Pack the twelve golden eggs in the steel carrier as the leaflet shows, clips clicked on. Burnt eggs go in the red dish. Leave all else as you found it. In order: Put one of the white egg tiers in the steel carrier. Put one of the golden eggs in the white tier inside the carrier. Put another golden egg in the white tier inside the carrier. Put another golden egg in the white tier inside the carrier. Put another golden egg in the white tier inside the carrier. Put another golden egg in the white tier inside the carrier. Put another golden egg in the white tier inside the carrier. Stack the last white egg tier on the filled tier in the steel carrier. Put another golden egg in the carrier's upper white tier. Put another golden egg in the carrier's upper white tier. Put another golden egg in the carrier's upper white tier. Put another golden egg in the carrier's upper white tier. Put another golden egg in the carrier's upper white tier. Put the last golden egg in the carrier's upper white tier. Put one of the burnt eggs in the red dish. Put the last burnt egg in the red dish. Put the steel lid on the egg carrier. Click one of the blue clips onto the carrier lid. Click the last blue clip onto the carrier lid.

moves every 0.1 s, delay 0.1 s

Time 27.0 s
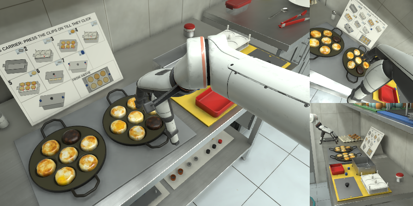C545 R496628357500600499444500583136t521485675i530648677m506649678r482650673l460647646e561544240

hold
Ri499500500m500498500
Ri497500500m500473498r500485502l500497502
Ri494500500m501437479r501441491l502469509
Ri493500499m502423446r502416458l509424494
Rm503445439r503430424l510414454
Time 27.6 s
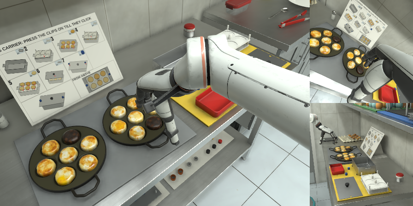C545 R496628357500600499444500583118t521485675i525648677m506600666r483607670l462626654e561544240

Rm502477457r501468434l506446436
R500500500m501495484r501495466l501486452
Rm500499491r501500492l500501478
Ri500502499m500500493r501500498l501501493
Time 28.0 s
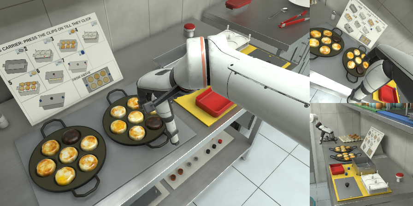C545 R496628357500600500444500583097t521484675i522643678m509562612r485557596l469555591e561544240

R500499502500503500500t500501501i500501500r501500498l501501495
R499500505500509500500t500505502i500497501m500500496r500501497l501501496
R497501508500514500500t500503501i499503499m501500500r500500499l501500498
R496501510500517500500t500503501i499502499m500500501
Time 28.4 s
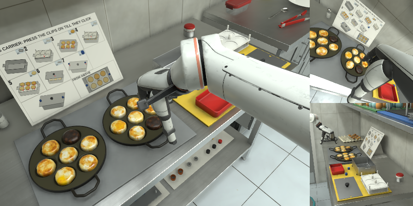C545 R496629358500600499452501588093t522487676i522640679m509562604r486557593l470556584e561544240

R495501511501518500500t500502501i500501500m500500501r500500501
R495501512501518500500t500507502i500495501m500500498r500501499l500500499
R496501511501518500500t500504500i500501499m500501500r500500501l500500501
R496501511500518499500t500505501i500498501m500500499r500500499l500500499
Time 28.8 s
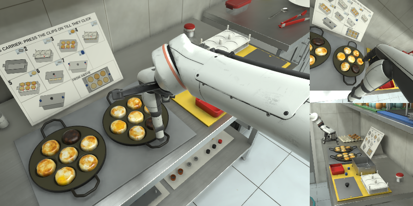C545 R494629363499600499477500597086t522492677i521638679m509562604r486557593l470555584e560543245

R496502511500518499500t500498499i500502499m500500501r500500501l500500501
R495502511501518499500t500500499i500499499
R495501511501518500500i500498499m500500501
R496501511500518500500t500502499
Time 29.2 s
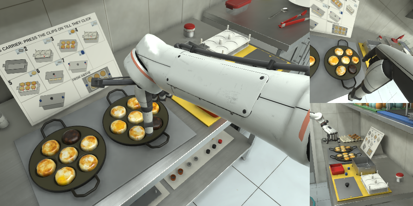C545 R492630368500600500505500600085t522493677i521637678m509562605r486557594l469555585e555543252

R496502511500518499500t500505500i500498500
R496502511500518499500t500506501i500494501m500500499r500500499l501500499
R496502511500517500500t500503500i500497500m500500501r499500500l501500500
R496502511500517500500t500503500i500497500m500499500
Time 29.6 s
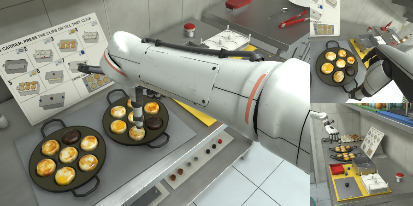C545 R490631373499600500533500594078t522498677i521633679m509562605r486557593l470555584e549543261

R496501510500518499500t500508501i500494501m500500497r500500497l500501497
R495501510500518499500t500503500i500499500m499500500r501500500l501500500
R496502511500518500500i500498500m500500501l501500500
R496502511500518500500t499505500i500494500m500500499r500500499l500500499
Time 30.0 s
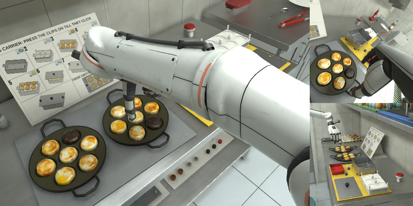C545 R487632378500600500558500582070t522504677i521629679m508562604r486557592l470556584e540546270

R496501510500516499500t500502499i500499499m500500501r499500501l500500501
R497501508499514499500t500503500i500499500m500501500r499500500l500500501
R499501505499509500500t500509500i500492500m500500497r500501498l500500498
Rt500499500i500501500m500500501r500500501l500500501
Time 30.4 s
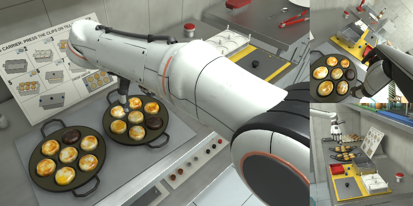C545 R486632382500600500575500566067t522506677i521627678m509562605r486557593l470556584e532550279

Rl500500501
hold
Rt500497500l501500500
hold
hold
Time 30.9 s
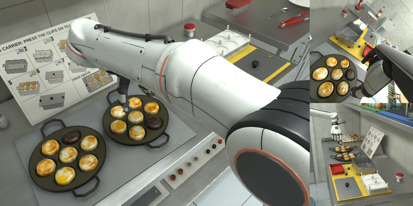C545 R486633383500600500576500565069t521505677i521628678m509562606r486557594l470555585e531551280

R501498499
hold
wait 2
B500499500
B503494500
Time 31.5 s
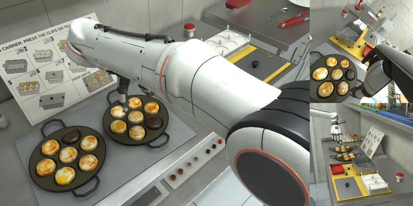C545 R486632383500600500576500565069t521505677i521628678m509562606r486557594l470555585e531551280

B507484500
B511473500
B515464501
B519456501
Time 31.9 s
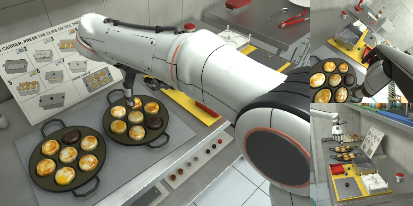C545 R491632390500600500576500565069t521505677i521628678m509562606r486557594l470555585e535551286

B522449500
B524444500
B525441501
B525441501
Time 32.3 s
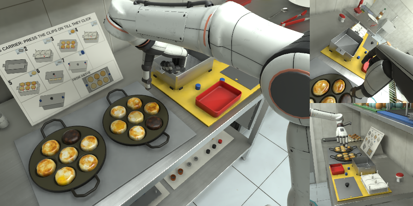C545 R504632411500600500576500565069t521505677i521628678m509562606r486557594l470555585e547551306

R501499499 B525441500
B524443500
B522449501
B519455501
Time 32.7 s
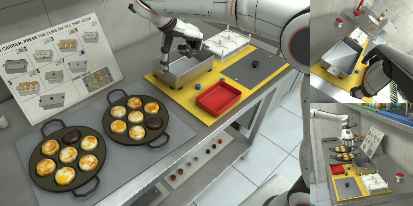C545 R519632435500600499576500565069t521505677i521628678m509562606r486557594l470555585e562551330

B516462500
B512471500
B508482500
hold
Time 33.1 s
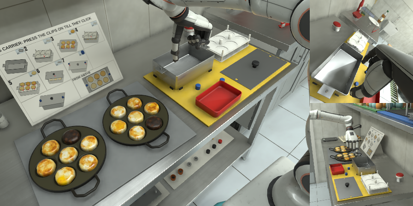C545 R527632449500600499576501565069t521505677i521628678m509562606r486557594l470555585e572551345

hold
hold
hold
hold
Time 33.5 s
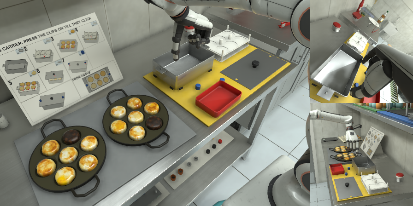C545 R527632449500600500576500565069t521505677i521628678m509562606r486557594l470555585e573551347

R510501511
R521503522
R530505532
R534505538
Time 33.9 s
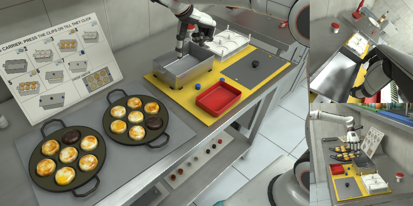C545 R533634456500600499576500565069t521505677i521628678m509562606r486557594l470555585e573551349

R536506540
R537506540
R537505541
R536505540
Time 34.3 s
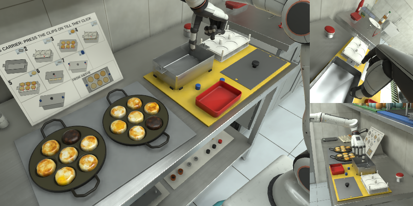C545 R548637474500600498576501565069t521505677i521628678m509562606r486557594l470555585e575555358

R536506541
R536506541
R536506540
R536506540
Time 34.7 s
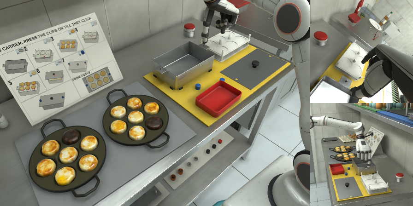C545 R563640493500600498576501565069t521505677i521628678m509562606r486557594l470555585e577562370

R535506540502501500500
R534506539
R529505533
R522503525
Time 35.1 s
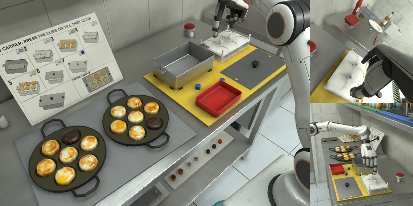C545 R578643510499600498576502565069t521505677i521628678m509562606r486557594l470555585e581573384

R512500513
hold
hold
hold
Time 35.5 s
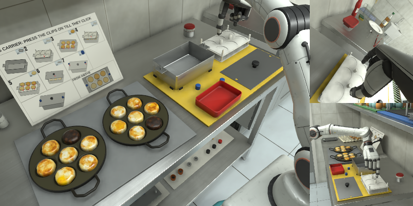C545 R582644516499600499576501565069t521505677i521628678m509562606r486557594l470555585e582579389

hold
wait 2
R499498499
hold
hold
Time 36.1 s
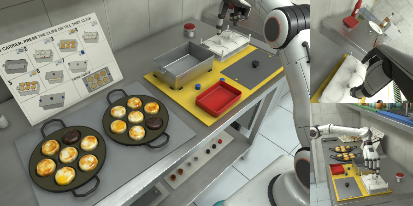C545 R582643516500600500576500565069t521505677i521628678m509562606r486557594l470555585e582578389

hold
R500512497
R500524496
R500526496
R500521497501501500500
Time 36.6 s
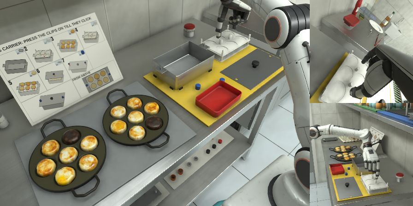C545 R582649515500600500576501565069t521505677i521628678m509562606r486557594l470555585e582578389

R500518498
R500515499
R500508499
hold
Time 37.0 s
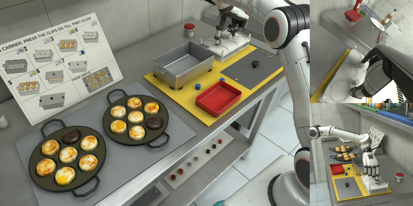C545 R582658515500600500577500564069t521505677i521628678m509562606r486557594l470555585e582579389

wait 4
R501500499
hold
hold
Rt500502500i500498500
Rt500508500i500492500
Rt500511500i500488500
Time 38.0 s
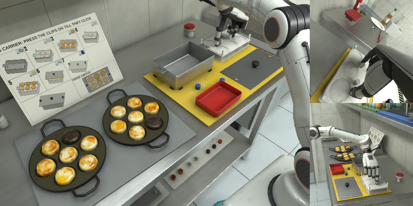C545 R582658515500600500577500564069t522505677i521627678m509562606r486557594l470555585e582579389

R500500498t500511500i500488500
Rt500504500i500499500
Rt500504500i500495500m500500498r500500498l500500499
Rt500511500i501488500m500499495r500500496l501500496
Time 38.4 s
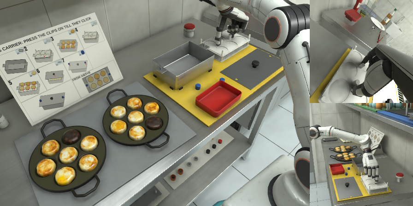C545 R582658515500600500577500564057t522513677i521620678m509562606r486557594l470555585e582578389

Rt500516499i501481499r500500496
Rm500500495r500500496l501501496
Rt501519498i502479498m501500495r500500496l501501496
R500499499t501519498r500501496
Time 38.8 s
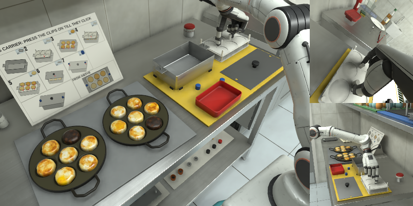C545 R582658515500600500577500564054t521514677i521618678m509561600r486557589l470556580e582578389

R500491499m500500496r500501496l500501497
R499481499m500500496r500501496l500501497
R500467499500500500500
R499459498m500500496r500501496l500501497
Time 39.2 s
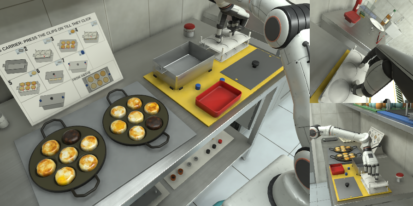C545 R582653515500600500577500564054t522514676i522617678m509561594r486557584l470558576e582578388

R496454495
R489458490m500501497r499502498l500501498
R477472480
R466489471i501480498m500502498r499502499l500501499
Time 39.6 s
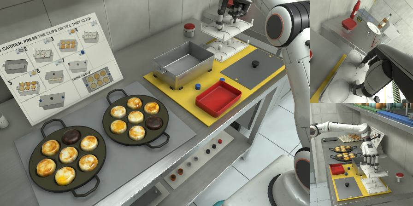C545 R579635512500600501577500564054t522514676i522617678m509562590r486559581l469559573e582575386

R461498467
R460499467
R460499467
R460500467
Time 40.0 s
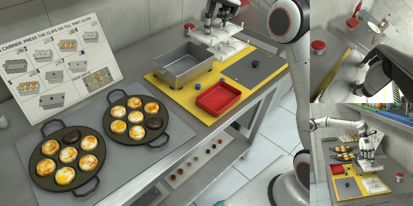C545 R562634498500600501577499564055t522514676i521617678m509564589r485560580l469560572e577566376

R461501467
R461502467
R461504467
R461506468499499500500
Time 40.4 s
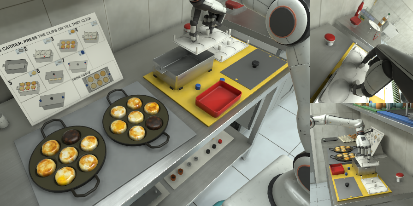C545 R545635484500600501577499564055t522514676i521617678m509564589r485560580l469560572e572561367

R462508469
R465509471
R473509476
R482506484
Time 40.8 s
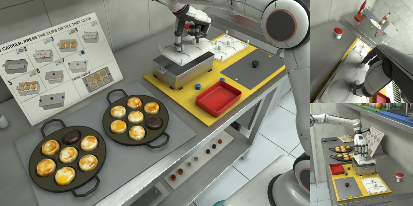C545 R529639470501600501576499565055t522514676i521617678m509564589r485560580l469560572e567559362

R492503492
hold
hold
hold
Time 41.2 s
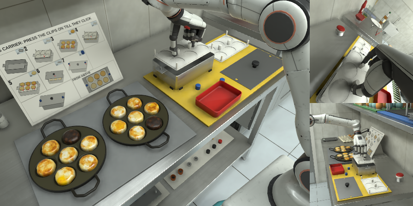C545 R526641467501600500576499565055t522514676i521617678m509564589r485560580l469560572e566559360

hold
hold
hold
R501499500
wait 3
R501500501496500500500
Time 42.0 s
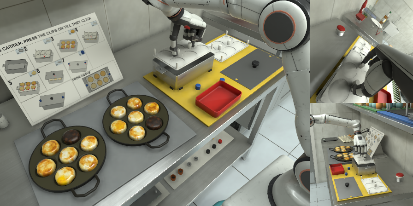C545 R526641467500600500576500565055t522514676i521617678m509564589r485560580l469560572e566560360

R501502502491500499500
R502505502490499498500
R501507501492499499500
R501508500496500500500
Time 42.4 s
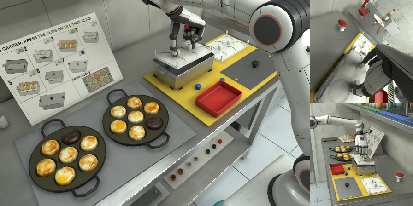C545 R526642468503599489576506565055t522514676i521617678m509564589r485560580l469560572e564564365

R501509501
R501506502
R502502503
R502501502503500500500
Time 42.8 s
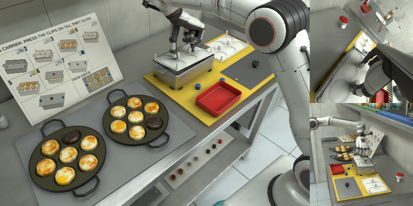C545 R526646468503599486576507565055t522514676i521617678m509564589r485560580l469560572e562566368

R502503500506500501500
R501504497509500502500
R502508495510500502500
R501518496507500501500
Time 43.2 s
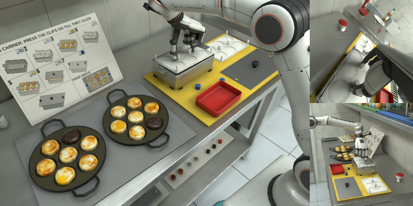C545 R526648469501600496576502565055t522514676i521617678m509564589r485560580l469560572e564563365

R500527498
R500530499
R501528498
R501520498
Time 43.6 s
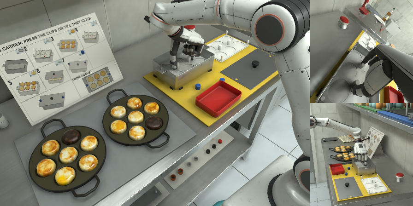C545 R526660468500600500576500565055t522514676i521617678m509564589r485560580l469560572e564563364

R501513499
R501506499
hold
hold
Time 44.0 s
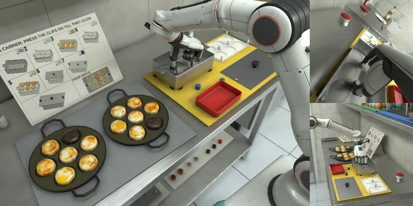C545 R526665468500600500576500565055t522514676i521617678m509564589r486561580l469560572e563564365

Rt500517499i502484499r500501499
Rt500514499i502486499
R501502500t500507500i501493500
Rt499500500i499500500r500499500
Rt500499500i500501500
Rt500499500i500502500
Rt501498500i501502500
Rt501497500i501503500
hold
Ri500503500
Rt501495500i500507500m500499503r500499502l500499502
Rt500495500i500507500m500499508r500496504l501498505
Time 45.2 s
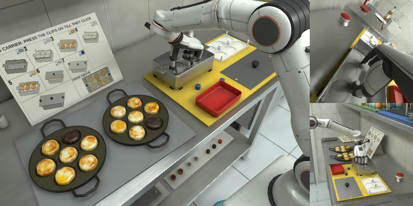C545 R526665468500600500576500565061t522510676i521620678m509564589r486560580l469560572e563564365

Ri500507500m500500510r500498508l502496506
Rm500500509l501498507
R501497498i501503500m500499508r500500504
R501489498m500499506r500500503l500500504
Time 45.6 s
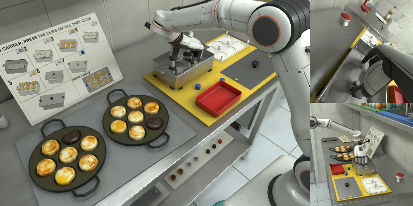C545 R526665468500600500576500565068t522506676i521627678m509563600r486557588l469556580e563564365

R501476499t500501500i500499500r500500503
R501462500t500502500i500497500r500500503l501500502
R499456496t500503500i500498500r500500504l501500502
R494455489500498500500t500507501i500494501m500500499r500500501l501500500
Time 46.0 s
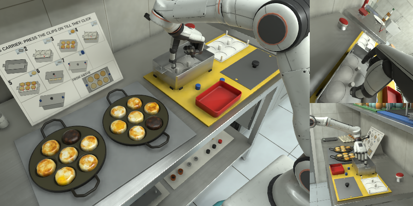C545 R526653468500600500576500565067t522506676i522626678m509562605r486557591l470556583e564562363

R487466479500496500500t500503500i500497500m500500501r500500502l500500501
R479483469500495500500t500502500i500497500
R475497462499494500500t500505500i500495500m500500498r500501499l500500499
R474501461499493500500t500504500i500496500m499500500r500501500l500500501
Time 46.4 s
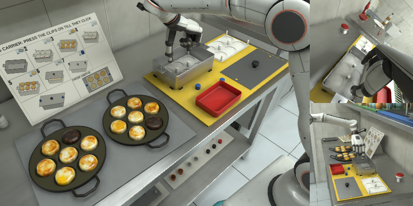C545 R519642457500600501572500569060t522511677i522622678m509562606r486557594l470556584e566557355

R474500461499493500500t500504500i500495500
R474500461499493500500t499500500i499500500m500500502r500500501
R475499462499494501500t500504500i500496500m500500499r500500499l501500499
R475499461499494501500t500501500i500498500m501500500r500500501l501500500
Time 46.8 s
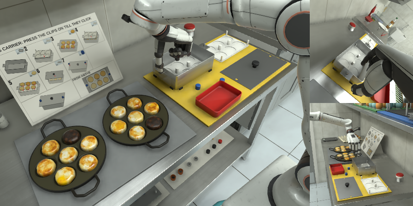C545 R508642440500600501564500577054t521515677i521618678m509562606r486557593l469556585e567553347

R475500461498494500500t500504500i500495500
R474500461498493500500t500504498i500495496m500500501r500500501
R474501461499493501500i500495495
R473504459499493501500t500504496i500495491
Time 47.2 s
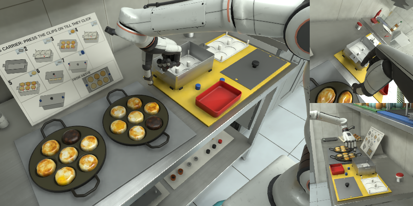C545 R496642423500600500556500583045t522520676i521611676m509562605r486557594l470556585e566551340

R472508458499493501500t500504493i500496491
R472512458499492501500t500504493i500497492
R474517460498493501500t499500499i500498495
R475521462498493501500t500502497
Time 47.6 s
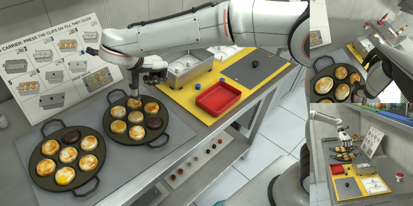C545 R484647404500600500547500588037t522525668i522606665m509562606r486557594l470556585e565550334

R479520468499494500500i500499500
R485516477499496500500t500506496i500497500m500500498r500500498l500500498
R492510487499498501500t500501497i500500499m500500499r500499500l500499500
Rt500502500i501498499m500500499r500500499l500500499
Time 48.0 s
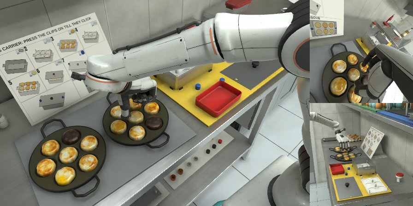C545 R476655392500600499540501592033t522528666i522603664m509562605r486557593l470556584e559552331

Rt500504500i500496498m500500496r500501496l500501497
Rt500499500i500501500m500500501r500500501l500500501
R501499500t500498497i499503501l500500501
R502505502t500497497
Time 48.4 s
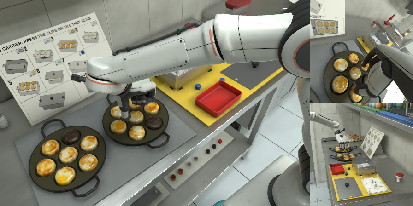C545 R475655391500600499540502592031t522530665i522602663m509562603r486557592l470556584e559552331

R503514505
R504520507
R504519506
R503516504
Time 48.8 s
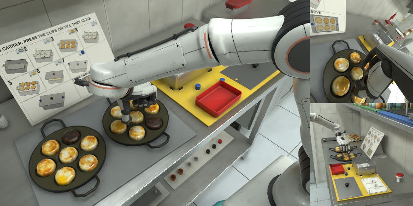C545 R476662394500600498540502592034t522528662i522605664m509562605r486557594l470556584e558553332

R502513502
R502510501
R501506500
R501503500
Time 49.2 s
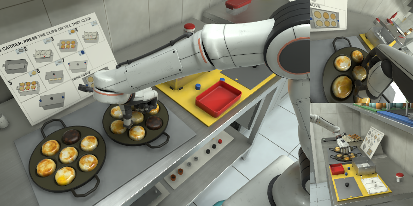C545 R476668395499600498540502592034t521528662i522604663m509562605r486557594l470556584e555555333

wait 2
R501501499t501500500i500502500
R500500499t502502495i501499495
R500502498t502505493i501496493
R500505498i501495495
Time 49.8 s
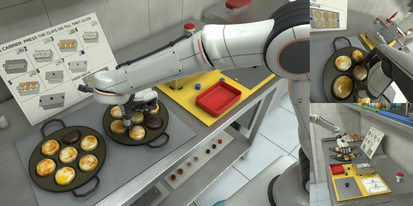C545 R476668394499600499540502592033t522529661i522605662m509562605r486557594l470556584e555555333

R501505498t501504497i501495498
R501504498500499500500i500501501
R501502498500495500500
R501501499500493500500t499498503i500499500
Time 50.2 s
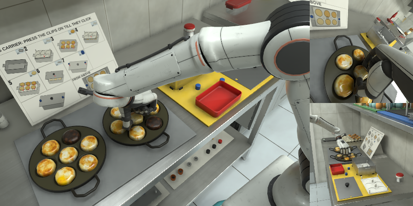C545 R476670394500600499540501592026t524534655i523601657m509562605r486557594l470556584e554555333

R501501499499499501500t499500502i500497499m500500498r500501498l501500499
R500501500499506501500m500500495r500500496l501500496
R501502500500509500500t501503498i501494498r500500496
R501501499500509500500m500500495r500500496l500500496
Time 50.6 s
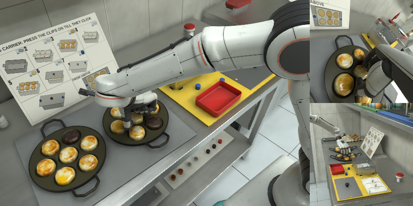C545 R476670394499600498539502592026t522534656i523601657m509562603r486557592l470556583e555555333

R501501499500502500500m500500496r499501496l500501497
R501501499500495500500t501503499i501495499m500500496l500501497
R501500499500494500500t500504499i501494499m500501496r500501497l500501497
Rm500501496r500501497l500501497
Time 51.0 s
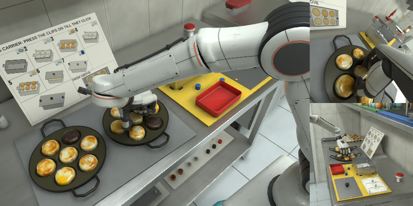C545 R476670393499600499542502591025t524535654i524599656m509562597r486557587l470557578e554556334

Rt500505499i501493499m500501496r500501496l500501497
Rt500506498i501493498m500501496r500501496l500501497
hold
R501501500m500501498r499501497l500501498
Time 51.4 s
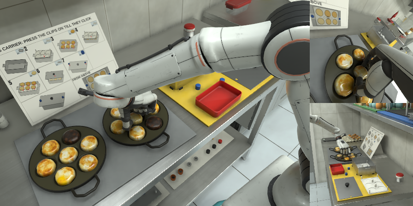C545 R476670393499600499540502592024t524535654i524598656m509563592r486559583l469558574e554555333

R501501500
R501501500t500506499m500500499r499502498
hold
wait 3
R502499500
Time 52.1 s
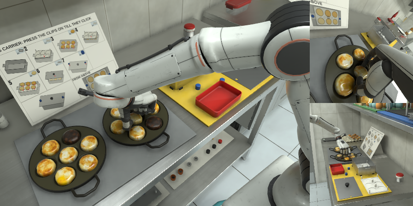C545 R476670393499600498539502592023t524536654i524597656m509564590r485561580l468559572e554555333

R502498500
R501497500
R501493500
R501487500
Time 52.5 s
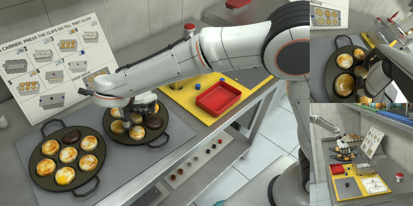C545 R476670393499600498539502592022t524536654i524596656m509564590r485561580l468559572e555555333

R501478500
R502469500
R503458502500501500500
R506453507
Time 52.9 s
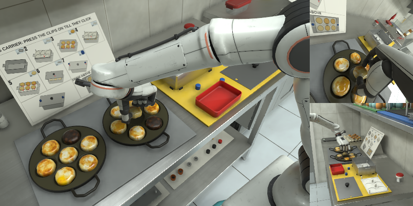C545 R476659394499600499540502592022t524537654i524596656m509564590r485561580l468559572e558553332

R513459520500503500500
R520470533500505499500
R525483541500507499500t500506499i501494499
R528493545500507500500
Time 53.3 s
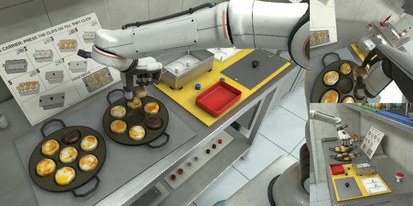C545 R482643404499600499545502589022t524537654i524596656m509564590r485561580l468559572e564551333

R528498545500507500500
R528499546501507499500
R528499545501507499500t501507498i501493498
R529500545501507500500
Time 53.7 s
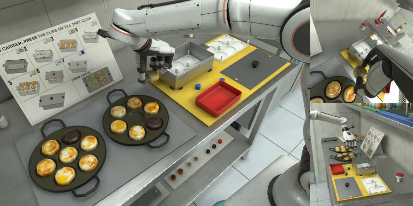C545 R493642424499600498554502584022t523537655i524596656m509564590r485561580l468559572e565552339

R528499545502508500500
R528500545502508499500
R528500544501507499500
R528500545501507500500
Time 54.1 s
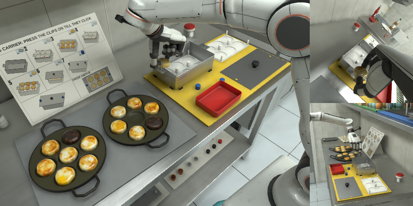C545 R505643445500600498563502577022t524537655i524595657m509564590r485561580l468559572e564555348

R528499545502507500500
R527499544502507500500
R527499544502507500500
R526500542501506499500
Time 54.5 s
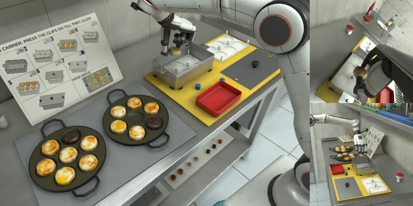C545 R516643465499600499571501570021t524537655i524595657m509564590r485561580l468559572e563560359

R522500534501505499500
R516499525502504500500
R509498513502502500500
R503499503501501500500
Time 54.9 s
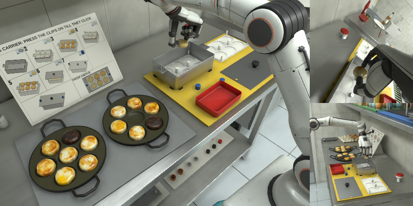C545 R525643479500600499576501565021t524537655i524595657m509564590r485561580l468559572e562567369

hold
R500499499
R500501500
R500511500
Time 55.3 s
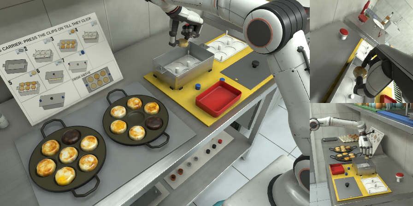C545 R525643479500600500576500565021t524537655i524595657m509564590r485561580l468559572e562567370

R500523499
R500534499
R500539499
R501536499
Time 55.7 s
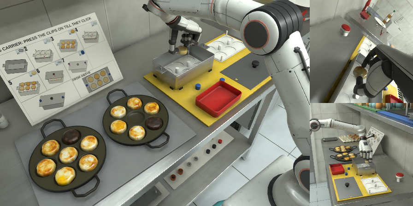C545 R524655479500600499576500565021t524537655i524595657m509564590r485561580l468559572e561569371

R501530500
R501522500
R501515499t500505498i501496498
R501506499t500502499i500498499
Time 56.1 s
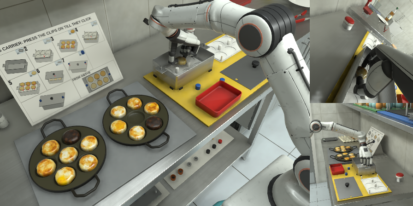C545 R524667479500600499576500565021t524537655i524595657m509564590r485561580l468559572e559572373

Rt500499500i500501500
Rt500498500
Rt500497500i500503500
Rt500497500i500503500
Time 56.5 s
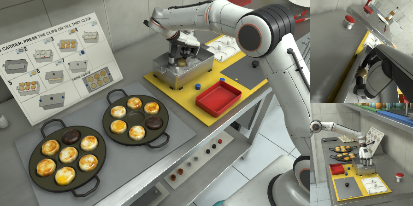C545 R524668479500600500576500565023t524536655i524596656m509564590r485561580l468559572e559572373

Rt499495503i499506502m500499503r500499502l500499502
Rt499497502m500499508r500499505l501497504
Ri499503501m500499508r500499505l502496506
Rm500500509r500498509l501498507
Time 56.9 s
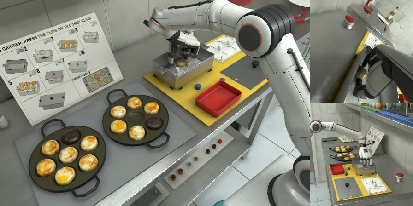C545 R524668479500600500576500565030t523531657i523602658m509563595r485559583l469557575e559572373

R501499499501500499500m500499509r500498510l501499508
R500498498503500496500t500500499i500499498r500500503l501499504
R498497497505500492500i500498498r500500503l501500503
R497497496506500488500t500502499i500498500m500501500
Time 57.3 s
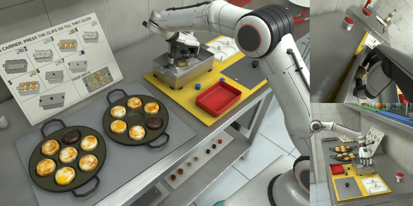C545 R525668479504600503576495565029t523531657i523601657m509562605r486558591l470555583e559572373

R497497496507501486500t501505498i501496499m500500496r500500498l501501498
R497497496508501485500t500501500i500499500m500500501r500500501l500500501
R498496496508501485500t500502499i500497499m500499500r500499500l500501500
R498497497507501486500t500499499i500499500m500500502r500499503l500500502
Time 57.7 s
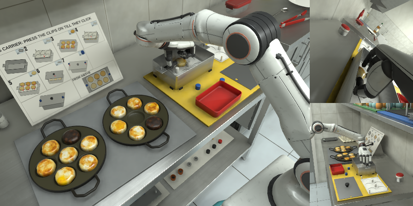C545 R524666478524596514573473562025t523534655i524599656m509562604r486558592l470555583e552576372

R500498499506501489500t500499500r500500501
R504500502504500493500t501503499i501496499m500500499r500500499l501500499
R509501504t501506500i500495500m500500501r500500501l501500500
R511502506500500499500r500500501
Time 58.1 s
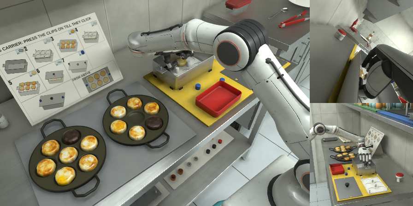C545 R525665479537591521569458559022t523535655i524595656m509562604r486557593l470556584e548580372

R511501507t500499500i500496501r500500501
R510501507t500498500i500499500
R510501507t500502499i500497499m500500498r500500498l500500499
R511501507t501505499i501496498m500500496r500500496l500500496
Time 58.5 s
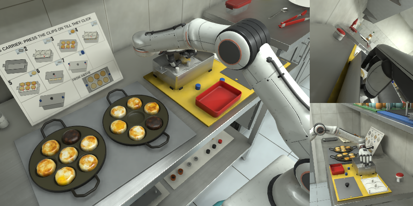C545 R530666482537590520569458559019t524537654i524592656m509561605r486557594l470555584e549581374

R510501506t501506499m500500495r500500496l501500496
R506500504i500496499m500500495r500500496l501501496
R503499501t500503500i500497500m500500495r500500496l501501496
Rt500503499i500497499m500500496r500501496
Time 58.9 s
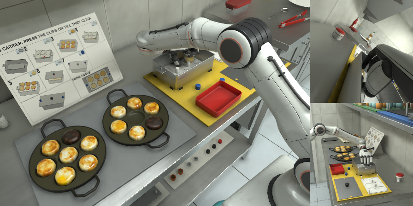C545 R533667485537591520569458559010t525543653i525587655m509561599r486557589l470556580e550581375

Rt500504499i500497499m500500496r500501496l501501497
Rt499500501i499504502m500500508r500500506l500499506
R500497499t500499502
R497487496i499504502
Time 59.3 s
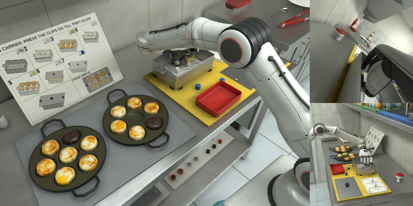C545 R533667485537590521569458559008t524545653i525588656m509561600r486557589l470556580e550581375

R495475494m500501503r500500503l500500503
R496462495t500499500
R497455495500501500500t500498500i500501500
R493455487499501501500
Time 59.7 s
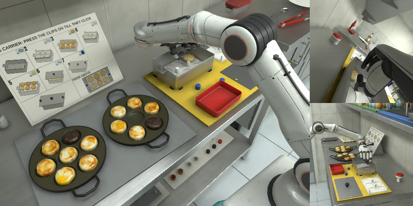C545 R531654483537590521569458559011t525544655i525590657m509562605r486557594l469555585e551577372

R488465475498500503500t500497500i500502500
R483480464497500505500t500497500i500503500
R479493458496501506500i500502500
R477500455496501507500t499496500i499504500
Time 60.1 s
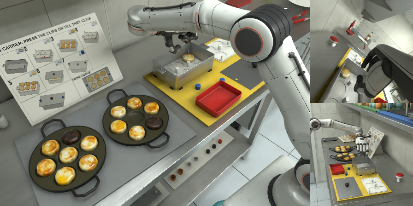C545 R524642471532593518571464560015t524541655i525593657m509562605r486557594l470555585e554569364

R477500454496501507500t499498500i499501500
R477499454495500507500t499494500i499505499
R477500454495500507500t500499500i500501499
R477500454495501507500t499494501i499506500
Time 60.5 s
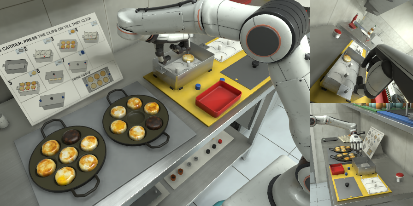C545 R513642450522597513574474562022t524536655i524597656m509562605r486557594l470555585e555562355

R477500454495501507500t500498500i500502500
R477503455495500507500t499494504i499506504
R478507454495500507500t500499500i500501500
R478511455495501507500t499496506i499504506
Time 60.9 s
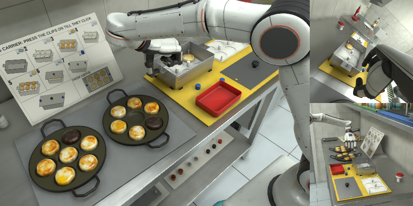C545 R503643430513599508577485562029t523531657i523602658m509562605r486557594l470555585e556558347

R478515457495501508500i499503505
R479520459495500507500t498497504
R481522462496500506500
R486519471497500505500
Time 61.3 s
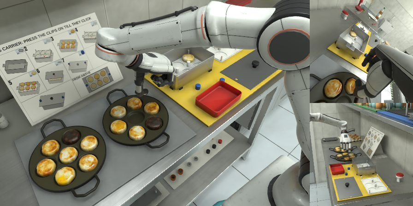C545 R493651411503600502578496563034t521528661i522605663m509562605r486557594l470555585e556556341

R492513481497500504500t500500501
R497506491
hold
hold
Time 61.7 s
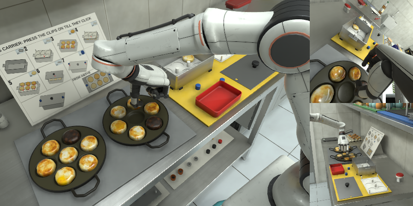C545 R489656404499600499578501562034t521528662i522605663m509562605r486557594l470555585e556556338

hold
hold
R503511502
R506522504
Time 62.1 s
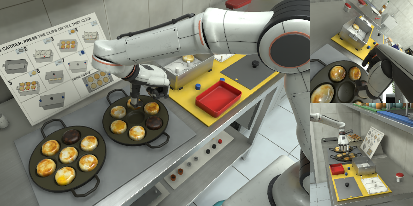C545 R489656404499600499578502562034t521528662i522605663m509562605r486557594l470555585e556556339

R506524504
R504519503
R503516501
R502513500t502502495i501497495
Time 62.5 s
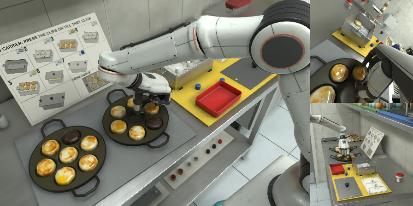C545 R491667405499600499578501562034t521528662i522605663m509562605r486557594l470555585e553557340

R501509499t502505492i501495493
R501509499i501496494
R501508500t500500502i500501500
R501507500500499500500t500500504i500498501m500500499r500501499l501500499
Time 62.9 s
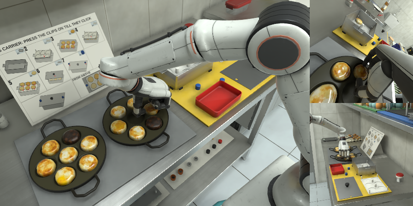C545 R490670405498600499578502562028t523533655i523601656m509562606r486557594l470555585e552558341

R500506499500495500500t500501504i500498502m500500496r500501496l501500496
R501507499500493499500m500499495r500500496
R502508499500499499500t500501500i501496498m500500495r500500496l501500496
R502508499500506499500m500500496r499500496l500501497
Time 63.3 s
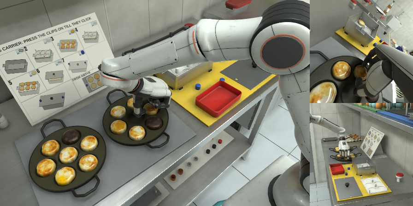C545 R490669405498600499575502567026t523534657i523601658m509561601r486557590l470556581e553558340

R502507499500509499500
R502506499499509499500m500501497r499501497l500501498
R502506499499502499500
R502506500500495499500t503501499i500497499r500502498
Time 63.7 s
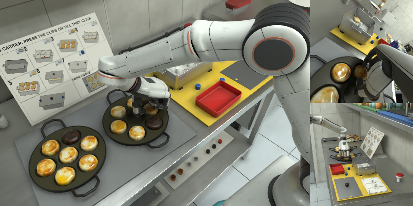C545 R490670405498600499582502558026t521534655i524600656m509562597r486557586l470557578e551559342

R502505500500495500500
Rt502503499i501496499l501500499
R501504500501499499500
Rt501504500i501495500m500500498r500501498l500501498
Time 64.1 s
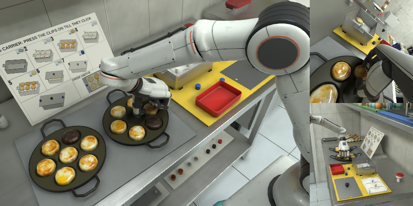C545 R490670405498600499578503562026t523534654i524599655m509563596r486559585l470557577e552559341

Rt501505500i500494499m500500496r500501497l500501498
hold
Rt502506500i501493499m500501496r500501497l500501497
R502503500
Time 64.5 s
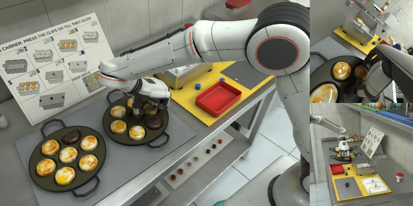C545 R490670405498600499578502563025t523534653i524598656m509563593r486560582l469558575e552559341

hold
R502503500t501506500i501494498m500500498r499501498
hold
R502502500
hold
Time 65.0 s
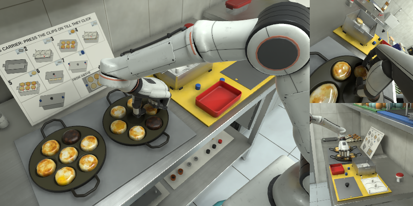C545 R490670405498600499578502563024t523535654i524597656m509564589r485561580l469559573e552558341

hold
hold
R502501500
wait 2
Rt501506499i501494498l501500499
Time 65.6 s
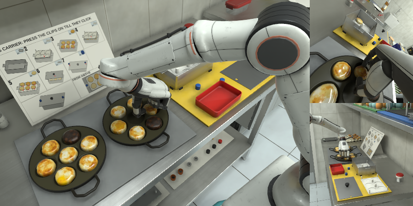C545 R490670405498600499578502562024t524535654i524596656m509564589r485561579l469559572e552558341

R502500501
R502499501
R502498500
R502493500t501507499i501494498
R501486500
R501475499
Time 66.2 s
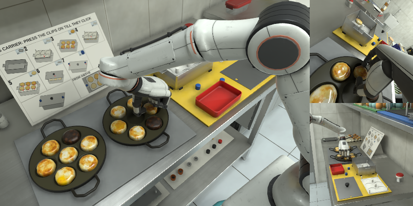C545 R490668405499600499578502563023t524536655i524596656m509564589r485561579l469559572e552558341

R502465500
R503454505
R506452512
R512461526
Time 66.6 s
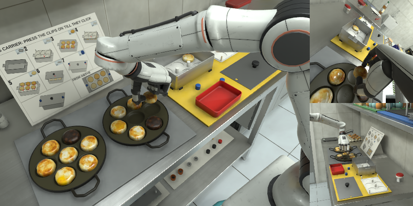C545 R490652407498600499578502563022t524536655i524596656m509564589r485561579l469559572e557555339

R517474540
R520486550500499499500
R521495552
R522499552
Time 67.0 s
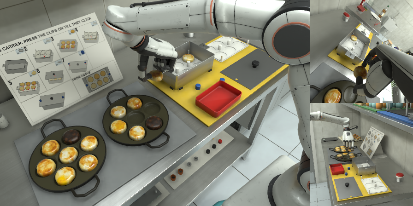C545 R497642425499600499577501563022t524536655i524596656m509564589r485561579l469559572e560555343

R521500551
R521499551502499500500
R521499552
R521499551
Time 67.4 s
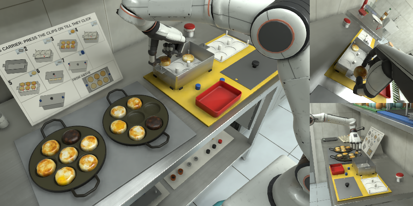C545 R505642448500600499577501564022t524537655i524596656m509564589r485561579l469559572e559559353

R520500549502499500500
R517500540
R513499530
R507499516
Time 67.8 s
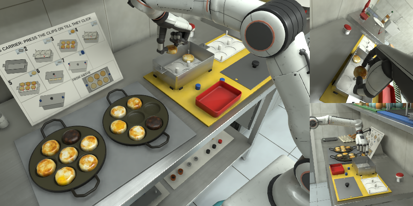C545 R513642467500600499576501565022t524537655i524596656m509564589r485561579l469559572e558565363

hold
hold
hold
R500511500
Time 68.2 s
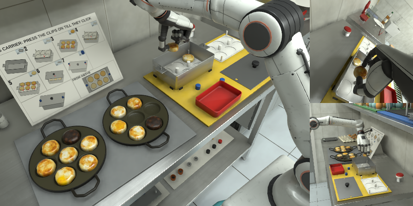C545 R514642470500600500576500565022t524537655i524596656m509564589r485561579l469559572e558566365

R499525500
R499536499
R500539499
R501537500
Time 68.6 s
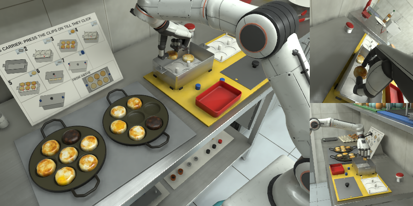C545 R513654470500600500576500565022t524537655i524596656m509564589r485561579l469559572e557568367

R501532500t499506498
R501522499
R501514499500500500500t499504499i500495499
R501506500t500501500i500498500
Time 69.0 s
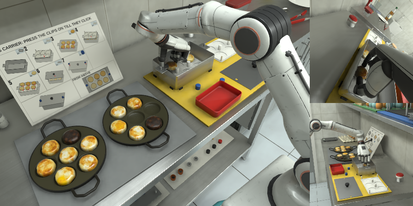C545 R513667470500600500576500565022t524537655i524596656m509564589r485561579l469559572e555571369

Rt501499500i500501500l500500501
Rt500498500l500500501
Rt500498500i500503500l501500500
R501499499t500497500i500503500l501500500
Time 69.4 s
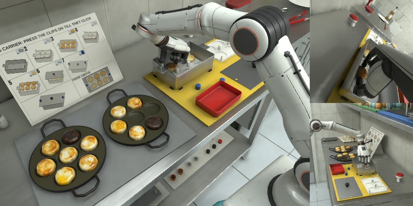C545 R513668470500600500576500565024t524535655i524597656m509564589r485561579l468559573e555572369

Rt499496502i499504501
hold
Rt500498502
Rt500499500m500499505r500498503l501498503
Rt500500499m500498517r501496514l501496512
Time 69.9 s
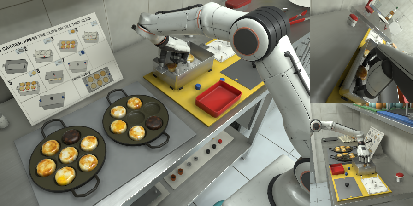C545 R513668470500600500576500565030t523531657i523601657m509564589r485561579l469559572e555572369

R502498500496499503500t500501497i500500499m500499511r500497510l501497508
R503496501492499507500t500502498i500499499m500500510r500499510l501499508
R505495502489500510500t499502500i500498500m500500503r500500503l501500502
R505495502487500511500t500501500i500498500r500500503l501500502
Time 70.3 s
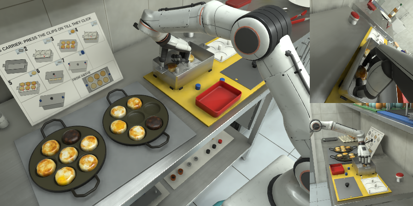C545 R513668470495600494576508565028t524532655i523601657m509562602r486557591l469555582e557571370

R504496502487499512500t500501499i500498499
R504495501487499513500t501504498i501496498m500500497r500501497l500501498
R504495501487499512500t500502500i500499500m500500501r500500501l500500501
R504496501488499511500t500504500i500498500r500500501
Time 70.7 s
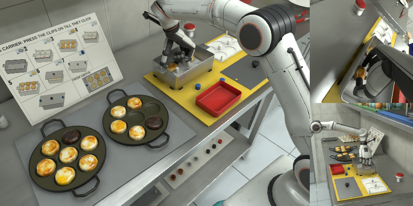C545 R514666469479594474572533561025t523534654i524598656m509562604r486557593l470555584e561573376

R501498499491499508500t501508501i501494501
R499499497495500505500t501508500i501492500
R496500495498500503500t500501499i500498499m500500499r500500499l501500499
R496501494t500497500i500499500m499500500r500499500l501500500
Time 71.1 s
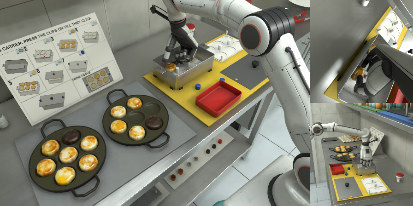C545 R513665469469587462566549556014t524542655i525592656m509561606r486557594l470555585e564577380

R495501493t501500500i500496500r500499500
R494501493t500503501i500496501r500500501
R495501494t500505500i500495500r500501500
R495501494t500505500m500501500
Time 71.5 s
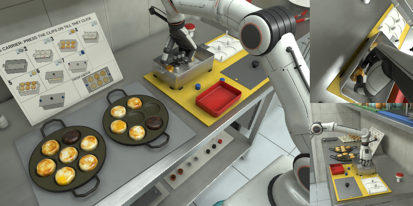C545 R511666466468586461566550556013t525541655i525590657m508561605r486557594l470555585e563576379

R495501494
R496502494t500499500i500499500
R498501496t500500499i501497499m500501500r500500499l500500499
Rt500502498i501494498m500500496r500500496l500500497
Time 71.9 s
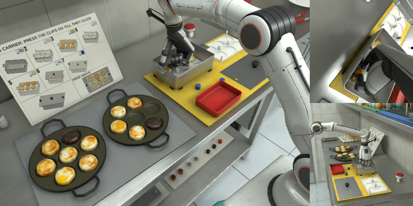C545 R509667464468586461566550556008t525546655i525588657m509562605r486557594l470555585e563575378

Rt500502499i500495498m500500495l501500496
Rt500502500i500496499m500500495r500500496l501501496
Rt500500501i500503501m500500503r500500503l500500502
Ri499504502m500500503r500500503l500500503
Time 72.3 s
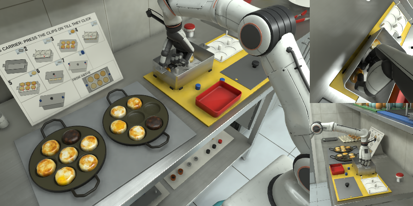C545 R509667464468586461566550556004t525547653i526583655m509562600r486557590l470555581e563575378

R502492501m500500503
R506481503m500500503r500500501l500500501
R507467504l500500501
R505457502i500500499
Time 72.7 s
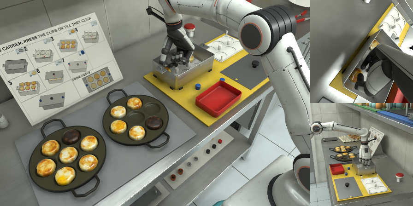C545 R509663464468586461566550556006t525547654i525587657m509562604r486557593l470555584e563574378

R499455494501500499500t500499500i500500499
R491460483502499498500
R482473470503498497500t500496500i500503500
R475488460505498496500t500499500i500501500
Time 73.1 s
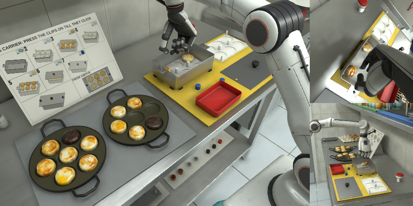C545 R509645462469588463566548558007t525546654i525588657m509561605r486557593l470555585e564570374

R472497455506497495500t499494500i499505500
R472498454506497495500t500499500i500501500
R472498454505498495500t499495500i499505500
R472499455505498495500t500498501i500501500
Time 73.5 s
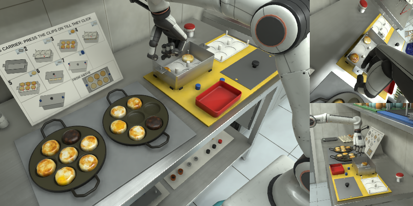C545 R498642444476592470567538564014t524542654i525592657m509562606r486557594l470555585e562561360

R473499456505497496500t500495501i499505500
R473499455506497496500t500497500i500502500
R473499455506498495500t500496500i499504500
R472500455505498495500t500496500
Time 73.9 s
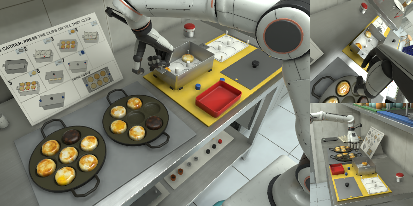C545 R486642425483596479567527569020t524538655i524596657m509562606r486557594l470555585e560557348

R473502455505498496500t499496500i499504500
R473505455505498496500t499496503i500502501
R473509455505497496500t499497501i499504501
R474513458505497496500t498498504i499503504
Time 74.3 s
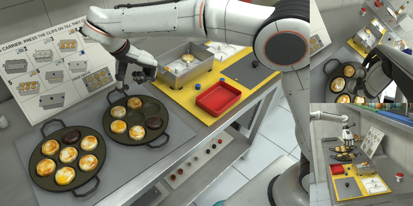C545 R474644405490599488566515573026t523533655i523599657m509562606r486557594l470555585e554557340

R476516460504498496500t499498502i499504503
R477520461504498497500t497498504i499503505
R481520468504498498500
R487515477502499498500t498499502
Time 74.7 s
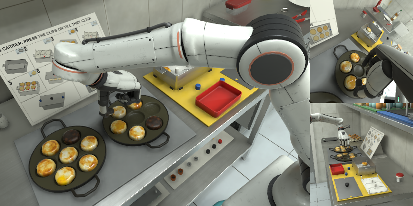C545 R463651387497600496564505576032t521530659i522604661m509562606r486557594l470555585e545561334

R494508488501499499500
R499502496t501499501
R501499499499500501500t502499501
hold
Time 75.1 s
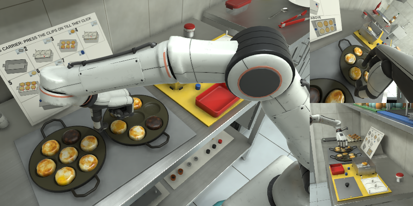C545 R459656381500600500563501577033t520529661i522605664m509562606r486557594l470555585e541564331

hold
R503506503
R506517506
R507523507
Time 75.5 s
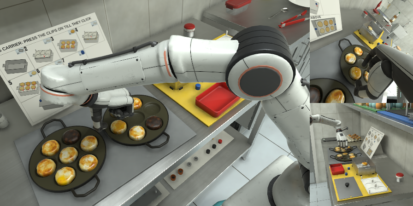C545 R460657381499600499564502577034t521528662i522605664m509562606r486557594l470555585e541564331

R505520505
R504516503
R503514501t500500499i500500499
R502511499t502505493i502496493
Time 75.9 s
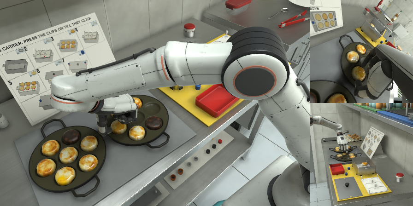C545 R461666383499600499563502577034t521528662i522605664m509562606r486557594l470555585e540565333

R500508498t502505493i502495494
R499508498
R500505499t501500500i499502502
R500504499500497500500t500499504i500499500m500500499l500500499
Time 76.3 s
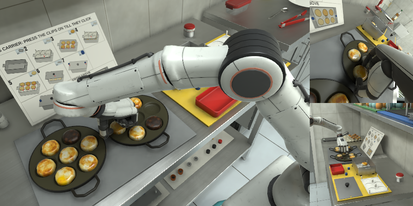C545 R461670383499600499564502577027t523533655i524600656m509562606r486557594l470555585e539566333

R500504499500493500500t500501504i500497500m500500496r500501497l500501497
R501505499499496500500m500499495r500500496l501500496
R503505499499504500500t500501500i501496498m500500495r500500496l501501496
R502505499500508499500m500500496r500500496l501501496
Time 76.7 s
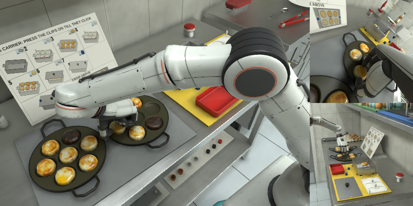C545 R461670383498600499559502580026t523534657i523600657m509561602r486558591l470556582e540565332

R502505499500510499500t500502498i501496499m500501496r499501496l500501497
R502504499501505499500m500501497
R502504499501496499500t502504498i500495500m500501497r499501498l500501498
R501504499500494499500i500495500m500501497r500501497l500501498
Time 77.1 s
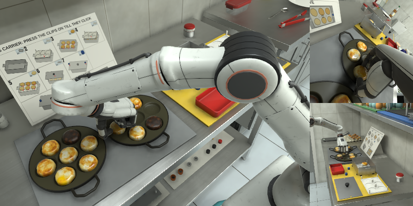C545 R461670383498600499568502574026t522534655i524599656m509562597r486558586l470557578e537568333

hold
R502503500500499500500t501506499i501494499m500500497r500501497l500501498
Ri501494498m500500497r500501497l500501497
Rm500501496r500501497
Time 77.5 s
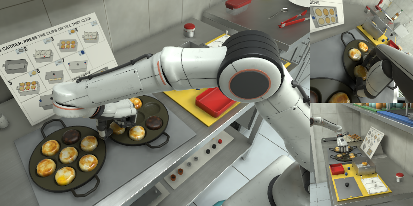C545 R461670383499600499564502577025t523534654i524598656m509563594r486559583l469558576e538567333

hold
Ri501495499r499502498l501500499
R502502500
hold
R502501500t500507499i500494499m500500499
hold
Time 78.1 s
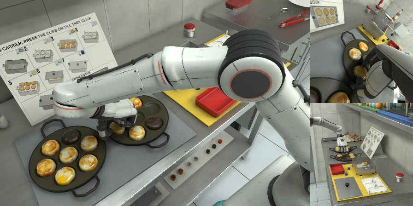C545 R461670383498600498563502577024t524535654i524596656m509564590r485561580l469559573e538567333

hold
R502501500
hold
R502500500
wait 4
R501499500
hold
R502498500t501507499i501494499
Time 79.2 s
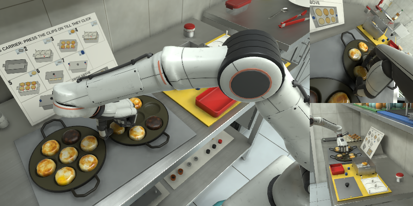C545 R461670383499600498563502577023t523535654i524595656m509564589r485561580l469559573e538567333

R502494500
R501490500
R501482500t501508498i501494498
R501473500
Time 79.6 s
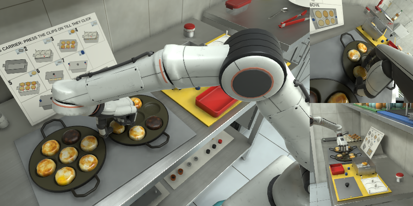C545 R461668383499600499563502577022t524536655i524595657m509564589r485561580l469559573e539566333

R502462501
R504454503
R511455513500501500500
R519466526500502499500
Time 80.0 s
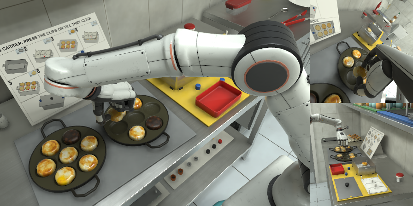C545 R462650384498600499563502577022t524536655i524595657m509564589r485561580l469559573e543562332

R525478537500502499500
R529489541500503500500
R531496543500503500500
R530498543501502499500
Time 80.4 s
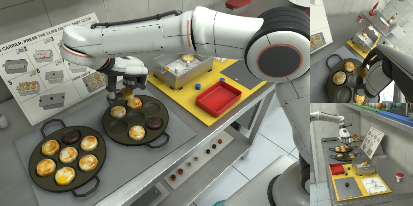C545 R472642401499600498566502575022t524537655i524595657m509564589r485561580l469559573e550559336

R530499543501502499500
R530499543501503500500
R531499544501503500500
R531499543501503499500
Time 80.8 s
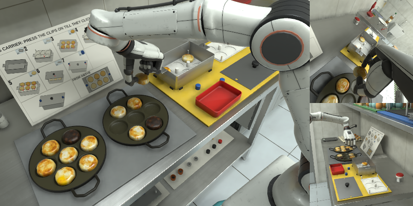C545 R485642420499600498569502572022t524537655i524595657m509564589r485561580l469559573e555557342

R531499543
R530499543502502500500
R530499543502503500500
R530499544501503500500
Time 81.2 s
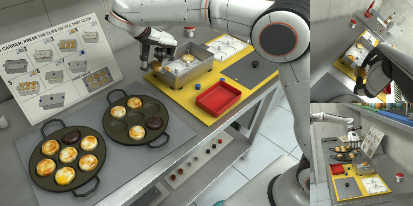C545 R498642440499600499571501570021t524537655i524595657m509564589r485561580l469559573e558558349

R530499543501503500500
R531499543
R530499543502502499500
R529499543502503499500
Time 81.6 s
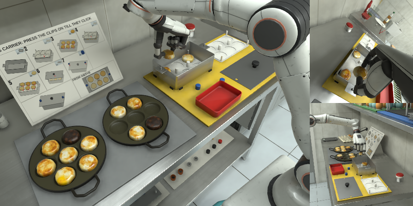C545 R510642459499600498574501567021t524537655i524595657m509564589r485561580l469559573e560561358

R525499536
R520499529501502500500
R512499517
R505499506
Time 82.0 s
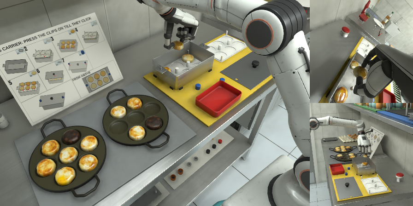C545 R520642474500600499576501565021t524537655i524595657m509564589r485561580l469559573e560566367

hold
hold
R500502499501500500500
R499512498
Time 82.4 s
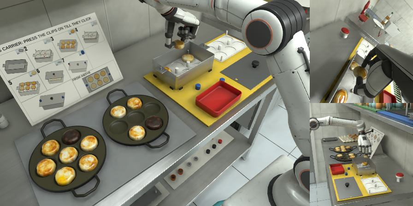C545 R520642475500600500576500565021t524537655i524595657m509564589r485561580l469559573e561567368

R498524497
R499535498
R500540499501499500500
R500538499
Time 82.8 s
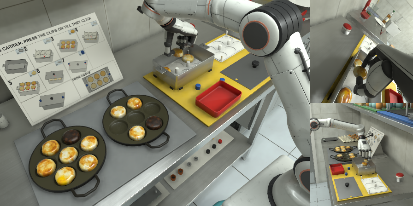C545 R520654475500600500576500565021t524537655i524595657m509564589r485561580l469559573e560568368

R500532499
R501523499
R501515499t500505498i501495498
R501506500t500502499i500498499l500501500
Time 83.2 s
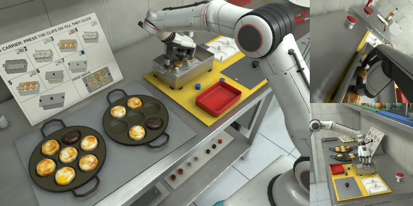C545 R520668474500600500576500565021t524537655i524595657m509564589r485561580l469559573e558571370

Rt500499500i500501500l500500501
R501499499t500499500i500502500l500499500
Rt500498500i500503500l501499500
Rt500497500i500503500l501500500
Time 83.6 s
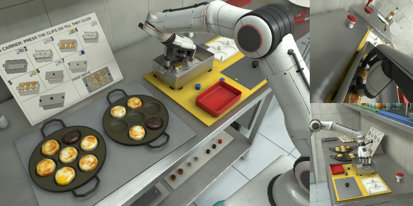C545 R520669474500600500576500565023t524536655i524596657m509564589r485561580l468559573e558571371

Rt499493504i499506502m500499503r500499502l501500502
Rm500499508r500500505l501498505
Ri499503501m500497511r500499506l501499504
Rt499497501m500498510r501495506l501498507
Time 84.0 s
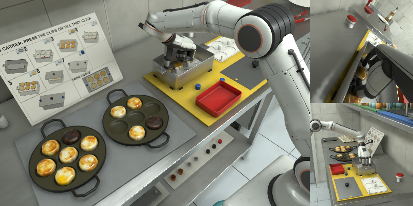C545 R520668474500600500576500565031t523530658i523602658m509563594r485560583l469557576e558571371

Rm500500508r501496506
R500500499500500500500t498498500m500501505r500499506l501499505
Rr500501505l501499503
Rt500499500r500500503
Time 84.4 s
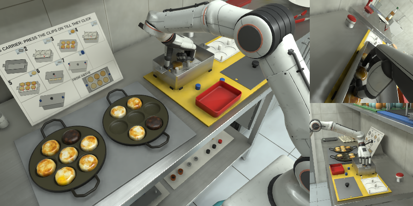C545 R519668474500600500576500565031t521529659i523602658m509562604r486557591l470556583e558571371

Rm500500501r500500502l500500502
R501498500l500500501
R501488500
R502474500
R502460499t501502498
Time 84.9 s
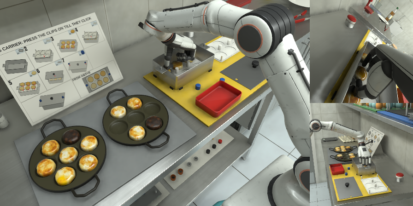C545 R519667475500600500576500565032t522529659i523602658m509562606r486557594l470555585e558571370

R501454497
R497454489499499500500
R492461479499497500500t500500501i499501501
R486477466500496500500t500499501i500501501
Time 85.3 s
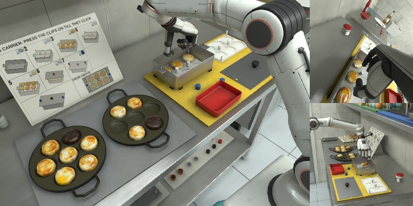C545 R519648473500600500575500566030t522531657i523602658m509562606r486557594l470555585e561566366

R481491456500495500500t500499501i500501501
R479498452499494499500i500500501
R480500452499494499500t500499501i500500501
R481501452499494500500
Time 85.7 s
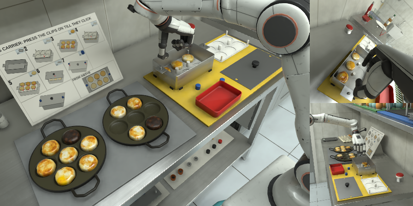C545 R512642455500600501570500571031t522530658i523603659m509562606r486557594l470555585e563558354

R481500452499494501500t500499501i500501501
R480499452498494500500t500500501
R480500452498494500500t499500502i499501502
R480500452499494500500
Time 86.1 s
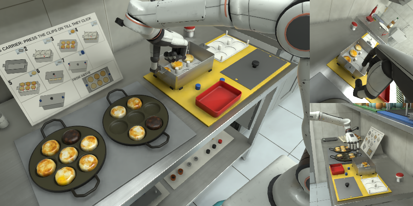C545 R503642434500600501563500578033t523529659i523604661m509562606r486557594l470555585e566552343

R481500452499494500500t499499501
R481500452498493501500t500499501
R481501453498493501500
R480503453498494500500
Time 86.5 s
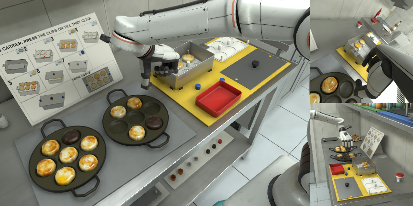C545 R494643413500600500555500583033t522528661i522604662m509562606r486557594l470555585e568549335

R480507453498494500500i500501501
R481512454499494501500
R482515456499494501500
R483520458498495500500
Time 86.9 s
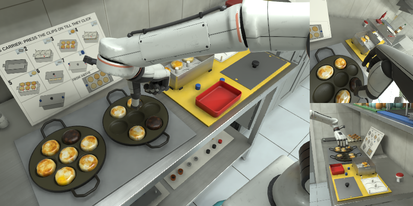C545 R486646392500600500547500588034t522528661i522605663m509562606r486557594l470555585e568548329

R484522461498495500500
R488519471499496501500
R493513481499497501500
R497506491
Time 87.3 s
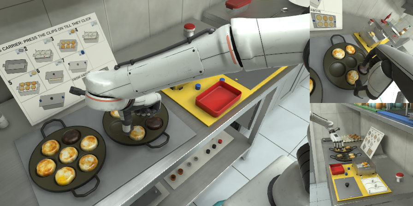C545 R479654376500600500541500591034t522528661i522605663m509562606r486557594l470555585e564550326

hold
hold
hold
hold
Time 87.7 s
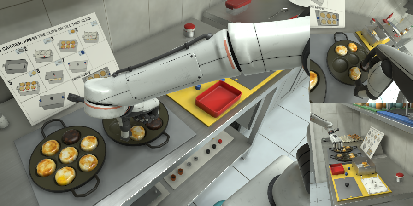C545 R478656373500600499540501592034t522528661i522605663m509562606r486557594l470555585e563550325

R502511504
R503521507
R503523507
R502518505
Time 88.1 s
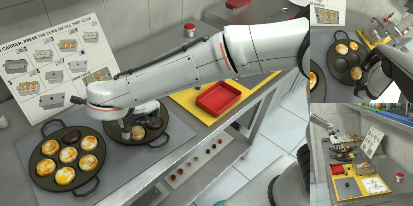C545 R478661375500600498540501592034t522528661i522605663m509562606r486557594l470555585e562551326

R502515502
R502513501t501502496i501497495
R501509499t501505493i501495493
R500508498t502505494i501495495
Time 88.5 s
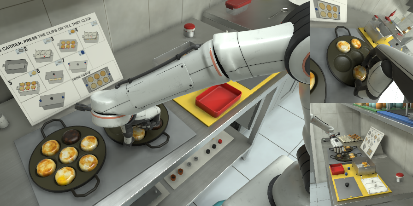C545 R479668376500600499540501592033t522528660i522604662m509562606r486557594l470555585e559552327

R500507498t501504497i501495498
R501505499t500498504i500500501
R501505499500496500500t500500504i500498500m500500498r500500499l501500499
R501505499499493500500t500503503i501496499m500499495r500500496l501500496
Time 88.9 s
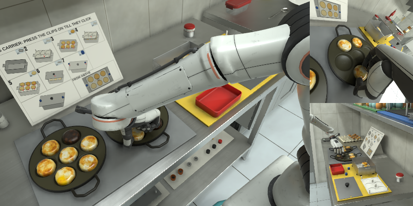C545 R478670376499600499540501592028t523532655i523600656m509562606r486557594l470555585e558552327

R502505499499498500500t500504501i501494498
R503505499500506499500t500502502i501495499m500500495r500500496l501501496
R503505499501509499500t500503498i501494498m500500495r500500496l501501496
R502505500501509499500t501504498r500500496
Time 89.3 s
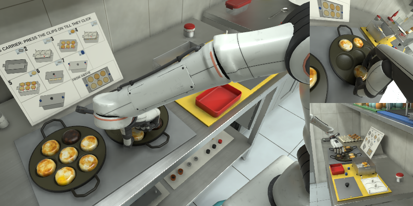C545 R478670375499600498539503592025t523534656i524600656m509561600r486557590l470556581e558552327

R502505500501502499500i501494498m500500496r500501496l500501497
R501504500500495500500t502506498i501493499m500500496r500501496l500501497
R502503500500494500500
R502503500m500501496r499501496l500501497
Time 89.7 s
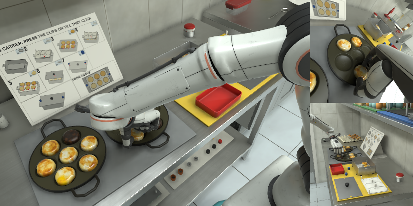C545 R478670375499600498542502591025t522534654i524599656m509561594r486557584l470557576e557553327

hold
hold
Rm500502498r500502498l500501498
hold
R502502500
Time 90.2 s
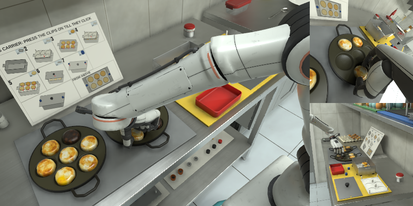C545 R478670375499600498540502592025t523534654i524597656m509564590r486559580l469559573e558552327

Rr499502499
Rt501507499i500495499
R502501500
hold
hold
R501501500
hold
hold
R502500500t501507499i501494499
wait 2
R501499500
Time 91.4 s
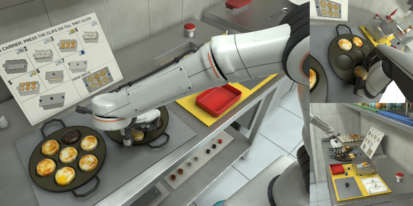C545 R478670375499600498540502592023t523535654i524595656m509564589r485561579l469559572e558552327

R501498500
R501494500t501508498i501494498
R501488500
R501479500
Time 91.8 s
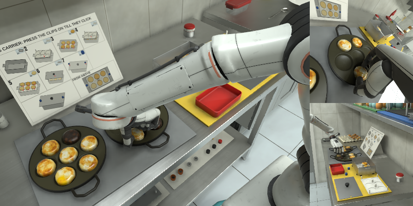C545 R478669375499600498539502592022t524536655i524595656m509564589r485561579l469559572e559552327

R502471500
R503461501
R504454505500501499500
R512458517500502498500
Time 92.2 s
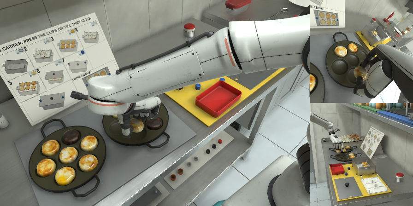C545 R479654376499600498540502592022t524536655i524595656m509564589r485561579l469559572e564550326

R520469530499503498500
R526481539499503498500
R528490542499504497500
R529496543499504497500
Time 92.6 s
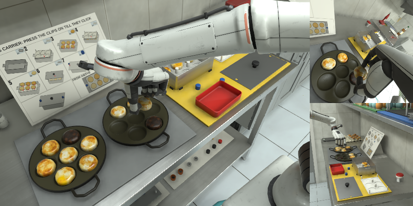C545 R487643389502600497543502590022t524537655i524595656m509564589r485561579l469559572e570547328

R530499543499504497500
R530500543500504497500
R530500544500504497500
R529499543500504497500
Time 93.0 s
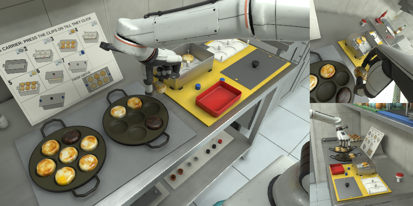C545 R500642408505600494549503587022t524537655i524595656m509564589r485561579l469559572e572548332

R529499543500504498500
R530500543500504498500
R530500543501504497500
R529499543501504497500
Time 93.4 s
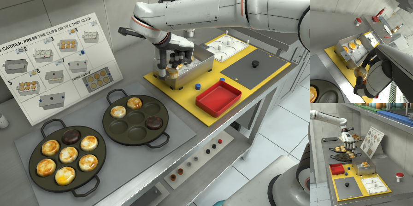C545 R512642428508599491554503584022t524537655i524595656m509564589r485561579l469559572e572549339

R529499543500504497500
R529499543500504497500
R529500543500504497500
R529500542500504497500
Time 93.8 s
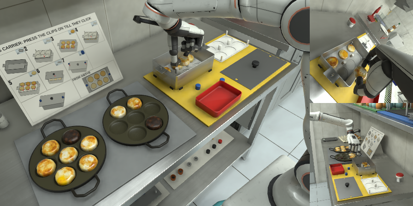C545 R524642447512599489559502581022t524537655i524595656m509564589r485561579l469559572e570552348

R528500539500503498500
R523499533501503498500
R517499524501502498500
R509499512
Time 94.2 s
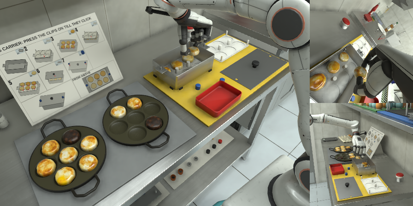C545 R535642463514598487563501577022t524537655i524595656m509564589r485561579l469559572e568557359

hold
R500499499
hold
hold
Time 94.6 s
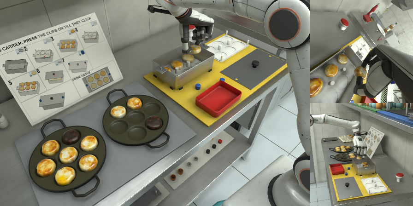C545 R536642465515598488563500577022t524537655i524595656m509564589r485561579l469559572e568559361

hold
R501511499501501500500
R501524498
R500535499
R500538499
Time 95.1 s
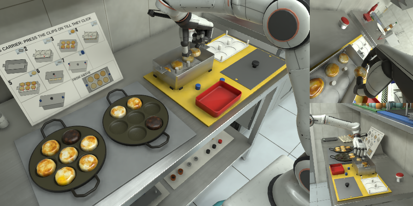C545 R536648465515598488564500577022t524537655i524595656m509564589r485561579l469559572e568559361

R501537499
R501531499
R501522500
R501514500t501505499i501496499
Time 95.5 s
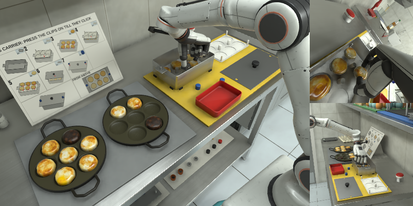C545 R536664465515598488564500577022t524537655i524595656m509564589r485561579l469559572e565562365

R501505499t500502500i500499500
Rt500499500i500501500
Rt500498500i500502500
Rt500497500i500503500
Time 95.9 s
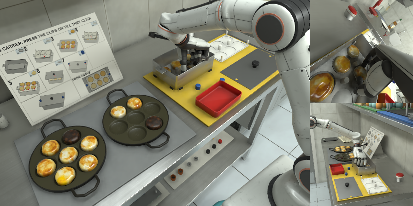C545 R536668465515598488564499577022t524537655i524595657m509564589r485561579l469559572e565563365

Rt499495501i499505500m500499502r500499502l500499502
Ri498505502m500499508
Rm500499508r500497509l501497507
Rt500499501m500500509r500498506l501498504
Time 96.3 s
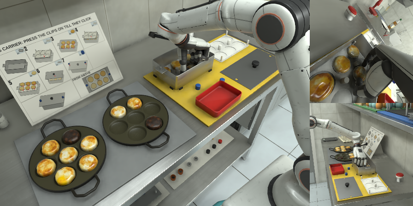C545 R536668465515598488564499577028t523532656i523600657m509563592r486560581l468559573e565563365

Ri500501500m500499508r501496506l501498508
Rm500499507r500498505
Rl501499506
Rm500500502r500501505l501500503
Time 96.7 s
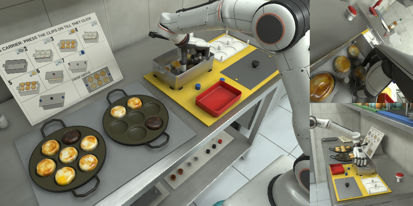C545 R536668465515598488564499577030t523531657i523602658m509562603r486556589l469556582e565563365

R500498499503500497500t500501498i500499498r500501502
R499497497507500494500t500502498i500498498r500501502
R498497495510500491500t500502499i500498499m500500499r500501500l500500499
R498497495512501490500i500498500m500500501r500500501l501500500
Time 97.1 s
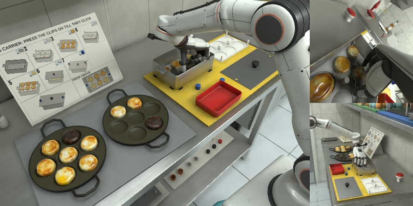C545 R536667465519598493564493577028t523532655i523601657m509562605r486557593l470556585e564563364

R497498495512500489500i500499500m500499500
R498497496512500488500t501503499i501497499m500500497r500501497l500500498
R499497497511500490500i500498500m499500500r500501500l500500501
R500499498509500492500t500502499i500496499m500501500r500501500l500500499
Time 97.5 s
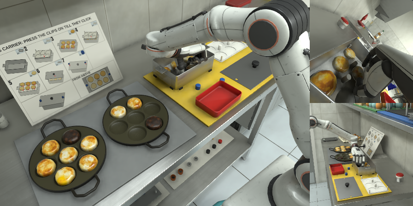C545 R536666464534593511561469573025t523534655i524599656m509561605r486557593l470556584e558564362

R505500501506500495500t500503499i501495499m500500497r500500498l500501498
R508502505t500505499i501493498r500500496l501501496
R511502507501501499500i501494499m500500495r500500496l501501496
R512502507t500504499i500496499m500500496r500500496l501501497
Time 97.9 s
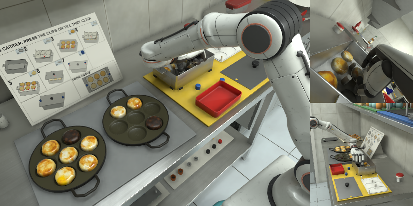C545 R537665465541589519558458570018t524538653i525593655m509562601r486558590l470556582e556566362

R511502507t500503500i500497500m500500496r499501496l501501497
R511502507t500503500i500497500m500500496r499501496l500501497
R511502507t501502501i501497500m500500496r499501496l500501497
R510502506t501502501i500496500m500500496r500501496l500501497
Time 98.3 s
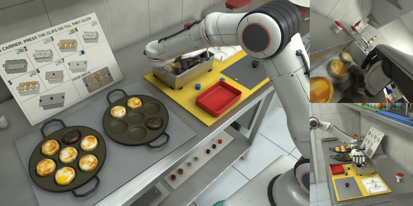C545 R542666469542589519558458569010t524544652i525588655m509562596r486558585l470558577e557566364

R507501504t501503500i500496500m500500496r500501497l500501497
Rt500499502i499503502m500500512r500498513l501497509
Rr500498514
Rt500497502r500499514l501498509
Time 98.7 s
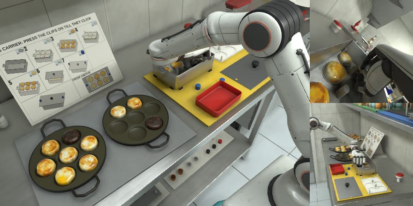C545 R544667471542589519558458569006t525546653i525585655m509561594r486558583l469558576e558566365

R501499499
R499489496t500497502
R497477494r499501502
R497462494t499500500
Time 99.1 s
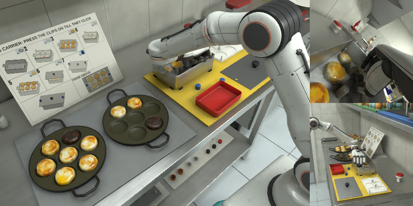C545 R544665470542589519558457569011t524543655i525590657m509562605r486557597l470556585e558566365

R496455495500499501500t500500499i500501500r500500498
R490456490499498502500
R481465483498498503500t501498500i500502500r500500497
R471480476497497504500t500498500i500502500r500500498
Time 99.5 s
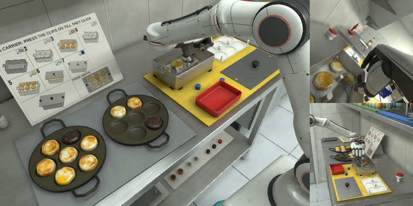C545 R541647467540590520558459570012t524543655i525591657m509562605r486557596l470556585e563559358

R465493471496496505500t500498500
R462499468496496505500t499497500i499503500r500500499
R462500468496496505500t500498500
R462500468496496506500t499496500i499504500
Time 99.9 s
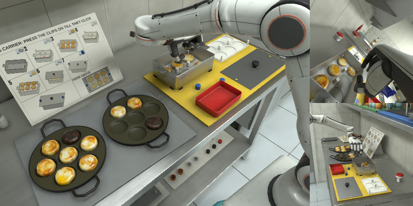C545 R526642455533593518556466575016t524540655i525593657m509562605r486557595l470556585e562556351

R463499468495496506500t500498500i500501500
R463499468495495506500t500496500i500503500
R462499468496495506500t500499500i500501500
R462499468496496506500t499496500i499504500
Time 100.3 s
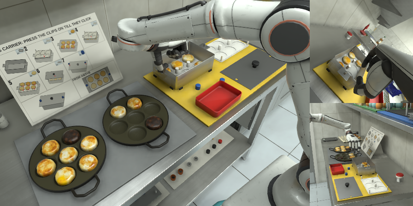C545 R509643440525596514553475581021t524537655i524596657m509562605r486557594l470556585e560555345

R462500469495496506500t500499500i500501500
R462500469495496506500t499495502i499505502
R463500468495495507500t500499500i500501500
R463503468495495507500t498496505i499504504
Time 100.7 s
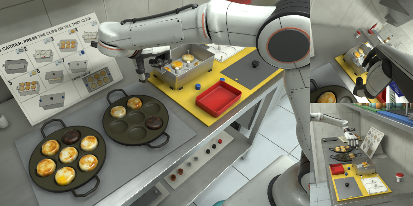C545 R491643426516598510550483585026t523534655i523600657m509562605r486557594l470556585e556556341

R464506469496496506500t500498501i500501501
R463511470496496506500t497497504i499503505
R464515471496496506500i499502503
R467519472496496506500
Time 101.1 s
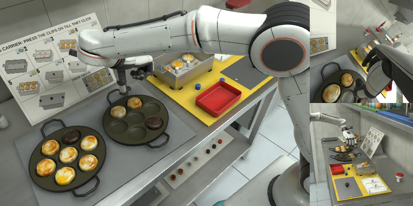C545 R474646412508600504545493589031t522530658i523603661m509562605r486557594l470556585e552558338

R470522474496496506500t499499501
R477518481497497505500t500499501
R485512488498498503500t502499501
R494506494
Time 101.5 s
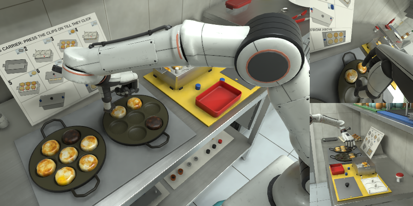C545 R460654400501600500541500591034t520528661i522605663m509562605r486557594l470556585e546561336

hold
hold
hold
R503511504499500501500
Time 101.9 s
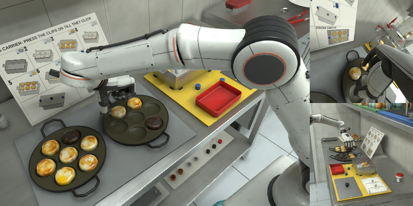C545 R458656399500600499540501592034t522528662i522605663m509562605r486557594l470556585e545562336

R504521508
R504523508
R503517505
R503515502
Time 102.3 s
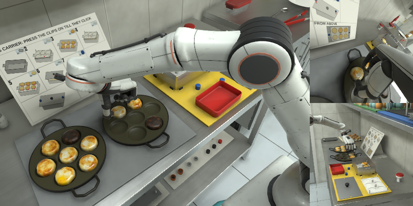C545 R459663401499600498540502592034t522528662i522605663m509562605r486557594l470556585e543564338

R502513500t501503495i501497495
R501509499t501505493i501495493
R500507498t501505494i501496495
R500505498i501496498
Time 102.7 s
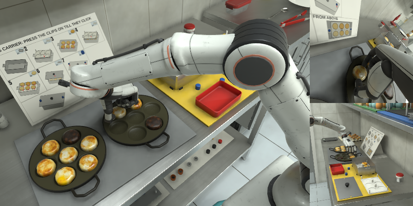C545 R459669401499600498540502592030t523531657i523601658m509562605r486557594l470556585e542565338

R500504498500499500500t500498503i500499500
R501504498500495500500t499500503i500497499m500500499r500500498l500500499
R501504498500493500500t500501503i501496499m500500496r500500496l500500496
R502504499500499500500t500501502i501495499m500499495r500500496
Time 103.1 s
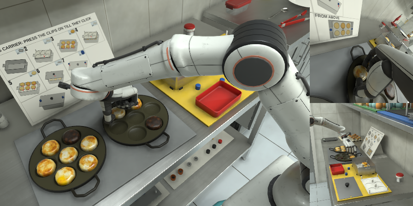C545 R459670401499600499537502593027t523533656i523600656m509562605r486557594l470556585e542565338

R502504499500506500500t499501501m500500495r500500496l501500496
R502504499500509500500m500500496r500501496l501501497
R502504499500508499500
R502504499500502499500m500500497r500501497l500501498
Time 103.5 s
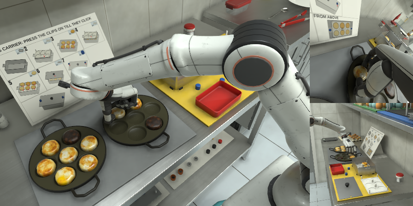C545 R459670401498600498542503591025t522534656i524599656m509562599r486557589l470556580e542565339

R501504499501495499500
R502504499501495499500r500502498
R502504499
Rt501503498i500494499
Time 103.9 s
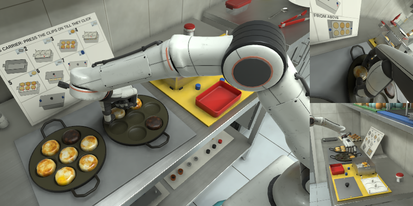C545 R459670401499600498540502592025t523534656i524599656m509562596r486558586l470557578e542565338

hold
hold
R502502499500500500500m500501499r499500499l500500499
Rt501505499i501494499m500501497r499501498l500501498
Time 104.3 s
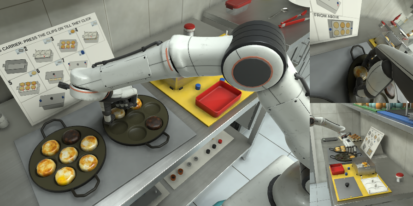C545 R459670401499600499540502592024t523534654i524597656m509562596r486559585l470557578e542565338

hold
Rt501506498i501494498m500501496r500501497l501501497
R501501500
Rt501506499m500501497r500501497l500501497
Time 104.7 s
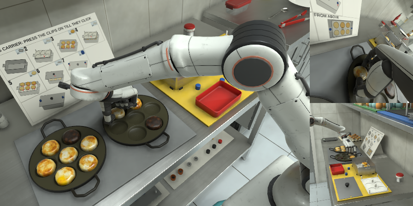C545 R459670401499600498540502592024t523534654i524596656m509563593r486560583l469558575e542565338

R502500500
hold
Rt501506499i501493499m500500499r500501499
hold
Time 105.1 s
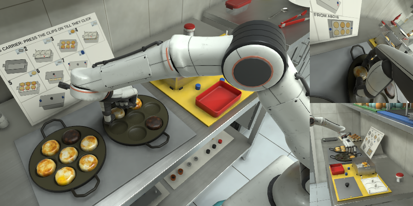C545 R459670401499600498540502592024t524535654i524596656m509564590r486561580l469559573e542565338

R501499500
hold
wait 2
R502498500
R502496500
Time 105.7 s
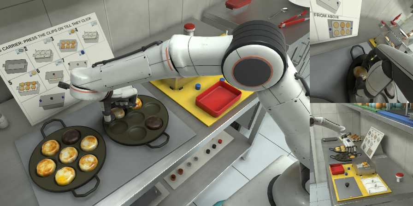C545 R459670401499600498540502592023t524535655i524595657m509564589r486561580l469559572e542565338

R501492500t501508498i501493498
R501488500
R501479499
R502469500
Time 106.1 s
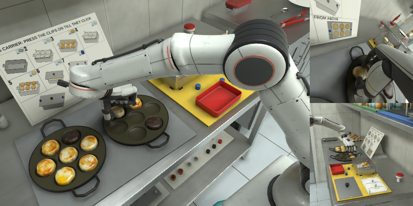C545 R459668401499600498540502592023t524535655i524594657m509564589r486561580l469559572e542564338

R503458501
R508454504
R518459514499502498500
R530470523499504497500
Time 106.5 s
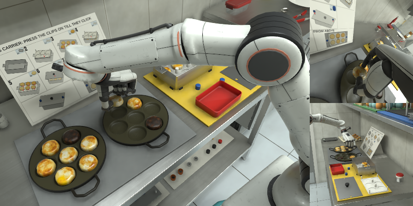C545 R460651402499600499540502592022t524536655i524594657m509564589r486561580l469559572e547560337

R537483530498505497500
R540492531498505497500
R542498533498505496500
R542499532499505496500
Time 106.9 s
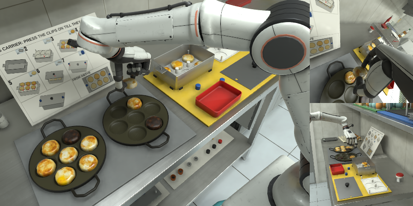C545 R475642414502600496546503589022t524536655i524594657m509564589r486561580l469559572e554557340

R541499532499505497500
R541499532499505497500
R542499533499505496500
R542499533499505496500
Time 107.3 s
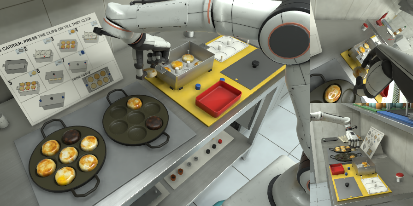C545 R492642429506600493553503585022t524536655i524594657m509564589r486561580l469559572e559556345

R542499533499505496500
R541499532500505496500
R540500532500505497500
R539500531499505497500
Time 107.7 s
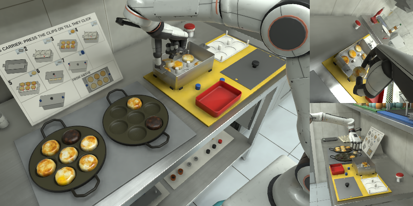C545 R510642443511599490559502581022t524536655i524594657m509564589r486561580l469559572e563556351

R533499525499504497500
R524499517500503497500
R513499509
hold
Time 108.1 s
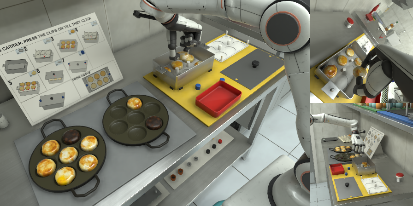C545 R524642455514598487564501577022t524536655i524594657m509564589r486561580l469559572e565558357

Rt499507498i501493497
hold
R500501499
R501511499
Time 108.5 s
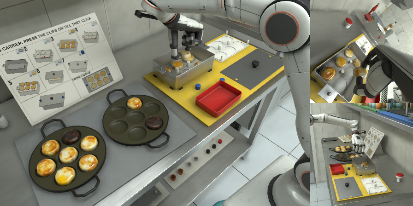C545 R525642456515598488564500577022t524536655i524594657m509564589r486561580l469559572e565558357

R501523499
R501533499
R501538499
R501537499
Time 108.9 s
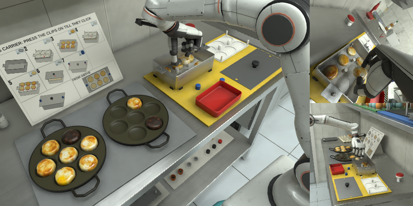C545 R525652455515598488564500577021t523536655i524594657m509564589r486561580l469559572e563560359

R501531499
R501521499
R501513499t501505499i501495498
R501506500t500502499i500498499
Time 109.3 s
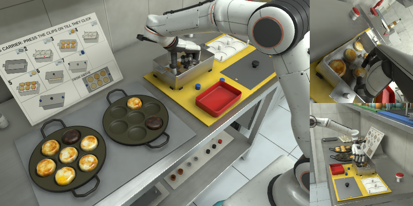C545 R525666455515598487564500577021t523536655i524594657m509564589r486561580l469559572e561563362

Rt500499500i500501500
Rt500498500i500502500
R501499499t500497500i500503500
Rt500497500i500503500
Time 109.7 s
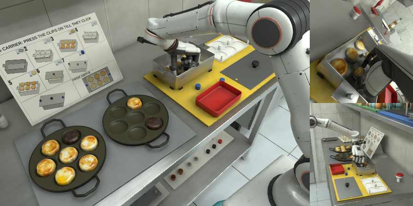C545 R525668455515598488564500577022t523536655i524594657m509564589r486561580l469559572e561563362

Rt499495503i499507501m500499502r500499502l500499502
Ri499506502m500499508r500500505l500500504
Rt500498501m500497511r500499506l500499505
Rm500498510r500495506l501497508
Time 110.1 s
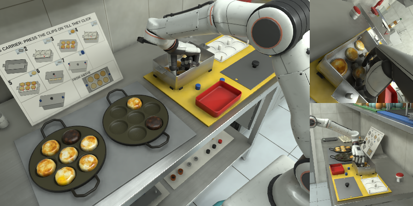C545 R525668455515598488564500577031t523530657i523601658m509563592r486560582l468559574e561563362

R501499500499500501500t500501499m500500509r500497510l502497508
R502498500496499503500t500502498i500499498r499500505l501499504
R504497499492498505500t500503498i500498498r500501505l501499503
R506496499488498507500t500502500i500498500m500500499r500500501l500500501
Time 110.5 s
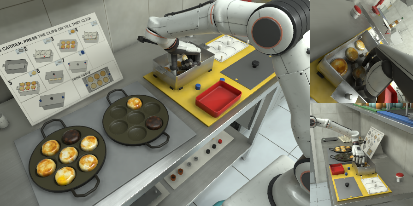C545 R525668455513598485564503577030t523531656i523602658m509562605r486557592l470556583e561563362

R507496499486497509500t500501499i500498499m500499500r500499502
R508496499485497509500t500500501i500499500m500499500
R507495499485497509500t500502500i500498499m500500498r500500497l501500498
R506496499486497509500t501502500m500501500r500501500l501500500
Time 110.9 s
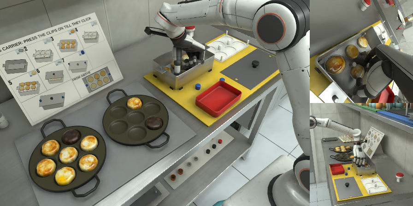C545 R527666454503594466559526577026t523533655i523599657m509561605r486557594l469556584e565563366

R505497498488498508500t500501499i500497499r500501500
R502499497492499506500t501504498i501494499m500500497r500501498l500500498
R499500496496500503500t500505498i501493498m500500495r500500496l501500496
R497501494498500501500t501506498i501494498r500500496l501501496
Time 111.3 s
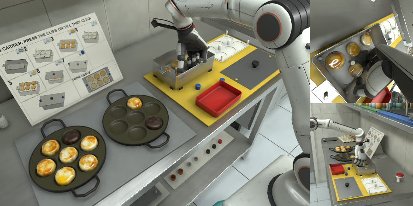C545 R528665453495586450552545572023t523535655i524596656m509562604r486558592l470556583e568566371

R495501493t501505499i501495499m500500496r500500496l501501496
R494501493m500500496r500501496l501501497
R494501494t500503500i500497500m500500496r500501496l500501497
R494502494t500503500i500497500m500500496r500501496l500501497
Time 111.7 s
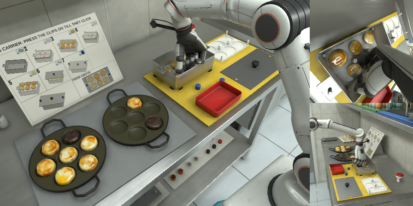C545 R526665451495585448551547572013t524542653i525589654m509562597r486558587l470557578e567566371

R494502494t500503500i500497500m500500496r500501496l500501497
R493501494t500503500i500496500m500500496r500501496l500501497
R493501494t500504500i500496500m500501496r500501496l500501497
Ri500496500r499501497
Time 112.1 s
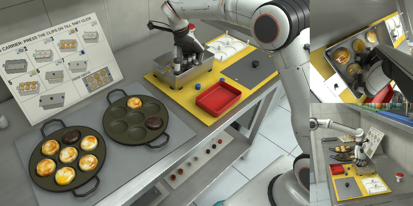C545 R523666449495585448552547572007t524545653i525585654m509562592r486559582l469558574e566566370

R499501498t500504500i500497500m500502498r499502498
Rt500499501i499504502m500499515r500497515l502496513
Rr500497517l502496515
Rt500498501i499506502m500499513r500498517l501498514
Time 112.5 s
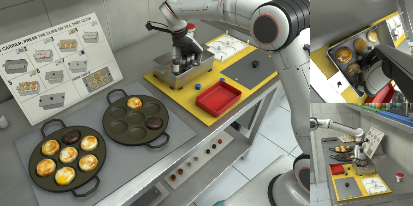C545 R522666448495585448552547572002t524549653i526582655m509563593r486559582l469557575e565566370

R502501500i499504502m500500503l501501507
R505491502m500500501l501501504
R508478504r500500502
R508462503500500502500i500499499r500500502l501500500
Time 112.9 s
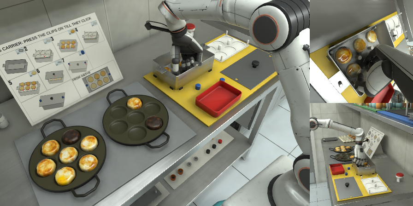C545 R522664448496586448552546572007t524547654i525589657m509562605r486557599l470555589e565566370

R503454500t500499500i500499499r500500499l500500498
R491458489501496501500r500500497
R478469478503492502500t500497500i500502500l500500497
R468483468504489502500r500500497l500500497
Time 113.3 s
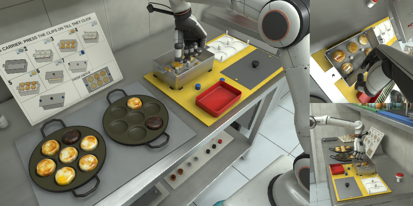C545 R523647448495586449550546573007t524546654i525588657m509561605r486557599l470555588e568562366

R464494464505488502500t500497500r500500497
R461499462505488503500t500497500i500502500
R461498461505487504500r500500498
R462498461505487504500t500497500i499503499
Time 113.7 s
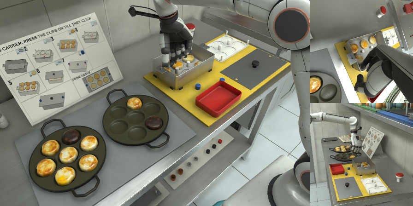C545 R507643433500589455534542584012t524543654i525590657m509562605r486557595l470555585e568555354

R462498461505487503500
R463498462506488503500t500496500i499503500
R463499462506488504500t500498500
R463499462505488504500t500496500i500504500
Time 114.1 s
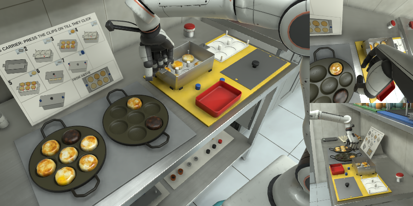C545 R491643416505593464515535592016t524540654i524593656m509562605r486557594l470555585e567552344

R462498462505487504500t500499500i500502500
R463498462505487504500t499496500i499504500
R464498462505488504500t500498500i500501500
R463498462505488504500t499496500i499504500
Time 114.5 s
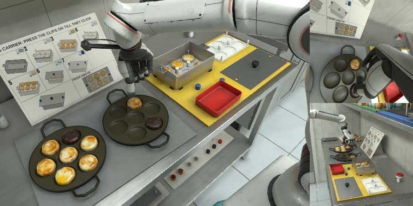C545 R474643399507596473494528596021t524537654i524597656m509562605r486557594l470555585e566550336

R463498462504487504500t500498500i500501500
R463499463504487504500t499496503i499504502
R463500463505488504500t500498500i500501500
R464502462505488504500t498497503i499504504
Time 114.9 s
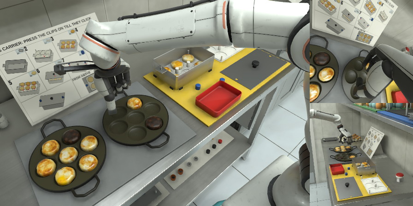C545 R457643383507598482474520595027t523533655i523600657m509562605r486557594l470555585e562551331

R464505463505487504500t500499501i500501501
R464509463505487505500t497498504i499503505
R465514464505488504500t498499503
R467519466504489504500
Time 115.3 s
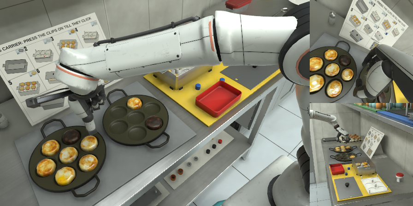C545 R441645366505599491456510589031t522530658i523603660m509562605r486557594l470555585e557553327

R469521469504490504500t499500502
R477518477503492503500t500500501
R485513485502494503500t501499501
R493506494
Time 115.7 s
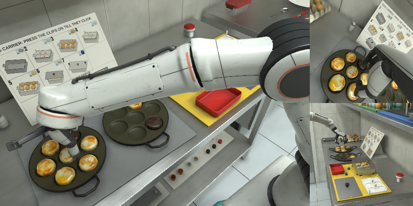C545 R428654353503600498442503582033t520529661i522605663m509562605r486557594l470555585e549557323

hold
R501499501
hold
hold
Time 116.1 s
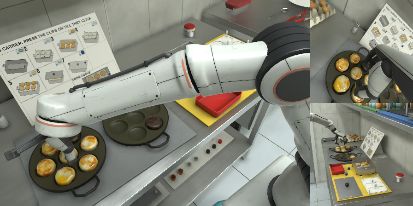C545 R426656351501600499440502580034t521528661i522605663m509562605r486557594l470555585e548558322

hold
hold
R502499501
hold
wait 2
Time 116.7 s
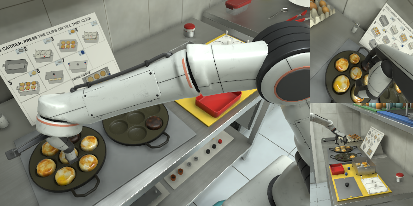C545 R426656351501600499440502580034t521528661i522605663m509562605r486557594l470555585e548558322

R499507504
R497516507
R497519507
R498515505
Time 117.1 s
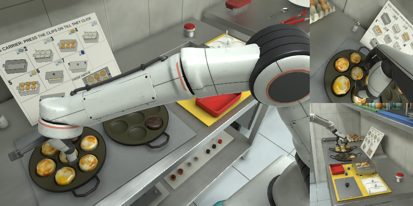C545 R425661353501600499440502580034t521528661i522605663m509562605r486557594l470555585e546559323

R500513503
R501511501
R501508500
R501505500
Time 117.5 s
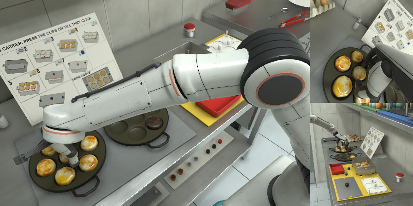C545 R424667354501600498440502580034t521528661i522605663m509562605r486557594l470555585e543561324

hold
hold
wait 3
R501499499t502502496i501497495
R502501498t502505493i501495493
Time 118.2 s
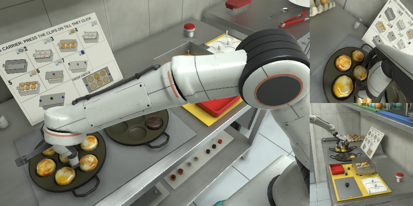C545 R424668354501600499440502580034t521528661i522605663m509562605r486557594l470555585e543562324

R502504498
R502505498t501503497i500501501
R502504498500499500500t500502500
R502502499500496500500
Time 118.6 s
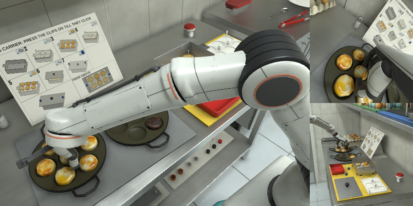C545 R424669354501600499440502580027t523533654i523602657m509562605r486557594l470555585e542562324

R502501499500493500500t500502500
R502501500500499500500t501503500
R501501500499506500500t501505500
R501501499499509500500t501500500
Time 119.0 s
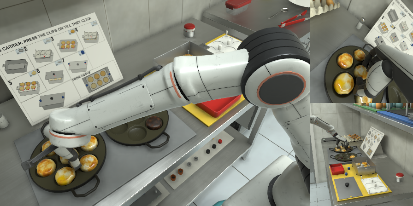C545 R425670354500600499437501578026t523535655i523602659m509562605r486557594l470555585e543561324

R502501500500509499500t500502499i500497499m500500499r500501499l500500499
R502501500500502499500t500502499i500495499m500500496r500500496l500500497
R501501500500495500500t500503499m500499495r500500496l501500496
R502501500500495500500m500500495r500500496l501501496
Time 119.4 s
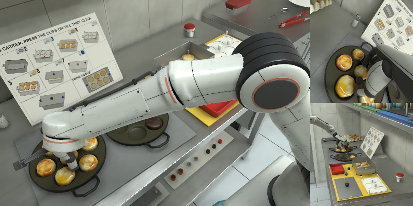C545 R425670353500600499444501583025t524536655i523602658m509562604r486557593l470555584e542562323

Rm500500496r500501496l501501497
Rm500501497l500501497
Rm500501497r500501497
hold
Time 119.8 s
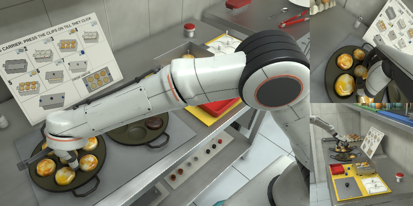C545 R425670354500600499441501580024t524536655i523601658m509562598r486557588l470557579e543562323

R501500500
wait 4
R501499500r500501499l500501499
hold
hold
R501498500
R501496500
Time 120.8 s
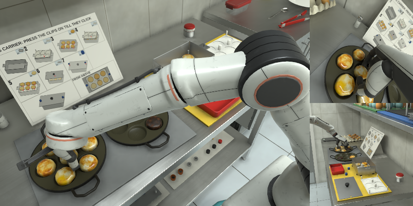C545 R425670353501600499441501580024t524537655i523601658m509562596r486559585l469558577e543562323

R502491500t500503499i501497499
R502486500m500500499r499501499l501500499
R501476500t500503499i500497498m500500497r499501498l501500498
R502466501t501506499i501495497m500501496r499501497l500501498
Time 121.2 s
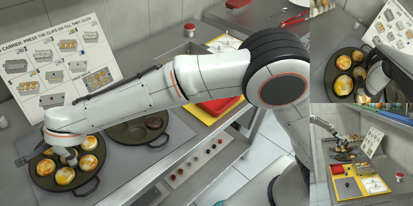C545 R425665354501600499441501580020t524539654i524598657m509562595r486559585l469558577e544561323

R505458503500501500500t501501501i501494499m500499511r500498510l501498508
R505471503t500500501
R502489501t500500501i500497501
Ri500496501r500500502
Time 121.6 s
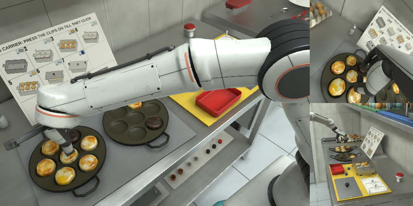C545 R426652355500600499441501581014t524542654i525592656m509561605r486557593l470556583e549558323

R501500500t500503500i500496500l500500501
Rt500503500i500495500
Rt500503500i501495500
R501499500500499500500t500506500i501495500
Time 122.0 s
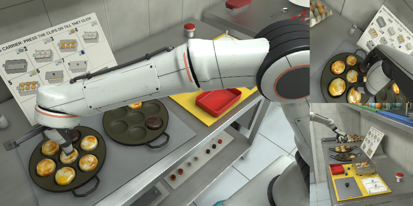C545 R426652355501600499441501581008t524545654i525587657m509561605r486557594l470556585e548558323

R501499500500495500500t500508500i501495500
R502500500500490500500t500503500i500498500
R503500500500488500500t500498500
R502500500500488501500t500498499i500499499m499500499l501500499
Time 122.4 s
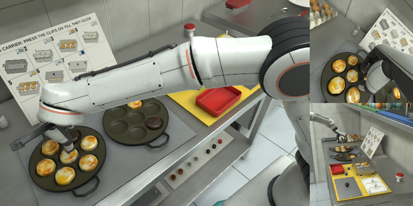C545 R426653355501600499433501574000t524551654i526582657m509561606r486557594l470556585e549557324

R502500500500488501500t500499500i500500499
R502500500500487500500t500498500i499503500m500501500l501500500
R502500500499487500500t500496501i499507501
R502500501499488500500t500498501i499504501m500500501
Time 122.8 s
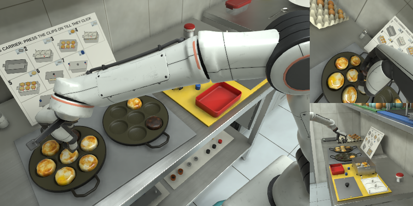C545 R426653354501600500420501560004t524548654i525584656m509562605r486557594l470556584e552555325

R502500501500488501500t500495500i499506500
R502500500500488501500t500498500i500502500
R503501500499488500500t500493500i499507500
R502500500499487500500t500498500i500501500
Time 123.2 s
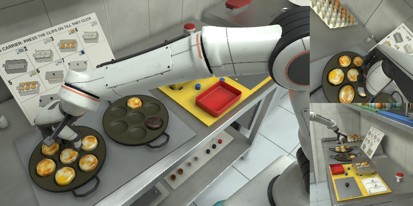C545 R426654355501600500410501544011t524544655i525590657m509562606r486557594l470556584e554555327

R502500500499487501500t500494500i499506500
R502500501499488501500t500499500i500501500
R503500500499488500500t499493501i499506500
R502500500500488500500t500499500i500501500
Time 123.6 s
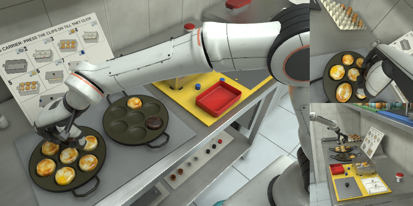C545 R427655355501600500403501525018t524539655i524595657m509562606r486557594l470556584e555554329

R502500500500488500500t499494500i499506499
R502500500499488500500t500499499i500501499
R502500500499488500500t498494504i498506504
R502500500499490500500t496495505i498506507
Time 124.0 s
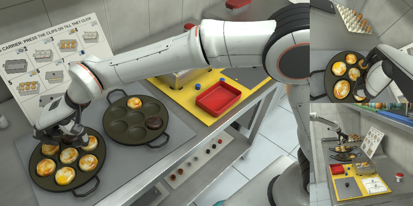C545 R427655355502600501400502507025t524534655i524599656m509562606r486557594l470556584e554555331

R502500500499494500500t496496505
Rt498498503
hold
hold
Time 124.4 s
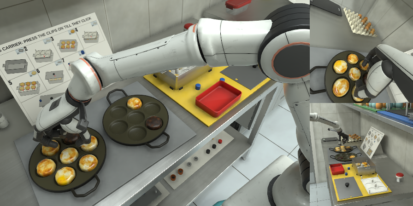C545 R427655355502600500400502499033t520529661i522605663m509562606r486557594l470556584e553556333

R499510499t501499501
R496521498t502499501
R496523498
R498517499
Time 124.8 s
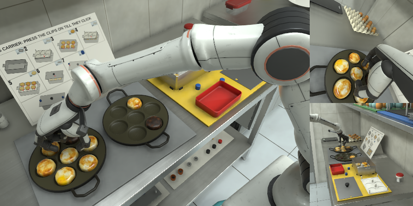C545 R426662354502600500400502499034t521528662i522605663m509562606r486557594l470556584e551557333

R500514500
R501513500t501503495i501497495
R502509500t502505492i502495493
R503506499i501495494
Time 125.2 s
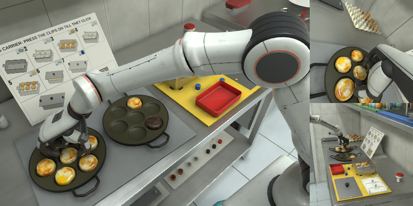C545 R425668355502600500400502499031t523530659i522603660m509562606r486557594l470556584e548559334

R503505499t501503497i500501501
R503504499
R503503500500496500500t500502500
R503502500500493500500t500502500
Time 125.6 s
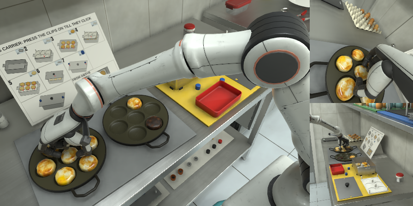C545 R426669354501600500400501498027t524534655i523603658m509562606r486557594l470556584e548560334

R502502499500498500500t500502500
R502502499500506499500t501505500
R502502499500510499500t500501500i500499500
R502502500500509499500t500502499i500496499m500500498r500500499l500500499
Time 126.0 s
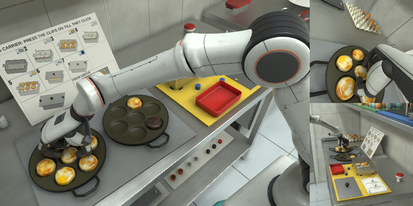C545 R426669354501600500400501500025t524536655i523603659m509562606r486557594l470556584e548559334

R502502500500501499500t500504498i500494498m500499495r500500496l500500496
R502502500500494499500t501506498i501493499l501500496
Ri501494499m500500495r500500496l501501496
R502501499500498500500m500500495r500500496l501501496
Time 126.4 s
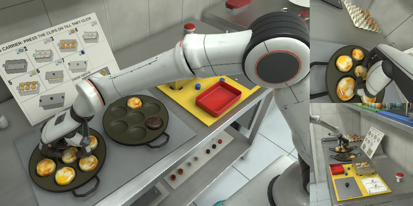C545 R426670355501600500400501500023t524536654i523600658m509561601r486557590l470556581e548559334

Rr500500496
Rm500500496r500501496l500501497
Rt500505499m500500496r500501496l500501497
hold
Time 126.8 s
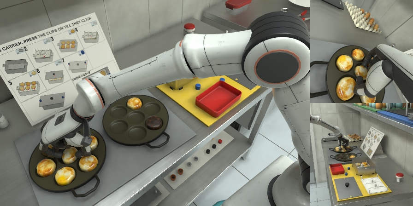C545 R426670354501600500400501499022t524538654i523600658m509561596r486557585l470557577e548559334

R502500500i500496498m501500496r500501496l500501497
hold
Rt501507498i501494497m500501497r499501497l500501498
R501499500m500502498r499502498l500501499
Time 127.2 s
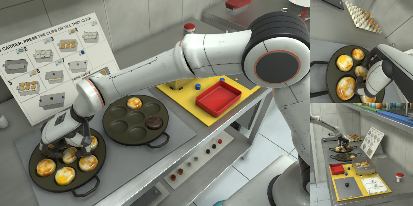C545 R426670354501600500400501499021t524538654i523599657m510561591r486558581l469559573e548559334

hold
hold
hold
R501497499
R501495499
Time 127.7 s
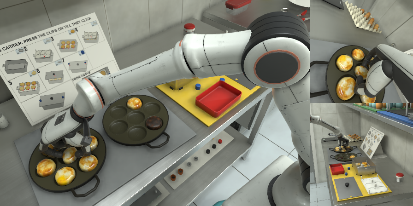C545 R426670354502600500400502499020t524539654i524599656m509563589r486560580l469559572e548560334

R502491500
R502485500500500500500
R501474500
R502464501
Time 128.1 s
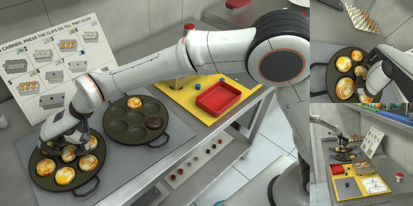C545 R426665354502600500400502499020t524539654i524598656m509563589r486560580l469559572e549559333

R506455504500503500500
R511451509500506499500
R520462518501511498500
R528477527501516498500
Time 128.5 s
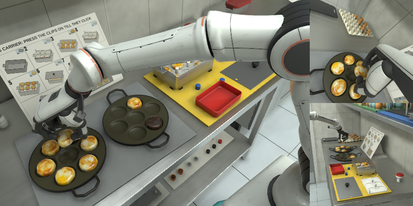C545 R429646357501600500400501506020t524539654i524598656m509563589r486560580l469559572e556554332

R531489530501518498500
R531494530501519497500
R531498529501519497500i500496499m500501499r500502499
R532500530502518497500
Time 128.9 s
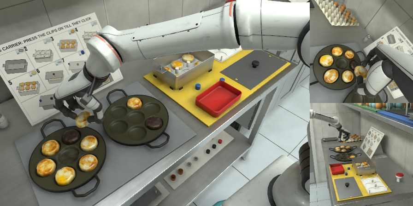C545 R442642371504600499406504533020t524539654i524598656m509563589r486560580l469559572e566549331

R532500530502518497500
R531499530502518497500
R532500530502519497500
R532500530502519497500
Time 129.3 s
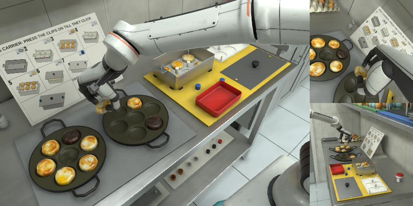C545 R455642384507600499419506558021t524539654i524599656m509564588r486561579l469559572e572547330

R532500530502519497500
R532500530502518497500
R532500530502518497500
R531500530502519497500
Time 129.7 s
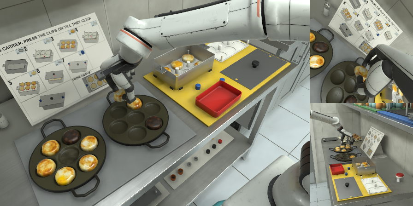C545 R469642397509600498439507579021t524539654i524599656m509564588r486561579l469559572e576546330

R532500531502519497500
R532500530502518497500
R532500530501519497500
R532500530501519496500
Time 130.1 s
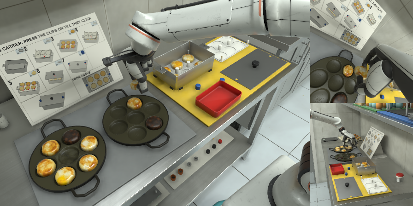C545 R482642411511599497463507593021t524539654i524599656m509564588r486561579l469559572e577546332

R531500531502518496500
R531500530502518497500
R532500530501519497500
R532500530501519497500
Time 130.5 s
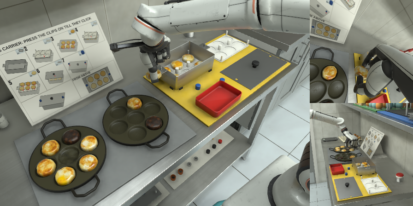C545 R495642424513599495491507599021t524539654i524599656m509564588r486561579l469559572e575547335

R532501530502518497500
R532500530502518497500
R532500530501519497500
R532501530501519497500
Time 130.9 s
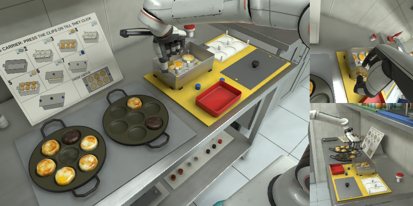C545 R508642438514599492520505598021t524539654i524599656m509564588r486561579l469559572e573549341

R532501530502519497500
R532500530502518497500
R532500530501518497500
R530501528501518498500
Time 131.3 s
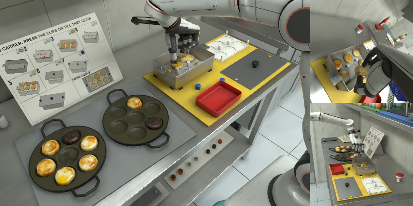C545 R522642451514598490547502588021t524539654i524599656m509564588r486561579l469559572e570553349

R526501524501515498500
R521500518501511498500
R512500510501506498500
hold
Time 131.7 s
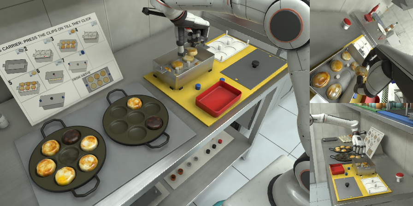C545 R532642461514598488564501577021t524539654i524599656m509564588r486561579l469559572e567558358

hold
R501499499
hold
hold
hold
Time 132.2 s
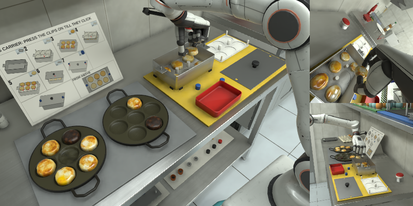C545 R532642461515598488564500577021t524539654i524599656m509564588r486561579l469559572e567558359

R500499499
hold
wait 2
R501511499
R500524499
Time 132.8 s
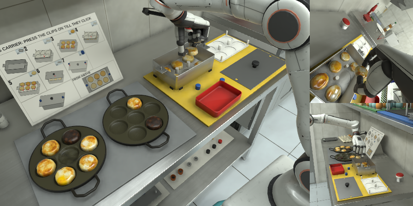C545 R532642461515598488564500577021t524539654i524599656m509564588r486561579l469559572e567558359

R500536500
R500539500
R501536499
R501530499
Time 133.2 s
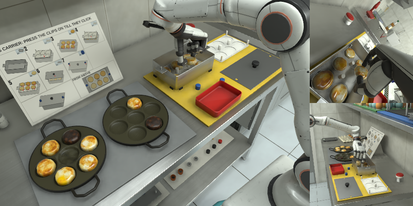C545 R532657461515598487564500577021t524539654i524599656m509564588r486561579l469559572e565561362

R501522499
R500514499t501505498i500497499
R500506499t500502500i500499500
Rt500499500i500501500
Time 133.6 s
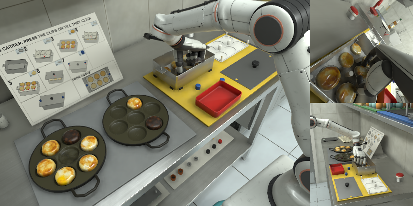C545 R531668461515598488564500577021t524539654i524599656m509564588r486561579l469559572e563563364

Rt500498500
Rt500497500i500502500
Rt499494502i499504504m500499504r500499502l500499502
Rt499494502i499502502m500499508r500495505l500500505
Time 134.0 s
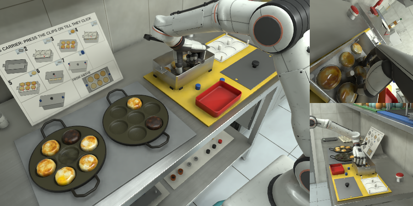C545 R531668461515598488564500577023t524538654i524600656m509564588r486561579l469559572e563563364

Rt499495502m500499508r500499507l501498505
Rm499500509r500499505l501497508
Rm499500508r500502506
Rm500499507r500501505l500500502
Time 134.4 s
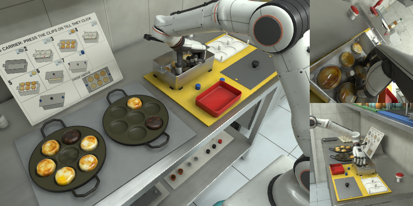C545 R531668461515598488564500577030t523532656i523602658m509563598r486559586l469557579e563563364

Rm500499504r500500503l501500503
Rr500499502
Rm500500501r500499502l501500502
Rl500499501
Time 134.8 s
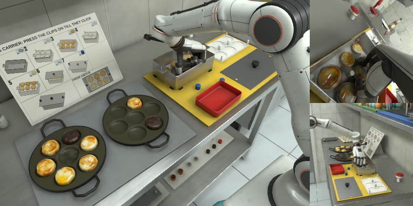C545 R531668461515598488564500577029t523531657i523602658m509562605r486559591l470556584e563563364

R501497500r500499502
R501487500
R502474500l501500500
R502461499
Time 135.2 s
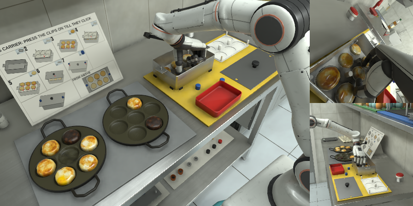C545 R531665461515598488564500577029t523531657i523602658m509562605r486558593l469555585e563563364

R502454501t499498503i499502503
R506454506500501501500
R513460511t499497504i499503504
R520475517501502501500t498499504i499503505
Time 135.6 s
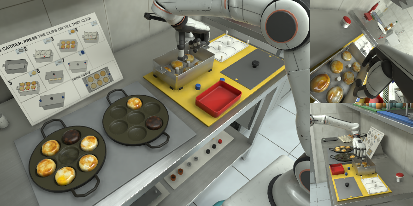C545 R533646463514598488565500576033t522529659i522604661m509562605r486558593l470555585e567559360

R523489521501502501500t498499503i500501503
R524498522501502502500t498497508i500504508
R524498522502502502500t500498504i500501503
R524499522503502501500t502495509i500504509
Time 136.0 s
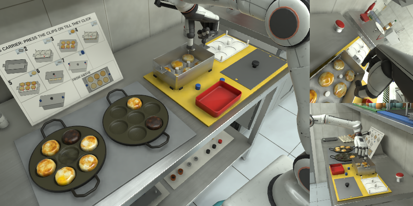C545 R542641472511599489567501574038t520526666i522609669m509562605r486558593l470555585e570559363

R525499522503503501500t502498505i500501503
R525500522502503502500t501497506i500506507
R524499522503502502500t499498503i500501502
R524499522503502501500t500495503i500506503
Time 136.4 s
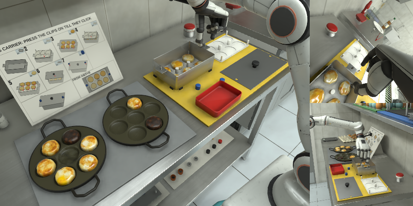C545 R553641483508599491570501572044t522523674i521613676m509562605r486558593l470555585e573561368

R523499522503502501500t500497502i500500501
R524499522503502502500t504493501i500505501
R524499521502502502500t500498501i500499501
R524498522502502501500t499494500i500505500
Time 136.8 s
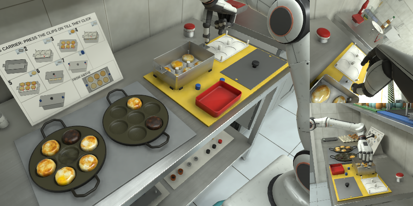C545 R563641493505600494572501570051t523517676i521617678m509562605r486558593l470555585e576564373

R524500522503502501500t498500500i500501500
R524501523503502502500t499494500i500506500
R525503523503503502500t500498500i500502500
R526511524503503502500t500493500i500507500
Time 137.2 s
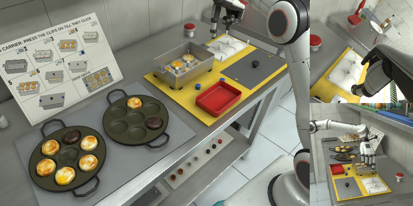C545 R573642504502600496574501567058t521512677i521621678m509562605r486558593l470555585e579569380

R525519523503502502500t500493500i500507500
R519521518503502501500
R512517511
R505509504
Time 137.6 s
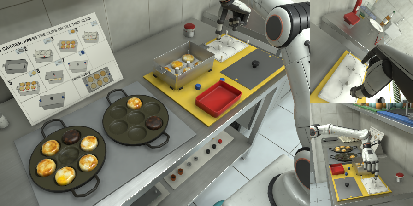C545 R582650514500600499576501565068t521505677i521628678m509562605r486558593l470555585e582576387

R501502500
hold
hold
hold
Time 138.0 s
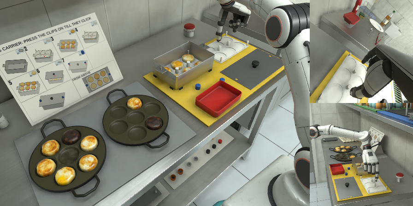C545 R583651514500600500576500565069t521505677i521628678m509562605r486558593l470555585e582577388

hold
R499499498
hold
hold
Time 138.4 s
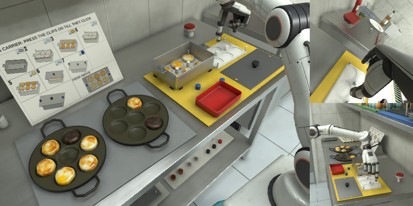C545 R583651514500600500576500564069t521505677i521628678m509562605r486558593l470555585e582577388

hold
R494501487500501500500
R487505475
R483510469500501500500
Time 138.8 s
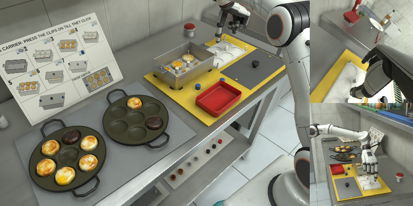C545 R581652511500600500577500564069t521505677i521628678m509562605r486558593l470555585e582575387

R485517470500502500500
R492521482
R497520494
R500519499
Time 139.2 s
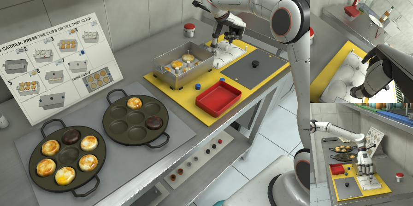C545 R576660501500600501578499562069t521505677i521628678m509562605r486558593l470555585e580568379

R501516499
R501509499
hold
hold
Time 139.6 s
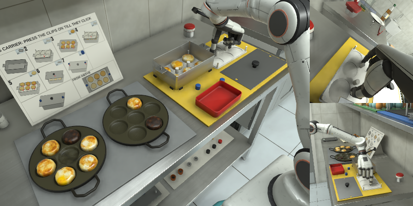C545 R576666501500600500578500562069t521505677i521628678m509562605r486558593l470555585e580570381

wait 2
Rt500506500i500494500
Rt500512500i500488500
Rt500513500i500488500
Rt500501500i500499500
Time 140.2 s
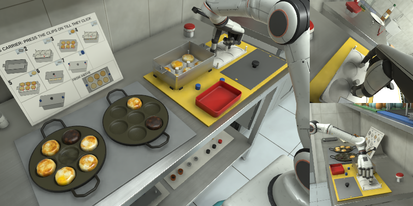C545 R576666501500600500578500562057t521513677i521620678m509562605r486558593l470555585e580570381

Rt501504500i501495500m500500498r500500499l500500498
Rt501512500i501488500m500499495r500500496l501500496
Rt501517499i501483499
Rm500500495r500500496l501501496
Rt501520498i502480498m500500495r500500496l501501496
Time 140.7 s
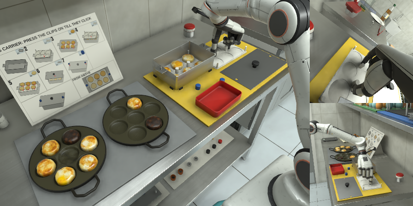C545 R576666501500600500578500562054t521514677i521618678m509561601r486557590l470555581e580570381

Rt501520498r500500496
R503497501m500500496r499501496l500501497
R507494504m500500496r499501496l500501497
R512491508
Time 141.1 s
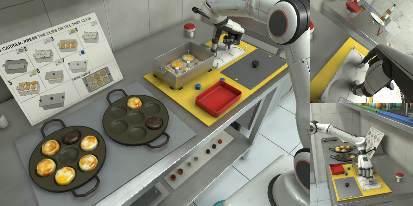C545 R576666501500600500578500562054t521515677i522618678m509561596r486557585l470557577e580570381

R516488511i501480498m500501496r500501496l500501497
R513478510
R507462505
R501450500m500502498r499502499l500501499
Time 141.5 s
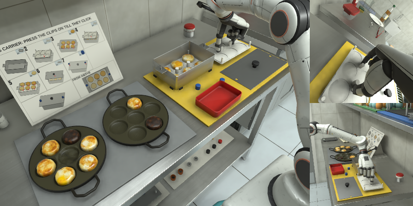C545 R582661506500600499578501562054t521515677i522618678m509562591r486559581l469558573e582572383

R500447498
R493453494
R481465486
R469479479
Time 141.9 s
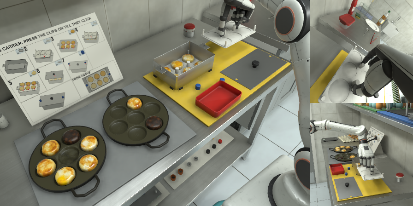C545 R581639506500600500578500562055t521515677i521618678m509564589r485560580l469559572e583568380

R461490473500499500500
R457497470
R456499470
R458500471
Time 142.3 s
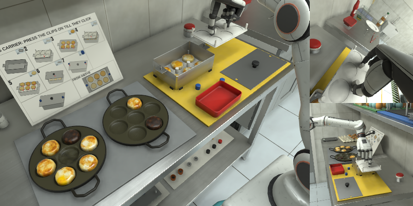C545 R565634495500600501578500563055t521515677i521618678m509564589r485560580l469559572e578562372

R458501470499499500500
R458503470
R458505471
R458507471
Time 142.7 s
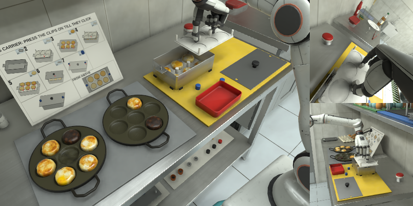C545 R547634482500600501577499564055t521515677i521618678m509564589r485560580l469559572e573559365

R460509472499499501500
R466509476
R475507482
R486504490
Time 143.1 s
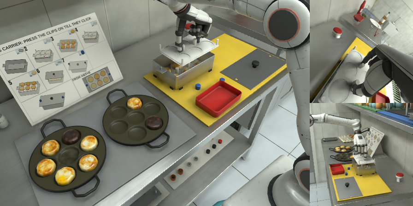C545 R530638470500600501577499564055t521515677i521618678m509564589r485560580l469559572e568559360

R495501496
hold
hold
hold
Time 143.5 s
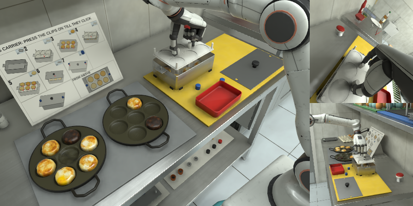C545 R526640467500600500577500564055t521515677i521618678m509564589r485560580l469559572e566559360

hold
hold
R502499500
hold
hold
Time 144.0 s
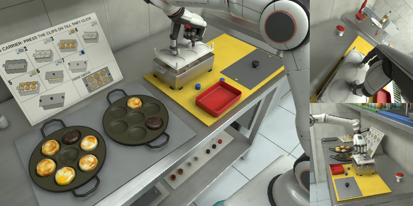C545 R526640467500600500577500564055t521515677i521618678m509564589r485560580l469559572e566559360

hold
R501501499495500499500
R501503500491500498500
R501507501491500499500
R500508500492499499500
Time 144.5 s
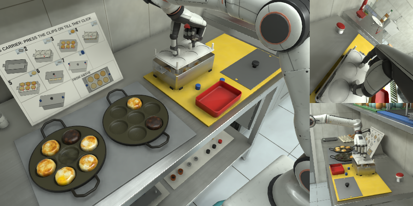C545 R526641467501600493577503564055t521515677i521618678m509564589r485560580l469559572e565562363

R500509499
R501509500499500500500
R502506502
R502502504
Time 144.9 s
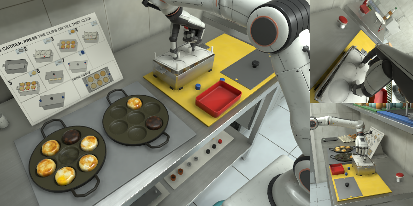C545 R526645467503599486576507564055t521515677i521618678m509564589r485560580l469559572e563565367

R501501502503500501500
R501502499506500501500
R502504496509500501500
R501508495510500502500
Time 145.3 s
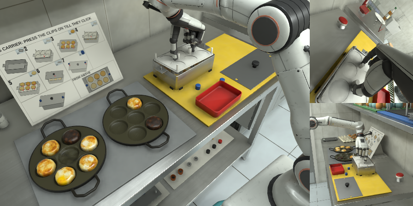C545 R526647468502599490576505564055t521515677i521618678m509564589r485560580l469559572e563564366

R501515495507500501500
R501521497
R501520499
R501513499
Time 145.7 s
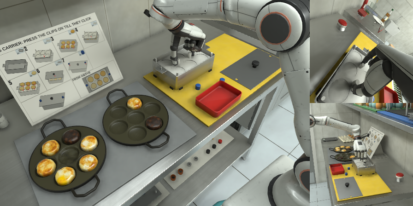C545 R526654467500600500576500565055t522515677i521617678m509564589r485560580l469559572e565561362

R501505499
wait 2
Rt500517499i501483499r500501499
Rt500515499i501485499
R501501499t500508500i500492500
Rt501500500i501500500r500499500
Rt500499500i500501500
Rt500498500i500501500
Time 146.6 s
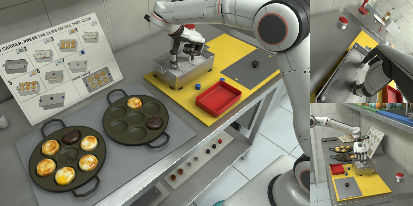C545 R526657467500600500576500565057t521513677i521619678m509564589r486560580l469559572e564562363

Rt500498500i500502500
Rt500498500i500502500
Rt500498500i500502500
Rt500497500i500502500
Rt500495500i500505500m500499504r500499502l500499502
Rt500495500i500506500m500499508r500496505l501496504
Rt500496500m500499508r500498508l501497507
Rm500500509l501499504
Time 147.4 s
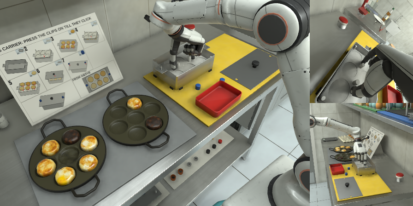C545 R526657467500600500576500565065t521508677i521625678m509563593r486558582l469557574e564562363

R501496500t500498500i500502500m500499508r500499505l501500503
R501488500m500499507r500500503l501500502
R500475498t500501500i500499500r500500503l501500502
R499462496t500502500i500498500r500500503l500500502
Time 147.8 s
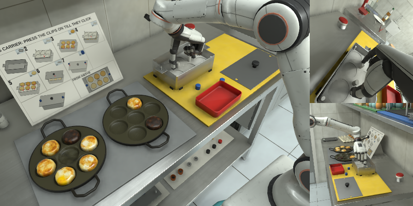C545 R526655467500600500576500565068t521505677i521628678m509562604r486556590l470556580e564561363

R491463487500498501500t500501500i500499500r500500504l500500504
R479480472500496501500t500505500i500495500m500500499r500501501l500500503
R469494460500494500500t500502500i500497500m500500501r500501501l501500503
R467498457500493499500t500502500m499500500l501500501
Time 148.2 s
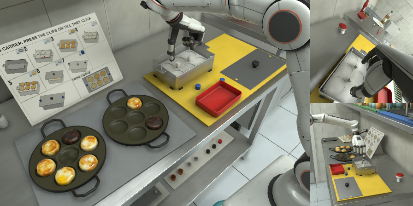C545 R522642461499600500574501567065t521507677i521625678m509562605r486557593l469556584e566557357

R468499458499493500500t500506500i500494500m500500498r500500499l501500499
R469500458499493500500t499500500i500499500m500500499r500500501l501500500
R469500457499493500500t500504500i500495500r500500499l500500499
R469499457499493501500i500499500m500500502r500500501l500500501
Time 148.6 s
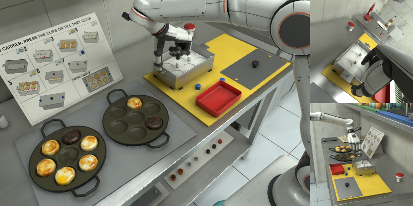C545 R508642442500600501567499574057t521512677i521620678m509562604r486557593l470556584e565554347

R468499458499493501500t500501500i500498500m500500501
R468499458498493500500t500506500i500494500m500500498r500500499l500500499
R468500458498494500500t500504500i500497500m500500501r500500501l500500501
R469499458499494501500t500504500i500496500m500500499r500500499l500500499
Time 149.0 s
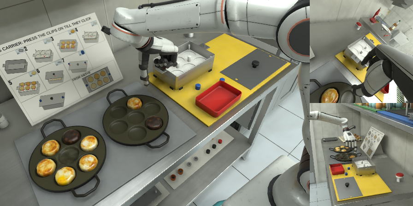C545 R494642423500600500559500581054t521514677i521617678m509562605r486557593l470556584e564552340

R469499458499493501500t500501500i500499500m500500501r500500501l500500501
R469499458499493501500t500502500i500497500
R468499459499493501500t500506500i500493500m500500498r500500498l501500498
R468499458498493501500t500502499i500499498m500500501r499500500l501500500
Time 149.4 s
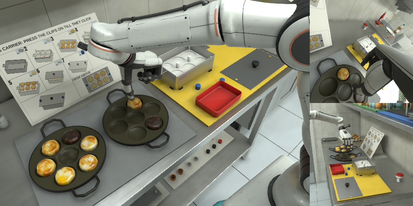C545 R480642404500600500550500586048t521518677i521613678m509562605r486557594l469556585e560552334

R469500458498493501500t500503498i500500499m500500501
R469499458499493501500t500503500i500498499m500500499r500500499l501500500
R469499459499493501500t500501497i500498494m500500501r500500501l500500501
R469499459499493501500t500502497i501500500m500500501
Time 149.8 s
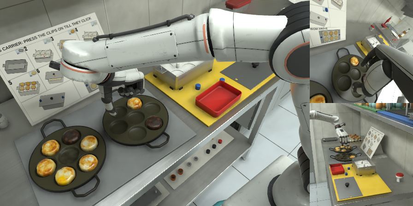C545 R465642385500600500541500591042t522522675i521610677m509562605r485557593l470556584e555554329

R469499458499493501500t500502500i500499500m500500499r500500499l500500499
R468500458499493501500t500499498i500499494m500500501r501500500l501500500
R468501459499493501500t500501494i500497491m500500501r500500501
R469503460499493501500i500499492m500500501r500500501l500500501
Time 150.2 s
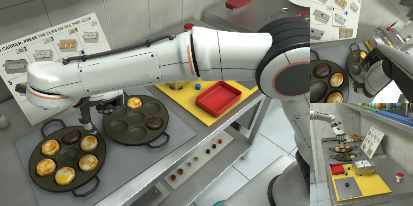C545 R451642367500600500531500595039t522524674i522607674m509562604r486557593l470556584e547558324

R469507459499493501500t500503491i500499495
R470512460499493501500t500502499i500498499m500500499r500500499l500500499
R471517462499493501500t500501497i500500499r500501500l501500500
R473520464499494501500t500500498r500501500
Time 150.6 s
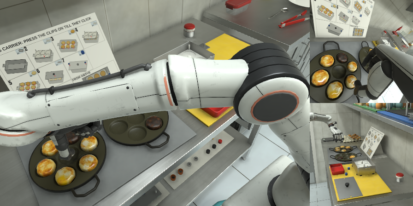C545 R437645348500600499521501598035t522527665i522605664m509562605r486557594l469555585e538565318

R477520469499495501500r500500501
R483516478499496501500m500500501
R491510488
R497503496
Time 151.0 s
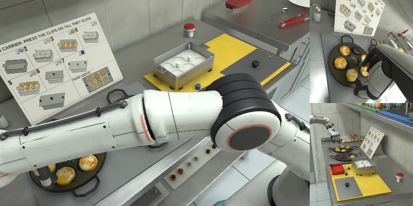C545 R427654335501600499514501599035t522527663i522605664m509562605r486557594l470555585e530574312

hold
hold
hold
hold
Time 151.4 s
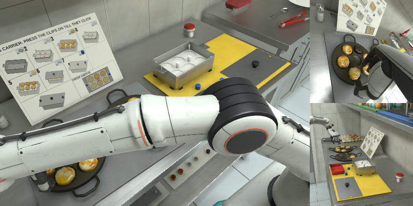C545 R426655333500600498513502599035t522527663i522605664m509562606r486557594l470555585e529575312

R500511503
R500522506
R500524507
R500517504
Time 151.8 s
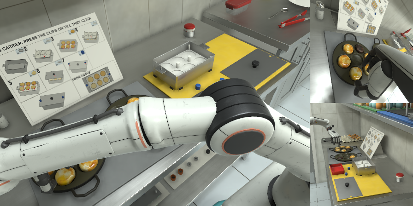C545 R426660335500600498513502599035t522527663i522605664m509562606r486557594l470555585e528576312

R501514502
R501513500t501503495i501498495
R501510499t501505492i501495492
R501506498t501505493i501496493
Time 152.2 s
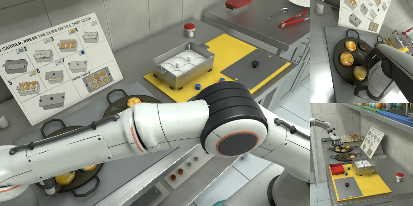C545 R426668336500600498513502599034t522528662i522605663m509562606r486557594l470555585e527578313

R501504498t501503497i501495497
R500503498500499501500t501502499i500501500
R501502498500495500500t501502500
R501501498500493500500t500502500
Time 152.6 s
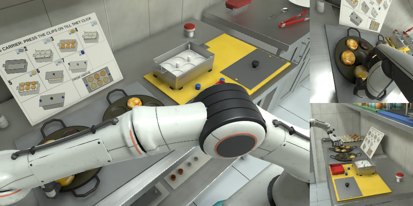C545 R425670335499600498513502599027t523533655i523601657m509562606r486557594l470555585e527578312

R501501499499498500500t500503500
R501501500499506500500t500505500
R501501500500510500500
R502501500500509500500t500501499i500497499m500500499r500500499
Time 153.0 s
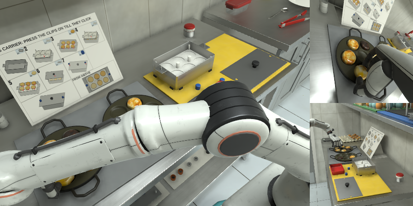C545 R425670335500600498511502599025t524536655i523602657m509562606r486557594l470555585e527578312

R502501500499502500500t501502499i501494499m500500497r500500497l500500498
R502501500499495500500m500499495r500500496l500500496
R501500500500494500500m500500495r500500496
Rt500504499m500500495r500500496l501501496
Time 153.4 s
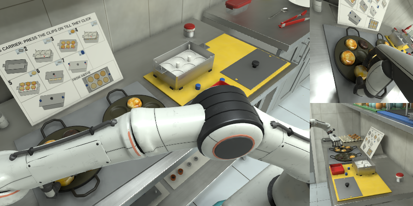C545 R425670335499600498515502599024t524536655i523601656m509562603r486557592l470555583e526579312

Rt500505498i501495498m500500495r500500496l501501496
Rt500506498m500500496r500500496
R502500500t500506498i500494498m500500496r500501496l500501497
Rm500500496r500501496l500501497
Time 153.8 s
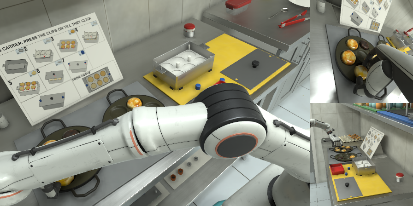C545 R425670335499600498513502599023t524536654i524600656m509562597r486557587l470556578e527578312

Rm500500496r499501496l500501497
R501499500m500501496r499501497l500501497
hold
Rt501506499i501495499m500502498r500502498l500501498
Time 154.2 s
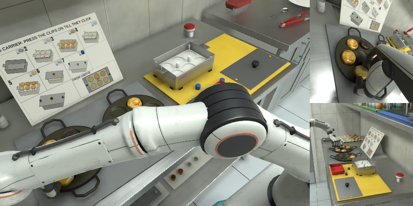C545 R426670335499600498513502599022t524537654i524599656m509562592r486558582l469558574e527578312

hold
R501498500
Ri500494498m500500499r499502499
R501497500
R501496500
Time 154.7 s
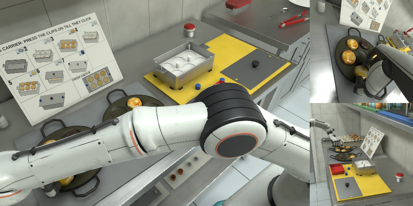C545 R425670335499600498513502599022t524538655i524599656m509564589r486560580l469559572e527578312

R501492500
R502486500t500506498i501495499
R502475500
R502465501
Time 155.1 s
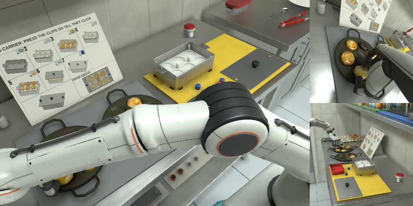C545 R426667335499600498513502599022t524538655i524598656m509564589r485561580l469559572e528577312

R504456504500501500500
R509453510500502499500
R518461523500504499500
R527474536500505500500
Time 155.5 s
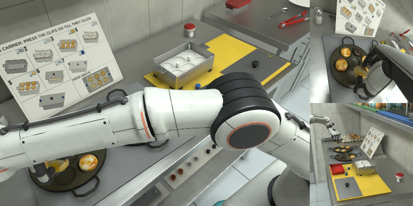C545 R427649337499600498514502599021t524538655i524598656m509564589r485561580l469559572e531573313

R532487543500506500500
R533495545500507499500
R533499544500507499500
R533499544501507499500
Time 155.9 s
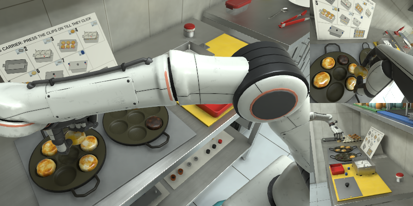C545 R439642355499600498522502597021t524538654i524598656m509564589r485561580l469559572e540564320

R534499545501507499500
R533499544501507499500
R533499544501507499500
R533499544501507499500
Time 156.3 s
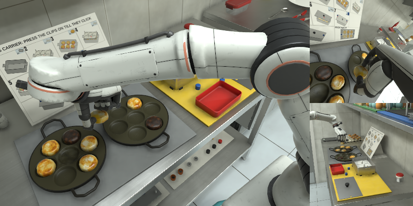C545 R453642374499600498532502595021t524539654i524598656m509564589r485561580l469559572e548558327

R533499544501507499500
R533499544501506499500
R534499544501506500500
R533499543501507500500
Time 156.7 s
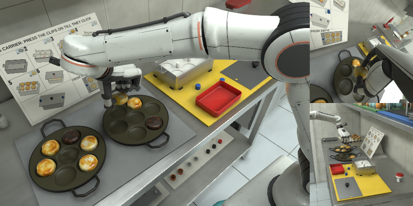C545 R467642394499600498542502591021t524539654i524598656m509564589r485561580l469559572e555555333

R533499543501507499500
R533499544501507499500
R534499545502507499500
R533499544502507500500
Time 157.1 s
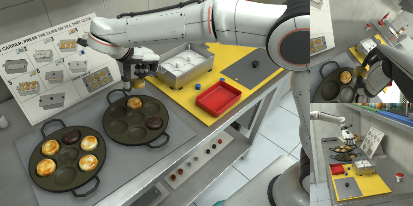C545 R481643414499600498551502586021t524539654i524598656m509564589r485561580l469559572e559554339

R533499544501507500500
R533499544501506499500
R533499543501506499500
R532499543501507500500
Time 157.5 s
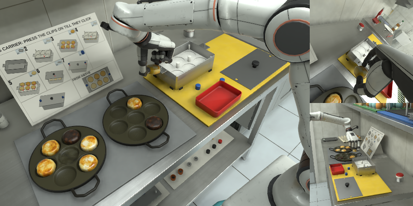C545 R495643434499600498559502581021t524539654i524598656m509564589r485561580l469559572e561555346

R533499544501507500500
R533499544502506499500
R533499543502506499500
R533498544501507500500
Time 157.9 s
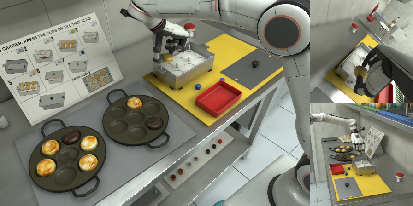C545 R508643454500600498567501574021t524539654i524598656m509564589r485561580l469559572e562558354

R532499543501507500500
R531499542502506500500
R526499534502505500500
R520499525501504500500
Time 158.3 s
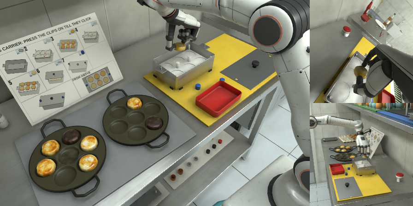C545 R522643473500600499574501567021t524539654i524598656m509564589r485561580l469559572e563564365

R510499513501502499500
hold
hold
R500499498501500500500
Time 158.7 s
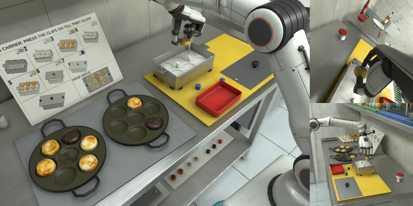C545 R527643481500600499576501565021t524539654i524598656m509564589r485561580l469559572e563568370

hold
R500501499
R500508499
R500516498
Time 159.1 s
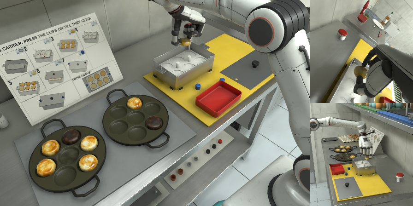C545 R527643481500600500576500564021t524539654i524598656m509564589r485561580l469559572e563567370

R501524498
R501528499
R501525499
R501518499
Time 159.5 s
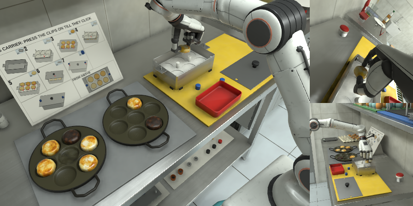C545 R527653480500600500576500565021t524539654i524598656m509564589r485561580l469559572e562568371

R501512499
R500510499t500504499i500496499
R500505499t500501500i500499500
Rt500499500i500501500
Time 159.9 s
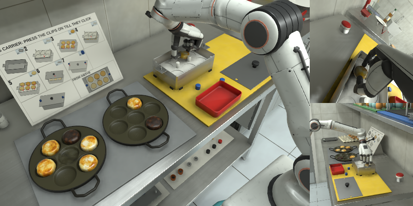C545 R527660480500600500576500565021t524539655i524598656m509564589r485561580l469559572e561570372

Rt500498500i500502500
Rt500498500i500503500
Rt500497500i500503501
Rt499497500i499503502
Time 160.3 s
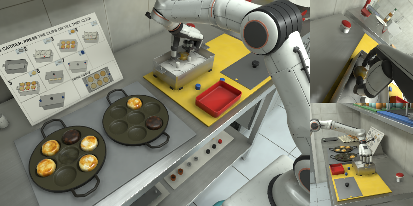C545 R527660480500600500576500564024t524537655i524600656m509564589r485561580l469559572e561570372

Ri500501501
Rt499497502m500499507r500500504l500499502
Rt500497502m500497510r501499506l500497508
Rm500498510
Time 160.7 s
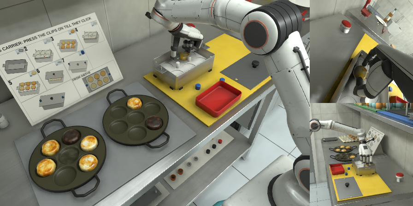C545 R527660480500600500576500564028t523534655i523602658m509563590r485561580l469559573e561570372

Rt500499500i499500500m500500507r500500504l500500504
Rm500501507r500497509l502499506
R500498498503500495500t500500498i500499499r499499505l501500502
R499496497505500490500t500502498i500498498r500498505l501499504
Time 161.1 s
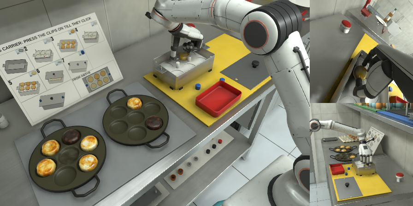C545 R527660480500600500576500564029t523531656i523602658m509562602r486559588l469556580e561570372

R497496496507501487500t500502500i501498500
R497496496508501485500t500501500i500498500r500499502
R497497496509501484500i500499500
R497497496509501484500t500502498i500496498m500500497r500500498l501501498
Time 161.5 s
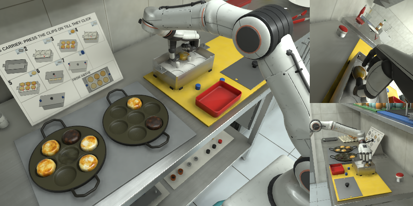C545 R527659479518598510575480563027t523533655i524600657m509562605r486557593l469555584e556572371

R499498498507501487500t501503500i501494500m500500501r500500501l501500500
R502499500505501490500t501506500m500500501r500500501
R506501503i501496501
R509502505500500498500t500504500i500495500
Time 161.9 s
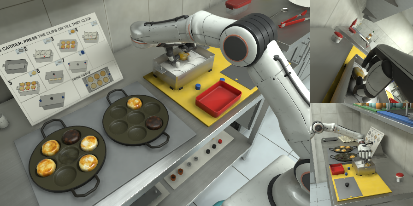C545 R527657479536591520570459559021t524536655i524595657m509562605r486557594l470555584e550577371

R511501506i500496500
R510501506t500499499i500499499
R509501506t500502499i501496498m500500497r500500497l500501498
R509502506t501503499i501495498m500499495r500500496l500500496
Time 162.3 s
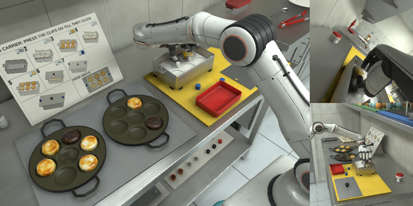C545 R531658482538590520569458559015t524540655i525591657m509562605r486557594l470555584e551577372

R506501503t500504499r500500496l501500496
Rt500504499i500496499m500500495r500500496l501501496
Rt500504499m500500495r500500496l501501496
Rt500500502i499504502m500500503r500500503l500500503
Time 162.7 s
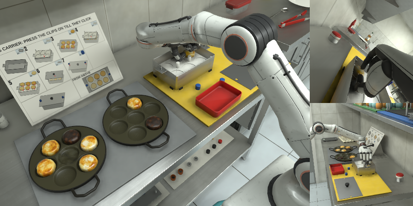C545 R533659484538590520569458559009t524543653i526586655m509561600r486557589l470556580e552577373

Rt500499502m500500504r500500506l500498504
Rr500501505
R500494499m500500503r500500503l500500503
R497483496m500500503
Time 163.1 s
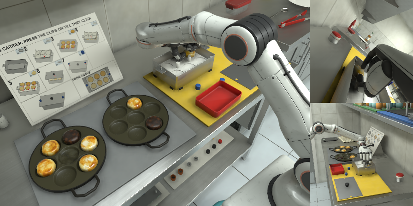C545 R533659484538590520569458559010t524544655i525589657m509561601r486557593l470555583e552577373

R494470493m500500503
R491461489500498500500m500501502
R486463482499495501500t500499500i500501500
R476478471497492501500
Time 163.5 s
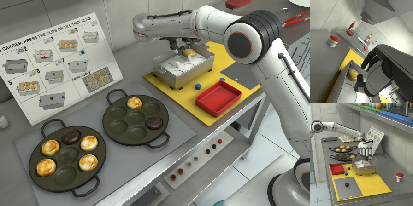C545 R530648481537590521568458560011t524544655i525590657m509561605r486557594l470555585e553573369

R469494462496489501500t500498500i500502500
R466500459496488501500
R466499459496488501500t500497500i500502500
R466499459495487502500
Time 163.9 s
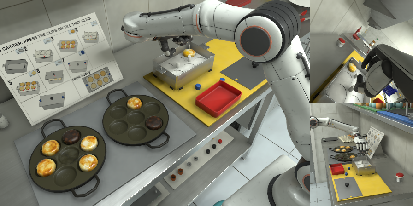C545 R518642466533592522559462571014t524542655i525592657m509562605r486557594l470555585e554564358

R466499458495487502500t500497500i499502500
R466498459495488502500
R466499459495488502500t500498500i500502500
R466499460495488502500
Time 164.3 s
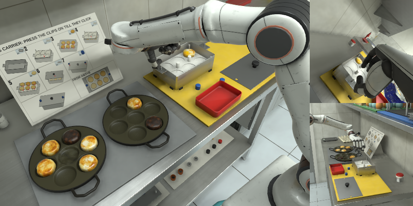C545 R502642448527594522544467584018t524539655i524594657m509562605r486557594l470555585e556559348

R466499460495487502500t500498500i500502500
R466499459495487502500
R467499459495488502500t499497500i499502499
R466498460495488503500t500498500
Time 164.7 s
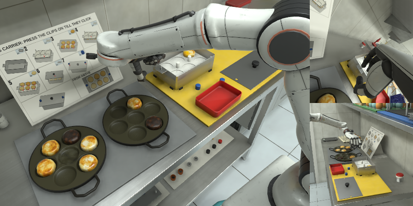C545 R486642429522595521527473592021t524537655i524596657m509562605r486557594l470555585e556556340

R466498460495487503500t500498500i500502500
R467498461495487502500i500502500
R466499460495487502500t500498500i500502500
R465499460495487502500
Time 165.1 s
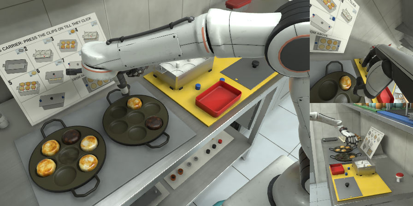C545 R471642411516597518509480597024t524535655i524598656m509562605r486557594l470555585e556554334

R466498460495488502500t500497500i500502500
R466498460495488503500
R466498460495487503500t499498502i499503502
R466498461495487502500i499502502
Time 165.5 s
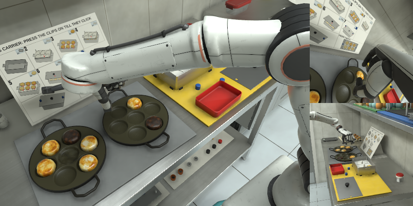C545 R455642393511598515491486599028t524532655i524601656m509562605r486557594l470555585e554555329

R466499461495487502500t499498504i499502504
R465499461495487503500
R465499461495487503500t499498503i499501503
R466502461495488502500
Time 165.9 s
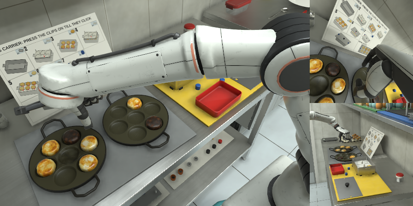C545 R440642375507599510472492596032t523530659i522603660m509562605r486557594l470555585e550557325

R466506461495488502500t499499502i499501502
R466511461495487503500i500501501
R467515463495488503500
R469519465495489503500
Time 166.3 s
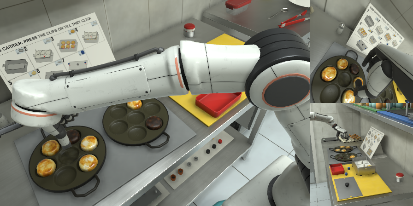C545 R424645356504600505454498589033t522528661i522605663m509562605r486557594l470555585e543561322

R473521470496490503500
R480517478497492502500
R487511487498495502500
R495504495
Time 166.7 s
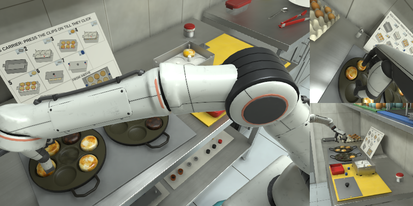C545 R413654342503600500442502581034t521528661i522605663m509562605r486557594l470555585e536567319

hold
hold
R501499501
hold
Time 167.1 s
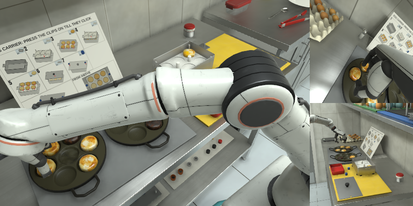C545 R411655341501600499440502580034t521528661i522605663m509562605r486557594l470555585e536568319

R501500500
R500508502
R498519505
R497523505
R498520504
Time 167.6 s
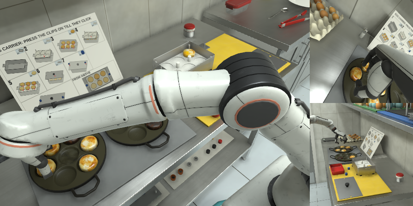C545 R410659342501600499441502580034t521528661i522605663m509562605r486557594l470555585e534569319

R500515502
R501513501t501501498i501498497
R501510499t502505493i501495493
R502506498i501495494
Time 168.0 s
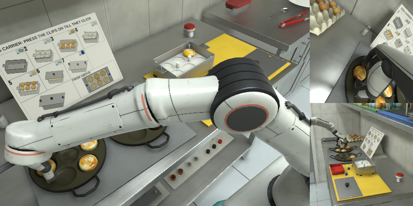C545 R409668343501600499440502580033t522529661i522604662m509562605r486557594l470555585e532572320

R503504498t501504496i499502502
R502503498
R502503499500496500500t499498504i500498499r500500499
R502503499500492500500t499500503i501495496m500500498r500501497l501500498
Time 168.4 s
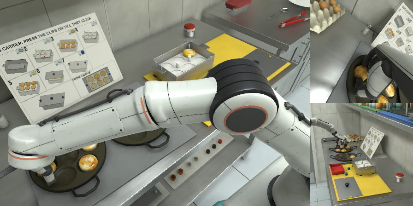C545 R410669343500600499441501580027t523533655i523602659m509562605r486557594l470555585e532572319

R502503499499497499500i501494496m500500495r500500496l501500496
R502503500499505499500t500501501r500500496
R502503500500510500500i501496499m500500495r500500496l500500496
R502503500500510500500t501501501m500500496r499501496l500501497
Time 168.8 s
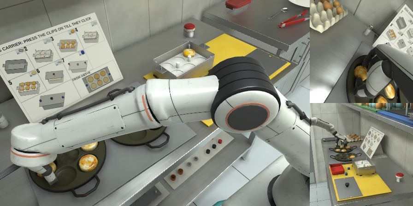C545 R410670342501600498439502579027t522533657i523600656m509562601r486557590l470556581e532572320

R502503499500503500500t502502499m500500496
R501503499501495500500
R502503499501494500500r500501498l500501499
hold
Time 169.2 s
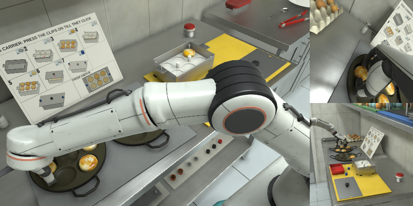C545 R410670343501600499442502582026t522533656i524599656m509562596r486558587l470557578e531572319

Rt501503499i500496499m500501498r500501498l501501498
Rt501505497i500494499m500501497r500501497l501501498
hold
Rt501507497i501493499m500501497r500501497l500501497
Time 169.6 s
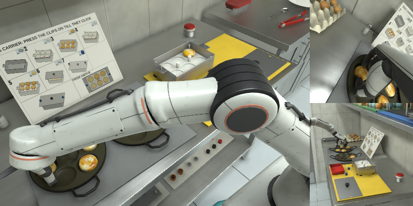C545 R410670342501600499440501580026t523534655i524599656m509563594r486559584l470558576e532572319

R501500500
Rm500501497r499501497l500501498
hold
R502499499m500500498r499502498l500500499
hold
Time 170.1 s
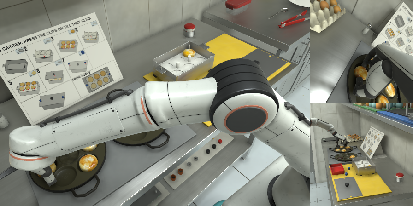C545 R410670343500600499440501580025t524535654i524598656m509564590r485560580l469560573e532572319

Ri501493499r500501499
hold
R501498500
R501497500
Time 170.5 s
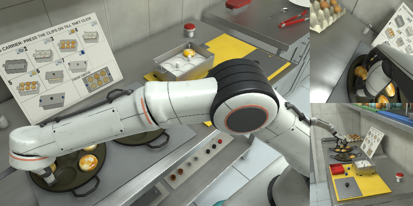C545 R410670342501600499440501580024t524535654i524597657m509564589r485561579l468559573e532572319

R501493500t501504499i501496498
R502488500t500503500i500498499m500500501
R502478500m500499502r500499502l501499502
R501469500m500499503r500499503
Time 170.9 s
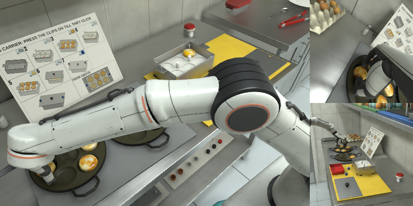C545 R410668342501600499440501580023t524535654i524596657m509564589r486561579l468559572e533571319

R503458502500501500500t501504499i501497499m500499503l501499502
R507451506500502500500t500503500i501496499r500500502l501500502
R517458518500506499500t500502500i501496499m500500501r500500501l501500501
R526470530500510499500t500502501i500497501m500499513r500497511l501497510
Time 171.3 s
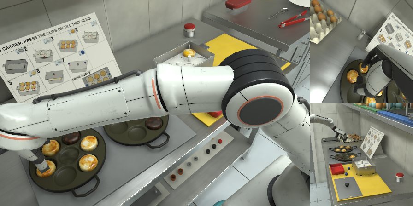C545 R411651344500600499442501581018t524539654i525593656m509563593r486560583l469558575e537567320

R533485538500513499500t500503501i500496501
R535493540500514500500t500504501i500496501
R528498532500511499500t500504500i500495500
R514499514500505499500t500504500i500495500
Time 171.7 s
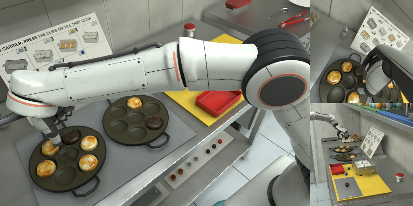C545 R423642359500600498457501590012t524542655i525588657m509561605r486557593l470555585e545560324

Rt500503500i501495500
R501500500t500503500i501495500
R502499500500500500500t500504500i501494500
Rt500504500i500495500
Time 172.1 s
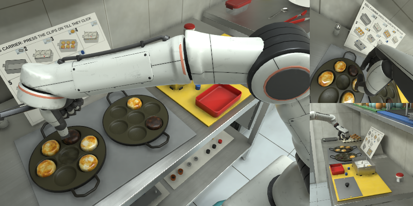C545 R426642363500600498461502592005t524546655i526583657m509561606r486557593l470555585e546559325

R500499498500499500500t500504499i500500499
R497502495500496500500t500500499i500501499
R495505491500494500500
R495505490500493500500t500499500i499501500
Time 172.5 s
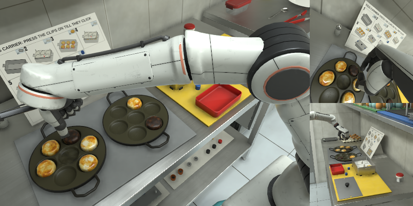C545 R426643362500600498459502591000t524550654i526580656m509562606r486557593l470555585e546559324

R495505491500492501500t500498500i499505500
R495505491500493501500i499506500
R494504490500493500500t500498500i499505500
R494504490500493500500t500497500i499505500
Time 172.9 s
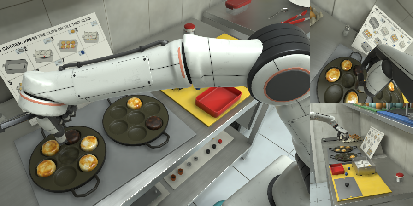C545 R423646357500600498449502586004t524548654i525584656m509562606r486557593l470555585e546560324

R495505491500493501500t500497500
R495505491500493501500t500495500i499505500
R495504491500493501500
R495505491500493500500t500494500i499505500
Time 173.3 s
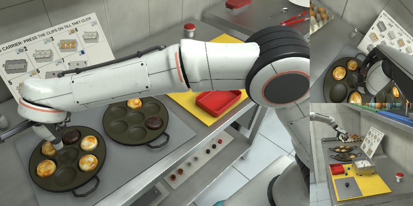C545 R420648353501600499440502580010t524545654i525589656m509562606r486557593l470555585e545560323

R495505491500493500500t500497500i500502500
R494504491500493501500t500495500i500505500
R494504490500493501500t500498500i500502500
R494505490500493500500t499494501i499506500
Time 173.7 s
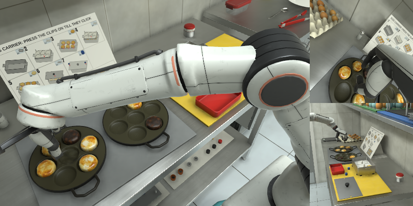C545 R417651349501600499431502573017t524539654i524594656m509562606r486557593l470555585e544561323

R495505491500493500500t499497500i499502500
R495505491499493501500t499494502i499506502
R495505491499493501500t500498500i500502500
R495505491500493500500t497495505i498506506
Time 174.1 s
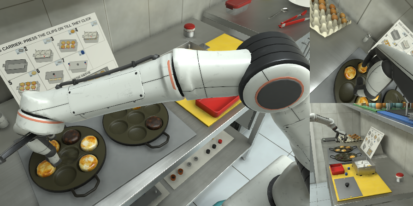C545 R414654345501600499424502565025t523534655i523599657m509562606r486557593l470555585e542562322

R495503492500494501500t496496506
R498501495500497501500t499496505i499503505
hold
Rt501500500
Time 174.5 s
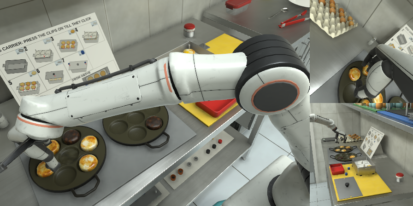C545 R412656342501600500419501558034t520528661i522605663m509562606r486557593l470555585e541563322

Rt500500501
R500503501t500500501
R498513502
R497521502
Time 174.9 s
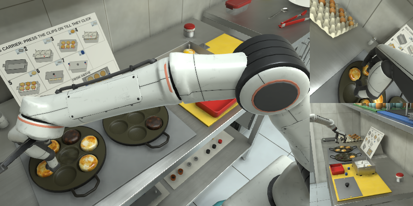C545 R412656342501600499419501558034t521528662i522605663m509562606r486557593l470555585e541563322

R498521502
R499516501
R500513501
R501511500t502505492i501496493
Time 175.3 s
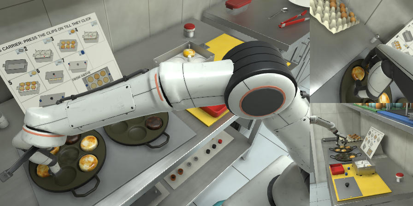C545 R410665343502600499419502558034t521528662i522605663m509562606r486557593l470555585e537566323

R502508499
R503506498i501496495
R503504498t501502499i500501502
R503504498500498500500t500502500
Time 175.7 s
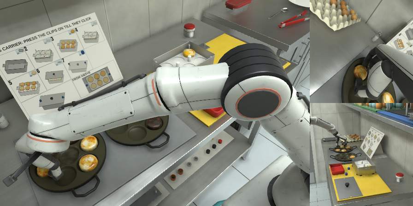C545 R410669343501600499419501558028t523533655i523602657m509562606r486557593l470555585e537567323

R503503499500494500500t500502500
R503502499499494499500t500502500
R502502499499501499500t501504500
R501502499499507500500t501505500
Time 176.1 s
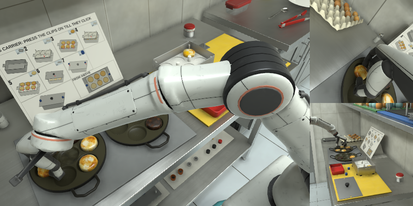C545 R411670343501600499416501554026t523535655i523603659m509562606r486557593l470555585e537566323

R502502499500510499500
R502502499500507499500t500500499i500498499m500500499
R502502500500499499500t500502499i500495499m500500497r500501498l501501497
R502502501500494499500t500504498i501492498m500499495r500500496l501501496
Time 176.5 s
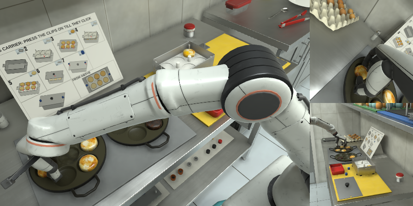C545 R411670342500600499422501562023t524538655i523603659m509562606r486557593l470555585e536567322

Rm500500495r500500496
Rt500505498m500500495r500500496l501501496
Rm500500495r500500496
Rm500500496r500501496l501501497
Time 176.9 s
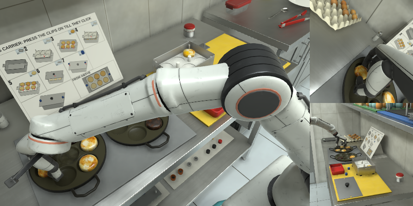C545 R411670342501600499419501558023t524537654i523601658m509561600r486557589l470556580e537567322

Rm500500496r500501496l500501497
Rm500500496r500501496l500501497
Ri500496499m500500496r500501496l500501497
Rm500501496r500501496l500501497
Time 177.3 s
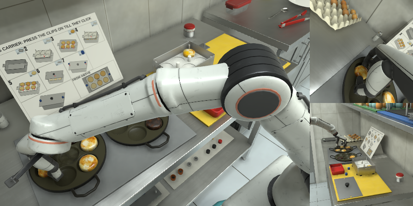C545 R411670342501600499419501558022t524538654i523600658m509561594r486558584l470558576e537567323

R502499499
Ri501496498m500502498r499502498l500501498
hold
Rt501504499m500501499r499502499
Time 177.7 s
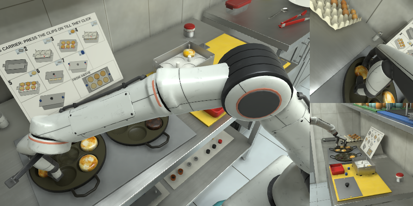C545 R411670342501600499419502558022t524538654i523600658m509563590r486559580l469559573e537567322

R501498500
R501497500t501506499i501494497
R501495500
R501490500
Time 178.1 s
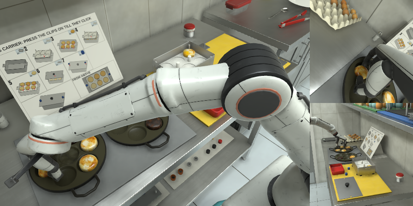C545 R411670342501600499419502558022t524538654i524599657m509564589r485561579l469559572e537567322

R501483500
R502473500i500495499
R503463501
R505454504500501500500
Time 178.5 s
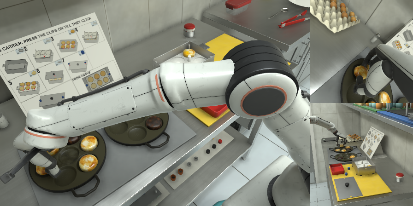C545 R411663342501600499419502558021t524539654i524599656m509564589r485561580l469559572e539565322

R510454511500505500500
R521463523500510500500
R529476534500514499500
R534488539500516499500
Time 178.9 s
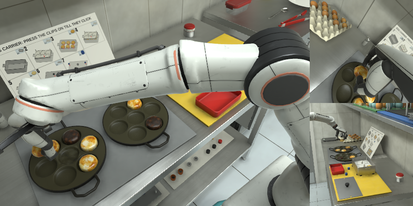C545 R415645348500600499424501564021t524539654i523599657m509564589r485561579l469559572e546560323

R536496541500517499500t501507498
R536499542500518499500
R536500542501518499500
R536500541501518499500
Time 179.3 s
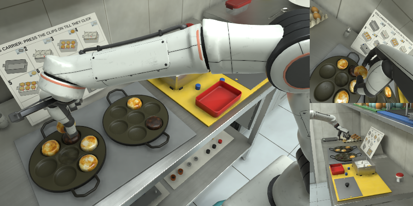C545 R430642366500600498442502582020t525540654i523599657m509564589r485561579l469559572e553555326

R536500542501518499500
R536500542501517499500
R536500541501517499500
R536500541501518499500
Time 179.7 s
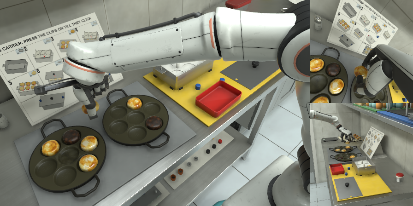C545 R445642384499600498466501594020t525540654i523599657m509564589r485561579l469559572e559552330

R536500542501518499500
R536499542501518499500
R536500541501518498500
R536500541501517498500
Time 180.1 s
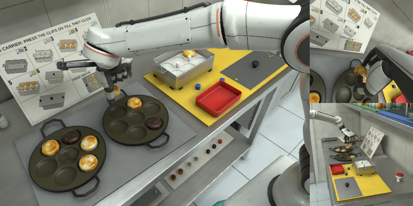C545 R460642403499600499492501600020t525540654i523599657m509564589r485561579l469559572e562552334

R536500542501517499500
R536499542501518499500
R536500541501518499500
R536501541501518499500
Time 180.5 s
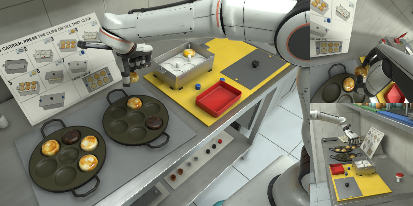C545 R475642421500600499519501598020t525540654i523599657m509564589r485561579l469559572e562553339

R537500542501518499500
R536500541500517499500
R536500541501517499500t500506497
R536500541501518499500
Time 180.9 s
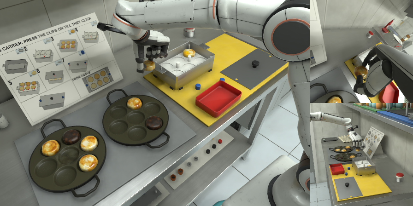C545 R490642439499600499544502590020t525540654i523599657m509564589r485561579l469559572e561556347

R536499541501518500500
R535500541501517500500
R533500538501516499500
R526500530501513499500
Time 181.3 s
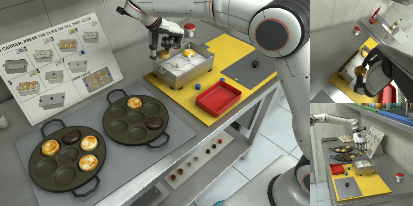C545 R504642458499600499567501575020t525540654i523599657m509564589r485561579l469559572e559561358

R518499520501509499500
R509499509
hold
R501499499
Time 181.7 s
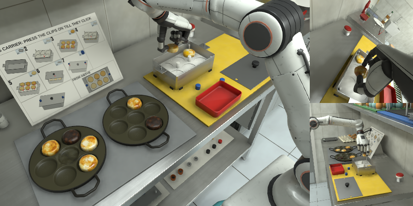C545 R512642468500600499576501565020t525541654i523599657m509564589r485561580l469559572e558566365

hold
R501502500
R501510500
R501519499
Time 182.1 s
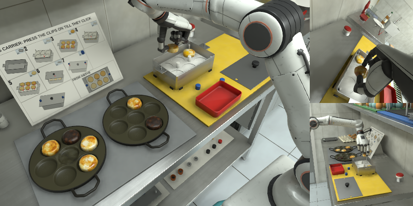C545 R512643468500600500576500565020t525541654i523599657m509564589r485561579l469559572e558566364

R501526499
R501528499
R501523500
R501516500
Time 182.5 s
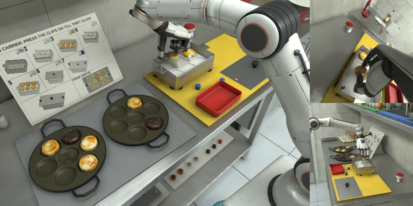C545 R512654468500600500576500565020t525541654i523599657m509564589r485561580l469559572e557568366

R501511499
R501508499t500503499i501497500
R500504499t500501500i500499500
Rt500499500i500501500
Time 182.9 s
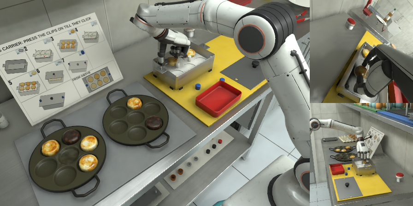C545 R512660468500600500576500565020t525541654i523599657m509564589r485561580l469559572e556569367

Rt500498500i500502500
Rt500497500i500503500
Rt500497500i499503502
Rt499494502m500499506r500500504l501497503
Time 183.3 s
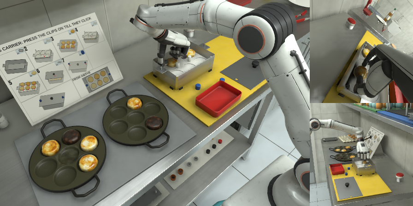C545 R512660468500600500576500565022t525539654i524601657m509564589r485561580l469559572e556569366

Rt499494503i500500501m500499508r500500505l501497504
Rt498493503m500499507
Rt498494502r500499502l501500502
Rt499494501r500499502l500500502
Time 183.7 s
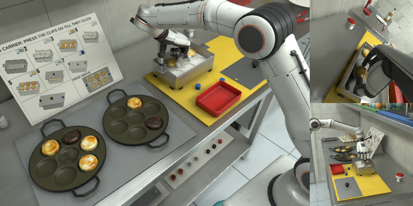C545 R513660468500600500576500565026t524535656i523603659m509563596r486561584l469557576e556569367

Rt499494501
Rt499494501r500499501
hold
R500498499499499501500t499496499i500499498m500500508r500496506l501499507
R501497499495499504500t499496499
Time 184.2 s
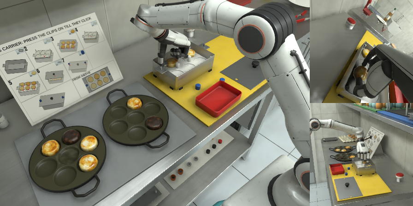C545 R513660468500600500576500565028t523533657i523602659m509562597r486559586l469556578e556569367

R502495500491500508500t499498500i499500500r500499506
R503495501489500511500t500501500i500497500m499500500r500501501l501500500
R505495501487499512500t501505499i501495499m500500495r500501497l501501496
R505495502486499512500t501506498i501494498r500500496
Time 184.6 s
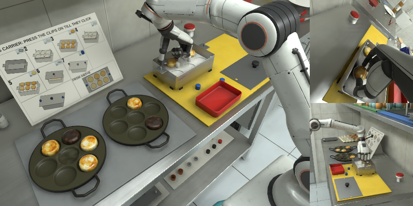C545 R512659467488598486575519564027t523533656i523600657m509562604r486557592l470555584e559569369

R505495502487499512500t500498499i500499499m500500502r500500502l500500501
R504496501488499511500t500499500r500500503
R503497500489499510500t501503500i501496500r500501504
R501498499492499508500t501511500i501490500
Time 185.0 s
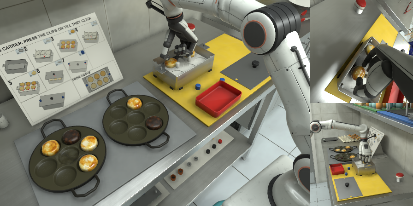C545 R513657467473590467569543559024t523534655i524598656m509562605r486556593l469556584e563572376

R499499498496500505500t500502500i500499500
R498500496498500502500t500503499i500499499m500500498r500500498l501500498
R497501495t500503499i500498499m500500495r500500496l501501496
R496502495t501505499i501495499r500500496
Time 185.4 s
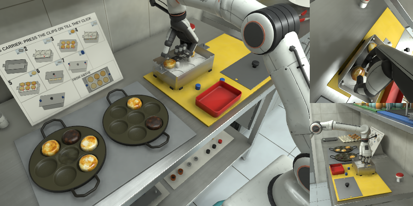C545 R512657466468586461566550556016t524541654i524593656m509562604r486557593l470556583e565574378

R496501495t501504499i501496499m500500495r500500496l501501496
R497501495t501504499i501497499m500500496r500500496l501501497
R497501495i500497499m500500496r500500496l501501497
R497501495t500499502i500499502m500500508r500500506l500498506
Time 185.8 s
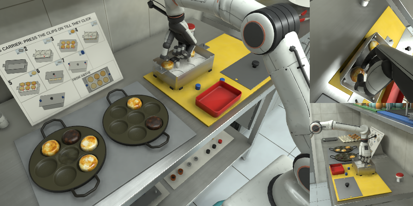C545 R510658464468586461566550556007t525546653i526588655m509562597r486557587l470557578e564573378

R497501496t499497502i499501502m500500509
R499500497t500501500i500499500m500500505r499501504l500499504
Rt500505498i500495498m500500496r500500496l500501497
Rt501506498i501494498r500500496l501501496
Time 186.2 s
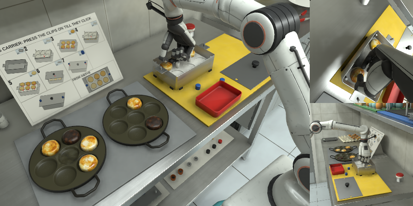C545 R509658463468586461566550556007t525546654i525587656m509562604r486557592l470556583e564573377

Rt500499501i500501501m500500503r500500503l500500502
Ri499503502m500500503r500500503l500500503
Rt499497502i499503502m500500503r500500503
R501499500m500501502r500500501l500500501
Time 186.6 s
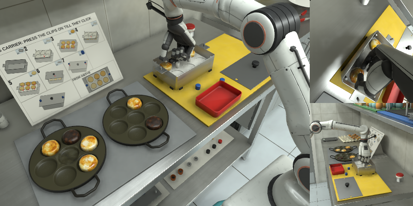C545 R509658463468586461566550556006t525547654i525587656m509561603r486557593l470556584e564573377

R504489502
R507477504t500499500
R503465499501500500500
R496461491502499499500t500499500i500501500
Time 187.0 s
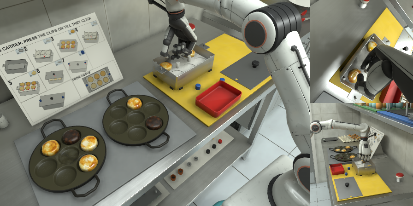C545 R511652464468586461566550556007t524546655i525587657m509562605r486557594l469556584e564572377

R484471477503497498500t500498500i500502500
R473487463504495497500t500499500i500501500
R466498455505494497500t500496500i499503500
R466498454506495497500t500499500i500501500
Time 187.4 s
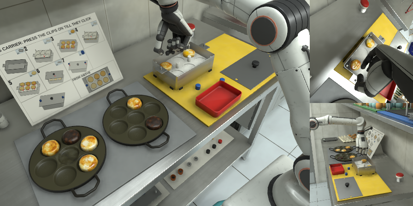C545 R502643452472589464564545562009t524545655i525589657m509562605r486557594l469556584e563566369

R468498456506495497500t500495500i499505500
R468498456505494497500t500499500i500501500
R467499455505494497500t500495500i499505499
R467499455505495497500t500499500i500500499
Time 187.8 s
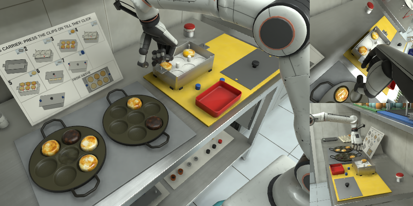C545 R488642433479593471560536571015t524541655i524592657m509562605r486557594l469556584e561559355

R467499455505495497500t499494500i499505500
R468499456505495497500t500499500i500501500
R468498455505495498500t499494500i499506500
R468498455505495498500t500499500i500501500
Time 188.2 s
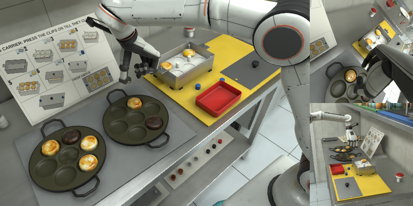C545 R474642413486597478556526578021t524537655i524596656m509562605r486557594l469556584e557557345

R468499456505494497500t499495501i499506501
R468500456504494497500t500499500i500501500
R468501456504495498500t499495504i499505504
R468504456505495498500t500498501i500501499
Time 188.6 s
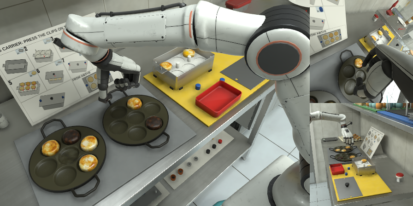C545 R460642394492599486551517585027t523533655i523600657m509562605r486557594l469556584e551558338

R469509456505495498500t496496505i499504505
R470513457505495498500t499498503i499502503
R471518460504495498500t499498504i499503505
R473521462504495498500t501499502
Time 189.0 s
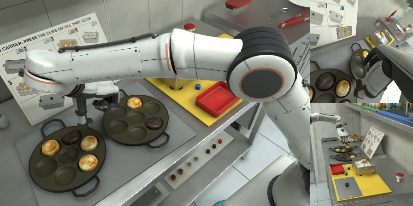C545 R446647375497600494545507589033t521529660i522604662m509562605r486557594l469556584e541564330

R479519470503496498500
R485515478502497499500
R493507490
R499502497
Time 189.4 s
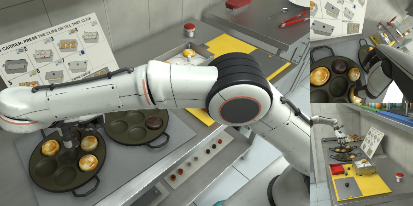C545 R438655363500600499540501592034t522528662i522605663m509562605r486557594l469556584e532572324

hold
hold
R502510503
R503520507
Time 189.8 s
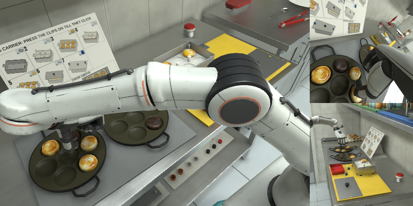C545 R438656363499600498540502592034t522528662i522605663m509562605r486557594l469556584e531572324

R503522507
R502517504
R501514502
R501512501t501502496i501497495
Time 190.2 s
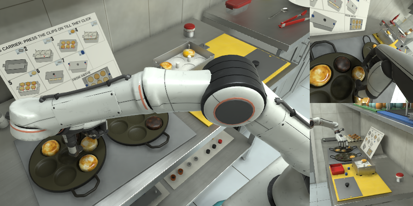C545 R438666366500600498540502592034t522528662i522605663m509562605r486557594l469556584e530574325

R501509499t502505493i502495493
R501506497i501495494
R501504497t501503497i501496498
R501503498500499500500t500502499i500499500
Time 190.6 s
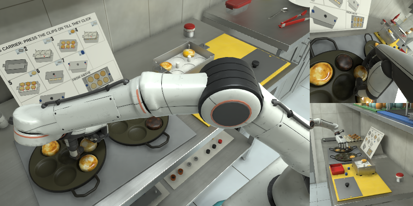C545 R438669365499600498540502592027t524533655i523601657m509562605r486557594l469556584e529575325

R500502499500495500500t499498502i500499499
R501501499500493500500t499501502i500497498m500500498r500500498l501500499
R501501499500499500500i501496499m500499495r500500496l501501496
R502501499500506500500t500502500r500500496
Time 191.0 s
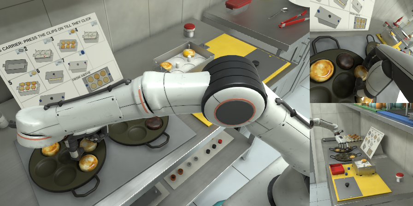C545 R438670365500600498534502594027t524533656i523601656m509562604r486557593l470556584e530574325

R501502499500510500500m500500495r500500496l500500496
R501502500500509500500m500500496r500501496l500500497
R501501500500502500500m500501496
R502501500500495500500
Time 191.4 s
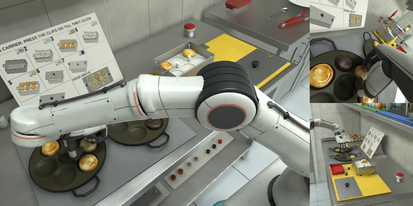C545 R438670365499600499545502589026t522534655i524600656m509562598r486557587l470557579e528577325

R502501499500495500500t501503498i500495499r499501499l501501499
hold
R501501499500499500500
hold
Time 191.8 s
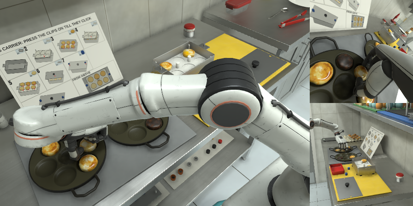C545 R438670365499600499540502592026t524534654i524599656m509563596r486558586l470558577e529575325

Rt500504499i500495499m500500499r500501498l500500499
Rt501505499i501494499m500500497r500501497l500500498
hold
R501499500t501507499i501493499m500501496r500501497l500501497
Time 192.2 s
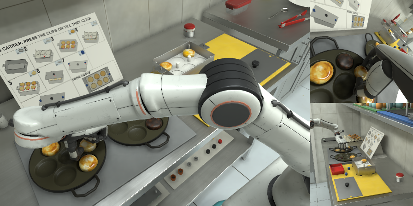C545 R438670365499600499539502592025t524534654i524598656m509563594r486559584l469558576e529575325

hold
Rt500506498m500501497r500501497l500501498
hold
R502499500
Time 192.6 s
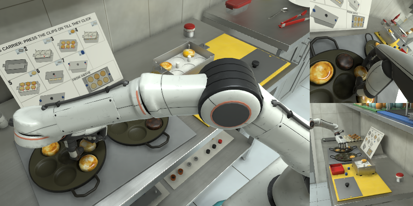C545 R438670365499600499539502592024t524535654i524597657m509564590r486560581l469559573e529575325

hold
Rt500507499i501493498m500500499r499501499l501500499
R501498500
R501496500
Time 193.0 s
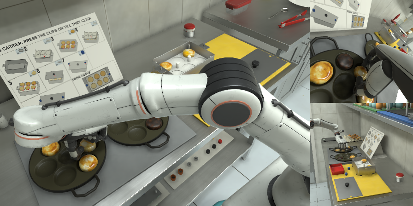C545 R438670365499600498539502592023t524536654i524596657m509564589r486560580l469559573e529575325

R501492500
R501486500
R501477499
R502467500
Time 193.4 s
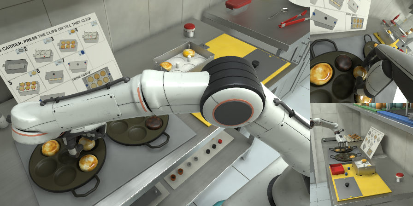C545 R438666365499600498539502592022t524536655i524596657m509564589r485561579l469559572e530574325

R504457503
R508453508500501500500t500507498i501493498
R517459520500503500500
R526472531500504499500
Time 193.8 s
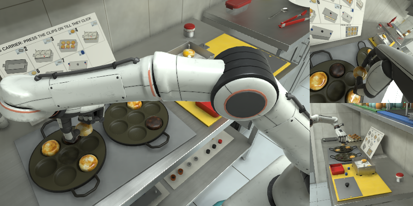C545 R440647368498600499541502591022t524537655i524595657m509564589r485561579l469559572e534570325

R532486539500505499500
R534494541500505499500
R535498542501505499500
R535499542501506500500
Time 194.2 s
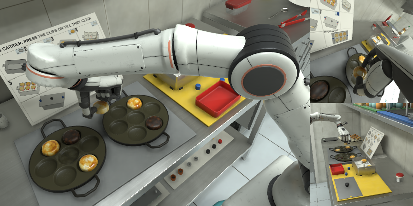C545 R453642385499600498547502588021t524537655i524595657m509564589r485561579l469559572e542563331

R534499541501506500500
R534499541501505499500
R534498541501505499500
R535499542501505499500
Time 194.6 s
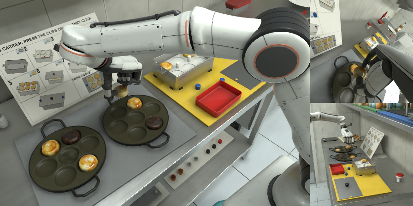C545 R467642404499600499554502584021t524537655i524595657m509564589r485561579l469559572e549559337

R534498542501505499500
R534499541501506500500
R534499541501506500500
R534499541501505499500
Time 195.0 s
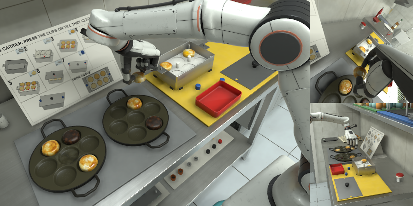C545 R482642423499600499561502579021t524537655i524595657m509564589r485561579l469559572e554558343

R534499542501505499500
R535498542501505500500
R534498541501505500500
R535499541501505499500
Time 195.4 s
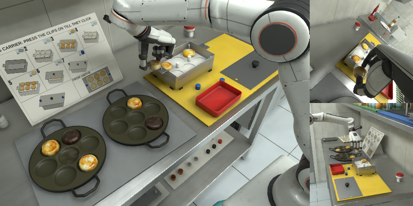C545 R496642442499600498566502575021t524537655i524595657m509564589r485561579l469559572e558558350

R534500541501505499500
R534499542502505500500
R534499542502505500500
R532498538501505500500
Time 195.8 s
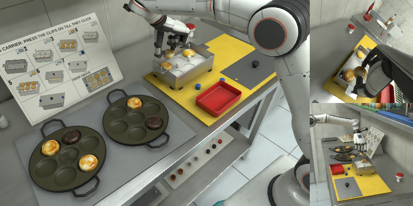C545 R511642461499600499572501569021t524537655i524595657m509564589r485561579l469559572e560561358

R527499532501505499500
R520499524
R510499512501501500500
R503499503501501500500
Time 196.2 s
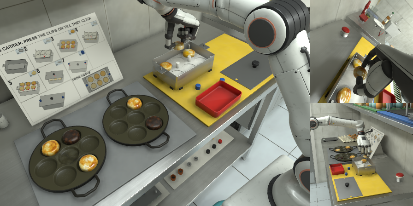C545 R521642474500600499576501565021t524537655i524595657m509564589r485561579l469559572e561565366

hold
hold
R501498499501500500500
hold
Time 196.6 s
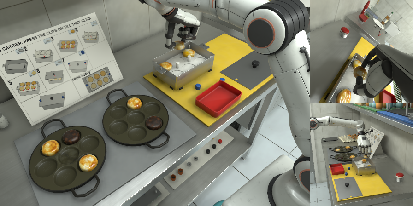C545 R521642474500600500576500565021t524537655i524595657m509564589r485561579l469559572e561566367

R501504499
R500513499
R499522499
R500528499
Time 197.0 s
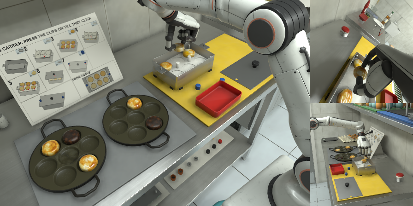C545 R521646474500600500576500565021t524537655i524595657m509564589r485561579l469559572e561566367

R501527499
R501523499
R501516499
R501511499
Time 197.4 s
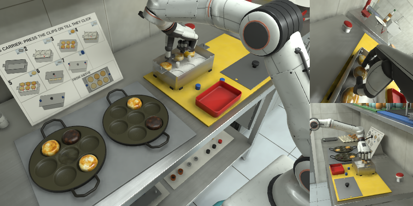C545 R520658474500600500576500565021t524537655i524595657m509564589r485561579l469559572e560568368

R501506500t500503499i501497498
R501503500t501500500i500499500l500500501
R501500499t500499500i500501500l500500501
Rt500498500i500502500l501500500
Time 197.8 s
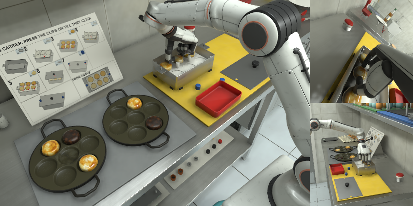C545 R520660474500600500576500565022t525537655i524595657m509564589r485561580l468559573e559568369

Rt499497500i499503500l501500500
Rt499494503i499507502m500498507r500499502l501497504
Rt499496501i499506501m500499508r501497509l500498504
Rm500500508r500498506l501498508
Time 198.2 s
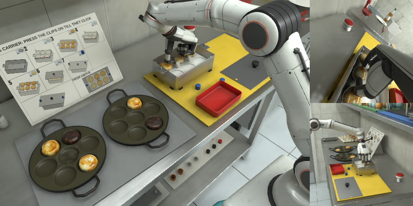C545 R520660474500600500576500565028t524532657i523600658m509562593r485560581l469557575e559568369

Ri500501500m500500509r500499504l501499506
Rt499500500m500499508r500500503l501500504
Rl501500502
Rr500500503l501500503
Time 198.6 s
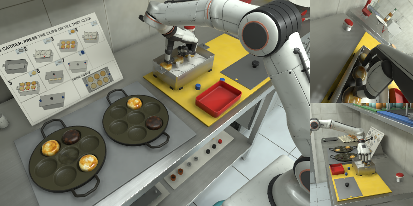C545 R520660474500600500576500565030t523531656i523603658m509562604r486558588l469556581e559568369

Rm500500501r500500503
Rr500500503
Rr500500503
Rr500499502
hold
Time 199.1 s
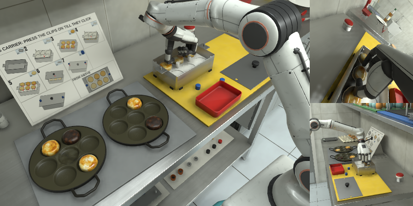C545 R520660474500600500576500565030t523531656i523603658m509562605r486558593l470556584e559568369

R500493500
R500482500
R500468498
R499458496
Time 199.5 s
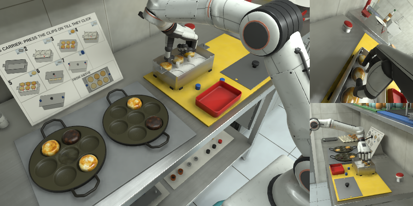C545 R520655474500600500576500565030t523531656i523603658m509562605r486557594l470556584e560568368

R492463488t500499501i500500501
R480478474499499500500
R472492463t500499502i500500502
R470498460500499500500
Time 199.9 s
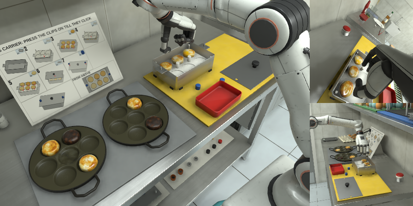C545 R514642466499600500576500566031t523530657i523603659m509562605r486557594l470556584e560564364

R470500460t499499502i499501502
R470500460
R469500459498499500500t499499502i499501502
R469501460
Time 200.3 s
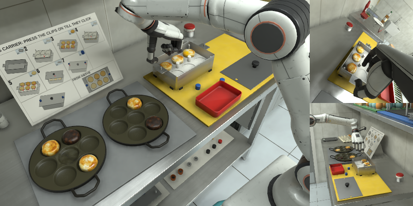C545 R501642448500600501575500566032t522529659i522604661m509562605r486557594l470556584e557561355

R470503460t500499502
R471505461499499501500
R471509461
R471514462
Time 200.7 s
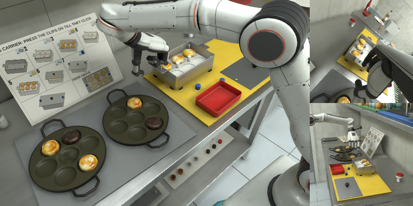C545 R488644431499600500574500567034t522528662i522604663m509562605r486557594l470556584e553561349

R472518464i500501501
R475520467499499501500
R480519472
R486515480
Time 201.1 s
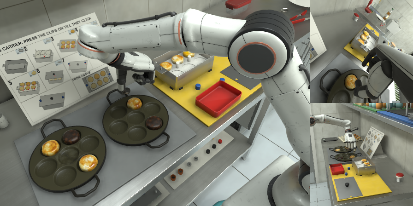C545 R476652415499600500574501567034t522528662i522605663m509562605r486557594l470556584e547563345

R492509489
hold
R501500499
hold
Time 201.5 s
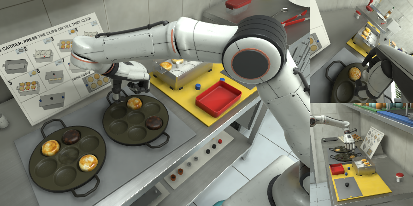C545 R472656411499600500574501568034t522528662i522605664m509562605r486557594l470556584e544565343

hold
R503510503
R505520505
R505522505
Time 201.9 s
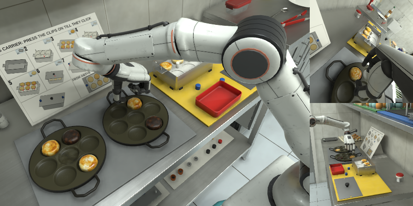C545 R473659412499600499574501568034t522528662i522605664m509562605r486557594l470556584e543565344

R504517502
R503515501
R501512500t501502496i501497495
R501509499t502505493i502495493
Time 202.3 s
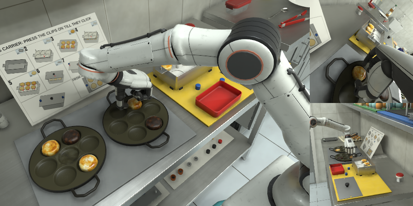C545 R474667413499600499574502568034t522528662i522605663m509562605r486557594l470556584e542567345

R500506498i501496494
R500505499t501504497i501496498
R500504499499499500500t499498503i499500500
R500503499499496500500t499500504i500497500m500500498r500500498l500500499
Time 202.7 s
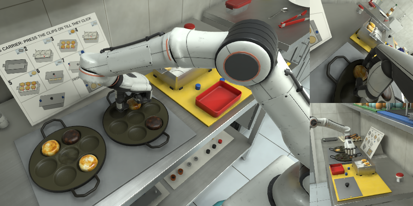C545 R473670413499600499574501568027t523532655i523601656m509562605r486557594l470556584e541568345

R500503498500493500500t499501503m500500496r500500496l500500497
R502504498500498500500t500502500i501496498m500500495r500500496l501500496
R502504498500506500500m500500495r500500496l501501496
R502504499500510500500m500500496r500501496l501501497
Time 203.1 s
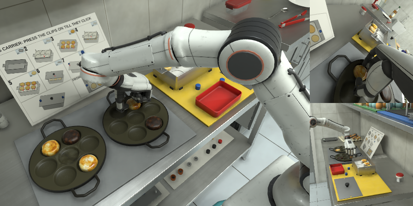C545 R473670412498600499571502570026t523534656i523601656m509562601r486557590l470556581e542567345

R502503499500509499500m500501496l500501497
R501503499500501499500r500501498
R501503499500495499500
R502502499500495500500
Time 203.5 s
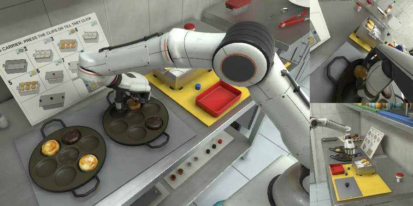C545 R473670412498600499576502565026t522534655i524600656m509563596r486558586l470557577e540569346

Rt501502499i500495500r499501499
hold
hold
hold
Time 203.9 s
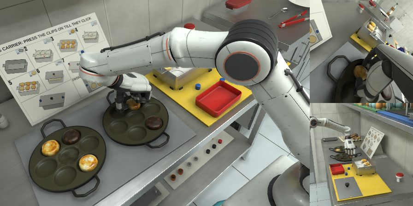C545 R473670412498600499574502568026t523533655i524599656m509563596r486558585l469557577e541568346

hold
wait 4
R501500500
hold
hold
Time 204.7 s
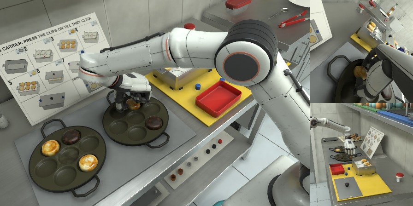C545 R473670412498600499574502568025t523534655i524598656m509563596r486558585l469557577e541568346

R502500499t501505499i501496499
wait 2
R501499500
hold
R501498500
R502496499
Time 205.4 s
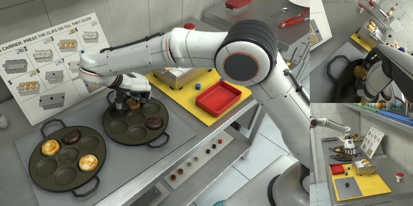C545 R473670412498600499574502568024t524535655i524597656m509563596r486558585l469557577e541568346

R502493499t500505499i500495499m500500497r500501498l500501498
R501488500t500506499i500494499m500500496r500501497l500501497
R501479500t500506498m500500496r500501496
R502469500t500504499m500501497r500501497l501501497
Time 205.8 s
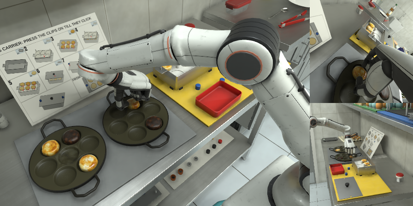C545 R473666412498600499574502568018t524538654i524593656m509563593r486559583l469558575e542567345

R503459501t500503499i500497499m500501497r500501497
R507454504t500498501i500500501m500499514r500498512l501497511
R513465509t500502501i500497501r500497513
R511484508500499499500t500503501i500497501
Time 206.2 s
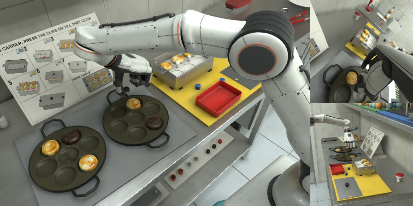C545 R475649414498600499574502568014t524541654i525591656m509562598r486558587l470556579e546563344

Rt500505501i500496501
Rt500504500i500495500
Rt500503500i500495500
Rt501503500i501495500
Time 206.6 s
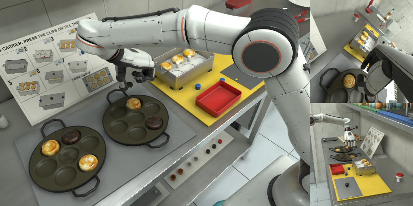C545 R476647415499600499573502568007t524546655i525586657m509562605r486557594l470555585e548562344

Ri501495500
R501499499500499500500t500503500i500497500
R500501498500498500500t500504500
R500503498500497500500t500502500i500502500
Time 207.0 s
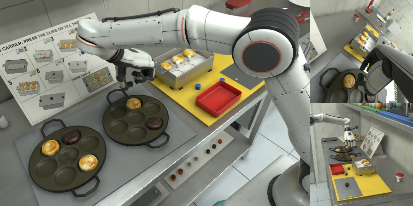C545 R476647415499600499572502569001t524549655i526581657m509562605r486557594l470556585e548562344

R500503498500496500500i500502500
R500502498500496501500t500497500i500505500
R500503497500496501500i499504500
R500503497500496500500t500496500i499504500
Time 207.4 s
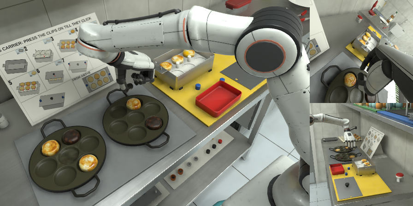C545 R476649414499600499568502573003t525549655i526584657m509562605r486557594l470556585e549561343

R499502498500496500500t500496500i499503500
R499503498500496500500i500503500
R500503498500496500500t500496500i500504500
R500502498500496501500
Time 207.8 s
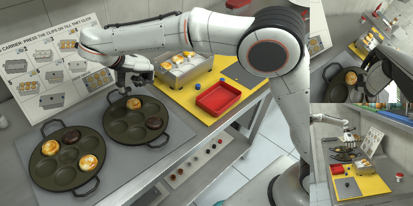C545 R475651413500600498564502577009t524545655i525588657m509562605r486557594l470556585e549561342

R500502497500496501500t500495500i499505500
R500503497500496500500t500497500i499502500
R499503497501496500500t499494500i499505499
R499503497501496501500t500498500i500502500
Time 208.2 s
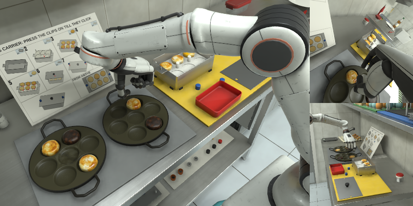C545 R474653412499600498558502581016t524540655i524593657m509562605r486557594l470556585e550560341

R500503497500497501500t499494501i499506500
R500502498500497500500t500498500i500502500
R500502498500496500500t499494502i499506502
R500503498500496500500t500498500i500502500
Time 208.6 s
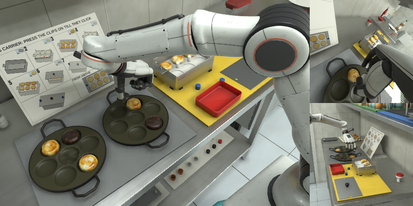C545 R473654411499600499554502584024t524535655i524598657m509562605r486557594l470556585e551559340

R500502498500496500500t498494506i498506506
R500502498500496500500t497495506i498505506
Rt497497504
hold
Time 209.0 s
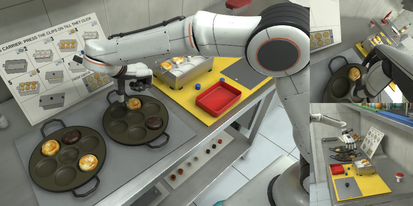C545 R473656410500600498549502587034t521528661i522605663m509562605r486557594l470556585e551558340

Rt499500500
R501499500
R501503501t501499501
R501513503t502499501
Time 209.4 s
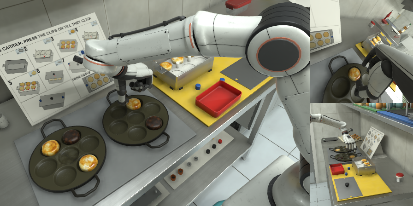C545 R473656410499600499549502587034t520528661i522606664m509562605r486557594l470556585e552558340

R502521504
R502521503
R502517502
R501514501
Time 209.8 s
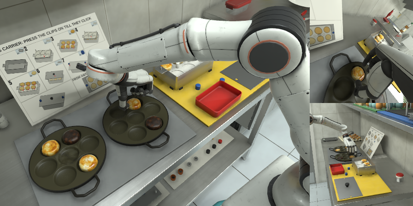C545 R473665412500600498549502587035t522528662i522606664m509562605r486557594l470556585e549560341

R501511500t502505492i502495492
R501508498
R501506498t501505494i501495494
R500504498t500503499i499502504
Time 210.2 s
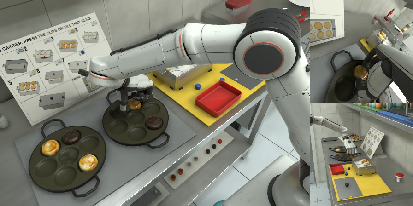C545 R473670412499600498549502587029t523532655i523602656m509562605r486557594l470556585e548562342

R500503497500498501500t500502500i499502505
R500503498500494501500
R501504499499494500500t501502500
R500504499499501500500t501504500
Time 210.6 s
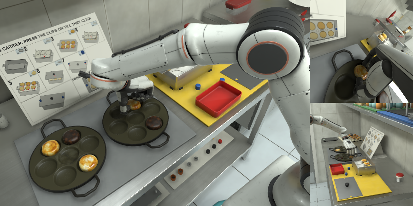C545 R473669411499600500545501589027t523534655i523603659m509562605r486557594l470556585e548561341

R500504499499508500500t501505500
R501504499498510500500
R502504499498507500500t499499500i500499500
R502503500499499501500t500500499i501495499m500500498r500500499l500500498
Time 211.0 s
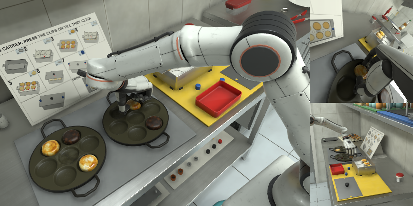C545 R472670411499600500554501584023t524538655i522604660m509562605r486557594l470556585e546563342

R502503500499494501500t500503498i501493498m500499495r500500496l501500496
R502502499499495500500t500505498
Rm500500495r500500496l501501496
Rm500500495r500500496l501501496
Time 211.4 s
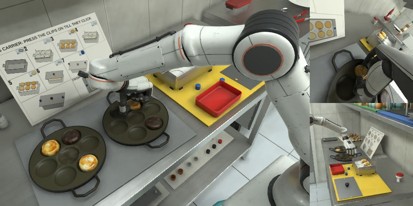C545 R472670411499600499549501587022t524538654i523601659m509561601r486557590l470556581e547562342

Rr500500496
Rm500500496r500501496l500501497
Rm500500496r500501496l500501497
R502500500
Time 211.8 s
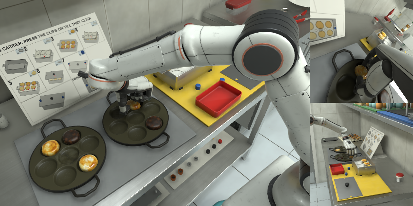C545 R472670411499600499549501587022t524538654i523601659m509562595r486557585l470557577e547562342

Rm500500496r500501496l500501497
hold
Ri501496498m500501497r499502498l500501498
hold
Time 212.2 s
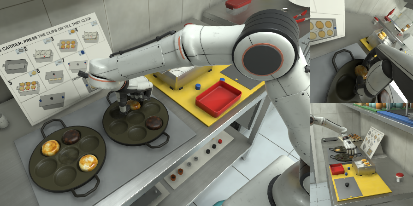C545 R472670411499600499549501587021t524539654i523600659m509562591r486558581l469558573e547562342

R502499500m500502499r499502499l500501499
hold
R502498500
R501495500
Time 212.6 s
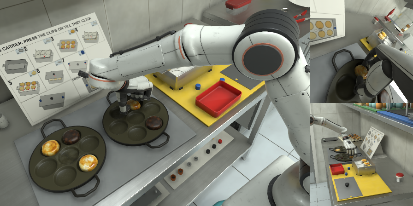C545 R472670411499600499549502587022t524539654i523600658m509564589r486560580l469560572e547562342

R501491500t501505499i500496499r500501499
R501485499
R502476499
R502466500
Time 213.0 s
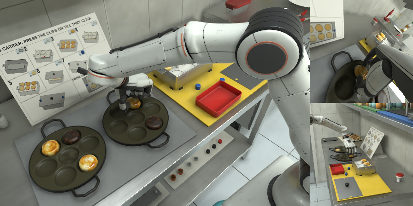C545 R473666411499600499549501587021t524539654i523600658m509564589r486561579l469560572e548561341

R504456502
R511455507499501500500
R523461517499503500500
R533474525500504500500
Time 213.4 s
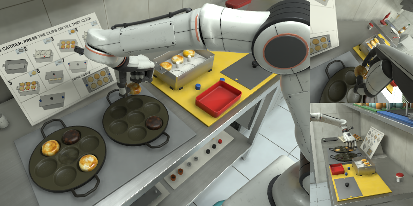C545 R476648414499600499550502587021t524539654i523599658m509564589r486561579l469560572e554557340

R539486530500504499500
R542494531500504499500
R542498532501504499500
R543499532501505499500
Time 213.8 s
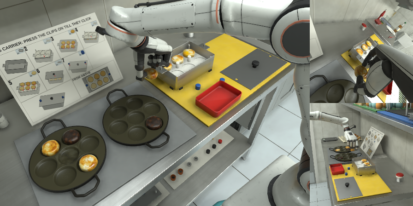C545 R492642427499600498555502583021t524539654i523600658m509564589r486561579l469560572e562553342

R542499532501505500500
R543499532501504500500
R543499532501504499500
R542499532501504499500
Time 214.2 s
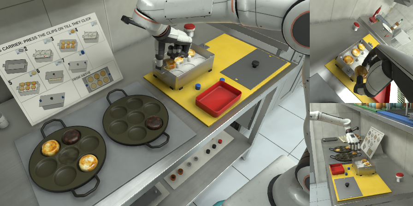C545 R510642442498600498560502580021t524539654i523600658m509564589r486561579l469560572e568552345

R542499532501505499500
R542499531502505499500
R541499530502504499500
R537499528501504499500
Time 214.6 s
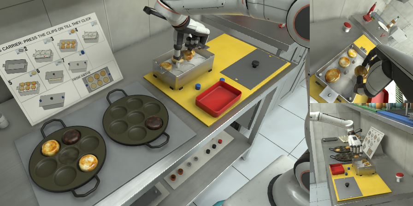C545 R528642456499600499566501575021t524539654i523600658m509564589r486561579l469560572e573552349

R530499523501503499500
R520499515501502499500
R510499506
hold
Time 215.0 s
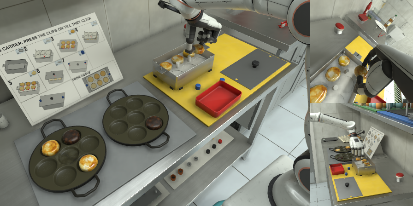C545 R539642466500600499569501573021t524539654i523600658m509564589r486561579l469560572e575553353

hold
R499499499501500500500
hold
R501502499
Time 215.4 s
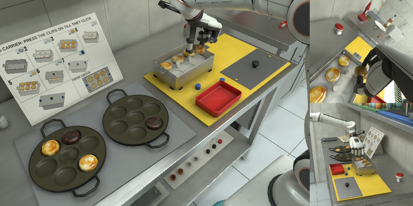C545 R539642466500600500569500573021t524539654i523600658m509564589r486561579l469560572e575553354

R500510499
R500519500500501500500
R500527500
R500528499
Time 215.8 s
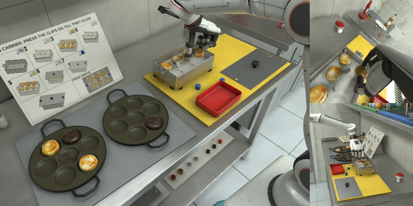C545 R539649466500600500569500572021t524539654i523600658m509564589r486561579l469560572e574554355

R501523499
R501516499
R501512499
R500509499t501503499i500498500
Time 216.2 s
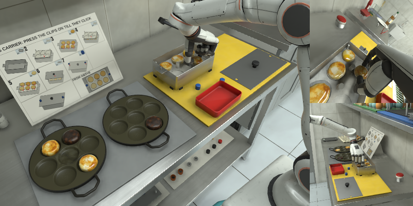C545 R539658466500600500569500572021t524539654i523600658m509564589r486561579l469560572e573555357

Rt500501500i500499500
Rt500499500i500501502
Rt499498500i499501503
R501499500t499497500i499502505
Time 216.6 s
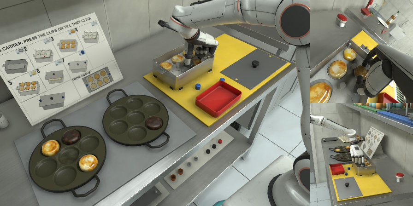C545 R539660466500600500569500572022t524539654i523601659m509564589r486561579l469560572e572556358

Ri499501503
Rt500499500
hold
R500499499502500498500t500501500i500499498
R499498498504500494500
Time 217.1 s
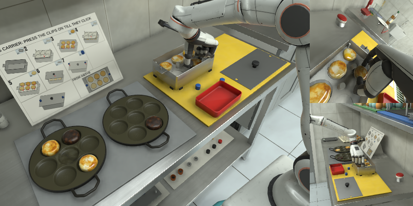C545 R539660466500600500569500572026t524536654i522602663m509564589r486561579l469560572e572556358

R498497496506500490500i500501500m499498516r500496514l501496512
R497496496509501487500t500503499i500499501m500498513r500497512l501496510
R497496496510501486500t501505499i501495500m500499505r500499505l501499504
R497497496510501485500i501495499m500500495r500500496l501501496
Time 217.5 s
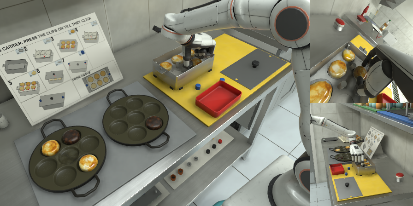C545 R539659465513599509568484571024t524537654i522603662m509561601r486557590l469556581e568557357

R498497497510501485500t500498501i500503498m500500504r500500504l501500503
R499499499508501488500t500500501i501500494r500499506
R502500501505501493500i501494495
R506501504t500503500i501490497l500500502
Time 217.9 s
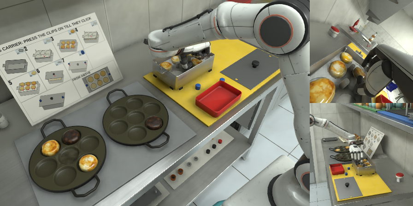C545 R539657465532592523564461566021t524539654i523601659m509561603r486557592l470556583e562560358

R509501506500500499500t500498500i501495500
R510502507i501495500
R510502507t500500499i500499499r500500499l500500499
R510501507t500504499i500497498m500500496r500501497l500500497
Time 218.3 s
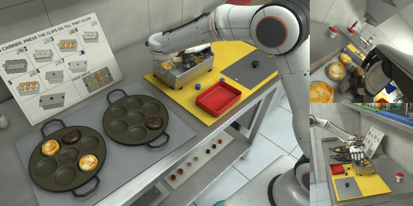C545 R542658468535591524563458566017t524539655i525592657m509562605r486557594l470556585e562561360

R508501505t500506499i500497499m500499495r500500496l501500496
R504500502t501505499i501496499m500500495r500500496l501501496
Rt501504499m500500495r500500496l501501496
Rt501504499i501497499m500500496r500500496l501501497
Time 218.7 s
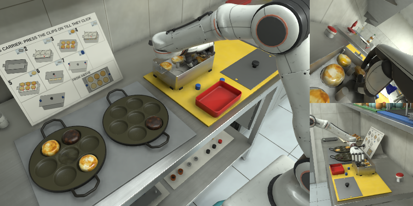C545 R545659470535591524563458566010t524544653i525588655m509561600r486557590l470556581e562561361

Rt500497502i499502502m500500507r500500505l500499505
R500495498t500498502i499503502
R497484496m500500503r500501505
R493471492m500501502r500500502
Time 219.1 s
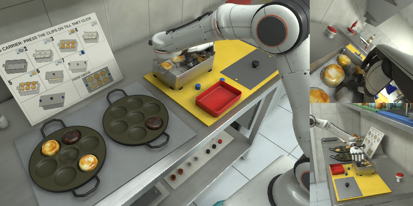C545 R544658470535590524563458566010t525544654i525589656m509561604r486557592l470556583e563561360

R491461489
R487464482499499501500t500498500i500502500
R477479471498497502500
R469493462497496503500t500497500i500503500
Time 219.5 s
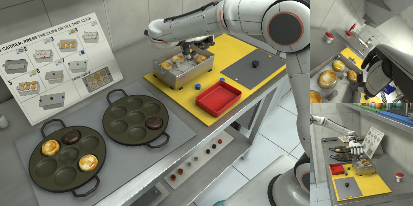C545 R540644465534591524562459566011t525544655i525590657m509562605r486557594l470556585e565556354

R466500460496496503500
R466500459496496503500t499497500i499502500
R466500458496496503500
R466499459496496504500t499497500i499502500
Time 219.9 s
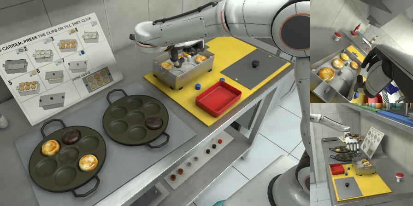C545 R525642448529593523559464572016t525541655i525593657m509562606r486557594l470556585e565553346

R466500459495496504500
R467500459495496503500t500498500i500503500
R467500459495496503500
R466500459495496504500t500498500i500503500
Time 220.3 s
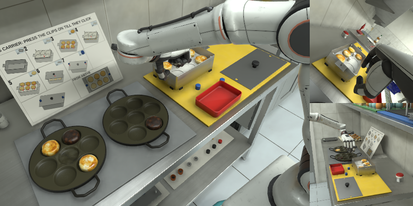C545 R510642429524595520556470577020t524538655i524595657m509562606r486557594l470556585e563552339

R466499460496496504500t500498500
R466499459496495504500t500497500i500502499
R467500459495495504500
R467500460495496504500t499497500i499502500
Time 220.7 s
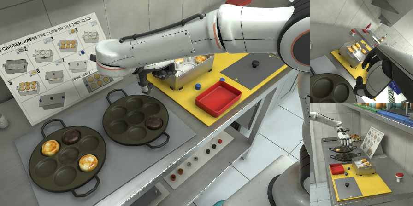C545 R495642411518597516552477582023t524535655i524598657m509562606r486557594l470556585e561552334

R466499459496496504500
R466500460496496504500t499497501i499503501
R467500460495496504500t500498501
R466500460495495504500t500498503i499503503
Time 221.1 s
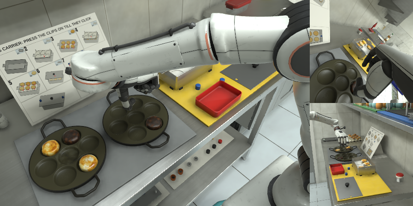C545 R480642393513598512548483586028t523532655i523600657m509562606r486557594l470556585e556554330

R466500460496495504500t500498503
R466500459496496504500t499498504i499502504
R466503459496496504500t498499503
R466507460496495504500i499501503
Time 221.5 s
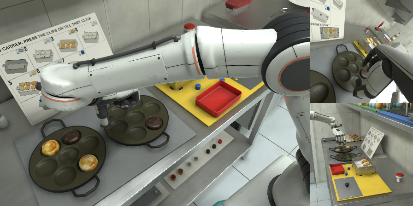C545 R464642374508599507543490590032t523529658i522604660m509562606r486557594l470556585e550557325

R467512461496495504500
R468516462496496504500t500499501i500500501
R469521464496496504500
R473522469496497503500t501499501
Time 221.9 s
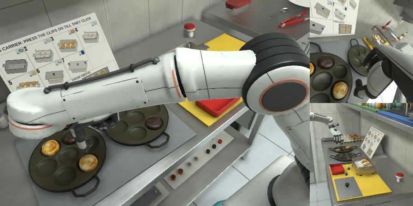C545 R449647356503600503537496593033t521529661i522605663m509562606r486557594l470556585e542563320

R481518477497498503500
R488511486498498503500
R495505494
hold
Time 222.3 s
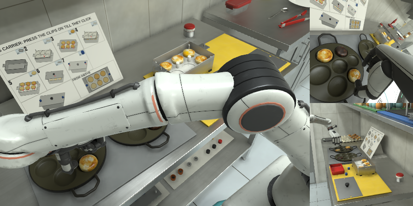C545 R440655346500600500534500594034t522528662i522605663m509562606r486557594l470556585e535568317

hold
R501499500
R502503500
R503513503
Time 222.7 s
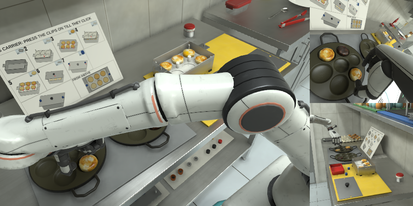C545 R440656345499600499533501594034t522528662i522605663m509562606r486557594l470556585e535568317

R503521505
R503521504
R502516502
R502514501
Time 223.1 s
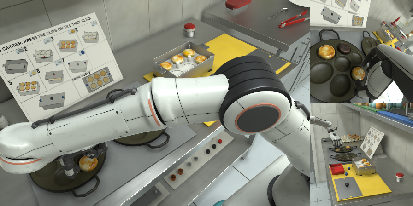C545 R440663347500600499534501594034t522528662i522605663m509562606r486557594l470556585e534569317

R501512500t501505493i501496493
R500508499i501495493
R501505498i500501501
R501504498t500502498
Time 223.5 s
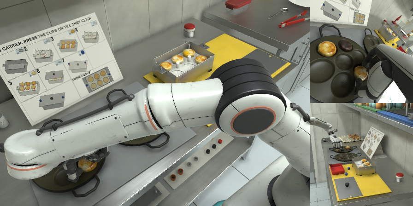C545 R440669347499600499534501594028t523532656i523601657m509562606r486557594l470556585e533571317

R501504498500498500500
R501505498499494500500t500502500
R501505499499494500500t501502500
R501505500499501500500t501506500
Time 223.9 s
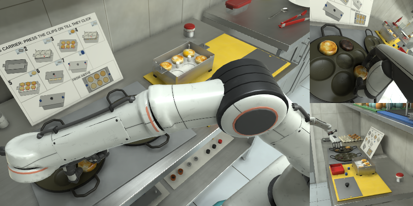C545 R440669346499600500530501595027t523534654i522603660m509562606r486557594l470556585e534570317

R500505500498507500500
R501505500498510500500
R502505500498507500500t500500499i500498499m500500499r500500499
R503505500498499499500t500502499i500495499m500500496r500501497l500500497
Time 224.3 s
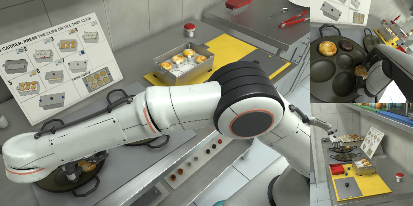C545 R440669346499600500537500593023t524538655i523603661m509562606r486557594l470556585e532572317

R503505500498494499500t501504498i501493498m500499495r500500496l501500496
R502504499m500500495r500500496l501501496
Rm500500495r500500496l501501496
Rt500505499m500500496r500500496l501501496
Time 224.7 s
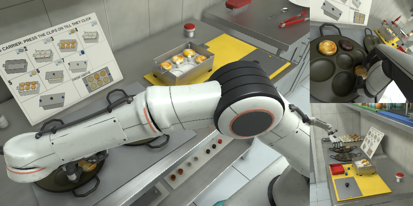C545 R440670346500600499534501594023t524537654i523601659m509562601r486557590l470556581e532571317

Rm500500496r500500496
Rt500505499m500500496r499501496l500501497
Rm500500496r499501496l500501497
Rm500500496r499501496l500501497
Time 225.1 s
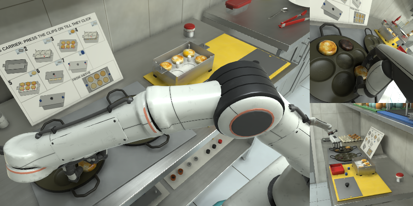C545 R440670346500600499534501594022t524538654i523601659m509562595r486557585l470557577e532571317

R501502500i500496499m500501496r500501497l500501497
hold
Rm500502498r500502498l500501499
R502500500
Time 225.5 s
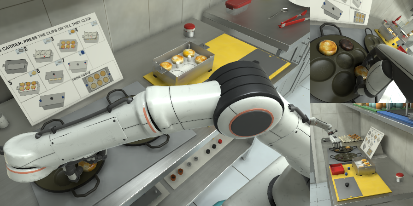C545 R440670346500600499534501594021t524539654i523600658m509563590r486558581l469559573e532571317

hold
Rt501505499r499502499
hold
R501499499
hold
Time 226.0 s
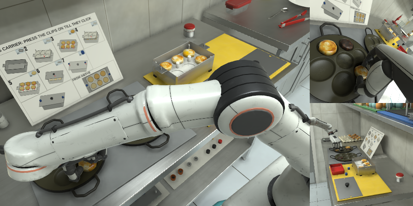C545 R440670346500600498534502594021t524540654i523600658m509564589r485561579l469559572e533571317

R501499500t501504498
hold
R501498500
R501497500
R501495500
R502491500
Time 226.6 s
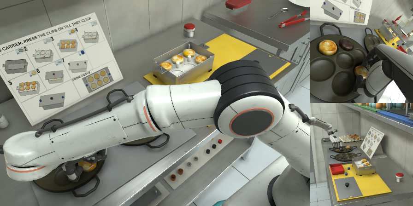C545 R440669346500600498534502594021t524540654i523600659m509564589r485561579l469559572e533571317

R502485500
R501475500
R502464501
R505456504
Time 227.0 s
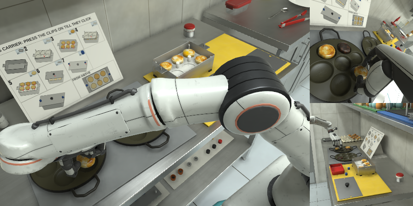C545 R440661346499600498533502594021t524540654i523600659m509564589r485561580l469559572e534569317

R510455511500501500500
R520463523500503500500
R529477534500504500500
R533489539500505500500
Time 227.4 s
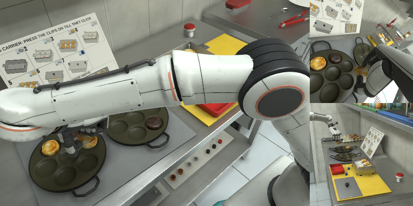C545 R446644354499600498536502593021t524540654i523600659m509564589r485561579l469559572e541563319

R534496540501505499500
R535499541501505499500
R535499541501505499500
R535499542501505499500
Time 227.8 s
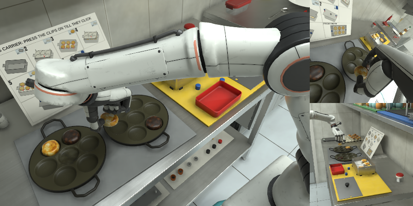C545 R461642372499600498543502590021t524540654i523600659m509564589r485561580l469559572e551556325

R535499542501505499500
R535499541501505499500
R535499541501505499500
R535499541501505499500
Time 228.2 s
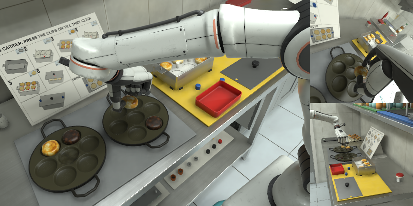C545 R475642390499600498549502587021t524540654i523600659m509564589r485561580l469559572e559552330

R535499541501505499500t500504498
R535500541501505500500
R535499540501505500500
R535499541502505499500
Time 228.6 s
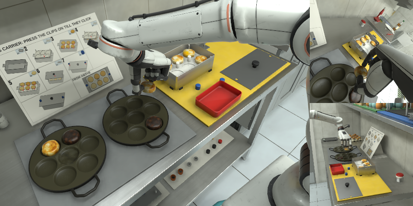C545 R490642409499600498555502583021t524540653i523600659m509564589r485561580l469559572e565550334

R535499541502505499500
R535499541501505499500
R534498541501505499500
R534499541502505499500
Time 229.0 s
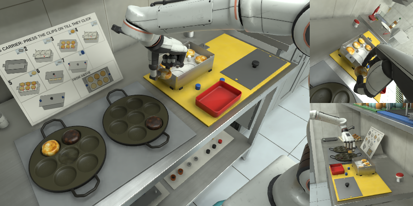C545 R504642427499600498561502579021t524540653i523600659m509564589r485561580l469559572e569550339

R535499541502505500500
R534499540501505500500
R531499537501504499500
R525499529502504499500
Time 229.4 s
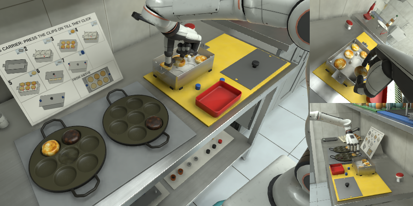C545 R519642445499600499567502574021t524540653i523600659m509564589r485561580l469559572e571551345

R518499520
R509499509
R502499502
hold
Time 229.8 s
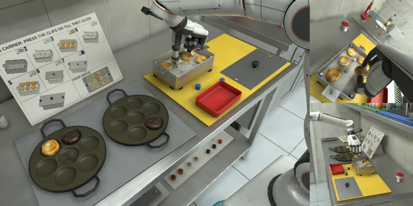C545 R525642453500600500569501573021t524540653i523600659m509564589r485561580l469559572e572552349

hold
hold
R501508499500501500500
R501517499
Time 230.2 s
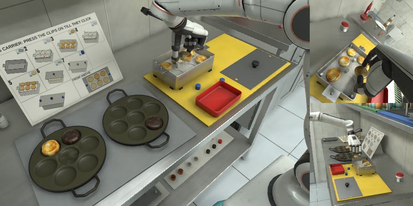C545 R525642453500600500569500573021t524540653i523600659m509564589r485561579l469559572e571552349

R500526500
R500528500
R501524499
R501518499
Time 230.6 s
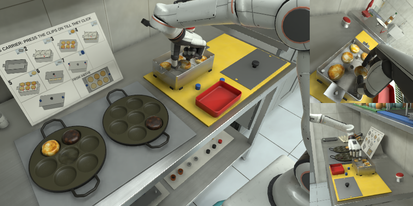C545 R524654453500600500569500572021t524540653i523600659m509564589r485561580l469559572e569554352

R501513499
R501510499t500503499i500497499
R501505499t500501500i500499500
Rt500499500i500500501
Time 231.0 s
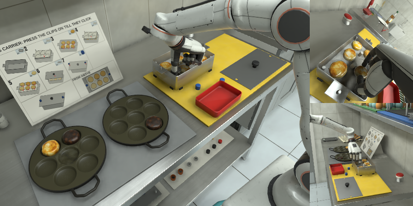C545 R524660453500600500569500572021t524540653i523600659m509564589r485561580l469559572e568555353

Rt500498500i499501503
Rt500498500i499502505
Rt500498500
hold
hold
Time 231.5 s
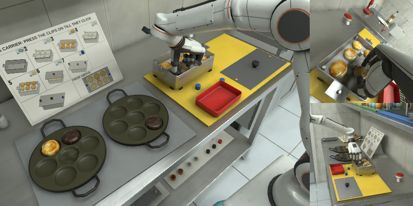C545 R524660453500600500569500572024t524538653i522603664m509564589r485561580l469559572e568555353

R501499500499500501500t500501500i500499498
R502498500495499502500
R504497500491498504500t500500501i500502500m499498516r500496514l501496512
R505496501488497506500t500498501i500499501m500498514r500496512l501496510
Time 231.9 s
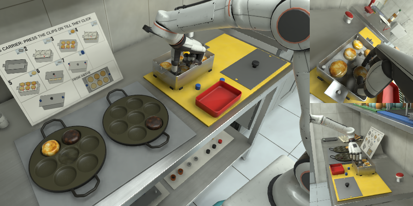C545 R525660453498600495569505573023t524538653i522602662m509564590r485561580l469559573e568555354

R505496501485496507500t500496501i501500495m500499513r500498511l501498510
R505496500484496508500i501497493m500500504r500500504
R505495500484497508500i501498494
R505495500485497508500t500501500i500501500
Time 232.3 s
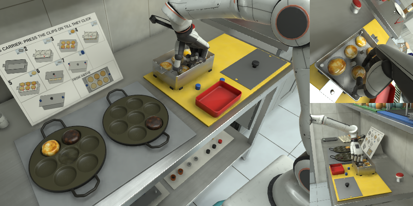C545 R526658452489595472563528572025t524535654i523601657m509562605r486557594l470556585e571557358

R504497500487497507500t500505499i500498499m500500498r500500498l500500498
R502498499491497505500t500503500i500498500m500501500r501500500l500499500
R499499498494498503500t500507500i501492499m500500501
R497500496t500509500i501488500m500500501r500500501l501500501
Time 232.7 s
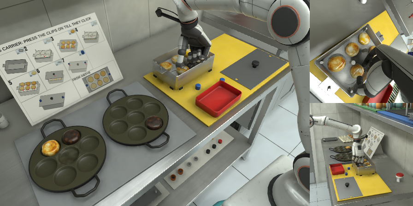C545 R526657451483588456557545569021t524538654i524599656m509562605r486557593l469555584e572560365

R496501496t500499500i500499500
R495500495t500499499i500499499m500500498r499500499l500501499
R495500496t501502499i501497498m500500495r500500496l500500496
R496500496t501506499i501494498r500500496l501500496
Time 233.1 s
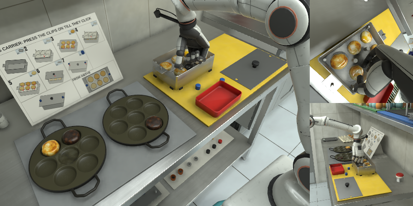C545 R524657449483587454556547568016t524541654i524594656m509562604r486557593l470556584e571560365

R496501496i501495499m500500495r500500496l501501496
R496501496t500504499i500496499m500500496r500500496l501501496
R496501496m500500496r500501496
R497500497t500502500i500498500m500500496r500501496l500501497
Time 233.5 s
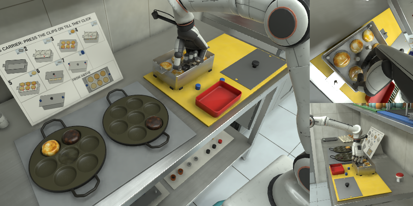C545 R522658448483587454557547568005t525547653i525587654m509562598r486557587l470557579e570560365

Rt500502500i500498500m500500496r500501496l500501497
Rt500502500i500497500m500500496r500501496l500501497
Rt500503499m500500496r500501496l500501497
Rt499497502i499502503m500500512r500499511l501498509
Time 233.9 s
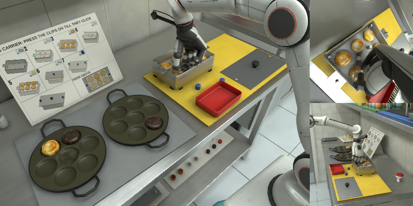C545 R522658447483587454557547568002t525550653i526584654m509562592r486558582l470558575e570560365

Ri499504503
R503493501t500496502i499505504
R507482503i499505503
R505470502i499502500l500500501
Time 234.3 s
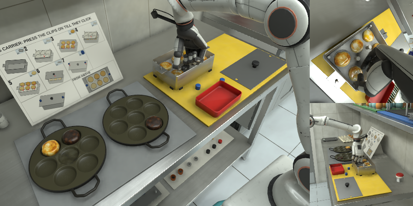C545 R522656448483587454556547568006t524547654i525588658m509562605r486557594l470556584e570560365

R497462496501498500500i500499499
R483468487502495500500t500498500i500500499
R468483475504493501500
R459496468505491501500t500497500i500502499
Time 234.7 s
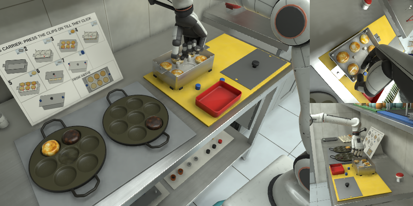C545 R518643445484588456553545572008t525546655i525588657m509562605r486557594l470556585e571558361

R457499466505490500500i500502500
R457499466505490500500t500496500i500504500
R457499466505491501500
R457498466505491502500t499496500i499503500
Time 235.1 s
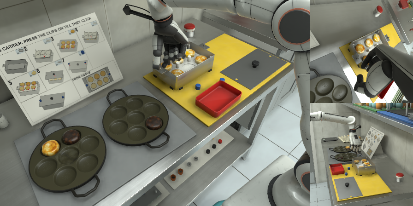C545 R499643430490592462541539582013t524542654i525591657m509562605r486557594l470556585e568554352

R458498467505491501500i499502500
R458499467505490501500t499497500i499503500
R457499467505490502500t500498500
R458498467505491502500t500497500i500503500
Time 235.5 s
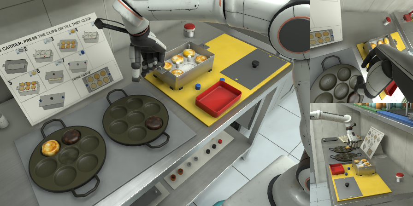C545 R480642416495595468528532590019t524539654i524595657m509562605r486557594l470556585e563554345

R458498467505491501500
R458499466505490501500t500496500i500503499
R458499467505490502500
R459499467504491502500t499496500i499504500
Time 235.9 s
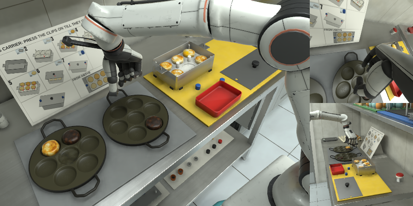C545 R462642401498597476514524596024t524535654i524598656m509562605r486557594l470556585e557556340

R458498466504491502500t500498500
R459499467505491502500t499497503i499503503
R459498467505490502500
R459500468505490501500t498498503i499502504
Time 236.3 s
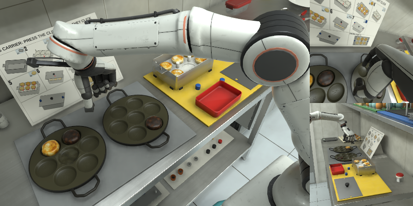C545 R443642386500599483500517599029t523531656i523602658m509562605r486557594l470556585e548560335

R459503468505491501500t498499502
R460508468505491502500t498499503i499502503
R460511468505490502500
R462516469504491502500
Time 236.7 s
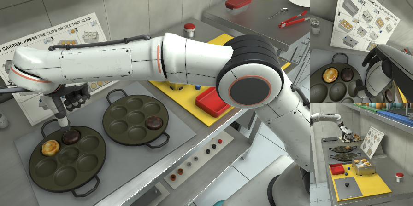C545 R425645372502600491485509599032t521529660i522604662m509562605r486557594l470556585e537567330

R463520471504492502500t500499502i500500501
R470520477504493502500t501499501
R478516483503494502500
R488509490
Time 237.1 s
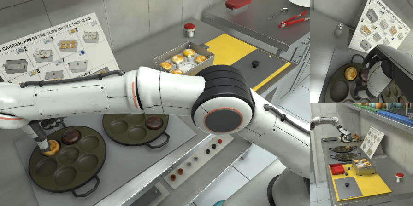C545 R410654360502600498473503596033t521529662i522605663m509562605r486557594l470556585e527578324

R496503497
hold
hold
hold
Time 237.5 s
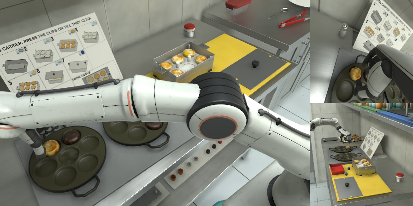C545 R407656359501600498472502596034t522528661i522605663m509562605r486557594l470556585e524581323

hold
hold
R502498500
hold
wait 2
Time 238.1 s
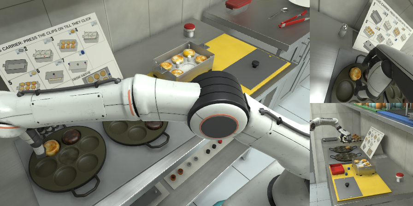C545 R407655359501600498472502596034t522528661i522605663m509562605r486557594l470556585e525581323

R501509504
R500520507
R500523506
R500518503
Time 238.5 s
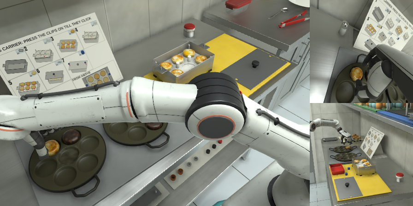C545 R407661361501600498472502596034t521528661i522605663m509562605r486557594l470556585e524582324

R501514502
R502512501t501502495i501497495
R502509499t502505493i502495493
R502507498
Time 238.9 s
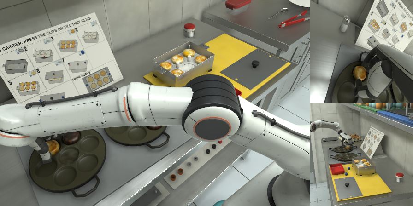C545 R407668361501600498472502596031t522530659i523602660m509562605r486557594l470556585e523584325

R502505498t501503498i500501501
R501503498500499500500t500502500
R501502498500495500500i499502502
R502502499500493500500t500502500
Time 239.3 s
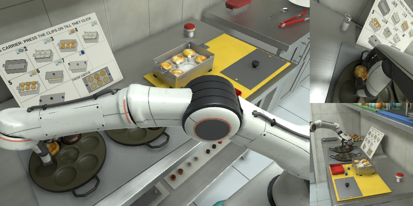C545 R407670361500600499471501596026t523534655i523602658m509562605r486557594l470556585e523584324

R502502499500499500500t501504500
R501501499499506500500t500502499i500498500
R501501500499509500500t501504498i501495499m500500498r500501497l500500498
R502501500499508500500t500506498i501493498m500499495r500500496l501500496
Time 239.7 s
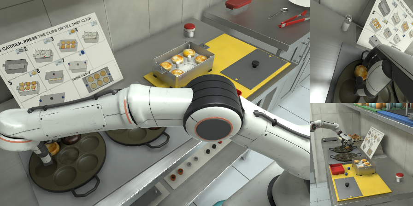C545 R407670361500600499472501596025t523536655i523602658m509562605r486557594l470556585e523583324

R502501500500502500500r500500496
R502501500500495499500m500500495r500500496l501501496
R502500500500495499500t501506498m500500495r499500496l501501496
R502500500500498500500r499500496
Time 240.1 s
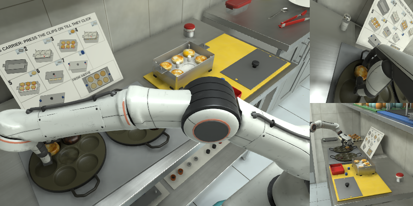C545 R407670361500600499472501596023t523536655i523600657m509561599r486557589l470556580e522584324

Rm500500496r500501496l500501497
Rm500500496r500501496l500500497
Rm500500496r500501496l500501497
Rt501507498i501494497m500501496r500501496l500501497
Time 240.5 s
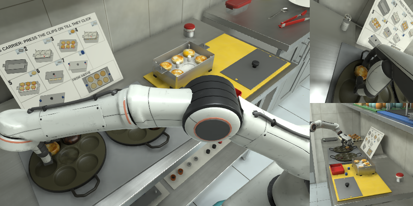C545 R407670361500600499472501596022t524537654i523600657m509561593r486558584l470557576e523584324

hold
Rt501506499m500502498r499502498l500501498
hold
hold
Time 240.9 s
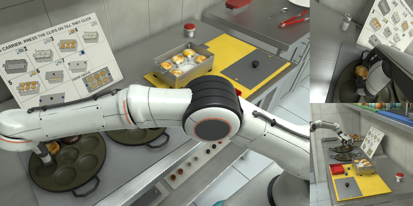C545 R407670361500600499472501596022t524538654i523599656m509563590r486559580l469559573e523584324

R501498499r500502499l500501500
hold
hold
R501497500
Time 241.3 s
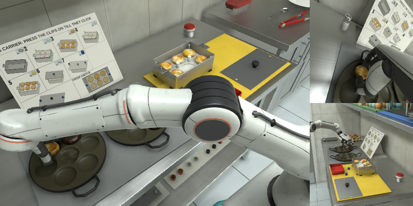C545 R407670361500600499472501596021t524539654i524599656m509563589r486561579l469560572e523584324

R501495500
R502491500
R502487500
R501477500
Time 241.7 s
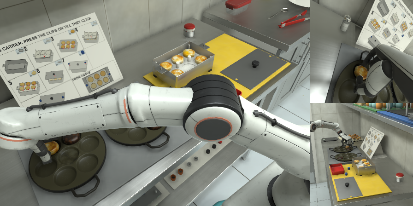C545 R407668361500600499472501596021t524539654i524598656m509563589r486561579l469560572e523583324

R502467500
R505456502t500506498i501496500
R510453506500502500500
R521460515500505500500
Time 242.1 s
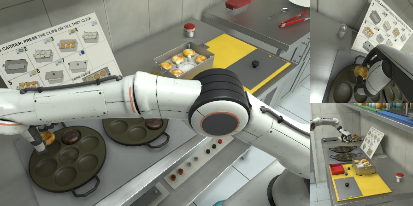C545 R408652361500600499472501596021t524539654i524599656m509563589r486561579l469560572e525580324

R533472524500508499500t500506498i500495498
R540485530500509499500
R543493531500510499500
R544498532500510499500
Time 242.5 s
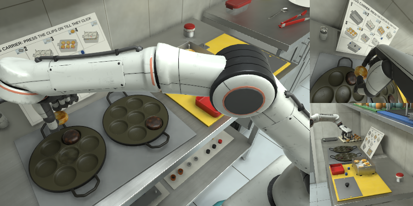C545 R422642373500600499484501599020t524539654i524598656m509563589r486561579l469560572e534570327

R544499532500510499500
R545500533500510499500
R543499532500510499500
R544499533501511499500
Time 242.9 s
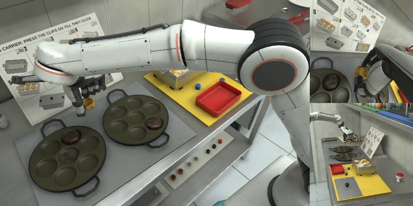C545 R440642387499600498499502600020t524539654i524598656m509563589r486561579l469560572e545561331

R544499532501511499500
R544500532500510499500
R544499533500510499500
R544499533501511499500
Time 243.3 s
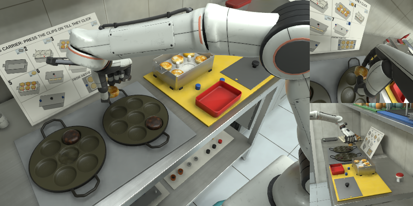C545 R459642402499600498514502599020t524539654i524598656m509563589r486561579l469560572e554555334

R544499532501511499500
R544500532501510498500
R544499533501510498500
R544500533500511499500
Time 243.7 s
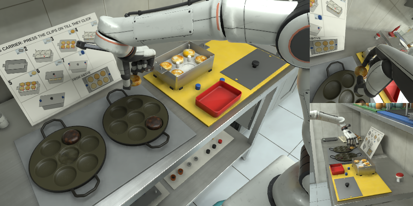C545 R477642417499600499529501596020t524539654i524598656m509563589r486561579l469560572e562552337

R544499532500511499500
R544499532501510499500
R544499532501510499500
R544499532501510499500
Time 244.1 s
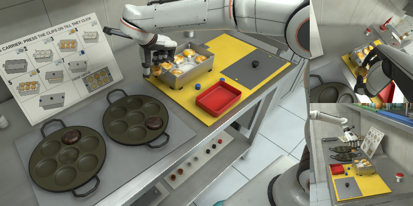C545 R496642431499600499544501590020t524539654i524598656m509563589r486561579l469560572e567551340

R543499532501510499500
R543499532501510499500
R543499532501510499500
R544499532501510499500
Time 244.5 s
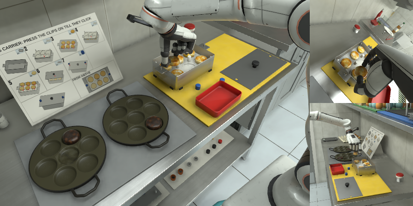C545 R514642446499600499557501582020t524539654i524598656m509563589r486561579l469560572e571551345

R541499531501510499500
R534499526501509499500
R526499518501506499500
R514498509501503499500t501506497i500496499
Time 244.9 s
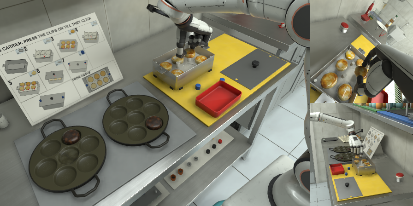C545 R530642459499600499568501573020t524540654i524598656m509563589r486561579l469560572e573552351

R505499502
R500500500
hold
hold
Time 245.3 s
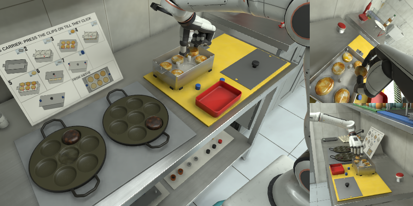C545 R533642460500600500569500572020t524540654i523599657m509563589r486561579l469560572e573553352

hold
R500499498
R500500498
hold
hold
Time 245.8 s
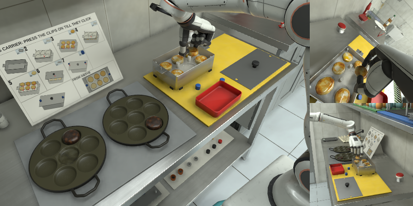C545 R532642460500600500569500572020t524540654i523599657m509563589r486561579l469560572e573553352

hold
R500507500
R500517500
R500526500
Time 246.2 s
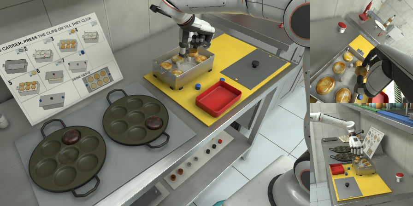C545 R532645460500600500569500572020t524540654i523599657m509563589r486561579l469560572e573553352

R501527499
R501524499
R501519499
R501513499
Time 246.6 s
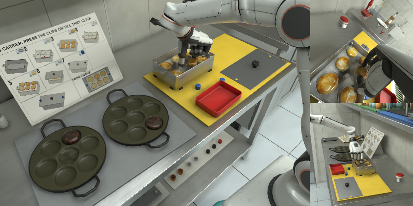C545 R532656460500600500569500572020t524540654i523599657m509563589r486561579l469560572e571555355

R501510499t500504499i500496499
Rt500501500i500499500
R501501500t500499500i500501500
Rt500498500i500502500
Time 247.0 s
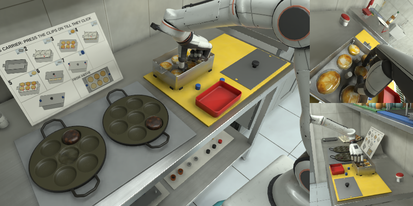C545 R532660460500600500569500572020t524540654i523599657m509563589r486561579l469560572e570556356

R501499499t500497500i500503500
Rt499496500i499503502m500500501r500500501l500500501
Rt499495502i499502503m500499503r500499502l500499502
Rt499495502i499501501m500499508r500498506l501497504
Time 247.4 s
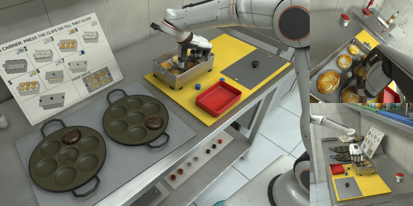C545 R532660460500600500569500572025t523537654i523602658m509563590r486561580l468560573e570555356

Rt500496502m500500508l501497508
Rt500497501i500499499m500500509r500496506l501499505
Rm500499508r500496505l500500504
Rr500498505l501500502
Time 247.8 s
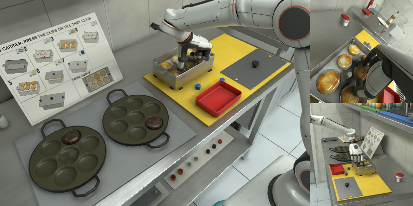C545 R532660460500600500569500572029t523532656i523602658m509562600r486557587l469557580e570555356

Rm500500503l500500502
Rr500500502l501500502
Rm500500501r500501502l500500502
Rr500501502
Rr500501502l500499501
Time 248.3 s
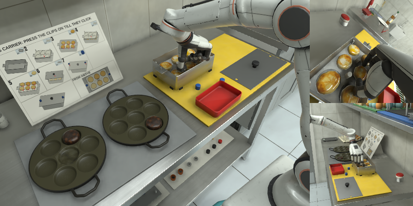C545 R532660460500600500569500572029t523531656i523602658m509562605r486556592l469557583e570555356

R501497500l501499501
R501486499
R500472499
R497459499500497500500
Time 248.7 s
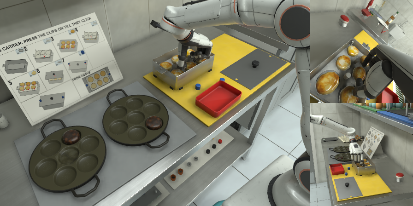C545 R532656460500600500569500572029t523531656i523602658m509562605r486557594l470556584e571555355

R494456499498493500500
R489466500497488500500
R485480500496484500500
R482488500495482499500
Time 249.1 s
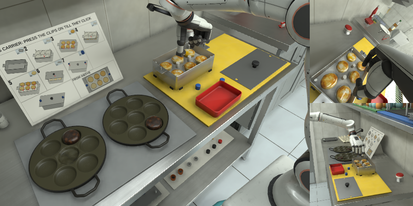C545 R528640460500600497559502581029t523531656i523602658m509562605r486557594l470556584e573552351

R481488500496482500500
R482490499496482500500
R483489499496482500500
R482490499496482500500
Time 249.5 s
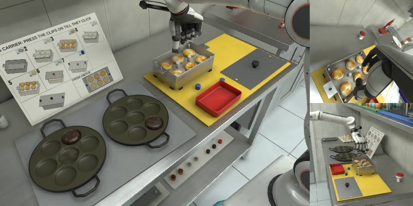C545 R520636459504599490534508594029t523531656i523602658m509562605r486557594l470556584e573552351

R483491497497482501500
R484492494497482501500
R486493492497482501500
R487495489498482501500
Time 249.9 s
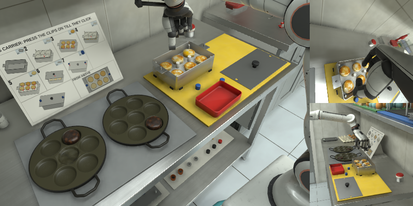C545 R512632458508599487507513599029t523531656i523602658m509562605r486557594l470556584e573552351

R489497486499482502500t500499501i500501501
R490498483499482502500
R492499481499482502500
R493501478499482503500
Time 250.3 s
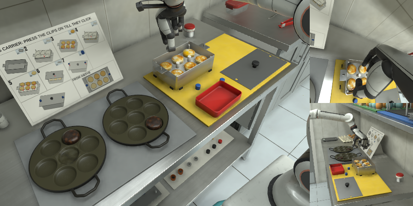C545 R507631451511599487479515597031t523530657i523603659m509562605r486557594l470556584e575551348

R495503475500482503500t499499502i499500501
R497504472500482503500
R499506469500482504500t499499502i499501502
R500508467501482504500t500500501i500501501
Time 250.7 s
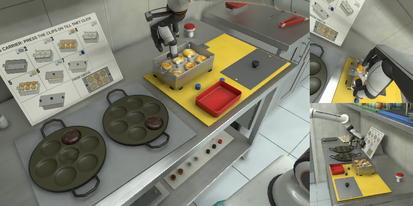C545 R505633441511599491452514587032t522529659i522603660m509562605r486557594l470556584e580547341

R501509465501482504500t500500501i500501501
R502509464501483504500t500500501
R502510463501483504500t500499501i500500501
R501510464500482504500
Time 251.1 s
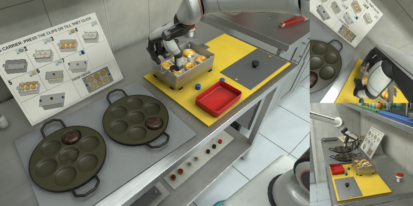C545 R505637426508600496430508571033t522529660i522604661m509562605r486557594l470556584e588544331

R500511466500482504500
R499512469499482503500
R499512471499482503500t499500501i499501501
R497512473499482503500
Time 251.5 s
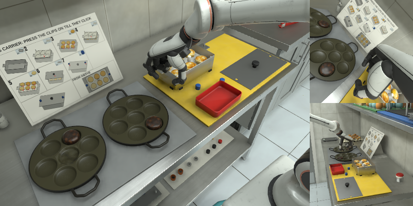C545 R504641412505600500413504548033t522528661i522604662m509562605r486557594l470556584e594543324

R496513473499482502500
R495514475498481501500
R495513477498481501500
R494513478499482501500
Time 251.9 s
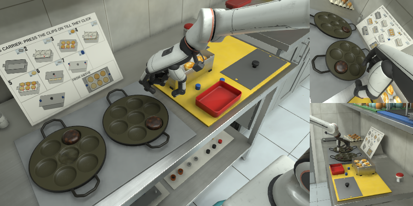C545 R502647401503600501402502521034t521528662i522605663m509562605r486557594l470556584e594543323

R493514478499482501500
R493514480498482501500
R493513482498483500500
R494511485498487500500
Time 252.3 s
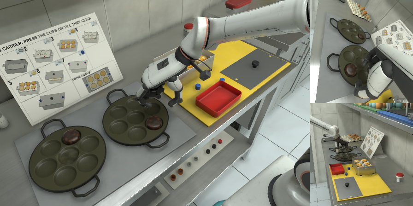C545 R499653392502600502400502494034t521528662i522605663m509562605r486557594l470556584e591543327

R496508489499491500500
R498504495499495501500
hold
hold
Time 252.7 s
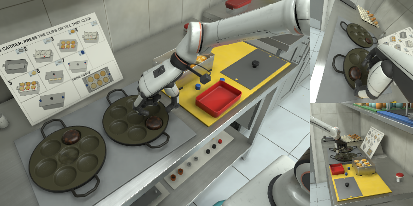C545 R497656388501600501402501481034t521528662i522605663m509562605r486557594l470556584e588544330

hold
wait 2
R502499500
hold
hold
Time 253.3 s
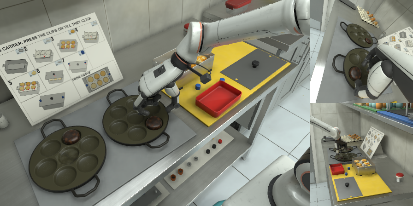C545 R497656388501600500402501482034t521528662i522605663m509562605r486557594l470556584e588544330

R501500500
hold
R500501500
R497510500
R494520500
R495522499
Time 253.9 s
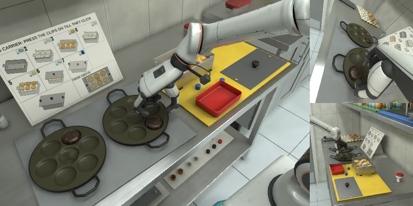C545 R496658389501600500402501482034t521528662i522605663m509562605r486557594l470556584e587544331

R497518499
R499514500501500500500
R500513500t501502495i501497495
R501509500t502505493i502495493
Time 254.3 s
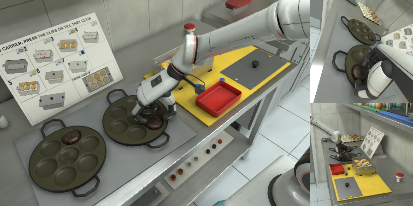C545 R495667388502600500402502482034t521528662i522605663m509562605r486557594l470556584e583545335

R503507499t502505494i500500501
R503506500
R503505500500499500500t501502500
R503507500500496499500t500502500
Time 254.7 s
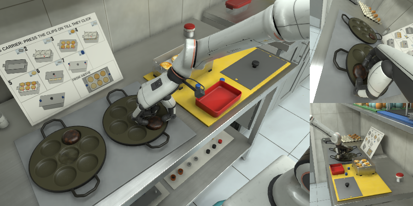C545 R495669389501600501402501482027t523533655i523601660m509562605r486557594l470556584e582546336

R503507500500493499500t500502500
R503507500500498498500t499499500
R503507499500506498500t500501499i501497495m500500499
R502507499500510498500t500503499i501494495m500500496r500501496l500500497
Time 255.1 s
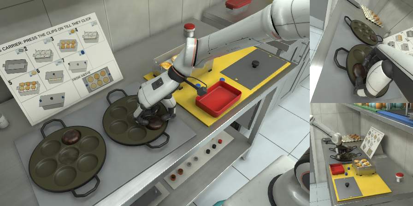C545 R495669389499600500403499477026t523535655i523602661m509562605r486557594l470556584e582546337

R502506500501509498500t501505498i502493495m500499495r500500496l501500496
R502503499501501498500t501504499i501496499m500500495r500500496
R502503499501494499500m500500495r500500496l501501496
R501502499500495499500t501504500m500500495r500500496
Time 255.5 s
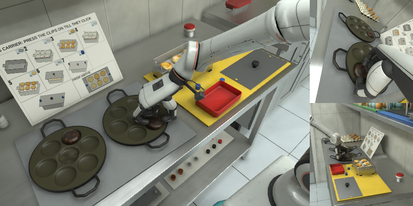C545 R495670389501600500401501486025t523535653i524601656m509561600r486557590l470556581e583546336

Rt501506500i501494499m500500496r500501496l500501497
Rm500500496r499501496l500501497
Rm500500496r499501496l500501497
hold
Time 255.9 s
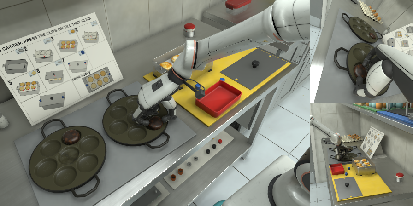C545 R495670389502600500402502482024t524536654i524600656m509561595r486558585l470557577e582546336

Rm500501497r500501497l500501497
Rt501506499i501494499r500502498
hold
R501501500t501507499i500495499m500502498r499502499
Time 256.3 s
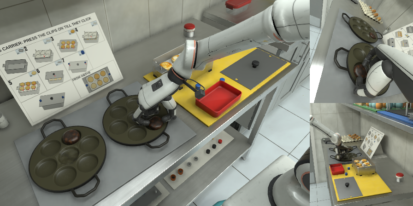C545 R495670389502600500402502482024t524536654i524599656m509562590r486559581l469559573e582546336

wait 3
R500500499
R500499499
R501498500
R501494500
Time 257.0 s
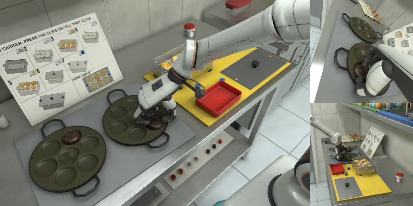C545 R495670389502600500402502482023t524537654i524599656m509564589r485560580l469559573e582546336

R501489500
R501480500
R501471500
R502461500
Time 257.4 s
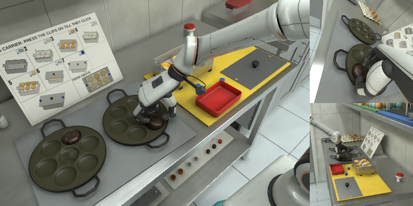C545 R495665389502600500402502482022t524538654i524599657m509564589r485560580l469559573e584545334

R507454501500500501500
R520458507499499503500t501506498i501495499r500501499
R533467513498499504500
R543481517498499506500
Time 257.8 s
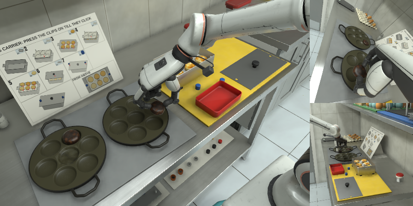C545 R499648390499600501402499481022t524538654i524599657m509564589r485560580l469559573e591543327

R548492519498499506500
R550501519498500506500
R550506520498500506500
R549511519497499506500
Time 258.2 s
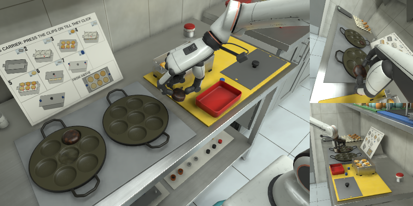C545 R518643398488599499403488481022t524539654i524599657m509564589r486561580l469559572e596543323

R549515519497499505500
R547519518498499505500
R542521516498499505500
R533519513498499503500
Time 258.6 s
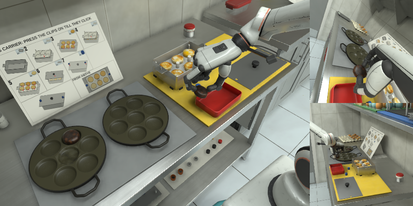C545 R538648406476597496405476480021t524539654i524599657m509564589r486561580l469559572e596544331

R522514508499500501500
R511507504
hold
hold
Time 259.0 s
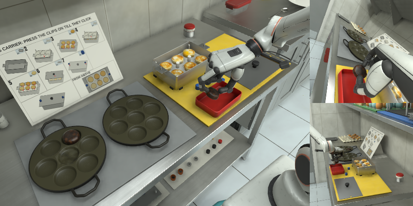C545 R548654411472596494406471481021t524539654i524598657m509564589r486561580l469559572e597545339

hold
hold
R500512501
R499524502
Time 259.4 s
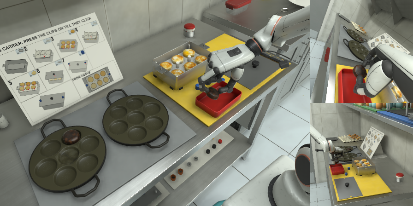C545 R548654411473596494406472480021t524539654i524598657m509564589r486561580l469559572e597545339

R499526502500501500500
R500520501
R500515500
R500512500t500504498
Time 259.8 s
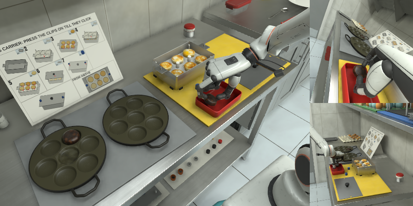C545 R547664412473596494406472481021t524539654i524598657m509564589r486561580l469559572e597547346

R500507499t500501500i500498500
Rt500499500i500501500
Rt500499500i500502500
Rt500498500i500503500
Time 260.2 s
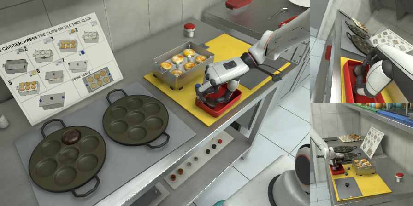C545 R547668412473596494406472481022t524538654i524598657m509564589r486561580l469559572e597548348

Rt499496500i499503501m500499502r500499501l500499501
Rt499495502m500499508r500499502l500499502
Rt499495502m500497511r500497509l501497508
Rm500498511r500498506l501497506
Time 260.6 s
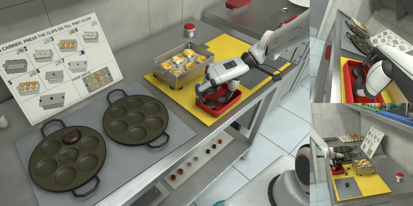C545 R547668412473596495406473481027t524534655i523602658m509563592r486560581l468558573e597548348

Rm500499507r500499504l501499503
Rr500500503l501500502
Rl501500502
Rr500500503
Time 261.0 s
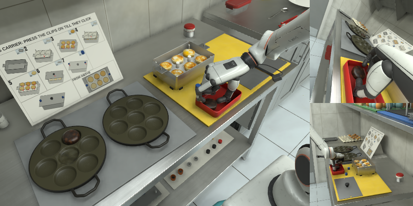C545 R547668412473596495406473481029t523531656i523602658m509561603r486558588l469556579e597548348

Rr500500503l500500502
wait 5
R499500500
hold
hold
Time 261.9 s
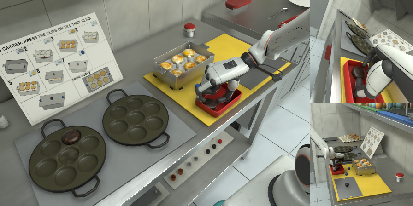C545 R547668412473596495406473481029t523531656i523602658m509561603r486558592l469556583e597548348

hold
R501486499
R501472499
R501459499l501500501
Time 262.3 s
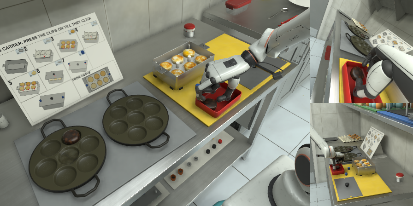C545 R547664412473596495406472481029t523531656i523602658m509561603r486558592l469556583e597547347

R498453498m500500501r500499501
R486456495500500499500m500500502l501500501
R472465491500500498500t500499501i500501501r500500501l500500501
R459481487500500497500r500500501
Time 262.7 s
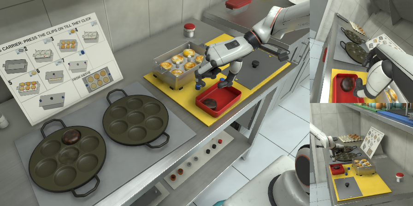C545 R543645410474597496405474481029t523531656i523602658m509561604r486557593l470555584e597544335

R451492485500500497500
R448498484500500498500
R448499484501500499500t499499501i499500501
R448499484501500499500
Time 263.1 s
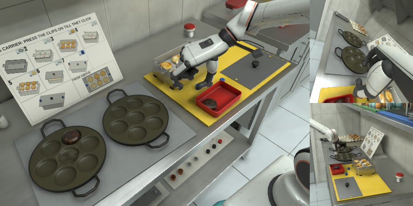C545 R522642404480598495404480481031t523530657i523603659m509561605r486557594l469555584e595543329

R448498484501500498500t500499501i500500501
R448499484501501498500t500500501
R448499484502501499500t500499502i500501501
R449499484502500499500
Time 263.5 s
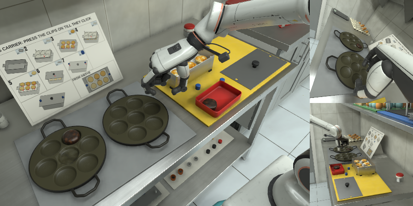C545 R499642397486599496403486481032t523529659i523603660m509561605r486557594l469555584e591544330

R448498484501500499500i499501502
R448499484501501499500t500500501
R449499485501501499500i500500501
R449499485501500499500
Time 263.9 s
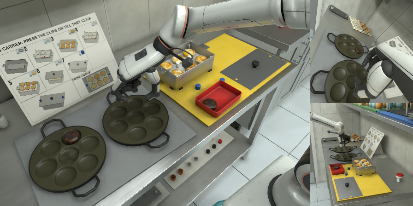C545 R477642389492600498402491481033t522529660i522605662m509561605r486557594l469555584e584545333

R448500484501500499500t499499501i500500501
R449502484501500499500
R449505485502500499500
R449509485501500499500
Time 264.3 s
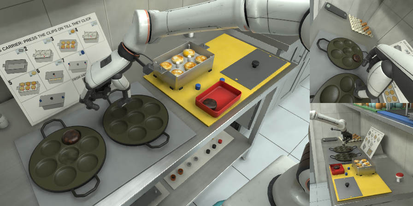C545 R454643382496600498402496481034t522528662i522605663m509561605r486557594l469555584e571549338

R451514485501501499500
R453519486501501499500
R458521487501500499500
R468518490501500500500
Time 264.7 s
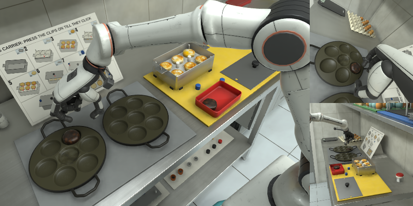C545 R433650376502600500402501482034t522528662i522605663m509561605r486557594l469555584e555557342

R478513493501500501500
R490506497
R498502499
hold
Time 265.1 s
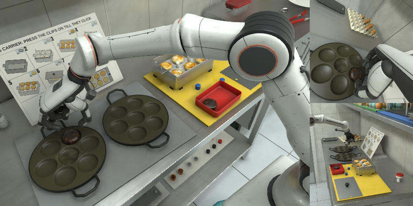C545 R424655373502600501402502481034t522528662i522605663m509561605r486557594l469555584e546563343

hold
hold
R501499500500500500500
R500505500
R498517500
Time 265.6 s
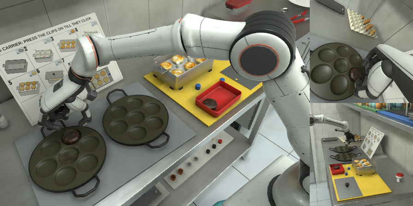C545 R424655373502600500402502482034t522528662i522605663m509561605r486557594l469555584e546563343

R497523500
R498520500
R500516501
R501514500
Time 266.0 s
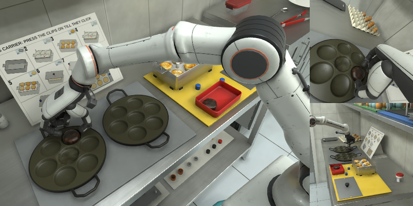C545 R423664373502600500402502481034t522528662i522605663m509561605r486557594l469555584e543566344

R501511500t502505493i501496493
R502508500
R504505500t501505494i499501501
R504503500i499503505
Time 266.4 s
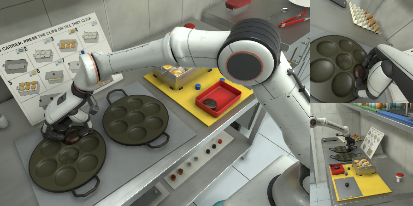C545 R423669374502600500402502481028t523532656i523602658m509561605r486557594l469555584e542567345

R503503500500498500500
R502505501500494499500t500501500
Rt501502501
R503505499500502499500t501506501
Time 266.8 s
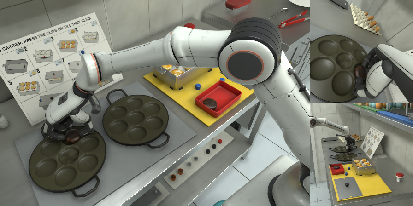C545 R423669374500600501403501478026t523534654i522602661m509561605r486557594l469555584e542567345

R503505499500508499500t501505500
R502505499500510498500t500500499i500501500
Rt500501498i500498499m500500499r500500499l501500499
R502505500501498499500t501504498i500496499m500500496r500500496l501501496
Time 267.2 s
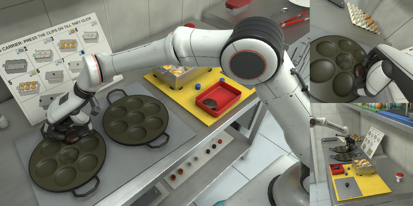C545 R423669374500600500401500486024t523537655i523602661m509561605r486557594l469555584e543566344

R503504500501494499500t501506498i500495499m500500495
Rm500500495r500500496l501501496
Rt500506499m500500495r500500496l501501497
Rm500500496r500500496l501501497
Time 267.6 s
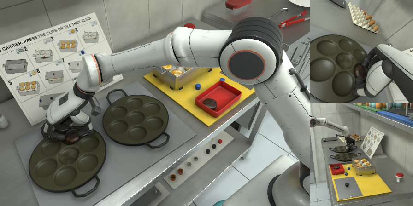C545 R423669374500600500402500482023t524537654i523601659m509561600r486557590l470556580e542567344

Rm500500496r500501496l500501497
R502503500m500500496r500501496l500501497
hold
Rm500501496r500501496l500501497
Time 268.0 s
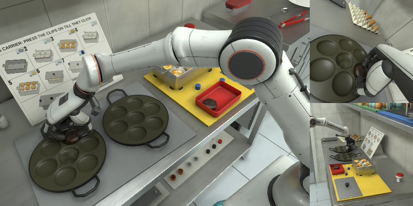C545 R423670374500600500402500482022t524538654i523601659m509562594r486558585l470558576e542567345

hold
R502502499
Rm500502498r499502498l500501499
hold
Ri500496499r499502499
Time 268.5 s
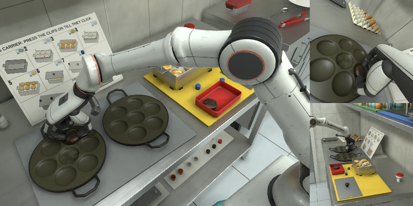C545 R423670374500600500402501482022t524539654i523600659m509564590r486559580l469560573e542567345

R502501499i501496499
hold
Rr500501499
R502500499
hold
R502499499
hold
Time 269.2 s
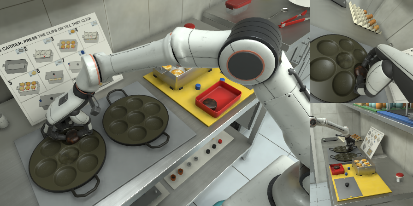C545 R423670374501600501402501482022t524539654i523600659m509564589r486561579l469560572e542567344

R502498500
R501494500
R501490500
R501482500t501504498
R502472500
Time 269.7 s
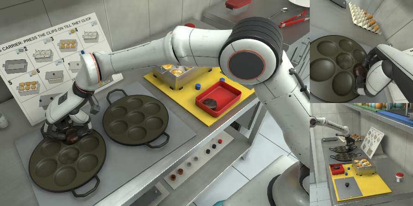C545 R424668374501600500402501482022t524539654i523600659m509564589r486561579l469560572e543566344

R503461500
R507453501
R518455505500500499500
R533466511
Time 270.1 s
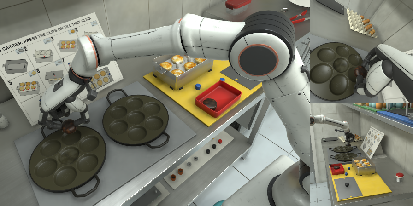C545 R425653374501600501402501482021t524540654i523600659m509564589r486561579l469560572e547562343

R544479515i500496498
R550490517
R552497517
R552499517500499498500
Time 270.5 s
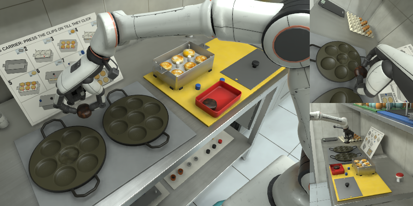C545 R442642380501600501402501482021t524539654i523600659m509564589r486561579l469560572e560554341

R553500517500499497500
R552500517t500504499
R552500517
R552500517
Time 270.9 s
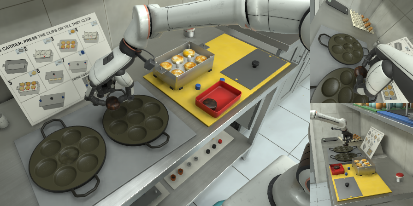C545 R464642388502600501402502481021t524540654i523600658m509564589r486561579l469560572e573548338

R552500517499500497500
R552500517
R552500517
R552501517
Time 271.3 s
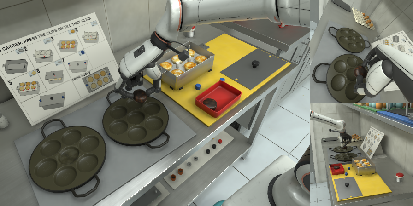C545 R486642396502600501402503481021t524540654i523600658m509564589r486561579l469560572e583545335

R552501517500500497500
R552500517
R552500517
R552501517500499498500
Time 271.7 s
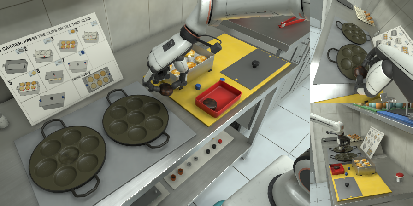C545 R508642404503600501402503482021t524540654i523600658m509564589r486561579l469560572e590544331

R551502517500499497500
R551503517
R552506517
R551510517t500505498
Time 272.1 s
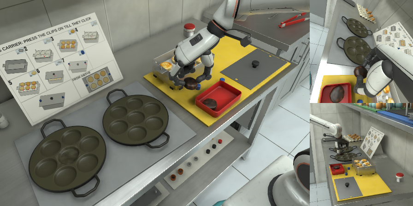C545 R530643412504600502402504481021t524540654i523600658m509564589r486561579l469560572e593544331

R549515517
R547519516500500497500
R540518513
R530514510
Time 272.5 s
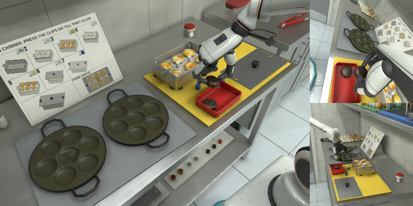C545 R551649419505600502402505481021t524540654i523600658m509564589r486561579l469560572e595544335

R518509506
R508504502
hold
hold
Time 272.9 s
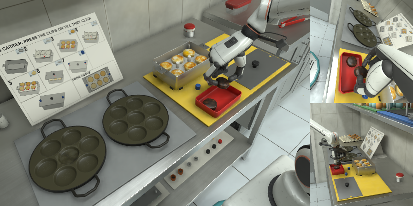C545 R560653422506600502402506481021t524540653i523600658m509564589r486561579l469560572e596545339

R500500500500500499500
hold
hold
R500512499
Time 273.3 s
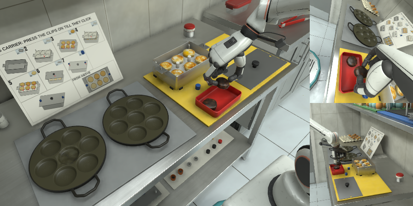C545 R560653422507600501402507481021t524540653i523600658m509564589r486561579l469560572e596545339

R500524499500499500500
R500526499
R500520500
R500515500
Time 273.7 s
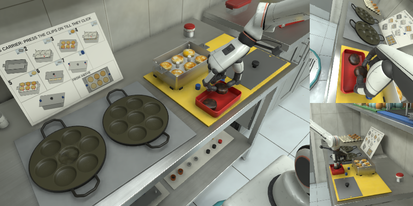C545 R560661422507600501402507480021t524540653i523600658m509564589r486561579l469560572e595546343

R500512499t500503499i500497500
Rt500501500i500499500
R501501499t500499500i500500501
Rt500498500i500501503
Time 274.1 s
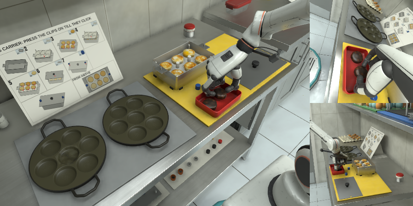C545 R560667422507600501402507480021t524540654i523600659m509564589r486561579l469560572e595547345

Rt499495500i499503504m500499502r500499502l500499502
Rt499493503i500502501m500499508l499500504
Rt499494503i500500497m500499508r500497508l500498505
Rt499496502i500500496m500500509r500498506l502497508
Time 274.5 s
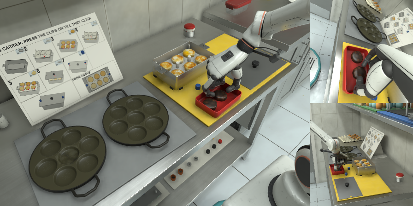C545 R560667422507600501402507480026t523535654i522602662m509563592r486560581l468559574e595547345

Rm500499508l502497506
Rt500499500m500499507r500500503l501499503
Rr500500503l500500503
Rr500500503
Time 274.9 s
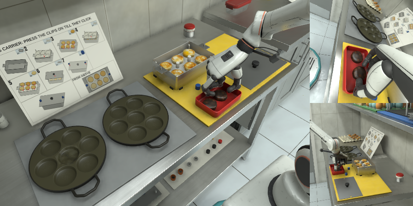C545 R560667422507600501402507480029t523532656i523602658m509562603r486558588l469556581e595547345

Rm500500501r500500503
R500497499r500500503l501499501
R500487500
R500474500r500499502
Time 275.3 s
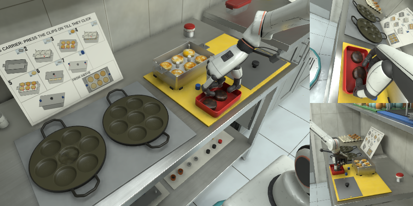C545 R560666422507600501402507480029t523531656i523602658m509562605r486558592l469556584e595547345

R500461499
R501453501500501500500
R504456508500506500500
R507466517499512500500
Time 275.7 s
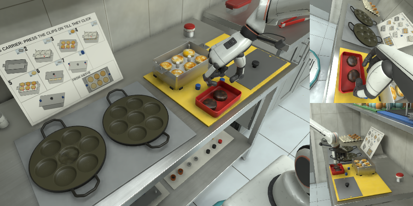C545 R560651423507600502402507481029t523531656i523602658m509562605r486557594l470555584e596545338

R510480523499515501500
R511490526500517501500
R511495527501518500500
R512496527501518500500
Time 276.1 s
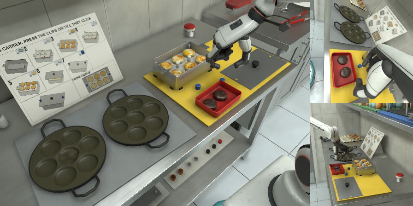C545 R563641432506600500400506502029t523531656i523602658m509562605r486557594l470555584e597545338

R512496527502518500500
R512496527502518500500
R511495527502518500500
R511495527502518500500
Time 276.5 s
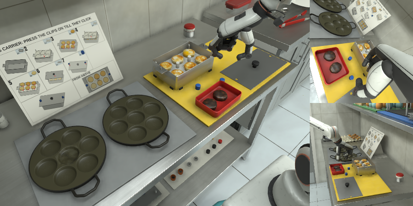C545 R568639444506600499404506529029t523531656i523602658m509562605r486557594l470555584e597545341

R511496527502518500500
R512496527503518500500
R512495526503517500500
R511495525502518500500
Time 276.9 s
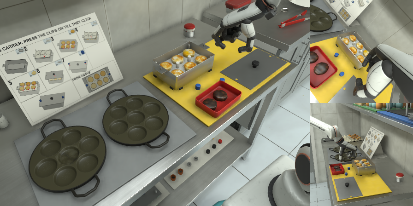C545 R572637456505600498416506554029t523531656i523602658m509562605r486557594l470555584e598546344

R511497523502518500500
R511497522503518500500
R512497520503518500500
R512497518502517500500
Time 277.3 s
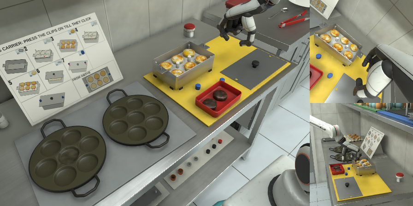C545 R577636467504600498434504575029t523531656i523602658m509562605r486557594l470555584e598547346

R512498517502517499500
R511499515502518499500
R511499513502518500500
R512499511502518500500
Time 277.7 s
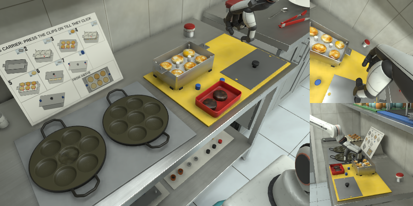C545 R582635475503600498456503590029t523531656i523602658m509562605r486557594l470555584e598547347

R513501507502518499500
R513502504502517499500
R512502500502517499500t500500499i500500499
R512503497501518499500
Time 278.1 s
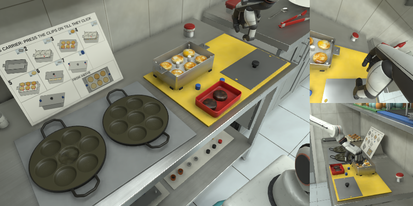C545 R587635479502600499482502598029t523531656i523602658m509562605r486557594l470555584e597547347

R512504492501518499500
R514506488501518499500t500500501i500499500
R514507484501517499500t500500499i500499499
R514508482501517499500
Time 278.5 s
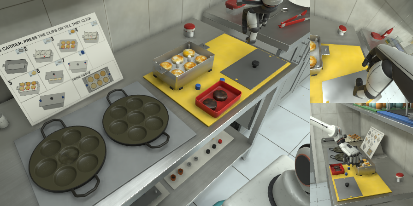C545 R593637476502600499509500600029t523531656i523602657m509562605r486557594l470555584e597546343

R513509483500518500500
R513510485500518500500t500500501
R513512489500518499500t500501500
R513514493500518499500
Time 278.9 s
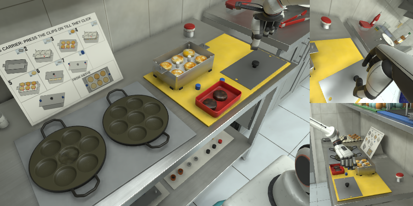C545 R599641469501600500536500593029t523531655i523601656m509562605r486557594l470555584e597545338

R513516497500517499500
R513519501500517499500
R512521505500518499500
R511521508500517499500
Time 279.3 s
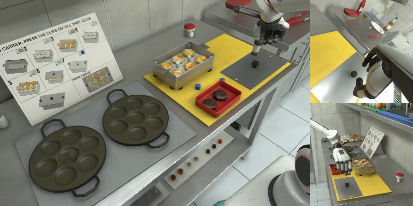C545 R605648468501600501559499580028t523532655i523601656m509562605r486557594l470555584e596546342

R509518508500514500500
R507514506501510500500
R504507503501505499500
hold
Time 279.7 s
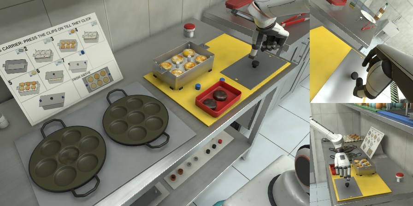C545 R609656472500600501575499566028t523532655i523601656m509562605r486557594l470555584e595549351

hold
hold
hold
hold
R500513498
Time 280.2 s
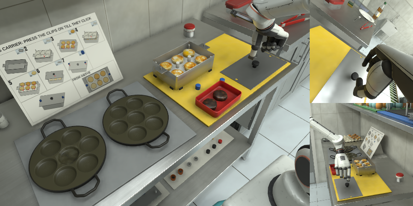C545 R609656472501600501576498565028t523532655i523601656m509562605r486557594l470555584e595549352

R500526497500501500500
R499529497
R499522499
R500520499
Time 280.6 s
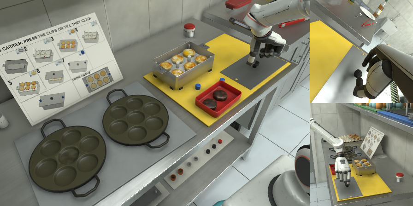C545 R609665472501600501577498564028t523532655i523601656m509562605r486557594l470555584e594550355

R500516499
R500509499
R500501499
hold
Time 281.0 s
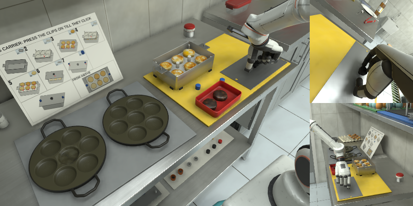C545 R609672471501600501577498564028t523532655i523601656m509562605r486557594l470555584e594552359

hold
R503499502
R506499504t501505500i500497500
R505499502t502511500i501492500
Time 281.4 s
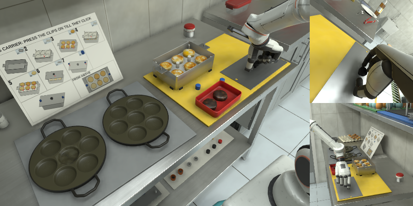C545 R610672472501600501577498564028t523532655i523601656m509562605r486557594l470555584e594552359

Rt501513500i501488500
Rt500499500i501488500
Rt500497499i500501499
Rt501503497i501497497m500500497r500501497l500501497
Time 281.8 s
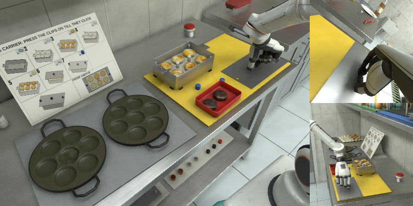C545 R611672473501600501577498564016t524539655i525590657m509562605r486557594l470555584e594552359

Rt501513495i502492494m500499495r500500496l501500496
Rt502519493i503484493r500500496l501501496
Rt502517494m500500495r500500496l501501496
Ri502485495m500500495r500500496
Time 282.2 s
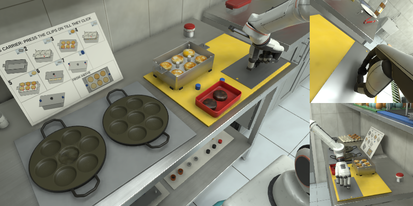C545 R611672472501600501577498564012t524542653i525589654m509561601r486557589l470556580e594552359

R500497500r500501496l501501497
R500489500m500500496r500501496l500501497
R500479499t502516494i503485493m500500496r500501496l500501497
R500465499
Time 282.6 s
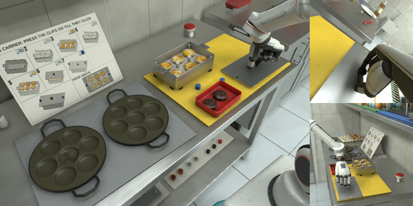C545 R611670473501600501577498564012t525543654i525589656m509562595r486558584l470558576e594552359

R499454499m500501496r499501497l500501497
R496448497
R490451494
R474468488m500502498r500502498l500501499
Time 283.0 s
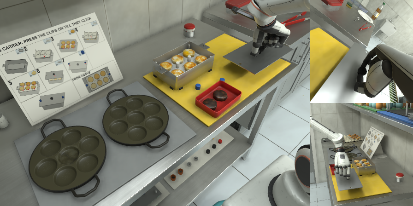C545 R609650472501600502577498564012t525543654i525589656m509563590r486558581l469559573e595549351

R458486483
R450496480
R450498480
R450499480
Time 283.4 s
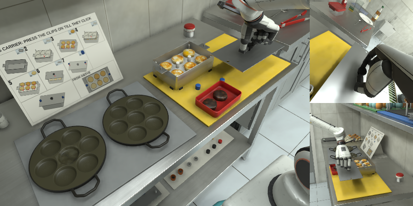C545 R592645465502600502577497564013t525543654i525589656m509564589r486560580l469560572e592546344

R450499480
R450498479
R450499479
R450499480
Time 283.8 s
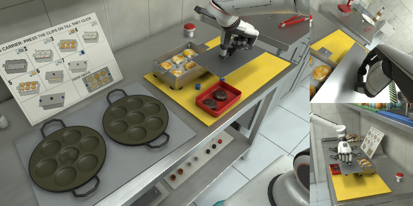C545 R570645456502600502577497564013t525543654i525589656m509564589r486560580l469560572e588546341

R451499480
R452499480
R453499481
R460499484
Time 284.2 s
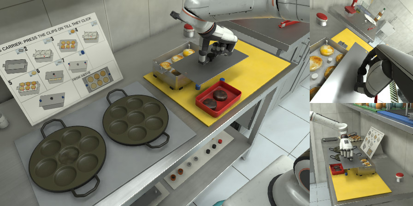C545 R549645447502600502577497564013t525543654i525589656m509564589r486560580l469560572e583547341

R471499488
R485499493
hold
R501498499
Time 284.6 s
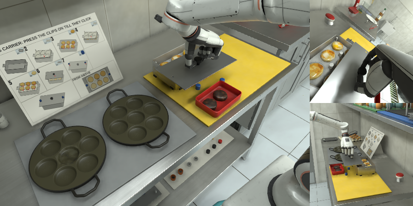C545 R538645442502600502577497564013t525543654i525589656m509564589r486560580l469560572e578548342

hold
hold
R501498500500500501500
R498498506
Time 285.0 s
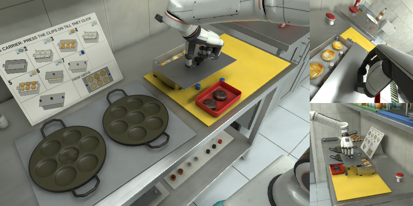C545 R538645442502600501577498564013t525543654i525589656m509564589r486560580l469560572e578548341

R493498517
R488498529500499500500
R483498538501499500500
R483498539
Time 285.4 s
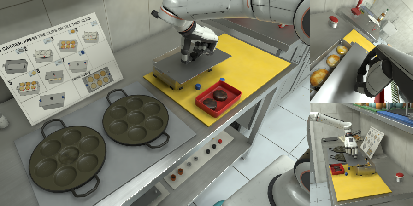C545 R534645452502600501576498565013t525543654i525589656m509564589r486560580l469560572e575550347

R485499535
R490500526502499500500
R494502515
R498503506
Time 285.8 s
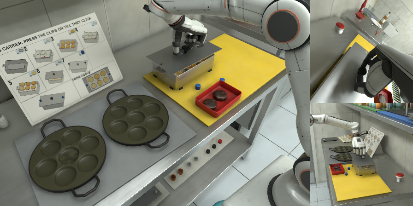C545 R527646466502600501576497565013t525543654i525589656m509564589r486560580l469560572e567558359

R500504501
R500503499
R500502499
R501503500
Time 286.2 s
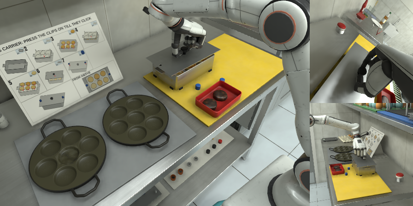C545 R527648467502600502576497565013t525543654i525589656m509564589r486560580l469560572e566559360

R501505500
R501506499
R501505499
R501504499
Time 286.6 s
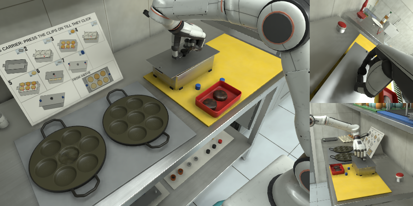C545 R527651467502600502576497565013t525543654i525589656m509564589r486560580l469560572e565560360

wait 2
Rt501514495i502486493r499501499
Rt501511496i502489494
R501500499t500507497i501492496
Rt500503499i501497499r501500500
Rt500499500i500500501
R500499499t500499500i500501500
Rt500498500i500502500
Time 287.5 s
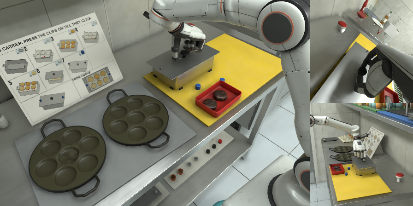C545 R527652467502600503576497565015t524541654i525591656m509564589r487561579l469560572e565560361

Rt500498500
Ri500501500
Ri500501500
Rt500499500i500502500
Rt499497500i499504500m500498507r499499502l500499502
Rm500499508r499497509l501497507
Rm500499508r499498507l502495507
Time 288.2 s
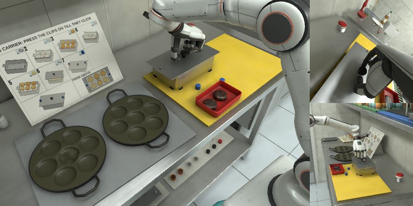C545 R526652467502600503576497565020t524538654i525595656m509564590r486560580l469560573e565560361

Rm500500508r500499504l501498507
Rm500499508r500500503l500500504
R501497500m500499506l500501504
R501487500m500500503r500500503
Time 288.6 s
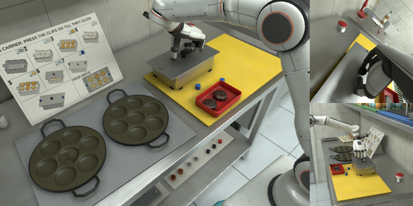C545 R526652467502600503576497565023t523536654i524597656m509562602r486558587l469556581e565560361

R502476499r500500503l501500502
R505467497500496500500r500500503l501499501
R509466495500492500500r500500503
R515477493500487500500m500500501r500499502
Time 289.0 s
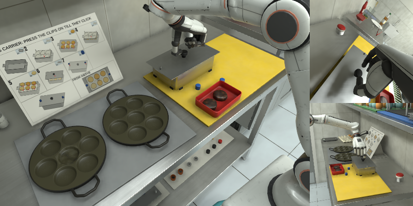C545 R527643466502600503574497567023t523536654i524597656m509562605r486558592l470556584e567558358

R519491492500483500500
R520498491500482500500
R520499490500482500500t500501500
R520499490500482500500
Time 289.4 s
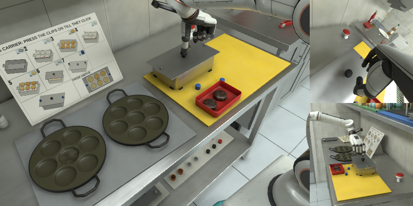C545 R534638463501600503556497583023t523536654i524597656m509562606r486557594l470555584e577550348

R520499490500482500500
R520499490500482500500
R521499490500482501500
R520498491500482501500t500502499i500498499m500500498r500500499l500500499
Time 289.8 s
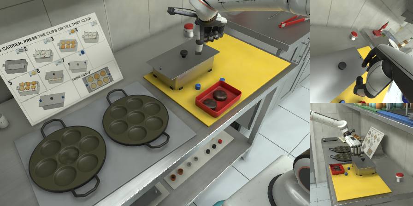C545 R543638459501600502530497595022t524537654i524597656m509562606r486557594l470555584e587546338

R520498491500482500500t500500501i500500501m499500500r500501500l500500501
R520500490500482500500t500502500i500498500m500500499r500500499l500500499
R520502490500482500500t500500501i500499501m500500501r500500501l500500501
R520504491499482501500i500499500
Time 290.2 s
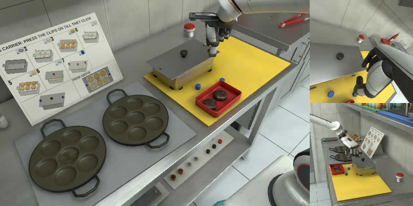C545 R551638456500600502502498600021t524537655i524596657m509562605r486557593l470555584e593543329

R518505492499484501500
R515507494500487500500
R512509495500489500500
R510511495500490501500
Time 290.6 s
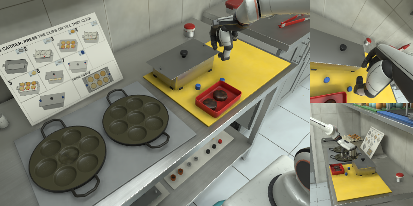C545 R559640452500600502478498597020t524538655i524596657m509562605r486557594l469555585e596543325

R510512495500491501500
R510514495500492500500
R510519495499491500500
R510521495499491500500
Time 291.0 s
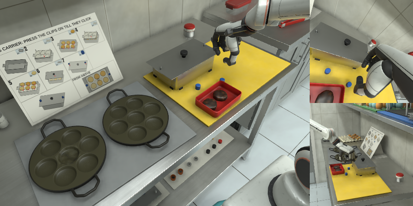C545 R563646451499600502464498593020t524538655i524596657m509562605r486557594l469555585e596543326

R510521496500491500500
R509522495500491500500
R509522495500491500500
R507515497500494500500
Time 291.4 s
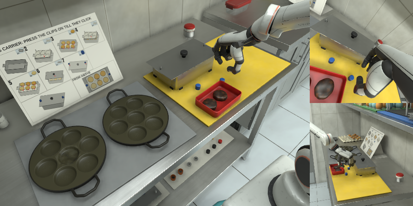C545 R567656449499600501451498587020t524538655i524596657m509562605r486557594l469555585e597543330

R503506498
hold
hold
R497509498
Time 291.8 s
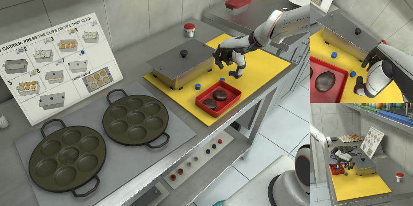C545 R569660448499600501446498584020t524538655i524596657m509562605r486557594l469555585e597544333

R495519496
R495522496
R496520498
R498518499
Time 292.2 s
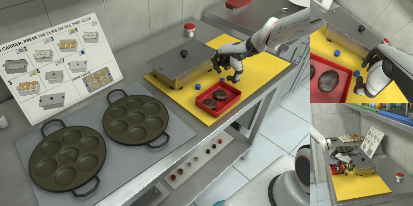C545 R567666447499600501446499584020t524538655i524596657m509562605r486557594l469555585e596544335

R500517499
R500512499
R500508499
R500505499
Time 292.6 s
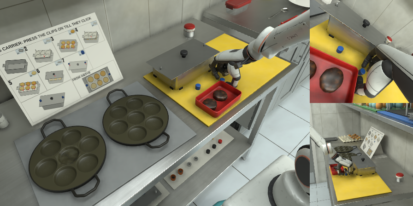C545 R567673447499600501446499584020t524538655i524595656m509562605r486557594l469555585e596545340

hold
Ri500501501
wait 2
R500501498t501500501
R500498498t501502501i500499501
R500498498t500505500i500496501
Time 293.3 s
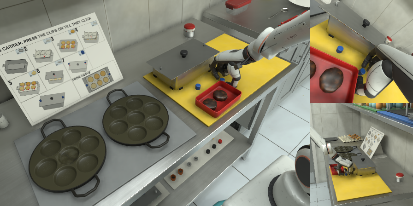C545 R567673447499600501446498584020t524538654i524595656m509562605r486557594l469555585e596545340

Rt500505500i500495500
Rt500501499i500498499m500500499r500500499l501500499
Rt500502499i500498499m500500495r500500496l501501496
hold
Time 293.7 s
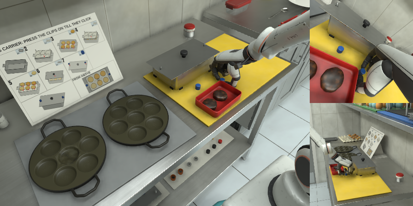C545 R567673446499600501446498584013t524542655i524592656m509562605r486557594l470555585e596545339

Rt500499501i500499501m500500502r500500501l500500501
Rt500499500i500499500m500500504
Rt500501500i500498500m500500501r500501500l501500500
Rt500504500i500495500m500500501r500500501l500500501
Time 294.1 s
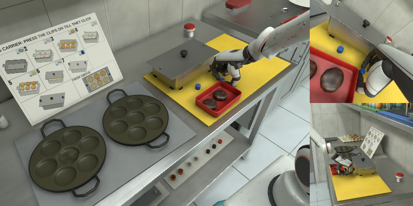C545 R567673446499600501446498584013t524542654i525591657m509562604r486557593l470555584e596545339

Rt500505500
Ri500495500
Rt500499500i501495500
Rt500499500i500498499r500500499l501500499
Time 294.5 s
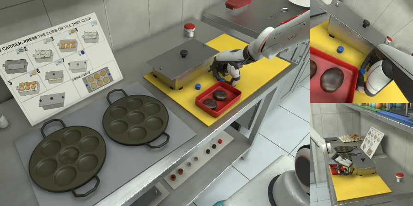C545 R567673446499600501446498584007t524546654i525587657m509562605r486557594l470555585e596545339

Rt501501499i501498498m500500496r500500496l501501496
hold
R500499499t500504499i500497499m500500495r500500496l501500496
R500491499t500504499m500500495r500500496l500500497
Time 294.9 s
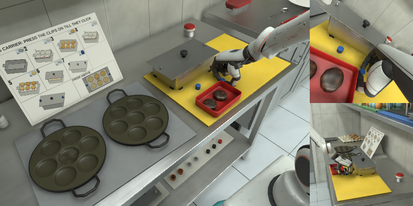C545 R567673446499600501446498584007t525545654i526585656m509562602r486557590l470556581e596545339

R500480499r500500496l500501497
R501467500m500500496r500501497l500501497
R501457500m500501497r499501498l500501498
R500451500
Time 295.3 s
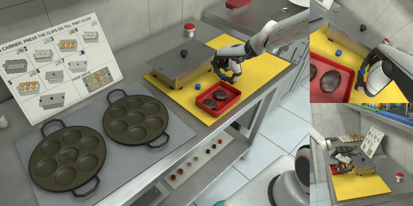C545 R567665446499600502446498584006t524546654i525585656m509562597r486557586l470557577e596544334

R500449501499502500500r499502498
R498457507499508500500
R496467513499514500500
R495479516499517500500
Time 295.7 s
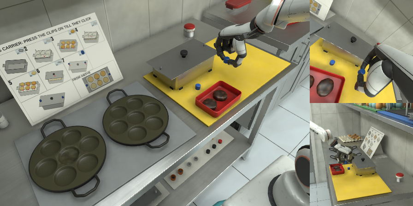C545 R566644448499600502451498587007t524546654i525585656m509563595r486559584l469558576e597543324

R495488517500518500500
R494494517500518499500
R494496517501518499500
R495498517501517499500
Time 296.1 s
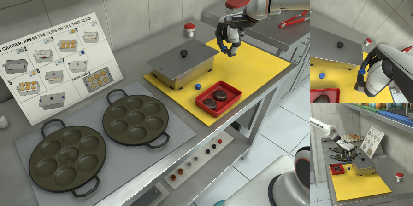C545 R564638455499600500476499597007t524546654i525585656m509563595r486559584l469558576e596543327

R495500517501517500500
R494500517501518500500
R494499517501518499500
R495500517500518499500
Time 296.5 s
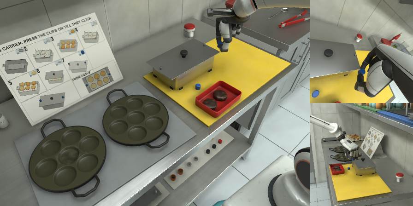C545 R562638463499600501503499600007t524546654i525585656m509563595r486559584l469558576e594544333

R495500517500517499500
R495501518501518499500
R494502517501518499500
R494504516500517499500
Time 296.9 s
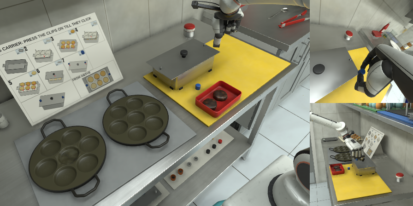C545 R559638471500600501531499595007t524546654i525585656m509563595r486559584l469558576e589546343

R495505516500517499500
R495507516500517500500
R495508516500517500500
R495510517500518499500
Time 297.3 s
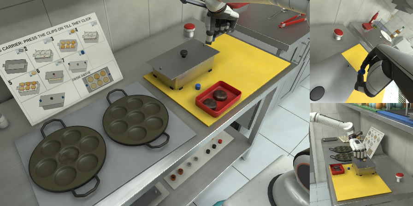C545 R557640478500600501555499583007t524546654i525585657m509563595r486559584l469558576e582551354

R495511516500517499500
R496509512500513500500
R498506508500509500500
R499503504
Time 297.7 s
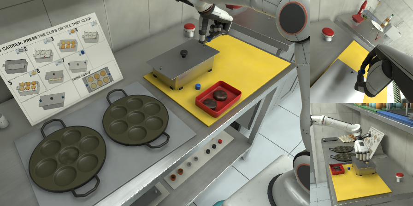C545 R554645485501600501574499567007t524546654i525585657m509563595r486559584l469558576e576559366

hold
R500499499501500500500
hold
hold
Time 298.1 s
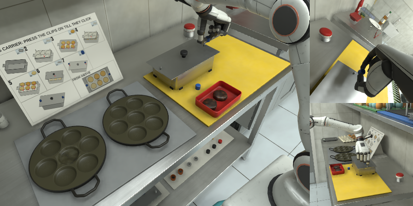C545 R554645486501600501577498564007t524546654i525585657m509563595r486559584l469558576e574561368

R497503503t501504499i501496499
R494508506t501507498i501494498m500500499l501500499
R495510505t501509497i501492497m500500497r500501498l501501498
R498507502i501491496m500501496r500501497l500501497
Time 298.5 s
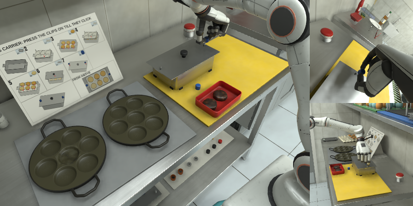C545 R553647488501600501577498564006t524546654i525585657m509563594r486559584l469558576e573563370

R500505500t501509497i502491496r500501497
R500504499m500501498r500502498l500501498
R500503499
R500503499
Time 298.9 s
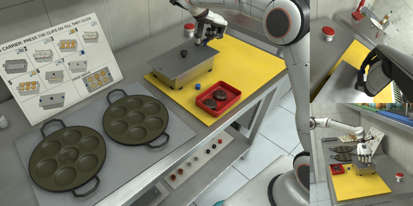C545 R552650489501600501577498564006t524547654i526584657m509564590r486560581l469559573e573564371

hold
hold
hold
R501499499
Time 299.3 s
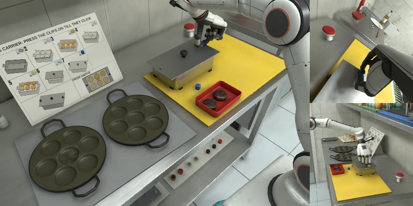C545 R552651488501600501577498564006t524547654i526584657m509564590r486561580l469560573e572564371

hold
R501499499
R501499498
hold
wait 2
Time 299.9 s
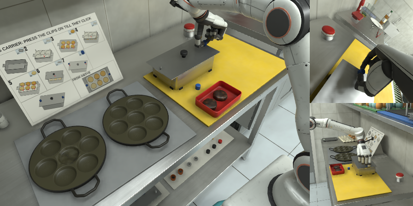C545 R552652488501600501577498564006t525547654i526585657m509564590r486561580l469560573e573564371

R501502499t502513495i502487494
R501506499t502514494i502486493m500500499r500500499
R501509499t502515494i502485493
R501509499
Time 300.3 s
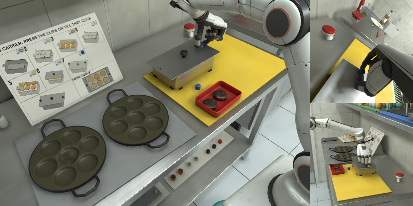C545 R552653488501600501577498564005t525547654i526584657m509564590r486561580l469560573e572564371

hold
R501507498
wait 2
R501504499
R501500499
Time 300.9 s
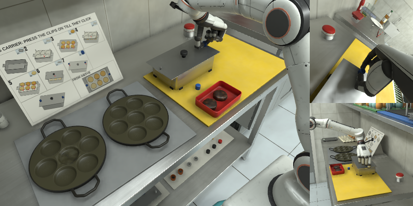C545 R552653488501600502577498564005t525548654i525584656m509564589r486561580l469560572e572564371

R501497498
R501494498
R501494499
R501495499
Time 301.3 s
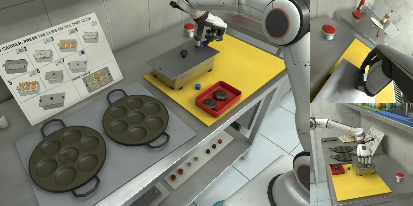C545 R552653488501600501577498564005t525548654i525584657m509564589r486561580l469560572e572564371

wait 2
Rt501512494i502487493
R501496499t501510495i502489494
Rt501509496i502491495
R501497499t501508497i502492496
Rt501504498i501496498
Rt500501500i500499500
R500498499t500499500i500501500
Rt500499500i500501500
Rt500498499i500502499
R501499499t500497499i499502499
hold
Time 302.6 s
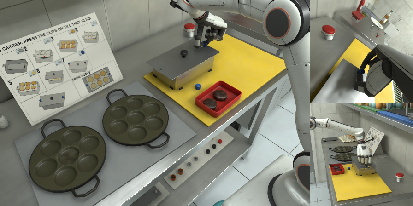C545 R552652488501600501577498564009t525545655i525587658m509564589r486561580l469560572e572564371

Rt499500500i499502500m500499502r500499501l500499501
Rt500499501i500504500m500499508r500496504l501497504
R500500499t500499500m500499508r500497509l502496506
Rm499500509r500500507l501498507
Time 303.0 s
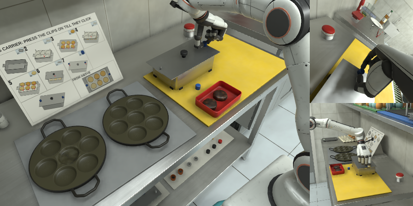C545 R552652488501600501577498564012t525543655i525590657m509563592r486559581l469558574e573564371

Rm499500508r500499504
R501498500t499497500i499502499m500499507r500500503l500500503
R501497500m500500503r500500503l500500502
R501489499m500500502r500500503l501500502
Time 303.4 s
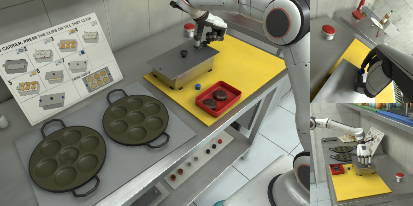C545 R552653488501600501577498564015t525542654i525593657m509562603r486557589l469556581e573564371

R500477499i500501500r500500503l501500503
R499468493
R497467483r500500502
R495473470t500499500
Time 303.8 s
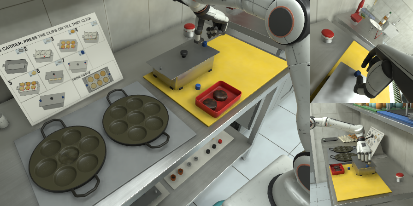C545 R552644487501600501577498564018t524539655i524594656m509562605r486558593l470556584e573562369

R493487457499501500500
R491497450
R490500448
R490501449i500501500
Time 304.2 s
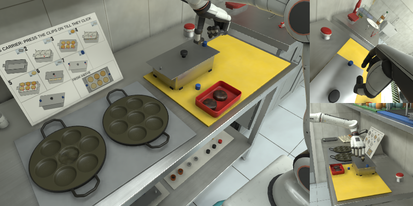C545 R549637471501600502577498564019t524538654i524595656m509562605r486558594l470556584e577553356

R490502448499501500500
R491509451
R493520456
R494532463
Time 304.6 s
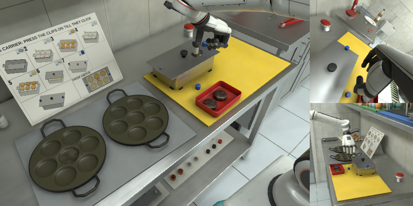C545 R545639449501600503578498563019t524538655i524595656m509562605r486558594l470556584e581547342

R495540472498501500500
R497539480
R498531486
R499519491
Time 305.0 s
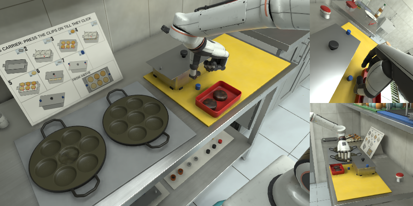C545 R543654436501600502578498562019t524538655i524595656m509562605r486558594l470556584e580547339

R500507495
hold
hold
hold
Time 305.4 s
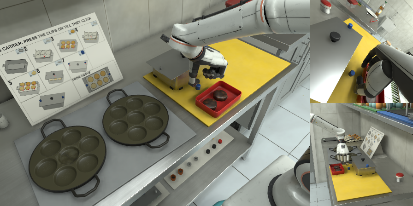C545 R542659433501600501578498562019t524538655i524595656m509562605r486558594l470556584e579547339

R497508505
R494517509
R495521509
R497518505
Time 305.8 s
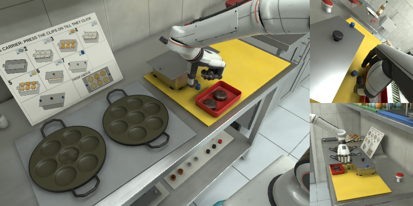C545 R541663435501600501578499562019t524538655i524595656m509562605r486558594l470556584e577548343

R499517502
R500517500
R501513499
R501508499
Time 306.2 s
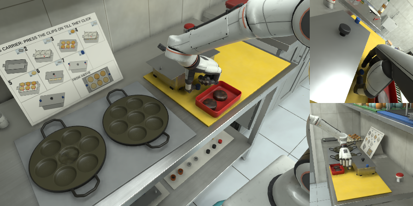C545 R540672437501600501578499562019t524538655i524595656m509562605r486558594l470556584e573551347

R501503500
Rr499499500
R501502499
hold
Ri499500501r500500501
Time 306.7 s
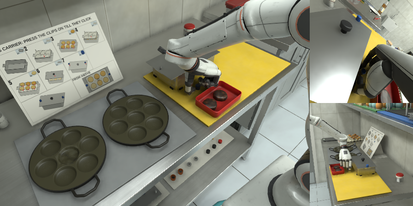C545 R540673437501600501578498562019t524538654i524595656m509562605r486557594l470556584e572551347

R501499499
R501497499t501502501i500498501
Rt500501500i500499500r500501500
Rt500503499i500497499m500500498r500501497l500500498
Rt500503499i500497499m500500495r500500496l501500496
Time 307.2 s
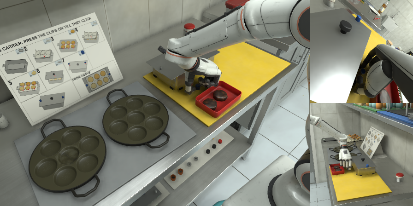C545 R540673437501600501578498562018t524539655i524594657m509562605r486557594l470556584e573551347

Rt500501500i500498500m500500501r500500501l500500501
Rt500499500r500500502l500500502
Rt500501500i500498500m500500501r500501499l500501500
Rt500499500i500499500m500500501r500500501l501500501
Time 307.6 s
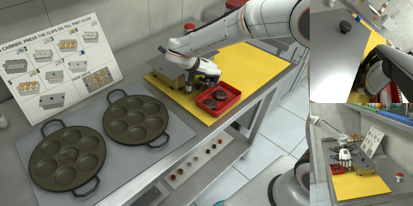C545 R540673437501600501578499562015t524541654i524592656m509562604r486557593l469556584e573551347

Rt500502500i500497499m500500499r500500499l501500499
Ri500499500m500500502r500500502l500499501
Ri500498500m500500501r500500499
Rr500500501l500500501
Rt500504500i500495500
Ri501495500
Ri501495500
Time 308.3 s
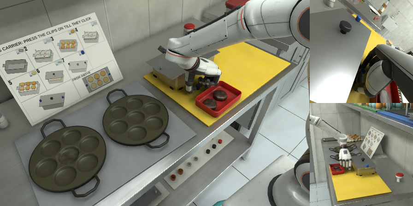C545 R540673437501600501578499562011t524543654i525589657m509561605r486557594l469556584e573551347

Rt500503500i501495500
Rt500500499i500498499r500500499l501500499
Rt500501499i500498498m500500496r500500496l501500496
hold
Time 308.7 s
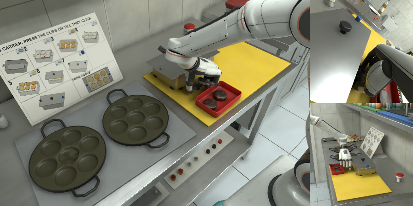C545 R540673437501600501578499562007t524546655i525585657m509561605r486557594l470556584e573551347

Rt500504499i500497499m500500495r500500496l501501496
R501498499m500500495r500500496l501501496
R501490499r500500496
R501479500t501503499m500500496r500501496l500501497
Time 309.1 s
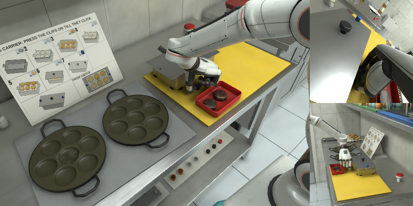C545 R540673437501600501578499562006t524546654i525585656m509562599r486557588l470557579e573551347

R500466500
R501456499m500501498r499502498
R501449499
R501446500
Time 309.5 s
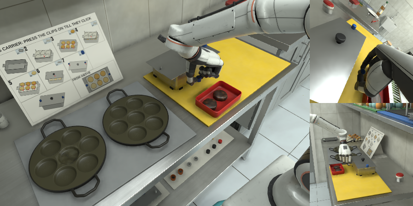C545 R540659437501600501578499562006t525546654i525585657m509562595r486558585l470558576e577548342

R499446500
R493451501
R475467504
R457486508499499499500
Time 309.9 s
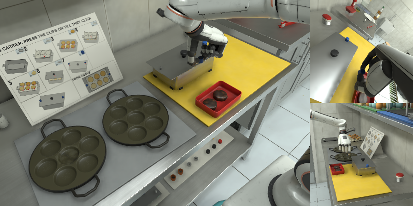C545 R538636437500600501578499562007t525546654i525585657m509562595r486559584l469558576e582546337

R448500511
R448507511500499500500
R453518509
R460527507500499501500
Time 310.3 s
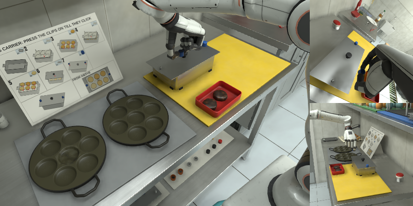C545 R518634441502600501578498563007t525546654i525585657m509562594r486559584l469558576e569552346

R471528506
R482521504501499501500
R492511502
hold
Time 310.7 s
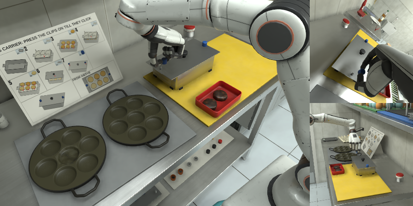C545 R504644443502600501577498564007t525546654i525585657m509562594r486559584l469558576e558559352

hold
R501500499
hold
hold
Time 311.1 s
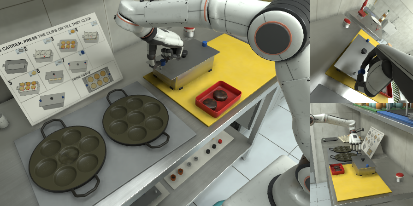C545 R503645444502600501577498564007t525546654i525585657m509562595r486559584l469558576e558559352

R497504504t501505499i501495498
R494508508t501508497i502492496m500500498r500501498l500500499
R495510506t501509497i502491496m500501497r500501497l500501498
R499507502m500501496r500501497l500501497
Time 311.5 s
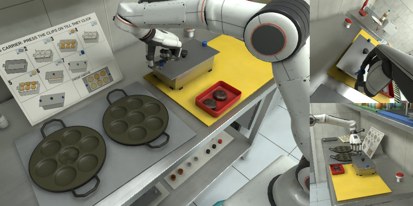C545 R501647445502600501577498564006t525547654i526585656m509563594r486559584l469558576e556561354

R501505500m500501497r500501497
R501504500r500502498
R501504499m500500499l500501499
R501503499
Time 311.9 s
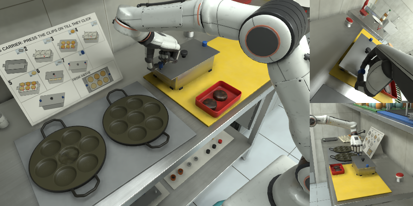C545 R501650446502600501577498564006t525547654i526584656m509564590r486560580l469559573e555562355

R501501500
hold
hold
hold
R501503499t502513495i502488495
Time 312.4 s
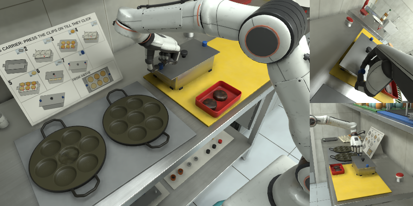C545 R501652446502600501577498564006t525547654i526584656m509564590r486561580l468560573e555562355

R501507499t502514494i502486494
R501509500t502514494
R501509500
R501509499
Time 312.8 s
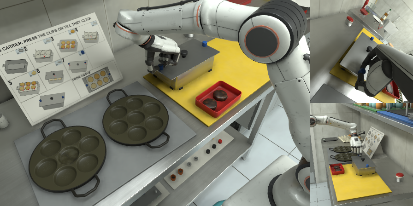C545 R501653446501600502577498564005t524548653i525584656m509564590r486561580l468560573e554563355

hold
hold
R501505499
R501501499
R501498499
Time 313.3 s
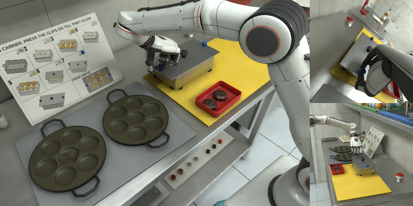C545 R501653446501600502577498564005t524548653i525584656m509564590r486561580l468560573e555563355

R501495499
R501495499
hold
hold
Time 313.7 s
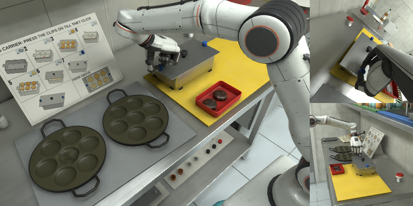C545 R501653446502600501577498564005t525548654i525584657m509564590r486561580l468560573e555563355

Rt502511496i503487494r500500499
R501497500t501509496i502489494
Rt501508497i501490495
R501498500t501507497i501491495
R501499499t501504499i501495498
Rt500501500i501500500
Rt500499500i500501500
R501500499t500498500i500501500
Rt500498499i500501499
Rt500497499i500502499
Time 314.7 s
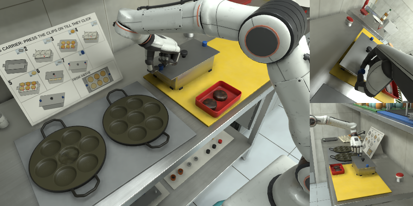C545 R501653446501600501577498564009t524545655i525587658m509564590r486561579l468560572e555562355

R501500500t500498500
Rt501500500
Rt500498500i499504500m500499505r500498503l501498503
Rt500498500m500498509r500499505l501498504
Rm500498510r500495507l501497508
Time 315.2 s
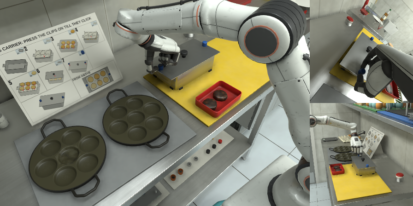C545 R501653446502600501577498564012t525544654i525589657m509563591r486561580l468559573e554563355

Rm500500509r500498508l500499505
R501498499t500498501i500502500m500500507r500500506
R501495499r500501505l501500502
R501486499t500498500l501500502
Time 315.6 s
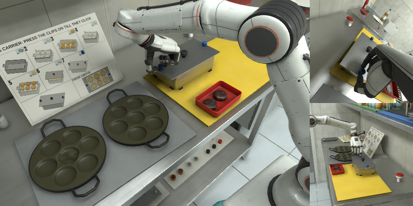C545 R501653446502600501577498564015t524541654i524593657m509562603r486557589l469557580e554563355

R501473500r500500503l501500502
R507467494t499496500i499503499r500499502l500500502
R516469482
R523475473t499496500i499504499l500499502
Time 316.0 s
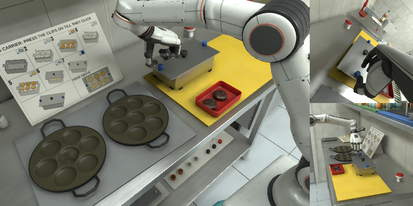C545 R502643445501600501577498564018t524539654i524595657m509561605r486558593l469557582e557560353

R525480470t500497500i500503500
R526483469t500496500i500504500l501499501
R527484468t499496503i499504503
R527485469
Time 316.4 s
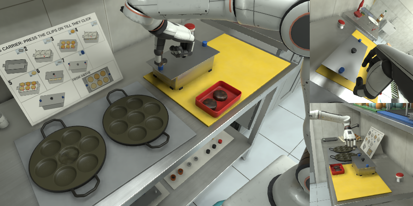C545 R512634433501600502577498564025t523534655i524599656m509561605r486557594l469555584e569551342

R527485469t497497505i498504506
R525486471t499497505
R521487475t499496507i499504507
R514492483
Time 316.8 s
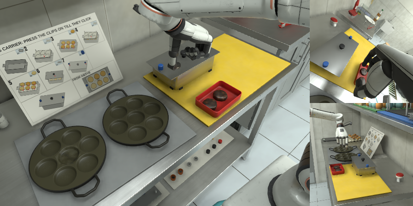C545 R523627420500600502577498564033t521529660i522605662m509561605r486557594l470555584e582545331

R507497492t498500502
Rt498501500
Rt501499500
R501500500499500500500t502498501
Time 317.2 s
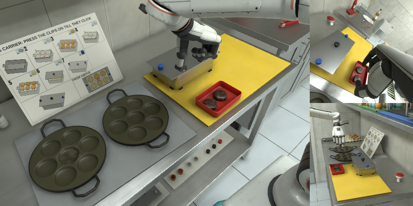C545 R527625415501600502577498564035t520528665i521607667m509561605r486557594l470555584e586544328

R501499500t501498501
hold
hold
hold
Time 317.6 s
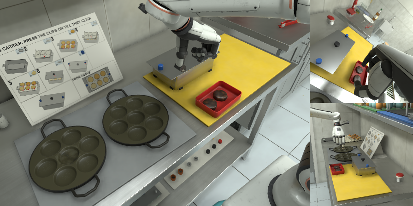C545 R527625415501600501577499564037t521526666i521607667m509561605r486557594l470555584e586544328

hold
hold
hold
hold
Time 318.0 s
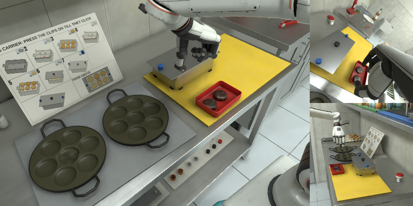C545 R527625415501600501577499564037t521526666i521607667m509561605r486557594l470555584e586544328

hold
hold
hold
hold
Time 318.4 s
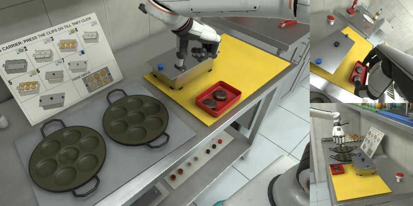C545 R527625415501600501577499564037t521526666i521607667m509561605r486557594l470555584e586544328

done
